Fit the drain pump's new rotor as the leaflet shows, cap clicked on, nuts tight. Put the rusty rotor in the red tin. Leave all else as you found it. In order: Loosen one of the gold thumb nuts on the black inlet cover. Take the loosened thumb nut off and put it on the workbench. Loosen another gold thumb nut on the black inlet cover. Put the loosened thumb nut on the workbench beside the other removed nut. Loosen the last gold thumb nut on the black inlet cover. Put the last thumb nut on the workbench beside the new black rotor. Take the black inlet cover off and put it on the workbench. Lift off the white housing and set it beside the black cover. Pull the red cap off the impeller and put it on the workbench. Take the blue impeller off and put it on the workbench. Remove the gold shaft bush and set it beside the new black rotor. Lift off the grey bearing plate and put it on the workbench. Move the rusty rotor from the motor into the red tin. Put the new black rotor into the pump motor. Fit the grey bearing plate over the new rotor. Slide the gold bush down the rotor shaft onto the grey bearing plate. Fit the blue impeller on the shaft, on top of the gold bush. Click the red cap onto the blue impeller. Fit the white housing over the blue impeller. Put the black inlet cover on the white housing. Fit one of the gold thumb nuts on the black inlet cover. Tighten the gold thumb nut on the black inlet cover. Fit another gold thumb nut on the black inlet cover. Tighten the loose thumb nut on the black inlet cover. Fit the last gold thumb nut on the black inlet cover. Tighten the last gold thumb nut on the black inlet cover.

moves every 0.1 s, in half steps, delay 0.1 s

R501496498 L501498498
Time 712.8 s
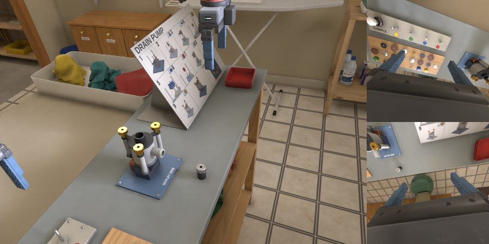C539 R512578406500600500535500594110e624545461 L415588305500600500535500594110e485552200

R503496495 L503498495
R503498493 L504498493 B501499500
R504498491 L504496491 B503497500
R505498488 L505496488 B504496500
R507498488 L507498486 B504495500
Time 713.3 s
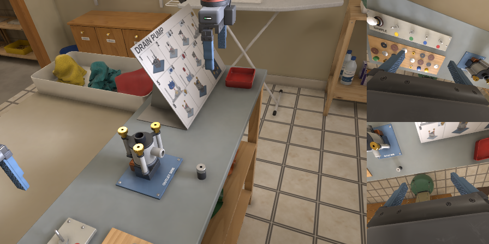C539 R512578405500600500535500594110e623545461 L416587305500600500535500594110e484553200

R510496483 L508498482 B506494500
R511494479 L511496479 B507493500
R509496475 L511496477 B508492500
R510498475 L510498475 B509491500
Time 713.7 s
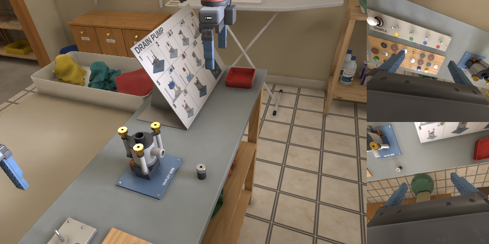C539 R512578406500600500535500594110e622544464 L416588305500600500535500594110e484553199

R512498474 L512498474 B509490500
R514498472 L514498472 B510490500
R515496470e488490493 L516494472 B511489500
R515496468 L515496468 B511488500
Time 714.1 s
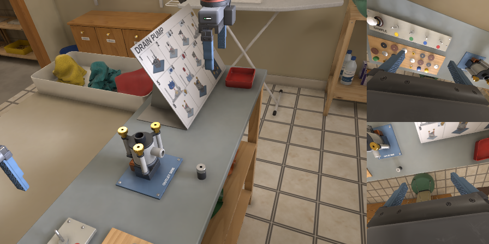C539 R512578405500600500535500594110e619544469 L416588304500600500535500594110e483554199

R515498468 L515498468 B511488500
R515498470 L515498470e506504482 B512489500
R517496467 L515496468 B512488500
R515496470 L513498470 B511488500
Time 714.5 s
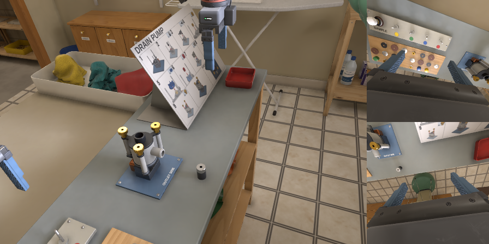C539 R512578405500600500535500594110e616542474 L416587304500600500535500594110e482554198

R515496470 L515498470 B511488500
R513496470 L516496472 B511489500
R513498470e486490491 L516496472 B511489500
R514498472e487488491 L512496472 B510490500
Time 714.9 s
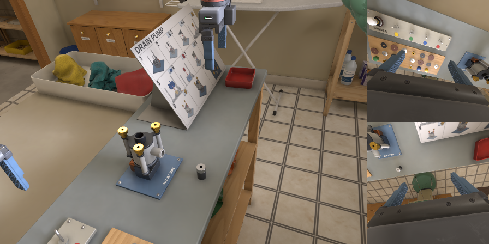C539 R512578405500600500535500594110e613540480 L416588305500600500535500594110e482555198

R513498476 L512498474 B509491500
R513496476 L513498476 B508491500
R511496479 L510498481 B507492500
R510498483 L510496483 B507494500
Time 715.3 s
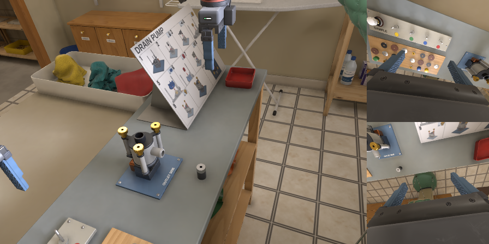C539 R512578405500600500535500594110e610538484 L416588304500600500535500594110e482556198

R507498488 L509496486 B506495500
R505498488 L505498488 B504496500
R506496490 L506498490 B503497500
R505496495
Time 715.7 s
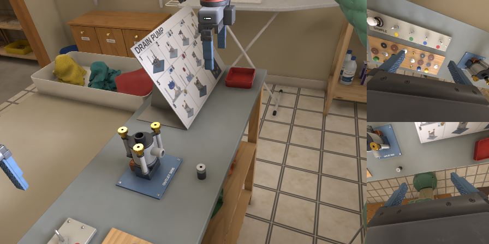C539 R511578405500600500535500594110e608537486 L415588305500600500535500594110e481557199

hold
hold
R503498479500544500460
R504500458500588500460e486456468
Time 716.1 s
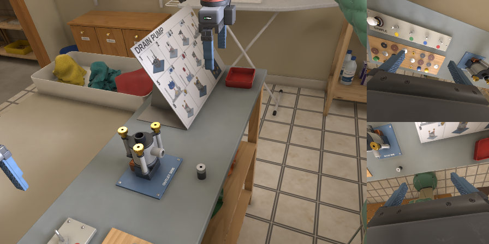C539 R512578405500600500535500594110e608537486 L415588304500600500535500594110e481557199

R502500446500604500460e485440456
R495502446500608500460e482438451
R486504450500610500460e475438446
R477508454500610502465e474438441
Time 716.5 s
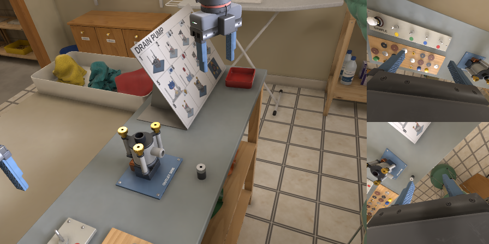C539 R511579395500600500588500547070e606525478 L415588304500600500535500594110e481557199

R469510458500614502500e470436435
R465510463500614500500e469438429
R462510468500616500500e467436423
R462512468500616502500e468438417
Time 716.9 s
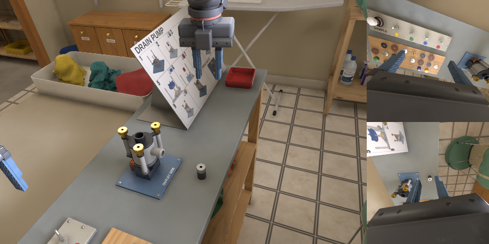C539 R504581386501600500594499465035e603510464 L415588304500600500535500594110e481557199

R460510468500616502500e469440411
R458512471500614502500e467444405
R458512471500616502500e465444395
R458512471500616502500e463446388
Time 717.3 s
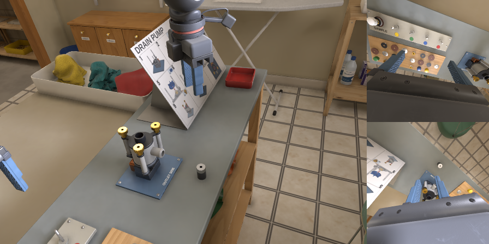C539 R495584379501600500534500406035e598496445 L415588304500600500535500594110e481557199

R458512471500616502500e461452380
R460510470500614502500e460460376
R461510472500612502500e457466372
R461512472500612500500e454476377
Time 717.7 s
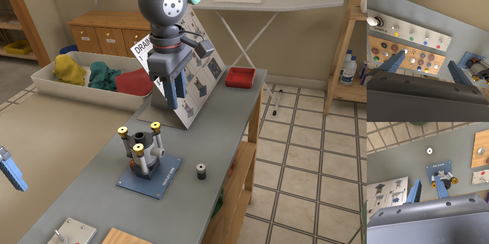C539 R485588372500600500450500413035e594485419 L415588304500600500535500594110e481557199

R459512473500612500500e446496410
R461512472500610502500e442512446
R461512474500610502500e440516463 L503496503
R461510472500610502500e439518467
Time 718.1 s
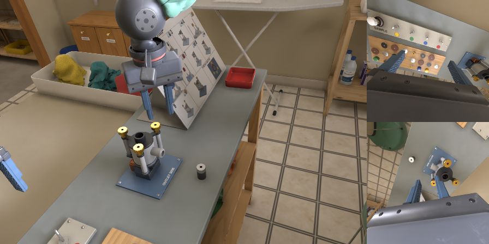C539 R476591366500600500402501479035e587481399 L415588304500600500535500594110e481557199

R462512470500610500500e437522468
R462516472500610500500e437524470
R468522477500592502500e443524477
R478532485500556502500e445526486
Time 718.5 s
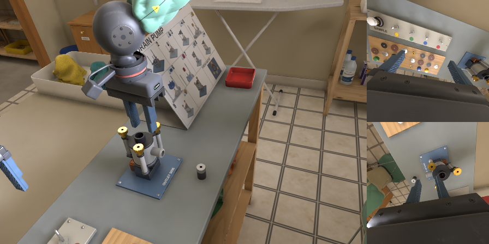C539 R468594360501600500413500550035e577484392 L415588304500600500535500594110e481557199

R490530492498526500500e456524496
Re467516500
R502500501
hold
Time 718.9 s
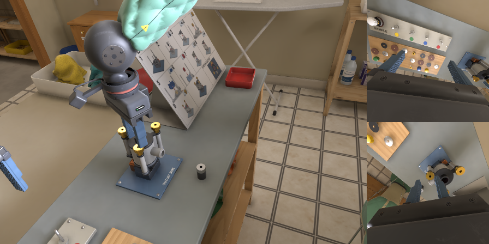C539 R463600357501600500437500578035e572486390 L415588304500600500535500594110e481557199

R504498499
hold
hold
R505496503
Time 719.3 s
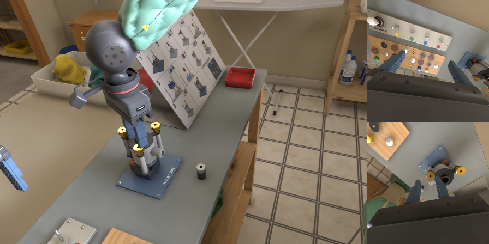C539 R463600357500600500437500578035e572486390 L415588304500600500535500594110e481557199

R505494503
hold
hold
hold
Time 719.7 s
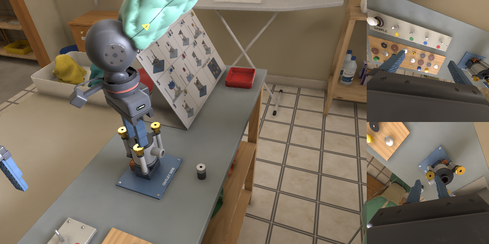C539 R463600357500600500437500578035e572486390 L415588304500600500535500594110e481557199

R497518505e468520505
R494536510e456528513
R496544509e456528513
R499540504e459524508
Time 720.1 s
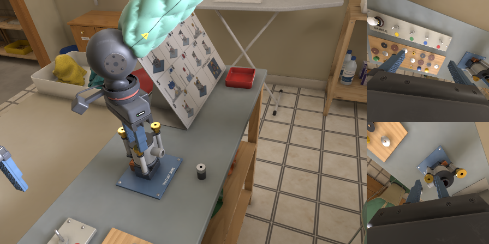C539 R462605358500600500437500578035e570488392 L415588304500600500535500594110e481557199

R502524501e468520504
R504504501e478514501
Re482512500
hold
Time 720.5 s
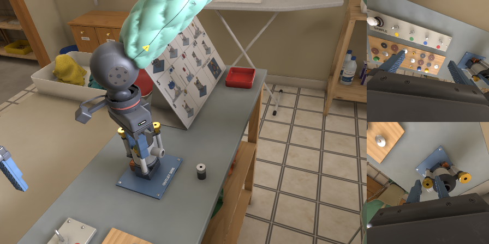C539 R462610358500600500437500578035e567490393 L415588304500600500535500594110e481557199

hold
hold
hold
R502498501
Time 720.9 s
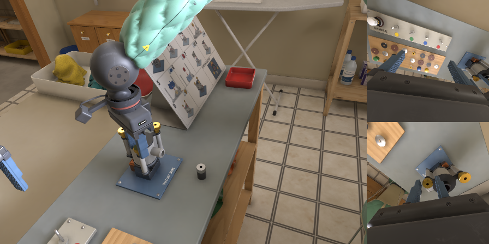C539 R462610358500600500437500578035e567490393 L415588304500600500535500594110e481557199

hold
hold
R502496501500500500465
hold
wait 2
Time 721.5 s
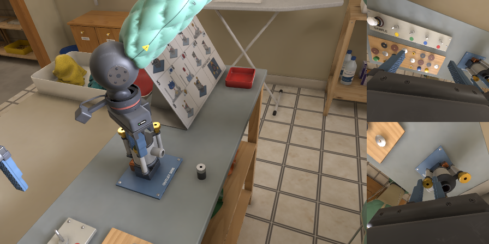C539 R462610358501600500437500578023e567490393 L415588304500600500535500594110e481557199

hold
hold
R501498504500476502500
R502498501500430502500
R503498503500398500500
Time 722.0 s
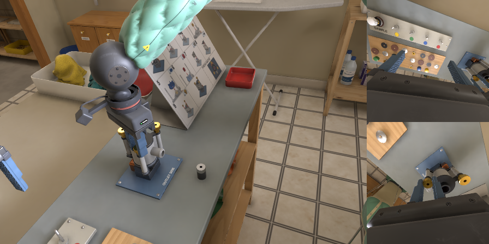C539 R462610358501600500427500568022e566490395 L415588304500600500535500594110e481557199

R503498503500388500500
R502498501498386500500
R500498502498386500500
R500498502498384500500
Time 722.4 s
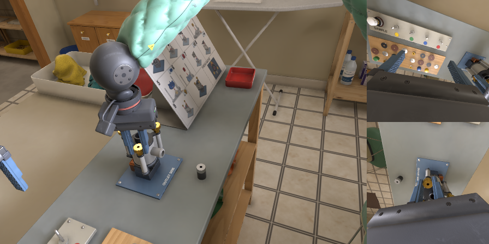C539 R462610358500600501400500492022e563498413 L415588304500600500535500594110e481557199

R500498502498388500500
R500498502498386500500e460568567
R500498502498386500500
R500498502500384500500
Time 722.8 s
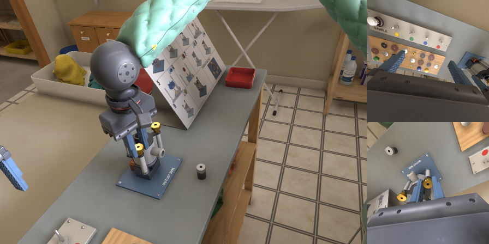C539 R462610358500600500440500420022e558510430 L415588304500600500535500594110e481557199

R500498502498386500500e464568548
R500498502498386500500
R500498502498386500500
R500498502498386500500e467566535
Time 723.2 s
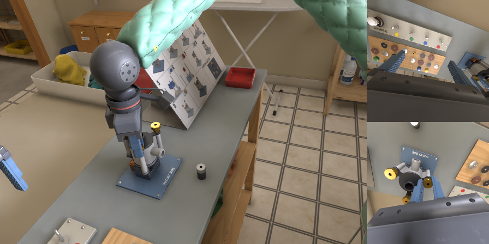C539 R462609358500600501520500402022e553522441 L415588304500600500535500594110e481557199

R500498502498384500500
R500498502498386500500e469562526
R500498502498386500500
R502498501498386500500
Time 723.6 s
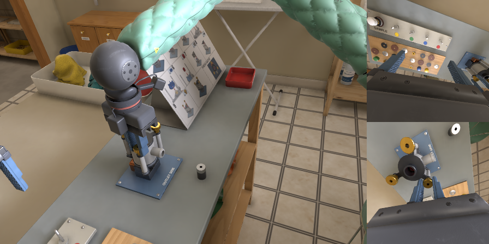C539 R462609358500600501587500451022e549533448 L415588304500600500535500594110e481557199

R502498501498388500500e473558517
R502498501500388500500
R502498501500388500500e474554510
R502498501500386500500
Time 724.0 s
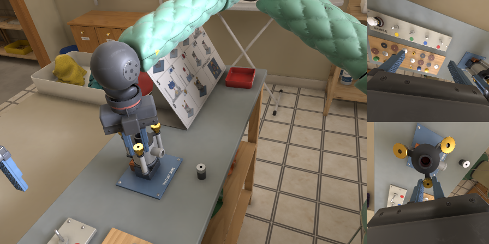C539 R462609358500600500594500533022e545543453 L415588304500600500535500594110e481557199

R502498501500388498500e475550508
R502498501500384498500
R502498501500384500500e476548504
R502498501500388500500
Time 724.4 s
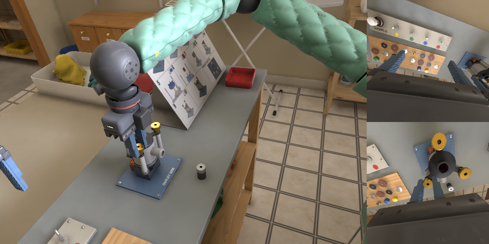C539 R462609358500600500538500593022e542553456 L415588304500600500535500594110e481557199

R502498501500388500500e480544501
R502498501500388500500
R502498501500386500500e482542500
R502498501500414500500
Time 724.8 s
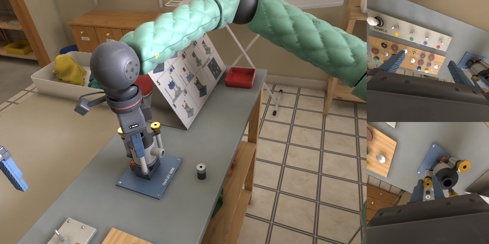C539 R462609358500600500456500590022e540561458 L415588304500600500535500594110e481557199

R502498501500456500500
hold
hold
R503498503500500500510
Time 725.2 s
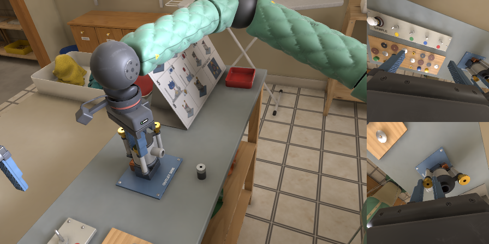C539 R462609358500600500431500573022e538564458 L415588304500600500535500594110e481557199

hold
hold
hold
R504496499500508500500
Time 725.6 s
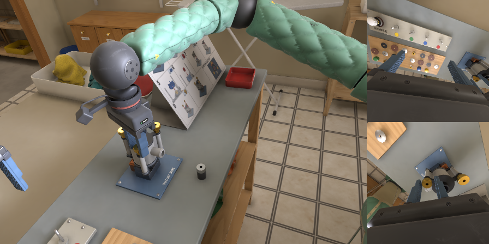C539 R462610359500600500431500573032e539564458 L415588304500600500535500594110e481557199

R504496499500548500500
R502496500500590500500e500480492
R502496501500610500500
R502496501500610500500e504472489
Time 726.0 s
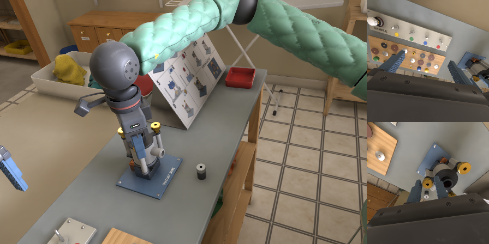C539 R462609358500600500460500592032e539561458 L415588304500600500535500594110e481557198

R504498501500612500500
R502496501500612502500e503472487
R502496501500612502500
R504496499498612500500e505470485
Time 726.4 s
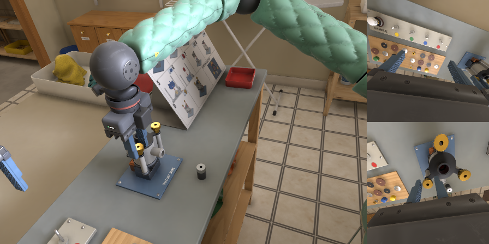C539 R462609358500600501552499586032e542553456 L415588304500600500535500594110e481557199

R504498501498612500500
R502496501500614500500e506464480
R502496501500614500500
R502496500500612500500e503464477
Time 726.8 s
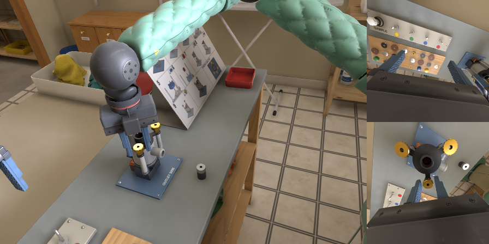C539 R462609358500600500598500518032e545544454 L415588304500600500535500594110e481557199

R502496501500612500500
R502496501500612502500e506462472
R504498501500612502500
R504496501500612500500e506460466
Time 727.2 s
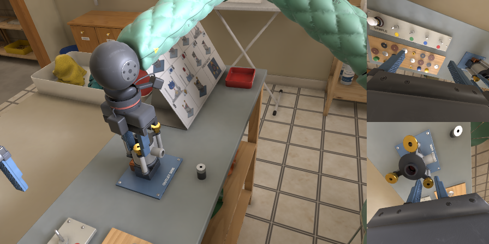C539 R462610358500600500579500439032e548534449 L415588304500600500535500594110e481557199

R502496501500614500500
R502496501500614500500e505456460
R502496501500614500500
R502496501500612500500
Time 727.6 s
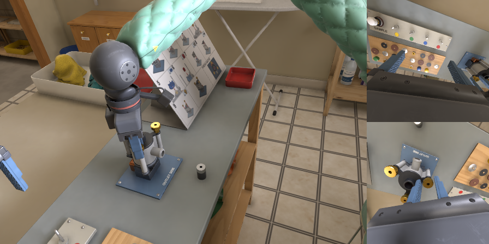C539 R462609358500600500506500400032e552523442 L415588304500600500535500594110e481557199

R502498501500614500500e505456445
R504496499500612502500
R504494499502612501500
R504496501500614500500e504458431
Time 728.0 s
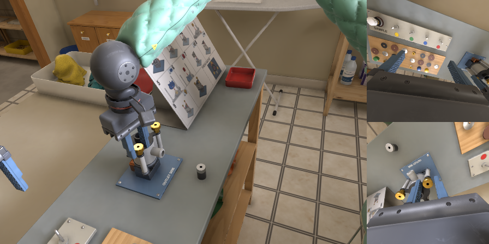C539 R462609358500600500429500430032e557511432 L415588304500600500535500594110e481557199

R502498501500612500500
R502496501500612500500
R502496501500612500500
R502496501500612500500
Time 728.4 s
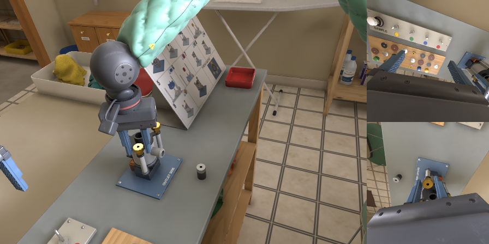C539 R462609358500600500400500507032e562500417 L415588304500600500535500594110e481557199

R502496501500612500500
R502496501500604500500
R502496501500566500500
R502498501500522500500
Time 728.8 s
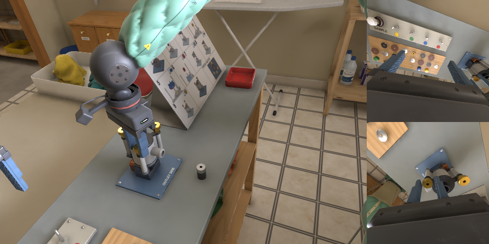C539 R462609358500600500434500575032e566491398 L415588304500600500535500594110e481557199

hold
R503498503
hold
hold
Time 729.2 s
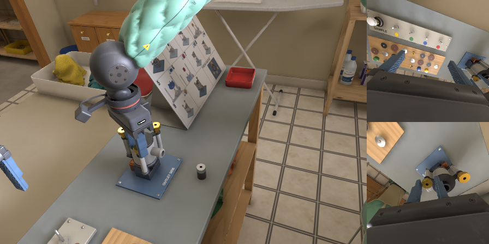C539 R462609359500600500437501578032e566491396 L415588304500600500535500594110e481557199

R506496499
R506496499
R504496499
hold
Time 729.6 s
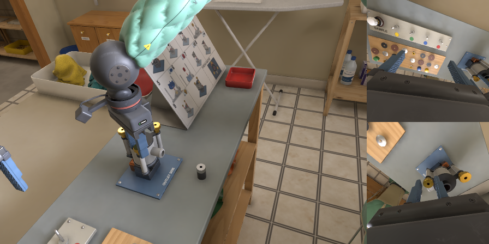C539 R462609358500600500437500578032e567490396 L415588304500600500535500594110e481557199

hold
R502496501500500500468
hold
hold
hold
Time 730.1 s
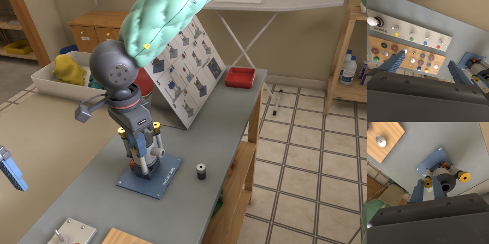C539 R462609358500600500437500578023e567490396 L415588304500600500535500594110e481557199

R504498499500494500500
R506498499500458500500
R506498499500414500500
R504498501500390500500
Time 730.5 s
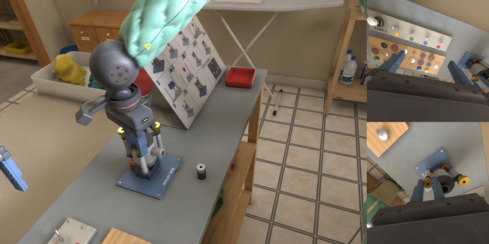C539 R462609358500600501422500563022e566491399 L415588304500600500535500594110e481557199

R504498499498386500500e461554587
R504498499498386500500
R504498499498384499500
R504498499498386499500
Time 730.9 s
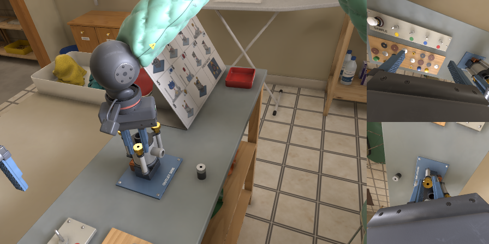C539 R462609358500600501401500484022e562500417 L415588304500600500535500594110e481557199

R504498499498384499500e459570571
R504498499498386499500
R504498499498384499500
R504498499498386499500e461570550
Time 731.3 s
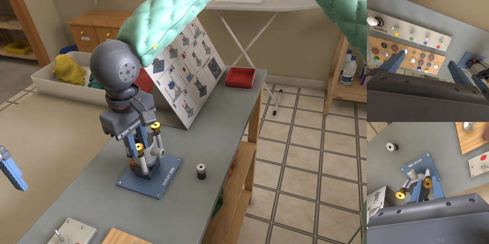C539 R462609358500600501447501415022e557511432 L415588304500600500535500594110e481557199

R504498499498388499500
R504498499498386500500
R504498499498386500500e467566535
R504498499498386499500
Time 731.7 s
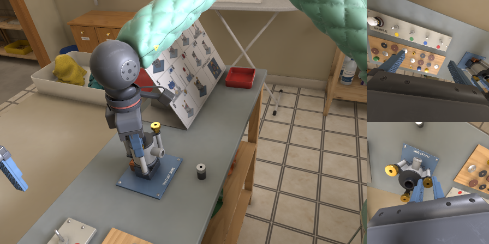C539 R462609358500600501529501404022e552524443 L415588304500600500535500594110e481557198

R504498499498388499500
R504498499498386499500e469564524
R504498499498384499500
R504498499498388499500e469560518
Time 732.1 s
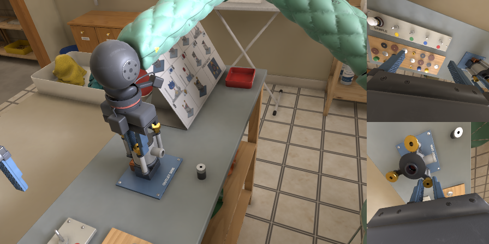C539 R462609358500600501591501458022e548535449 L415588304500600500535500594110e481557198

R504498499498386499500
R504498499500386498500e472558513
R504498499500388498500
R504498499500386498500e476554510
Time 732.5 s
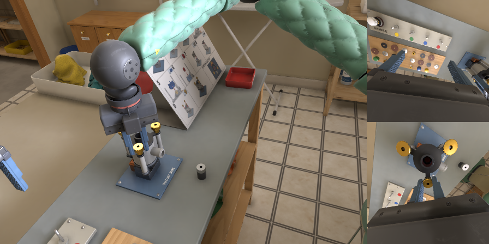C539 R462609358500600501592500540022e545545454 L415588304500600500535500594110e481557198

R504498499500386498500
R504498499500386498500e477548506
R504498499500386498500
R504498499500388498500e478546501
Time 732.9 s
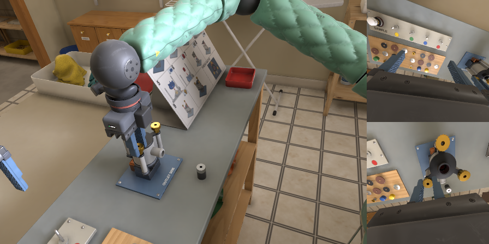C539 R462609358499600500529500596022e542554457 L415588304500600500535500594110e481557198

R504498499500388498500
R504498499500384498500e480546501
R504498501500390498500
R504498501500428500500
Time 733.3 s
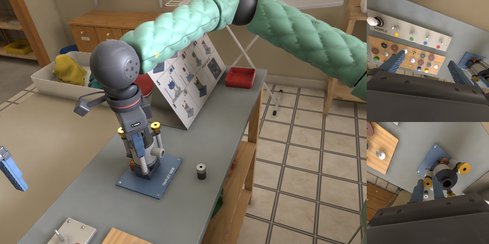C539 R462609358500600500448500585022e539562458 L415588304500600500535500594110e481557198

R504498501500474500500
hold
hold
R504498501500502500510
hold
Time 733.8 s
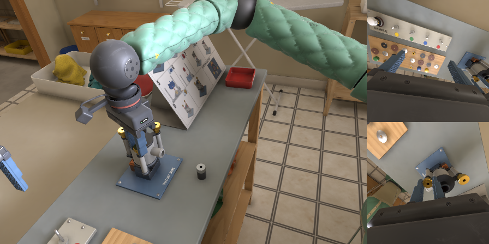C539 R462609358500600500431500572022e538565458 L415588304500600500535500594110e481557198

hold
hold
R502498501500506500500
R502498500500542500500e496492493
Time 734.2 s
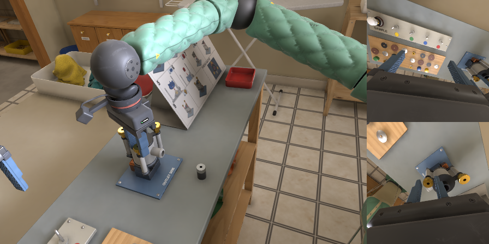C539 R462609358500600500432500573032e538565458 L415588304500600500535500594110e481557198

R502498500500586500500
R504496501500608500500e504474491
R504496501500612500500
R502496501500614500500e504472489
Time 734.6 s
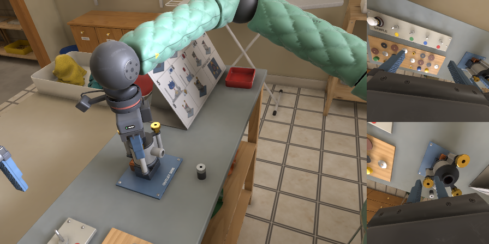C539 R462609358500600501488499599032e540560458 L415588304500600500535500594110e481557198

R502496501498612500500
R502496501500614502500e505470486
R502498501500612500500
R502496500500614500500e504466483
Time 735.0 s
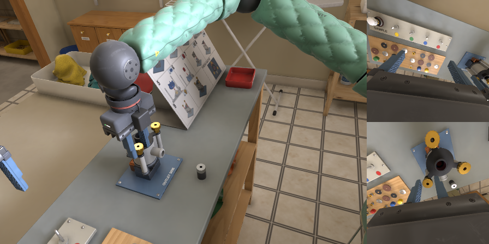C539 R462609358500600500566499575032e542552456 L415588304500600500535500594110e481557199

R504498501500614500500
R504496501500612502500e506464480
R502496501500614502500
R502496501500612500500e505464476
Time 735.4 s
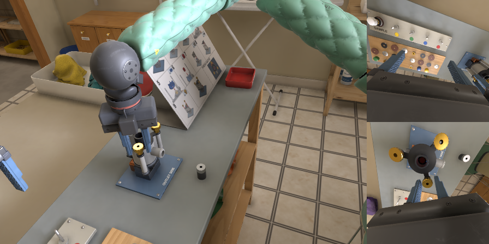C539 R462609358500600500600500499032e545543453 L415588304500600500535500594110e481557198

R502498501500612500500
R502496501500612502500e506462472
R502496501500612502500
R504496501500616500500e506458464
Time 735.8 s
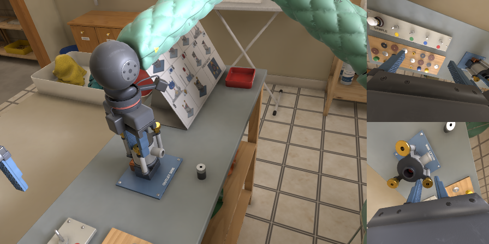C539 R462609358500600500566500425032e549533448 L415588304500600500535500594110e481557199

R502496501500612500500
R502496501500612502500e506456457
R502496501500614502500
R502496501500612500500e506456449
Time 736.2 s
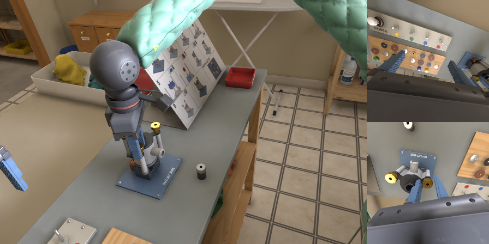C539 R462609358500600500486500401032e553521441 L415588304500600500535500594110e481557199

R502496501500612500500
R502496501500612500500
R504496501500612500500e507456435
R502496501500612500500
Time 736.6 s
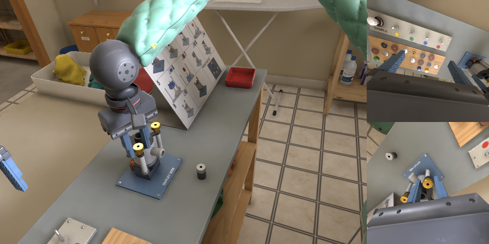C539 R462609358500600500417500445032e558510430 L415588304500600500535500594110e481557199

R504496499500612502500
R502498501500614500500
R502498501500614500500
R502496501502612500500e502466403
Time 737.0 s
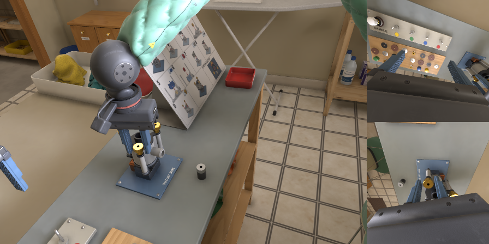C539 R462609358500600500403500526032e563498415 L415588304500600500535500594110e481557199

R504496501502606500500
R502496501500570500500
R503498503500526500500
hold
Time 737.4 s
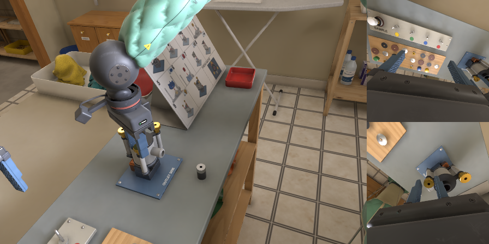C539 R462609358500600500437500578032e566491397 L415588304500600500535500594110e481557199

hold
hold
R503496497
hold
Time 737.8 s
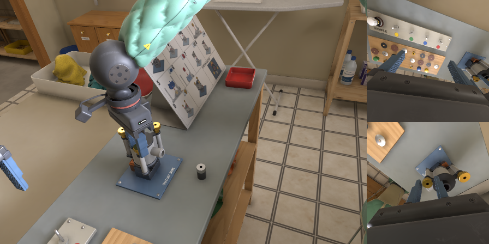C539 R462609358501600500437500578032e566491397 L415588304500600500535500594110e481557199

hold
R502498501
hold
hold
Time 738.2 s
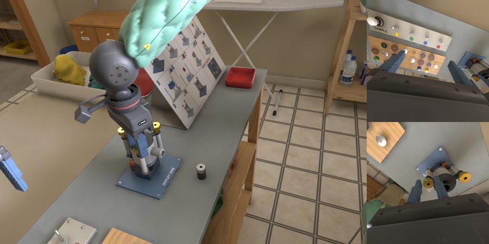C539 R462609358501600500437500578032e566491397 L415588304500600500535500594110e481557199

hold
R504496499500500500468
hold
hold
hold
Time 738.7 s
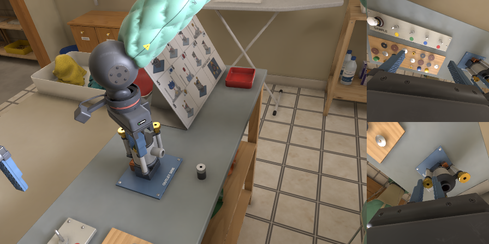C539 R462609358501600500437500578023e566491397 L415588304500600500535500594110e481557199

hold
hold
R504496499498480500500
R506498499498436500500
R506498499498400500500
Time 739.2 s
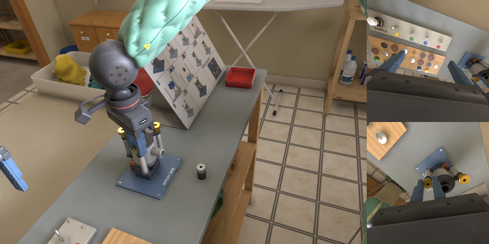C539 R462609358500600501428500570023e566491398 L415588304500600500535500594110e481557199

R504498499498386500500
R504498499498384500500
R504498499498388499500
R504498499498384499500
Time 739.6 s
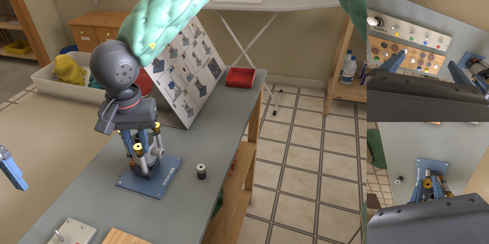C539 R462609358500600501400500494023e562499416 L415588304500600500535500594110e481557199

R504498499498386499500e461568569
R502498500498386500500
R502498500498386500500
R502498500498384500500e461570552
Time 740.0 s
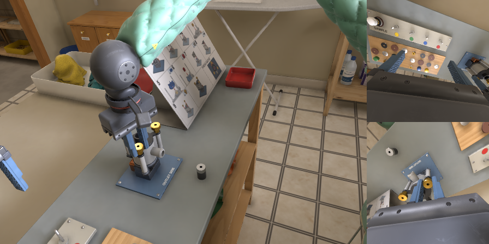C539 R462609358500600501438501421023e557511431 L415588304500600500535500594110e481557199

R502498500498386500500
R502498500498388499500
R502498500498384499500e464570537
R501498498498386500500
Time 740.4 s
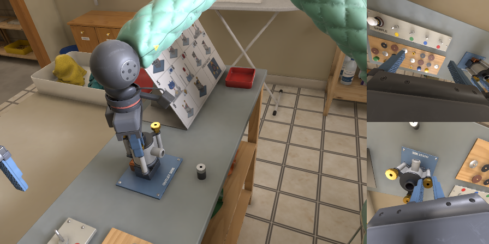C539 R462609358501600501518501402023e552523442 L415588304500600500535500594110e481557199

R501498498498386500500
R501498498498384500500e469564526
R501498498498384500500
R503498497498388500500e472560519
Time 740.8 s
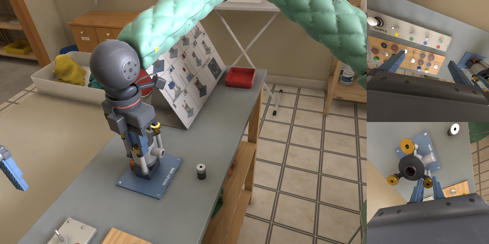C539 R462609358500600501586501449022e548534449 L415588304500600500535500594110e481557199

R503498497498386499500
R503498497498386499500e473558515
R503498497498384499500
R503498497498386499500e474554510
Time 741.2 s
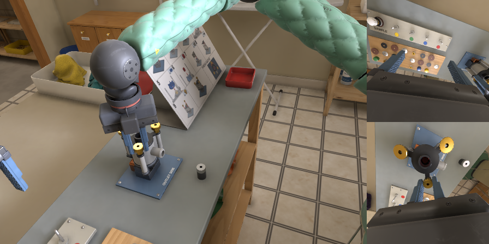C539 R462609358500600501595500530022e545544453 L415588304500600500535500594110e481557198

R505498497498386499500
R505498497500388498500
R505498497500386498500e476550502
R505498497500384498500
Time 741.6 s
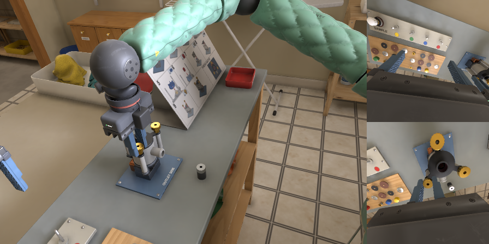C539 R462609358499600501541500591022e542554456 L415588304500600500535500594110e481557198

R506498499500384498500e480544501
R506498499500386498500
R506498499500388498500
R506498499500406498500e481538496
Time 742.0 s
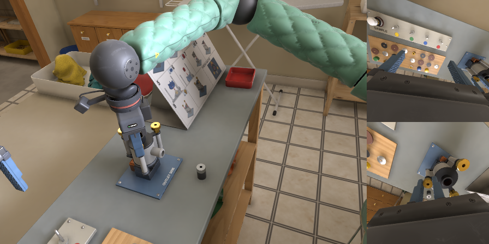C539 R462609358500600500458499591022e539561458 L415588304500600500535500594110e481557198

R506498499500452498500
hold
hold
R504498499500500500510
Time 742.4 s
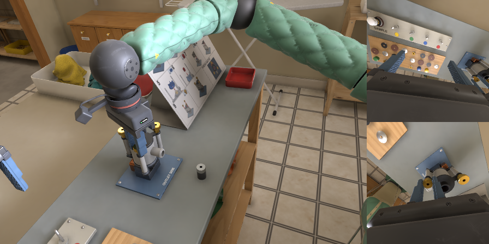C539 R462609358500600500431499573022e538565458 L415588304500600500535500594110e481557198

hold
hold
R504498501
R502498501500506498500
R502498501500542500500
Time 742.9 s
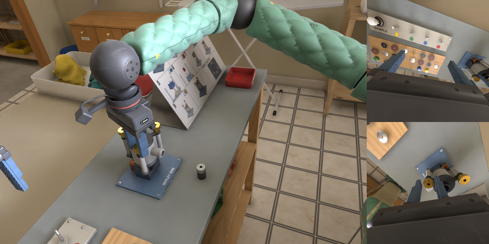C539 R462609358500600501431499573032e538565458 L415588304500600500535500594110e481557198

R502498501500586500500e501484494
R504496501498606500500
R504494501500614500500e504472491
R502496501500614500500
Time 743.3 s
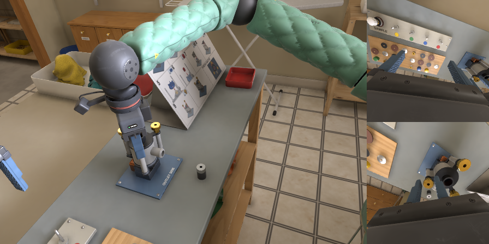C539 R462609358500600500478500597032e539561458 L415588304500600500535500594110e481557199

R502496501500614500500e505468486
R502498501500614500500
R502496501500612502500
R502496501500614502500e505470485
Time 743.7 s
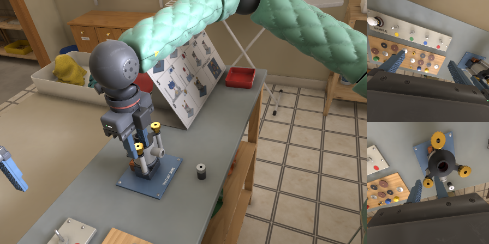C539 R462609358501600500558499581032e542552456 L415588304500600500535500594110e481557199

R504498501500614500500
R504496501500614500500e506464480
R502496501500612500500
R502494501500612502500e505464478
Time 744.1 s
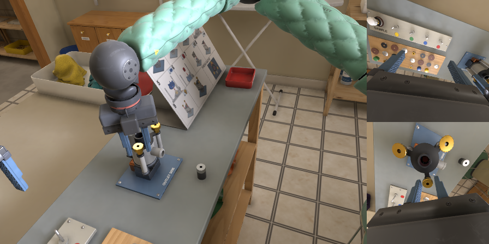C539 R462609358501600500599499510032e545544453 L415588304500600500535500594110e481557199

R502496501500614502500
R502496501500616500500e506460472
R502498501498616500500
R502496500500612502500e506458466
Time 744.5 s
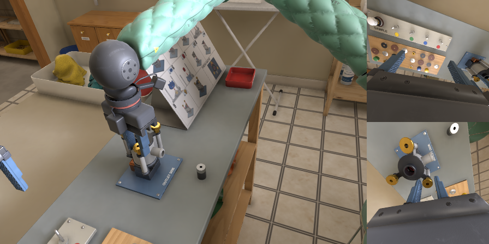C539 R462609358501600500573500432032e548534449 L415588304500600500535500594110e481557199

R504498501500614500500
R504496501500612500500e507456459
R502496501500614500500
R502496501500614502500
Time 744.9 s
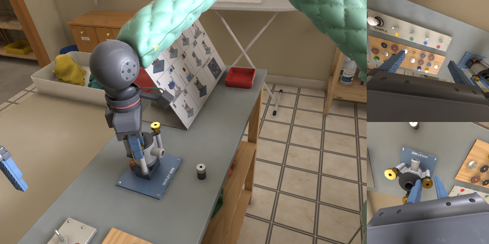C539 R462609358500600500499500400032e553523442 L415588304500600500535500594110e481557199

R502498501500614500500e507454445
R502496501500612500500
R502494501500614500500
R504496501500614500500
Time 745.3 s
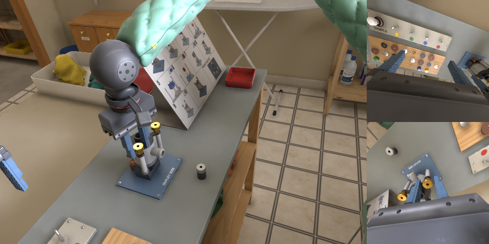C539 R462609358500600500424500435032e557510431 L415588304500600500535500594110e481557199

R504498501500614500500e504458423
R502498501502612500500
R502496501502614500500
R502496501500614500500
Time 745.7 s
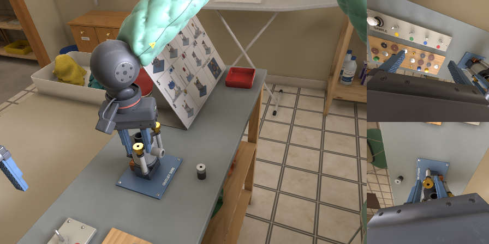C539 R462609358500600500401500514032e562499416 L415588304500600500535500594110e481557199

R502496501500606500500
R502496501500572500500
hold
hold
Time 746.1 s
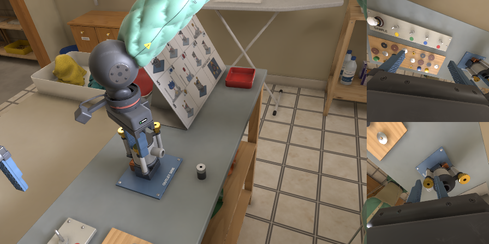C539 R462609358500600500435500576032e566491400 L415588304500600500535500594110e481557199

R503498503500500502500
hold
R504496499500500500500
hold
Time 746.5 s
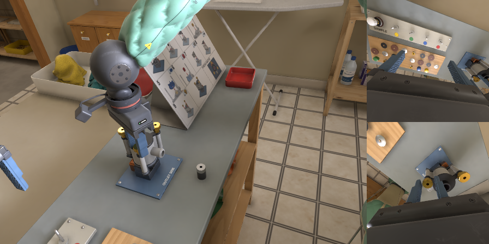C539 R462609358500600500437500578032e566491399 L415588304500600500535500594110e481557199

R502496501500500500468
hold
hold
hold
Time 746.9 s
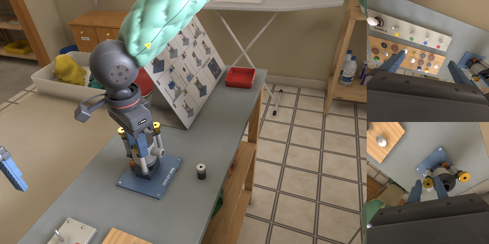C539 R462609358500600500437500578029e566491399 L415588304500600500535500594110e481557199

R504498501500494500500
R504498501500456500500
R504498501500412500500
R504498501498388500500
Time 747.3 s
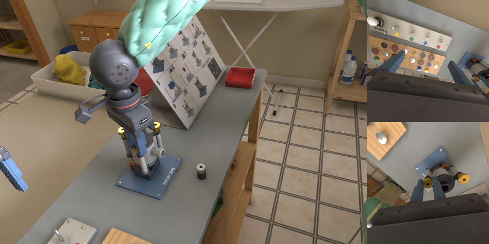C539 R462609358500600501427500569023e566492402 L415588304500600500535500594110e481557199

R504498501498382500500
R504498501500384500500
R504498499500386500500e457566572
R502498500498384499500
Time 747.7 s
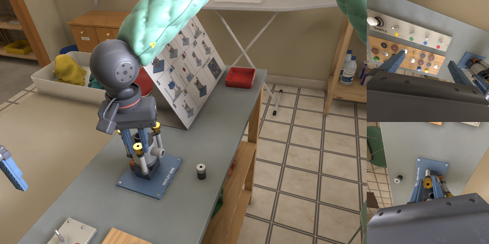C539 R462609358500600501400500490023e561502421 L415588304500600500535500594110e481557199

R502498500498382499500e458572564
R502498500498384500500
R502498500500386500500
R502498500500382500500e462570546
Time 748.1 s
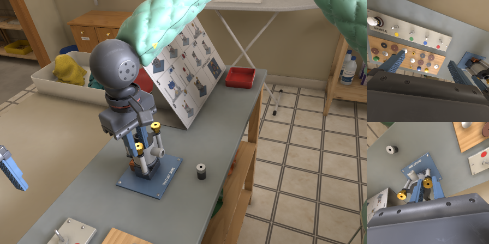C539 R462609358500600500442500418023e556514435 L415588304500600500535500594110e481557199

R502498500498382500500
R502498500498384499500e466568537
R502498500498384499500
R502498500498382500500e468566528
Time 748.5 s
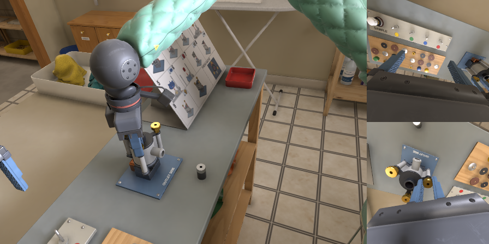C539 R462609358500600501524501403023e551526444 L415588304500600500535500594110e481557199

R502498500498382500500
R502498500498382500500e468564522
R502498500498384499500
R504498499498384499500e471560515
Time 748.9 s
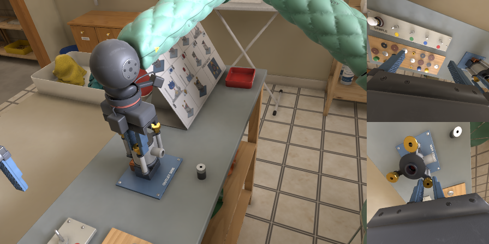C539 R462608358500600501590500457023e547538451 L415588304500600500535500594110e481557199

R504498499498382500500
R504498499500382500500e474556510
R504498499500386498500
R504498499500388498500e474550504
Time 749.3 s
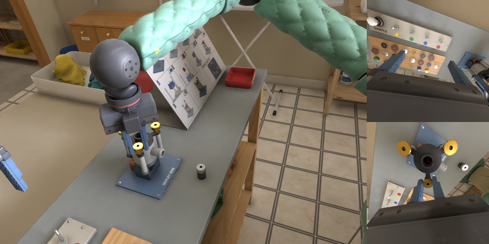C539 R462608358500600501591500541023e544548455 L415588304500600500535500594110e481557198

R504498499500386498500
R504498499500386498500e478548503
R504498499500390498500
R504498499500392498500e480544501
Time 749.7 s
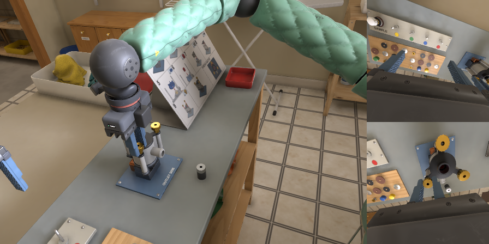C539 R462608358500600500530500596023e541556457 L415588304500600500535500594110e481557198

R504498499500390498500
R504496499500398500500e481538498
R504492499500412500500
R504492499500440500500
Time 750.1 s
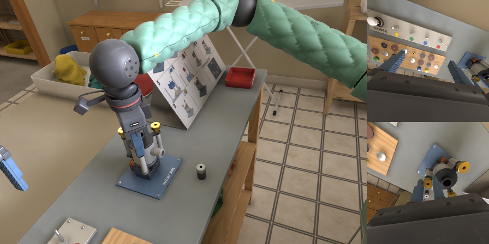C539 R462608358500600500453500589023e538563458 L415588304500600500535500594110e481557198

R504494501500472500500
hold
hold
R502494501500504500500
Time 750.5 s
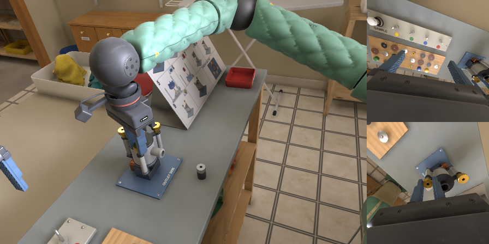C539 R462608358500600500431500572023e538566458 L415588304500600500535500594110e481557198

R502474500500524500500
R504452499500544500500e501470487
R510442498500552500500e505462486
R515448494500550500500e505468488
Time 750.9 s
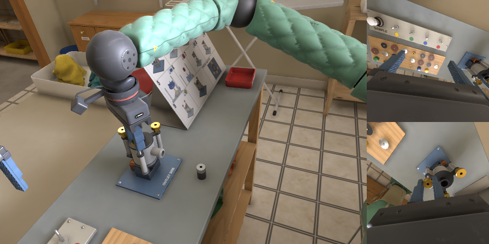C539 R462603358500600500445500583023e539562457 L415588304500600500535500594110e481557198

R531466482498554500500e506472490
R551482471498562500500e508472492
R571494461500576500500e513466493
R582498454500586500500e514460489
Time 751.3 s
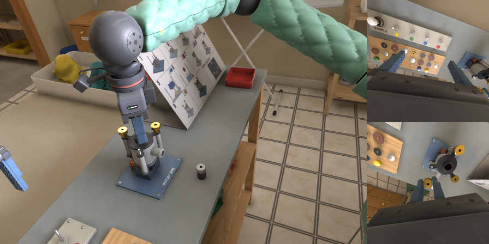C539 R468596354500600500483500598023e542553456 L415588304500600500535500594110e481557199

R583508451500590500500e513458487
R582522454498592499500e511464487
R565544464498590499500e505474486
R549564474500590500500e499484486
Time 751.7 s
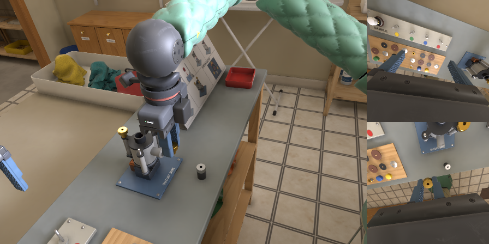C539 R483597345500600501539500592023e547542454 L416588304500600500535500594110e481557199

R528584487500592500500e492494485
R513598495498598500500e486502485
R506600499498600500500e481504482
R504598501500598500500e478504478
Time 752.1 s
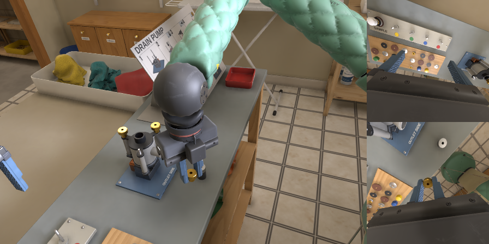C539 R491617340500600500593500537023e547538451 L415588304500600500535500594110e481557199

R502582501500582502500e478504478
R504564501500564502500e479508482
R504544501500536500500e481512488
R502530501500514500500
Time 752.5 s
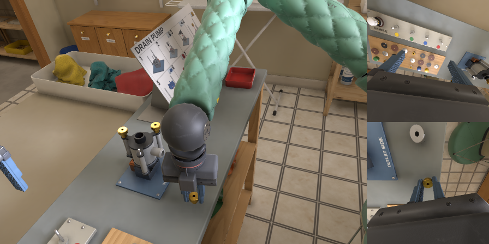C539 R492635340500600500597500477023e544537447 L415588304500600500535500594110e481557199

R502514501
R502504501
hold
hold
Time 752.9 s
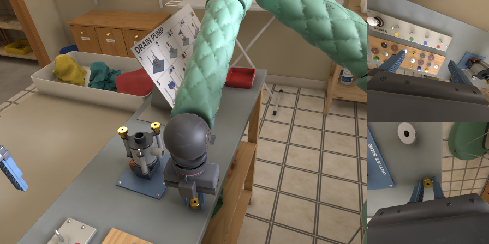C539 R492639340500600500596500471023e543538446 L415588304500600500535500594110e481557199

R502500501500500500512
hold
hold
hold
R502494501500502500500
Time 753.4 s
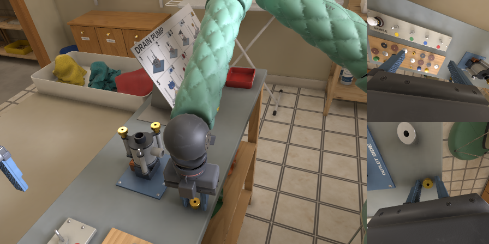C539 R492640340500600500596500471035e543538446 L415588304500600500535500594110e481557199

R502476501500522500500
R502452500500552500500
R504426499500582500500e530442480
R504406501500602502500e544422471
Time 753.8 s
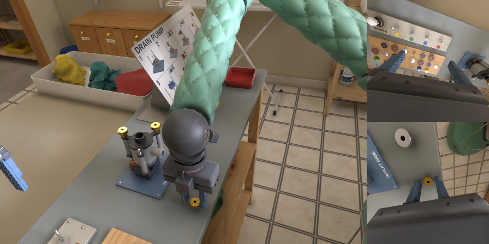C539 R491637340500600500591500460035e545535445 L415588304500600500535500594110e481557199

R502396501500614502500e554414467
R500398502500616500500e554418460
R490402511500616500500e554422458
R478408522500612500500e549432457
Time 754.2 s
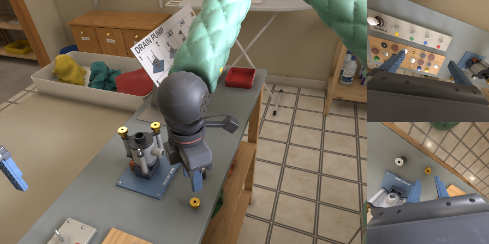C539 R492615340500600500528500404035e558515438 L416588304500600500535500594110e481557199

R461426536500610500500e539446458
R446448548500608500500e524458455
R435470555500610500500
R428484562500614500500
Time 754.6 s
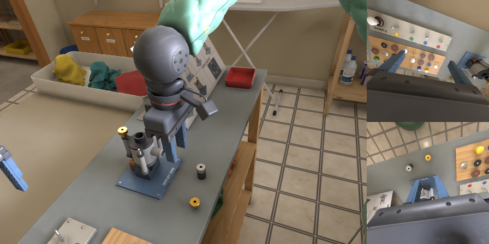C539 R483600347500600500448500415035e570501430 L415588304500600500535500594110e481557199

R425494565502616500500
R425496567502616501500e478482433
R427496565502614501500e473486428
R429496564500614502500
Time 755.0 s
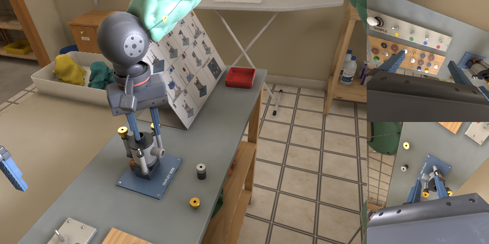C539 R467598360501600500401501484035e570495419 L415588304500600500535500594110e481557199

R435500556500602502500e453522474
R446502548502588501500e444546526
R465520535500572500500e447550537
R482536521500564500500e458532504
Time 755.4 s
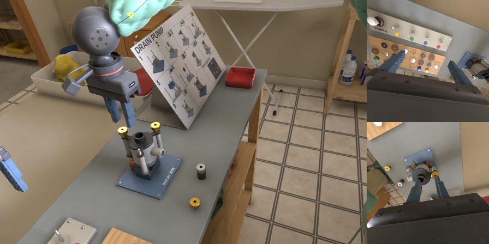C539 R452598372500600500418500557035e565497414 L415588304500600500535500594110e481557199

R496546507500548502500
R503546497500528502500
R504534499500514500500
hold
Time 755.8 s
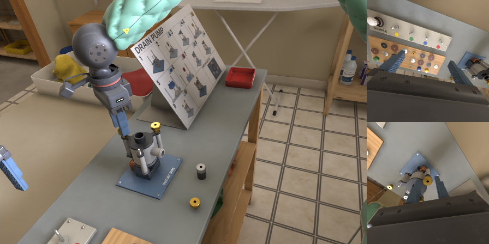C539 R449606375500600500442500582035e560500413 L415588304500600500535500594110e481557199

hold
hold
hold
hold
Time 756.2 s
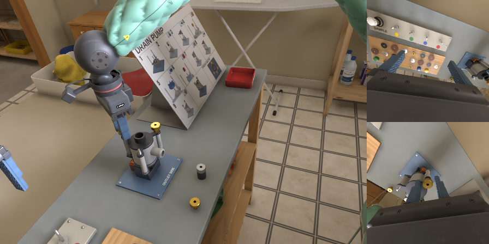C539 R449610375500600500445500584035e559500413 L415588304500600500535500594110e481557199

hold
R503498503
hold
hold
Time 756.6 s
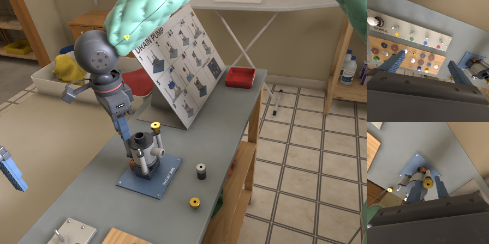C539 R450609375500600500445500584035e559500413 L415588304500600500535500594110e481557199

hold
hold
R502496500500500502465
hold
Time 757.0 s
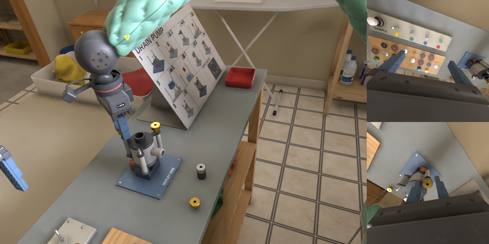C539 R449610375500600500445500584035e559500413 L415588304500600500535500594110e481557199

R502498501500500500500
hold
R503498503500484500500
R502498501500440500500
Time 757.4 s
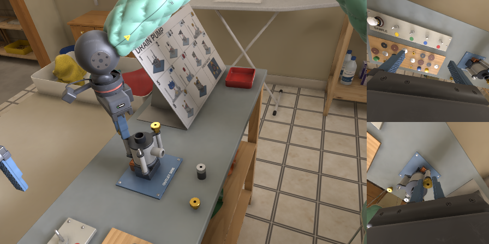C539 R449610375500600500444500583022e559500413 L415588304500600500535500594110e481557199

R502498501500402500500
R503498503500388500500
R503498503498386500500
R502498501498386500500
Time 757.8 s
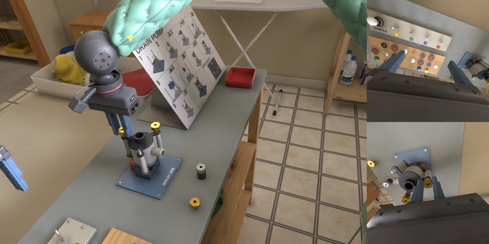C539 R450609375500600501404500527022e558507425 L415588304500600500535500594110e481557199

R502498501500388500500e468562555
R500498502500386500500
R500498502498384500500e468564547
R500498502498384500500
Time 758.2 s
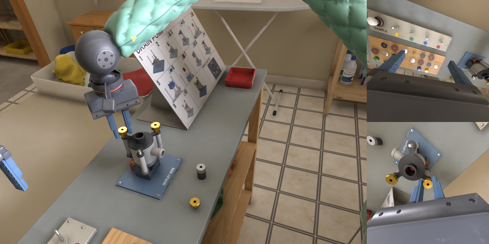C539 R450609375500600501416500446022e555517438 L415588304500600500535500594110e481557199

R500498502500388500500
R500498502500388500500e471562532
R500498502498386500500
R500498502498384500500e473560525
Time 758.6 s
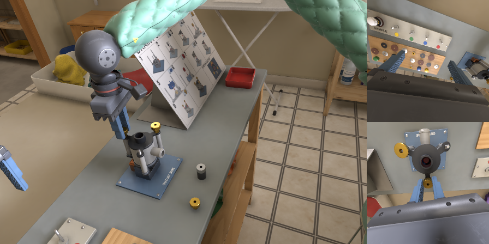C539 R450609375500600501485501401022e552528447 L415588304500600500535500594110e481557199

R500498502498386500500
R500498500498386500500
R500498500498386500500e474554519
R500498500498386500500
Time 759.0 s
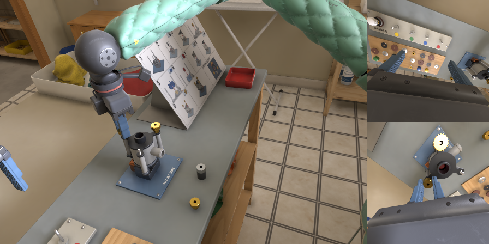C539 R450609375500600501565500424022e549539453 L415588304500600500535500594110e481557199

R502498500498386500500e476550512
R502498500498386500500
R502498500498388500500
R502498500498384500500e477548507
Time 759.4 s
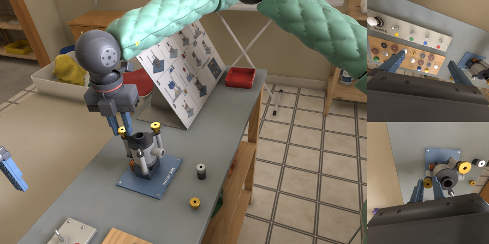C539 R450609375500600501600500496022e546547457 L415588304500600500535500594110e481557198

R502498500498382499500
R504498499500384500500
R504498499500386500500e478544501
R504498499500384498500
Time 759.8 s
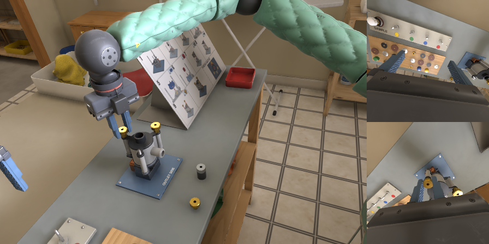C539 R449609375500600500568500573022e544555460 L415588304500600500535500594110e481557198

R504498499500386498500e479540499
R504498499500386500500
R504498499500388500500e481538498
R504498501500388500500
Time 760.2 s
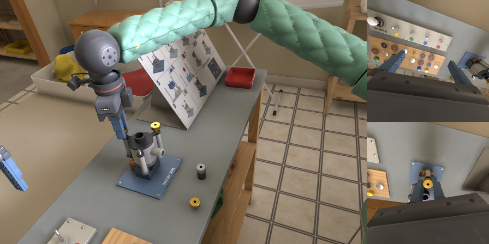C539 R449609375500600500489500599022e542562461 L415588304500600500535500594110e481557198

R504498501500404500500e485530497
R504498501500444500500
hold
hold
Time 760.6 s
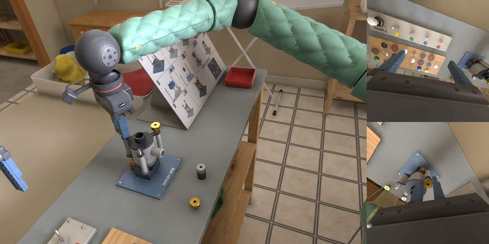C539 R449609375500600500439500579022e541566462 L415588304500600500535500594110e481557198

R504498501500500500510
hold
hold
hold
R502496501500504500500
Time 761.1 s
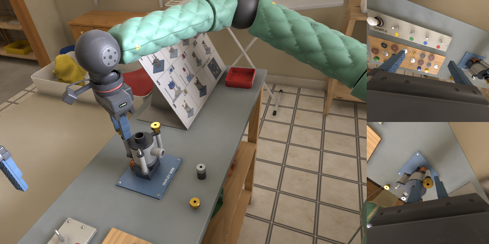C539 R450609375500600500439500579032e541566462 L415588304500600500535500594110e481557198

R502496501500540500500
R502498500500584500500
R502498500500608500500e497482488
R502496501500612500500
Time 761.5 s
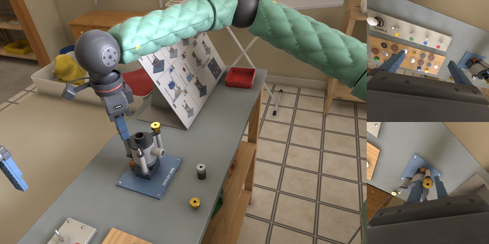C539 R450609375500600500466500594032e541565462 L415588304500600500535500594110e481557198

R504494501500612500500e502476489
R504496501500612500500
R502496501500612502500
R502498501500612502500e499478486
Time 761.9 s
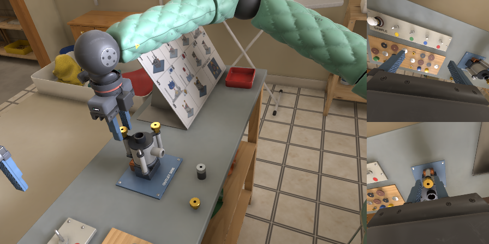C539 R450609375501600500548499588032e543558460 L415588304500600500535500594110e481557198

R502496501498612500500
R502496501498612500500e500472484
R502496501500612500500
R504496499500614500500
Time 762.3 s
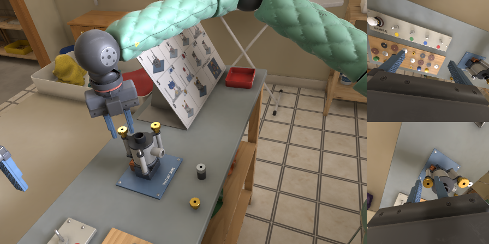C539 R450609375500600500597500523032e545551458 L415588304500600500535500594110e481557198

R504498499500614500500e499472480
R502498501500614500500
R503496503500614502500
R502496501500612502500e500468473
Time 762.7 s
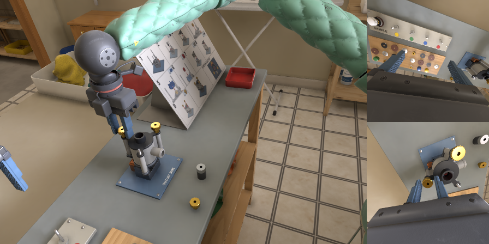C539 R450609375501600500581499442032e548542455 L415588304500600500535500594110e481557198

R502496501500614500500
R504496499500614500500e498464467
R504496501500612500500
R502496501500612500500e499462463
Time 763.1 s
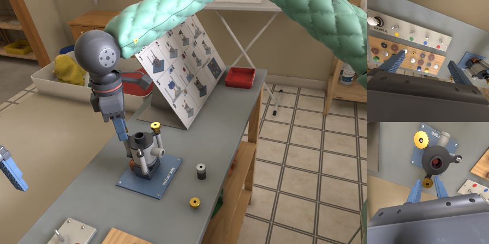C539 R450610375500600500510500401032e550533450 L415588304500600500535500594110e481557198

R502498501500614500500
R502496501500614500500
R502496501500614500500e497462453
R502496501502612500500
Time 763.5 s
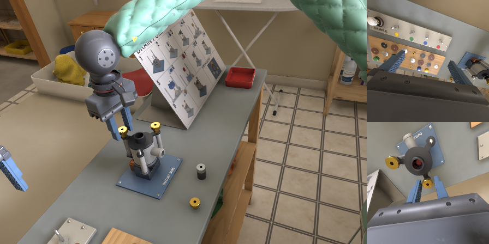C539 R450610375500600500432500426032e553523443 L415588304500600500535500594110e481557199

R504496501502614500500
R504496501500614500500
R502496501500614502500e499462434
R502496501500612502500
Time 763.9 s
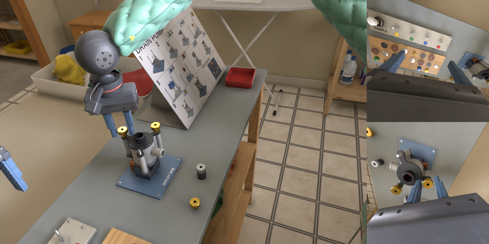C539 R450609375500600500400500502032e556512432 L415588304500600500535500594110e481557199

R504496499500614500500
R502496501500610500500
R502496501500574500500
R503496503500532500500
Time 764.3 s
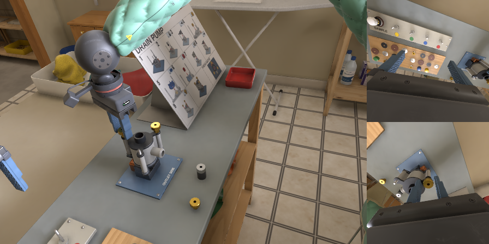C539 R450609375500600500435500576032e559502417 L415588304500600500535500594110e481557199

R503498503
hold
hold
hold
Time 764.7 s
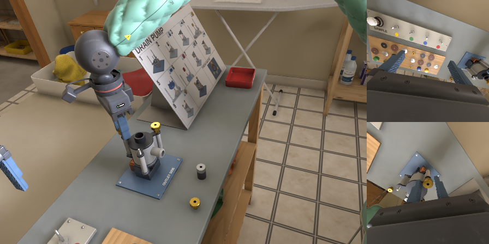C539 R450609375500600500446500584032e559501415 L415588304500600500535500594110e481557199

R502496500500498500468
R502496501
hold
R504498501
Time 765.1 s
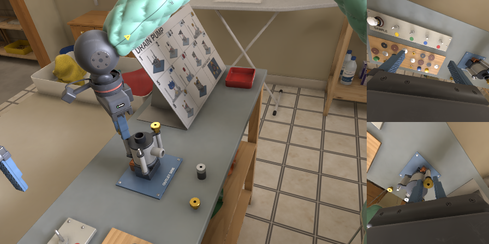C539 R449609375500600500445500584023e559501415 L415588304500600500535500594110e481557199

R504498501500484500500
R504498501500440500500
R504498501500402500500
R504498501498390500500
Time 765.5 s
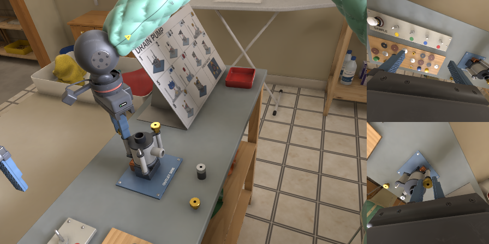C539 R449609375500600500430500571023e559503419 L415588304500600500535500594110e481557199

R504498501498386500500e468560563
R502498501498386500500
R502498501500384500500
R502498501500388500500
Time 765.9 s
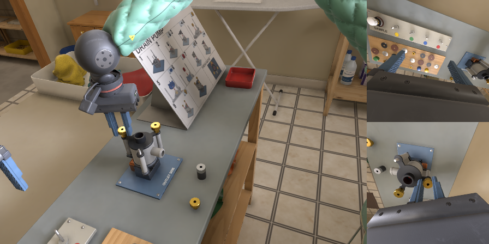C539 R450609375500600500400500495023e556513433 L415588304500600500535500594110e481557199

R502498501500388498500e469564542
R502498501498386499500
R502498501498384500500
R500498502498388500500e470560530
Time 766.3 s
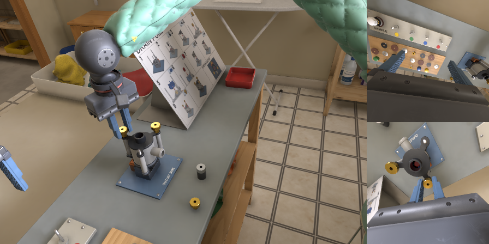C539 R450609375500600500438501422023e553524444 L415588304500600500535500594110e481557199

R500498500498388500500
R500498500498388500500
R500498500498388500500e474556521
R500498500498386500500
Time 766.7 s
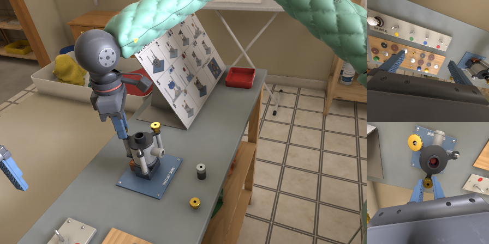C539 R450609375501600501517500401023e550535451 L415588304500600500535500594110e481557199

R502498500498388500500
R502498500498386500500e477552516
R502498500498388500500
R501498498498384500500
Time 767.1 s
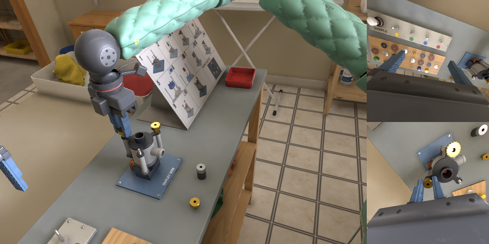C539 R450609375500600501585500447023e547543456 L415588304500600500535500594110e481557199

R501498498498384500500e478550509
R501498498498384499500
R503498497498388499500e478544503
R503498497500386500500
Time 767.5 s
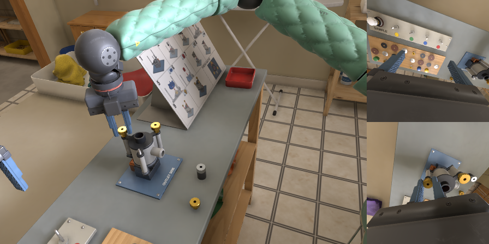C539 R450609375500600501596500529023e545552459 L415588304500600500535500594110e481557198

R504498499500386500500
R504498499500388498500e480540501
R504498499500386498500
R504498499500384498500
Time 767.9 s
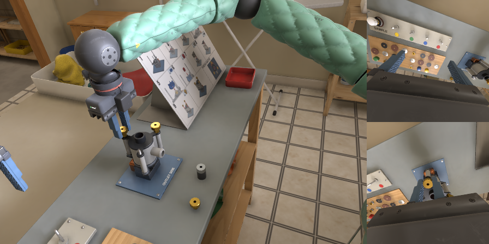C539 R449609375500600501542500591023e543559461 L415588304500600500535500594110e481557198

R504498499500386498500e481538498
R504498499500388500500
R504498501500406500500
R504498501500446500500
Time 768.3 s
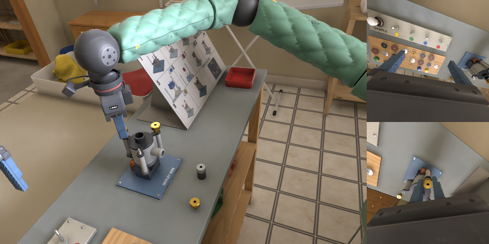C539 R449609375500600500459500591023e541565462 L415588304500600500535500594110e481557198

hold
hold
R504498501500502500510
hold
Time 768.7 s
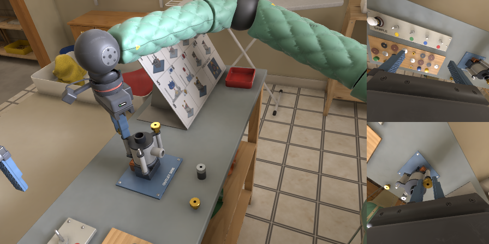C539 R449609375500600500439500579023e541567462 L415588304500600500535500594110e481557198

hold
hold
R502498501500502500500
R502498500500538500500e494494491
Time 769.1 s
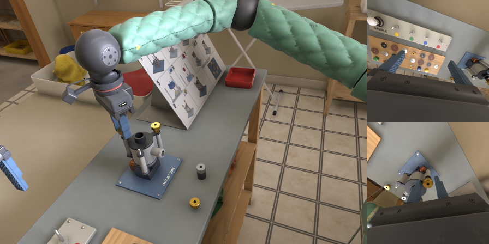C539 R450609375500600500439500580033e541567462 L415588304500600500535500594110e481557198

R502496500500584500500
R504494501500606500500e497482488
R504498501498612500500
R502496501498612500500e500480490
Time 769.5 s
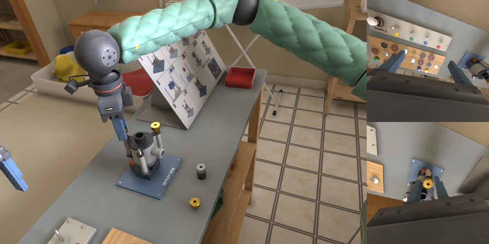C539 R450609375500600501496499600033e542563461 L415588304500600500535500594110e481557198

R502498501500614500500
R502494501500614500500e499474486
R502498501500612500500
R502496501500612502500
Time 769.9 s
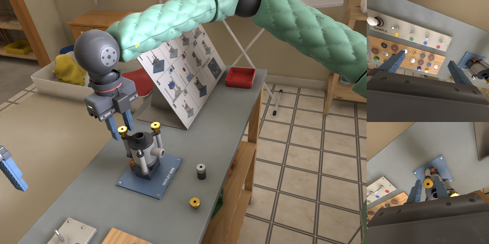C539 R450609375501600500572500570033e544557460 L415588304500600500535500594110e481557198

R504498501500616500500e500474484
R504496499500614500500
R502496500500612500500
R502496501500612502500e499472480
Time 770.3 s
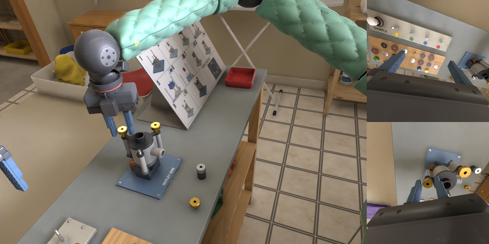C539 R450609375501600500600499492033e546549458 L415588304500600500535500594110e481557198

R503496503500616502500
R502496501500612500500e498468476
R502496501500612500500
R502496501500614500500
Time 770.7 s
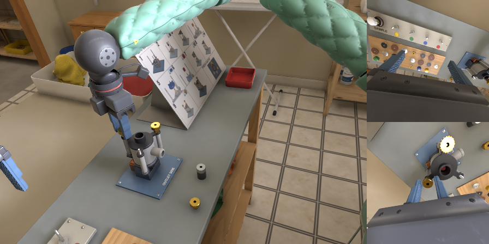C539 R450609375501600500559500419033e548541454 L415588304500600500535500594110e481557198

R504498499500612500500e499468469
R502496501500614502500
R502496501500614502500e501462463
R504496501500612500500
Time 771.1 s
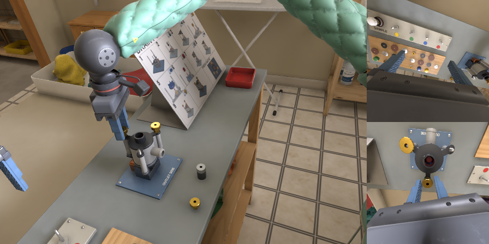C539 R450609375500600500479500402033e551531449 L415588304500600500535500594110e481557199

R504496501500614500500
R502496501500612500500e498462455
R502498501500614500500
R502496500500612500500
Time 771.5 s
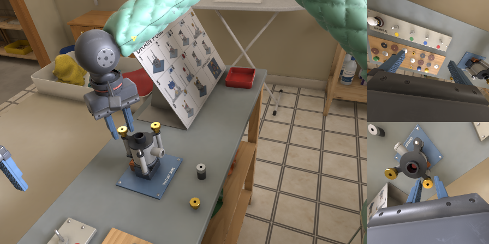C539 R450609375500600500413500451033e554521441 L415588304500600500535500594110e481557199

R504496501500614500500e496462441
R502496501500614500500
R502496501500614500500
R502496501500614500500
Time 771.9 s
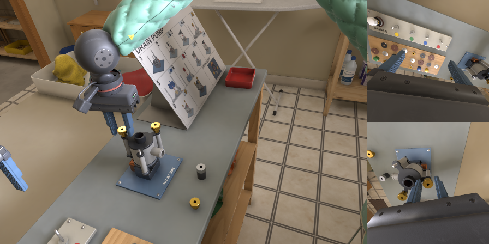C539 R450609375500600500405500533033e557510430 L415588304500600500535500594110e481557199

R502496501500612500500
R504496501502574500500
hold
R503498503500504500500
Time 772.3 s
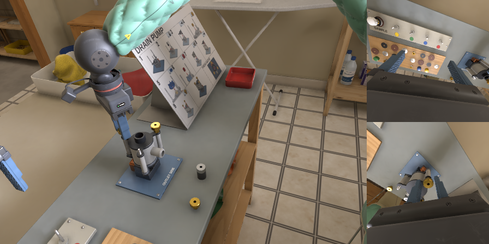C539 R450609375500600500445500584033e559502417 L415588304500600500535500594110e481557199

hold
R502498501500500500468
hold
hold
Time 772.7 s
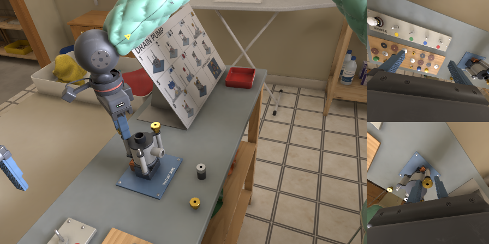C539 R450609375501600500446500584033e559502416 L415588304500600500535500594110e481557199

hold
R502496501499496502500
R504496501498462500500
R504496501500418500500
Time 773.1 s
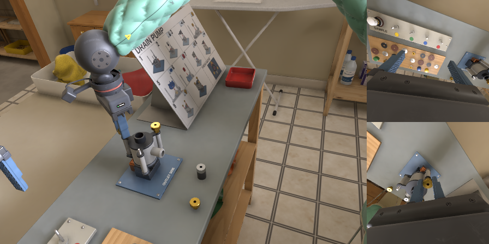C539 R450609375500600500445500583023e559502417 L415588304500600500535500594110e481557199

R504496501500392500500
R502496500498386500500e468560563
R502496500498386500500
R502496500498384500500
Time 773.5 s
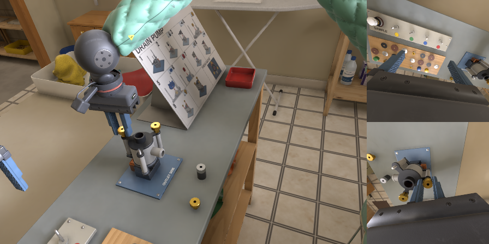C539 R450609375500600501401500516023e557509429 L415588304500600500535500594110e481557199

R502496501498388500500
R502496501498386500500e469564544
R502496500500388500500
R502496500500388500500
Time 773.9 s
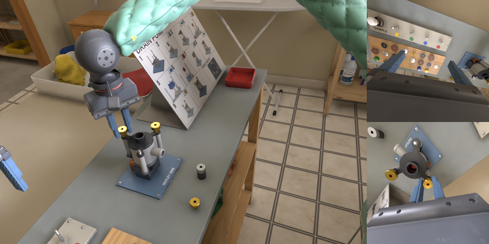C539 R450609375500600500422500437023e554521441 L415588304500600500535500594110e481557198

R502496500498386500500
R502496500498388500500e472558527
R502496501498386500500
R502496500498388500500
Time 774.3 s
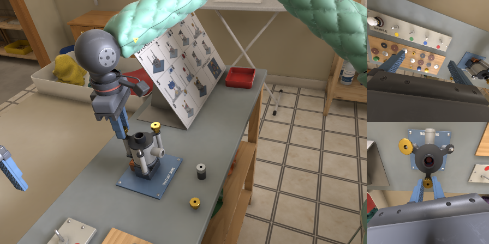C539 R450609375500600501496501400023e551531449 L415588304500600500535500594110e481557198

R502496500500388500500e473554517
R502496500500386500500
R502496500498386500500e474552512
R502496500498388499500
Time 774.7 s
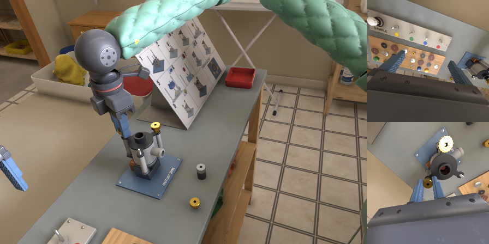C539 R450609375500600501572501431023e548541455 L415588304500600500535500594110e481557198

R502496500500386500500e475550508
R502496500498386500500
R502496500498386499500e477546506
R502496500500386498500
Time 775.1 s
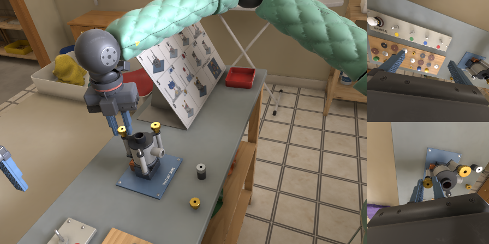C539 R450609375500600500600500508023e546550458 L415588304500600500535500594110e481557198

R502496500500386500500
R502496500498388500500e480542503
R502498500500386500500
R504498499500388500500
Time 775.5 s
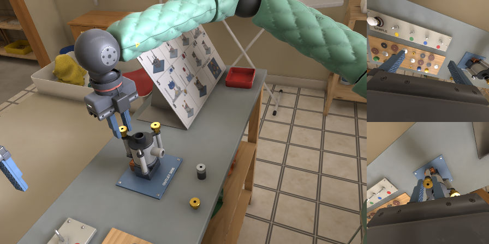C539 R450609375500600500559500580023e544557460 L415588304500600500535500594110e481557198

R504498499500388500500e481538498
R504498499500388498500
R504498501500388498500e481536496
R502498501500390500500
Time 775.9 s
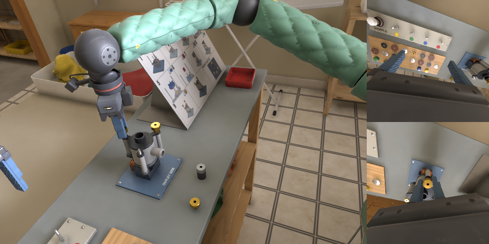C539 R450609375500600500480500598023e542564462 L415588304500600500535500594110e481557198

R502498501500424500500
R502498501500468500500
hold
hold
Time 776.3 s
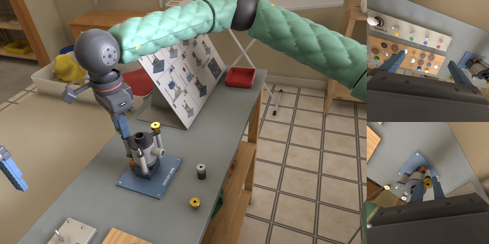C539 R450609375500600500439500579023e540568462 L415588304500600500535500594110e481557198

R502498501500500500510
hold
hold
hold
R504496501500518500500
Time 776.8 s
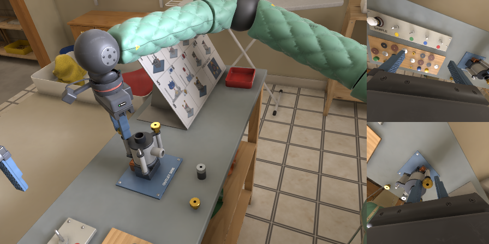C539 R449609375500600500439500579033e540568462 L415588304500600500535500594110e481557198

R504496499500560500500e496488491
R504496499500596500500
R504496501500612500500e500480490
R502498501500614500500
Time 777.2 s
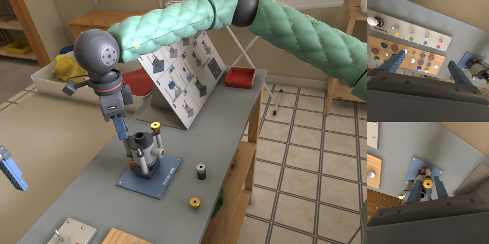C539 R450609375501600500486500599033e541564462 L415588304500600500535500594110e481557198

R502494501500612502500e500480490
R502496501500612502500
R502496501500612500500e499476486
R502498501498614500500
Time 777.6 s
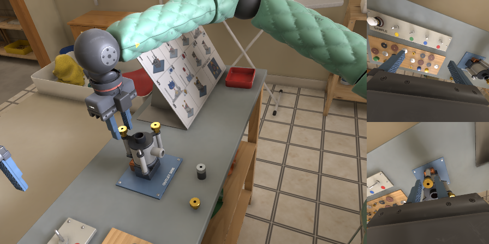C539 R450609375500600501565499576033e543558461 L415588304500600500535500594110e481557198

R502496501500612502500e501476485
R504498501500614500500
R504496499500614500500e497472480
R502496501500610500500
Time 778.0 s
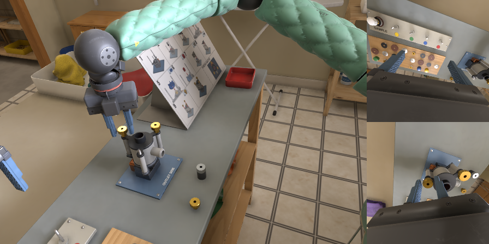C539 R450609375501600500600499501033e545551458 L415588304500600500535500594110e481557198

R502496501500612502500e499470480
R502498501500612502500
R502496501500612502500e498470476
R502496501500612500500
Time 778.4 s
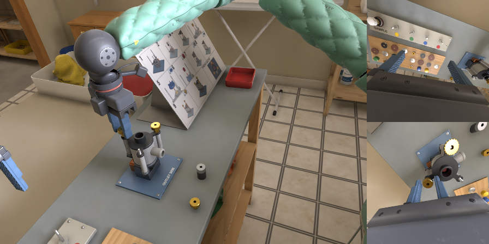C539 R450609375500600500568500427033e547543455 L415588304500600500535500594110e481557198

R504496501500614500500e499468471
R504496499500616500500
R502494501500614502500e500464467
R502496501500614502500
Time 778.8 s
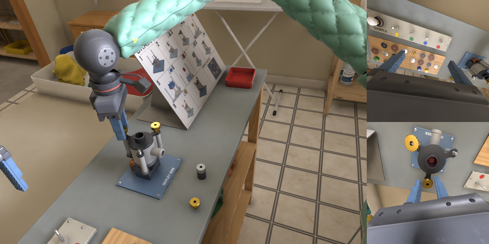C539 R450609375501600500490500401033e550534450 L415588304500600500535500594110e481557199

R504498501500612500500e499462461
R502498501500612500500
R502496501500614500500
R502496500500614500500e498462449
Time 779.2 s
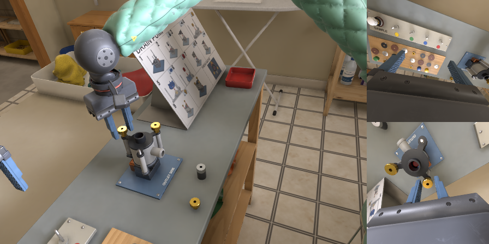C539 R450609375500600500418500442033e553523443 L415588304500600500535500594110e481557199

R502496501500612500500
R504496501500612500500
R504496501500612500500
R502496501500612500500
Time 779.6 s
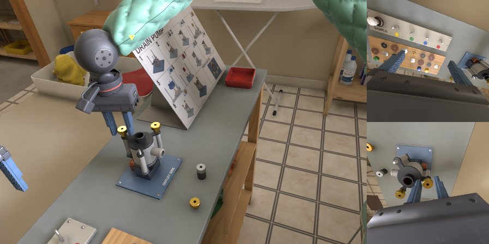C539 R450609375500600500403500523033e556513433 L415588304500600500535500594110e481557199

R502496501500612500500e494462423
R502496501502594500500
R502496501502550501500
R503498503
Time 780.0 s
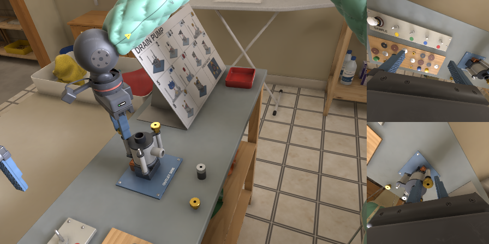C539 R449609375500600500443500582033e559502418 L415588304500600500535500594110e481557199

hold
hold
hold
R503496497500500500467
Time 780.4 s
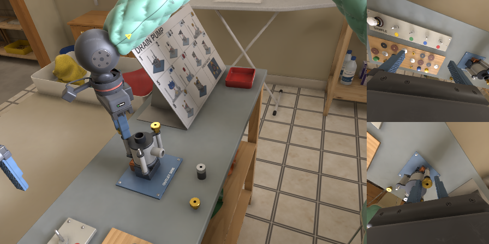C539 R450609375500600500445500583033e559502417 L415588304500600500535500594110e481557199

hold
hold
hold
R502498501500496500500
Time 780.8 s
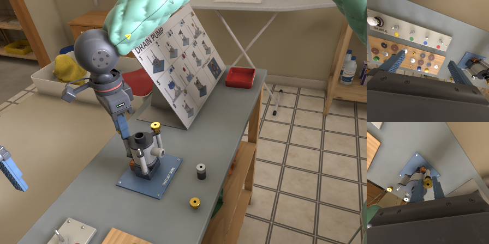C539 R450609375500600500445500583023e559502417 L415588304500600500535500594110e481557199

R502498501500460500500
R502498501498416500500
R502498501498392500500
R502498501500386500500
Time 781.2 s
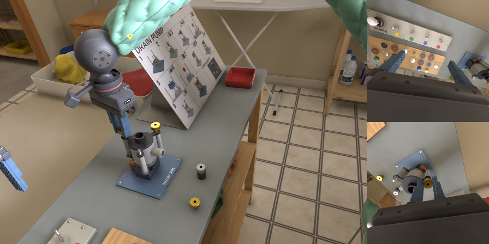C539 R450609375500600500417500555023e558505423 L415588304500600500535500594110e481557199

R502498501500380500500
R502498501498382500500
R502498501498386499500
R502498501498384499500e469564542
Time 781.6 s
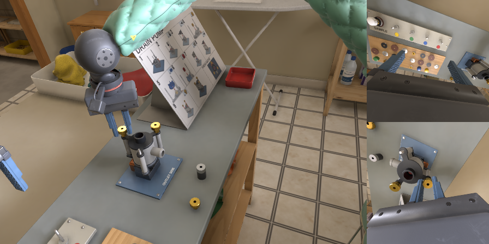C539 R450609375500600501404500472023e555516437 L415588304500600500535500594110e481557199

R502498501498382500500
R502498501500382500500
R500498502500384500500
R500498500498384500500e472560527
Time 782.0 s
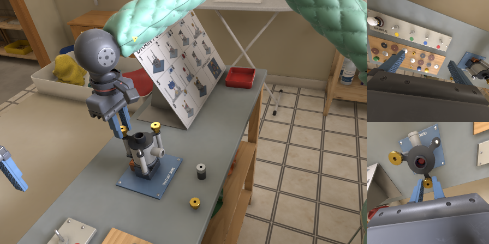C539 R450609375500600501460501408023e552528447 L415588304500600500535500594110e481557199

R500498500498384500500
R500498500498384500500
R502498500498382500500e476556518
R502498500498386500500
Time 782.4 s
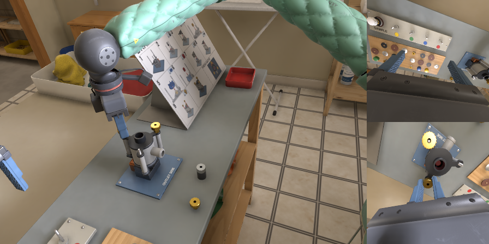C539 R450609375500600501544500410023e549538453 L415588304500600500535500594110e481557198

R502498500498384500500
R502498500498382500500e476552512
R502498500498386499500
R502498500498386499500
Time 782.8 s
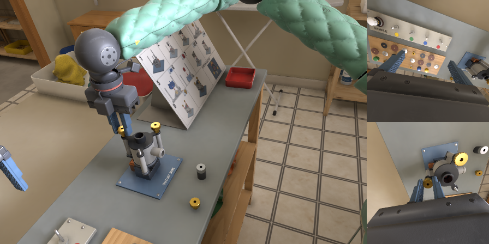C539 R450609375500600501597500475023e547547457 L415588304500600500535500594110e481557198

R502498500498388500500e479546507
R502498500500388500500
R502498500500390500500
R502496500498392499500e480542501
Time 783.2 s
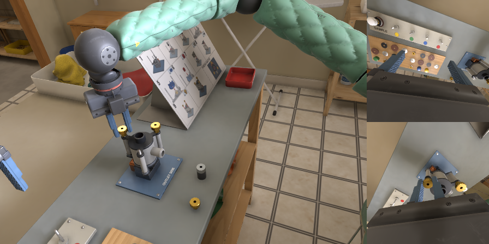C539 R450609375500600501583500555023e544554460 L415588304500600500535500594110e481557198

R504498499500390498500
R504498499500388500500e482538500
R504498499500390500500
R504498499500390500500e481538498
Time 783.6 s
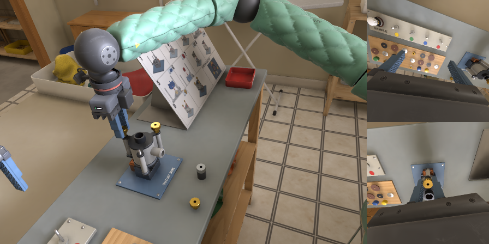C539 R450609375500600500516500599023e542561461 L415588304500600500535500594110e481557198

R504496499500394500500
R504492499500408500500e485526495
R504490501500432500500e486518493
R504492501500466500500
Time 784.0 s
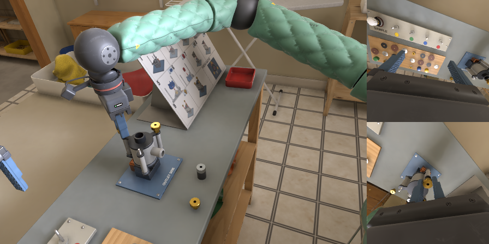C539 R450608375500600500447500585023e541566462 L415588304500600500535500594110e481557198

R502498501500490500500
hold
hold
R502496501
hold
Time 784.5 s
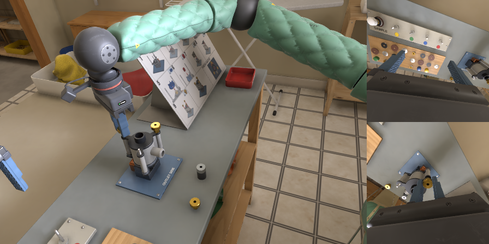C539 R450608375500600500439500579023e540567462 L415588304500600500535500594110e481557198

R503496503
R503496503
hold
hold
R502472501500518500500
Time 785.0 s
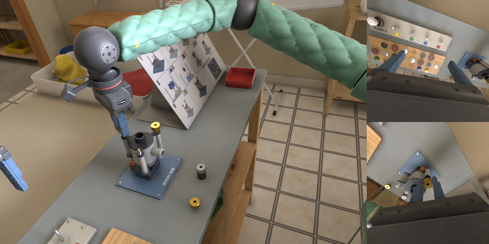C539 R450608375500600500439500579023e541567462 L415588304500600500535500594110e481557198

R504448501500538500500
R510438500500544500500
R519448493500542500500
R537468481500544500500e506472492
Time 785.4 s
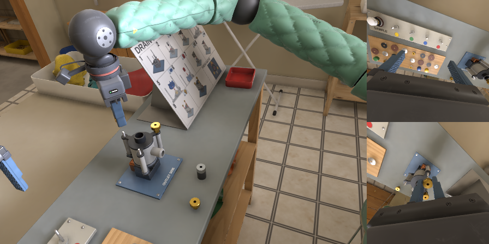C539 R451598375500600500461500592023e542562461 L415588304500600500535500594110e481557198

R557486470500552500500
R577492459500564500500
R593496451500576500500
R600496445498584500500e523464501
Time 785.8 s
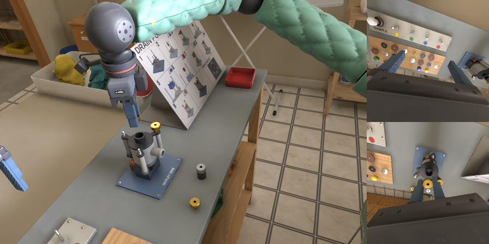C539 R463596367500600501503499600023e546555462 L415588304500600500535500594110e481557198

R602498445498586500500e524456496
R597508448498582499500e519462493
R593522451500582498500e515466492
R575544462500578498500e506478492
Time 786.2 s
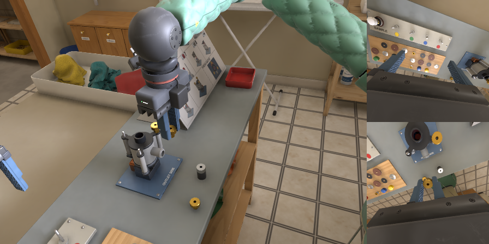C539 R484597356500600500561500579023e553545462 L416588304500600500535500594110e481557198

R561564469498576500500e500488492
R537586483498576500500e492502492
R522600491500582500500e483508488
R509604496500582500500e474514486
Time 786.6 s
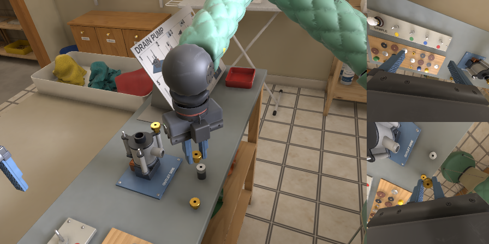C539 R495613350500600500595500532023e555540460 L415588304500600500535500594110e481557199

R504604499500580500500e472514486
R504586501498568500500e474516488
R504562501499550502500e479516491
R504544501500528502500e482516492
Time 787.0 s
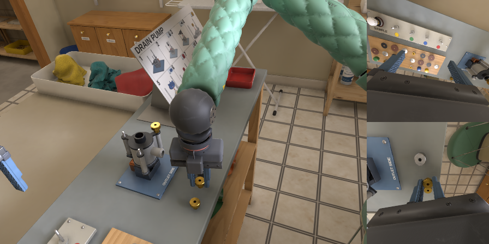C539 R496634350501600500598499478023e551541457 L415588304500600500535500594110e481557199

R502528501
R502512501
R502502501
hold
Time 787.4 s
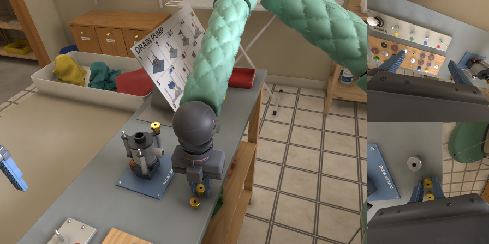C539 R496640350500600500596500471023e549543456 L415588304500600500535500594110e481557199

hold
R502498501500500500512
hold
hold
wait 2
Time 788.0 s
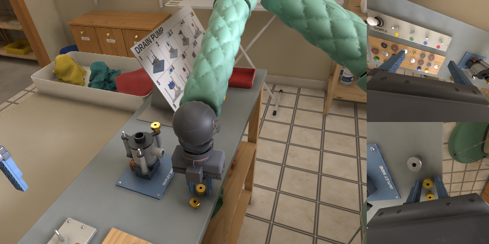C539 R496640350500600500596500471035e549543456 L415588304500600500535500594110e481557199

hold
R502486500500518500500
R502464500500548500500
R502440501500576500500e521452485
R504426501500594500500e532434478
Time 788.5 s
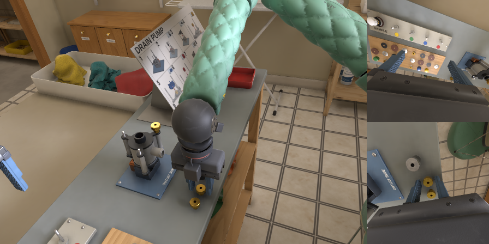C539 R495637350500600500590500456035e550540456 L415588304500600500535500594110e481557199

R504418499500606500500e537428473
R502418500500608500500e540428468
R499420504500608500500e543428465
R497422507500608500500e545430463
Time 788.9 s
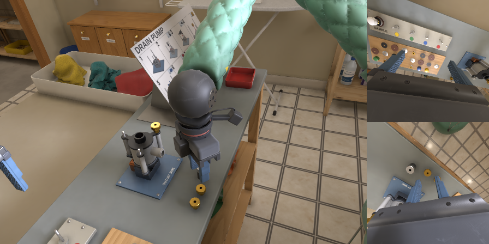C539 R496620349500600500535500406035e560523450 L415588304500600500535500594110e481557199

R491424513500606500500e544434461
R481426525502608500500
R470438538502610500500
R462454546500610500500
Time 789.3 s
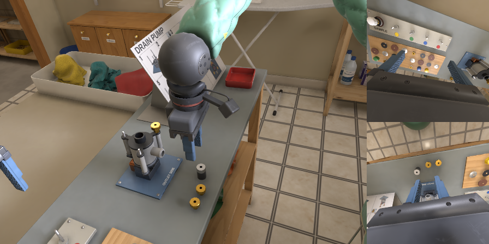C539 R494606351500600500466500406035e572507442 L415588304500600500535500594110e481557199

R453472554500610502500e518460453
R450484559502608501500e501476461
R448492560502610500500e484498483
R449498561500610500500e470518505
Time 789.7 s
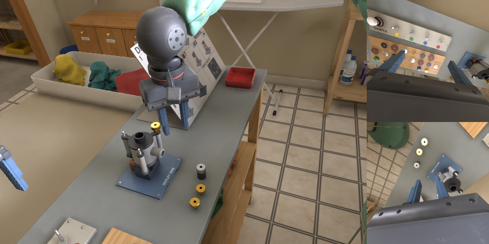C539 R483598363500600500404500470035e579498434 L415588304500600500535500594110e481557199

R454500558500602500500e467528518
R462502548500586502500e469524507
R471514536500580502500e473506482
R486532518502574500500e474492461
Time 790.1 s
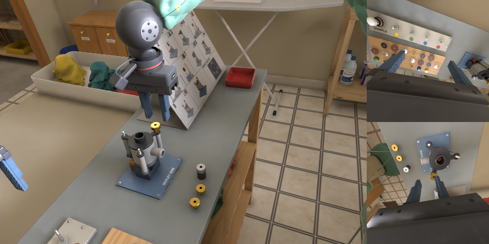C539 R472598375500600500410501544035e576501437 L415588304500600500535500594110e481557199

R496542507502560500500
R500548502500538502500
R503536503500518502500
R503518505
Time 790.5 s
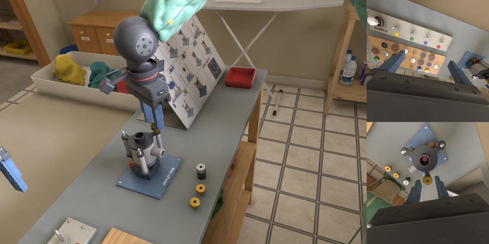C539 R470607377500600500437500577035e574498430 L415588304500600500535500594110e481557199

hold
R504496499
hold
hold
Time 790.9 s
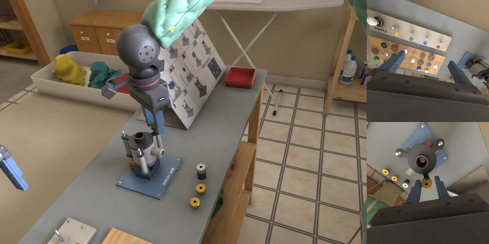C539 R470610378500600500439500579035e573498429 L415588304500600500535500594110e481557199

hold
R502498501
hold
hold
R504498499498500500465
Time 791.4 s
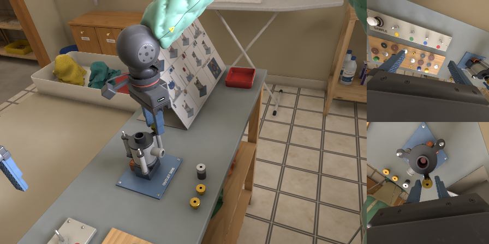C539 R470610377500600501439500579035e573498429 L415588304500600500535500594110e481557199

hold
R502498501500500500500
hold
R502498501500492500500
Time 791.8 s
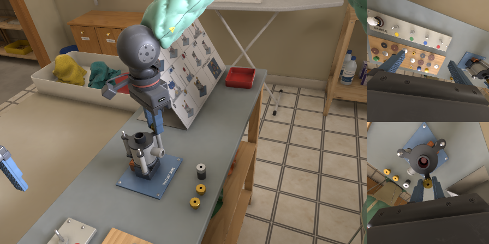C539 R470610377500600500439500579022e573499429 L415588304500600500535500594110e481557199

R502498501500452500500
R502498501500410500500
R502498501500390500500
R502498501498386500500
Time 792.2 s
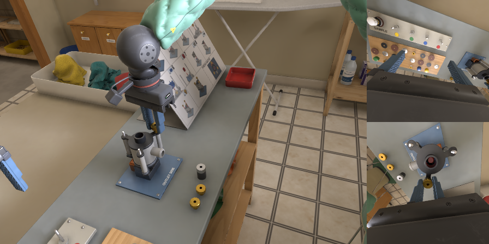C539 R470610377500600501411500545022e572503436 L415588304500600500535500594110e481557199

R500498502498386500500
R500498502498388500500e467566553
R500498502498388500500
R500498502500386500500
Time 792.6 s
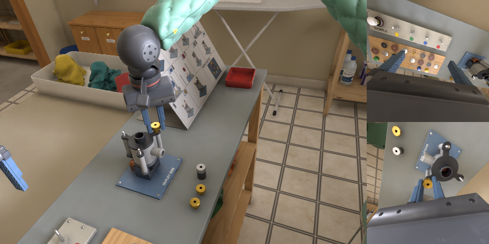C539 R470610377500600500407500464022e568516449 L415588304500600500535500594110e481557199

R500498502500384500500e470564538
R500498502498386500500
R500498502498384500500
R500498502498384500500e472560527
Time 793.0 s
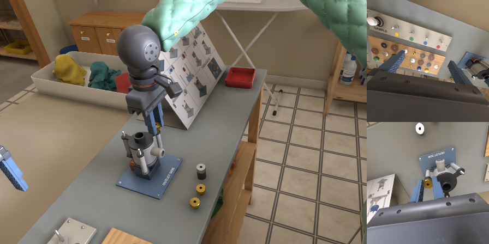C539 R470610377500600501466501406022e564527458 L415588304500600500535500594110e481557199

R500498502498386500500
R500498500498386500500e474554521
R500498500498386500500
R500498500498386500500
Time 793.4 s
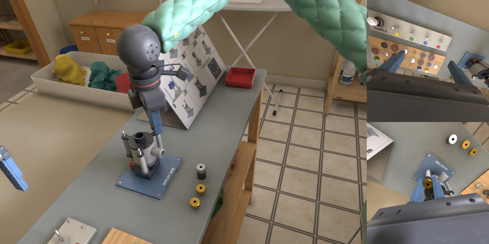C539 R470610377500600501548500412022e561537464 L415588304500600500535500594110e481557199

R500498500498384500500e475554516
R502498500498386500500
R502498500498386500500e478548511
R502498500498386499500
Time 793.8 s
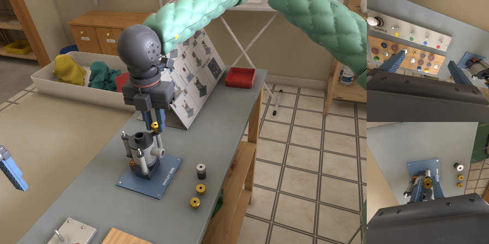C539 R470609377500600501598500478022e558547468 L415588304500600500535500594110e481557199

R502498500498386499500e477548507
R502498500498384499500
R502498500500386500500e479546505
R502498500500386500500
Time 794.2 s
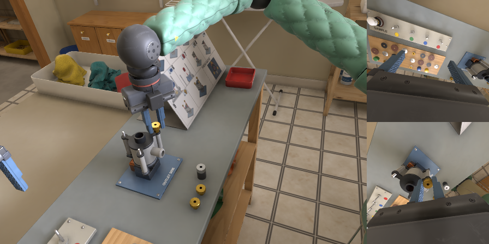C539 R470609377500600500581500558022e556555471 L415588304500600500535500594110e481557198

R502498500500384500500e480542503
R504498499500384500500
R504498499500386500500e482538500
R504498499500386500500
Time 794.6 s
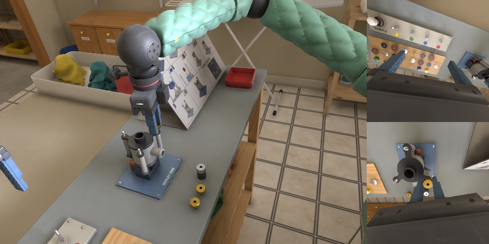C539 R470609377500600500510500599022e553563472 L415588304500600500535500594110e481557198

R504498501500384500500e482538500
R504498501500394500500
R504498501500434500500
hold
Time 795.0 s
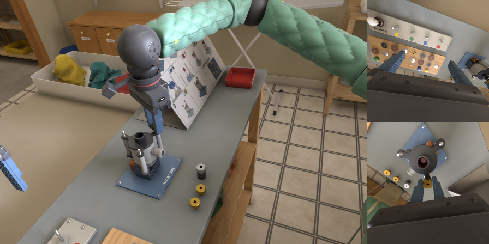C539 R470609377500600500436500577022e551569473 L415588304500600500535500594110e481557198

R502498501500496500500
hold
hold
R502498501500500500510
hold
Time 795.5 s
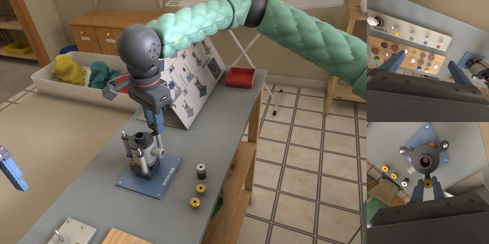C539 R470609377500600500433500574022e551570473 L415588304500600500535500594110e481557198

hold
hold
R504498501500508500500
R504496499500548500500e496490493
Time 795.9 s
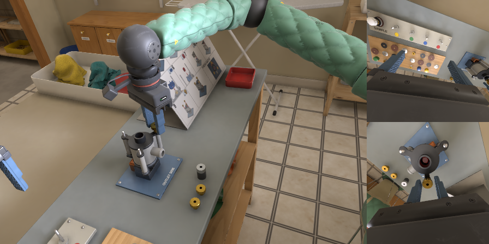C539 R470610377500600500433500574032e551570473 L415588304500600500535500594110e481557198

R504496499500590500500
R502496501500608500500e502474491
R502498501500614500500
R502496501500614500500
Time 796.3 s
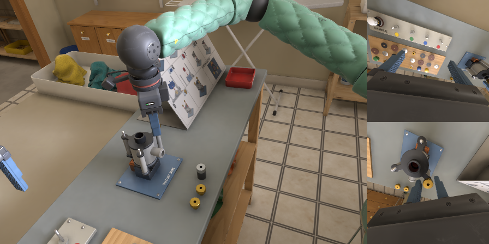C539 R470610377500600500492500600032e552565472 L415588304500600500535500594110e481557198

R502498501500614500500e503478493
R502496501500614500500
R504496501500612500500e504470489
R504496501500614502500
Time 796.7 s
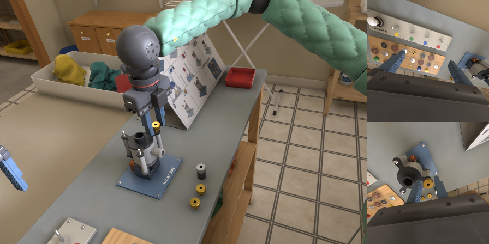C539 R470610377501600500561499579032e554559471 L415588304500600500535500594110e481557198

R502496500500612502500
R502498501500612500500e501474487
R502498501500612500500
R504496501500614502500e505468485
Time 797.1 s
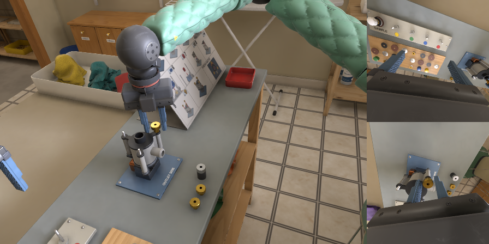C539 R470610377501600500600499495032e557551469 L415588304500600500535500594110e481557198

R502496501500614502500
R502496501500614500500e504464481
R502498501500612500500
R502496501500612502500e503462477
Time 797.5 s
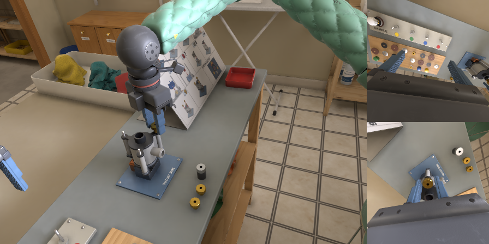C539 R470610377501600500562500421032e560542466 L415588304500600500535500594110e481557198

R504496501500610502500
R504496501500614500500e504462472
R502498501500612500500
R502496500500612500500e502460467
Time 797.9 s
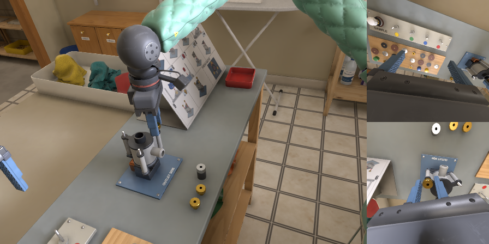C539 R470610377501600500483500402032e563532461 L415588304500600500535500594110e481557198

R502496500500614502500
R502496501500614502500e503454460
R504496501500614500500
R502496501500612500500
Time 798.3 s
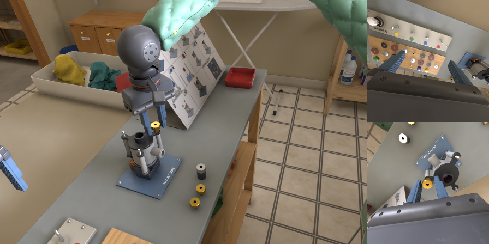C539 R470610377500600500414500448032e566521454 L415588304500600500535500594110e481557199

R502498501500612500500e502454446
R502496501500610500500
R502496501500612500500
R502496501500614500500
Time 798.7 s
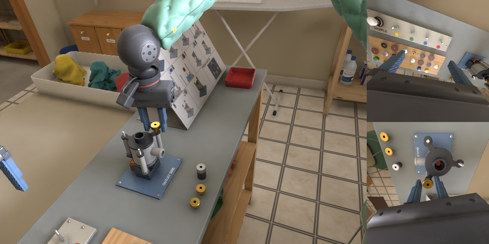C539 R470609377500600500404500529032e570510443 L415588304500600500535500594110e481557199

R502496501500606500500e499450420
R502496501500568500500
hold
hold
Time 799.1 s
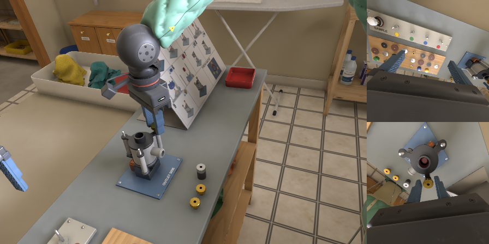C539 R470609377500600500439500579032e573499430 L415588304500600500535500594110e481557199

R503498503500500500500
hold
hold
hold
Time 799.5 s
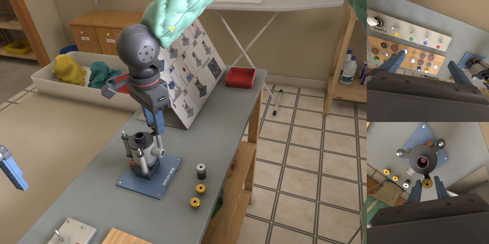C539 R470609377500600500439500579032e573499429 L415588304500600500535500594110e481557199

hold
R503498503500500500468
hold
hold
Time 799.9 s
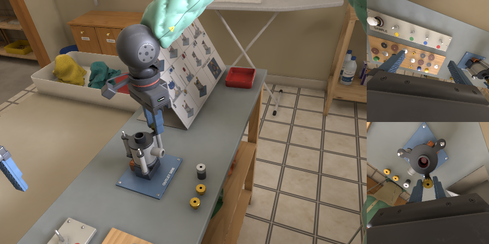C539 R470609377500600500439500579023e573499429 L415588304500600500535500594110e481557199

hold
R502498501500474500500
R504498501500430500500
R504498501500398500500
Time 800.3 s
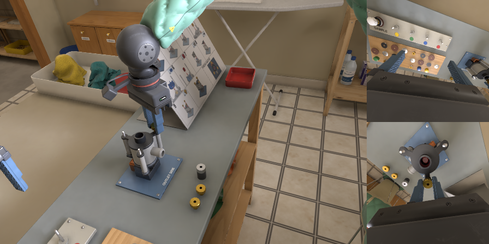C539 R470609377500600500428500569022e573500431 L415588304500600500535500594110e481557199

R502498501498388500500
R502498501498386500500
R502498501498386500500e468568555
R502498501498386500500
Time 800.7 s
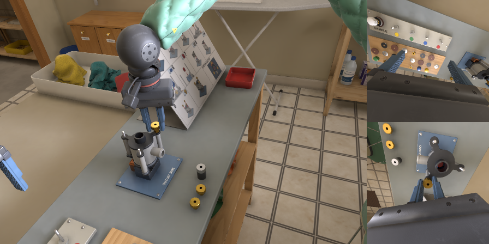C539 R470609377500600501400500493022e569511445 L415588304500600500535500594110e481557199

R502498500500388500500
R502498501500388500500e468564540
R502498501498384500500
R502498501498384499500e469562534
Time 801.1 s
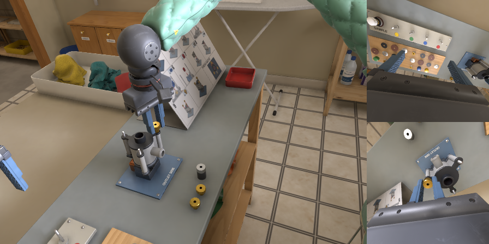C539 R470609377500600501439501421022e566523455 L415588304500600500535500594110e481557199

R502498501500388500500
R502498500500390500500
R502498500498386500500e472558521
R502498500498386500500
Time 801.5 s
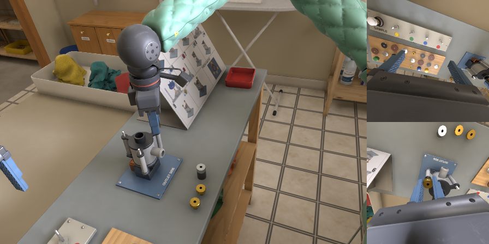C539 R470609377500600501519501402022e562534462 L415588304500600500535500594110e481557198

R502498500498388500500
R502498500498386500500e475554514
R502498500498386500500
R502498500500386498500e476550512
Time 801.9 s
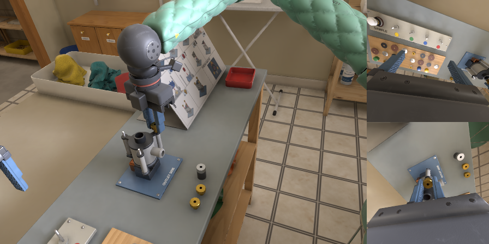C539 R470609377500600501580501440022e560543467 L415588304500600500535500594110e481557198

R502498500500386498500
R502498500498384499500e478548509
R502498500498388499500
R504498499500386500500e479544505
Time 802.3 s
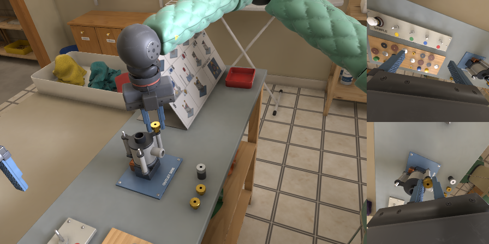C539 R470609377500600500595500531022e557552470 L415588304500600500535500594110e481557198

R504498499500386500500
R504498499500386500500e480542503
R504498499500386498500
R504498499500386498500e480540501
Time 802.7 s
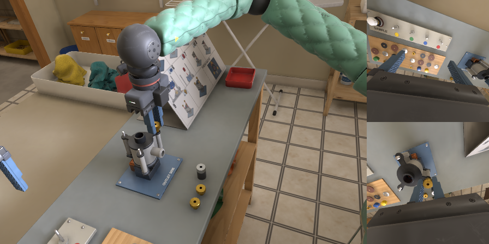C539 R470609377500600500539500592022e554560472 L415588304500600500535500594110e481557198

R504498499500388500500
R504498499500384500500e482538500
R504498501500388500500
R504498501500410500500e483530496
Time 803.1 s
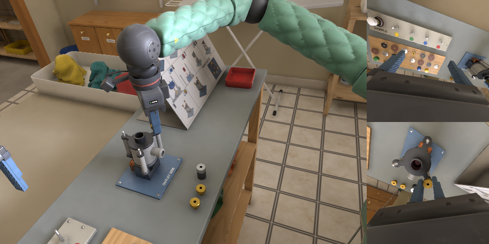C539 R470609377500600500457500590022e552567473 L415588304500600500535500594110e481557198

R504498501500458500500
hold
hold
R504498501500500500510
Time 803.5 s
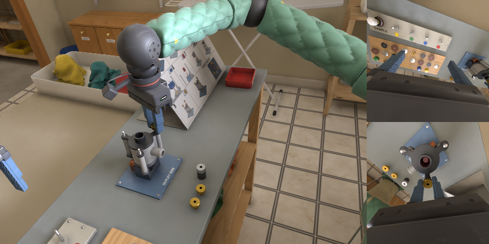C539 R470609377500600500433500574022e551570473 L415588304500600500535500594110e481557198

hold
hold
R502498500500502500500
R502498500500510500500
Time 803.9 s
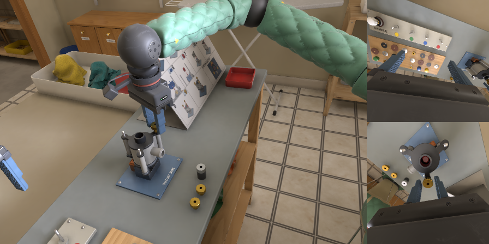C539 R471609377500600500432500574032e551570473 L415588304500600500535500594110e481557198

R502496500500548500500
R502496501500590500500e501482494
R502496501500608500500
R502496501500612500500e503476493
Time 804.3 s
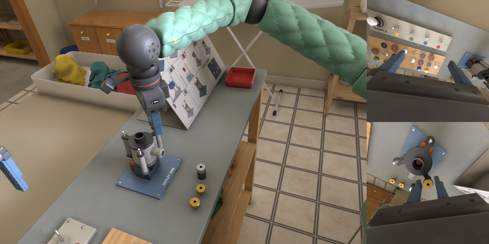C539 R470609377500600500462500593032e552567472 L415588304500600500535500594110e481557198

R502498501500614500500
R502498501500612500500e502476491
R504498501500612502500
R504496499500614502500e504472491
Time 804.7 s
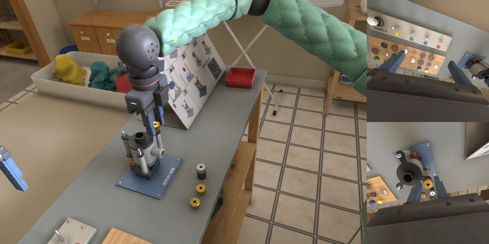C539 R470609377501600500553499585032e554560471 L415588304500600500535500594110e481557198

R504496501500614500500
R502496501498614500500e504472489
R502498501500612500500
R502496501500614502500e503468485
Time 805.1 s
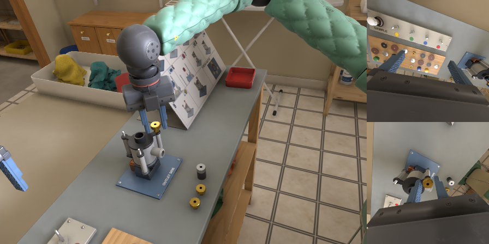C539 R470609377500600500599500517032e556553470 L415588304500600500535500594110e481557198

R502496501500614502500
R502496501500612500500e504468483
R502498501500614500500
R502496501500612502500e503466479
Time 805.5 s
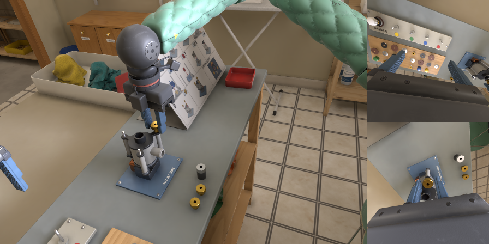C539 R470609377501600500577500437032e559544467 L415588304500600500535500594110e481557198

R504496501500612502500
R504496501500612500500e502462475
R502498501500612500500
R502496500500614500500e503458469
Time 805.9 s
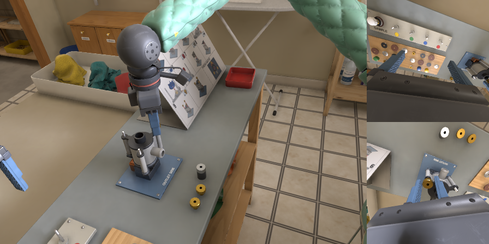C539 R470609377500600500504500400032e562535463 L415588304500600500535500594110e481557198

R502498500500614500500
R502496501500612502500
R502496501500612502500e503456460
R504496501500612500500
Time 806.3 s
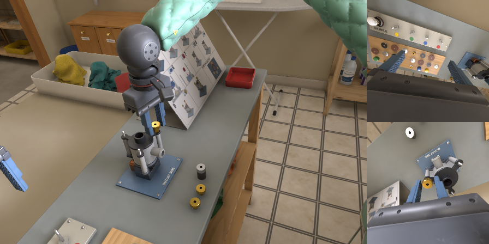C539 R470609377500600500427500431032e565525457 L415588304500600500535500594110e481557199

R504496501500612500500e500452449
R502498501500614500500
R502496501500614500500
R502496501500612500500
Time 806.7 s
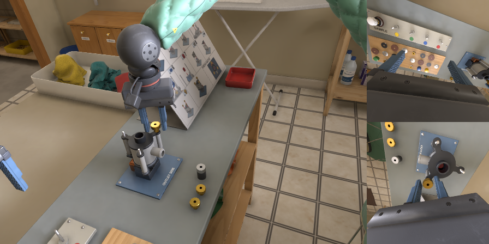C539 R470609377500600500400500508032e569512446 L415588304500600500535500594110e481557199

R502496501500614500500e501450426
R502496501500606500500
R502496501500566500500e494470442
R502496501500524500500
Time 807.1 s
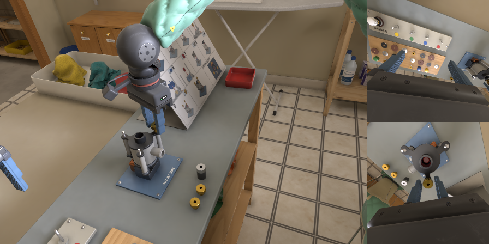C539 R470609377500600500436500576032e572501432 L415588304500600500535500594110e481557199

R503498503
hold
hold
hold
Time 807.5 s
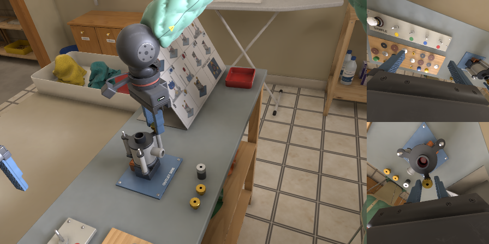C539 R470609377500600500439501579032e573498429 L415588304500600500535500594110e481557199

R505496497
hold
hold
hold
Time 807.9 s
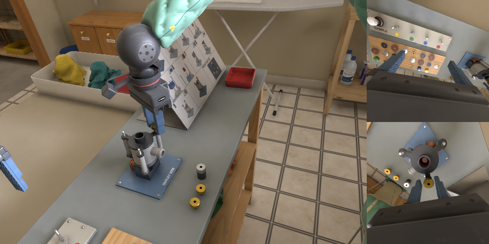C539 R470609377500600500439500579032e573498429 L415588304500600500535500594110e481557199

R502498501500500500468
hold
hold
hold
R506496499500492500500
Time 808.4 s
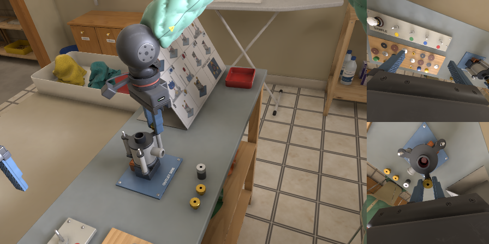C539 R470609377500600500439500579023e573498429 L415588304500600500535500594110e481557199

R506496499500454500500
R506496499500412500500
R506496499498388500500
R504496499498386500500
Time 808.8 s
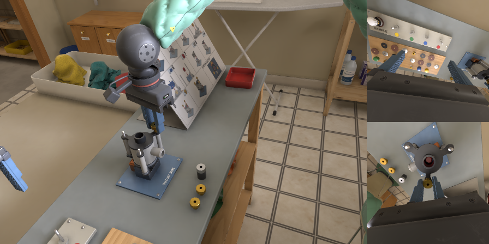C539 R470609377500600501416500554023e572503435 L415588304500600500535500594110e481557199

R504496499498386500500
R504496499498384500500
R504496499498384499500e467568551
R504496499498386499500
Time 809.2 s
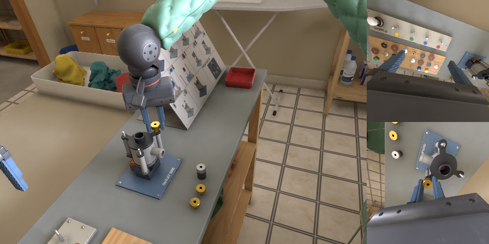C539 R470609377500600501404500473023e568515449 L415588304500600500535500594110e481557198

R504496499498384500500
R504496499498386500500e469564534
R504496499498386500500
R504496499498388500500
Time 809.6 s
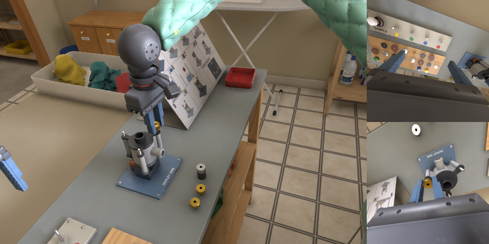C539 R470609377500600501457501410023e565527458 L415588304500600500535500594110e481557198

R504496499500386500500e471558523
R504496499500384498500
R504496499500388498500e473554517
R504496499498386500500
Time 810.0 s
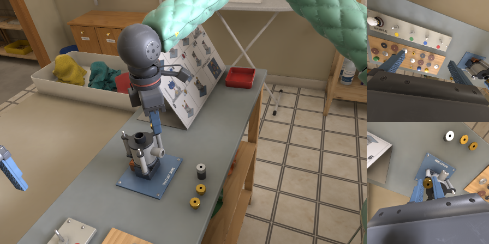C539 R470609377500600501539501408023e561537464 L415588304500600500535500594110e481557198

R503496497498384500500e474552512
R503496497498384499500
R503496497498386499500e476550510
R503496497498386499500
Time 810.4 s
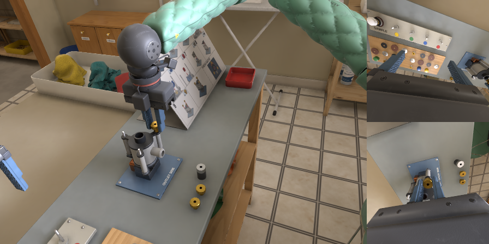C539 R470609377500600501595500468023e558547468 L415588304500600500535500594110e481557198

R503496497498386499500e477548508
R504496499500384498500
R504496499500384498500e479544505
R504496499498386499500
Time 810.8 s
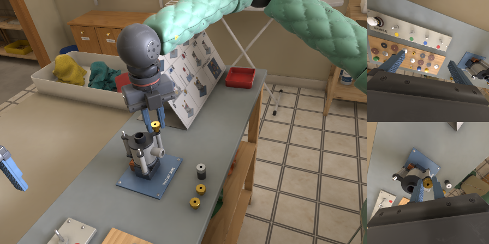C539 R470609377500600501587500550023e556555470 L415588304500600500535500594110e481557198

R504498499498386499500e480542503
R504498499500386500500
R504498499500388500500
R504498499500386498500e480540501
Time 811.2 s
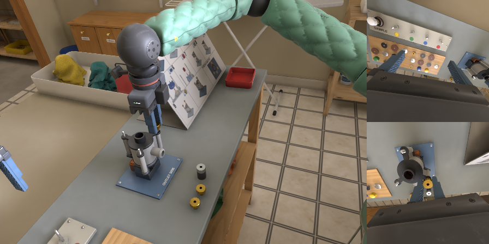C539 R470609377500600500520500598023e554562472 L415588304500600500535500594110e481557198

R504498499500386500500
R504498499500394500500e483532498
R504498501500432500500
R504498501500476500500
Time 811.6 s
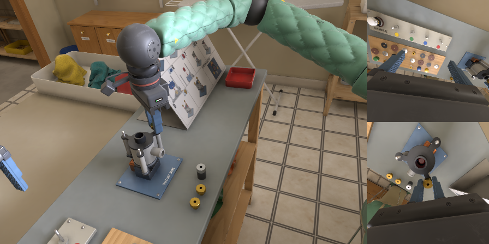C539 R470609377500600500441500581023e551569473 L415588304500600500535500594110e481557198

hold
hold
R504498501500500500510
hold
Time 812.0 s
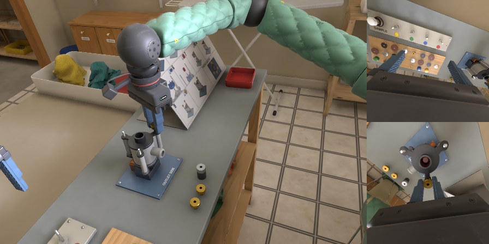C539 R470609377500600500433500574023e551569473 L415588304500600500535500594110e481557198

hold
hold
R502496500500508500500
R502496500500548500500
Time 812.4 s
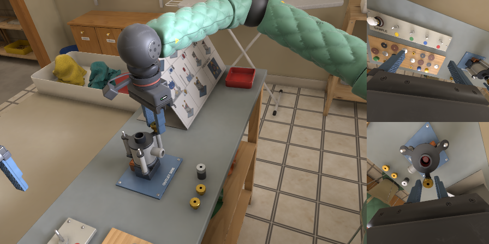C539 R471609377500600500433500574033e551569473 L415588304500600500535500594110e481557198

R502496501500590500500e498484492
R502496501500608500500
R504498501500614500500e503476493
R504498501500616500500
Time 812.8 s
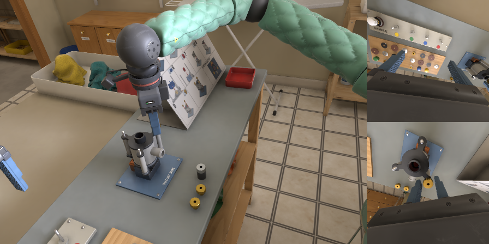C539 R470609377500600500492500600033e552566472 L415588304500600500535500594110e481557198

R502496501500612500500e502476491
R502496501500614500500
R502496500500614502500e504474491
R502498501500614502500
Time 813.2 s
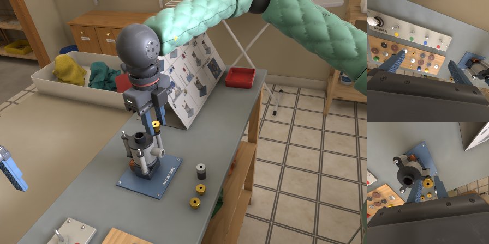C539 R470609377501600500570499572033e554559471 L415588304500600500535500594110e481557198

R504498501498612500500e504472489
R504496501498610500500
R502496501500612502500e503468485
R502498501500614500500
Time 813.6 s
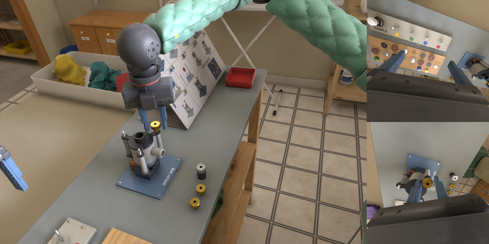C539 R471609377500600500600500496033e557551469 L415588304500600500535500594110e481557198

R502496501500614500500e502466481
R502496501500612500500
R502496501500612500500e503464477
R502498501500612502500
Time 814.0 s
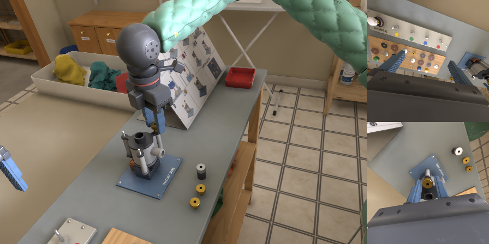C539 R470609377500600500562500422033e560542466 L415588304500600500535500594110e481557198

R504496501500612502500
R504496501500614500500e501462471
R502496501500612500500
R502496500500612500500e500458465
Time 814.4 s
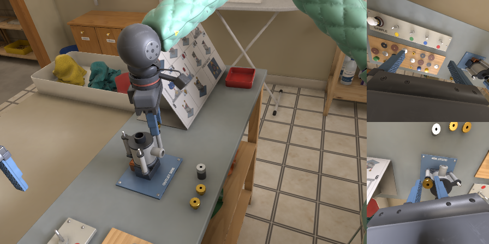C539 R470609377500600500484500401033e563533462 L415588304500600500535500594110e481557198

R502496500500614500500
R502496501500612500500e502456458
R502498501500614500500
R502496501500612500500
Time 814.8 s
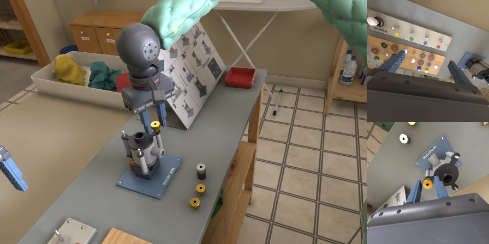C539 R470609377500600500415500448033e566521454 L415588304500600500535500594110e481557198

R504496501500612500500e500454447
R504496501502612500500
R502496501502612500500
R502498501500612500500
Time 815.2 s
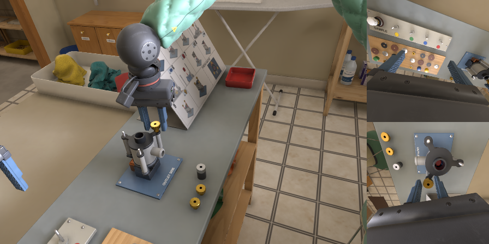C539 R470609377500600500404500529033e570509443 L415588304500600500535500594110e481557199

R502498501500604502500e499456428
R502496501500566502500
R502496501500524500500
R503498503
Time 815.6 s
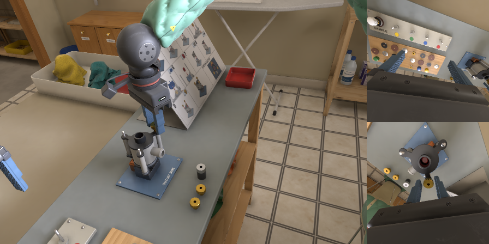C539 R470609377500600500438500579033e573499430 L415588304500600500535500594110e481557199

hold
hold
hold
R504496499500500500468
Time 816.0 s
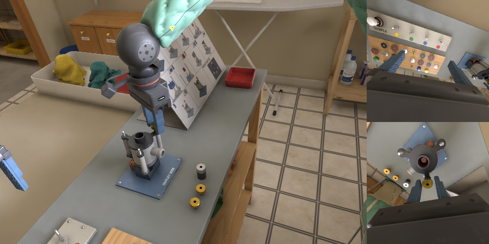C539 R470609377500600500438500579033e573499430 L415588304500600500535500594110e481557199

hold
hold
hold
hold
hold
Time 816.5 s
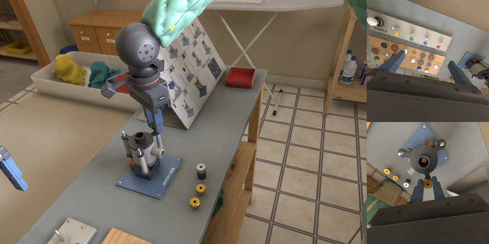C539 R470609377500600500439500579023e573499430 L415588304500600500535500594110e481557199

R504498501500474500500
R504498501500428500500
R504498501498394500500
R504498501498382500500
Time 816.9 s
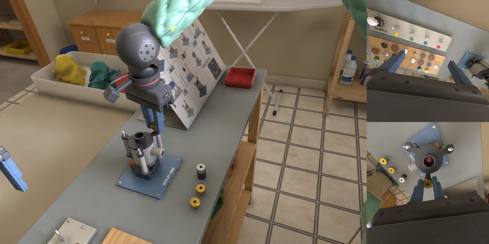C539 R470609377500600501415500553023e572502435 L415588304500600500535500594110e481557199

R504498501498384500500e467566559
R504498499498386500500
R504498499500382500500
R502498501500384498500
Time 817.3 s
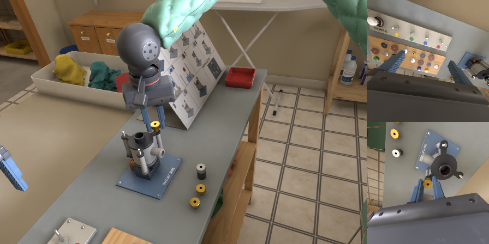C539 R470609377500600501405500469023e569514449 L415588304500600500535500594110e481557199

R502498500498384499500e468566540
R502498500498384499500
R502498500498382500500
R502498500498382500500e472562529
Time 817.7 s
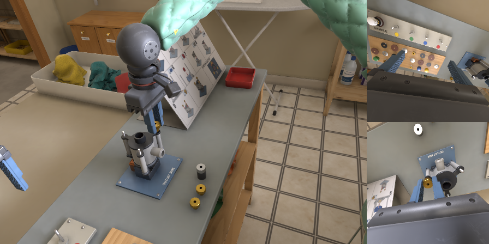C539 R470609377500600501462501408023e565526458 L415588304500600500535500594110e481557199

R502498500498384500500
R502498500498386500500
R502498500498386500500e474556521
R502498500498382500500
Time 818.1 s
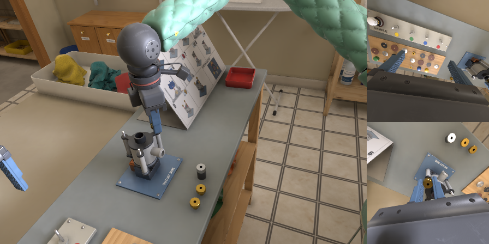C539 R470609377500600501545501411023e561538464 L415588304500600500535500594110e481557198

R502498500500382498500e475552514
R502498500500384498500
R504498499498384499500e476550510
R504498499498382499500
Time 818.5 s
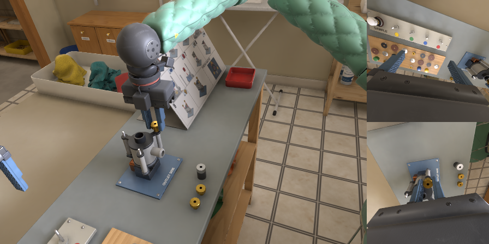C539 R470609377500600501597500477023e558547468 L415588304500600500535500594110e481557198

R504498499498386499500e478548509
R504498499498388499500
R504498499498390499500e479546505
R504498499500388498500
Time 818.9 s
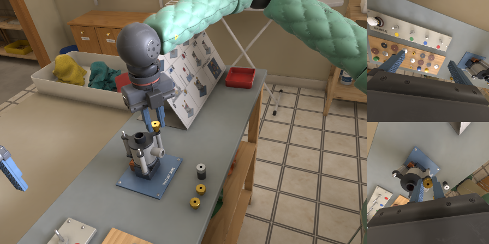C539 R470609377500600500581500559023e556555471 L415588304500600500535500594110e481557198

R504498499500390500500e480540501
R504498499500392500500
R504498499500388498500e480540501
R504498499500388498500
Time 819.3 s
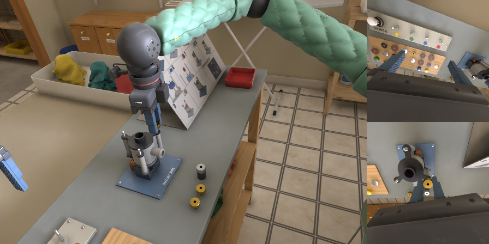C539 R470609377500600500512500599023e553562472 L415588304500600500535500594110e481557198

R504498499500394500500e481536498
R504494499500406500500
R504492499500426500500
R504492501500458500500
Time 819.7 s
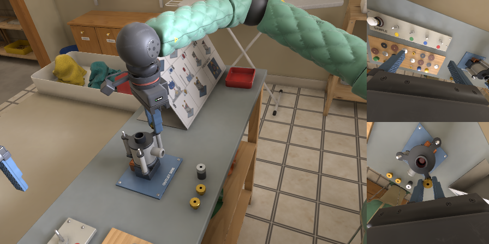C539 R470608377500600500442500581023e551568473 L415588304500600500535500594110e481557198

hold
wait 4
R502498501
hold
R503498503
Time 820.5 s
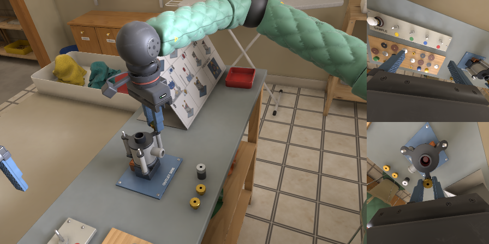C539 R470608377500600500433500574023e551570473 L415588304500600500535500594110e481557198

hold
hold
R502472501500522500500e496484491
R502450501500544500500e499468488
R510440500500550500500e504464489
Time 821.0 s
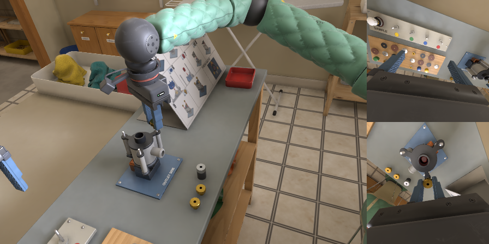C539 R470605377500600500442500581023e551569473 L415588304500600500535500594110e481557198

R518448498500550500500e506470492
R538464497500554500500e515476501
R560482494500562500500e525478510
R584494492500576500500e537476518
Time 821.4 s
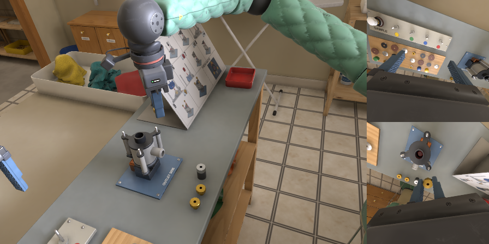C539 R474596377500600500472500596023e555560472 L415588304500600500535500594110e481557198

R599498491500590500500e546472522
R600510489498594500500e548476521
R596522489498594500500e546480520
R578546492500590498500e533490517
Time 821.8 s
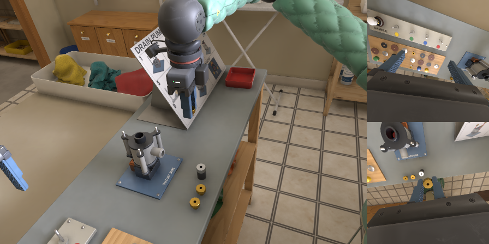C539 R493597374499600500533500594023e566553477 L416588304500600500535500594110e481557198

R556566495500588498500e519498512
R532586497500590498500e504510507
R516598498500598500500e493514504
R508604500500600500500e485514499
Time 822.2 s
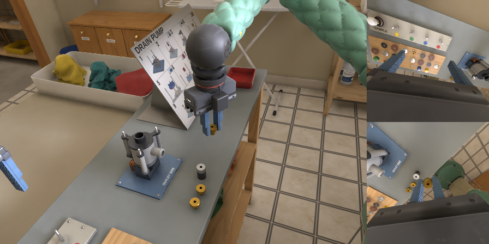C539 R506614373501600500590499544023e572551479 L415588304500600500535500594110e481557199

R504598501500596502500e481518498
R504582501500580502500e481518498
R504564501500562502500
R502542501500534502500
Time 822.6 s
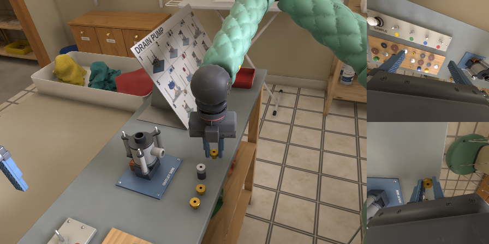C539 R506634373501600500598499480023e569553479 L415588304500600500535500594110e481557199

R502530501
R502514501
hold
hold
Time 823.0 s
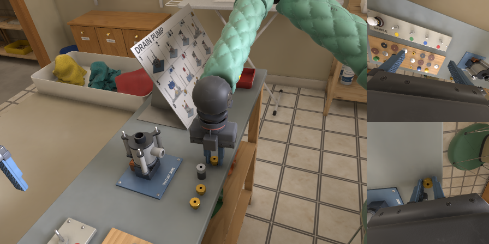C539 R506640373500600501596500471023e567555479 L415588304500600500535500594110e481557199

R502500500500500500519
hold
hold
hold
hold
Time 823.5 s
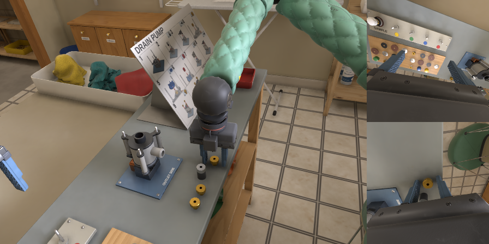C539 R506640373500600501596500470042e567555479 L415588304500600500535500594110e481557199

R504496501
R504486501498494500500
R502464501498484500500
R502438501500472500500e508486498
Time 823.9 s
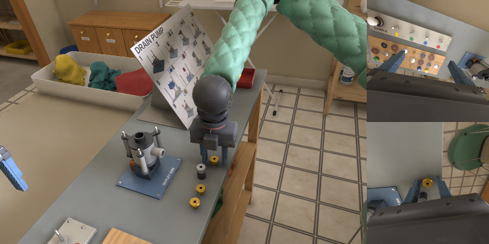C539 R506638373500600500596500474042e568555479 L415588304500600500535500594110e481557198

R502412501500460500500e514476497
R502398500500452500500e514478497
R500392500500448500500e512482497
R490398500500450500500e501488494
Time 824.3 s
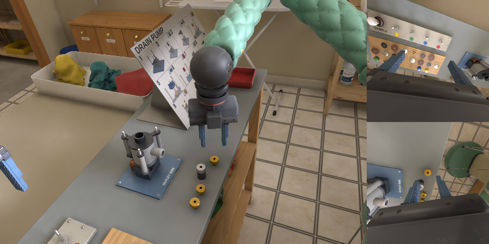C539 R506620373500600500600500504042e572550479 L415588304500600500535500594110e481557198

R473406500500454500500e489488486
R454426498500456498500e471494480
R434446497500454498500e453506474
R415466496500452500500e439516467
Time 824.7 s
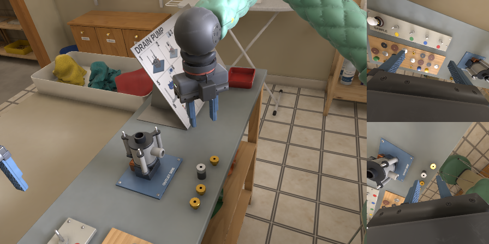C539 R498601372500600500592500539042e571546477 L415588304500600500535500594110e481557199

R404484496500452502500e432524465
R398494495500450502500e425530462
R398498495500450502500e424532458
R408500495500454502500e433530458
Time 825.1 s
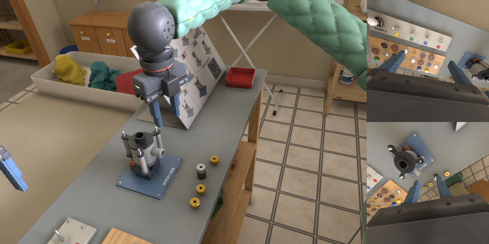C539 R477598371501600500572500569042e559549470 L415588304500600500535500594110e481557199

R423502496500462502500
R448514498500468502500
R473534500500472502500
R488546503500478502500
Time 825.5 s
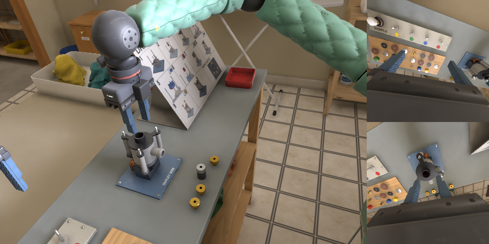C539 R462601370501600500550500587042e548554463 L415588304500600500535500594110e481557199

R499550502500484500500
R502542500500490500500e485526499
R502520500
hold
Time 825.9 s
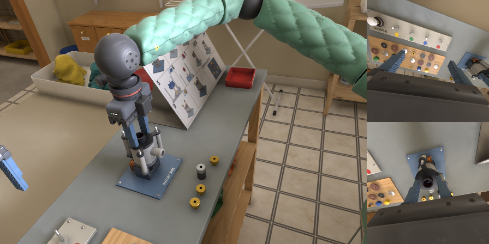C539 R461611370501600500540500591042e546560464 L415588304500600500535500594110e481557198

hold
R504498501
R502498501500500500460
R502498501500500500460
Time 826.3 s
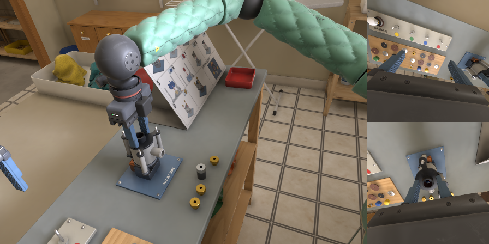C539 R461611370500600500541500591042e546560464 L415588304500600500535500594110e481557198

R502498501500500500460
R504496501500500502462
hold
hold
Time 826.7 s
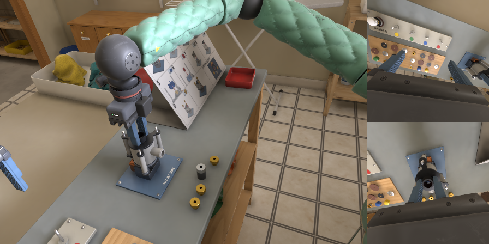C539 R461611370500600500541500591027e546560464 L415588304500600500535500594110e481557198

R502486501
R502466501
R502446501
R504436501
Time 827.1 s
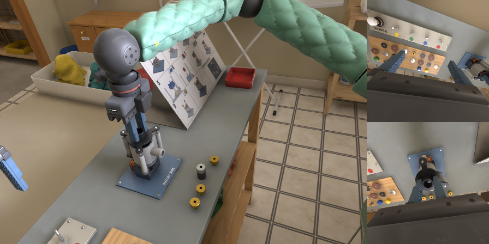C539 R461606370500600500541500591027e546559464 L415588304500600500535500594110e481557198

R510440508
R519458520e512490505
R534478537e526500525
R551490558e541510542
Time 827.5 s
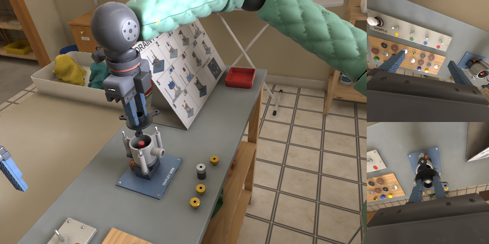C539 R463596373500600501541500591027e549554464 L415588304500600500535500594110e481557199

R565494573e557518556
R570496578e563520559
R572498579500500498500e569522558
R573498583e575524558
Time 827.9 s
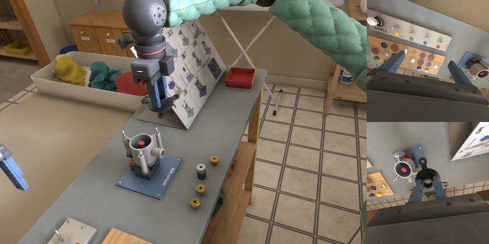C539 R476596388499600500540500591027e563556476 L416587304500600500535500594110e481557199

R573498581e577524554
R572496579
R573496581
R573496583e583534546
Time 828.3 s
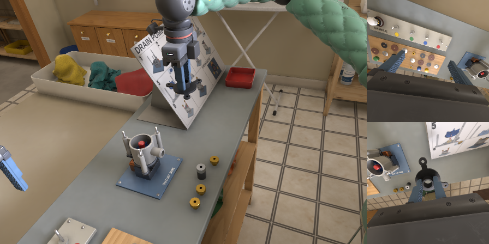C539 R492596406500600500540500591027e582560489 L415588304500600500535500594110e481557198

R573498583e586530541
R570498580e584530535
R573498583e590534534
R573498581e587540531
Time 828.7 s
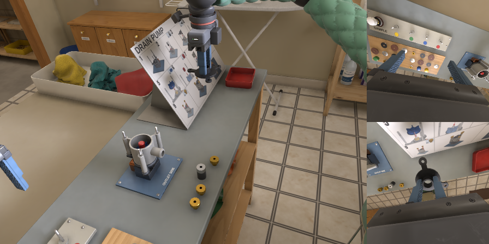C539 R507596424500600500540500591027e602566498 L416588304500600500535500594110e481557198

R570504580e584540525
R567520575e583542521
R558536564e574544517
R547558551e560544512
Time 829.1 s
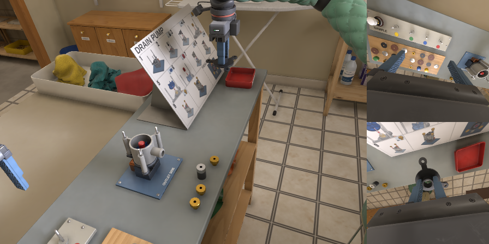C539 R522599441500600500540500591027e623575504 L416587304500600500535500594110e481557199

R531576534
R518594516
R508598506
R504602499
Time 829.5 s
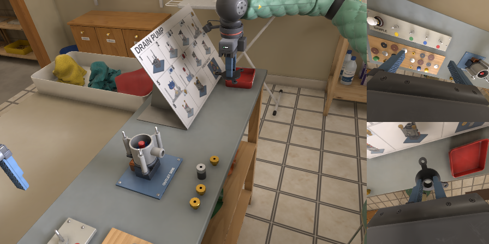C539 R527617447500600500540500591027e636585506 L416587305500600500535500594110e481557199

R501590498e503522503
R501570498
R501548498
R501536498
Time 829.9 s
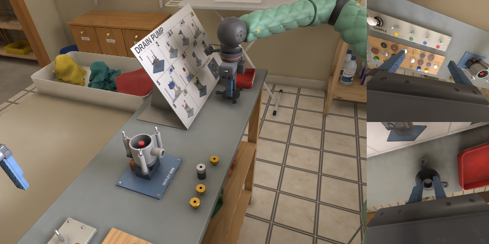C539 R528635448500600500540500591027e638590507 L416587305500600500535500594110e481557199

R501520498
hold
hold
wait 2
R499496496
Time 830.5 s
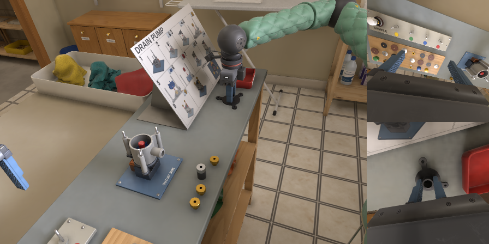C539 R528640448500600500540500591027e639592507 L416588305500600500535500594110e481557199

hold
hold
hold
R501498496500500500540
R501498496500500500540
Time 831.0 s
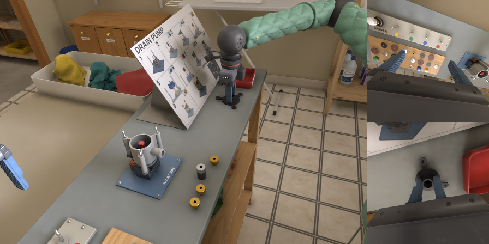C539 R527640447500600500541500591027e638592507 L416588305500600500535500594110e481557199

R501496498500500500540
R501496498500500500531
hold
hold
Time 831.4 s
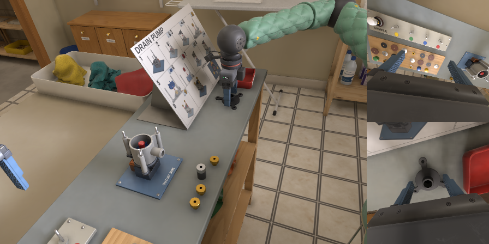C539 R527640447500600500541500591075e638592507 L416588305500600500535500594110e481557199

R502486500
R502462500
R501434498
R501408496
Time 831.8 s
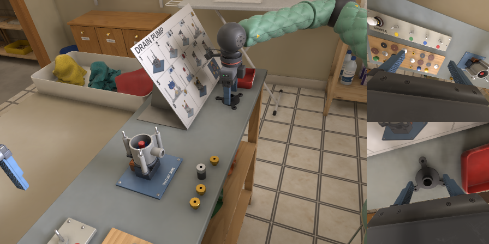C539 R527636447500600500541500591075e638591507 L416588305500600500535500594110e481557199

R499394496e479466497
R497386495e472458494
R490392486e461454493
R479406472
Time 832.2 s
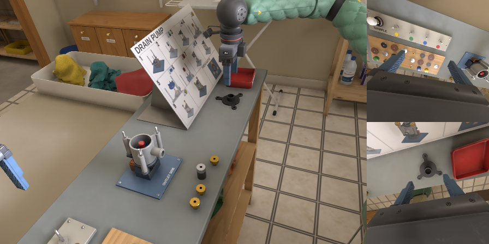C539 R527616447500600500541500591075e636585506 L416588305500600500535500594110e481557199

R467430456
R451450440
R439470426
R433486417e393458474
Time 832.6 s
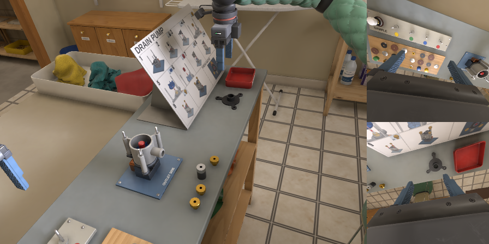C539 R520600438500600500541500591075e623575504 L416588305500600500535500594110e481557199

R430496414e392458468
R431498416
R430498414
R431496416e393474456
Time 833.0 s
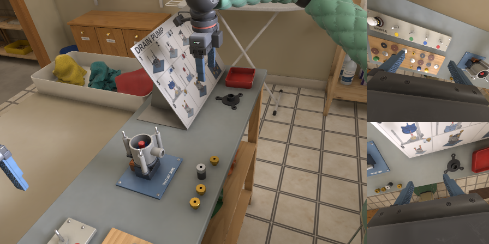C539 R504598420501600500541499591075e601567498 L415588304500600500535500594110e481557199

R431496416e396474451
R431496416e395480447
R428498414e396484443
R429498416e401486439
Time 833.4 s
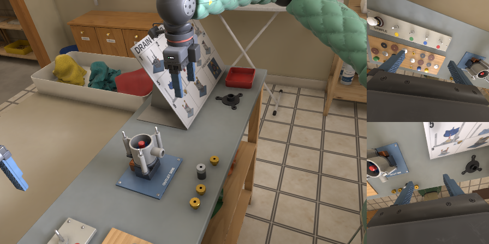C539 R489598402501600500541499591075e579561488 L415588304500600500535500594110e481557198

R431498416e402490435
R431498418e406492432
R434498419e412494431
R440498428e421498435
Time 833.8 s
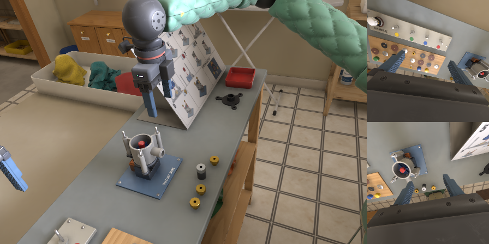C539 R473598384501600500541499591075e560556474 L415588304500600500535500594110e481557198

R451504442e436504445
R469516464
R485536481
R497558495
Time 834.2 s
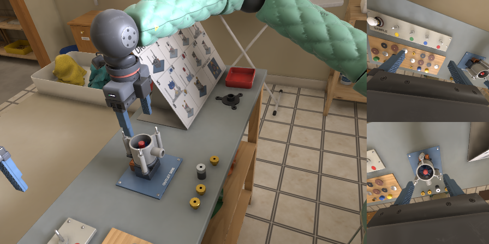C539 R461600371501600500541499591075e547555463 L415588304500600500535500594110e481557199

R502572500
R502568501
R504548501e488528501
R502520501
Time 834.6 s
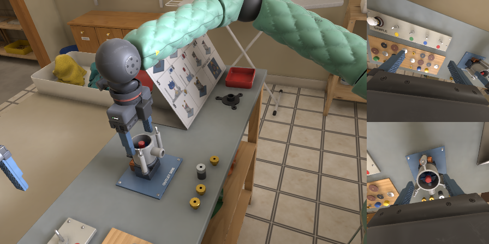C539 R460615370501600500541500591075e545562464 L415588304500600500535500594110e481557199

hold
R504496501
hold
hold
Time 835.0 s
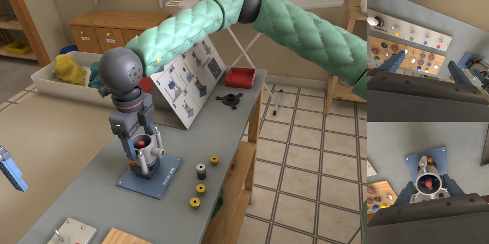C539 R461617370500600500541500591075e545563464 L415588304500600500535500594110e481557198

hold
R503498503
R503498505
hold
hold
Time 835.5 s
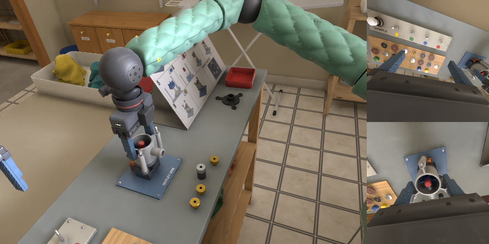C539 R461617370500600500541500591075e545563465 L415588304500600500535500594110e481557198

hold
R504498499500500500460
R504498501500500500460
R502496501500500500460
R502496501500500500460
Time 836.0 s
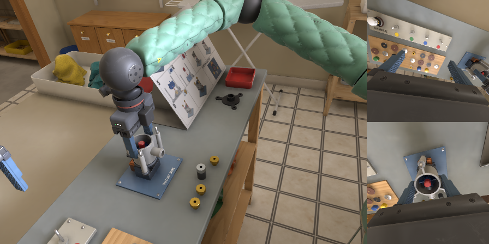C539 R461618370500600500541500591060e545563465 L415588304500600500535500594110e481557198

R502496501500500500490
R502496501500500502490
R502488501500500502490
R503466503
R503442503500500500500
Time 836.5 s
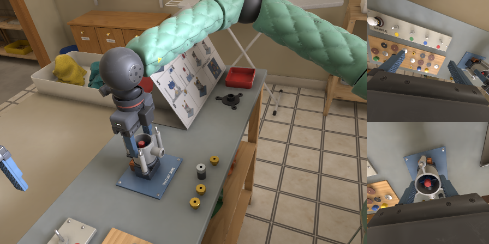C539 R461617370500600500541500591059e545563465 L415588304500600500535500594110e481557199

R502428501e499474486
R502424501e498470484
R502422501e496474482
R505424503e496476482
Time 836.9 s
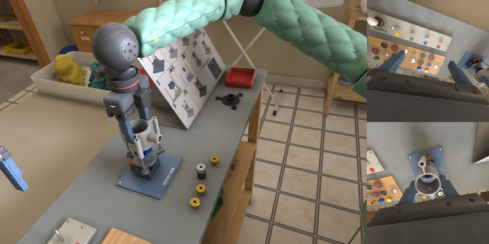C539 R461604370500600500540500591059e547557463 L415588304500600500535500594110e481557198

R507432504e499480488
R515448513e505486497
R531466528
R550484546
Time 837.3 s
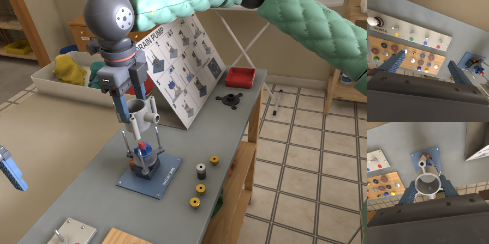C539 R462590372500600500541500591059e549551462 L415588304500600500535500594110e481557199

R569492564
R581496573e566518562
R586496576e574516561
R588496576e578522562
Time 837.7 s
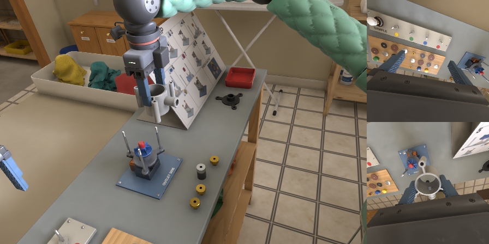C539 R473588382499600500541500591059e562552474 L415588304500600500535500594110e481557199

R584498575e577526558
R584496577e581528555
R584496577e584530552
R584502575e585534548
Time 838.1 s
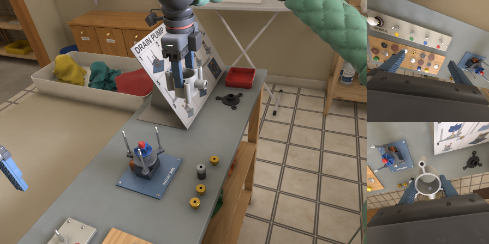C539 R491588398499600500541500591059e582556487 L415588304500600500535500594110e481557198

R581512573e584538544
R574528569e579544539
R563548557e568548533
R544570539e547550526
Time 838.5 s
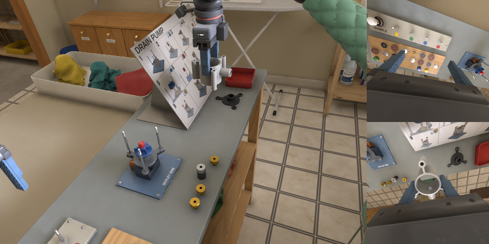C539 R508590414499600500541500591059e603564498 L416588304500600500535500594110e481557198

R526588523e527550518
R515604511e514552515
R507606503e500546510
R504596499e496540507
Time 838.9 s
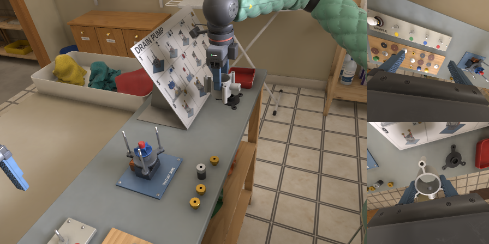C539 R517611422500600500541500591059e612575502 L415588304500600500535500594110e481557199

R503578497e493534506
R501556498e493524504
R501538498
R502524500
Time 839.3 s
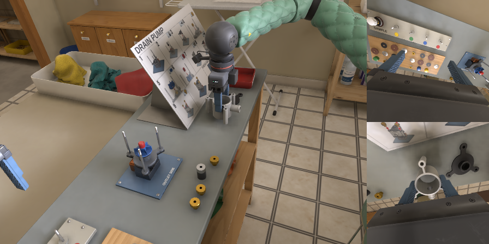C539 R517629422500600500541500591059e613581504 L415588305500600500535500594110e481557199

hold
hold
R501498498
hold
R501498498500500500516
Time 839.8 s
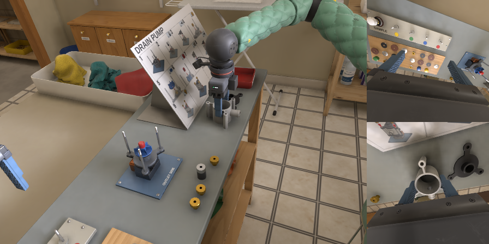C539 R517632422500600500541500591059e613583504 L416588304500600500535500594110e481557199

hold
hold
R502498500
hold
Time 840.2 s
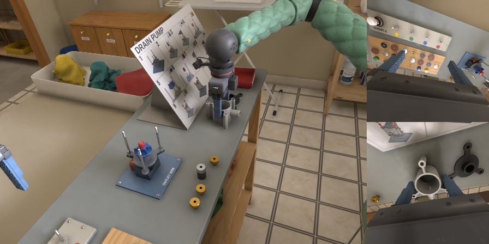C539 R517632422500600500541500591075e612583504 L415588304500600500535500594110e481557199

hold
R502488500
R502466500
R501440498
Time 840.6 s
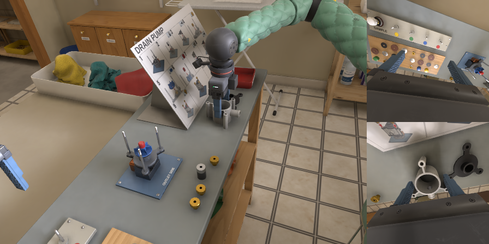C539 R517631422500600500541500591075e613583504 L415588304500600500535500594110e481557199

R501416498e490468492
R499404496e485460489
R496398493e476462487
R486406485e465460484
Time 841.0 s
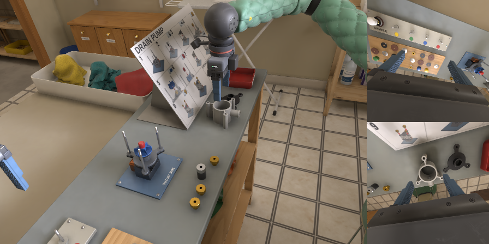C539 R517616422500600500541500591075e612576503 L416588304500600500535500594110e481557199

R475430473
R460448460
R441470444
R430486432e398470460
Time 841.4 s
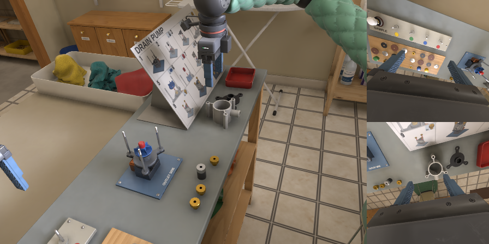C539 R509599416500600500541500591075e604568499 L415588304500600500535500594110e481557199

R425494427e397472455
R427496427e398480452
R427498427e399484448
R423496428e400484444
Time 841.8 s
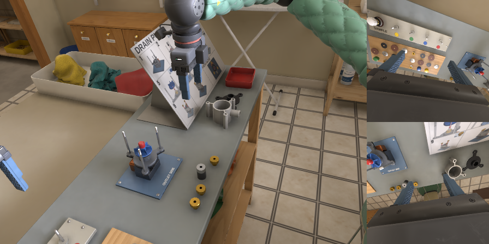C539 R493598400501600500541499591075e583561490 L415588304500600500535500594110e481557199

R423498428e401488439
R423498428e405492436
R423498428e409496435
R428498433e417498435
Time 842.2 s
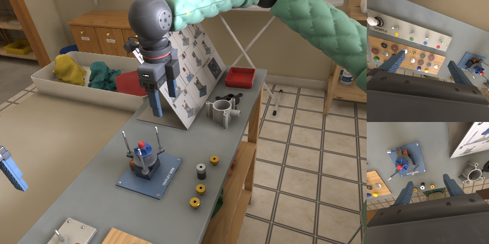C539 R478598386501600500541499591075e564557477 L415588304500600500535500594110e481557198

R436498439e424500438
R449504450e438506449
R468516469e455514466
R481534482e467524481
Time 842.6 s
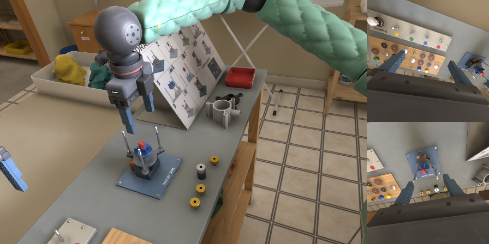C539 R462599372501600500541499591075e549555465 L415588304500600500535500594110e481557198

R495556495e479534497
R500568500e482540502
R502562501e484540504
R504546501e486532501
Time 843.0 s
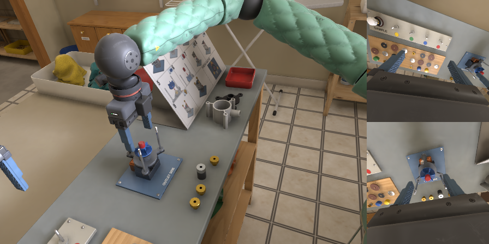C539 R461612370500600500541500591075e546560464 L415588304500600500535500594110e481557199

R504520501e489520498
Re491512496
hold
R502498501
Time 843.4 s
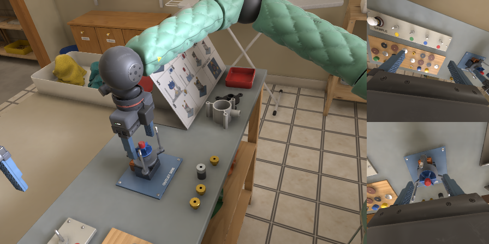C539 R461617370500600500541500591075e545563465 L415588304500600500535500594110e481557198

R502498501500500500460
R502498501500500500460
R502496501500500500460
R502496501500500500460
R502496501500500500465
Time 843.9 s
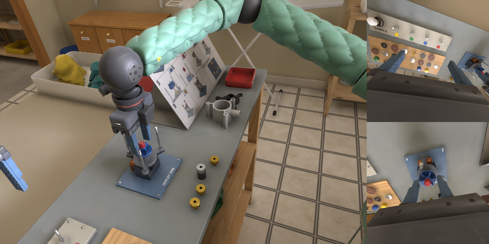C539 R461617370500600500541500591035e545563465 L415588304500600500535500594110e481557198

hold
R504498501
hold
R504494501
R504486501
R504472501
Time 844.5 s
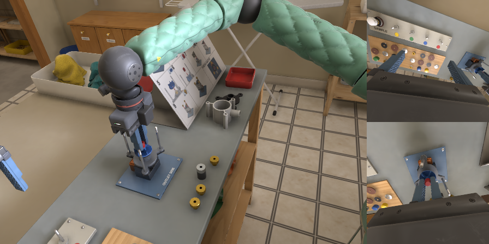C539 R461617370500600500541499591015e545563465 L415588304500600500535500594110e481557198

R502452501
R502440501
R504434499e499476486
R509442494e499476486
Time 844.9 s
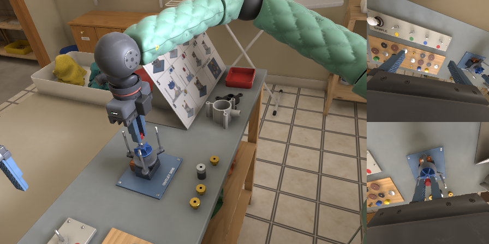C539 R461608370500600500541500591015e546560464 L415588304500600500535500594110e481557198

R521458485
R536476471
R556490452
R570498440e491492488
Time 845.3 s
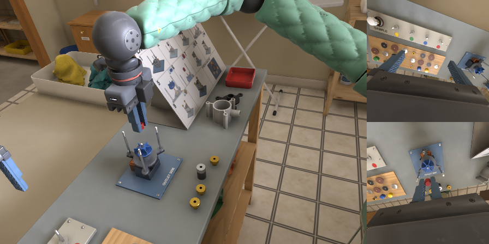C539 R465599367500600501541499591015e547555462 L415588304500600500535500594110e481557198

R573510437e491494488
R563526446e485506487
R548550460e482522494
R531570476e479534499
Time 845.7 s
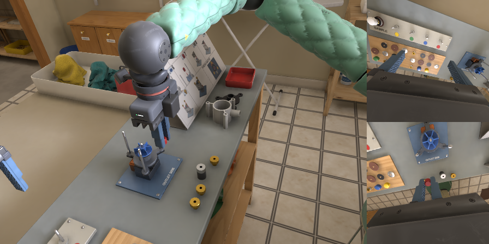C539 R479602354500600501541499591015e546552460 L416588304500600500535500594110e481557198

R518588488e476548504
R509600496e477554506
R504602501e477558506
R504596501e478556503
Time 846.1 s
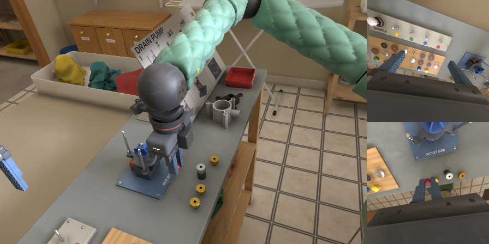C539 R483621350501600501541499591015e543559461 L415588304500600500535500594110e481557199

R504574499
R504556499
R502536501
R502522501
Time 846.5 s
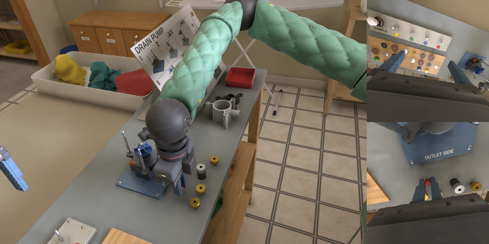C539 R483638350501600501541499591015e540568461 L415588304500600500535500594110e481557199

R502508501
hold
hold
R502500501498500500540
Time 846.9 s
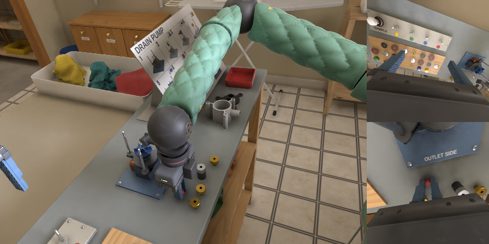C539 R483641350500600501541499591015e539570462 L415588304500600500535500594110e481557199

R502500501498500500540
R502500501500500500540
R502500501500500500539
hold
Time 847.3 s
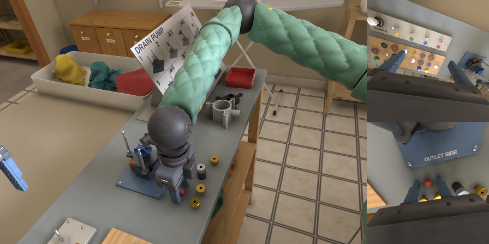C539 R483641350500600500541500591043e539570462 L415588304500600500535500594110e481557199

hold
R502488500
R502466500
R502438501e505474495
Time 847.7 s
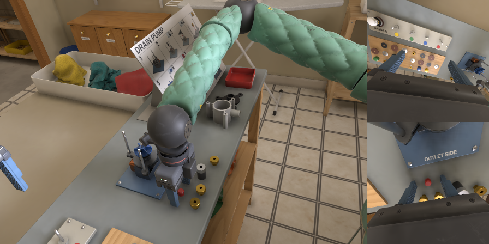C539 R483640350500600500541500591060e539570462 L415588304500600500535500594110e481557199

R502412501e509462494
R504398501e510460491
R502392501e510460489
R499394504e510462489
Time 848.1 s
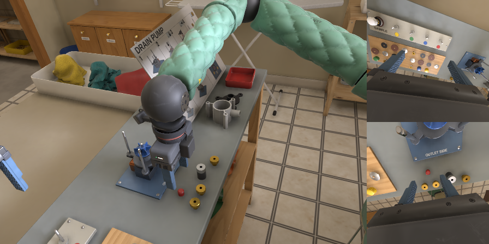C539 R483621350500600500540500591060e542561461 L415588304500600500535500594110e481557198

R490400511e508466490
R479416524
R464438537
R450462549
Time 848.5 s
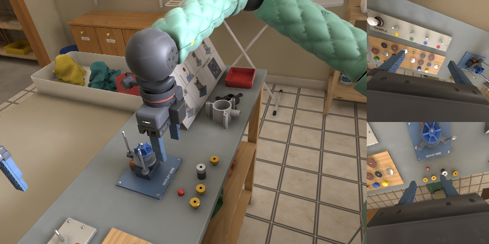C539 R479602353500600500541500591060e546552460 L415588304500600500535500594110e481557199

R435478563e495516503
R431492566e492518502
R445500554e490520500
R462512538e487522499
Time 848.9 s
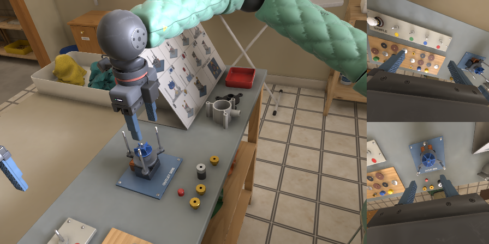C539 R465599366501600499541500591060e547554462 L415588304500600500535500594110e481557199

R478532522
R490552511
R499570504
R503576503
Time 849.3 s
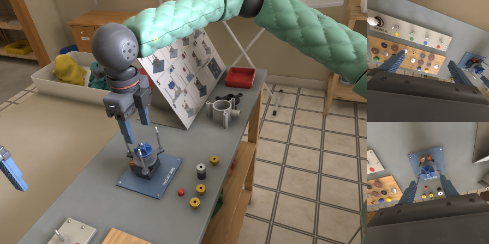C539 R460607370500600500540500591060e546558463 L415588304500600500535500594110e481557198

R504570501e486534503
R502546501e487524499
R504520499
hold
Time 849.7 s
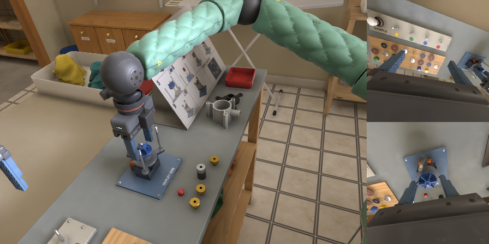C539 R461621370500600500541500591060e545564465 L415588304500600500535500594110e481557198

R502496501
hold
R502496501500500500460
R502496501500500500460
R502496501500500500460
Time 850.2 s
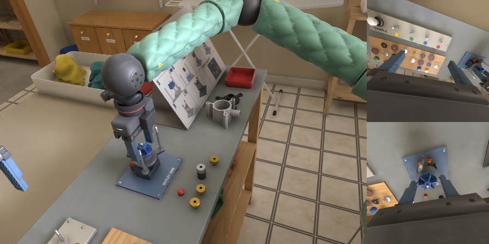C539 R461621370500600500541500591060e544565465 L415588304500600500535500594110e481557198

R502498501500500500490
R502488501500500500490
R502466501500500500490
R504444501
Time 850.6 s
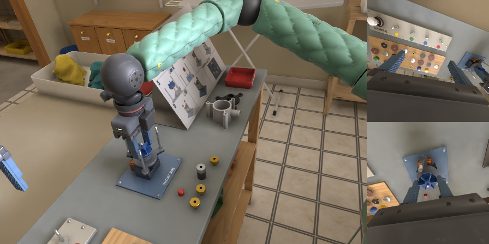C539 R461620370501600500541500591045e544565465 L415588304500600500535500594110e481557198

R504432501
R504428501
R505430503e501474487
R515444505
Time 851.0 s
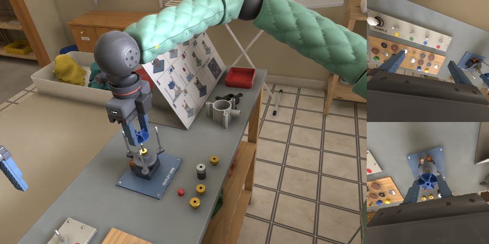C539 R461607370500600500541500591045e546560464 L415588304500600500535500594110e481557198

R535464510
R559480517
R584492525
R599500528e555506549
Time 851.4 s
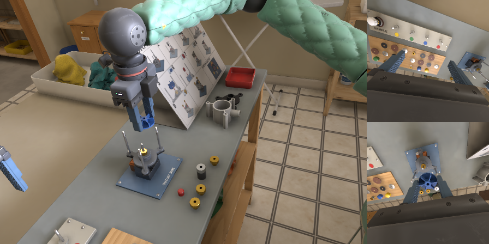C539 R467599372500600500541500591045e551556467 L415588304500600500535500594110e481557199

R601510527500500500500e557508548
R597524526e552518547
R577546521e536532541
R555568516e520542530
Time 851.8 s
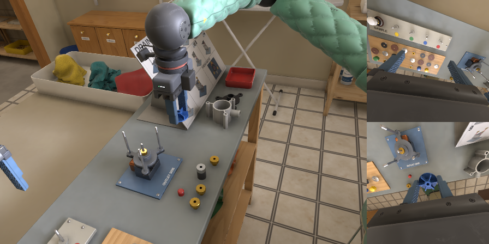C539 R486601377499600500541500591045e565556478 L416587304500600500535500594110e481557198

R533590511e506550523
R518600506e493554516
R509606502e484556510
R504594501e483552506
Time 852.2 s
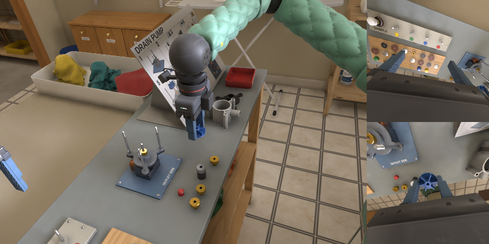C539 R496620380500600500540500591045e568565483 L415588304500600500535500594110e481557198

R502578501e484544504
R502554501
R502538501
R502524500
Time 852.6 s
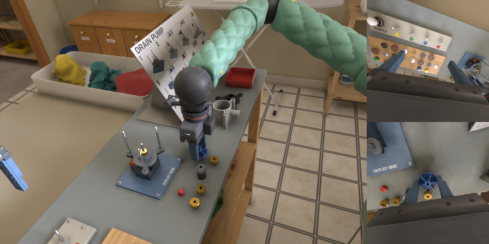C539 R496638380500600500540500591045e566573485 L415588304500600500535500594110e481557198

R502510500
hold
hold
R504498501500500500515
hold
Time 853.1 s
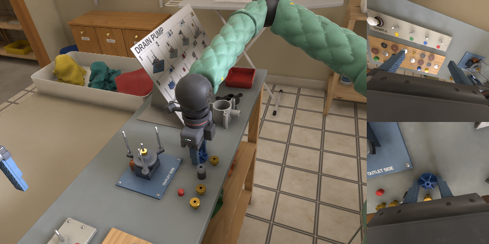C539 R496641380500600500541500591045e565575485 L415588304500600500535500594110e481557198

hold
R502498501
R502490501
R502468501
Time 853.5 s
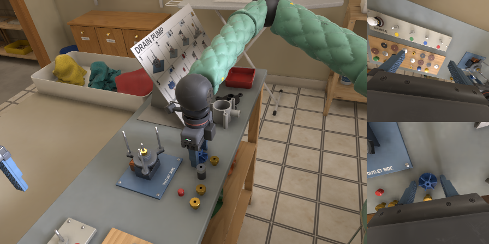C539 R496641380500600500540500591060e565575485 L415588304500600500535500594110e481557198

R502442500
R502418500e504464493
R502402501e505456488
R500392500e505456488
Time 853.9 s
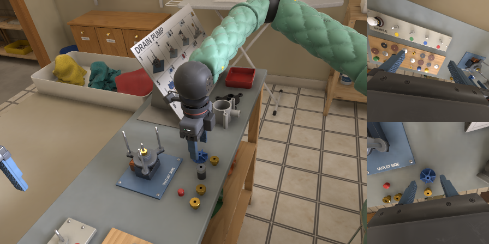C539 R496631380500600500540500591060e567570484 L415588304500600500535500594110e481557198

R496396499e501462487
R485404495e489464480
R470414493e477468473
R449434485e461476464
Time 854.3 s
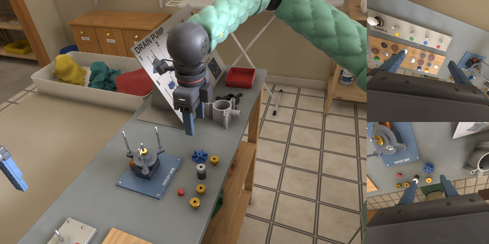C539 R494609380500600500541500591060e568560482 L415588304500600500535500594110e481557198

R430454482e447486457
R414474477e433496450
R410488474e430502447
R412496476e432506446
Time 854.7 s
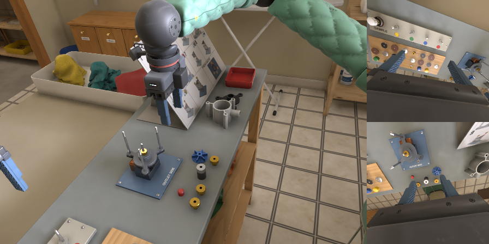C539 R479598376501600500540500591060e559555473 L415588304500600500535500594110e481557198

R425502479e441510452
R447510486
R468524493
R485546497
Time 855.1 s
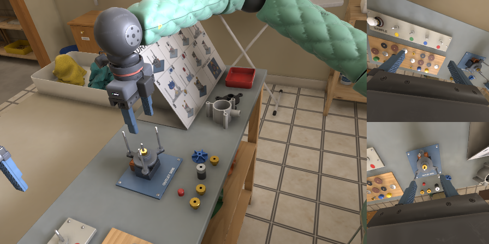C539 R463599371501600500541499591060e548555464 L415588304500600500535500594110e481557199

R498566499
R502576501e482540502
R502574501e484538504
R502562501e486538503
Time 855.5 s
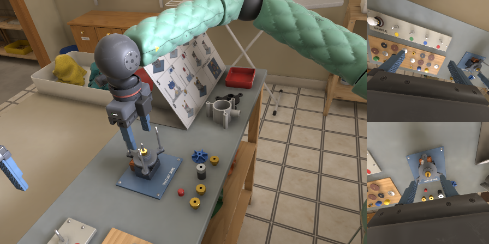C539 R461611370500600500540500591060e545562464 L415588304500600500535500594110e481557199

R504544501e488532501
R504522501
hold
hold
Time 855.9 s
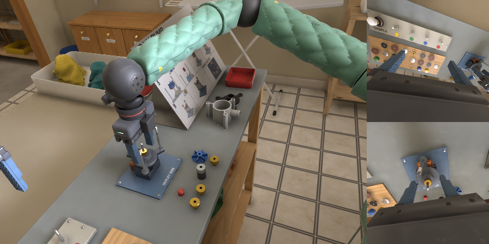C539 R460623370500600500540500591060e544566465 L415588304500600500535500594110e481557198

hold
hold
R502498501500500500460
R502498501500500500460
R502496501500500500460
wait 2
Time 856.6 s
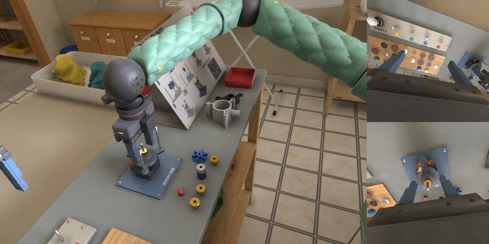C539 R460623370500600500541500591060e544566465 L415588304500600500535500594110e481557198

hold
R502498500500500500460
R502498500500500500468
hold
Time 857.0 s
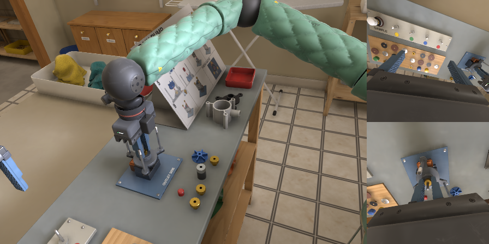C539 R460623370500600500540499591017e544566465 L415588304500600500535500594110e481557198

hold
R502488501
R502466501
R504444501
R504432501
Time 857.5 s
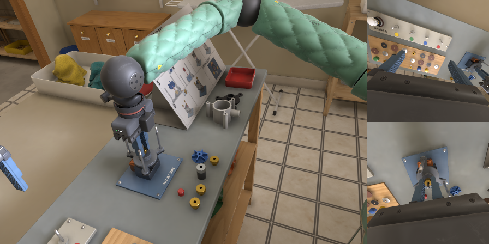C539 R460622370501600500540499591017e544565465 L415588304500600500535500594110e481557198

R502428501e499474488
R502428501e499472486
R508434500e499476488
R521454495
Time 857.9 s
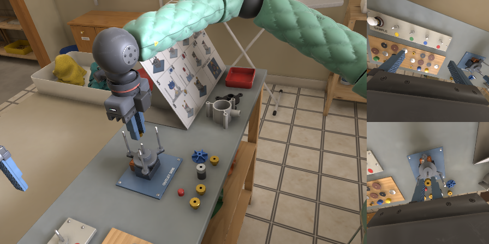C539 R460606370500600500540500591017e546558463 L415588304500600500535500594110e481557198

R541470490
R568486482
R585498476e518498516
R589508475e518500516
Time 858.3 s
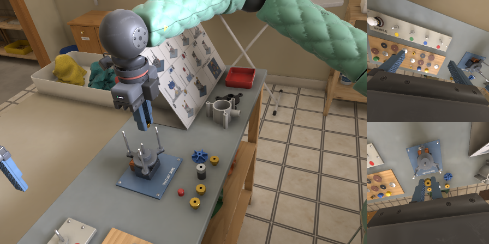C539 R469599368500600501541499591017e549554465 L415588304500600500535500594110e481557199

R583524476e512510516
R564546483e504522516
R540568488e493534512
R521590495e484548510
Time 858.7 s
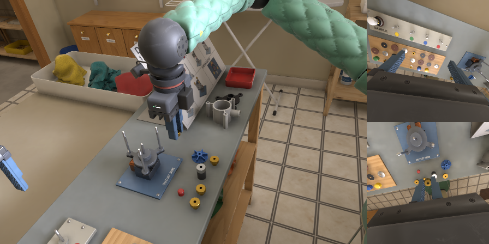C539 R485605363500600501540500591017e554554468 L416587304500600500535500594110e481557198

R510602500e480558509
R504604501e480558509
R504596501e479556505
R504578501e482546504
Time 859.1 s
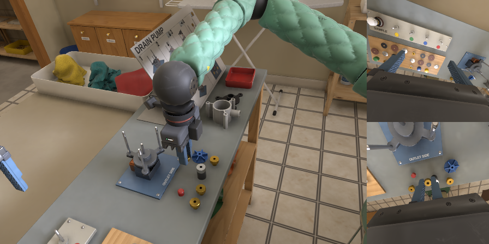C539 R488626362501600500540499591017e551564471 L415588304500600500535500594110e481557199

R504554501
R502536501
R502522500
R502508500
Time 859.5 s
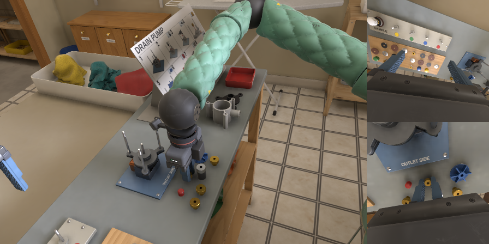C539 R488640362501600500541499591017e549571471 L415588304500600500535500594110e481557198

hold
hold
R502498501500500500531
hold
hold
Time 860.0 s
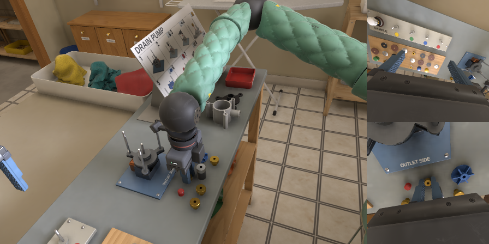C539 R488641362500600500540499591017e548572471 L415588304500600500535500594110e481557198

hold
R502498501
hold
R502490501
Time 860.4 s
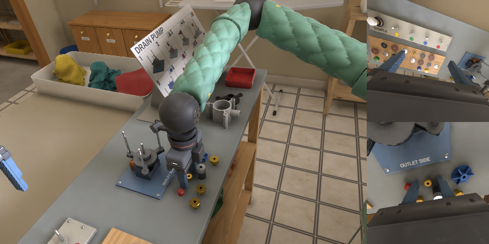C539 R488641362501600500540499591048e548572471 L415588304500600500535500594110e481557198

R502468501
R502442500
R502418500e507468494
R502402501e511458493
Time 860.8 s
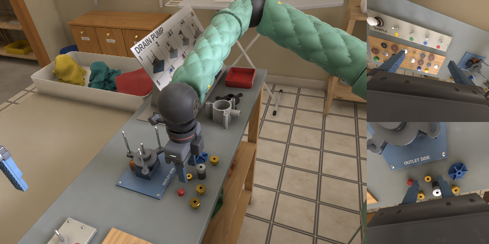C539 R488633362500600500540499591048e549569471 L415588304500600500535500594110e481557198

R502396501e510458491
R500398502e508462490
R493402504e505466488
R481414507e499472486
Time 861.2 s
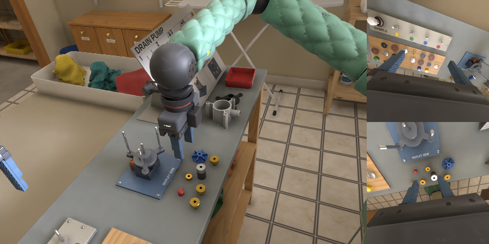C539 R488611362500600500540500591048e553559470 L415588304500600500535500594110e481557198

R466434512e490484484
R446452517e481496482
R425476524e471510480
R416488528e466516477
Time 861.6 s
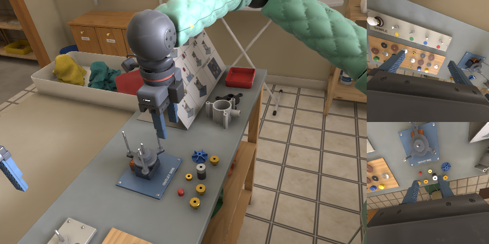C539 R478599365501600500540500591048e553553467 L415588304500600500535500594110e481557199

R424498526e468516479
R439506519
R462518513
R483536508
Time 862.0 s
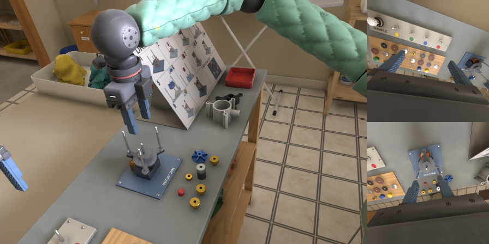C539 R462600370501600500540499591048e547555463 L415588304500600500535500594110e481557199

R495558503
R500574502e485542506
R502582501e485544506
R502576501e485544506
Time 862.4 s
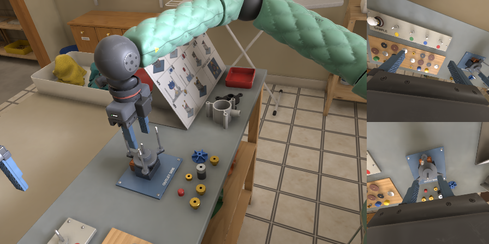C539 R460613370501600500540499591048e545561464 L415588304500600500535500594110e481557199

R502564501e486538503
R504544501
R504520499
hold
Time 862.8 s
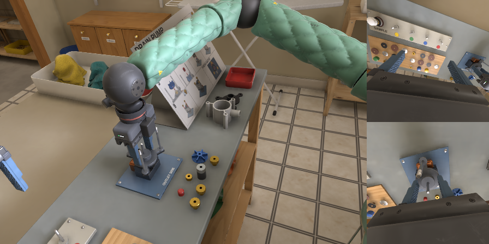C539 R460626370501600501540499591048e544567465 L415588304500600500535500594110e481557198

hold
R502496501498500500460
R502496501498500500460
R502498501500500500460
R502498501500500502490
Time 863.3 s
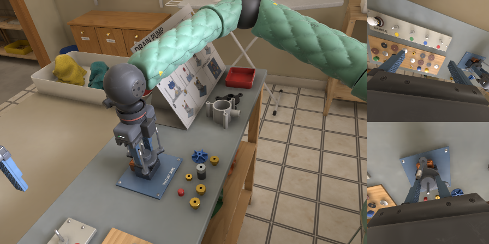C539 R460626370500600500540500591033e544568465 L415588304500600500535500594110e481557198

R502496501500500502490
R502478501500500500490
R502456501
R502438501
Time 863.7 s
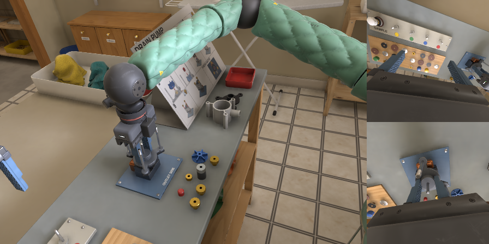C539 R460625370500600500540500591033e544567465 L415588304500600500535500594110e481557198

R502430501
R502426501e499472486
R502426501e498470484
R504428501e496474484
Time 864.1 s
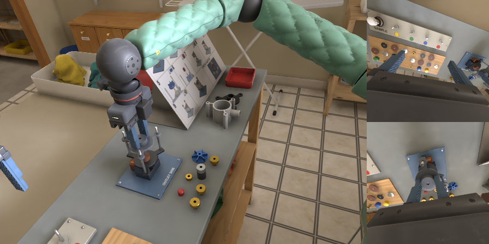C539 R460611370500600500540500591033e545561464 L415588304500600500535500594110e481557198

R506434501e497478486
R514448509
R528464516
R552482529
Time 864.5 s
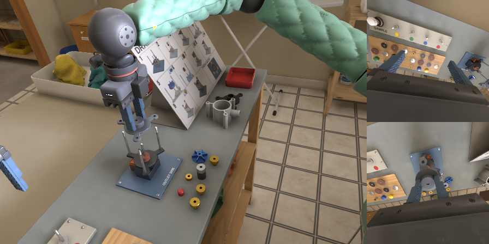C539 R461598371500600500541500591033e548555463 L415588304500600500535500594110e481557199

R572492543
R586496549e558512552
R593496552e566510554
R595498555e571516557
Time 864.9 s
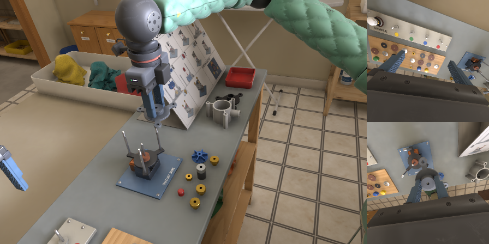C539 R475596379500600500540500591033e559555473 L415588304500600500535500594110e481557199

R593500554e570520553
R590512551e570526551
R585526548e567532548
R569548539e553540541
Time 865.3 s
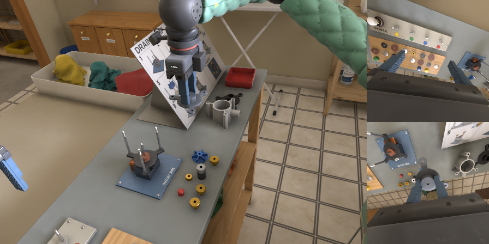C539 R495597390499600500540500591033e577558485 L415588304500600500535500594110e481557198

R551568531e536546532
R531586519e518548524
R516596508e500552516
R509602502e491554512
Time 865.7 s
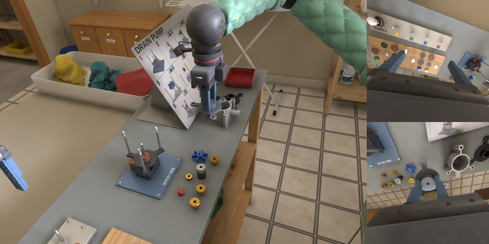C539 R506611397500600500540500591033e587566493 L416588304500600500535500594110e481557198

R504600501e488550509
R504582499e487540505
R504562499
R504540499
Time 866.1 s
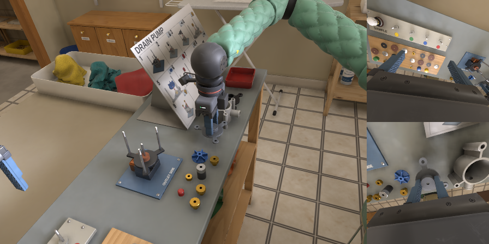C539 R507633397500600500540500591033e586575495 L415588304500600500535500594110e481557198

R502528500
R502514500
hold
R502498500
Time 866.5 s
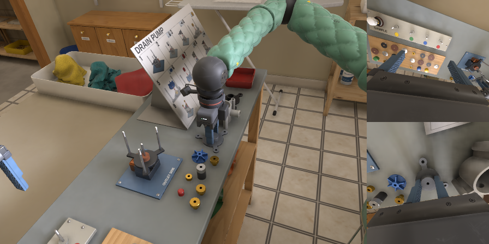C539 R507640397500600500540500591033e585579496 L415588304500600500535500594110e481557198

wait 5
R501498498
hold
hold
hold
R502500501500500500515
hold
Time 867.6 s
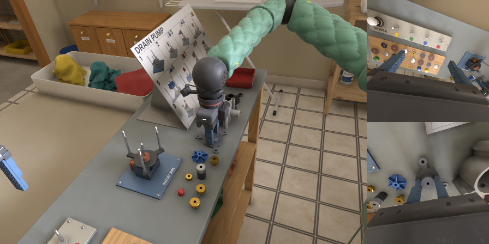C539 R507640397500600500540500591033e585579496 L415588304500600500535500594110e481557198

hold
hold
R502486500
R502464500
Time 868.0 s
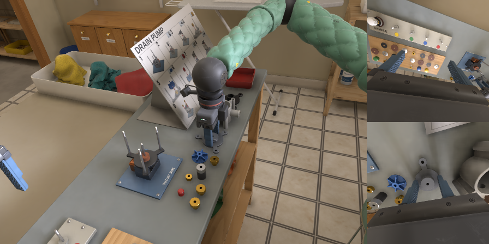C539 R507640397500600500540500591048e585579496 L415588304500600500535500594110e481557198

R502438500e498474492
R502412500e502460491
R501394498e500460490
R498386499e497456486
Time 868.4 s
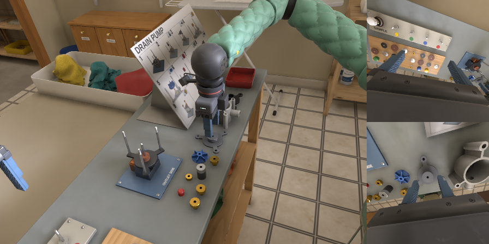C539 R507628397500600500540500591048e586573495 L415588304500600500535500594110e481557198

R490394494e488458482
R476406485e469462474
R457428473e449468467
R435448462e428472455
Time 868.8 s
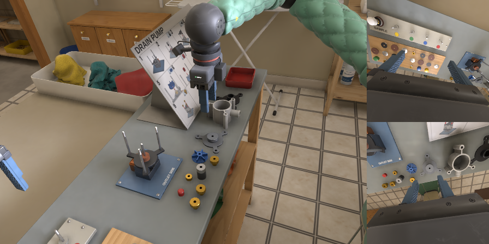C539 R504606395500600500540500591048e585563491 L416588304500600500535500594110e481557198

R423470453e416480448
R411486447e408486442
R407494446e407492438
R407498444e407498436
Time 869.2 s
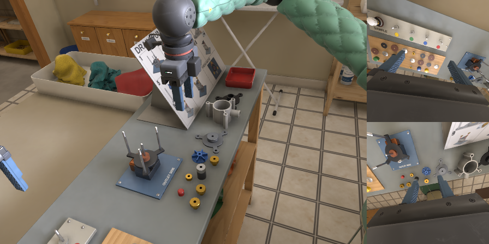C539 R487598386501600500541500591048e569557481 L415588304500600500535500594110e481557199

R411500447e413502436
R421500453e424504440
R435504462e436508447
R457518475e455516466
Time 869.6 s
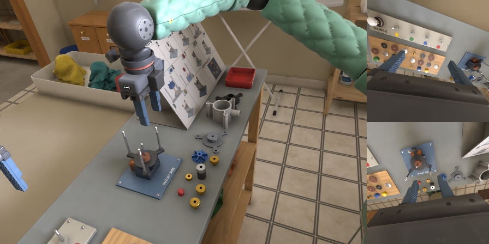C539 R467598374501600500540499591048e552555467 L415588304500600500535500594110e481557198

R474536488
R491560496
R500576500
R502588501e483548506
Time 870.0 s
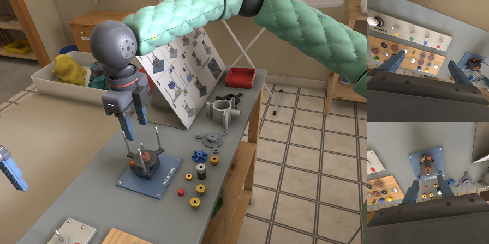C539 R460606370501600500541500591048e546559463 L415588304500600500535500594110e481557199

R502584501e484542504
R504570499
R504548501
R504520501
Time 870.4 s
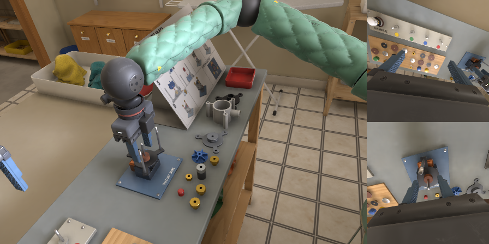C539 R460625370501600500540500591048e544567465 L415588304500600500535500594110e481557198

hold
hold
hold
hold
hold
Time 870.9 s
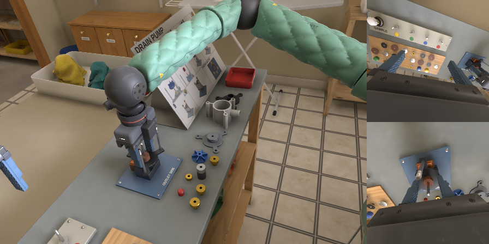C539 R460627370500600500540500591048e543568465 L415588304500600500535500594110e481557198

R503496503
hold
R502496501
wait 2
R502498501500500500460
R502498501500500500460
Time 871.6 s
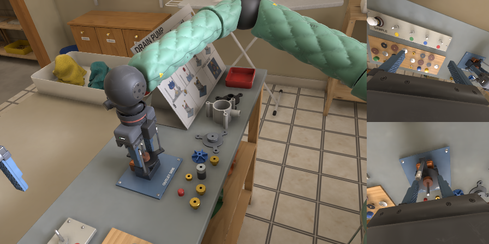C539 R460627370500600500540500591048e544568466 L415588304500600500535500594110e481557198

R502498501500500500460
R502496501500500500490
R502488501500500500490
R504466501500500502490
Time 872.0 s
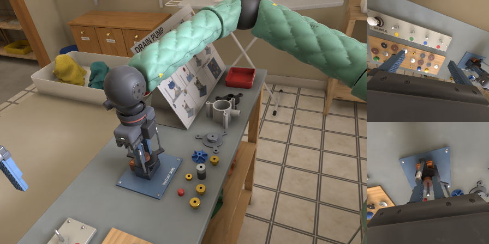C539 R460627370501600500540500591023e543568465 L415588304500600500535500594110e481557198

R504446499
R504432499
R502426501e499472486
R502424501e498470484
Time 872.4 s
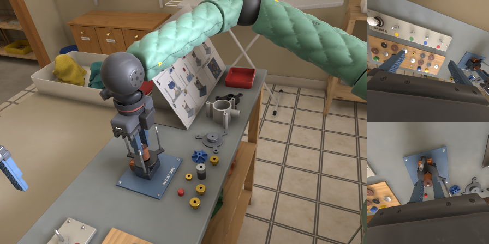C539 R460618370500600500541500591023e544564465 L415588304500600500535500594110e481557198

R504424499e496474484
R502426501e496478484
R503430503e497480486
R506438507e500484490
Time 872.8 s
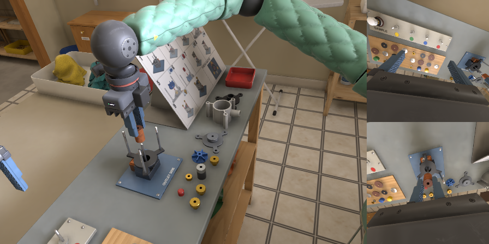C539 R460602370500600500540500591023e546557463 L415588304500600500535500594110e481557198

R514454515e506490501
R529474534e519502520
R542486556e536510539
R555494575e552518553
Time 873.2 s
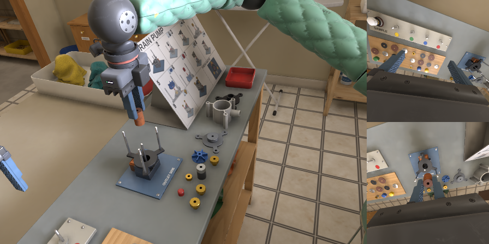C539 R463593374500600501540500591023e550553465 L415588304500600500535500594110e481557199

R564496586e564522561
R566498589500500498500e568524560
R566498587e569526558
R564496586e570526553
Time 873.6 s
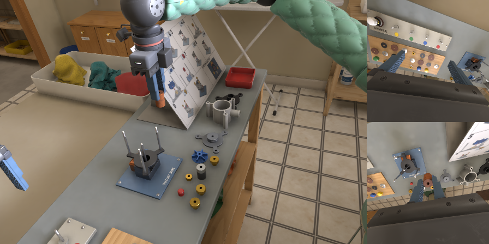C539 R476592391500600500540500591023e566556478 L416588304500600500535500594110e481557198

R564496588e576526552
R567496591e578530549
R567496591e579532547
R566498589e580532543
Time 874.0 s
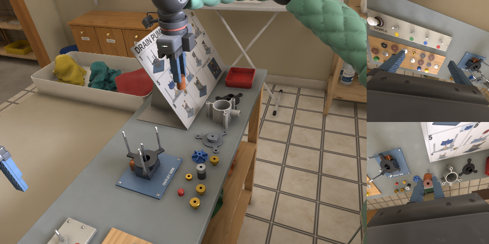C539 R489592410500600500540500591023e584561490 L415588304500600500535500594110e481557198

R566498587e579532537
R564496588e582532534
R564496586e579532529
R566496589e580536526
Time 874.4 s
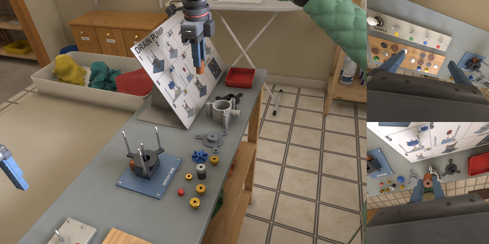C539 R503592429500600500540500591023e604567499 L416588304500600500535500594110e481557198

R564496588e577538523
R564496588e578534518
R563496584e573532513
R565496583e573536512
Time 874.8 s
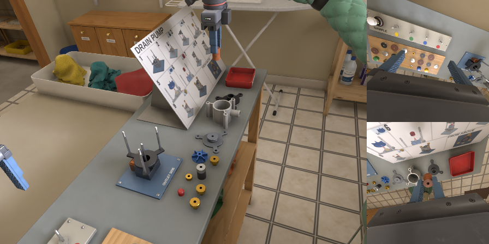C539 R517592449500600500540500591023e624575504 L416587305500600500535500594110e481557198

R565498585e572534508
R564498588
R560504580
R554518570
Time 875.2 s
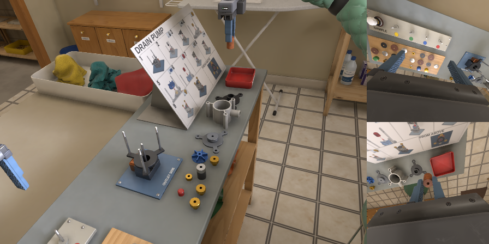C539 R531592468500600500540500591023e642583506 L416587305500600500535500594110e481557199

R542536556
R529558534
R517578521
R508592508
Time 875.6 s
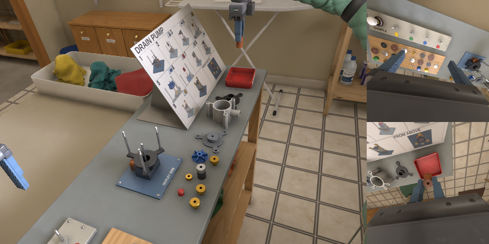C539 R540601481500600500540500591023e655591506 L416587305500600500535500594110e481557199

R504590499
R501574496
R501546498
R501520498
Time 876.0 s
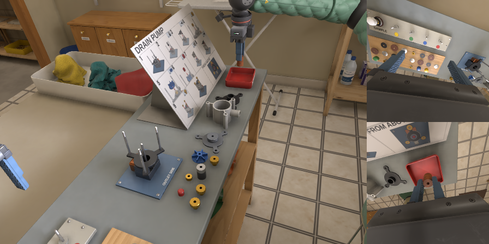C539 R541620482501600500540500591023e660597505 L416588305500600500535500594110e481557199

hold
hold
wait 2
R501496496
R501496494
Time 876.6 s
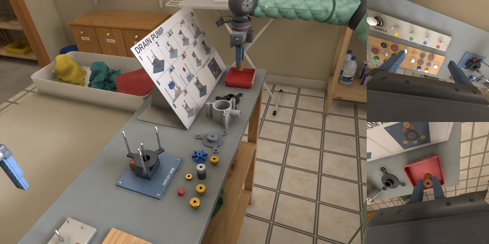C539 R541623482500600500540500591023e661598505 L416588305500600500535500594110e481557199

hold
hold
hold
R501512498
R501528498
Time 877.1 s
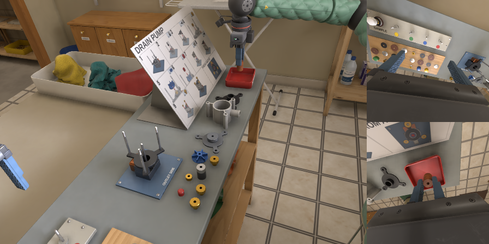C539 R541623481500600500540500591023e661597505 L416588305500600500535500594110e481557199

R501534498
R501530498
R501526496
R501518496
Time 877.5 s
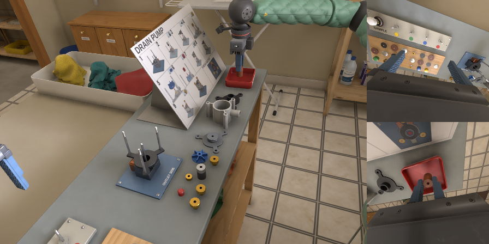C539 R541630481500600500540500591023e662599505 L416587305500600500535500594110e481557199

R501508498
hold
hold
R501496498500500500515
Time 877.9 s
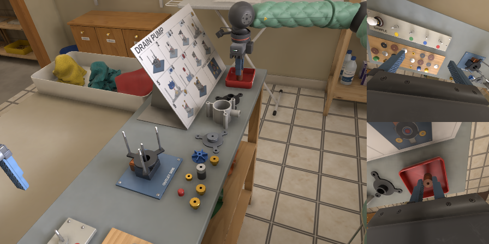C539 R540633481500600500540500591023e663600505 L416588305500600500535500594110e481557199

hold
hold
hold
R501494498
R501472498e488486501
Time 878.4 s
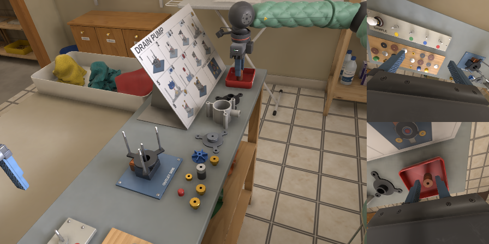C539 R541633481500600500540500591038e663600505 L416588305500600500535500594110e481557199

R501448496
R499432494
R497434488
R492450473
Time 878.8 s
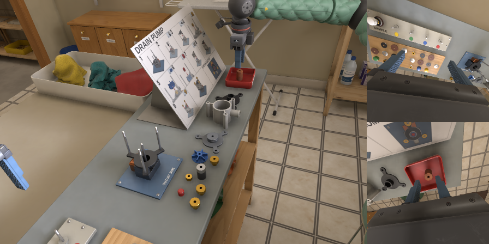C539 R540623481500600500540500591038e661597505 L416587305500600500535500594110e481557199

R485468452
R477484427
R468494409e436472507
R466498399e427468505
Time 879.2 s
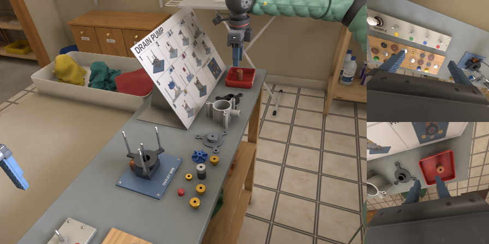C539 R536618469500600500540500591038e654593506 L416588305500600500535500594110e481557199

R465496395e418468503
R464496391e410468501
R462496394e407466497
R463498396e404468494
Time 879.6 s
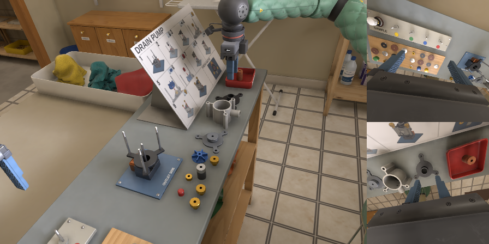C539 R528618447501600501540499591038e639586507 L415587305500600500535500594110e481557199

R465498395e403468490
R464496393e398466485
R465496395e397468481
R464496393e391468474
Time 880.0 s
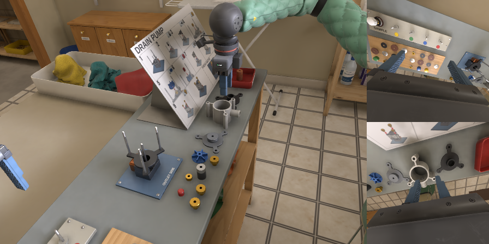C539 R520618425501600501541499591038e619579504 L415588305500600500535500594110e481557199

R465498395e392470470
R463498396e388472463
R462496394e387472457
R464496393e390474452
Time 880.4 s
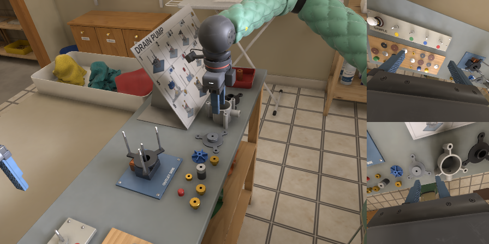C539 R511618402501600501541499591038e597571498 L415588304500600500535500594110e481557199

R466498399e397476448
R465498397e396478443
R466496399e399482440
R467498405e408486440
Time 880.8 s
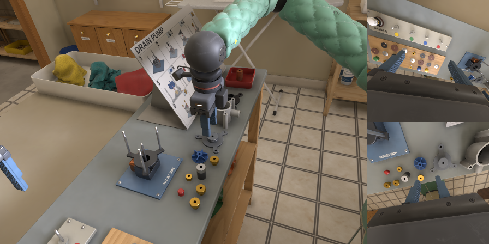C539 R503618379501600501540499591038e574564487 L415588304500600500535500594110e481557199

R472500416e418490441
R481508439e441500459
R489518463
R497532486
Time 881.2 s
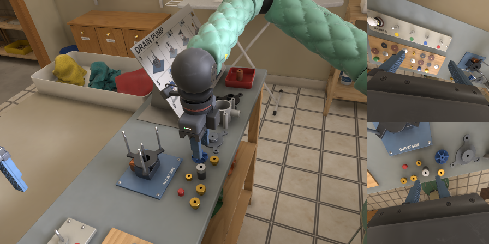C539 R497619363501600501541499591038e558560475 L415588304500600500535500594110e481557199

R501538498
R504526501
R502506500
R502498500
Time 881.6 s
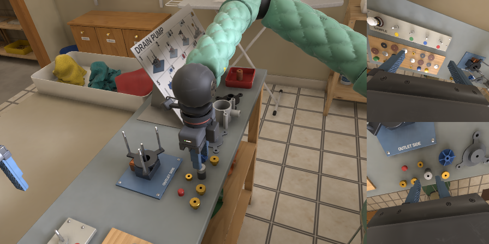C539 R497626362501600500540500591038e555564474 L415588304500600500535500594110e481557199

hold
hold
hold
R503498503
R505498505
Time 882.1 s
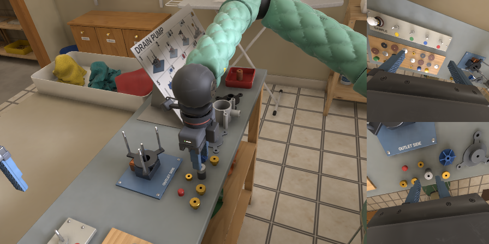C539 R497626362500600500540500591038e555564474 L415588304500600500535500594110e481557199

R505498505
hold
hold
R502500500
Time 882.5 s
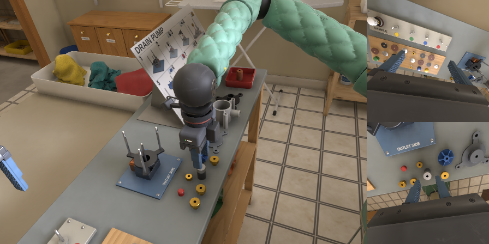C539 R497626363500600500540500591038e555564474 L415588304500600500535500594110e481557199

R500514500
R499530502
R499538502e490522502
R500534502
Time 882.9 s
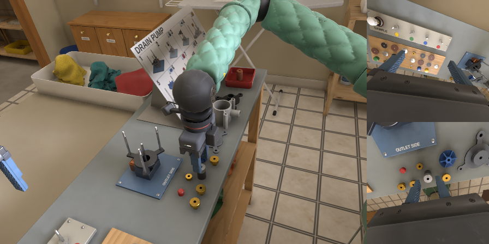C539 R497631363501600500540500591038e554566474 L415588304500600500535500594110e481557199

R502518500
hold
R504498501
hold
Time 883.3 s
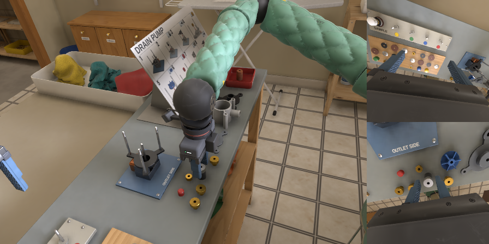C539 R497634363501600500540500591038e553568474 L415588304500600500535500594110e481557199

R502498501500500500462
hold
hold
hold
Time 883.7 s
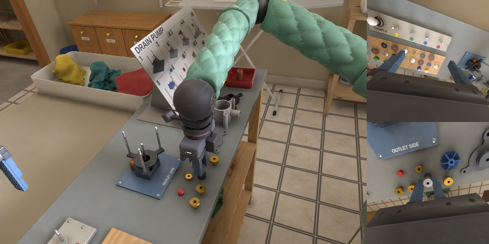C539 R497635363501600500540500591023e554568474 L415588304500600500535500594110e481557199

R502492501
R502474501
R502450501
R502424500e507470496
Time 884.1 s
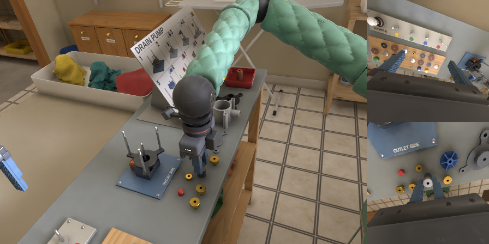C539 R497631363501600500540499591023e554567474 L415588304500600500535500594110e481557199

R502404500e511460493
R502394501e513458493
R500396502e510462491
R488402503e503468487
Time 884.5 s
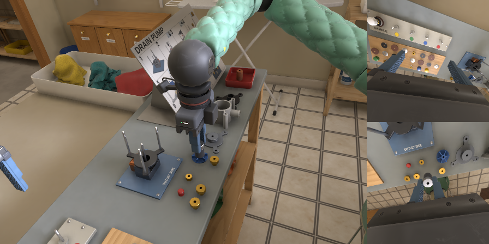C539 R496611363500600500540500591023e557558473 L415588304500600500535500594110e481557198

R473412506e494474483
R453428511e485484481
R436446515e476494479
R420470519e465506475
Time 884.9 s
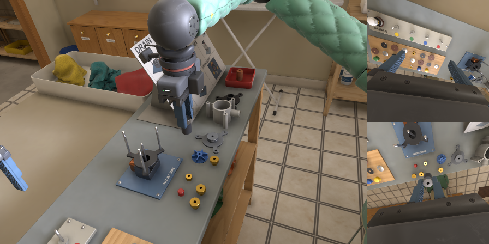C539 R489594364501600500540500591023e558551470 L415588304500600500535500594110e481557199

R406484520500500502500e458512471
R408494520e458516471
R414498520e458518471
R440506514e466518479
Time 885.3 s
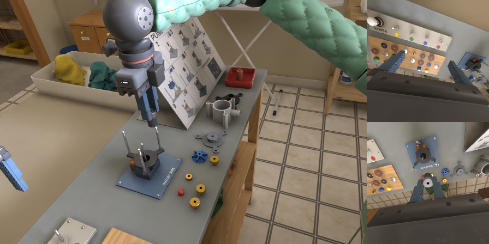C539 R469591368501600500540500591023e551551464 L415588304500600500535500594110e481557199

R460520512e472522486
R481538507e478528495
R494554501e482534500
R500556502e484534504
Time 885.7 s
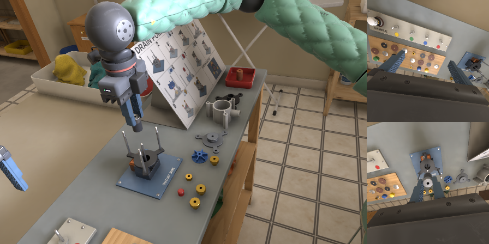C539 R461598370500600500540500591023e547554462 L415588304500600500535500594110e481557199

R504548501
R504526501
hold
hold
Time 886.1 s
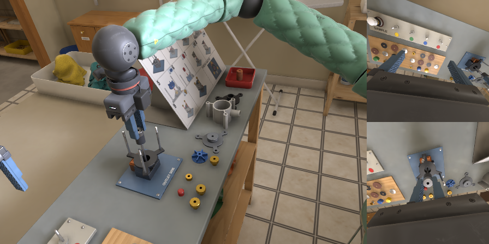C539 R461606370500600500540500591023e546559464 L415588304500600500535500594110e481557198

hold
R502498500
R502500500
R502504501
R504506501
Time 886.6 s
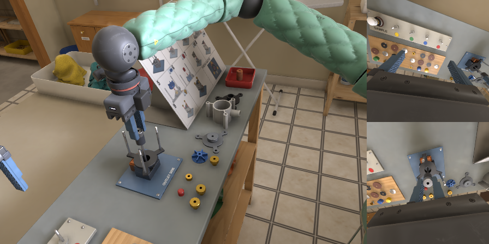C539 R460607370500600500540500591023e546559463 L415588304500600500535500594110e481557198

R504510501
R502510501
R502506501
hold
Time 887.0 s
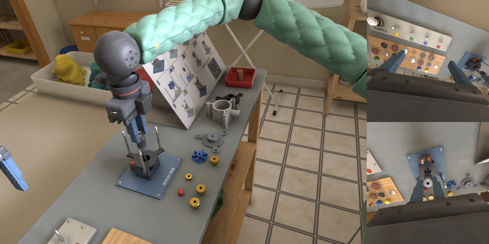C539 R461609370500600500540500591023e545560464 L415588304500600500535500594110e481557198

hold
hold
R502516501
R502536501
R502548501
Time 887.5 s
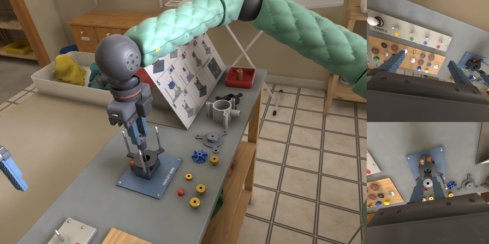C539 R461612370500600500540500591023e545561464 L415588304500600500535500594110e481557198

R502548501e487528499
R504546501e490526500
R504540501e490526500
R504532501
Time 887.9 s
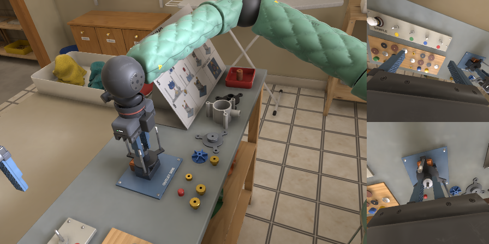C539 R461623370500600500540500591023e544566465 L415588304500600500535500594110e481557198

R502522501
R502510501
hold
hold
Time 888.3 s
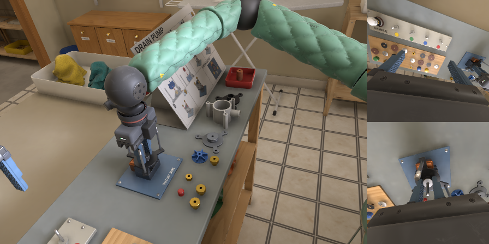C539 R461628370500600500540500591023e544569466 L415588304500600500535500594110e481557198

R502498501500500500525
hold
hold
hold
R502482501
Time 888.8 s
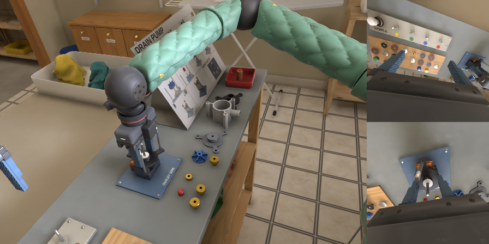C539 R461628370500600500540500591048e544569466 L415588304500600500535500594110e481557198

R502458501
R504430499
R504406499e501464485
R504400501e503460485
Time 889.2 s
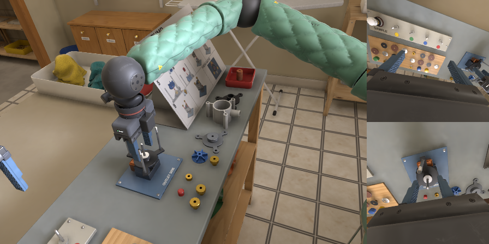C539 R461620370500600500540500591048e544566465 L415588304500600500535500594110e481557198

R504412501e501468485
R514438509
R529464518
R551480531
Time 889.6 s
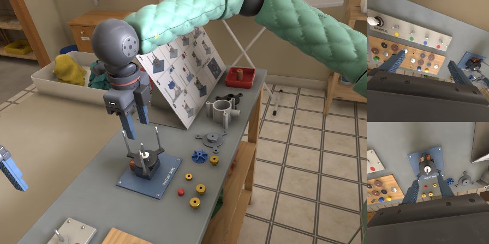C539 R462602370500600500540500591048e547557464 L415588304500600500535500594110e481557198

R576492544
R590496550e563510557
R597496555e572512559
R597498555e576516558
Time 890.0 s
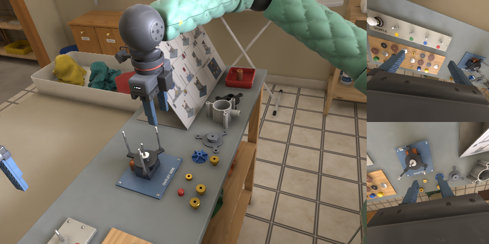C539 R473600378500600500541500591048e559557474 L415588304500600500535500594110e481557199

R597500555e577520556
R591506552e574524552
R583520548e569530547
R566540538e552534537
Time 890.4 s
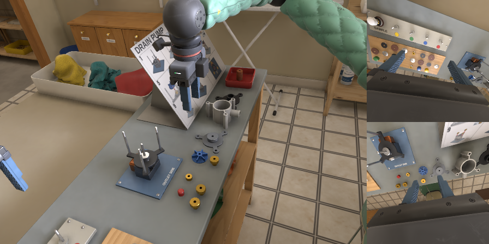C539 R496601391499600500540500591048e577560487 L415588304500600500535500594110e481557198

R548564528e534542529
R526584514e514548523
R512598505e498552517
R504592501e488548509
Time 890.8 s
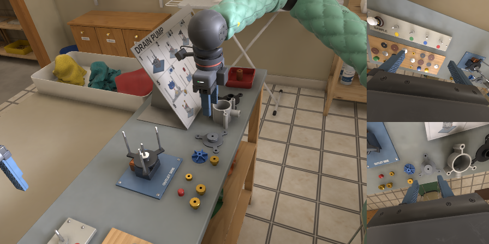C539 R507614397500600500540500591048e587568493 L416588304500600500535500594110e481557198

R502572500e487538505
R502546500e491526504
R504518499
R504500499
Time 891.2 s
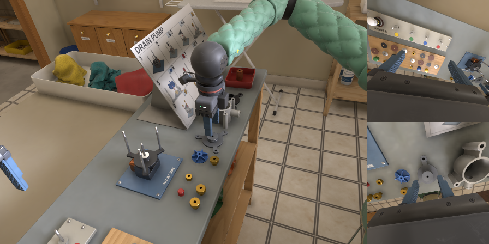C539 R507631397500600500540500591048e586575495 L415588304500600500535500594110e481557199

hold
hold
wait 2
R501498498
hold
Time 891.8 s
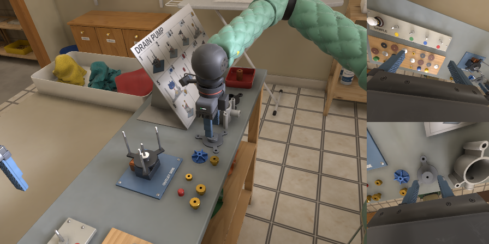C539 R507631397500600500540500591048e586575495 L415588304500600500535500594110e481557198

hold
hold
R500514502
R500530502
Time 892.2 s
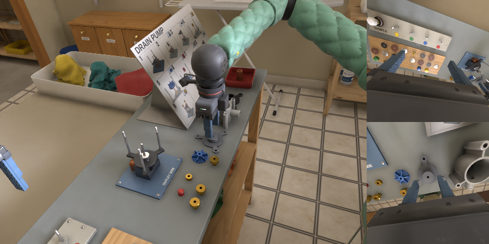C539 R507631397500600500540500591048e585575495 L415588304500600500535500594110e481557198

R502538501
R502534501
R502520501
hold
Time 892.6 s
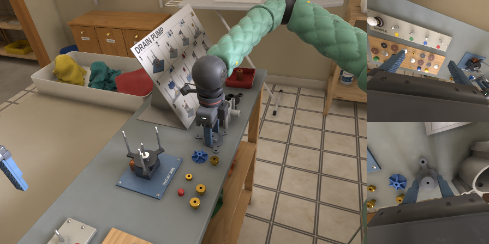C539 R507639397500600500540500591048e585579496 L415588304500600500535500594110e481557198

R504498499
hold
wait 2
R502498500500500500460
R502498500500500500460
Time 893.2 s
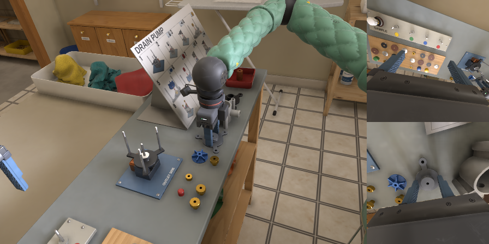C539 R507640397500600500540500591048e585579496 L415588304500600500535500594110e481557198

R502498500500500500460
R502498500500500500465
hold
hold
R502484501
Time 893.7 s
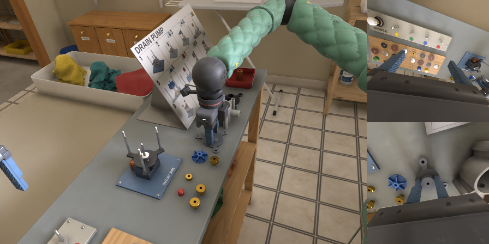C539 R507640397500600500540500591033e584579496 L415588304500600500535500594110e481557198

R502460501e501480498
R502430500
R501404498
R501390498e500460490
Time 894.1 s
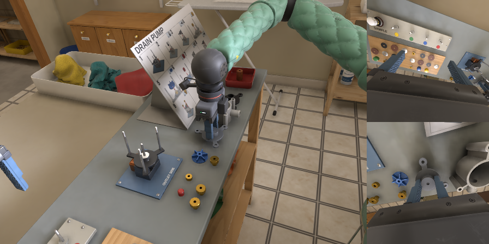C539 R507632397500600500540500591033e586575495 L415588304500600500535500594110e481557198

R500386498e499452486
R488390493e485456481
R474400484e467460473
R454422472e446464463
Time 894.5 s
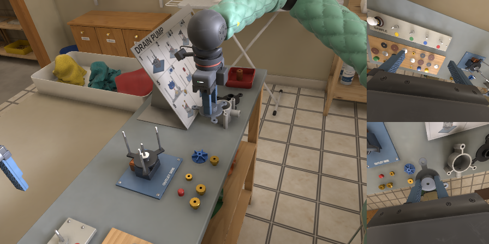C539 R505609396500600500540500591033e586565492 L416588304500600500535500594110e481557198

R433440460e427468454
R419462451e415476446
R411482447e410484441
R407494444e407492438
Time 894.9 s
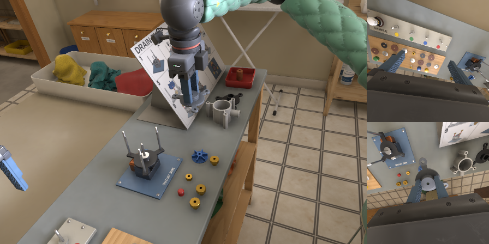C539 R492596388501600500540499591033e573557483 L415588304500600500535500594110e481557199

R407496444e411498437
R412498449e417502437
R419500453e424504438
R438506463e439510451
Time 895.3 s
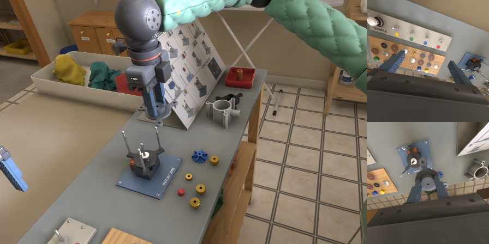C539 R471595376501600500540499591033e555554469 L415588304500600500535500594110e481557198

R459518475e455516467
R479532489499498502500e472522484
R493544497
R502538500
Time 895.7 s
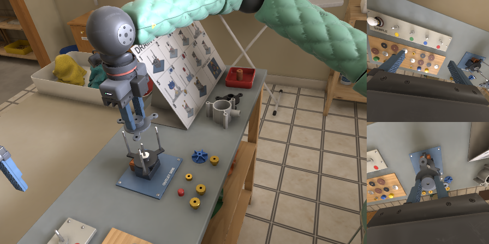C539 R460599370501600500540499592033e547555462 L415588304500600500535500594110e481557199

R504518501
hold
hold
hold
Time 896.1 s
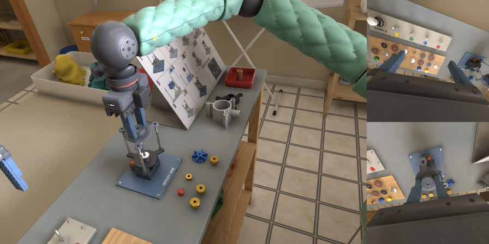C539 R460604370500600500540500592033e546558463 L415588304500600500535500594110e481557198

hold
hold
R503496503
hold
hold
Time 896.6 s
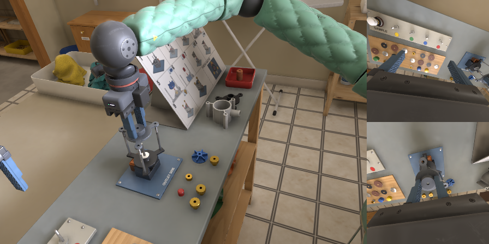C539 R460604370500600500540500592033e546558463 L415588304500600500535500594110e481557198

hold
R502504501
R502510501500502500500
R504514501
R504512501
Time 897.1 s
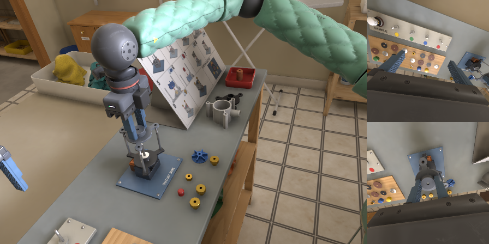C539 R460606370500600500540500591033e546559463 L415588304500600500535500594110e481557198

R502506501
hold
hold
R504498501
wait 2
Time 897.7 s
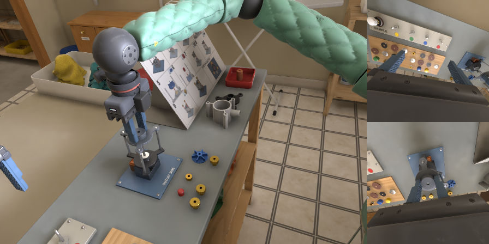C539 R460608370500600500540500591033e546560464 L415588304500600500535500594110e481557198

R502516501
R502536501
R502548501
R502550501
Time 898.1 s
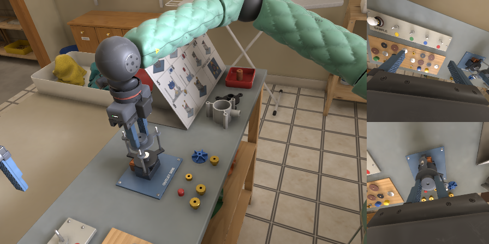C539 R460613370500600500540500592033e545562464 L415588304500600500535500594110e481557198

R504550501e487526499
R504544501
R504532501
R502522501
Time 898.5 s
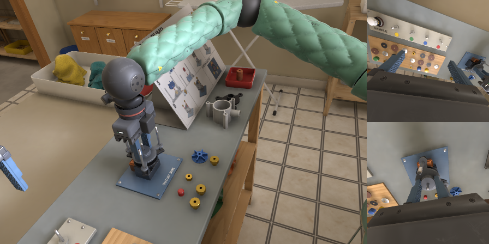C539 R461624370500600500540500592033e544566465 L415588304500600500535500594110e481557198

R502510501
hold
hold
R502498501500500500515
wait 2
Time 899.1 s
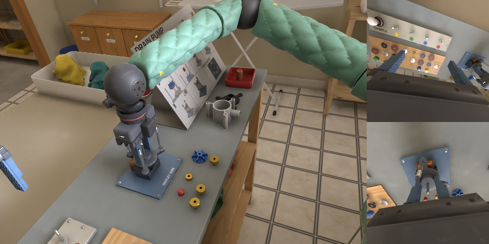C539 R460626370500600500540500591033e544568466 L415588304500600500535500594110e481557198

hold
hold
hold
R504482501
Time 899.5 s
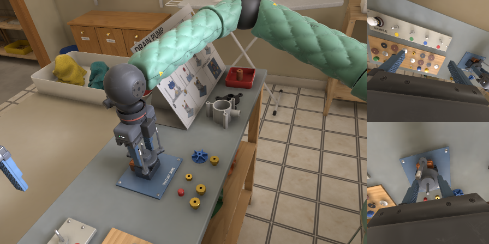C539 R460626370500600500540500591048e544568466 L415588304500600500535500594110e481557199

R504458501
R502432501
R502408500e500462484
R504404499
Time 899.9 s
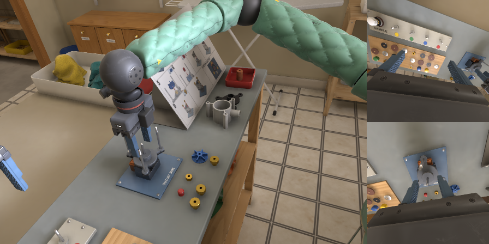C539 R460619370500600500540500591048e545565465 L415588304500600500535500594110e481557198

R508420498
R520444497
R537468493
R562484485
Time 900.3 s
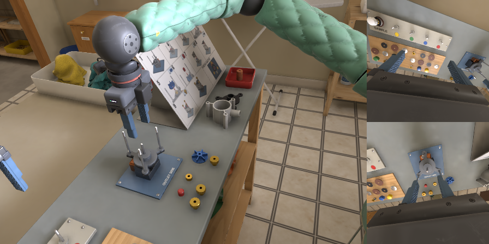C539 R462602370500600500540500591048e547557464 L415588304500600500535500594110e481557198

R587494475e520492514
R596508471
R585522476
R566546482
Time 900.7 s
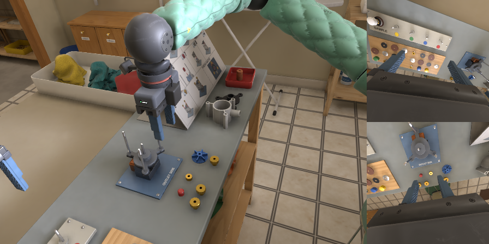C539 R480602364500600500540500591048e552554467 L416587304500600500535500594110e481557198

R544572487e492534510
R523590494e485540506
R512602499500500500500e481552507
R506592501e478554503
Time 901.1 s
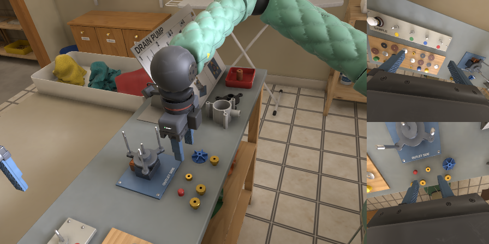C539 R488619362500600500540500591048e553559470 L415588304500600500535500594110e481557199

R504572501e482544502
R502544501
R504518501
hold
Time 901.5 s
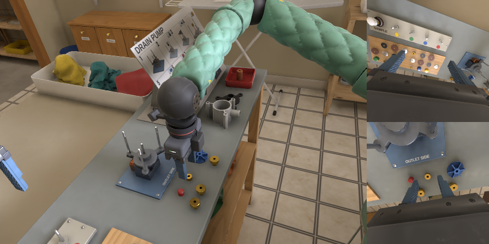C539 R488633362500600500540500591048e550567471 L415588304500600500535500594110e481557198

hold
hold
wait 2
R500498500
hold
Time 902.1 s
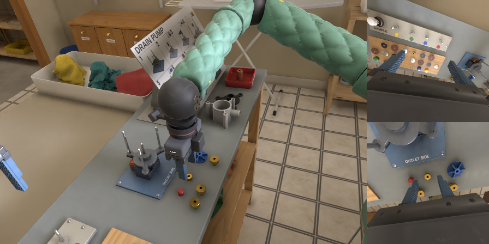C539 R488633362500600500540500591048e550567471 L415588304500600500535500594110e481557199

hold
hold
R504514501500500500483
R504530501
R502538501
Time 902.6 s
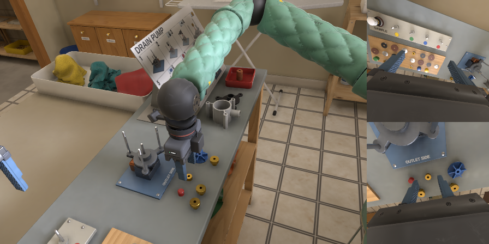C539 R488634362500600500540500591048e550568471 L415588304500600500535500594110e481557199

R502534501
R502518501
hold
hold
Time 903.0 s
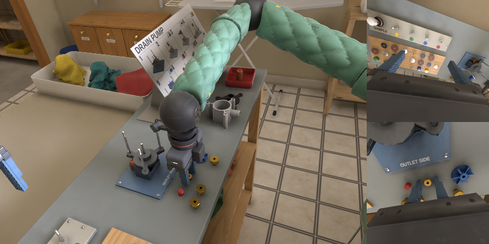C539 R488641362500600500540500591031e549572472 L415588304500600500535500594110e481557199

R502498500500500500469
hold
R502498501
hold
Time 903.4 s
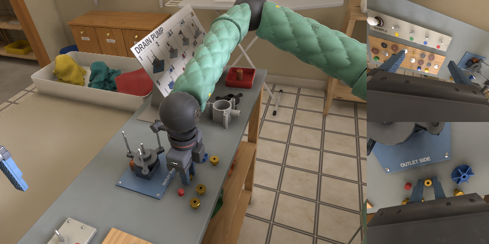C539 R488641362500600500540500591018e548572471 L415588304500600500535500594110e481557198

R502492501
R502472500
R502446500e503478495
R504418501e509462494
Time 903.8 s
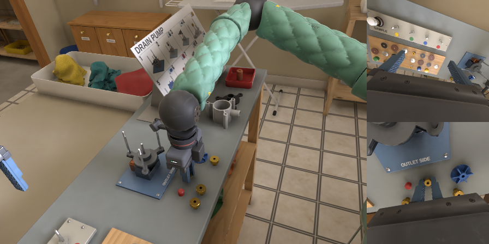C539 R488639362500600500540500591017e549571472 L415588304500600500535500594110e481557198

R504396501e511456493
R502388501e510458491
R499390502e507460488
R489400505e503466487
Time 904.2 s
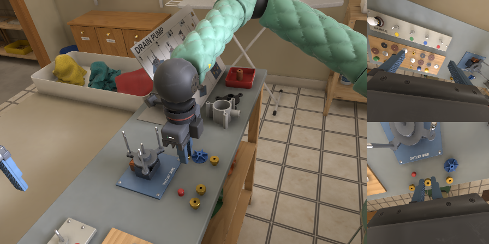C539 R488619362500600500540500591017e552561470 L415588304500600500535500594110e481557198

R475412508e496472484
R454436515e488486482
R433456522e476500479
R416478526e467510475
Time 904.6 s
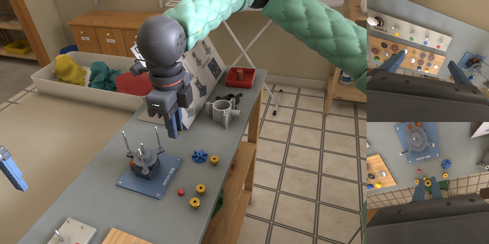C539 R482601364500600500540500591017e553553468 L415588304500600500535500594110e481557199

R410492530e463516474
R428504525e466520479
R451516518e472522486
R474536510e478528493
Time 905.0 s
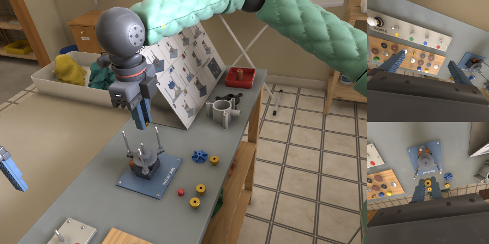C539 R464599369501600500540500591017e548555463 L415588304500600500535500594110e481557199

R491554504e482536500
R500558502e484536502
R502550501
R504530499
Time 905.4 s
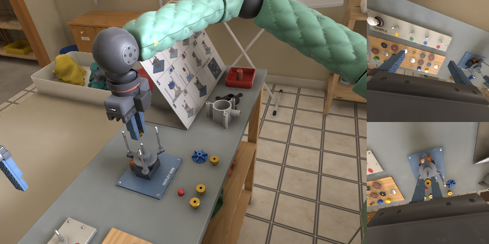C539 R460609370500600500540500591017e546560464 L415588304500600500535500594110e481557199

hold
hold
hold
hold
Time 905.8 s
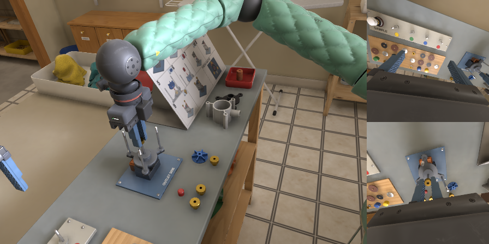C539 R460613370500600500540500591017e545562464 L415588304500600500535500594110e481557198

hold
R502502501
R502508501
R502512501
R502512501
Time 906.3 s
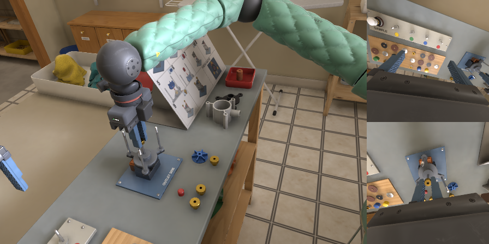C539 R460614370500600500540500591017e545562464 L415588304500600500535500594110e481557199

R502508501
hold
hold
hold
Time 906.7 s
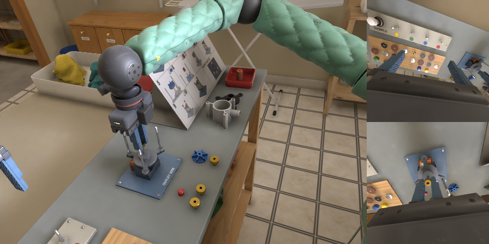C539 R460616370500600500540500591017e545563465 L415588304500600500535500594110e481557198

R504514501
R504532501
R502532501
R502522501
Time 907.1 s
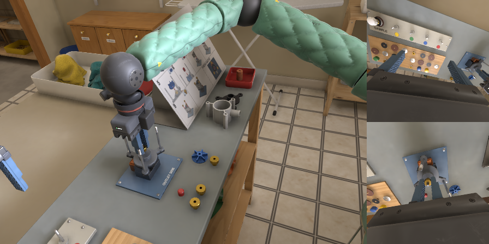C539 R461621370500600500540500591017e544565465 L415588304500600500535500594110e481557198

R504510501
hold
R502498501
hold
R502498501500500500540
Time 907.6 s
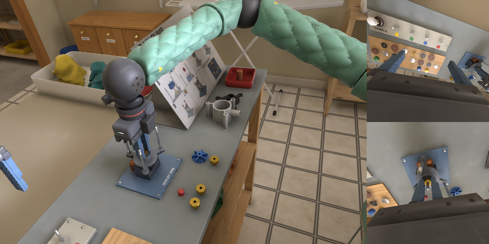C539 R461623370500600500540500591017e544567465 L415588304500600500535500594110e481557198

R502498501500500500540
R502498501500500500540
R502498500500500500531
hold
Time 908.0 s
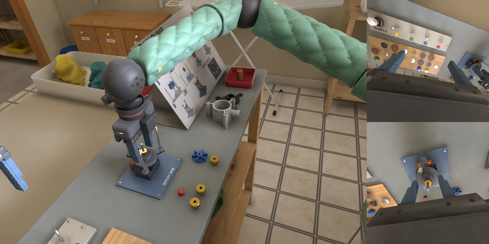C539 R460623370501600500540500591057e544567465 L415588304500600500535500594110e481557199

hold
R504492501
R504474501
R502450501e498482492
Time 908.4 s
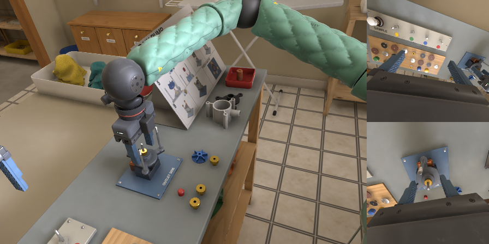C539 R461623370501600500540499591060e544567465 L415588304500600500535500594110e481557198

R502426501e502470489
R504412501e501468485
R506420501e501474487
R511438504
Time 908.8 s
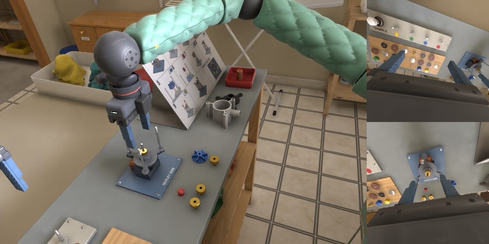C539 R461607370500600500540500591060e545560464 L415588304500600500535500594110e481557198

R527462508
R545480516
R569492523
R590496526e548506544
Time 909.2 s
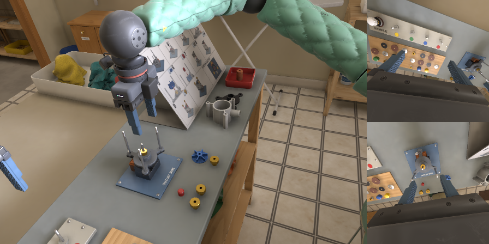C539 R467600372500600500541500591060e550556466 L415588304500600500535500594110e481557199

R599500528e557504548
R597506528
R582522524500500500500
R564542520
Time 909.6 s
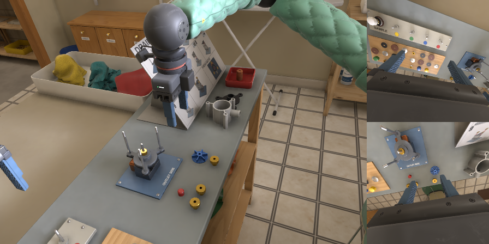C539 R488602378500600500540500591060e563556476 L416587304500600500535500594110e481557198

R544564512e514538525
R529584510e505542519
R515594505e493548514
R507592503e486550510
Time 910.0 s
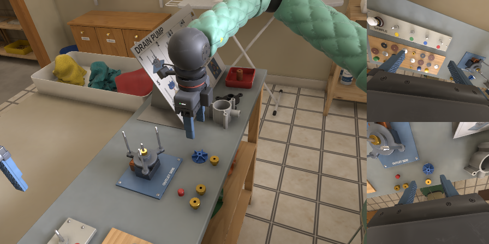C539 R495614380500600500540500591060e568563483 L415588304500600500535500594110e481557198

R504576501e485544506
R504556499e486534503
R502526501
R502504501
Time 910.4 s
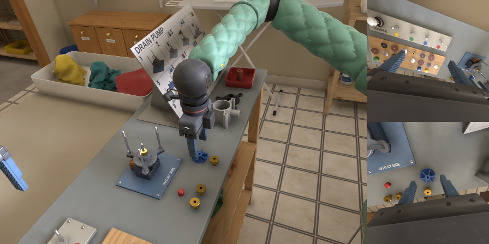C539 R496633380500600500540500591060e567571484 L415588304500600500535500594110e481557198

hold
hold
R502516500
R502532500
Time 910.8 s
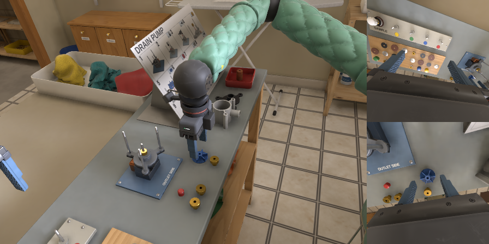C539 R496633380500600500540500591060e567571485 L415588304500600500535500594110e481557198

R502538500
R504532501
R504518501
hold
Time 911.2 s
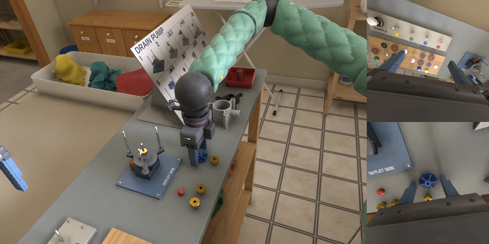C539 R496641380500600500540500591060e565575485 L415588304500600500535500594110e481557198

R502498500
hold
R502498500500500500460
R502498501500500500460
R502498501500500500460
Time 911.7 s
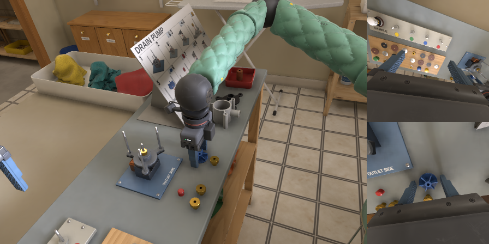C539 R496641380500600500540500591060e565576485 L415588304500600500535500594110e481557198

R504496501500500500460
R504492499500500500490
R502474501498500500490
R502452501498500500490e503480495
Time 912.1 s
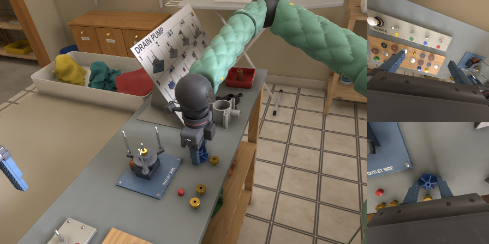C539 R496641380500600500540499591045e565576485 L415588304500600500535500594110e481557198

R502424501e504466491
R502404500e504460489
R502396500e504460489
R500396500e501460485
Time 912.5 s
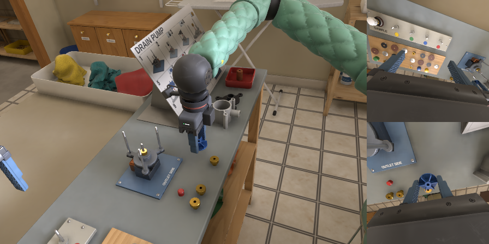C539 R496626380500600500540500591045e568568484 L415588304500600500535500594110e481557198

R487402497e491466481
R474414494e479468474
R454430488
R436448482
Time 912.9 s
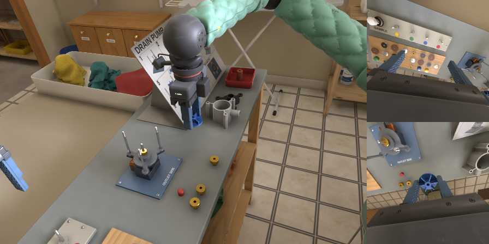C539 R493606379500600500540500591045e567559481 L415588304500600500535500594110e481557198

R419468478
R408484475e429496443
R410494474
R419498478
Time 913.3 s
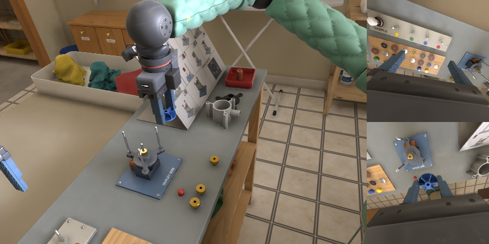C539 R476598374501600500540500591045e556555471 L415588304500600500535500594110e481557198

R441506485
R463518490
R483538496
R494554499e481530496
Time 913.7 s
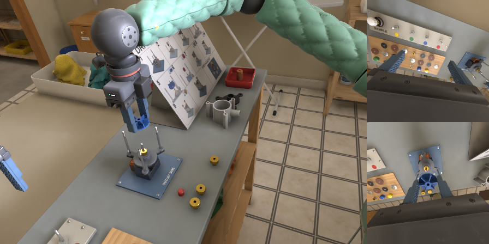C539 R462600370501600500540500591045e547556463 L415588304500600500535500594110e481557199

R500556502e485528499
R502548501
R504528501
R504506501
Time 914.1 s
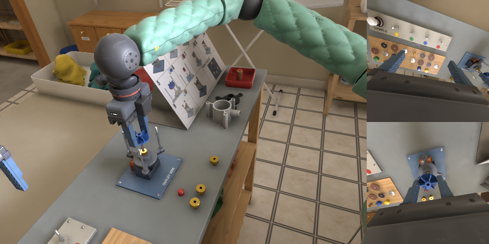C539 R460612370500600500540500591045e545561464 L415588304500600500535500594110e481557198

hold
hold
R502502501
R500508500
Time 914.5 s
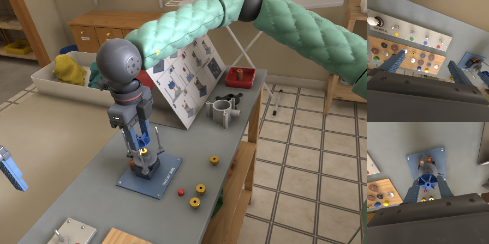C539 R461613370500600500540500591045e545562464 L415588304500600500535500594110e481557198

R502512500
R502512501
R502508501
hold
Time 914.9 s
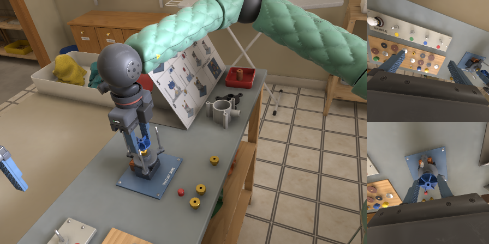C539 R460616370500600500540500591045e545563465 L415588304500600500535500594110e481557198

hold
R504496501
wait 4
R504496501
hold
hold
R504508501
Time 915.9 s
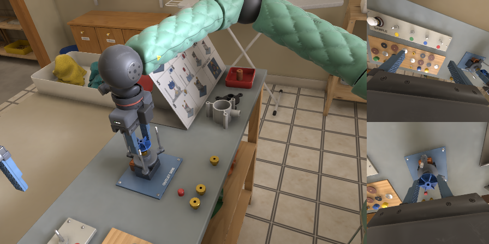C539 R460616370500600500540500591045e545563465 L415588304500600500535500594110e481557198

R504518501
R504520501
R504516501
R504508501
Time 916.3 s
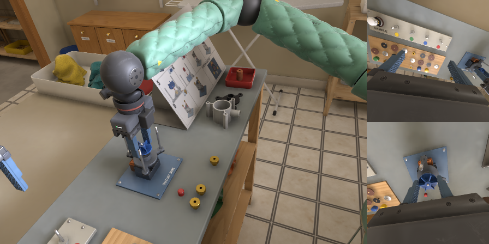C539 R460620370500600500540500591045e544565465 L415588304500600500535500594110e481557198

hold
hold
R504498501500500500515
hold
hold
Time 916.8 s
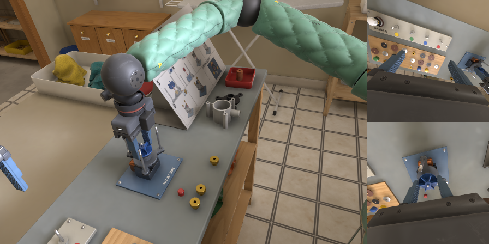C539 R461621370500600500540500591053e544566465 L415588304500600500535500594110e481557198

hold
R502494501
R502474501
R502448500
R502426500e498470484
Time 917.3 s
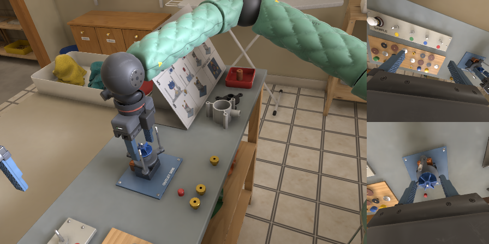C539 R461620370500600500540500591060e545565465 L415588304500600500535500594110e481557198

R504416499
R508430498
R516450490
R531474476
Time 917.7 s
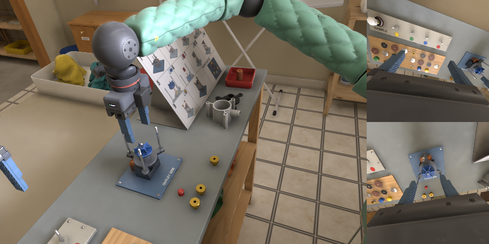C539 R461603370500600500540500591060e546558463 L415588304500600500535500594110e481557198

R548488460e493490487
R565498444e493488487
R575504437e490492486
R571518442
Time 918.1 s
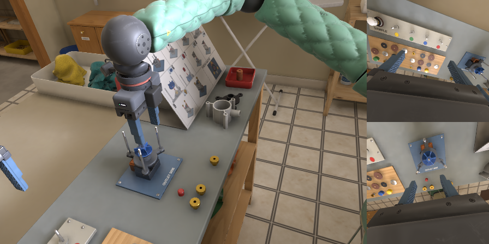C539 R470601362500600500541500591060e547554462 L415588304500600500535500594110e481557198

R555538456
R536562471
R523582482e477538497
R513592493
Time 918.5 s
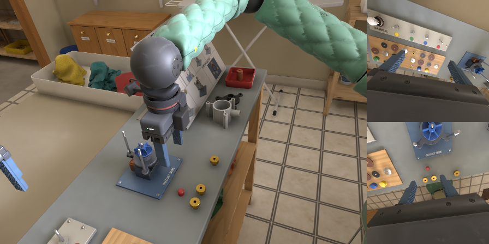C539 R482609351500600500540500591060e545555461 L415588304500600500535500594110e481557199

R508592498500500500500
R504578501
R502554501
R502530501e489522498
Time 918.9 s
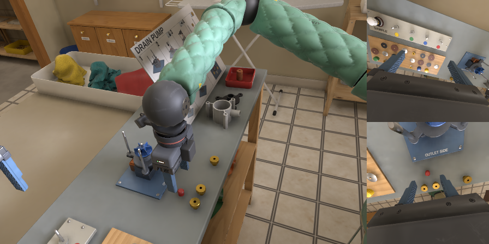C539 R483628350500600500541500591060e541564461 L415588304500600500535500594110e481557199

Re495506497
hold
hold
R502514501500500500469
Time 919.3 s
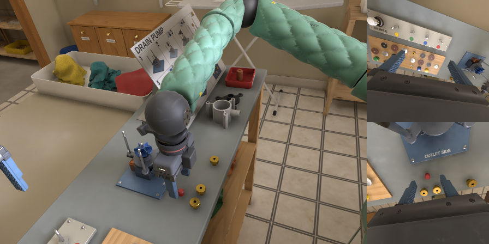C539 R483633350500600500540500591060e541565462 L415588304500600500535500594110e481557198

R500532502
R500538500
R502532500
R504520501
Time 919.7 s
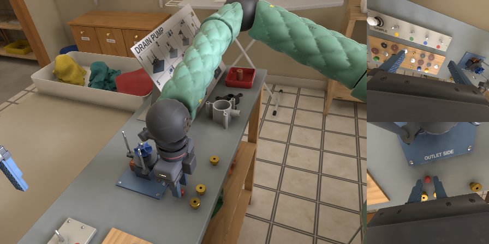C539 R483638350501600500540500591029e540569462 L415588304500600500535500594110e481557199

hold
hold
hold
R502496500500500500471
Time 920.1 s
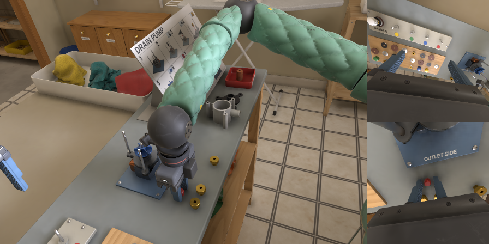C539 R483641350500600500540500591029e539570462 L415588304500600500535500594110e481557199

hold
R502498501
hold
hold
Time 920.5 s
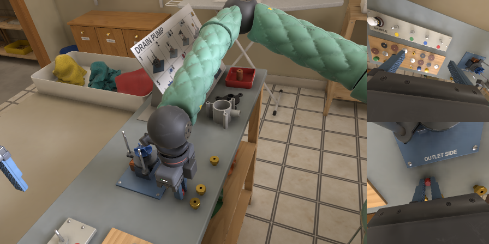C539 R483641350500600500540500591015e539570462 L415588304500600500535500594110e481557199

hold
R502494501
R502472501
R502444500e503478495
R502416500e509462496
R502398500e511460493
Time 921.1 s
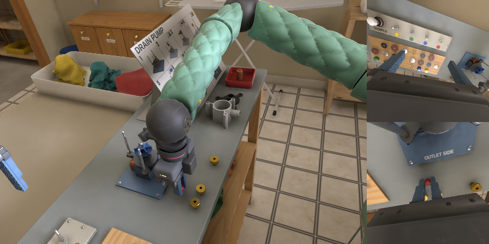C539 R483635350500600500540500591015e540567462 L415588304500600500535500594110e481557199

R502386501e513458493
R501388504e510462491
R490400511e508466490
R480414521e509474496
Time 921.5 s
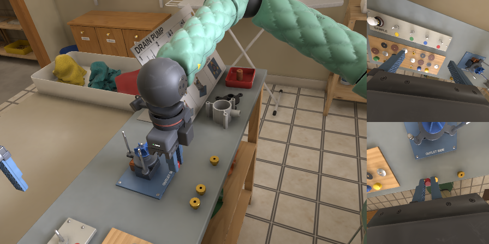C539 R483613350500600500540500591015e544556460 L415588304500600500535500594110e481557199

R464438537
R447456552
R433478563
R429492566e493520506
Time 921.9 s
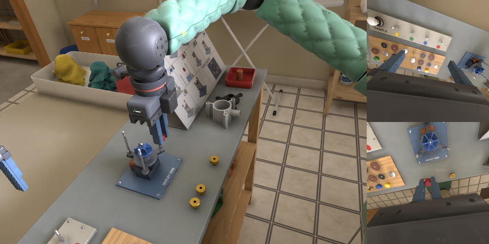C539 R475599357501600500540500591015e547552461 L415588304500600500535500594110e481557199

R444504557e493520504
R462514538e490522502
R480536521e486530501
R494554510e484536504
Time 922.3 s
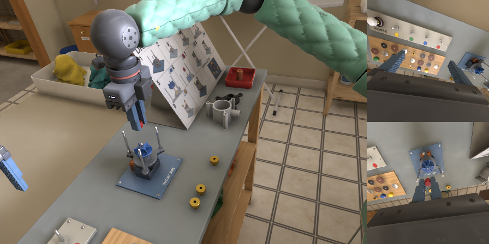C539 R462600369501600500540500591015e547555462 L415588304500600500535500594110e481557198

R501560504e484538504
R502550501e486534503
R504530499e490522500
hold
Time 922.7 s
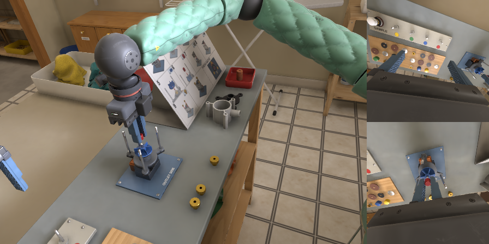C539 R461612370501600500540500591015e545561464 L415588304500600500535500594110e481557198

R502496501
hold
hold
hold
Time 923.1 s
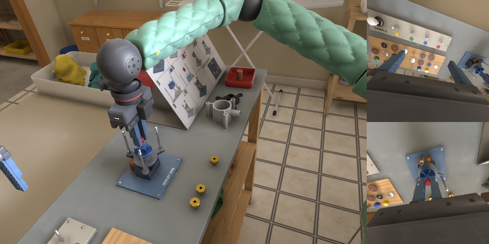C539 R461613370500600500540500591015e545561464 L415588304500600500535500594110e481557198

R502498501
R502502501
R502506501
R502512501
R502520500
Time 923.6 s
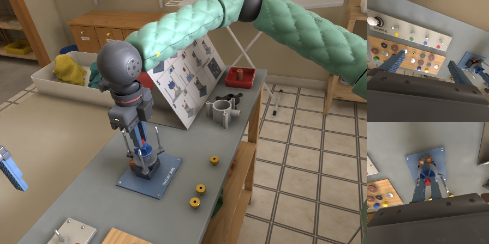C539 R461614370500600500540499591015e545562464 L415588304500600500535500594110e481557198

R502522500
R502514501
R502510501
hold
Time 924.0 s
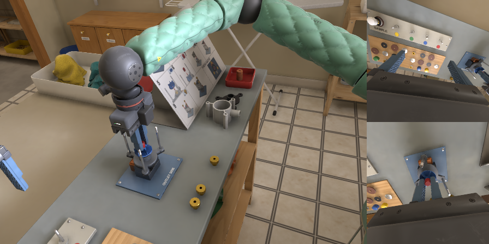C539 R461617370500600500540500591015e545564465 L416587304500600500535500594110e481557199

hold
R502502501
R502496501
R502494501
hold
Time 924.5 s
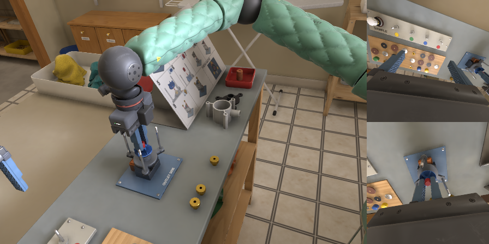C539 R461617370501600500540499591015e544564465 L415588304500600500535500594110e481557199

hold
R502494501500500502540
R502494501500500502540
R502494501500500500540
R502494501500500500540
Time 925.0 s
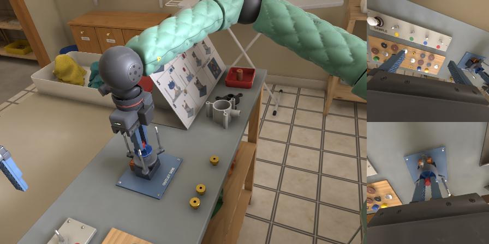C539 R461617370500600500540500591015e545564465 L415588304500600500535500594110e481557198

R504496501500500500539
hold
hold
hold
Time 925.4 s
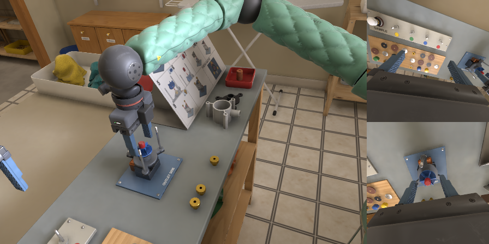C539 R461616370500600500541499591070e545563465 L415588304500600500535500594110e481557198

R502486500
R502462500
R502440501
R505430503e501472487
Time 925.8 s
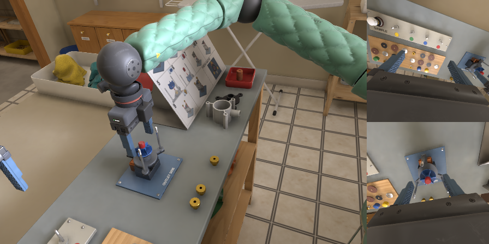C539 R461613370500600500540500591075e545562464 L415588304500600500535500594110e481557198

R512440507
R523460517
R537478536
R557490556
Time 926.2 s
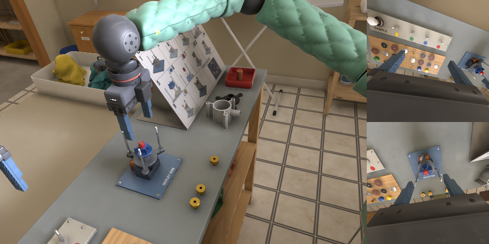C539 R463601372500600501540499591075e548556464 L415588304500600500535500594110e481557198

R572496567
R579498572e570514559
R583498573e576516560
R583496573e577522558
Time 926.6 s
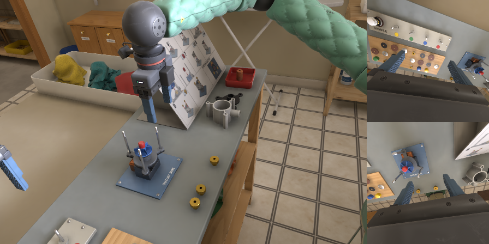C539 R476600385500600500541500591075e562558477 L415588304500600500535500594110e481557199

R582496575e581524557
R579498574e582526552
R582498575e588528551
R582498575e589530545
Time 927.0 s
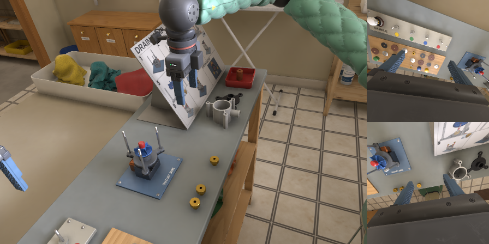C539 R494600401500600500541500591075e582562490 L415588304500600500535500594110e481557198

R579500574e588532541
R573506567e583534536
R563516557e570534528
R545536541e550534521
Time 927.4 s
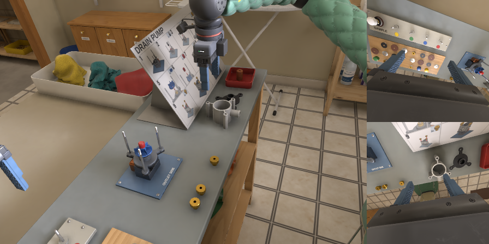C539 R510601416500600500541500591075e603568499 L416587304500600500535500594110e481557198

R528560524
R513578509
R507582503500500500500
R504568499e497526505
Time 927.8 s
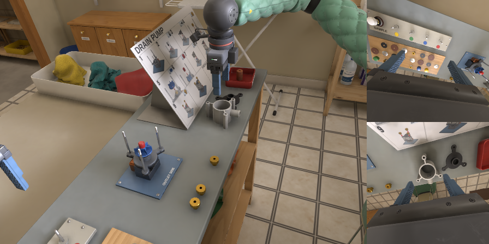C539 R517614423500600500541500591075e612576503 L416588304500600500535500594110e481557199

R504542499
R501514498
hold
hold
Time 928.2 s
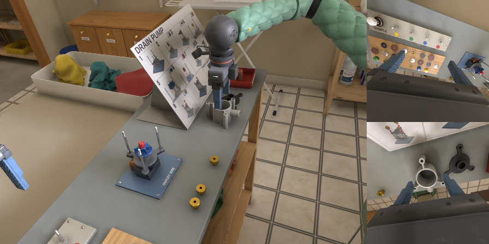C539 R517624423500600500541500591075e613580504 L416588305500600500535500594110e481557199

hold
hold
hold
R501498498
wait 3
R501512498
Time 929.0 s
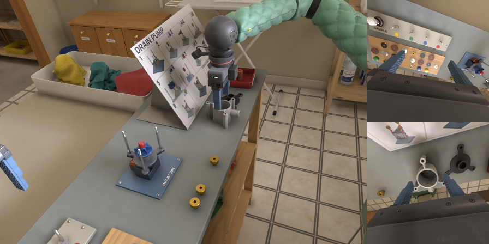C539 R517624423500600500541500591075e613580504 L415588304500600500535500594110e481557199

R501528496
R501536498
R501532498
R502518500
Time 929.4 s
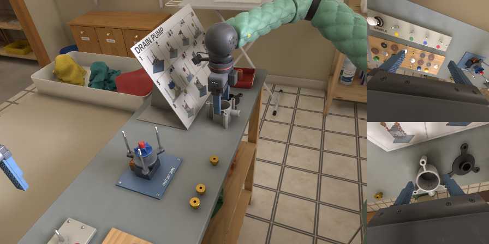C539 R517629422500600500540500591075e612582504 L415588304500600500535500594110e481557199

hold
hold
R501496498
R501496498500500500460
R501498498500500500460
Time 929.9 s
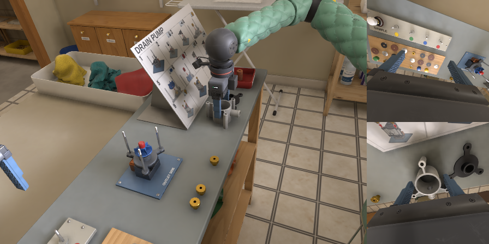C539 R517632422500600500541500591075e612583504 L416588304500600500535500594110e481557199

R502498500500500500460
R502498500500500500460
R502494500500500500490
R502472500500500500490
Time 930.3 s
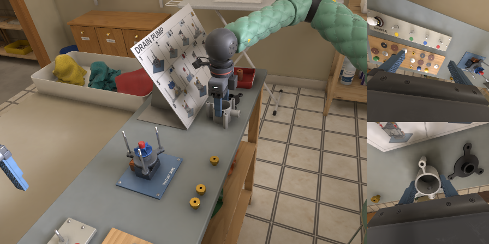C539 R517632422500600500540500591059e612583504 L415588304500600500535500594110e481557199

R501444498500500500490e490478494
R501418498e490466492
R501396498e487462491
R499386496e483458488
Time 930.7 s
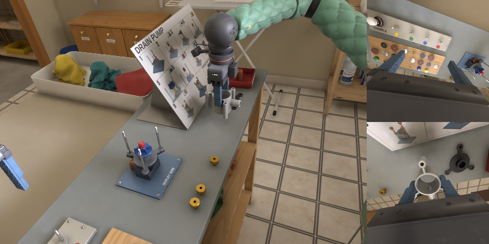C539 R517619422500600500540500591059e612579504 L415588304500600500535500594110e481557199

R496390493e476458485
R486398483e460456481
R471408472e445454476
R452430454e425454469
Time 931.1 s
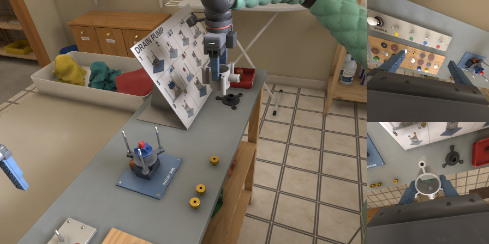C539 R514597420500600500540500591059e609569501 L416587304500600500535500594110e481557199

R439450441e411458462
R428472429e397466455
R423488426e396472451
R422496424e397478448
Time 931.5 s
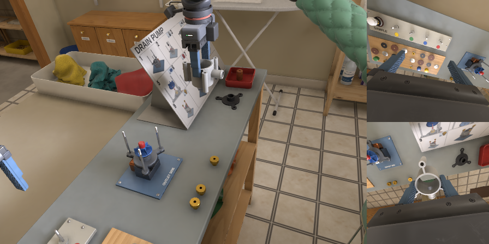C539 R500588407501600500541500591059e592559493 L415588304500600500535500594110e481557199

R425496425e401484446
R423496426e402486441
R423498426e403488437
R423498426e406492434
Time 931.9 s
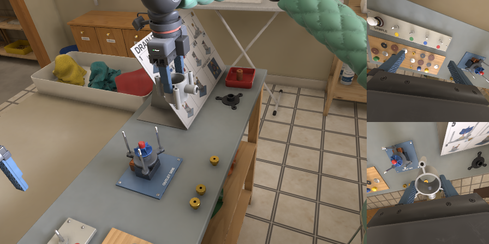C539 R482588390501600500541500591059e572554481 L415588304500600500535500594110e481557198

R423498426e410494431
R428498433e418498433
R439500443e430502441
R457510459
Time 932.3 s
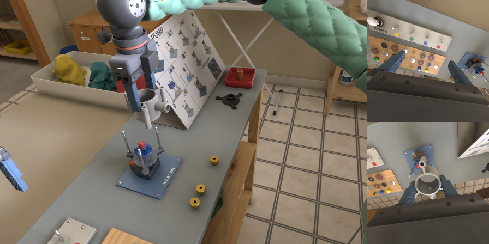C539 R466588375501600500540499591059e554551467 L415588304500600500535500594110e481557198

R476522475
R490538492
R500544500
R502528501
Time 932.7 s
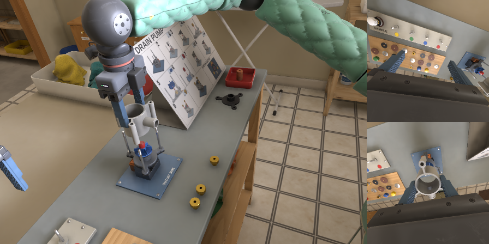C539 R460595370500600500541500591059e547553461 L415588304500600500535500594110e481557199

hold
hold
hold
hold
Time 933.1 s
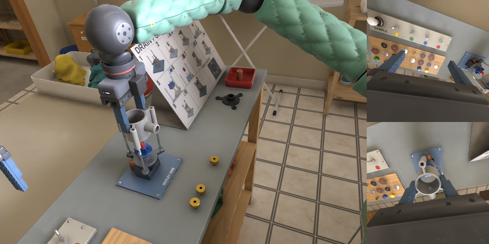C539 R460597370500600500540500591059e546554462 L415588304500600500535500594110e481557198

hold
R503498505
hold
R505496503
hold
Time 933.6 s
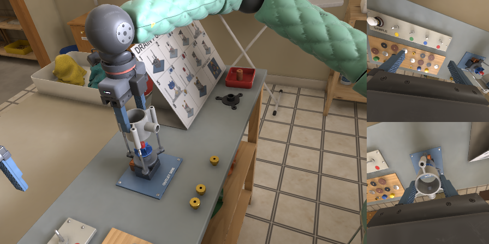C539 R460597370500600500541500591059e547555462 L415588304500600500535500594110e481557198

hold
hold
R502504501
R502510501
R504512501
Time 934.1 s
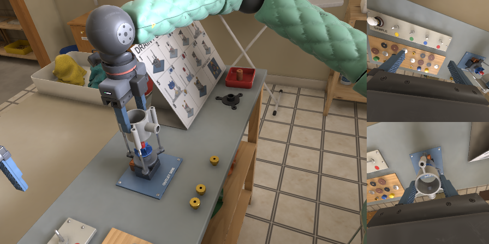C539 R460598370500600500540500591059e547555462 L415588304500600500535500594110e481557198

R504510501e491508496
R502506501
hold
hold
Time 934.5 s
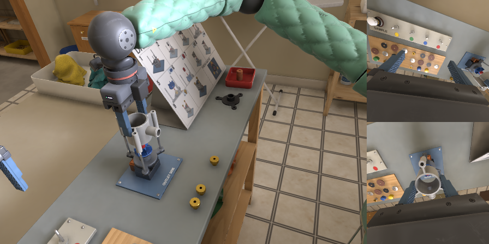C539 R460600370500600500541500591059e547555463 L415588304500600500535500594110e481557198

hold
hold
hold
R504496499
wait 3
R502516501
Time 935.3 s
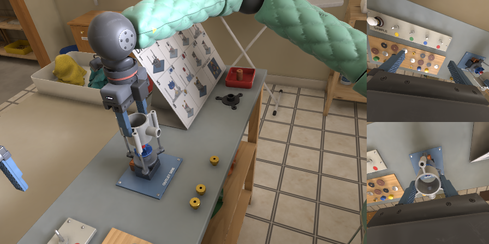C539 R461600370500600500540500591059e547555462 L415588304500600500535500594110e481557198

R502534501
R502544501
R502546501
R504546501
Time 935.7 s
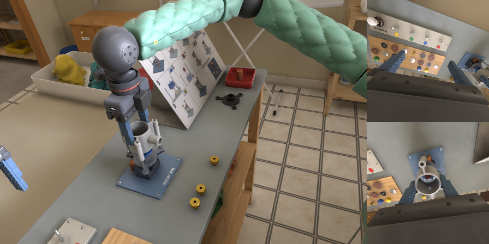C539 R460608370500600500540500591059e546559463 L415588304500600500535500594110e481557198

R504542501e490524500
R502528501
R502518501
R504508501
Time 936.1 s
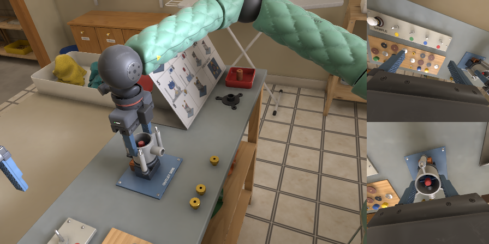C539 R461617370500600500540500591059e545562464 L415588304500600500535500594110e481557198

hold
hold
R502500501500498500516
hold
hold
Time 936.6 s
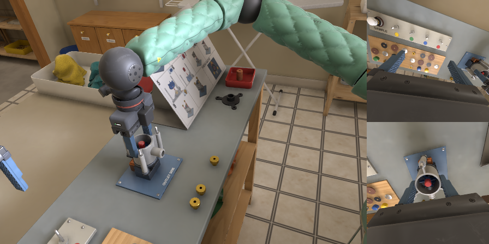C539 R461617370500600500540500592067e545563465 L415588304500600500535500594110e481557198

hold
R504492501
R504474501
R502452501
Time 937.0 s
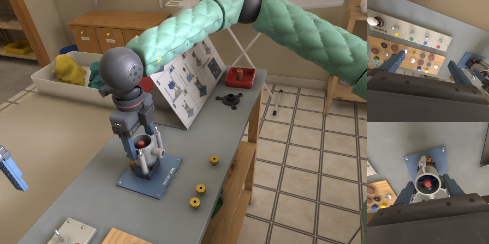C539 R461617370500600500540500592075e545563465 L415588304500600500535500594110e481557198

R502432501
R504424501e499472486
R511442510
R520462522
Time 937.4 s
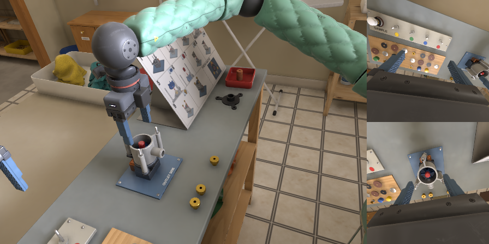C539 R461603370500600500540500592075e546558463 L415588304500600500535500594110e481557198

R534482541
R551492558
R564498569e558514554
R569498576e567514556
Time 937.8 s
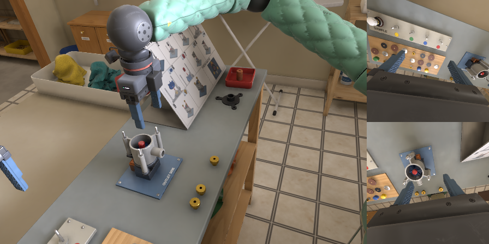C539 R469600380500600500540500592075e554557470 L415588304500600500535500594110e481557199

R570496580e571520557
R570496578e573524557
R571496582e576524554
R570498580e578526549
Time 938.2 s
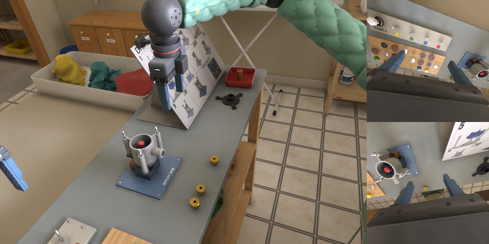C539 R484600397500600500540500592075e572560483 L415588304500600500535500594110e481557198

R573498581e581530549
R572498579e582530544
R573496583e586532541
R573498581e587532537
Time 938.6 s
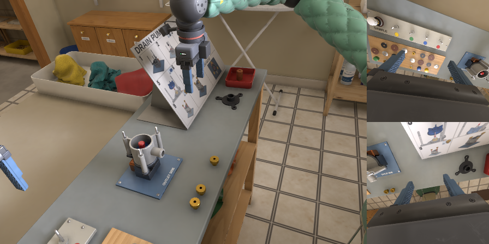C539 R499600415500600500540500592075e591565494 L415588304500600500535500594110e481557198

R568496578e584532532
R570496580e587534529
R570500578e586538525
R570504578e585536519
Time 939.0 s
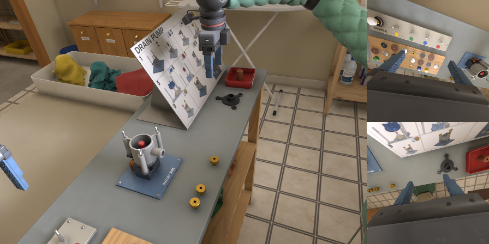C539 R514600432500600500540500592075e613572502 L415588304500600500535500594110e481557198

R558516564
R547532551
R531556536502502500500
R520574522
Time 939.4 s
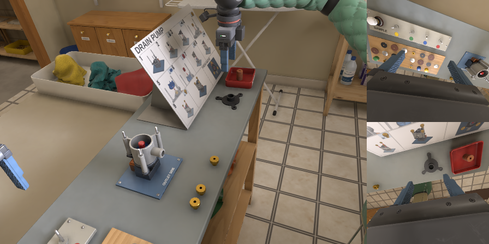C539 R526606446500600500540500592075e631580506 L416587305500600500535500594110e481557199

R511586510e515530505
R504590501e507526504
R503578497e499522502
R503556497
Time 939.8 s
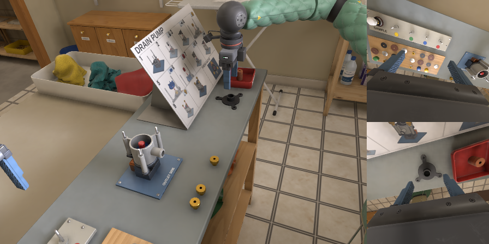C539 R527625448500600500541500591075e637587507 L416587305500600500535500594110e481557199

R501526496
hold
hold
R501496498
hold
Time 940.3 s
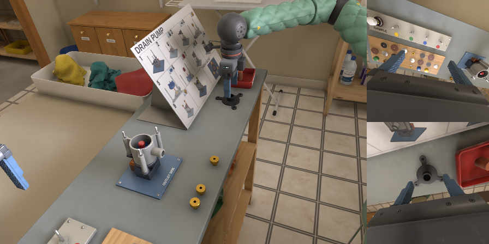C539 R528631448500600500541500591075e638590507 L416588305500600500535500594110e481557199

hold
R499498496
hold
hold
R501496498
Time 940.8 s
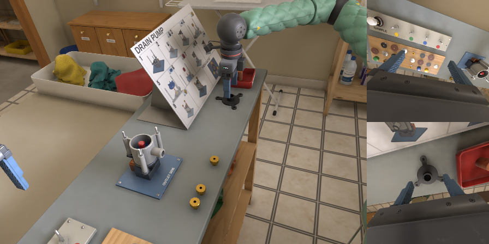C539 R527631447500600500541500591075e638590507 L416588305500600500535500594110e481557199

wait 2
R501514496500500500467
R501530496
R501538498
R501532498
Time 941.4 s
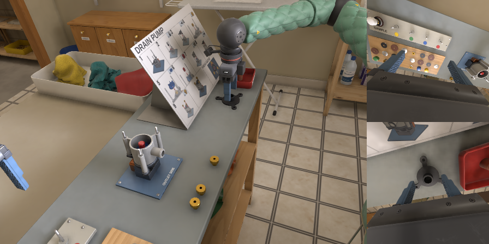C539 R527636447500600500541500591056e638591507 L416588305500600500535500594110e481557199

R503518497
hold
R501496498
hold
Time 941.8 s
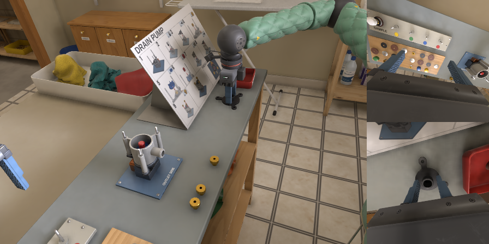C539 R527639447500600500541500591042e638592507 L416587305500600500535500594110e481557199

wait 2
R501496498500500500460
R501496498500500500460
R501496498500500500460
R501498498500500500468
hold
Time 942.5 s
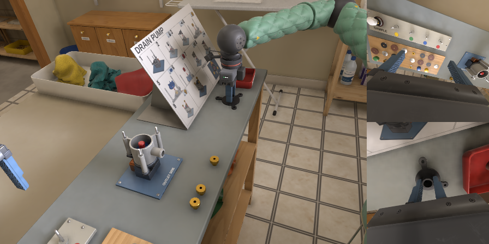C539 R527639447500600500541500591027e638592507 L416588305500600500535500594110e481557199

hold
R501484498
R501460498
R501430498e485476497
R501406498e481470496
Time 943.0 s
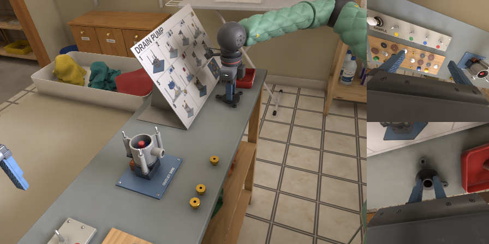C539 R527636447500600500541500591027e638592507 L415588305500600500535500594110e481557199

R499390496e479464497
R499386494e472460494
R491390488
R479404474
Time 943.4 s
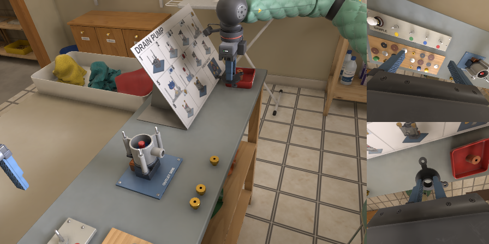C539 R527617447500600500541500591027e636584506 L416587305500600500535500594110e481557199

R465420457
R451442440e414450483
R439462426e402450478
R433480415e393454472
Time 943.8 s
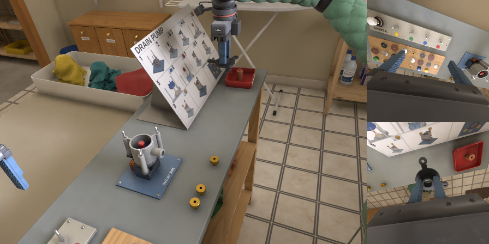C539 R520597439501600500541500591027e622574504 L415588305500600500535500594110e481557199

R430494414
R428498412
R428496414e392472460
R430496414e395472455
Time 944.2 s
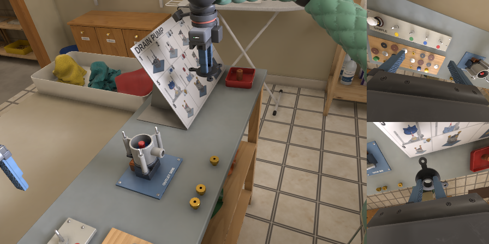C539 R504595421501600500541499591027e600566497 L415588304500600500535500594110e481557199

R430496414e396474451
R431498416e397482448
R431498416e398484444
R428498414e399486438
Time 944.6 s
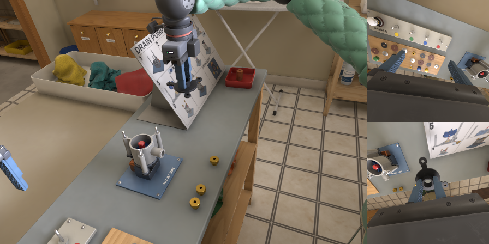C539 R488595402501600500541499591027e579559487 L415588304500600500535500594110e481557198

R429498416e404488434
R429498416e405492430
R434496419e412494431
R439496426e420498433
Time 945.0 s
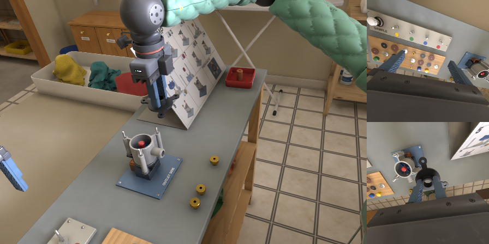C539 R472595384501600500541499591027e560555473 L415588304500600500535500594110e481557198

R454504445e438504447
R470516462
R485530481
R497542495
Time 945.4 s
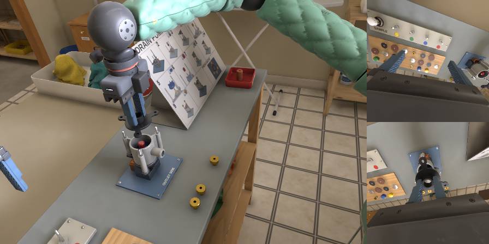C539 R461597371501600500541499591027e548554462 L415588304500600500535500594110e481557199

R502536501
R504518501
hold
hold
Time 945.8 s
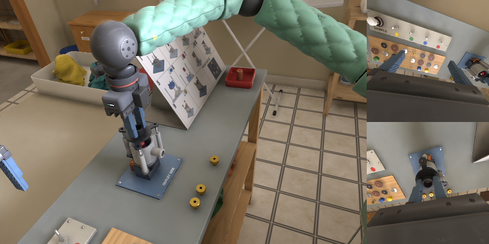C539 R460604370500600500541500591027e546557463 L415588304500600500535500594110e481557198

R502496501
hold
R503498503
R503498505
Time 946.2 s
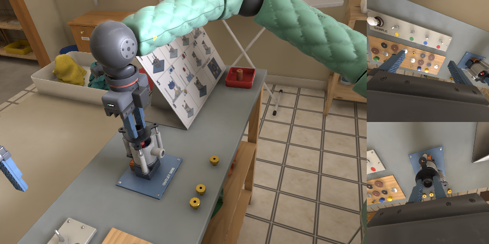C539 R460604370500600500541500591027e546557463 L415588304500600500535500594110e481557198

R503498505
hold
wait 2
R502502501
R504508501
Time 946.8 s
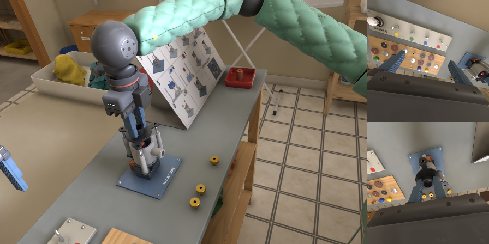C539 R461604370500600500541500591027e546557463 L415588304500600500535500594110e481557198

R504514501500498500500
R502518501
R502520501
R502520501e491512498
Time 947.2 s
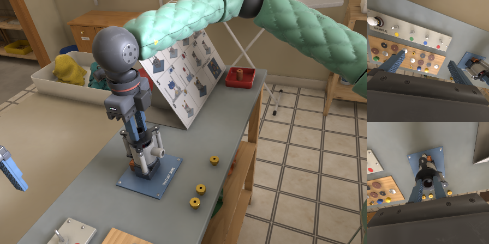C539 R461608370501600500540500592027e546559464 L415588304500600500535500594110e481557198

R502512501
hold
hold
hold
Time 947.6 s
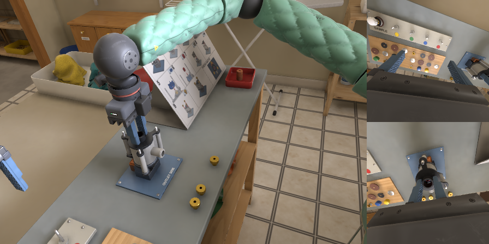C539 R460610370501600501540499592027e545559463 L415588304500600500535500594110e481557198

R504506501
R504508501
hold
hold
R503504503498500500515
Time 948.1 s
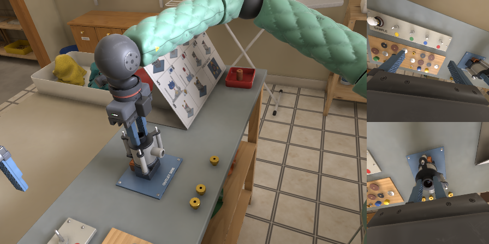C539 R461611370500600500540500592027e545560464 L415588304500600500535500594110e481557199

hold
hold
R502504501500500500500
hold
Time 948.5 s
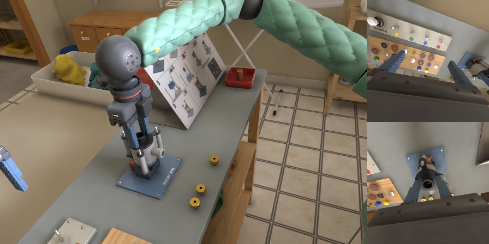C539 R460611370500600500540500592042e546560464 L415588304500600500535500594110e481557199

R504498501
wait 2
R502474501500512500493
R504450501500526500500
R510442500500528500500
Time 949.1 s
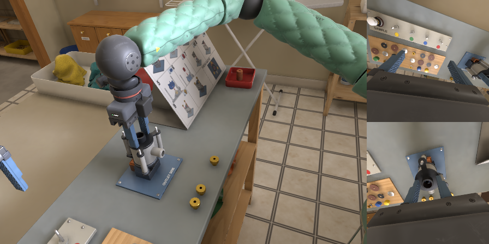C539 R460610370500600500543500590042e546559464 L415588304500600500535500594110e481557198

R521452501500528500500
R542470504500532500500e520480508
R567488505500536500500e531484519
R590494507500546500500e544486531
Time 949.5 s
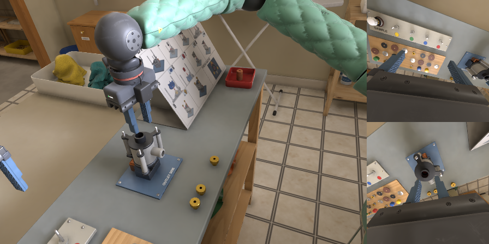C539 R465601371500600500562500578035e550553464 L415588304500600500535500594110e481557198

R605496508500554500500e552484535
R613498508500558500500e560480535
R611502507500556500500e559482533
R598514506500552498500e550492529
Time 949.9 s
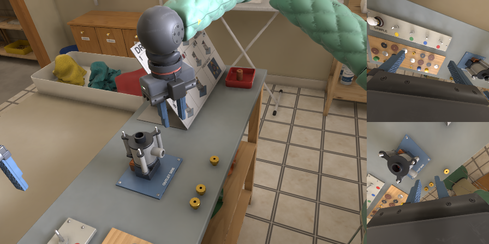C539 R486600372500600500587500549035e563547472 L415588304500600500535500594110e481557198

R585530504500550498500e539500526
R563554506500548498500e523510519
R540572505500548500500e506518515
R521590503500552500500e490524509
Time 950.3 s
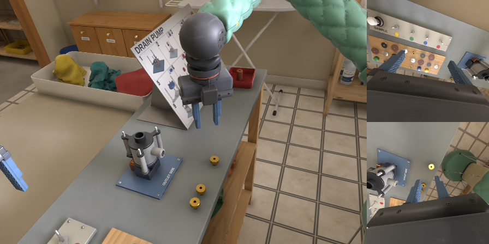C539 R504607373500600500599500514035e573545477 L415588304500600500535500594110e481557199

R508596500500552500500e478528503
R504584499498542500500e477528499
R504558501498528500500
R504528501500514500500
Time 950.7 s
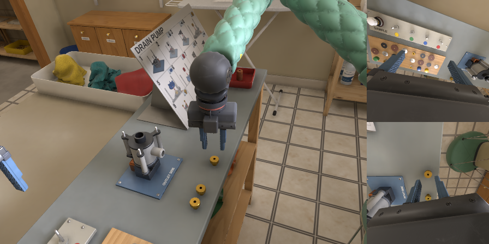C539 R506625373500600501598500480035e571550478 L415588304500600500535500594110e481557199

R504508501
hold
hold
hold
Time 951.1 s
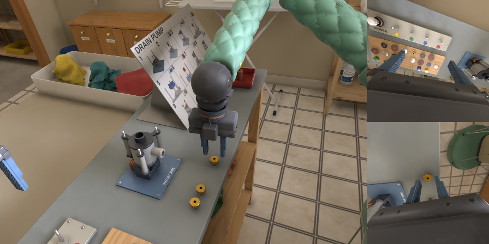C539 R506631373500600500596500471035e570551479 L415588304500600500535500594110e481557199

hold
R502498500
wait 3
R502514500
R502530501
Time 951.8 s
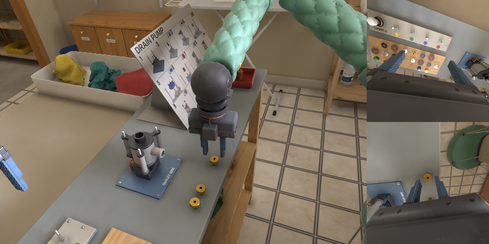C539 R506631373500600500596500471035e570551478 L415588304500600500535500594110e481557199

R502538501
R502532501
R502520501
Re493504497
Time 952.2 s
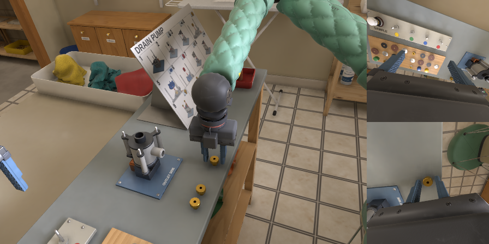C539 R506639373500600500596500471035e568555479 L415588304500600500535500594110e481557199

hold
hold
R502498500500500500465
hold
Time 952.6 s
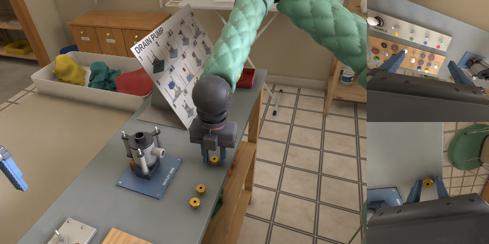C539 R506639373500600500596500471035e568554479 L415588304500600500535500594110e481557198

hold
hold
R504492501500498500500
R502472501500478500500
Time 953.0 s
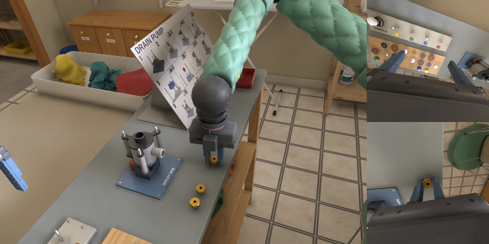C539 R506640373500600500596500471023e568554478 L415588304500600500535500594110e481557199

R502446501500452500500
R502418501498426500500e511494504
R502398500498408500500e511492504
R502390500500398500500e507494503
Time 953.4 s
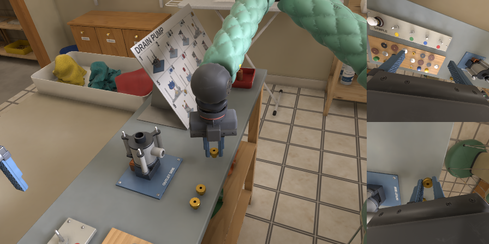C539 R506629373500600500600500504023e570553479 L415588304500600500535500594110e481557198

R500392502500398500500e502498500
R486394503500400500500e491502496
R472406505500404500500e477508489
R450428508502408500500e463514484
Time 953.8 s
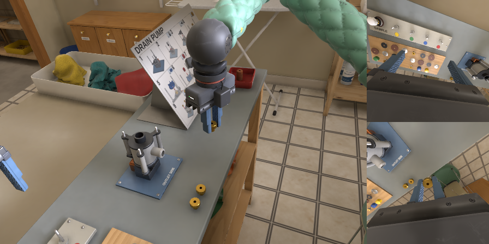C539 R505606373500600500570500571023e572551480 L415588304500600500535500594110e481557198

R431448510500410500500e450524479
R412470511500408500500e439536477
R406486512500406500500e434542474
R411498513500410502500e438542474
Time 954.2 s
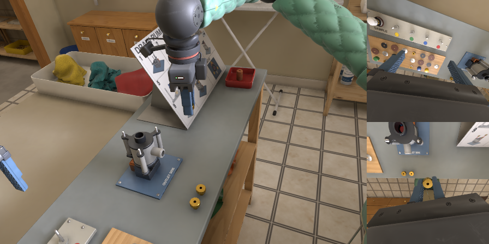C539 R490594375501600500509500600023e564554476 L415588304500600500535500594110e481557199

R418502511500418502500e443540475
R440512508500432502500e455540482
R465526506500446502500e467538489
R484542504500454502500
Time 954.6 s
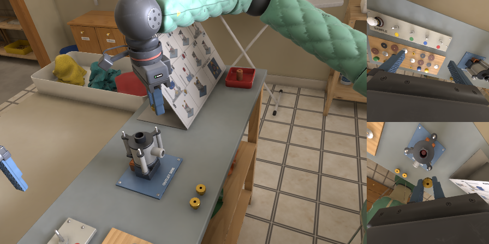C539 R473595377501600500451501587023e553561471 L415588304500600500535500594110e481557198

R497548503500458502500
R502534501500474502500
R504512501
R504498499500498500500
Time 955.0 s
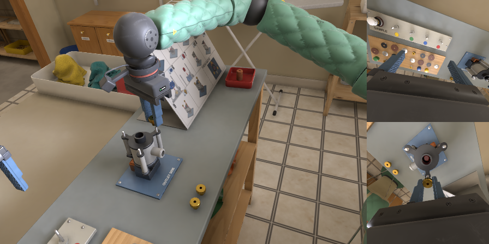C539 R470604377500600500428500569023e551568472 L415588304500600500535500594110e481557198

hold
hold
R502500501
R503502503
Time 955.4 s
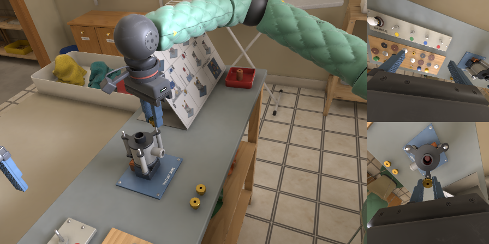C539 R470604377500600500427500569023e551568472 L415588304500600500535500594110e481557198

R503506503
R504510501
R504514499
R502518501
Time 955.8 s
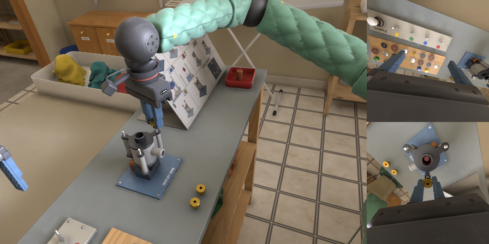C539 R470606377500600500427500569023e551570473 L415588304500600500535500594110e481557198

R502512501
hold
hold
R502500501500546500500e499492496
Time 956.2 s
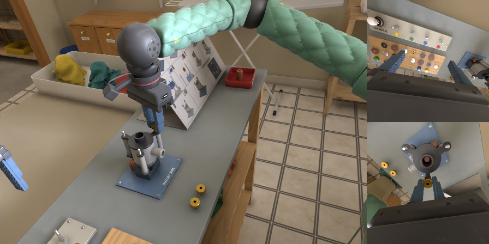C539 R470609377500600500427500569023e551571473 L415588304500600500535500594110e481557198

R502500501500592500500
R502500501500610500500e503478493
R502500500500612500500
R502500500500612500500e500478492
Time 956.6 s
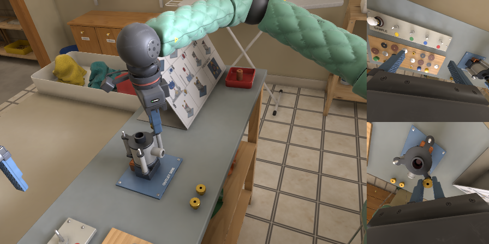C539 R470609377500600500473500596023e552566473 L415588304500600500535500594110e481557198

R502500500500610500500
R502500501500614500500e502474489
R502500501500612500500
R502500501500610500500e501474487
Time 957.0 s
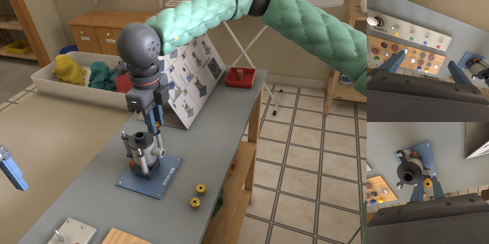C539 R470609377500600500544500590023e554560472 L415588304500600500535500594110e481557199

R500500502500610500500
R500500500500612500500e501470485
R500500502502614500500
R500500502502614500500e500468484
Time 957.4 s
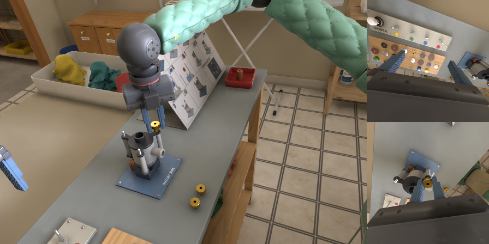C539 R470609377500600500598500519023e557553470 L415588304500600500535500594110e481557199

R500500502500616500500
R500500502500614500500e502466481
R500500502500618500500
R500500502500618500500e503462477
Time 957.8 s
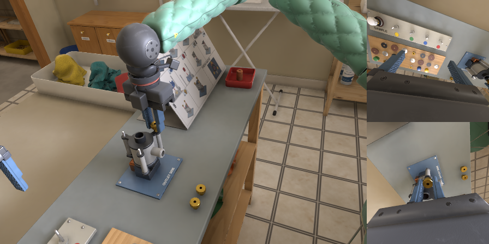C539 R470609377500600500579499438023e559544467 L415588304500600500535500594110e481557199

R500500502502618500500
R500500502502618500500
R500500502502616501500e505458470
R501500504502618501500
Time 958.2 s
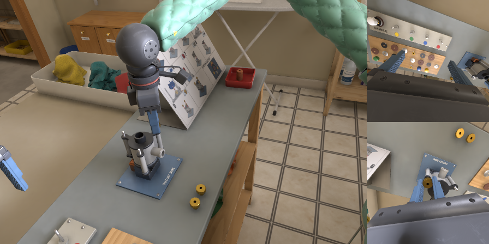C539 R470609377501600500504500400023e562535463 L415588304500600500535500594110e481557199

R501500504502618501500e506454464
R501500504502618500500
R500500502502618500500e503450454
R502500501502616500500
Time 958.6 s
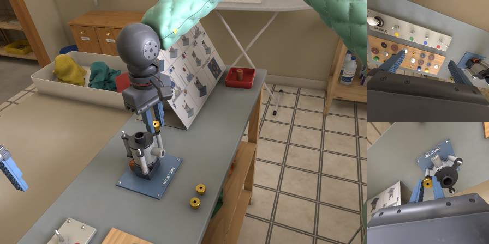C539 R470609377500600500425500434023e565524456 L415588304500600500535500594110e481557199

R502500501502616500500e504448446
R503500503502618500500
R502500501502616500500
R502500501502604500500
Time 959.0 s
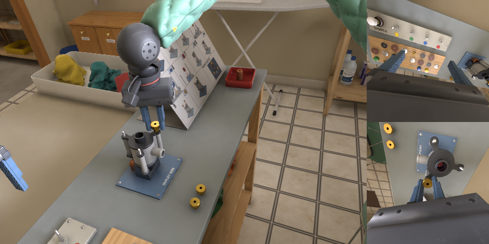C539 R470609377500600500401500514023e569512446 L415588304500600500535500594110e481557199

R500500502500580500500
R500500502500558502500
R502502501500552502500e494468440
R502502501500550500500e500440389
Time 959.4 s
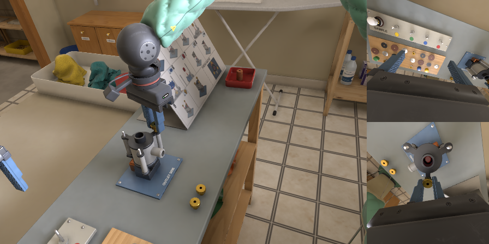C539 R470609377500600500428500569023e572503436 L415588304500600500535500594110e481557199

R500500502502534500500e498446389
R500500502502514501500
hold
hold
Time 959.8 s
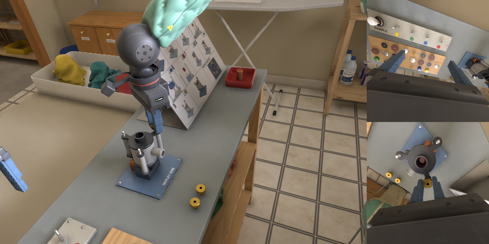C539 R470609377500600500447500585023e575493419 L415588304500600500535500594110e481557199

R501500504500500500510
hold
hold
hold
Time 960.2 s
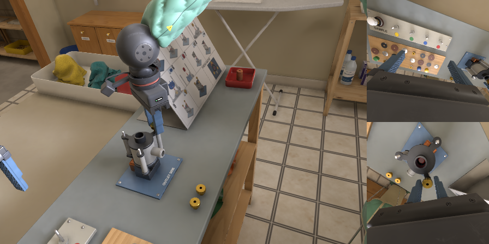C539 R470609377501600500448501585033e574493419 L415588304500600500535500594110e481557199

R506496499500498502500
R506496499500466502500
R504496501500418500500
R501498504500390500500
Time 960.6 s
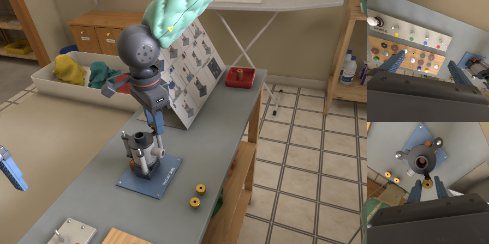C539 R470609377500600500439500580033e575493420 L415588304500600500535500594110e481557199

R501500504500384500500
R502498501500384500500
R504496499500384500500
R504496499500386500500e469566559
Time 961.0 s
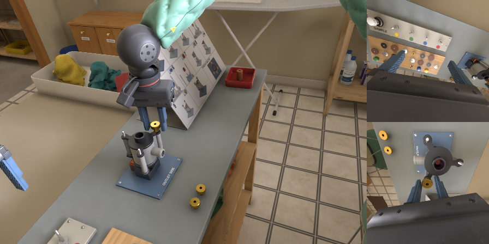C539 R470609378500600500400500507033e571505439 L415588304500600500535500594110e481557199

R504498499500382500500
R502498501498382500500e467568551
R502498501498384500500
R502498501500382500500
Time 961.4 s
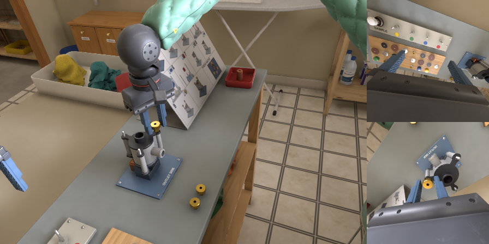C539 R470609377500600500430500429033e568518451 L415588304500600500535500594110e481557199

R502498501500384500500e469562532
R502498500500384500500
R504498499500386500500e471558525
R504498501500384500500
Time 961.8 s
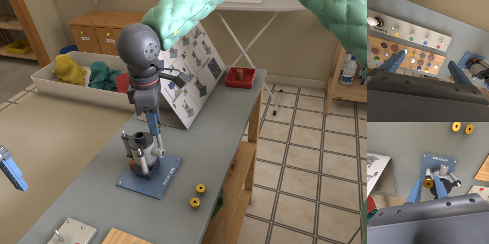C539 R470609377500600500510500400033e564529460 L415588304500600500535500594110e481557199

R502496501500384500500e474556521
R502498501500382500500
R502498500500386500500e475550514
R504498499500386498500
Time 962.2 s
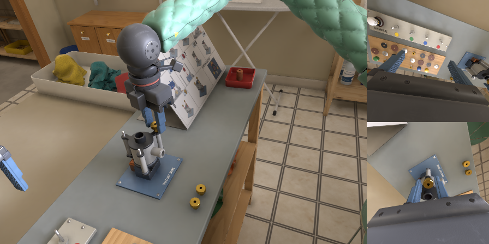C539 R470609377500600501583501444033e561540465 L415588304500600500535500594110e481557199

R504496499500384498500e476548512
R502498501500384500500
R502496501498388500500e480544509
R502498501500388500500
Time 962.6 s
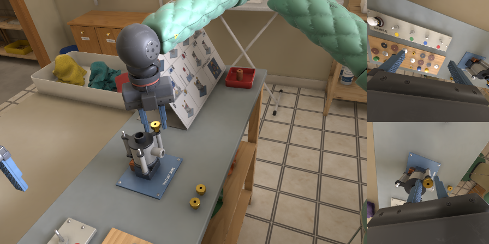C539 R470609377500600500599500516033e558549469 L415588304500600500535500594110e481557198

R502496501500390500500e479542505
R504498501500392500500
R504498499500390500500e480540503
R502498500500390500500
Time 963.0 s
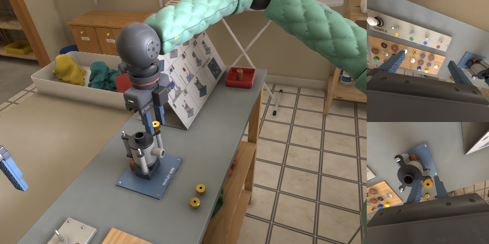C539 R470609377500600500546500589033e555557471 L415588304500600500535500594110e481557198

R502498500500390500500e480538501
R502498501500388500500
R502498501500390500500e482538500
R502498501500404500500
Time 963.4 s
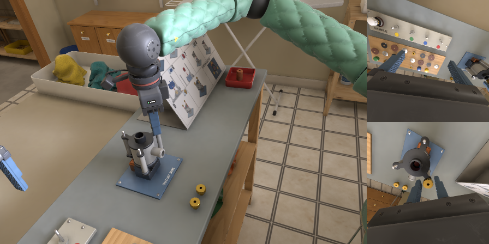C539 R470609377500600500465500594033e553564472 L415588304500600500535500594110e481557198

R504496501500444500500
hold
hold
R502498500500500500468
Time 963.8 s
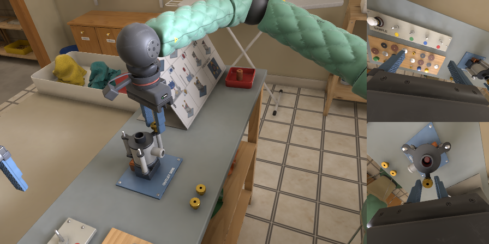C539 R470609377500600500427500569033e552568473 L415588304500600500535500594110e481557198

hold
hold
hold
R502498501500502500500
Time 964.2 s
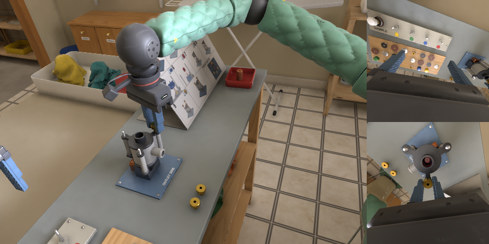C539 R470609377500600500427500569023e552568473 L415588304500600500535500594110e481557198

R502498501500534500500
R502498501500578500500
R502498501500604500500e500480492
R502498501500612500500
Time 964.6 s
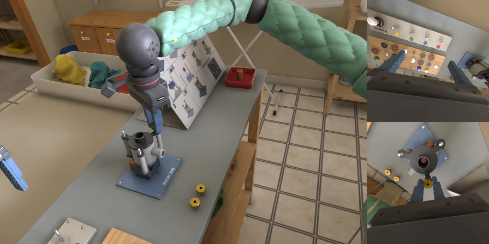C539 R470609377500600500448500586022e552566472 L415588304500600500535500594110e481557198

R502498501500610500500e502476491
R502498501500608500500
R502498501502610500500e502474489
R502498501502612500500
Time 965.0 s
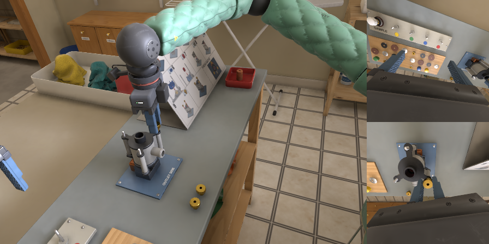C539 R470609377500600500528500596022e554560472 L415588304500600500535500594110e481557198

R502498501500612500500e501472487
R502498500500612500500
R502498500502610500500e500470484
R502498500500610500500
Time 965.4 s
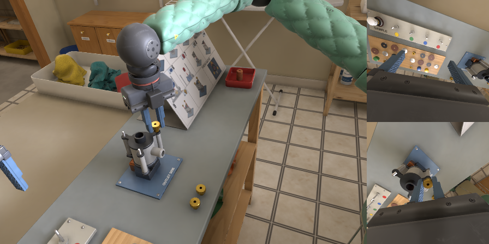C539 R470609377500600500590500544022e557552470 L415588304500600500535500594110e481557198

R502498500500612500500e502468483
R502498500500614500500
R502498500500616500500e503464479
R500498500500616500500
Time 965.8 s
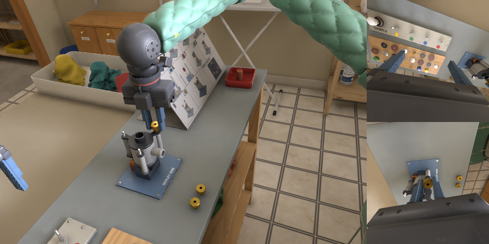C539 R470609377500600500593500462022e559544467 L415588304500600500535500594110e481557198

R500498500500614500500e502462475
R500498500500614500500
R500498500500618500500e503458469
R500498502502616500500
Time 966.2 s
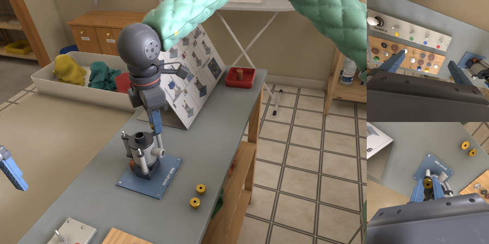C539 R471609377500600500530499405022e562534462 L415588304500600500535500594110e481557199

R500498502502618501500
R499498502502618501500e502452458
R499498502502618501500
R500498502502616500500e502448448
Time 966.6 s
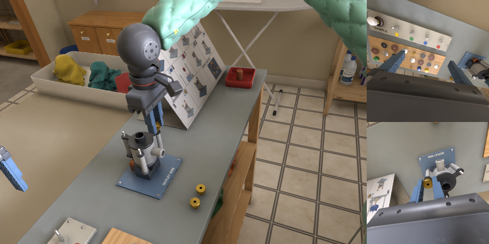C539 R471609377500600499447500415022e566523456 L415588304500600500535500594110e481557199

R500498502502616500500
R501498504502616500500
R501498504502618500500e503448434
R501498504502618500500
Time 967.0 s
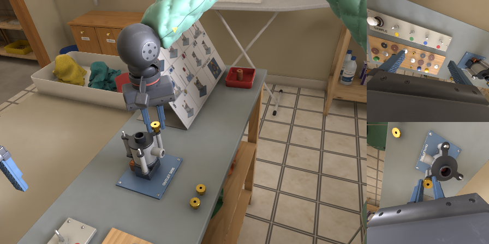C539 R470609377500600499401500486022e569511445 L415588304500600500535500594110e481557199

R501498504502610500500
R501498504502588500500
R501498504502566500500
R501498504502560500500
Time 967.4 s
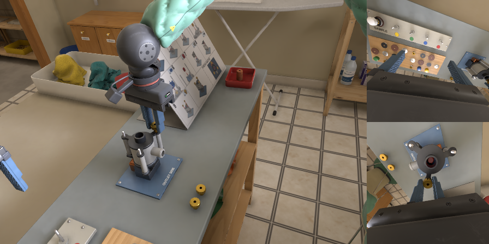C539 R470609377500600500420500560022e572500432 L415588304500600500535500594110e481557199

R503498503502552500500e494468423
R503498503500532502500e492474432
hold
hold
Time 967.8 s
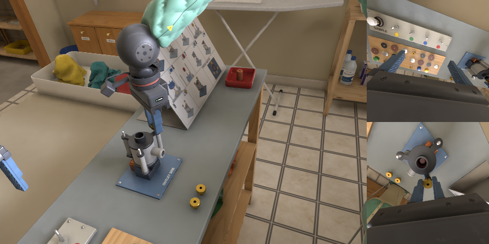C539 R470609377500600499447501585022e575493419 L415588304500600500535500594110e481557199

hold
R503498503502500500510
hold
hold
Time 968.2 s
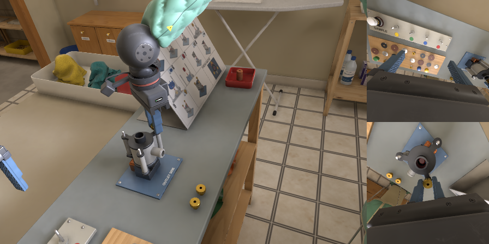C539 R470609377500600500448501585022e575493418 L415588304500600500535500594110e481557199

hold
R504496499500472502500
R504496499500426500500
R503498503500396500500
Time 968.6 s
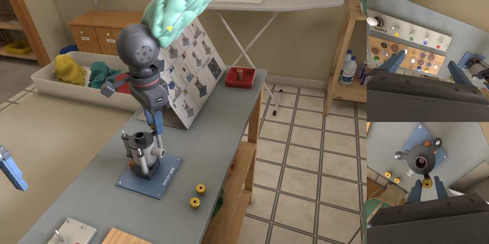C539 R470609377500600500441500581032e575493420 L415588304500600500535500594110e481557199

R501500504498386500500
R502498501498382500500
R502496500500382500500
R504496499500384500500e466564557
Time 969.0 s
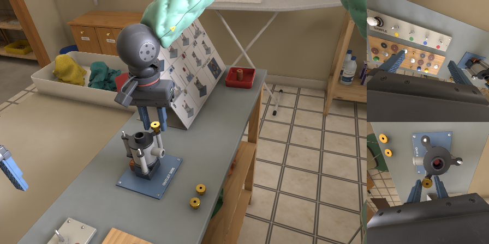C539 R470609377500600500403500523032e571505438 L415588304500600500535500594110e481557199

R504498499500382500500
R504498499500382500500
R502500501498386500500e468566547
R502500501498384500500
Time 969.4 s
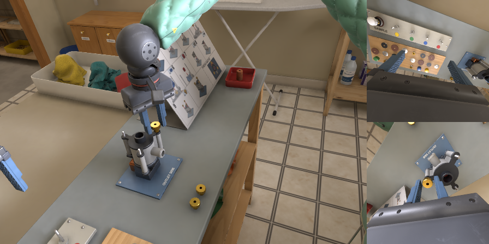C539 R470609377500600501427501432032e567517451 L415588304500600500535500594110e481557198

R502498501500386500500
R502498501500384500500e470562530
R502498500500382500500
R504496499498386500500e475556524
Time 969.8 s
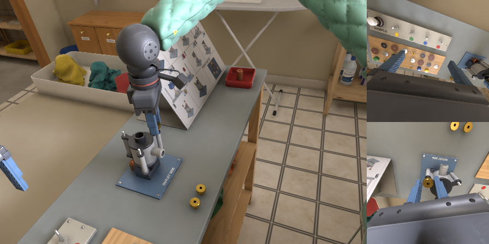C539 R470609377500600500506500400032e564529459 L415588304500600500535500594110e481557199

R504498501498382500500
R502498501500382500500e474554519
R502498501500382500500
R502496500500384500500e475552514
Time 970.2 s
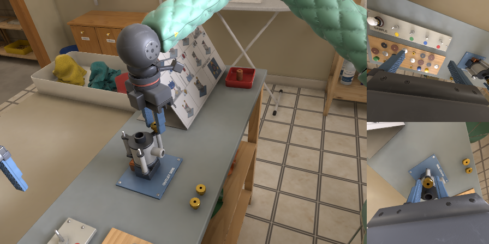C539 R470609377500600500580500440032e561540465 L415588304500600500535500594110e481557198

R504498499500386500500e476548512
R504498499500384500500
R502498501500386500500e478548509
R503498503500390500500
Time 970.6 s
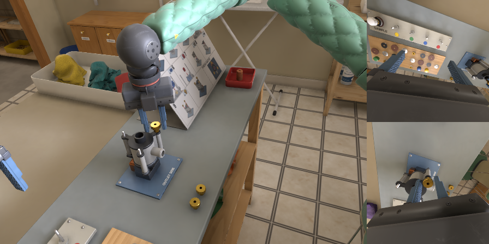C539 R470609377500600500597500523032e557549469 L415588304500600500535500594110e481557198

R502498501500392500500e481540505
R502498500500392498500
R504496499500390498500e480540503
R504498501500390500500
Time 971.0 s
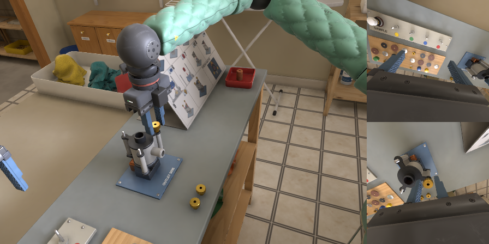C539 R470609377500600500549500587032e555557471 L415588304500600500535500594110e481557198

R502498501500388500500e482540504
R502498501500390500500
R502498500500390500500e482536500
R504498501500396500500
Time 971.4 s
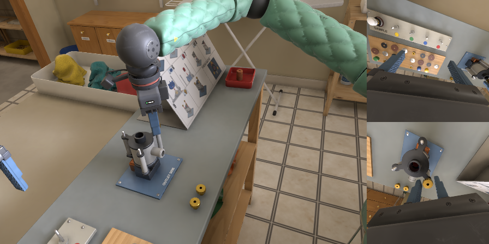C539 R470609377500600500470500595032e553564472 L415588304500600500535500594110e481557198

R504498499500434500500
R502498501500476500500
hold
hold
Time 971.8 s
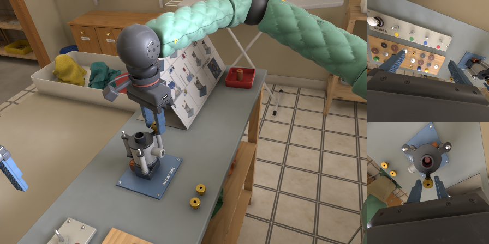C539 R470609377500600500427500569032e551568473 L415588304500600500535500594110e481557198

R504498501500502500468
hold
hold
hold
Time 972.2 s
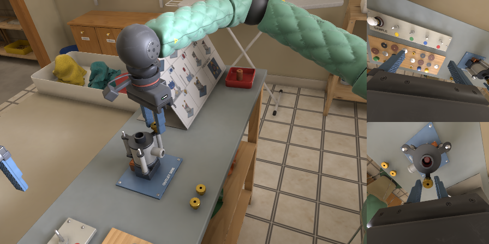C539 R470609377500600500428500569029e552568473 L415588304500600500535500594110e481557198

hold
hold
R502496500500506500500
R502496500500546500500
R502498501500588500500e499486494
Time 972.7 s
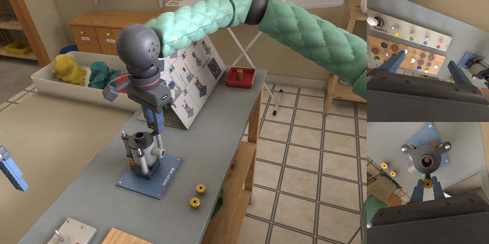C539 R470609377500600500429500570023e552568473 L415588304500600500535500594110e481557198

R502498501500608500500
R502496501500608502500e502476491
R502496501500610502500
R502498501500610500500e502474489
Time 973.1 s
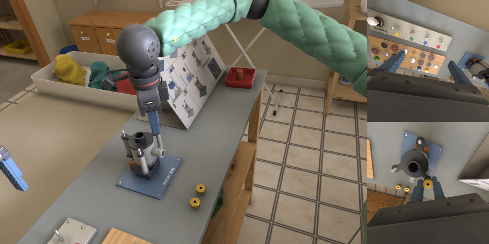C539 R470609377500600500494500600023e553562472 L415588304500600500535500594110e481557198

R502498501500610500500
R502498501500610500500e501472487
R502498501500610500500
R502498501502610500500e501472485
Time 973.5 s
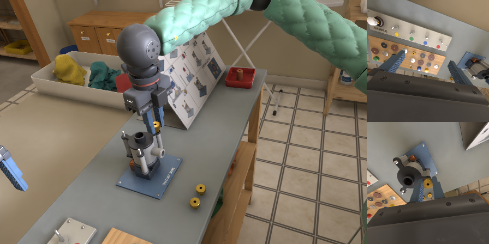C539 R470609377500600500570500571023e556555471 L415588304500600500535500594110e481557198

R502498501502612500500
R502498501500612500500e502466481
R502496501500610500500
R502498501502614500500
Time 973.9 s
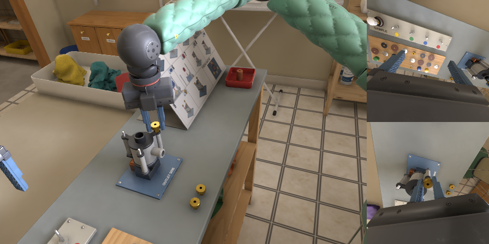C539 R470609377500600500600500497023e558547468 L415588304500600500535500594110e481557199

R502496501502616500500e501464477
R500498502500616500500
R500498502500616500500e504460472
R500498502500618500500
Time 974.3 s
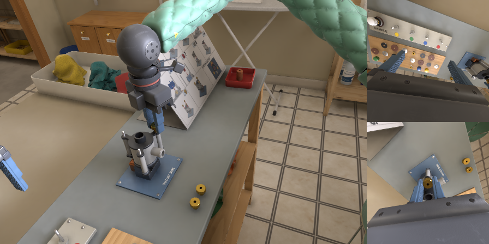C539 R470609377500600500564500423023e561539465 L415588304500600500535500594110e481557199

R500498502500616500500e503458469
R500496502502616500500
R500496502502614500500
R500496502502618501500e504452458
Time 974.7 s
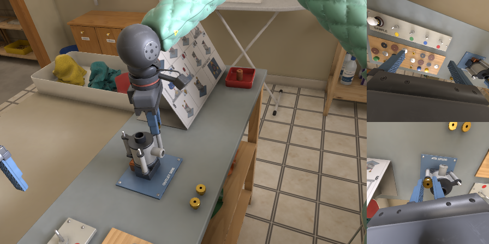C539 R470609377501600500482500402023e564528459 L415588304500600500535500594110e481557199

R500496502502618501500
R500498502502614501500e504448446
R500498502502618500500
R500498502502618500500
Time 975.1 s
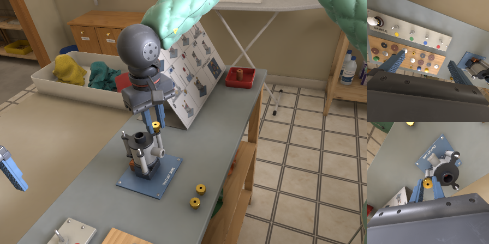C539 R470609377500600499413500451023e568516450 L415588304500600500535500594110e481557199

R500498502502614500500e502448432
R500496502502618500500
R500496502502604500500
R500496502502582500500
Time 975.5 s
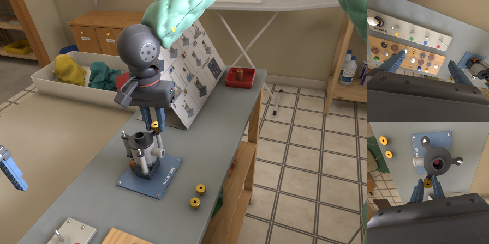C539 R470609377500600499403500526023e571504436 L415588304500600500535500594110e481557199

R501496504500568500500
R500498502500562502500e493470436
R500496502500546502500e493470428
hold
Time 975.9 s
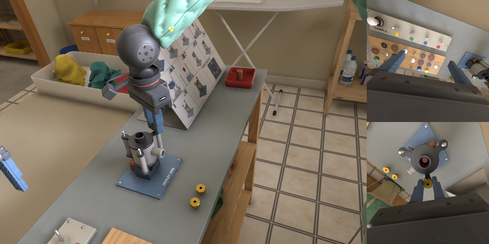C539 R470609377500600500440501580023e574495424 L415588304500600500535500594110e481557199

R500496502502504500500
hold
R500496502500500502510
hold
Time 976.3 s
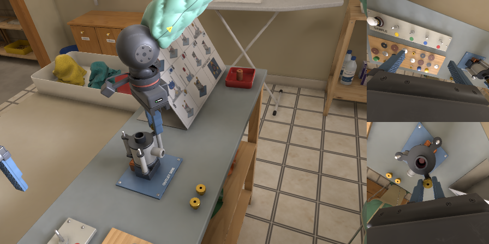C539 R470610377501600500448500585023e574493418 L415588304500600500535500594110e481557199

hold
R504498501500498500500
hold
R504496501500470500500
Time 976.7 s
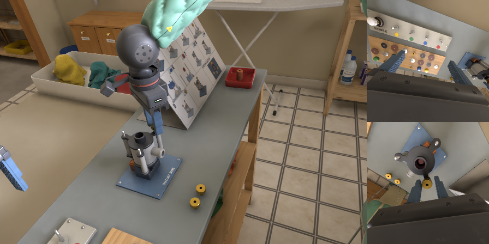C539 R470610377500600500448500585033e575493418 L415588304500600500535500594110e481557199

R504496499500424500500
R502498501500396500500
R503500503500388500500
R502498501500386500500
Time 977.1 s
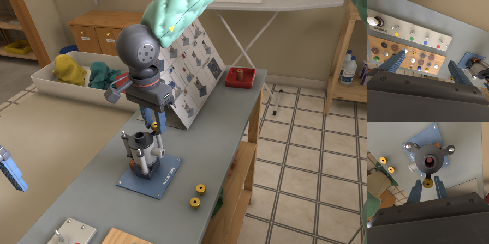C539 R470609377500600500414500552033e573498429 L415588304500600500535500594110e481557199

R504498499498386500500
R504498499498388500500e467564561
R502498501500386500500
R502498500500388500500
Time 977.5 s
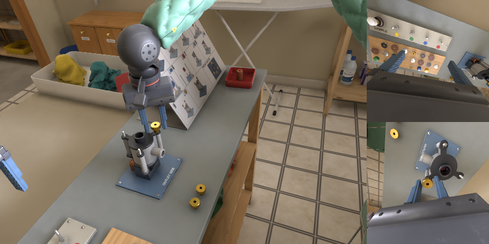C539 R470609377500600500405500469033e569511445 L415588304500600500535500594110e481557199

R502498501500388500500e469566544
R502498501500386500500
R504498501500386500500e471562534
R504498501498386500500
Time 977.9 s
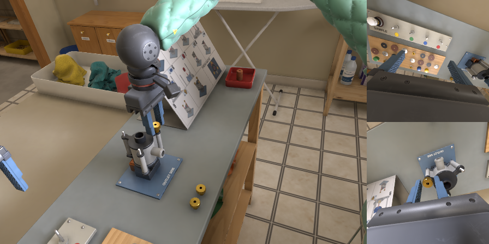C539 R470609377500600500460501408033e566523455 L415588304500600500535500594110e481557199

R504498499498386500500e472558529
R502498501500386500500
R502498500500384500500e472554519
R502498501500386500500
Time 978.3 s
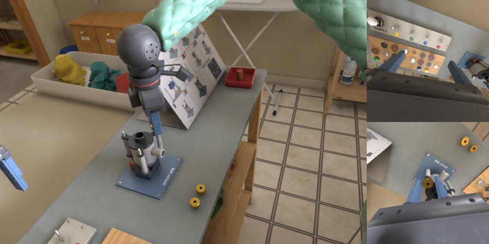C539 R470609377500600500544500410033e562534462 L415588304500600500535500594110e481557198

R502498501500384500500e476554518
R502498501500388500500
R504498499500388500500e476548512
R504498501500386500500
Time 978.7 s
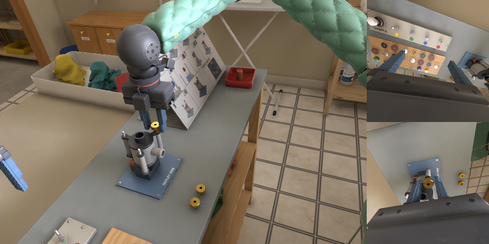C539 R470609377500600500596500473033e559544467 L415588304500600500535500594110e481557198

R504498501500384500500e478548509
R502498501500384498500
R502496500500388498500e479542505
R502498501500386500500
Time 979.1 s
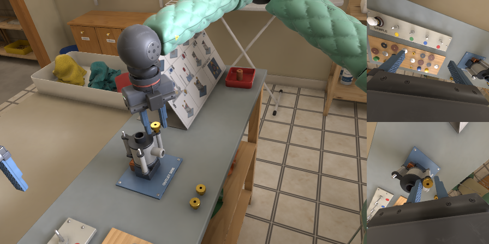C539 R470609377500600500583500555033e556553470 L415588304500600500535500594110e481557198

R502498501500386500500e481540505
R504498501500384500500
R504496499500386500500e480540501
R504498499500384500500
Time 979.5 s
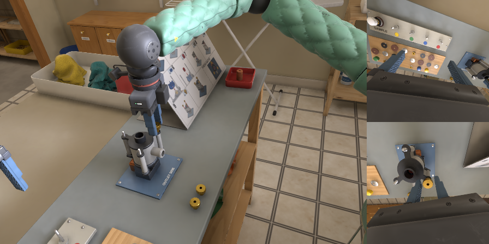C539 R470609377500600500513500599033e554560472 L415588304500600500535500594110e481557198

R502498500500388500500e482538500
R502498501500418500500
R502498501500460500500
hold
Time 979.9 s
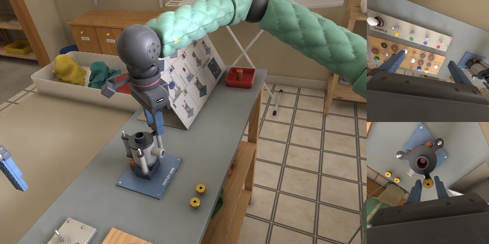C539 R470609377500600500440500580033e552566473 L415588304500600500535500594110e481557198

R502496501500500500500
R502496501500500500467
hold
hold
hold
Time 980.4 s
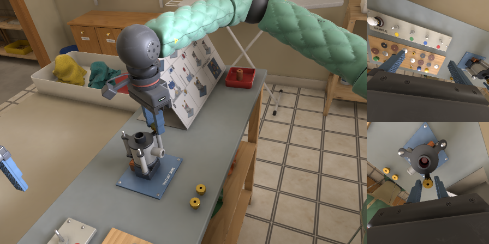C539 R470609377500600500437500577026e552567473 L415588304500600500535500594110e481557198

hold
R504498501500530500500
R504498501500576500500e501484494
R504498501500604500500
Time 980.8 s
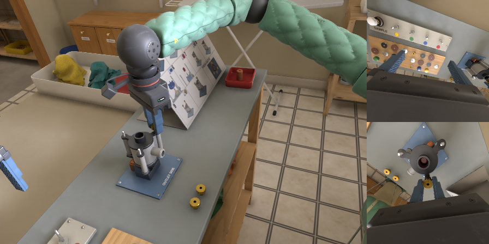C539 R470609377500600500444500583023e552566472 L415588304500600500535500594110e481557198

R504498501500612500500e502474491
R504498501500614500500
R504498501500614500500e502474489
R504498501500614500500
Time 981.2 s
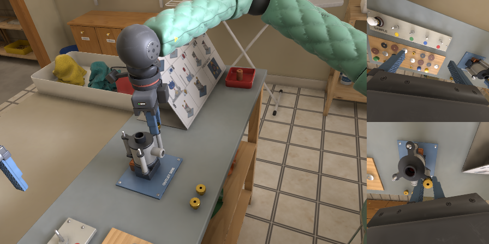C539 R470609377500600500522500598023e554559471 L415588304500600500535500594110e481557198

R504498499500614500500e501470485
R502498500500614500500
R502498500500612500500e502468483
R502498500500614500500
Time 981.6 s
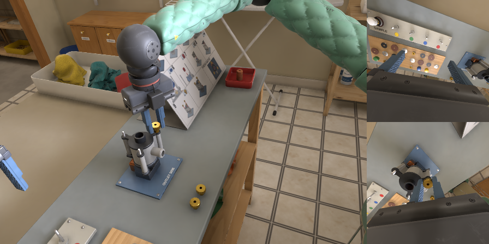C539 R470609377500600500588500548023e557552470 L415588304500600500535500594110e481557198

R502498500500614500500e502468481
R502498500500614500500
R502498500500614500500e501464477
R502498500500612500500
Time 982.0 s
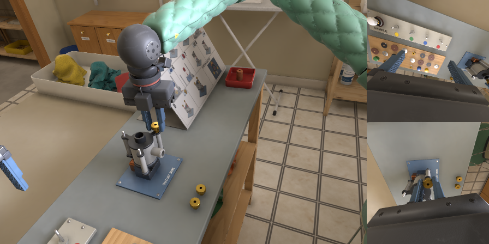C539 R470609377500600500594500465023e560543467 L415588304500600500535500594110e481557198

R502498500500614500500e502462473
R500498500500614500500
R500498500500614500500e501460469
R500498502500616500500
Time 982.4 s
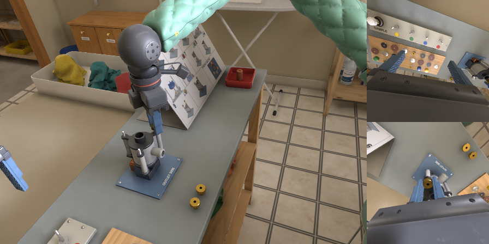C539 R470609377500600500536500407023e563533462 L415588304500600500535500594110e481557199

R500498502500614500500e501456463
R500498502502616500500
R500498502502616500500
R500498502502616500500e502452448
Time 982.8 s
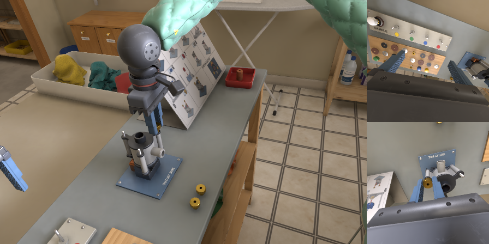C539 R470610377500600500453500412023e566523455 L415588304500600500535500594110e481557199

R500498502502614500500
R500498502502614500500
R500498502502614500500e501448434
R501498504502614500500
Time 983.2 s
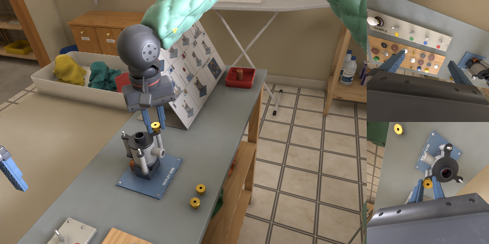C539 R470610377500600500405500468023e569511445 L415588304500600500535500594110e481557199

R501498504502612500500
R501498504502610500500
R501498504502608500500e497454410
R501498504500588502500e498460412
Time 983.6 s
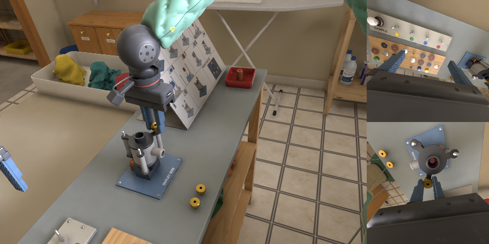C539 R470610377500600500418501557023e573499430 L415588304500600500535500594110e481557199

R500496502500546502500
hold
hold
hold
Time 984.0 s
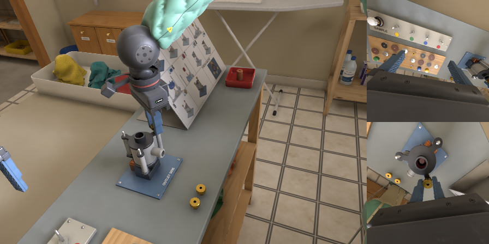C539 R470610377500600500447500585022e574493418 L415588304500600500535500594110e481557199

R503496503500502500513
hold
hold
hold
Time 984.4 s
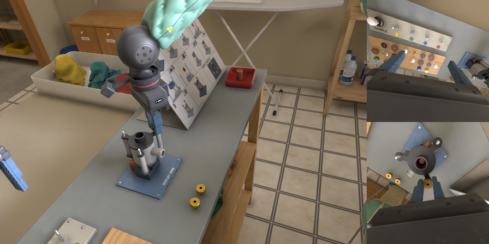C539 R470610377500600500448500585031e574493418 L415588304500600500535500594110e481557199

R502486500500482500500
R504464499500448500500
R506450499500424500500
R509450496500420500500e489544575
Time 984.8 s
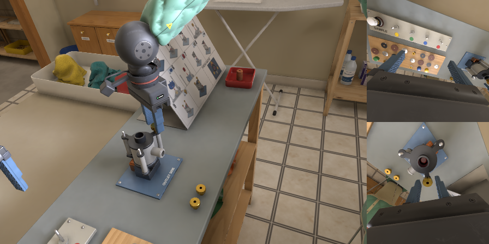C539 R470606377501600500434500575035e575494422 L415588304500600500535500594110e481557199

R519464483498420500500e481556583
R533478467498410500500e478554571
R545490454500398500500
R553496444500390500500
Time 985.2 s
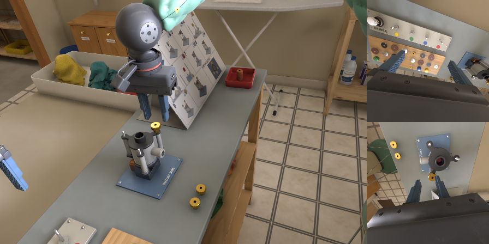C539 R474599373500600500402500521035e576502438 L415588304500600500535500594110e481557199

R553498444500388500500
R553500446500386500500
R553506446498384500500e462550530
R552516449498386499500e457552525
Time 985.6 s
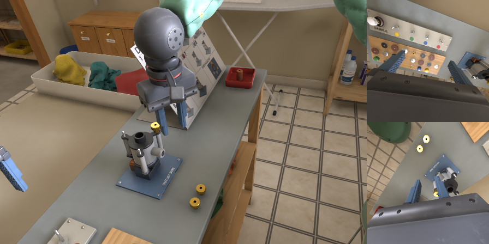C539 R485599361500600501419500441035e572511447 L415588304500600500535500594110e481557199

R547530454500386498500e448560523
R536546463500384500500e440572525
R525560476500384500500e439580527
R518568488500384498500e439586527
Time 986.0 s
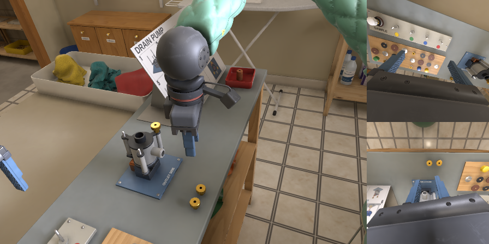C539 R494605351500600501493501400035e564522453 L415588304500600500535500594110e481557199

R509574496498384499500e443592528
R504572499498386500500e449592527
R504568501500394500500e454586521
R504562501500408500500e461576516
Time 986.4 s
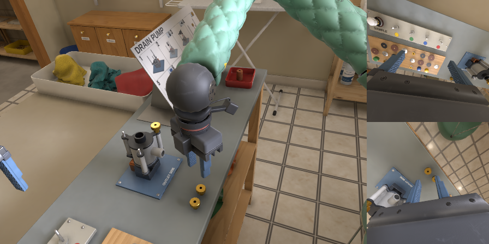C539 R495621349500600500571500429035e554539458 L415588304500600500535500594110e481557199

R502546500500436500500e472554511
R502520500500470500500
hold
R504496501
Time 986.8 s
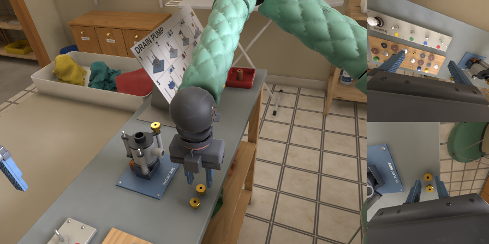C539 R495631349500600501596500471035e548549460 L415588304500600500535500594110e481557199

R502498501498500500500
hold
R502498501
R502506501
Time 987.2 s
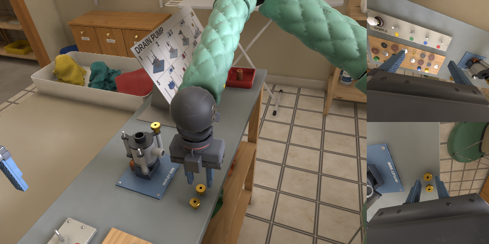C539 R496631349500600500596500471035e549549461 L415588304500600500535500594110e481557199

R503522503
R503534503
R502536501
R502528501
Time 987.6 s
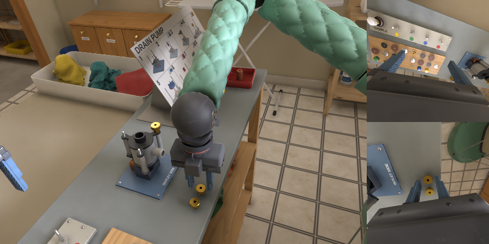C539 R496636350500600500596500471035e547552461 L415588304500600500535500594110e481557199

R504514501
hold
hold
hold
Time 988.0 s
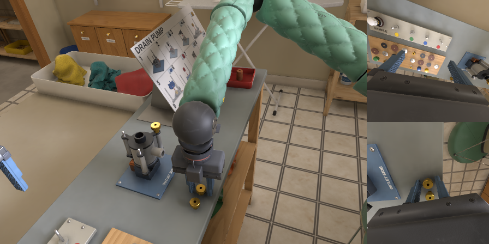C539 R496640350500600500596500471035e546554461 L415588304500600500535500594110e481557199

R502496501500500500465
hold
hold
hold
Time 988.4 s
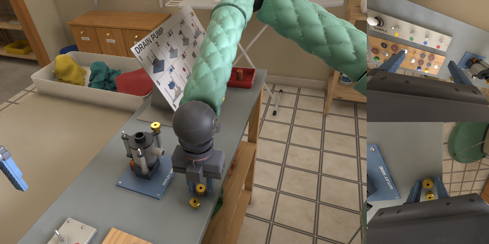C539 R496640350500600500596500471024e546554461 L415588304500600500535500594110e481557199

hold
hold
R502486500500492500500
R502462500500472500500
R502434501500450502500e507492503
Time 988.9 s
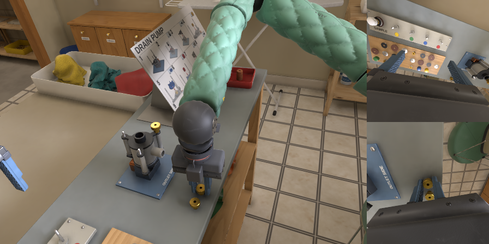C539 R496639350500600500596500473023e546554461 L415588304500600500535500594110e481557199

R502408501500432500500e511488504
R500390502500418500500e511488504
R499386502500414500500
R491388506500412500500
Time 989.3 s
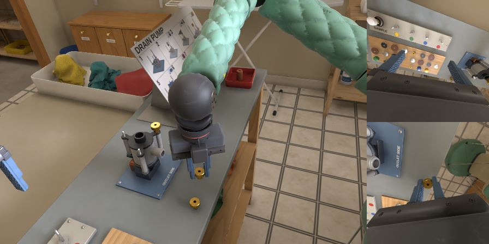C539 R495621350500600500598500520023e550550462 L415588304500600500535500594110e481557199

R477400514500416498500
R457416527500420500500e487518497
R437436538500420500500e483524498
R420458546500416500500e474536496
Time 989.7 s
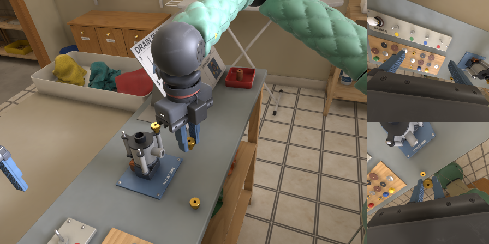C539 R490600353500600500567500574023e550551463 L415588304500600500535500594110e481557199

R409480550500414500500e466548494
R406494553500414502500e463552492
R404498556500414502500e462552488
R410500552500418502500e463546484
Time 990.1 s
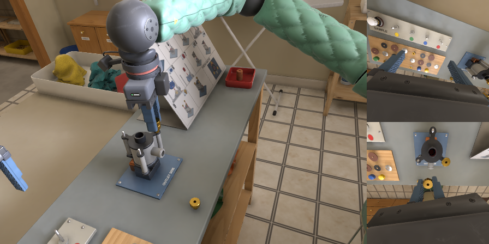C539 R470594363501600499509501600023e545559463 L415588304500600500535500594110e481557199

R417500547500422502500e465540482
R433508539500434502500e469534483
R457522527501448504500
R480528513501464504500
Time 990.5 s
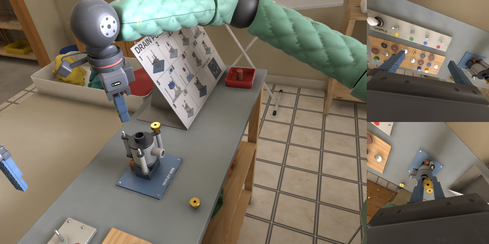C539 R452595373501600499455501589023e540566461 L415588304500600500535500594110e481557198

R493522506500478502500
R500516502500488500500
R504512499500492500500
R504512491502488500500e471560489
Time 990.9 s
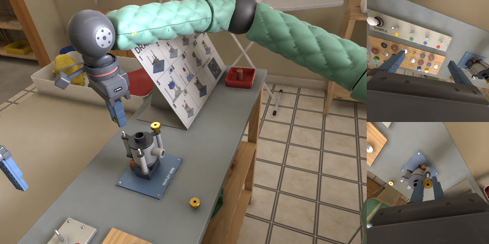C539 R449600375500600500438500579023e539570461 L415588304500600500535500594110e481557198

R503512487502486500500e447620478
R501516496500490500500e447658476
R501514512e459652475
R503508514e477596481
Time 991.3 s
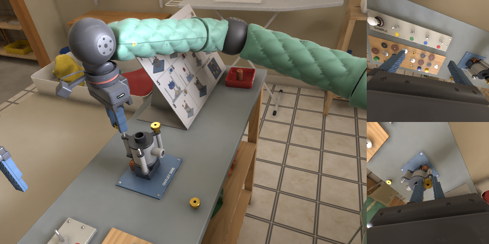C539 R449603373500600500432500573023e532590459 L415588304500600500535500594110e481557198

R506500507e489536488
R506496501e494510493
Re494506493
hold
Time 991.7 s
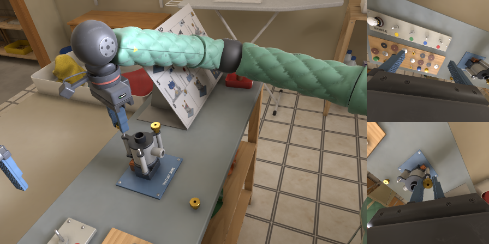C539 R450604375500600500432500573023e529601457 L415587304500600500535500594110e481556198

hold
R502498501
R502500500
R502500500
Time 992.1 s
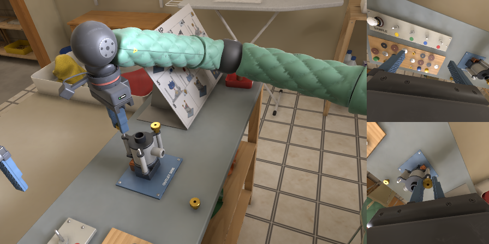C539 R449605375500600500432500573023e529602457 L415588304500600500535500594110e481557198

R502502500
R502506501
R504510501
R504516501
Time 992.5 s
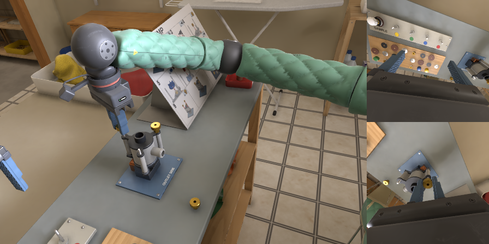C539 R449606374500600500432500573023e529602457 L415588304500600500535500594110e481557198

R504524501
R502526501
R502524501
hold
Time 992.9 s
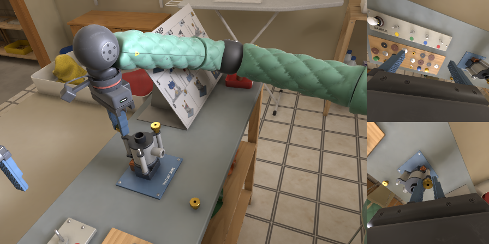C539 R449607374499600500431499573023e529603457 L416588304500600500535500594110e481557199

hold
R504488501
R504474501
R502472501
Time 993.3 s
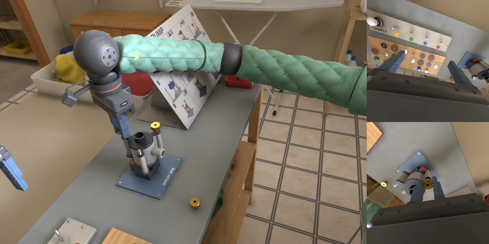C539 R449609375500600500432500573023e529604457 L415588304500600500535500594110e481557199

R502482500
R502490501
R504494501
hold
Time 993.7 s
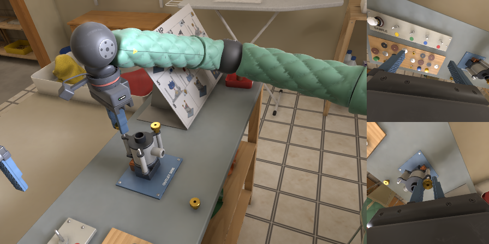C539 R449605374500600500432500573023e529602457 L415588304500600500535500594110e481557198

hold
R502476501500516500500e502464500
R504456499500534500500e509424504
R512452497500536500500e511422504
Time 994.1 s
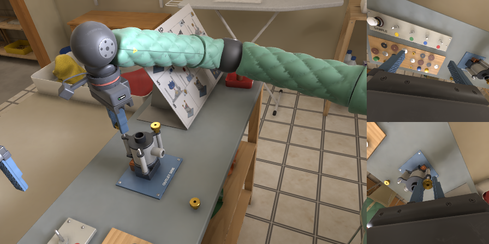C539 R449604374500600500435500576023e530598457 L415588304500600500535500594110e481557198

R523466493498534500500e514434505
R541482482498544500500e526426512
R559492470500556500500e539406515
R579494461500572500500e541412515
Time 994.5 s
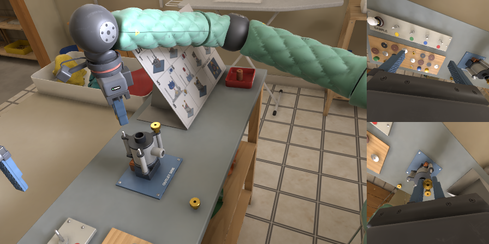C539 R454597372500600500460500592023e535580460 L415588304500600500535500594110e481557198

R590494454498580500500e529444510
R593496451498584500500
R593498451498586500500
R593506451500586500500e512472499
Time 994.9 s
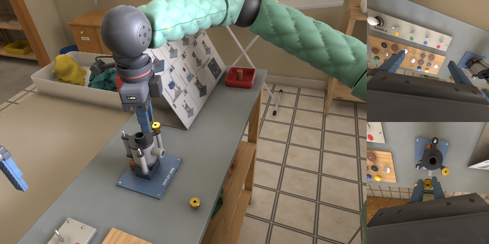C539 R471596363500600500516500599023e543565464 L416587304500600500535500594110e481557198

R590516454500584498500e512470497
R579532459498580499500e508482498
R562550469498574500500e502496500
R542574480500576500500
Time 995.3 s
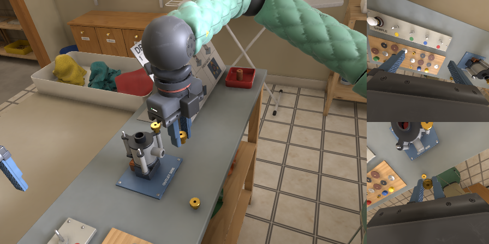C539 R489601353500600501571500570023e547557464 L415588304500600500535500594110e481557199

R526588488500580500500e484536504
R515600494498586500500e482544504
R506598501498584500500e486534503
R504586501500574500500
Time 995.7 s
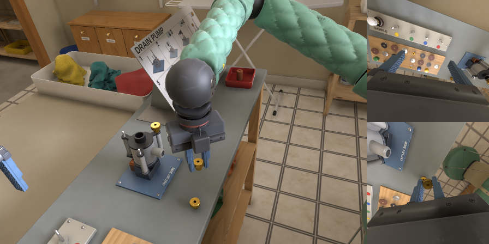C539 R495620349500600500598500519023e546561464 L415588304500600500535500594110e481557199

R504570501500560500500
R504550499500540500500
R504530501498520500500
R502522501
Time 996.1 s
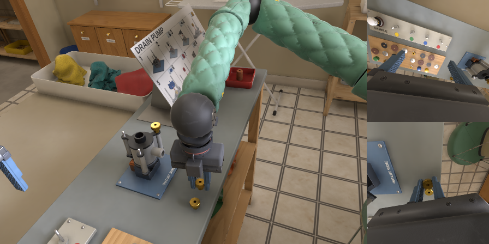C539 R496636349501600500597499474023e544565464 L415588304500600500535500594110e481557199

R502516501
R502508500
R502500500500500502500
hold
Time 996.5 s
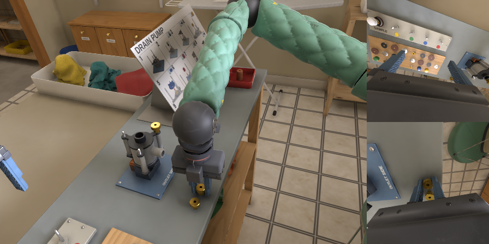C539 R496640349501600500596499471023e543567465 L415588304500600500535500594110e481557199

hold
R502498501500500500512
hold
hold
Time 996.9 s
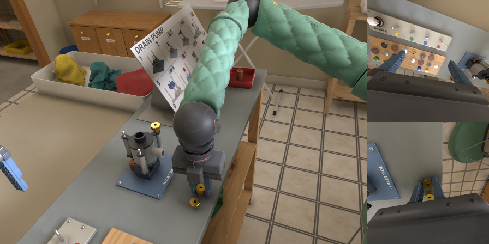C539 R496640349500600500596500471023e543567465 L415588304500600500535500594110e481557199

hold
R502494501
R502478501
R502462501
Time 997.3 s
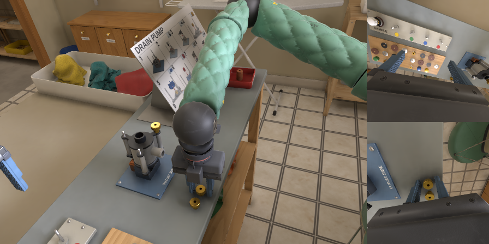C539 R496640349500600500596500471035e543567465 L415588304500600500535500594110e481557199

R502456501
R504460501e503484495
R502474500
hold
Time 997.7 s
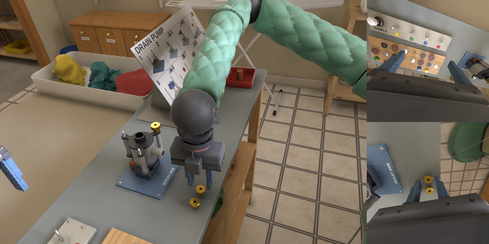C539 R496632350500600500596500471035e545563465 L415588304500600500535500594110e481557199

R502498501
hold
hold
hold
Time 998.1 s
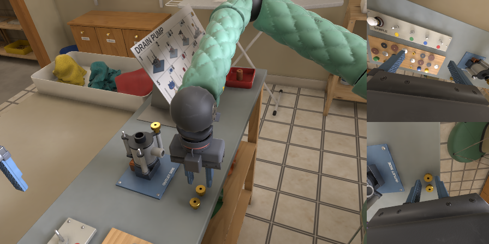C539 R496631349500600500596500471035e545562465 L415588304500600500535500594110e481557199

R504514499
R503532497
R501538498
R502534500
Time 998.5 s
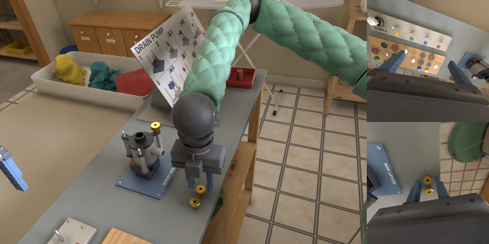C539 R496636349500600500596500471035e544564464 L415588304500600500535500594110e481557199

R502520501
hold
hold
hold
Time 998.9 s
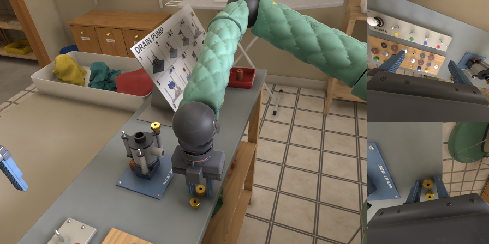C539 R496640349500600500596500471035e543567464 L415588304500600500535500594110e481557199

R502496500500500500465
hold
hold
hold
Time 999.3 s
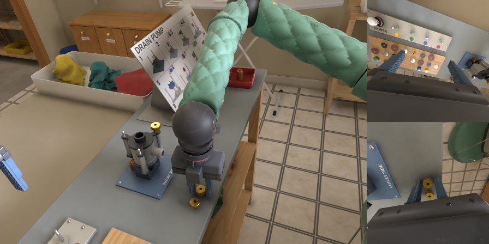C539 R495639349500600500596500471023e543567464 L415588304500600500535500594110e481557199

hold
hold
R502494501500496500500
R502476501500482500500
R502452501500466500500
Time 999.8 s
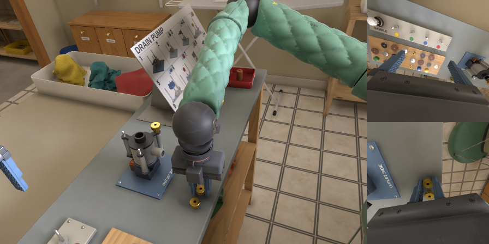C539 R496639349500600500596500472023e543567464 L415588304500600500535500594110e481557199

R504426501500448500500e506484499
R504408501500434500500e508480498
R502396501500424500500e505482497
R499394502500422500500e501488496
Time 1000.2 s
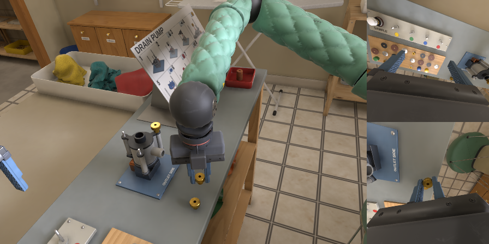C539 R496625349500600500600500508023e545562464 L415588304500600500535500594110e481557199

R489398507500422500500e499490494
R478406513500424500500
R462422523500428500500
R448438533500430500500
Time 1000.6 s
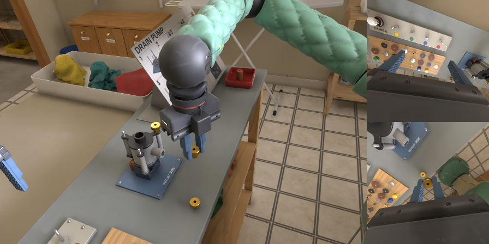C539 R493604350500600500579500561023e546559464 L415588304500600500535500594110e481557199

R432460541500428500500e480530494
R421476548500424500500e478534493
R415490551502422501500e473540490
R415496551500422502500e475534490
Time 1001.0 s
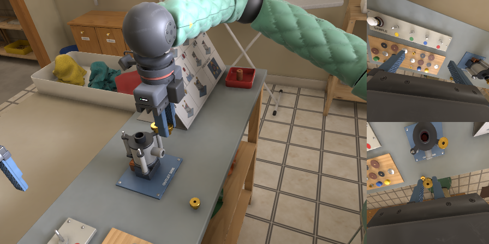C539 R478594359501600499535500594023e544564464 L415588304500600500535500594110e481557199

R415500549500422502500e485506487
R417500550500424502500e484502483
R430500543500434502500e477516483
R441504537500444502500
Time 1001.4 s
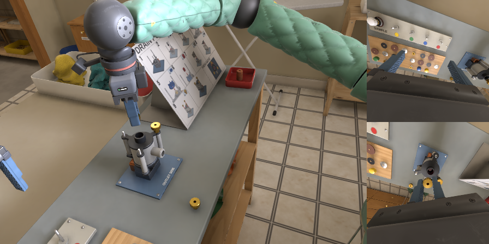C539 R459594369501600500478501598023e541566462 L415588304500600500535500594110e481557198

R460516524500454502500
R479532513500462502500
R493542506500468502500
R502542501500472502500
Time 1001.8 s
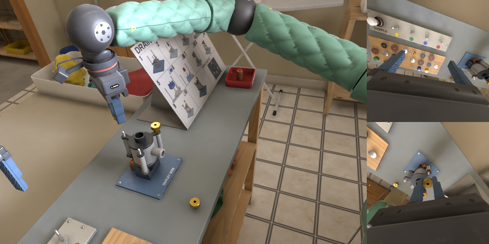C539 R450598375500600500445500583023e538571461 L415588304500600500535500594110e481557198

R504528501500482500500
hold
R502496500500500500500
hold
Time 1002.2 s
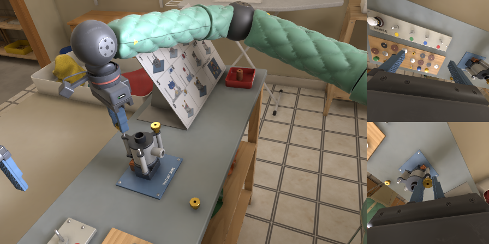C539 R449605375500600500434500575023e538575462 L415588304500600500535500594110e481557198

R502498501
R504504501
R504512501
R504518501
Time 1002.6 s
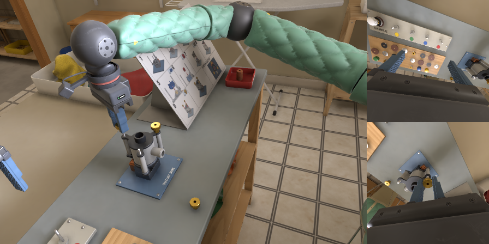C539 R449605375500600500434500576023e538575462 L415588304500600500535500594110e481557198

R502520501
R502512501
hold
hold
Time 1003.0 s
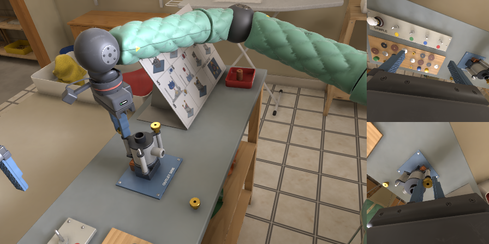C539 R450608375500600500434500576023e538577463 L415588304500600500535500594110e481557198

R502502501500546500500e497496495
R502502501500592500500
R502502501500612500500
R502502501500612500500e499488494
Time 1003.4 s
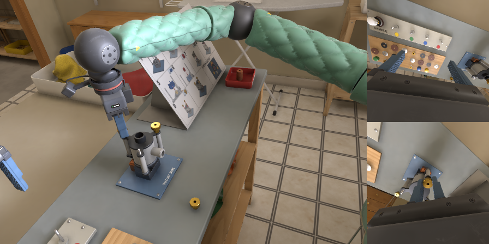C539 R450608375500600500472500596023e538575463 L415588304500600500535500594110e481557198

R502502501500612500500
R502502501500612500500
R503502503500610500500e498484492
R503502503500614500500
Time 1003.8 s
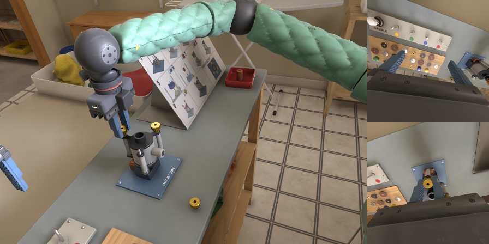C539 R450609375500600500552500586023e539571462 L415588304500600500535500594110e481557199

R503502503500614500500
R503502503500614500500e498482490
R503502503500612500500
R503502503502612500500
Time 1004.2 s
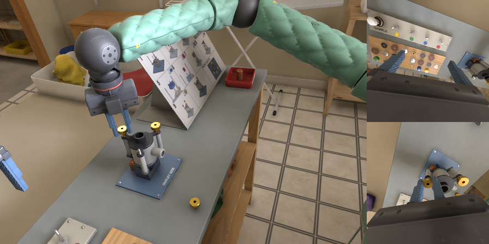C539 R450609375500600500598500519023e541565462 L415588304500600500535500594110e481557199

R503502503502612500500e497482488
R502502501500612500500
R503502503500612500500e499478488
R503502503500612500500
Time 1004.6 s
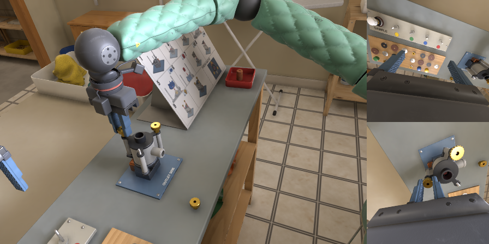C539 R450609375500600500580500441023e543560461 L415588304500600500535500594110e481557199

R503502503500614500500
R502502501500614500500e498474484
R502502501500614500500
R502502501500614500500
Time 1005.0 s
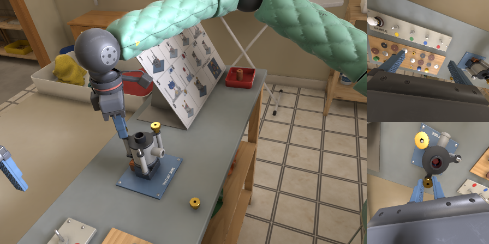C539 R450609375500600500511500401023e545553459 L415588304500600500535500594110e481557199

R502502501500614500500e499472480
R502502501500614500500
R502502501500618500500
R502502501500618500500e498468474
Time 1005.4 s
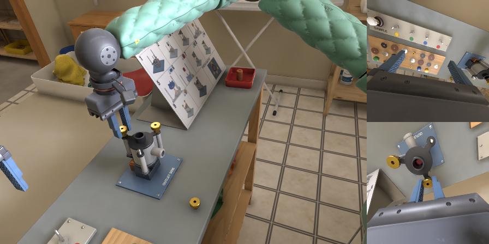C539 R450609375500600500432500426023e547545456 L415588304500600500535500594110e481557199

R502502501500618500500
R502502501500618500500
R502502501500616500500e498464466
R502502501500618500500
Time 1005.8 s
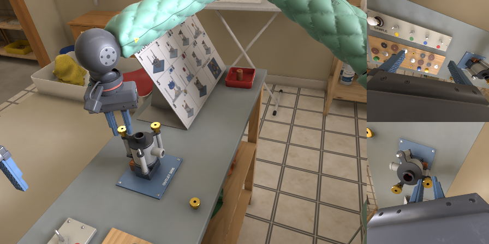C539 R450609375500600500400500505023e550536452 L415588304500600500535500594110e481557199

R500502502500610500500
R502502501500582500500e494470465
R502504500500554498500e500448440
R502504500500540498500e508410397
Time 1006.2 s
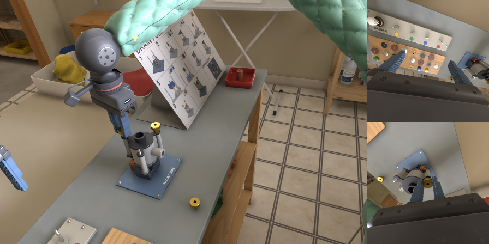C539 R450609375500600500427500568023e552526446 L415588304500600500535500594110e481557199

R502504500502536500500e513398365
R502502501502538501500e510406352
R502502501502536500500e504432361
R501500504502526500500e494462399
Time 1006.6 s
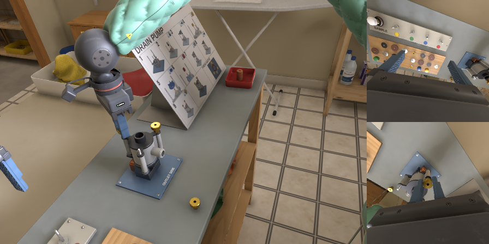C539 R450609375500600499448501586023e558504421 L415588304500600500535500594110e481557199

hold
hold
R501500504500500502510
hold
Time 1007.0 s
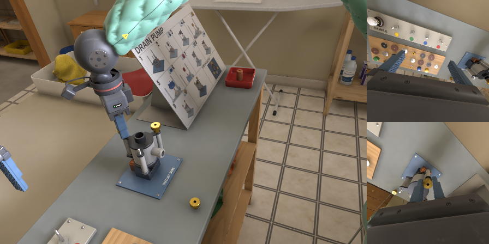C539 R450609375501600499456501590023e560498409 L415588304500600500535500594110e481557199

hold
hold
hold
R506494499500470500500
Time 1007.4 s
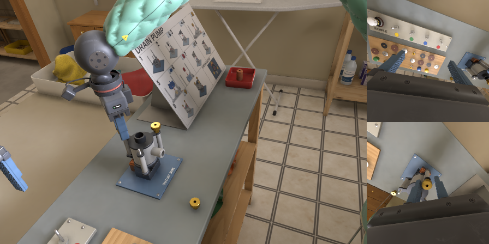C539 R449610375500600500456501590033e560498409 L415588304500600500535500594110e481557199

R506496499500424500500
R503498503500394500500
R501500504500384500500
R502498501500386500500
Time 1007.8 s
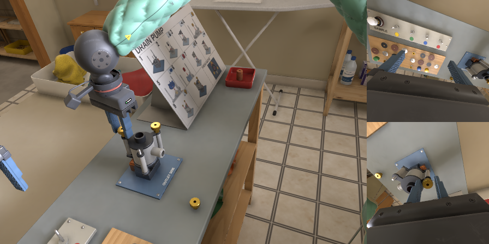C539 R449609375501600500413500550033e559503419 L415588304500600500535500594110e481557199

R504496499500384500500e472558562
R504496499498384500500
R504496499498382500500
R503498503500384500500e470564548
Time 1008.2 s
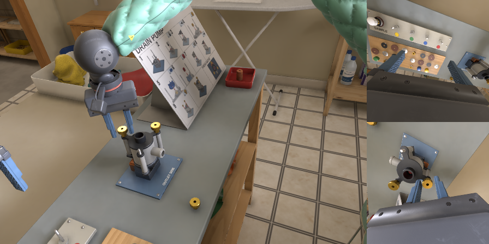C539 R450609375501600500406501465033e556513433 L415588304500600500535500594110e481557199

R502498501500386500500
R502498500498384500500
R504498501498382500500e471562536
R504498501500386500500
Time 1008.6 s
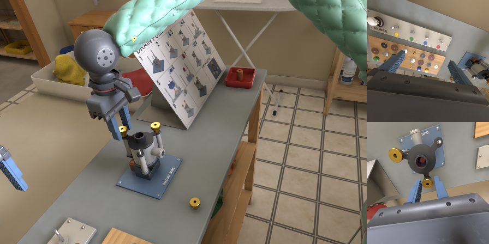C539 R449609375500600500465500406033e552525445 L415588304500600500535500594110e481557199

R504496499500382500500
R502498501498386500500e475556523
R502498501498386500500
R502496501500382500500
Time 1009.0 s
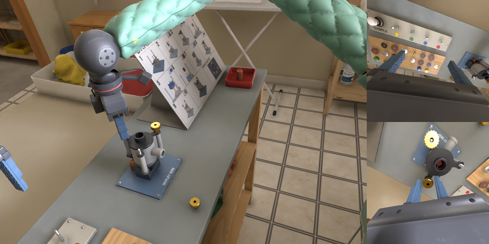C539 R449609375500600500549500413033e550535451 L415588304500600500535500594110e481557199

R504498501500382500500e475554516
R504498501500384500500
R504496501500384500500e478548511
R502498501500384500500
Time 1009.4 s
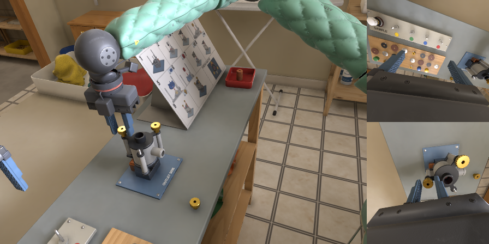C539 R450609375500600500598500482033e547544456 L415588304500600500535500594110e481557199

R502498500498386500500e477546507
R502498501500386500500
R502496501500388500500
R504498499500392500500e480540501
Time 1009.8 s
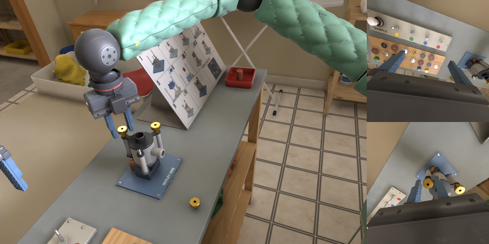C539 R450609375500600500578500563033e545553459 L415588304500600500535500594110e481557198

R504498501500390500500
R504496501500390500500e482538500
R502498501500392500500
R502498501500396500500e481534496
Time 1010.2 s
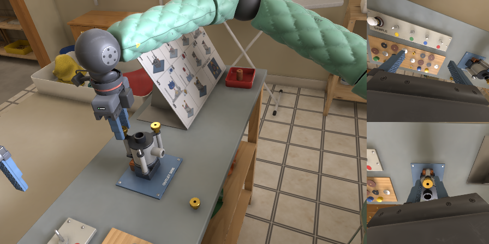C539 R450609375500600500507500600033e543560461 L415588304500600500535500594110e481557198

R502496501500414500500
R502496501500432500500
R502498501500440500500
R502498501500450500500e479546497
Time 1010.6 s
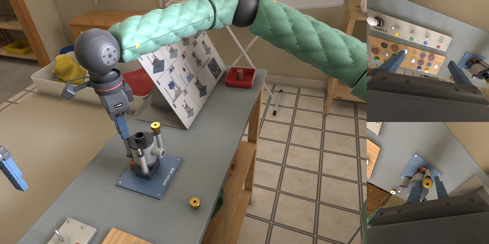C539 R450609375500600500449500586033e541565462 L415588304500600500535500594110e481557198

R504498501500474500500
R502498501500494500500
hold
hold
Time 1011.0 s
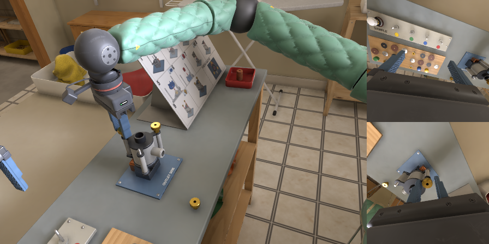C539 R449609375500600500434500575033e540569462 L415588304500600500535500594110e481557198

hold
R504498501500500500468
hold
hold
hold
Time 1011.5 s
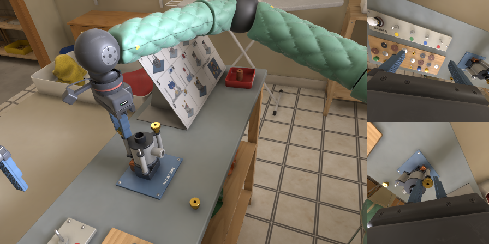C539 R450609375500600500434500575023e540569462 L415588304500600500535500594110e481557198

R502496501500504500500
R502496501500538500500
R502496501500580502500
R502496501500606502500
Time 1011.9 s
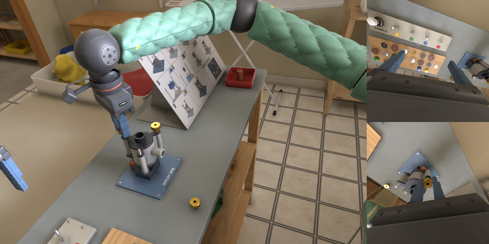C539 R450609375500600500443500582022e540569462 L415588304500600500535500594110e481557198

R502498501500612500500e498482490
R502498501500610500500
R502498501500612500500
R502498501500612500500e497480486
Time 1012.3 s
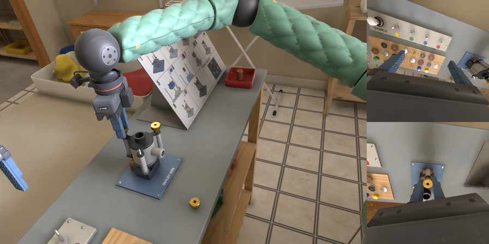C539 R450609375500600500519500598022e542564462 L415588304500600500535500594110e481557198

R502498501500612500500
R502498501500610500500
R502498501502612500500e498474484
R503498503502608500500
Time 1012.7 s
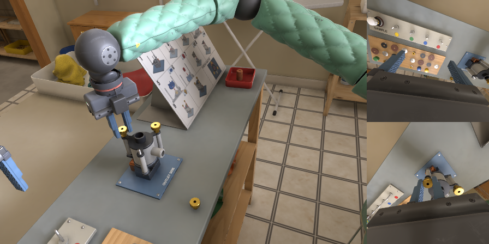C539 R450609375500600500586500551022e543559461 L415588304500600500535500594110e481557199

R503498503500610500500
R503498503500612500500e498472482
R503498503502610500500
R503498503502612500500
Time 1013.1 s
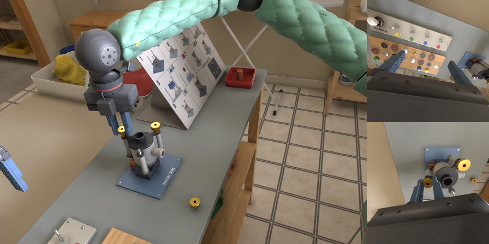C539 R450609375500600500596500471022e545551459 L415588304500600500535500594110e481557199

R503498503500614500500e499470478
R503498503500616500500
R503498503500614500500
R503498503500618500500e497466470
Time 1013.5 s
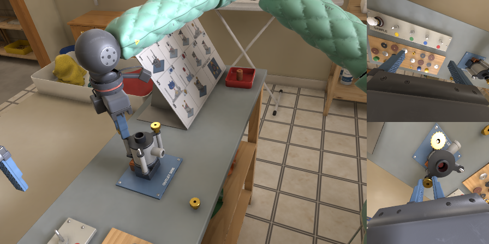C539 R450609375500600500542500409022e548543456 L415588304500600500535500594110e481557199

R503498503500616498500
R502498501501616498500e498462466
R502498501502616500500
R502498501502614500500
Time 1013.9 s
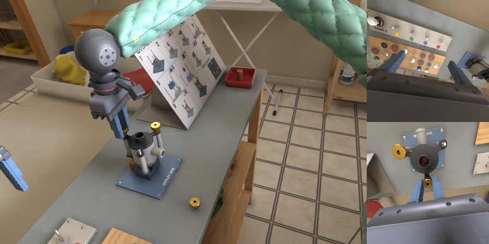C539 R450609375500600499457500410022e550533451 L415588304500600500535500594110e481557199

R502498501502614500500e500460457
R502498501502616500500
R502498501502618500500
R502498501502614500500e499458445
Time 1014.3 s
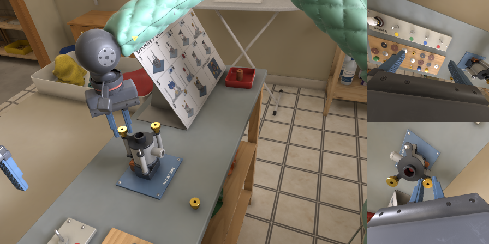C539 R450609375500600499403500475022e553523443 L415588304500600500535500594110e481557199

R502498501500616500500
R502498501500610500500
R502498501502588500500
R502498501502564500500
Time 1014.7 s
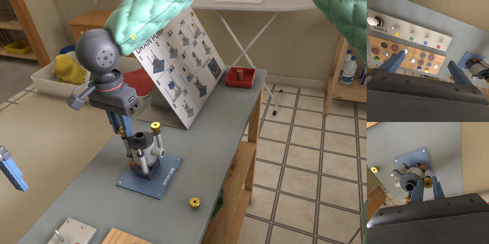C539 R450609375500600500417500556022e556512432 L415588304500600500535500594110e481557199

R502498501500552500500e492468430
R502498500500550500500e499440373
R500498502500538500500e497448375
hold
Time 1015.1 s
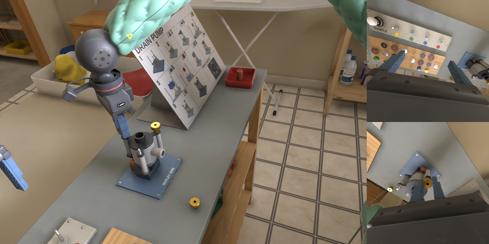C539 R450609375500600499449501586022e559502416 L415588304500600500535500594110e481557199

hold
hold
R500496502502500501510
hold
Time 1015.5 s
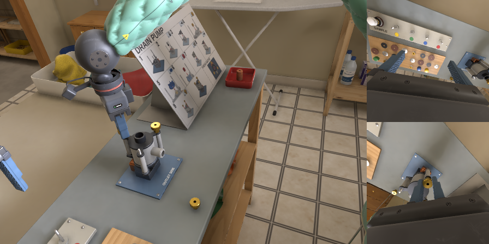C539 R450609375501600499456501590022e560498409 L415588304500600500535500594110e481557199

R500496502500498500500
hold
hold
R506496499500470502500
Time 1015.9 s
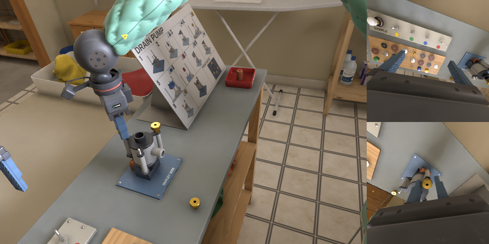C539 R449609375501600500456501590032e560498409 L415588304500600500535500594110e481557199

R504498499500422502500
R503498503500392500500
R503500505500386500500
R502498501500386500500
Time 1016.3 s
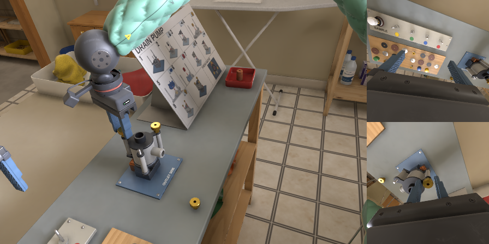C539 R450609375500600500419500559032e559503419 L415588304500600500535500594110e481557199

R504496499500384500500
R504496499500382500500e469562559
R502498501500384500500
R502498501498382500500
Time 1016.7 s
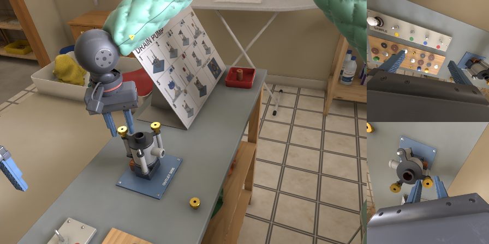C539 R450609375500600500403500477032e556513434 L415588304500600500535500594110e481557199

R502498501498386500500e471564542
R502498501500384500500
R504498499500384500500
R504498499500384500500e472560531
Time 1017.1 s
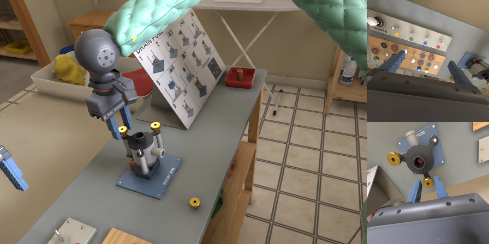C539 R449609375500600500456500410032e553525444 L415588304500600500535500594110e481557199

R504498501500384500500
R504496501500382500500e473556523
R502498501498386500500
R502498501498384500500e476554518
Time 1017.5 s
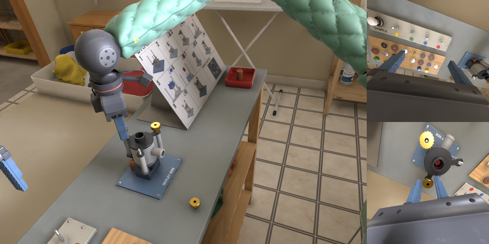C539 R450609375500600501541501409032e550535451 L415588304500600500535500594110e481557199

R502500501500382500500
R502496500500384500500
R504496499500388500500e476548510
R504498501500390500500
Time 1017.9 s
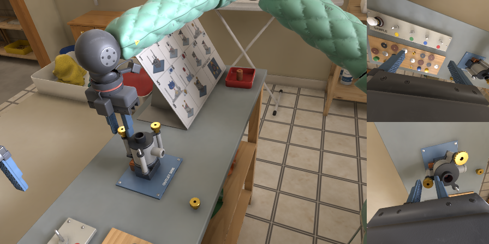C539 R450609375500600500592500462032e547545456 L415588304500600500535500594110e481557199

R504498501500390500500e479542505
R502498501500390500500
R502496500500390500500e478542501
R502498501500390500500
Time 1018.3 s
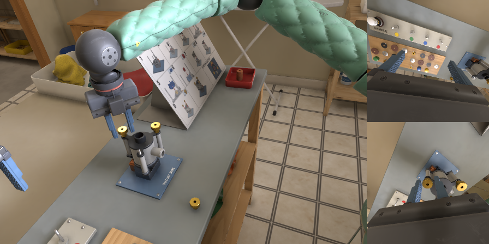C539 R450609375500600500585500552032e545552459 L415588304500600500535500594110e481557198

R502498501500388500500e480540501
R504498501500392500500
R504496501500388500500e481536498
R502498501500394500500
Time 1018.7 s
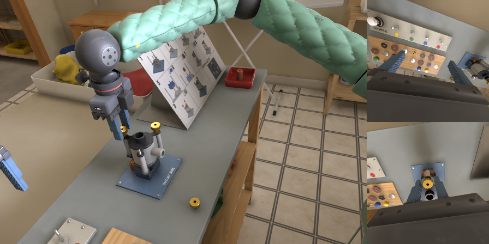C539 R450609375500600500520500598032e543559461 L415588304500600500535500594110e481557198

R502496501500412500500
R504498501500428500500e485524495
R502498500500434500500e482528494
R502496500500450500500e479544497
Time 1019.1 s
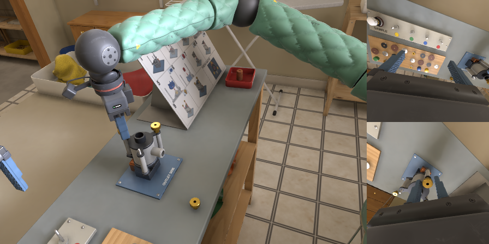C539 R450609375500600500454500589032e542565462 L415588304500600500535500594110e481557198

R502498501500476500500
hold
hold
hold
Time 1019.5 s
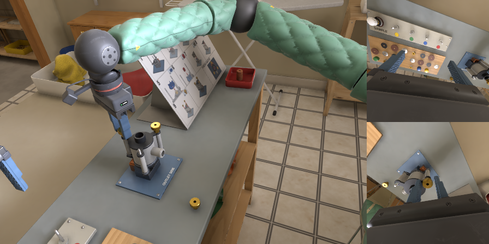C539 R450609375500600500434500575032e540569462 L415588304500600500535500594110e481557198

hold
R504498501500500500468
hold
hold
hold
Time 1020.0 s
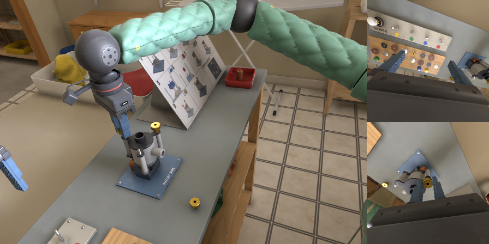C539 R450609375500600500434500575023e540569463 L415588304500600500535500594110e481557198

R502496501500508500500
R502496501500546500500
R502496501500588500500
R502496501500608500500
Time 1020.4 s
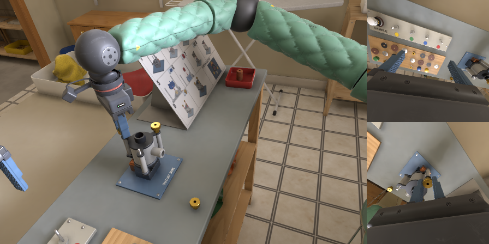C539 R450609375500600500453500588023e540569462 L415588304500600500535500594110e481557198

R502496501500610500500e497480488
R502496501500612500500
R502496501500612500500
R502496501500612500500e499478488
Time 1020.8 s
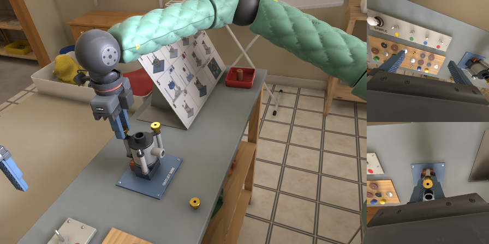C539 R450609375500600500534500594023e542564462 L415588304500600500535500594110e481557198

R502498501500610500500
R502498501502610500500
R502498501502612500500e498474484
R502498501500612500500
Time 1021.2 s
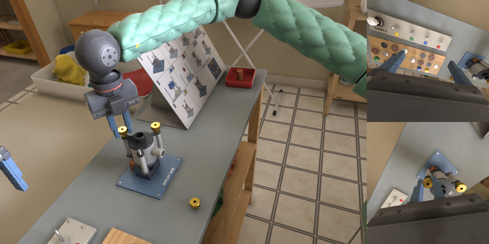C539 R450609375500600500592500539023e543558461 L415588304500600500535500594110e481557198

R503498503500612500500
R503498503502612500500e500472482
R503498503502610500500
R502498501500612500500e499468478
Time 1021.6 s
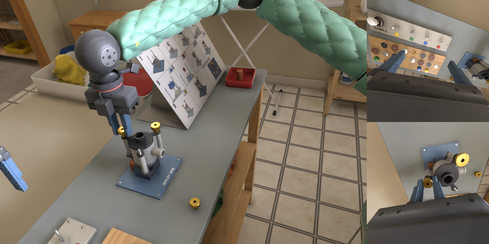C539 R450609375500600500591500458023e546550458 L415588304500600500535500594110e481557199

R503496503500612500500
R503498503502616500500
R503498503502616500500e497468472
R502498501500616500500
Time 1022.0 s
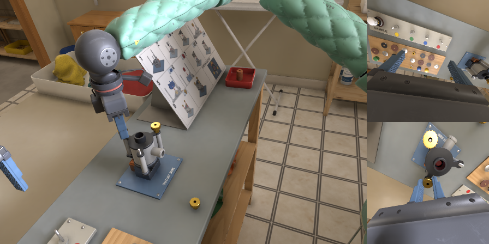C539 R450609375500600500528500404023e548542455 L415588304500600500535500594110e481557199

R502498501500616500500e498462467
R503498503502616500500
R502498501502614500500
R502498501500618500500e499462459
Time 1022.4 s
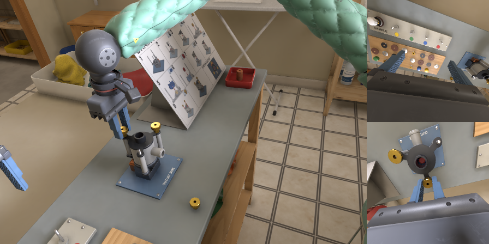C539 R450609375500600500444500417023e551532450 L415588304500600500535500594110e481557199

R502498501500614500500
R502498501502618500500
R502498501502616500500e498458447
R502498501500616500500
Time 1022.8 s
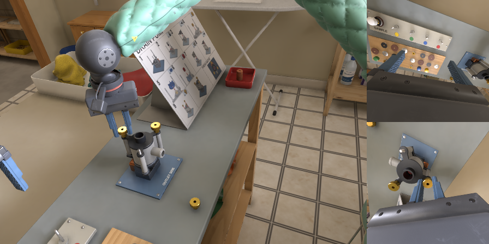C539 R450609375500600500401500490023e554522442 L415588304500600500535500594110e481557199

R502498501500616500500
R502498501500606500500
R502498501502582500500
R502498501502560500500e489482453
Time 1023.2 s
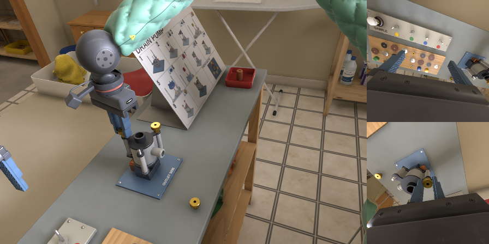C539 R450609375500600500424500565023e557511431 L415588304500600500535500594110e481557199

R502498500500552500500e494466423
R502498500500550500500e499444375
R500496502500532500500e495460390
R500496502502512500500
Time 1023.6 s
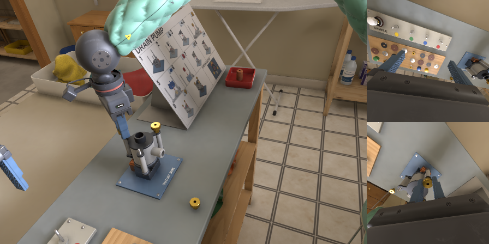C539 R450610375500600499454501589023e559501415 L416588304500600500535500594110e481557199

hold
hold
R500496502500500502510
hold
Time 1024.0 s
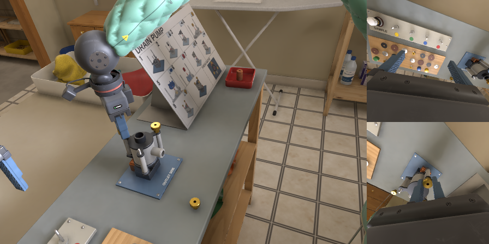C539 R450610375501600500456500590023e560498408 L415588304500600500535500594110e481557199

hold
hold
R504496501500496500500
R504496501500462500500
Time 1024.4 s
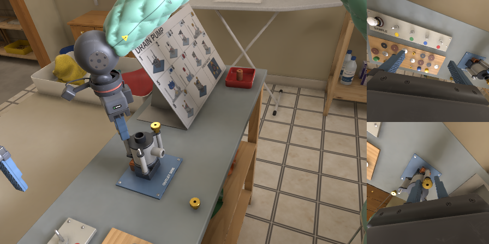C539 R449610375500600500456500590033e560498408 L415588304500600500535500594110e481557199

R504498501500416500500
R503498503498392500500
R503498503498388500500
R502498501500386500500
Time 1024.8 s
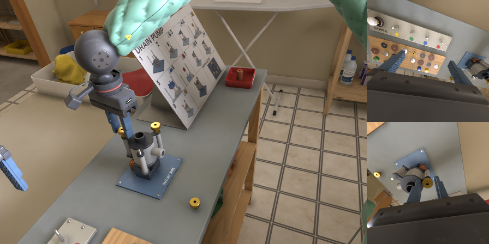C539 R450609375500600500418500557033e559503419 L415588304500600500535500594110e481557199

R504498499500388500500
R503496497500384500500e468560557
R504496499498386500500
R502498501498386500500
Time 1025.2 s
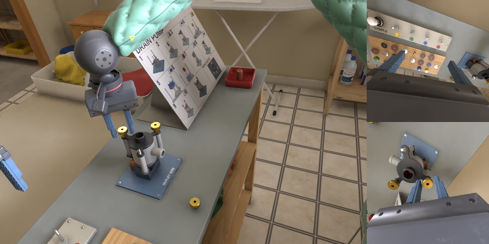C539 R450609375501600500407501464033e556514434 L415588304500600500535500594110e481557199

R503500503500388500500e471562542
R502498501500388500500
R504496499500386500500e472560531
R504498499498386500500
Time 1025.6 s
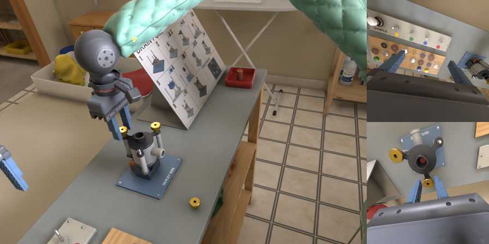C539 R450609375500600500466500406033e553525444 L415588304500600500535500594110e481557199

R504498501498388500500e473558527
R503498503500386500500
R502498501500384500500e474554519
R502498500498388500500
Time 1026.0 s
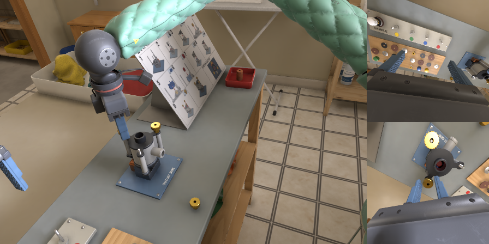C539 R450609375500600501549500413033e550535452 L415588304500600500535500594110e481557199

R502496500500388500500e477552516
R504498501500384500500
R504498501500386500500e478548511
R502498501500386500500
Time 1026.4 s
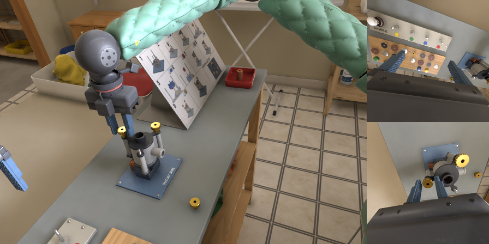C539 R450609375500600500598500478033e547545456 L415588304500600500535500594110e481557199

R502496500500384500500e477544506
R504498501500388500500
R504498501500388500500e478544503
R502498501500384498500
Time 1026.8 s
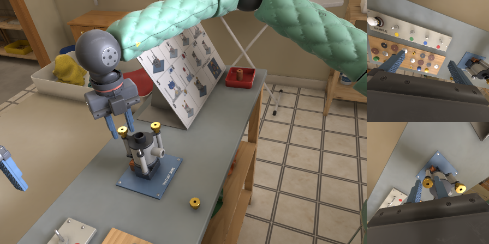C539 R450609375500600500580500560033e545552459 L415588304500600500535500594110e481557198

R502496500500386498500e480540501
R502498501500386500500
R504498501500386500500e484536500
R504498501500386500500
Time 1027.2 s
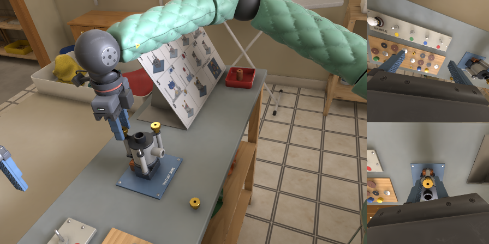C539 R450609375500600500507500600033e543560461 L415588304500600500535500594110e481557198

R502496500500390500500e483534498
R502498501500426500500
R502498501500468500500
hold
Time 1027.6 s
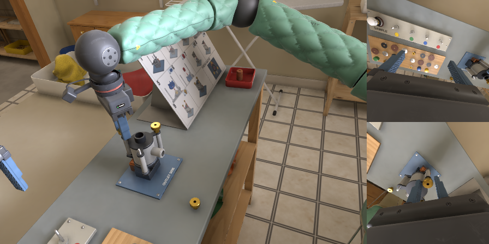C539 R450609375500600500445500584033e541565462 L415588304500600500535500594110e481557198

hold
R504496501500500500467
hold
hold
hold
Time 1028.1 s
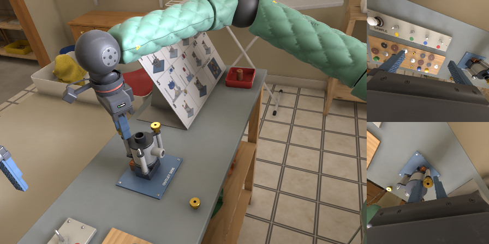C539 R450609375500600500444500583023e541565462 L415588304500600500535500594110e481557198

R502498500500504500500
R502498500500540500500
R502498500500584500500e495488489
R502498501500610502500
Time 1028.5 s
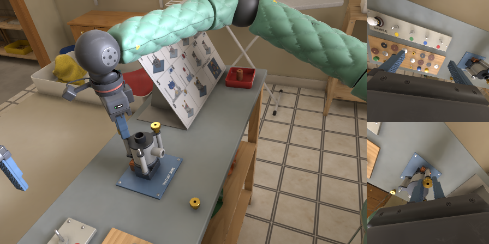C539 R450609375500600500463500593023e541564462 L415588304500600500535500594110e481557198

R502498501500612502500e500480490
R502498501500612500500
R502498501500614500500e499476486
R502498501500616500500
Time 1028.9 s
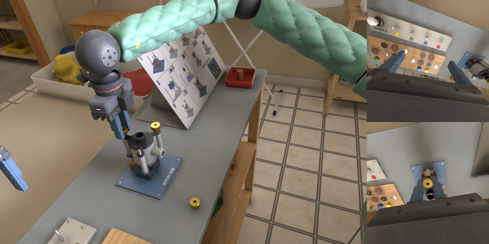C539 R450609375500600500545500589023e543558461 L415588304500600500535500594110e481557198

R502498501500612500500e498476484
R502498501500612500500
R502498501502616500500e500472482
R503498503502616500500
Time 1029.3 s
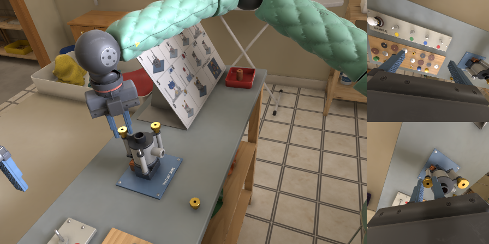C539 R450609375500600500597500526023e545551459 L415588304500600500535500594110e481557199

R503498503502616500500e499468478
R503498503502614500500
R503498503502612500500e498468474
R503498503500612500500
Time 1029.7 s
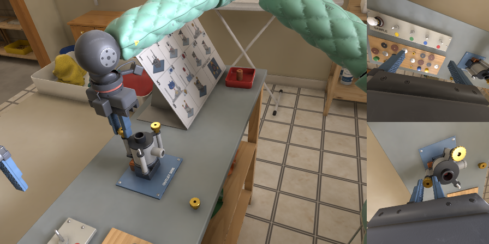C539 R450609375500600500583500444023e547543456 L415588304500600500535500594110e481557199

R505498503500616500500e499464469
R505498503502614500500
R505498503502612500500
R505498503502614500500e499462461
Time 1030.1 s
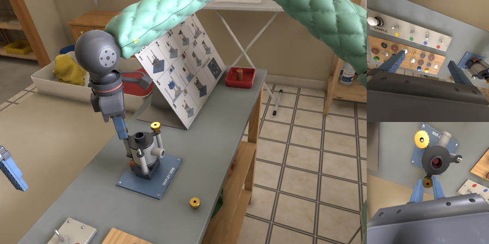C539 R449610375500600500511500401023e550534451 L415588304500600500535500594110e481557199

R504498501502612500500
R504498501502614500500e497460453
R504498501500614500500
R504498501500614500500e497458445
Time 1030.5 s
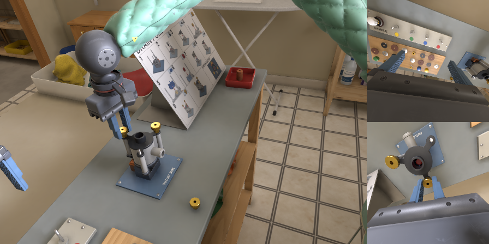C539 R450610375500600500433500426023e553523443 L415588304500600500535500594110e481557199

R504498501500616498500
R504498501501612498500
R502498501502614500500
R502498501502612500500e495462425
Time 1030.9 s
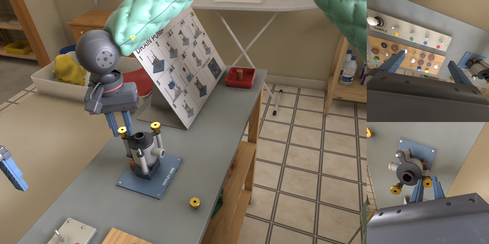C539 R450610375500600500400500503023e556512433 L415588304500600500535500594110e481557199

R502498501500614500500
R502498500500614500500
R500498502500610500500e491468410
R500496502500578500500
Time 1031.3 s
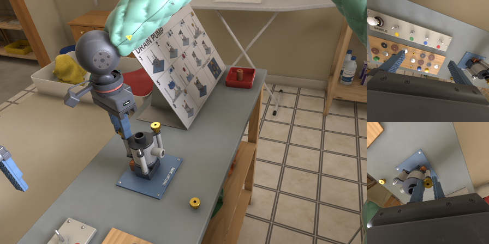C539 R450610375500600500436500577023e559502418 L415588304500600500535500594110e481557199

R502496501500530500500
R503496503
R503496503500502500500
R503496503500502500513
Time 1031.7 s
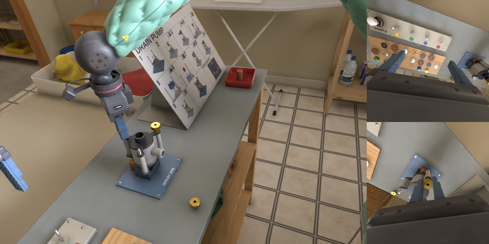C539 R449610375500600500455500589022e560498409 L415588304500600500535500594110e481557199

hold
hold
hold
R504496501500498500500
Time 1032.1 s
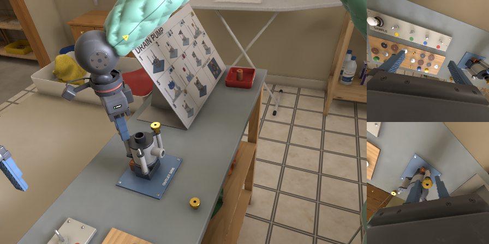C539 R449610375500600500456501590035e560498409 L415588304500600500535500594110e481557199

R504478501500476502500
R504456499500448502500
R508446498500436500500
R513452495500436500500e489528550
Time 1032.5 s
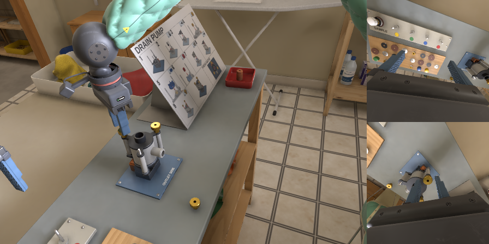C539 R450604375500600500435500576035e561498413 L415588304500600500535500594110e481557199

R526470481500432500500e487540565
R543486465500420500500e484552578
R559496453500406500500e479560583
R566496449500396500500
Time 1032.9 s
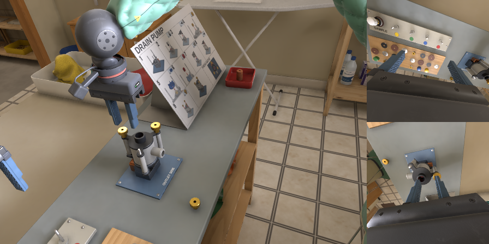C539 R456599369500600500404500529035e563504427 L415588304500600500535500594110e481557199

R571496446500390498500
R571498442500390498500
R571498442500388498500
R571498444498388500500e476542528
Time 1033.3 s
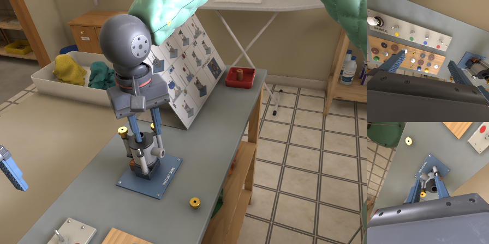C539 R471599357500600501414500449035e562512439 L415588304500600500535500594110e481557199

R570504446498388500500e473544523
R568508447500390498500e465548519
R562524450500390498500e455556517
R552544459500394498500e448564516
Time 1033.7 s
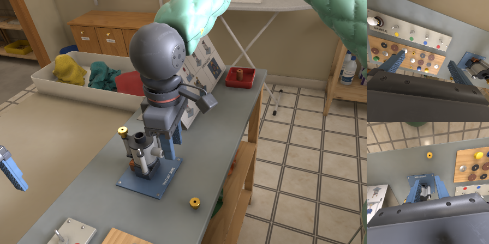C539 R485600345500600501480501402035e559520445 L415588304500600500535500594110e481557199

R537564475500394498500e443578520
R523578486498390500500e442590522
R509584496498390500500e443594522
R506584499500390500500e447596519
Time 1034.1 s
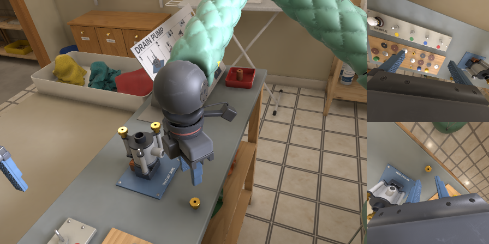C539 R491615340500600500557500418035e549534450 L415588304500600500535500594110e481557199

R504576499500404500500e454588515
R502556500498430500500e467566510
R504534501500460500500
R504512501500486500500
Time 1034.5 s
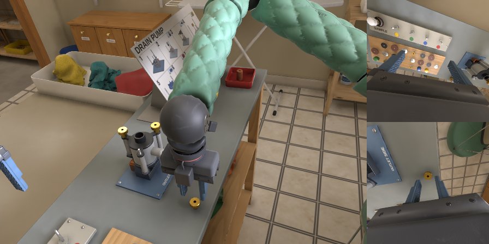C539 R492630340500600500595500468035e541550453 L415588304500600500535500594110e481557199

hold
hold
R502514501
R503532503
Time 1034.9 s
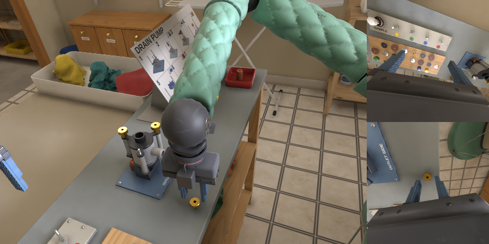C539 R492631340500600500596500471035e540551453 L415588304500600500535500594110e481557199

R503538503
R500532502
R502518500
hold
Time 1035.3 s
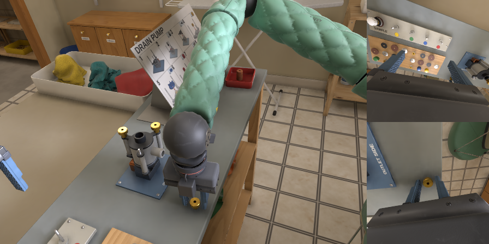C539 R492639340500600500596500471035e539555454 L415588304500600500535500594110e481557199

hold
hold
hold
R502498501500500500465
hold
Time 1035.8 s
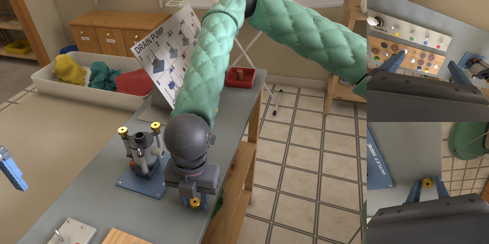C539 R492639340500600500596500471035e538556454 L415588304500600500535500594110e481557199

hold
hold
R502484501500486500500
R502460501500464500500
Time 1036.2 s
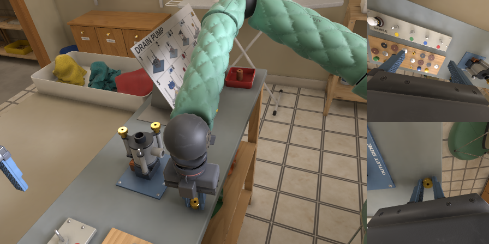C539 R492640340500600500596500471023e538556454 L415588304500600500535500594110e481557199

R502432501500440500500e505498505
R502408501500416500500e508494506
R502392501500400500500e505498505
R504388499500394500500e501504504
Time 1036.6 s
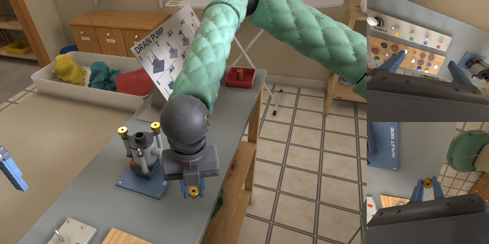C539 R492627340500600500599500513023e540554455 L415588304500600500535500594110e481557199

R497392503500396500500e498506500
R486400511500400500500e494510499
R468412522500404500500e489518498
R452436532500410500500e484530500
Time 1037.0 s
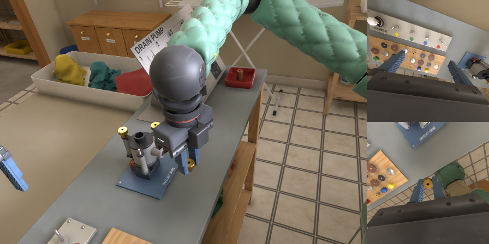C539 R490604341500600500562500579023e542553456 L415588304500600500535500594110e481557199

R436458542502410500500e479540499
R425478547502408500500e475550500
R423492549500408500500e472554496
R429498546500414502500e477548497
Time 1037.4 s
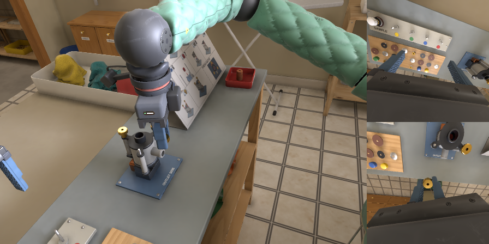C539 R477594349501600500499500600023e539560457 L415588304500600500535500594110e481557199

R439504539500424502500e478542495
R459518526500438502500
R479532515500450502500
R492544508500456502500
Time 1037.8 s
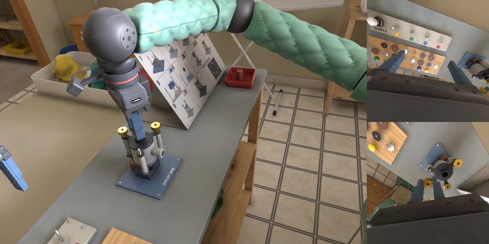C539 R463596357500600500445501584023e536568457 L415588304500600500535500594110e481557198

R499544504500464500500
R502526501500480500500
hold
hold
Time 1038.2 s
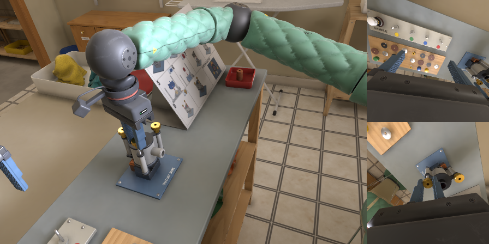C539 R462604358500600500426500567023e534575458 L415588304500600500535500594110e481557198

hold
hold
R504504501
R504512501
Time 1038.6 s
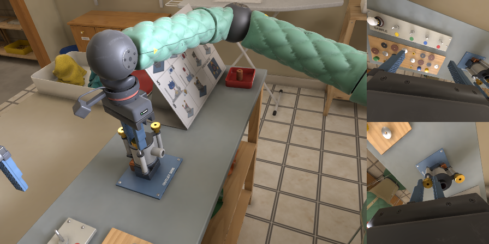C539 R462604358500600500426500567023e534575458 L415588304500600500535500594110e481557198

R502518501
R502518501
R504512501
hold
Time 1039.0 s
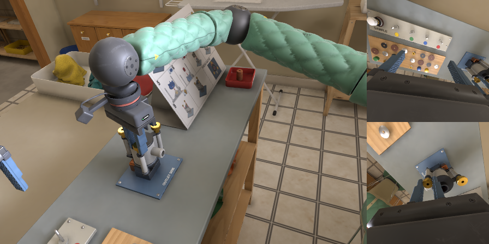C539 R462608358500600500426500567023e534577459 L415588304500600500535500594110e481557199

R504500501
hold
R504500501500508500500
R504500501500546500500e499492496
R504500501500588500500
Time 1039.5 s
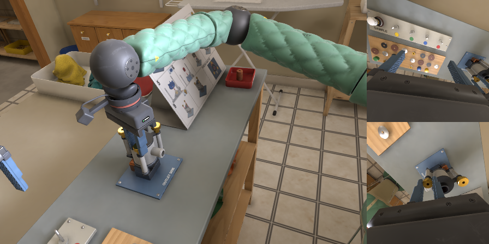C539 R462609358500600500426500567023e534577459 L415588304500600500535500594110e481557198

R504500501500608500500
R504500501500610500500e501482494
R504500501500612500500
R504500501500614500500
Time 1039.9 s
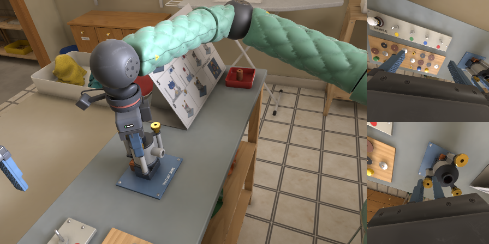C539 R462609358500600500490500600023e536572459 L415588304500600500535500594110e481557199

R504500501500610500500e503478493
R504500501500610500500
R504500501500612500500
R502500501500612500500e502476491
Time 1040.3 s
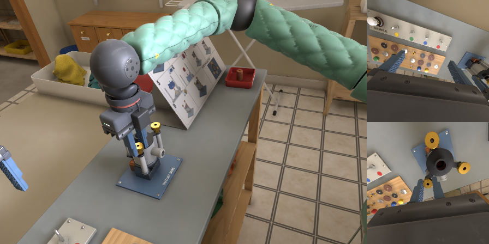C539 R462609358500600500567500574023e538565458 L415588304500600500535500594110e481557199

R502500501500612500500
R502500501500612500500e504472489
R502500501500610500500
R502500501500612500500
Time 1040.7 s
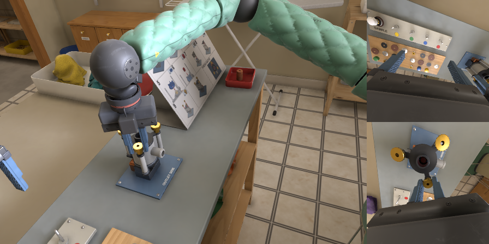C539 R462609358500600500600500501023e540558457 L415588304500600500535500594110e481557199

R502500501500614500500e503470487
R502500501500614500500
R502500501500612500500
R502500501500614500500e504468481
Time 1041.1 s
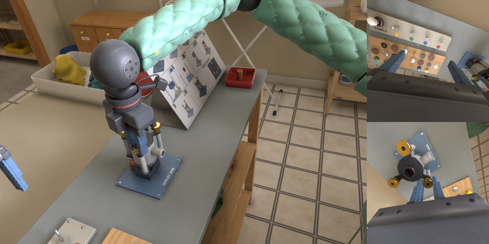C539 R462609358500600500567500426023e543550456 L415588304500600500535500594110e481557199

R502500501500616500500
R503500503500616500500e505462476
R503500503500618500500
R503500503502616500500
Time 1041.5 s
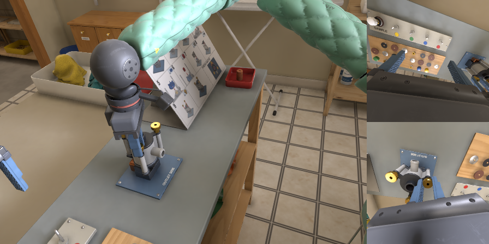C539 R462609358500600500499500400023e546541452 L415588304500600500535500594110e481557199

R503500503502616500500e505458468
R503500503500618500500
R503500503500616500500
R503500503502616500500e506454457
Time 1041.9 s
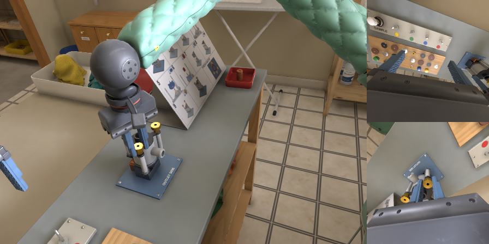C539 R462609358500600500416500445023e550530447 L415588304500600500535500594110e481557199

R503500503502614500500
R503500503502616500500
R503500503500608500500e504458450
R503500503500578500500
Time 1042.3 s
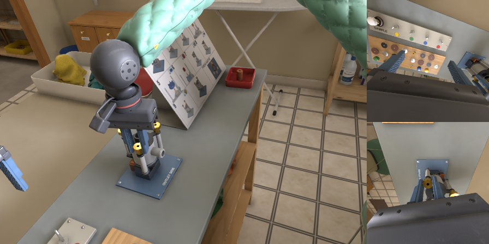C539 R462609358500600500404500530023e554519439 L415588304500600500535500594110e481557199

R503502503501554498500e504456437
R503502503501544498500e516420387
R502502501502544500500e527404346
R503500503502542501500e524420342
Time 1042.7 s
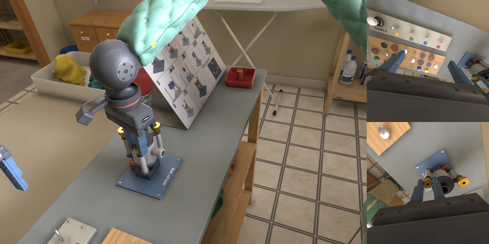C539 R462609358501600499429501570023e559505425 L415588304500600500535500594110e481557199

R503500503502528501500e509456389
hold
R503500505502502500500
hold
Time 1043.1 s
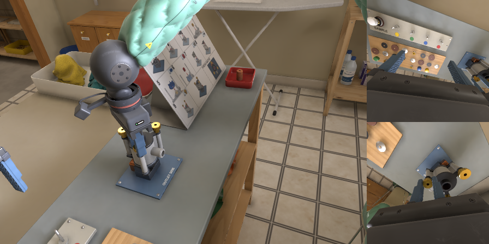C539 R462609358500600499445501584023e565493404 L415588304500600500535500594110e481557199

R503500503502498500510
hold
hold
R503500503
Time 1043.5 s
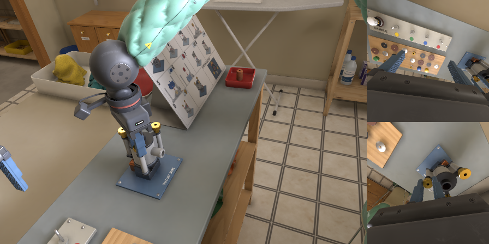C539 R462609358500600500445501584026e565493403 L415588304500600500535500594110e481557199

R502496501500494502500
R504494499500456502500
R504496499500412500500
R503498503500388500500
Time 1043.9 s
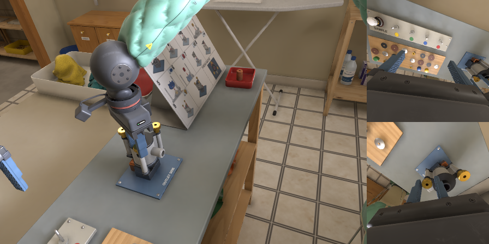C539 R462609358500600500435500576033e565494406 L415588304500600500535500594110e481557199

R501498504500386500500
R502498501500384500500
R504496499500386500500
R504496499500382500500
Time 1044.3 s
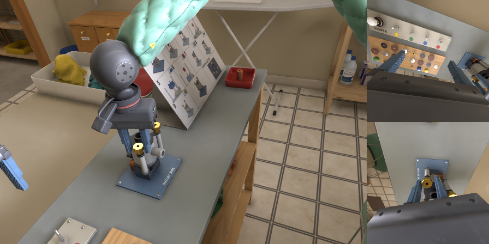C539 R462609359500600500400500501033e560504424 L415588304500600500535500594110e481557199

R504496499498384500500e462568556
R502498501498382500500
R502498501500382500500
R502498501500386500500e464566537
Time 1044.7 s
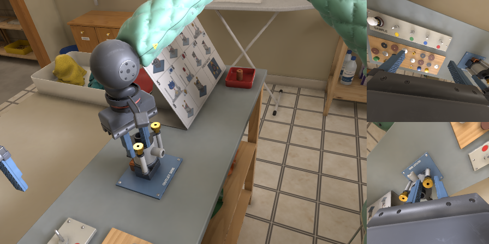C539 R462609358500600500436500424033e555517438 L415588304500600500535500594110e481557199

R504498499500384500500
R504498499500386500500e468562530
R504498501500384500500
R502498501500386500500e471562523
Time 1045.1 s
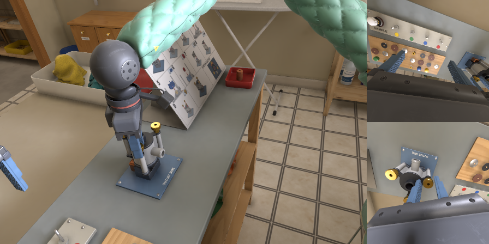C539 R462609358500600500517500401033e550529446 L415588304500600500535500594110e481557199

R502498501500384500500
R502498500500382500500e471558517
R504496501500382498500
R504496501500384498500e474554512
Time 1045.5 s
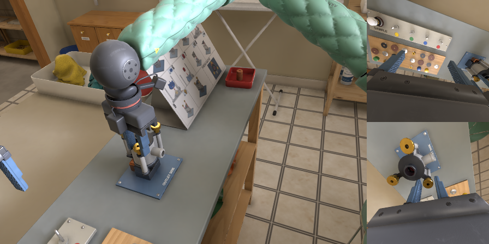C539 R462609358500600501586500449033e546540452 L415588304500600500535500594110e481557199

R502498501498384500500
R502498500498384500500e475552508
R504498499500388500500
R504498499500390500500e478544503
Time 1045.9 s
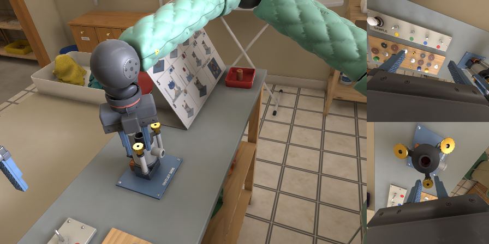C539 R462609358500600500594500533033e543550456 L415588304500600500535500594110e481557199

R502498501500392500500
R502496501500390500500
R502498501500390500500e480544501
R502498501500390500500
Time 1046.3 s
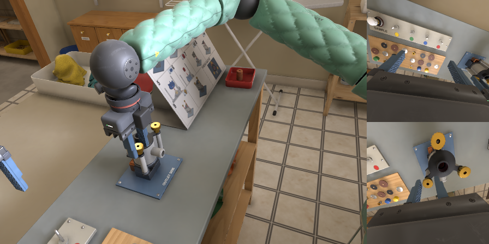C539 R462609358500600500539500592033e540558457 L415588304500600500535500594110e481557199

R504496501500390500500e481538498
R504498501500388500500
R504496501500388500500e483538498
R502498500500410500500
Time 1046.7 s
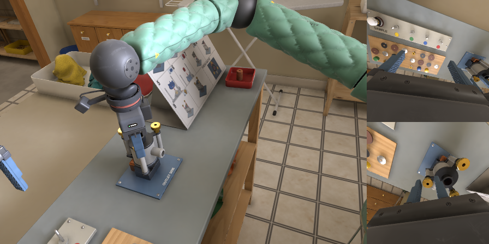C539 R462609358500600500459500591033e538565459 L415588304500600500535500594110e481557199

R502496500500452500500
hold
hold
hold
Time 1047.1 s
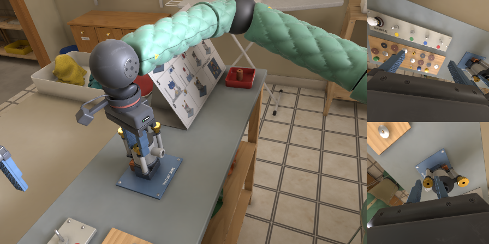C539 R462609358500600500425500567033e537569459 L415588304500600500535500594110e481557199

R502498501
R502498501500500500468
hold
hold
hold
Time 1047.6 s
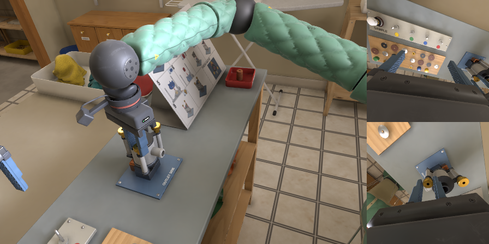C539 R462609358501600500426500567023e537569458 L415588304500600500535500594110e481557199

hold
hold
R504498501500522500500
R504498501500564500500e499488494
R504498501500598500500
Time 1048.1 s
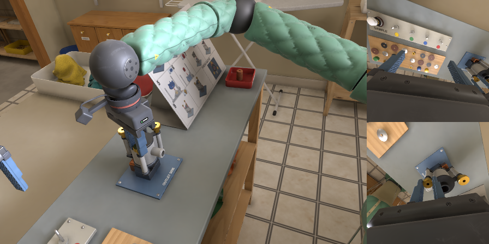C539 R462609358500600500430500571022e537568458 L415588304500600500535500594110e481557199

R504498501500610500500
R504498501500612500500e504474491
R504498501500610500500
R504498501500614500500
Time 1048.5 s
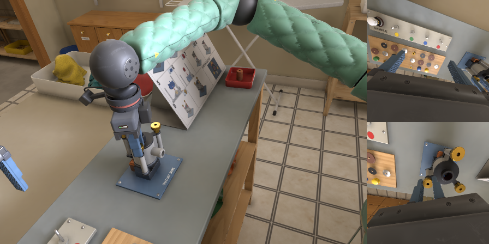C539 R462609358500600500509500600022e539562458 L415588304500600500535500594110e481557198

R504498501500612500500e503470487
R504498501500612500500
R504498501502612500500
R502498501502610500500e502470483
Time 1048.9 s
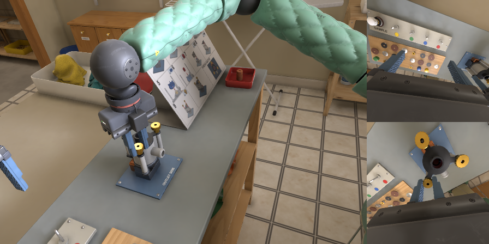C539 R462609358500600500580500560022e542554457 L415588304500600500535500594110e481557199

R502498501500614500500
R502498501500616500500e506464480
R502498501500618500500
R502498501500616500500e505462476
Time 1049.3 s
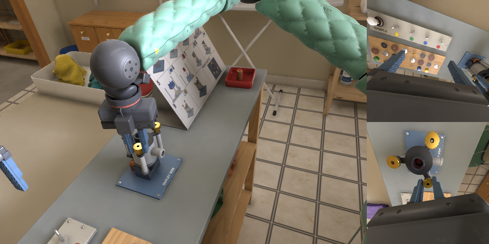C539 R462609358500600500598500480022e545545454 L415588304500600500535500594110e481557199

R502498501500618500500
R502498501500616500500e506460472
R502498501502616500500
R502498501502616500500e504458466
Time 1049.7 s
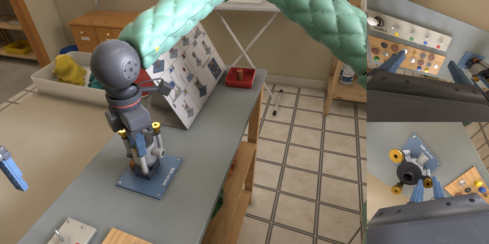C539 R462609358500600500548500412022e548535450 L415588304500600500535500594110e481557199

R502498501500618500500
R503498503500616500500e509454459
R503498503500614500500
R503498503502618500500
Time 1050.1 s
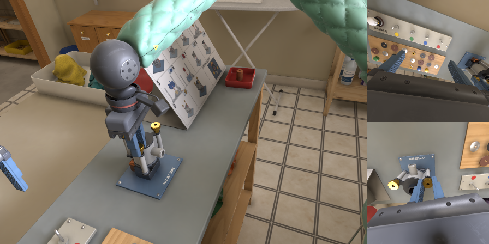C539 R462609358500600499463499407022e552524443 L415588304500600500535500594110e481557199

R503498503502616500500e505452443
R503498503502616500500
R503498503502616500500
R503498503502618500500e507452426
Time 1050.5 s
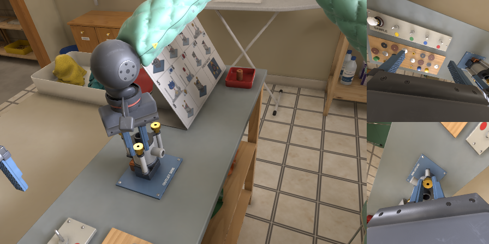C539 R462609358500600499405500469022e557512433 L415588304500600500535500594110e481557199

R503498503502616500500
R503498503502616500500
R503498503501616498500
R503498503501612498500e504460396
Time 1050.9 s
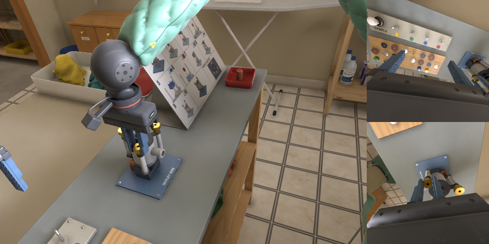C539 R462609358500600499410500543022e562500418 L415588304500600500535500594110e481557199

R501498504502572500500
R501498504502528501500
hold
hold
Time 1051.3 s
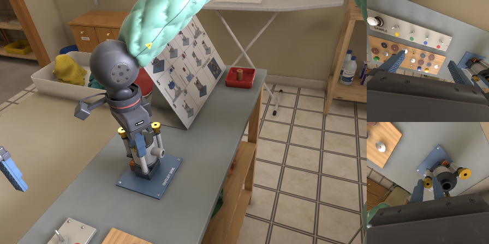C539 R462609358500600500446501584022e565493404 L415588304500600500535500594110e481557199

R501496504502498501510
hold
hold
R504498501500498500500
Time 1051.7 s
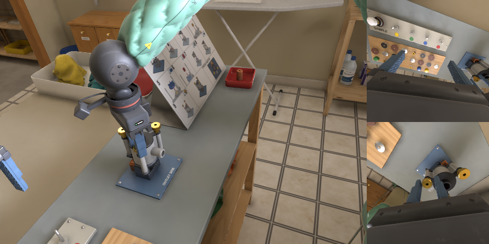C539 R461609359500600500446500584032e565493403 L415588304500600500535500594110e481557199

R504496501500494500500
R504496501500456500500
R504498499500412500500
R502500501500388500500
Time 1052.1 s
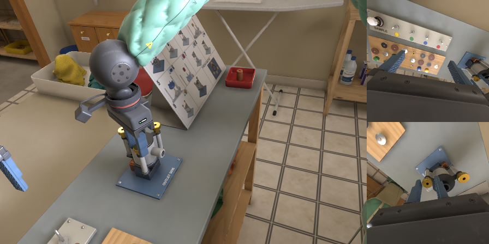C539 R462609358500600500428500569032e565494406 L415588304500600500535500594110e481557199

R503498503500386500500
R502498501498386500500
R504496499498382500500
R504496499500384500500e462564558
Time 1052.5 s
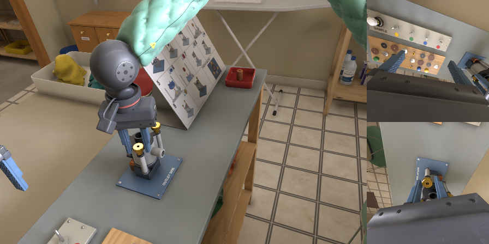C539 R462609359500600500400500490032e560505425 L415588304500600500535500594110e481557199

R504498499500384500500
R502498500500382500500
R502498501500384500500e466568545
R502498501498386500500
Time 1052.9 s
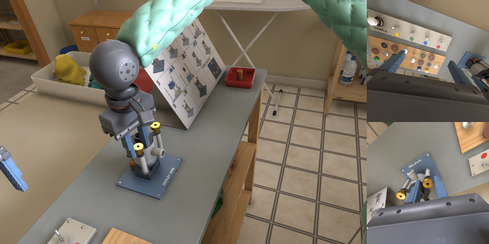C539 R462609358500600500444500417032e554517438 L415588304500600500535500594110e481557199

R504498501498384500500e467564535
R504498501500384500500
R504498499500384500500
R502498501500384500500e469562524
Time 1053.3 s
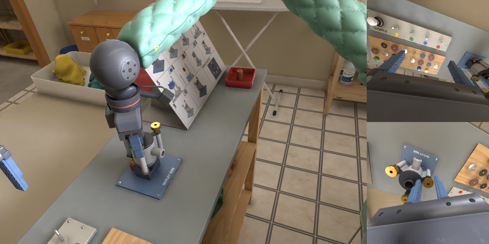C539 R462609358500600500527500404032e550529446 L415588304500600500535500594110e481557199

R502498501500382500500
R504498499498384500500e471558517
R502498501498382500500
R502496501500384500500e474554512
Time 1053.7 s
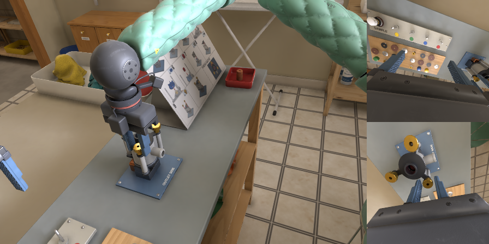C539 R462609358500600500591500460032e546540452 L415588304500600500535500594110e481557199

R502498501500386500500
R504498499500386500500e475550506
R502498501500388500500
R504498499500390500500e478546503
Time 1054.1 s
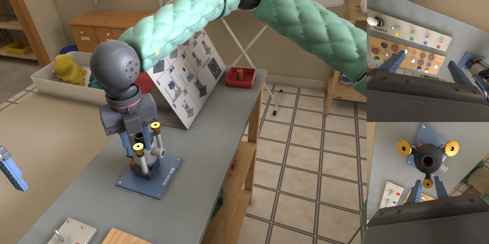C539 R462609358500600500590500543032e543550456 L415588304500600500535500594110e481557199

R502498501500390500500
R502496501500390500500e480544503
R502498501500388500500
R504498501500388500500e482538500
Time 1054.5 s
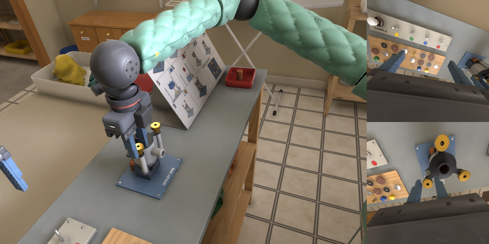C539 R462609358500600500530500595032e541558457 L415588304500600500535500594110e481557199

R504498501500390500500
R502496500500388500500
R502498501500390500500e481540496
R502498501500410500500
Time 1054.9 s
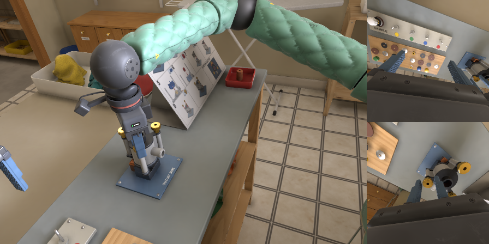C539 R462609358500600500459500591032e538565459 L415588304500600500535500594110e481557198

R504498501500452500500
hold
hold
R502496501
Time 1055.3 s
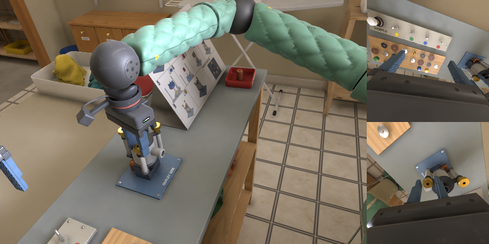C539 R462609358500600500425500567032e537569459 L415588304500600500535500594110e481557198

R502496501500500500468
hold
hold
hold
R502498501500522500500
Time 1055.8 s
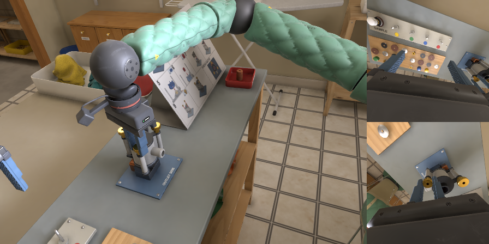C539 R462609358500600500425500567023e537569459 L415588304500600500535500594110e481557198

R502498501500566500500e498488492
R502498501500598500500
R502498501500608500500
R502498501500610500500e504472491
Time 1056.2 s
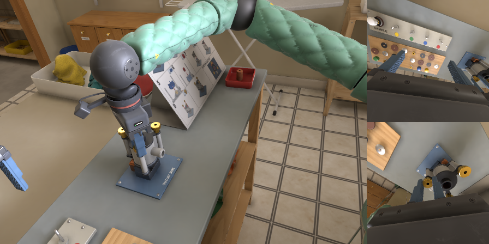C539 R462609358500600500459500591023e538565458 L415588304500600500535500594110e481557199

R502498501500610500500
R502498501502610500500
R502498501502612500500e501474487
R502498501500610500500
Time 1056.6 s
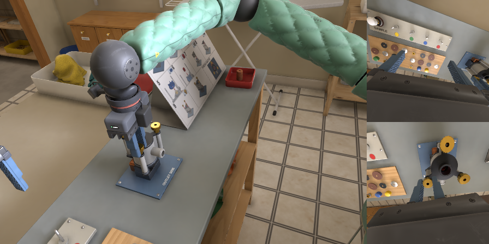C539 R462609358500600500540500592023e540558457 L415588304500600500535500594110e481557199

R503498503502610500500e505468485
R503498503502612500500
R503498503502614500500e504466483
R503498503502614500500
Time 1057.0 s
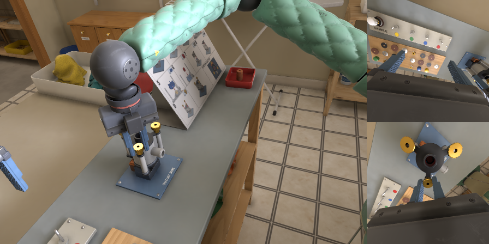C539 R462609358500600499595500532023e543550456 L415588304500600500535500594110e481557199

R503498503502616500500e505460476
R503498503502614500500
R503498503502616500500
R503498503502616500500e505460470
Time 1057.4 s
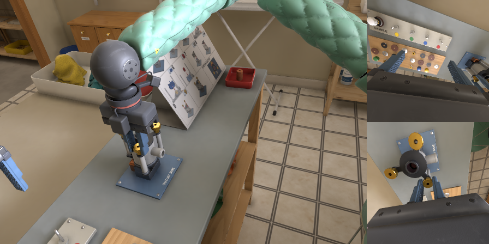C539 R462609358500600499586500449023e546541452 L415588304500600500535500594110e481557199

R503498503502616500500
R503498503502616500500e506454464
R503498503502616500500
R503498503502616500500e506454457
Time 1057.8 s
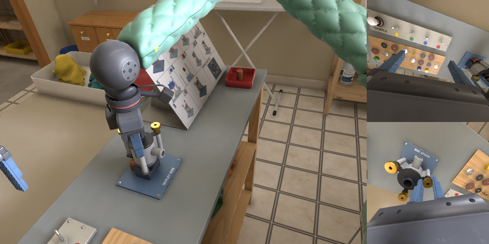C539 R462609358500600500516500401023e550530447 L415588304500600500535500594110e481557199

R503498503502618500500
R503498503502616500500e506452449
R503498503502616500500
R503498503502616500500e508450437
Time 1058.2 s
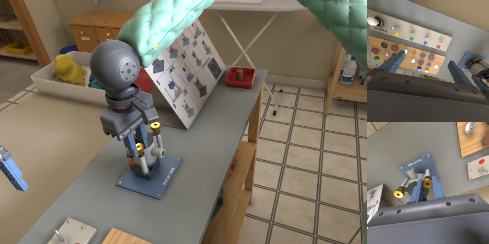C539 R462609358500600499435500424023e554518439 L415588304500600500535500594110e481557199

R503498503502616500500
R503498503502618500500
R503498503502616500500
R503498503502614500500e504454415
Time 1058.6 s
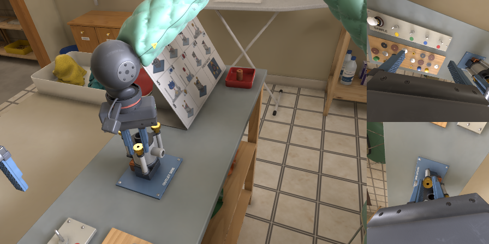C539 R462609358500600499400500502023e559506426 L415588304500600500535500594110e481557199

R503498503502614500500
R501498504502606500500e504462403
R501498504502574500500
R501496504502534500500e489494455
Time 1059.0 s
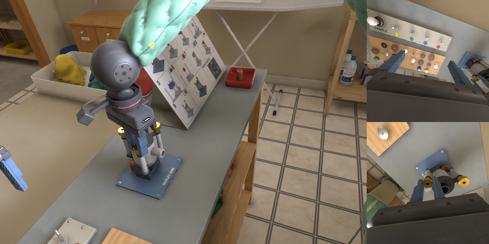C539 R462609358500600499434500575023e564495408 L415588304500600500535500594110e481557199

hold
hold
R501496504500498500510
hold
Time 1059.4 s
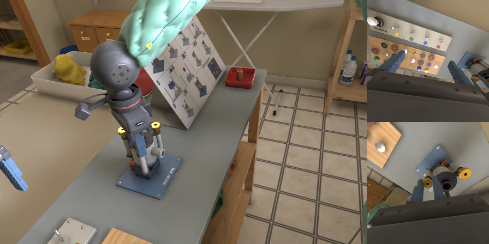C539 R462609358500600500446500584023e565493403 L415588304500600500535500594110e481557199

hold
hold
hold
R504498499500466502500
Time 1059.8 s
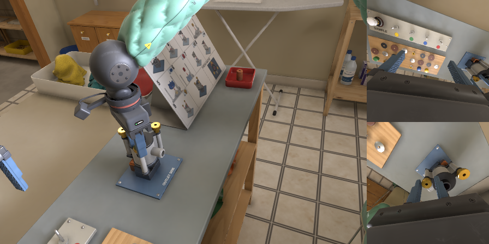C539 R462609359500600500445500584033e565493403 L415588304500600500535500594110e481557199

R504498499500418500500
R504498501500392500500
R503498503500388500500
R502498501500386500500
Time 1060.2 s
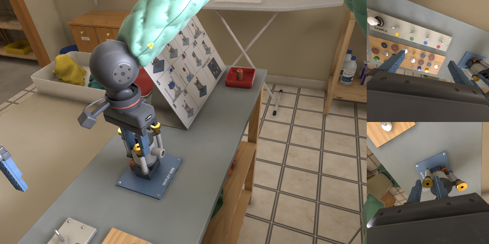C539 R462609358500600500412500547033e562498414 L415588304500600500535500594110e481557199

R502498500500386500500
R504498499500384500500e461566563
R504498499500386500500
R504498499498388500500
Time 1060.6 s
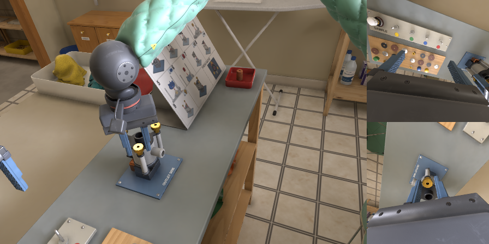C539 R462609358500600501407500464033e558510430 L415588304500600500535500594110e481557199

R502498501498388500500e464568548
R503498503500386500500
R502498501500386500500
R502498500500386500500e468562530
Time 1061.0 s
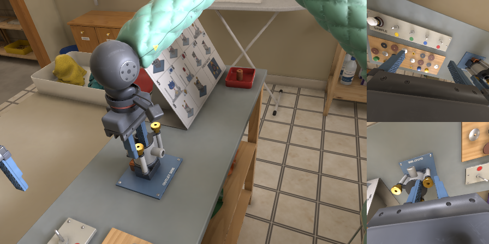C539 R462609358500600500465500406033e553522442 L415588304500600500535500594110e481557199

R504498499500388500500
R504496499500388500500
R502496501500388500500e473558523
R502498501500384500500
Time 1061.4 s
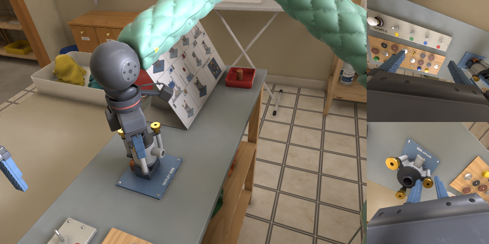C539 R462609358500600501547500412033e549534449 L415588304500600500535500594110e481557199

R504498501500384500500e473556517
R504498501500386498500
R502498501500386498500e474554512
R502498501498384500500
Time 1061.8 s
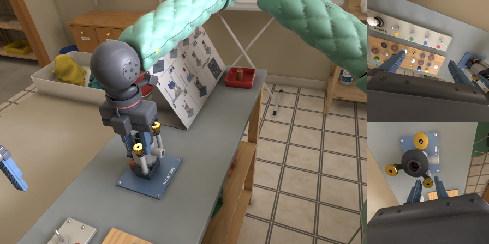C539 R462609358500600501598500478033e545544453 L415588304500600500535500594110e481557199

R504498501498384500500e478550509
R504498501500388500500
R502496500500386500500e478544501
R502498501500386500500
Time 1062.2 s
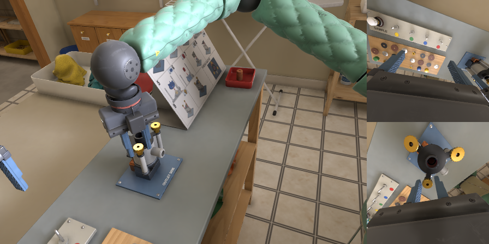C539 R462609358500600500581500559033e542553457 L415588304500600500535500594110e481557199

R502498501500384500500
R502498501500384500500e480544501
R504498501500384500500
R504496499500388500500e481538496
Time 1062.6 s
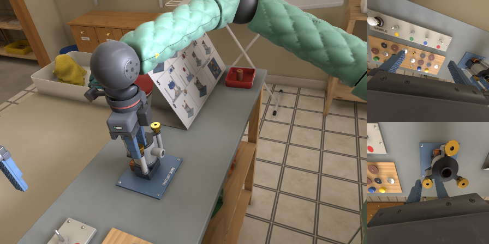C539 R462609358500600500507500600033e539561458 L415588304500600500535500594110e481557199

R502498500500390500500
R502496500500420500500
R502498501500466500500
hold
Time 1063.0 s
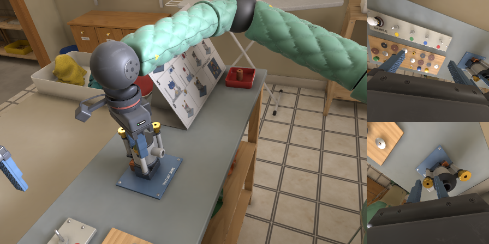C539 R462609358500600500437500578033e537568459 L415588304500600500535500594110e481557198

R504498501
hold
hold
R502498501500500500467
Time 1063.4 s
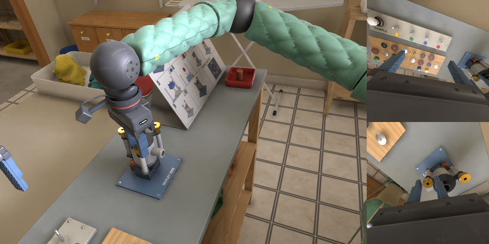C539 R462609358500600500435500576033e537568459 L415588304500600500535500594110e481557198

hold
R502496501
hold
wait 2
R502496501500514500500
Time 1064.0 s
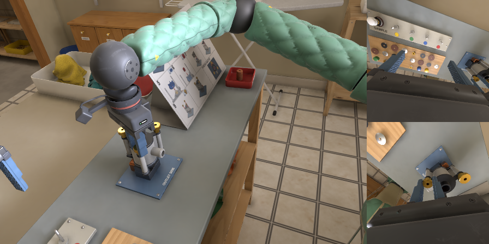C539 R462609358500600500435500576023e537568459 L415588304500600500535500594110e481557199

R502496501500556500500e501484494
R502496501500596502500
R502496501500612502500
R502496501500612500500e502476489
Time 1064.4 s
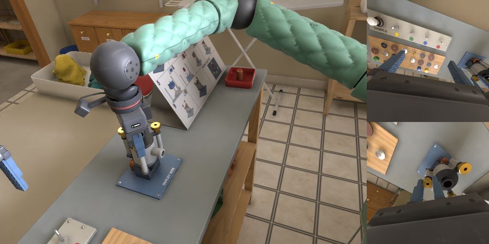C539 R462609358500600500469500595023e538564458 L415588304500600500535500594110e481557199

R502496501500616500500
R502496501500614500500e503470487
R503496503500612500500
R503496503502614500500e503468485
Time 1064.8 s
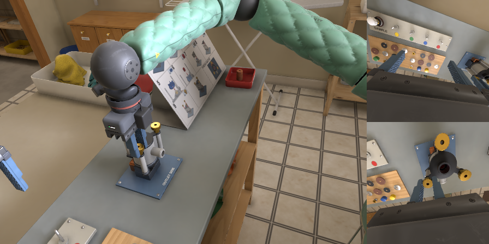C539 R462609358500600500541500591023e541557457 L415588304500600500535500594110e481557199

R503496503502616500500
R503496503500612500500e504466483
R503496503500614500500
R503496503502614500500
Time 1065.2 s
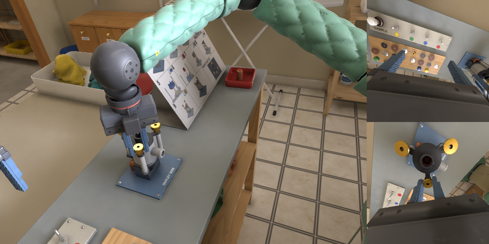C539 R462609358500600499598500519023e544549455 L415588304500600500535500594110e481557199

R503496503502616500500e504462474
R503496503502616500500
R503496503502612500500e504460472
R503496503502612500500
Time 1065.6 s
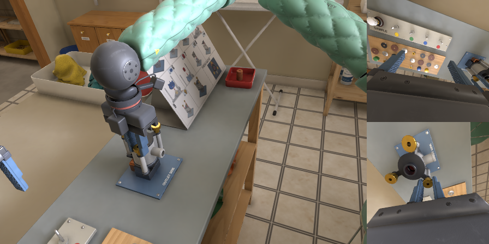C539 R462610358500600500578500437023e547539452 L415588304500600500535500594110e481557199

R503496503500614500500e506456466
R503496503500614500500
R503496503502616500500
R503496503502616500500e506454455
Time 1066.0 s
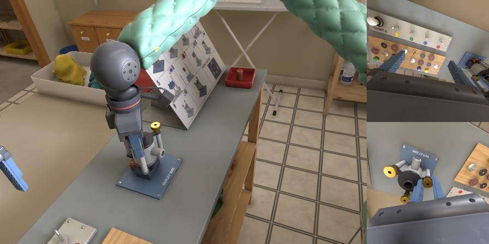C539 R462610358500600499505500400023e551529446 L415588304500600500535500594110e481557199

R503496503502614500500
R503496503502612500500e506452447
R503496503502614500500
R503496503502614500500e507450435
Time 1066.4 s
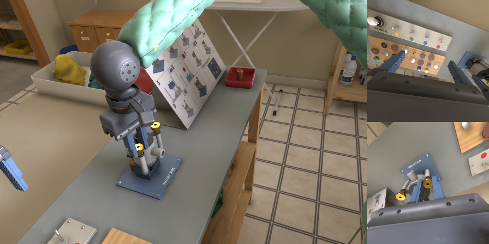C539 R462610358500600500428500431023e555517437 L415588304500600500535500594110e481557199

R503496503502616500500
R503496503502612500500
R503496503502614500500
R503496503500616500500e506456412
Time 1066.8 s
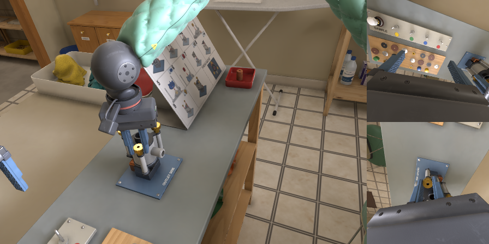C539 R462610358500600500400500509023e560505424 L415588304500600500535500594110e481557199

R501496504500614500500
R501496504502600500500e502466405
R500496502502562500500
hold
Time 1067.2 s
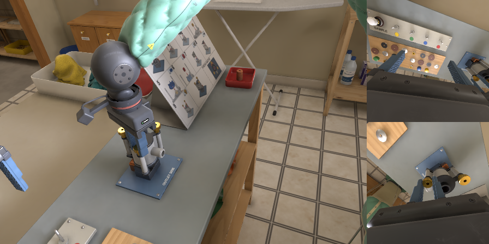C539 R462610358500600500437500578023e564494407 L415588304500600500535500594110e481557199

hold
R501496504500502502500
hold
hold
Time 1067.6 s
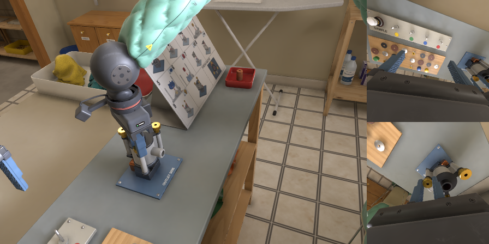C539 R462610358500600500445500583022e565493403 L415588304500600500535500594110e481557199

R501496504500500500523
hold
hold
hold
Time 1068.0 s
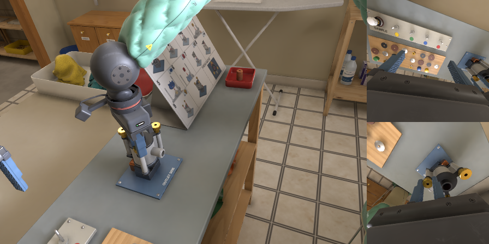C539 R462610358500600500445500584031e565493404 L415588304500600500535500594110e481557199

R504492499500496500500
R504468499500482500500
R504444501500466500500
R507428503500454500500
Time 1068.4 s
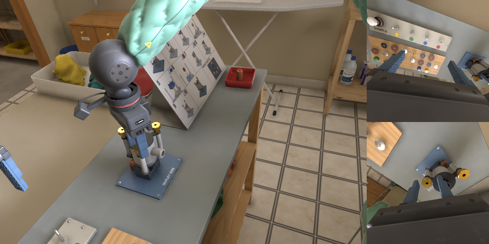C539 R462607358500600500441500581045e566493405 L415588304500600500535500594110e481557199

R512424507500450500500
R527436518498450500500
R547452532500448500500
R568464545500442500500
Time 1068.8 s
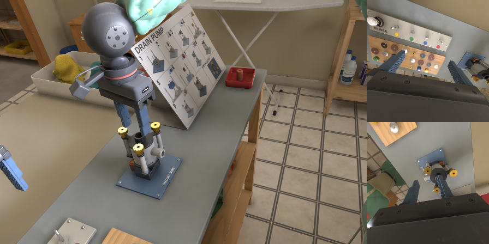C539 R464593360500600500416500554045e571493415 L415588304500600500535500594110e481557199

R585464554500434500500
R590466559500430500500e556522598
R587468555500432500500e552532597
R570476543500446498500e526552599
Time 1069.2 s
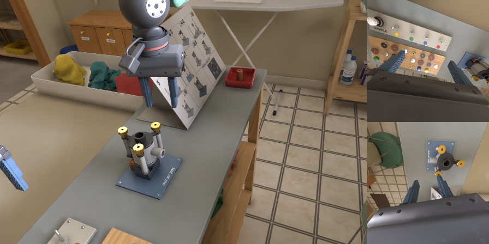C539 R481585371499600500400499510045e586495435 L415588304500600500535500594110e481557199

R551482533500460498500e501566592
R525492517500480498500e488546552
Re483520516
hold
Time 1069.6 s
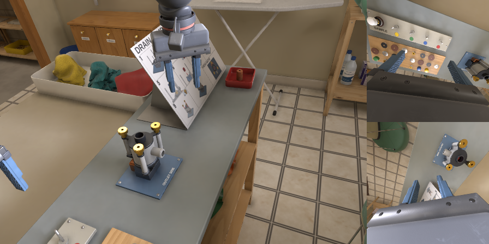C539 R491582378500600500402500479045e592505453 L415588304500600500535500594110e481557199

hold
R505496503
hold
R503498505
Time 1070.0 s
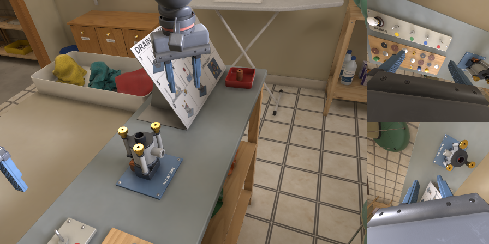C539 R491582378500600500402500479045e592505453 L415588304500600500535500594110e481557199

R505498505
hold
hold
hold
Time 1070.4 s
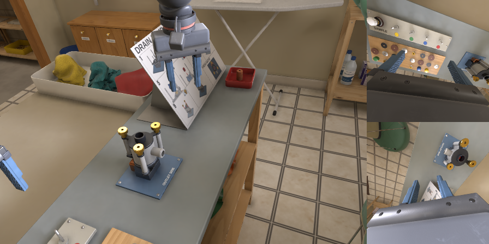C539 R492582379500600500402500479045e592505454 L415588304500600500535500594110e481557199

hold
hold
hold
hold
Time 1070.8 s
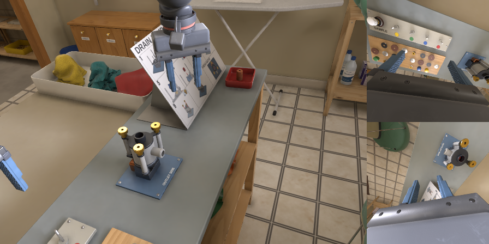C539 R492582378500600500402500479045e592505454 L415588304500600500535500594110e481557199

hold
hold
hold
hold
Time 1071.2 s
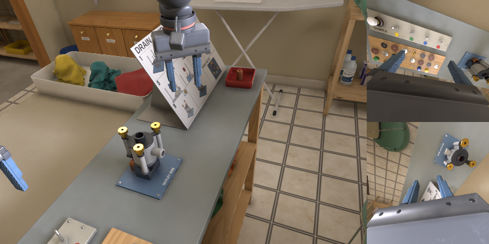C539 R492582379500600500402500479045e592505454 L415588304500600500535500594110e481557199

done
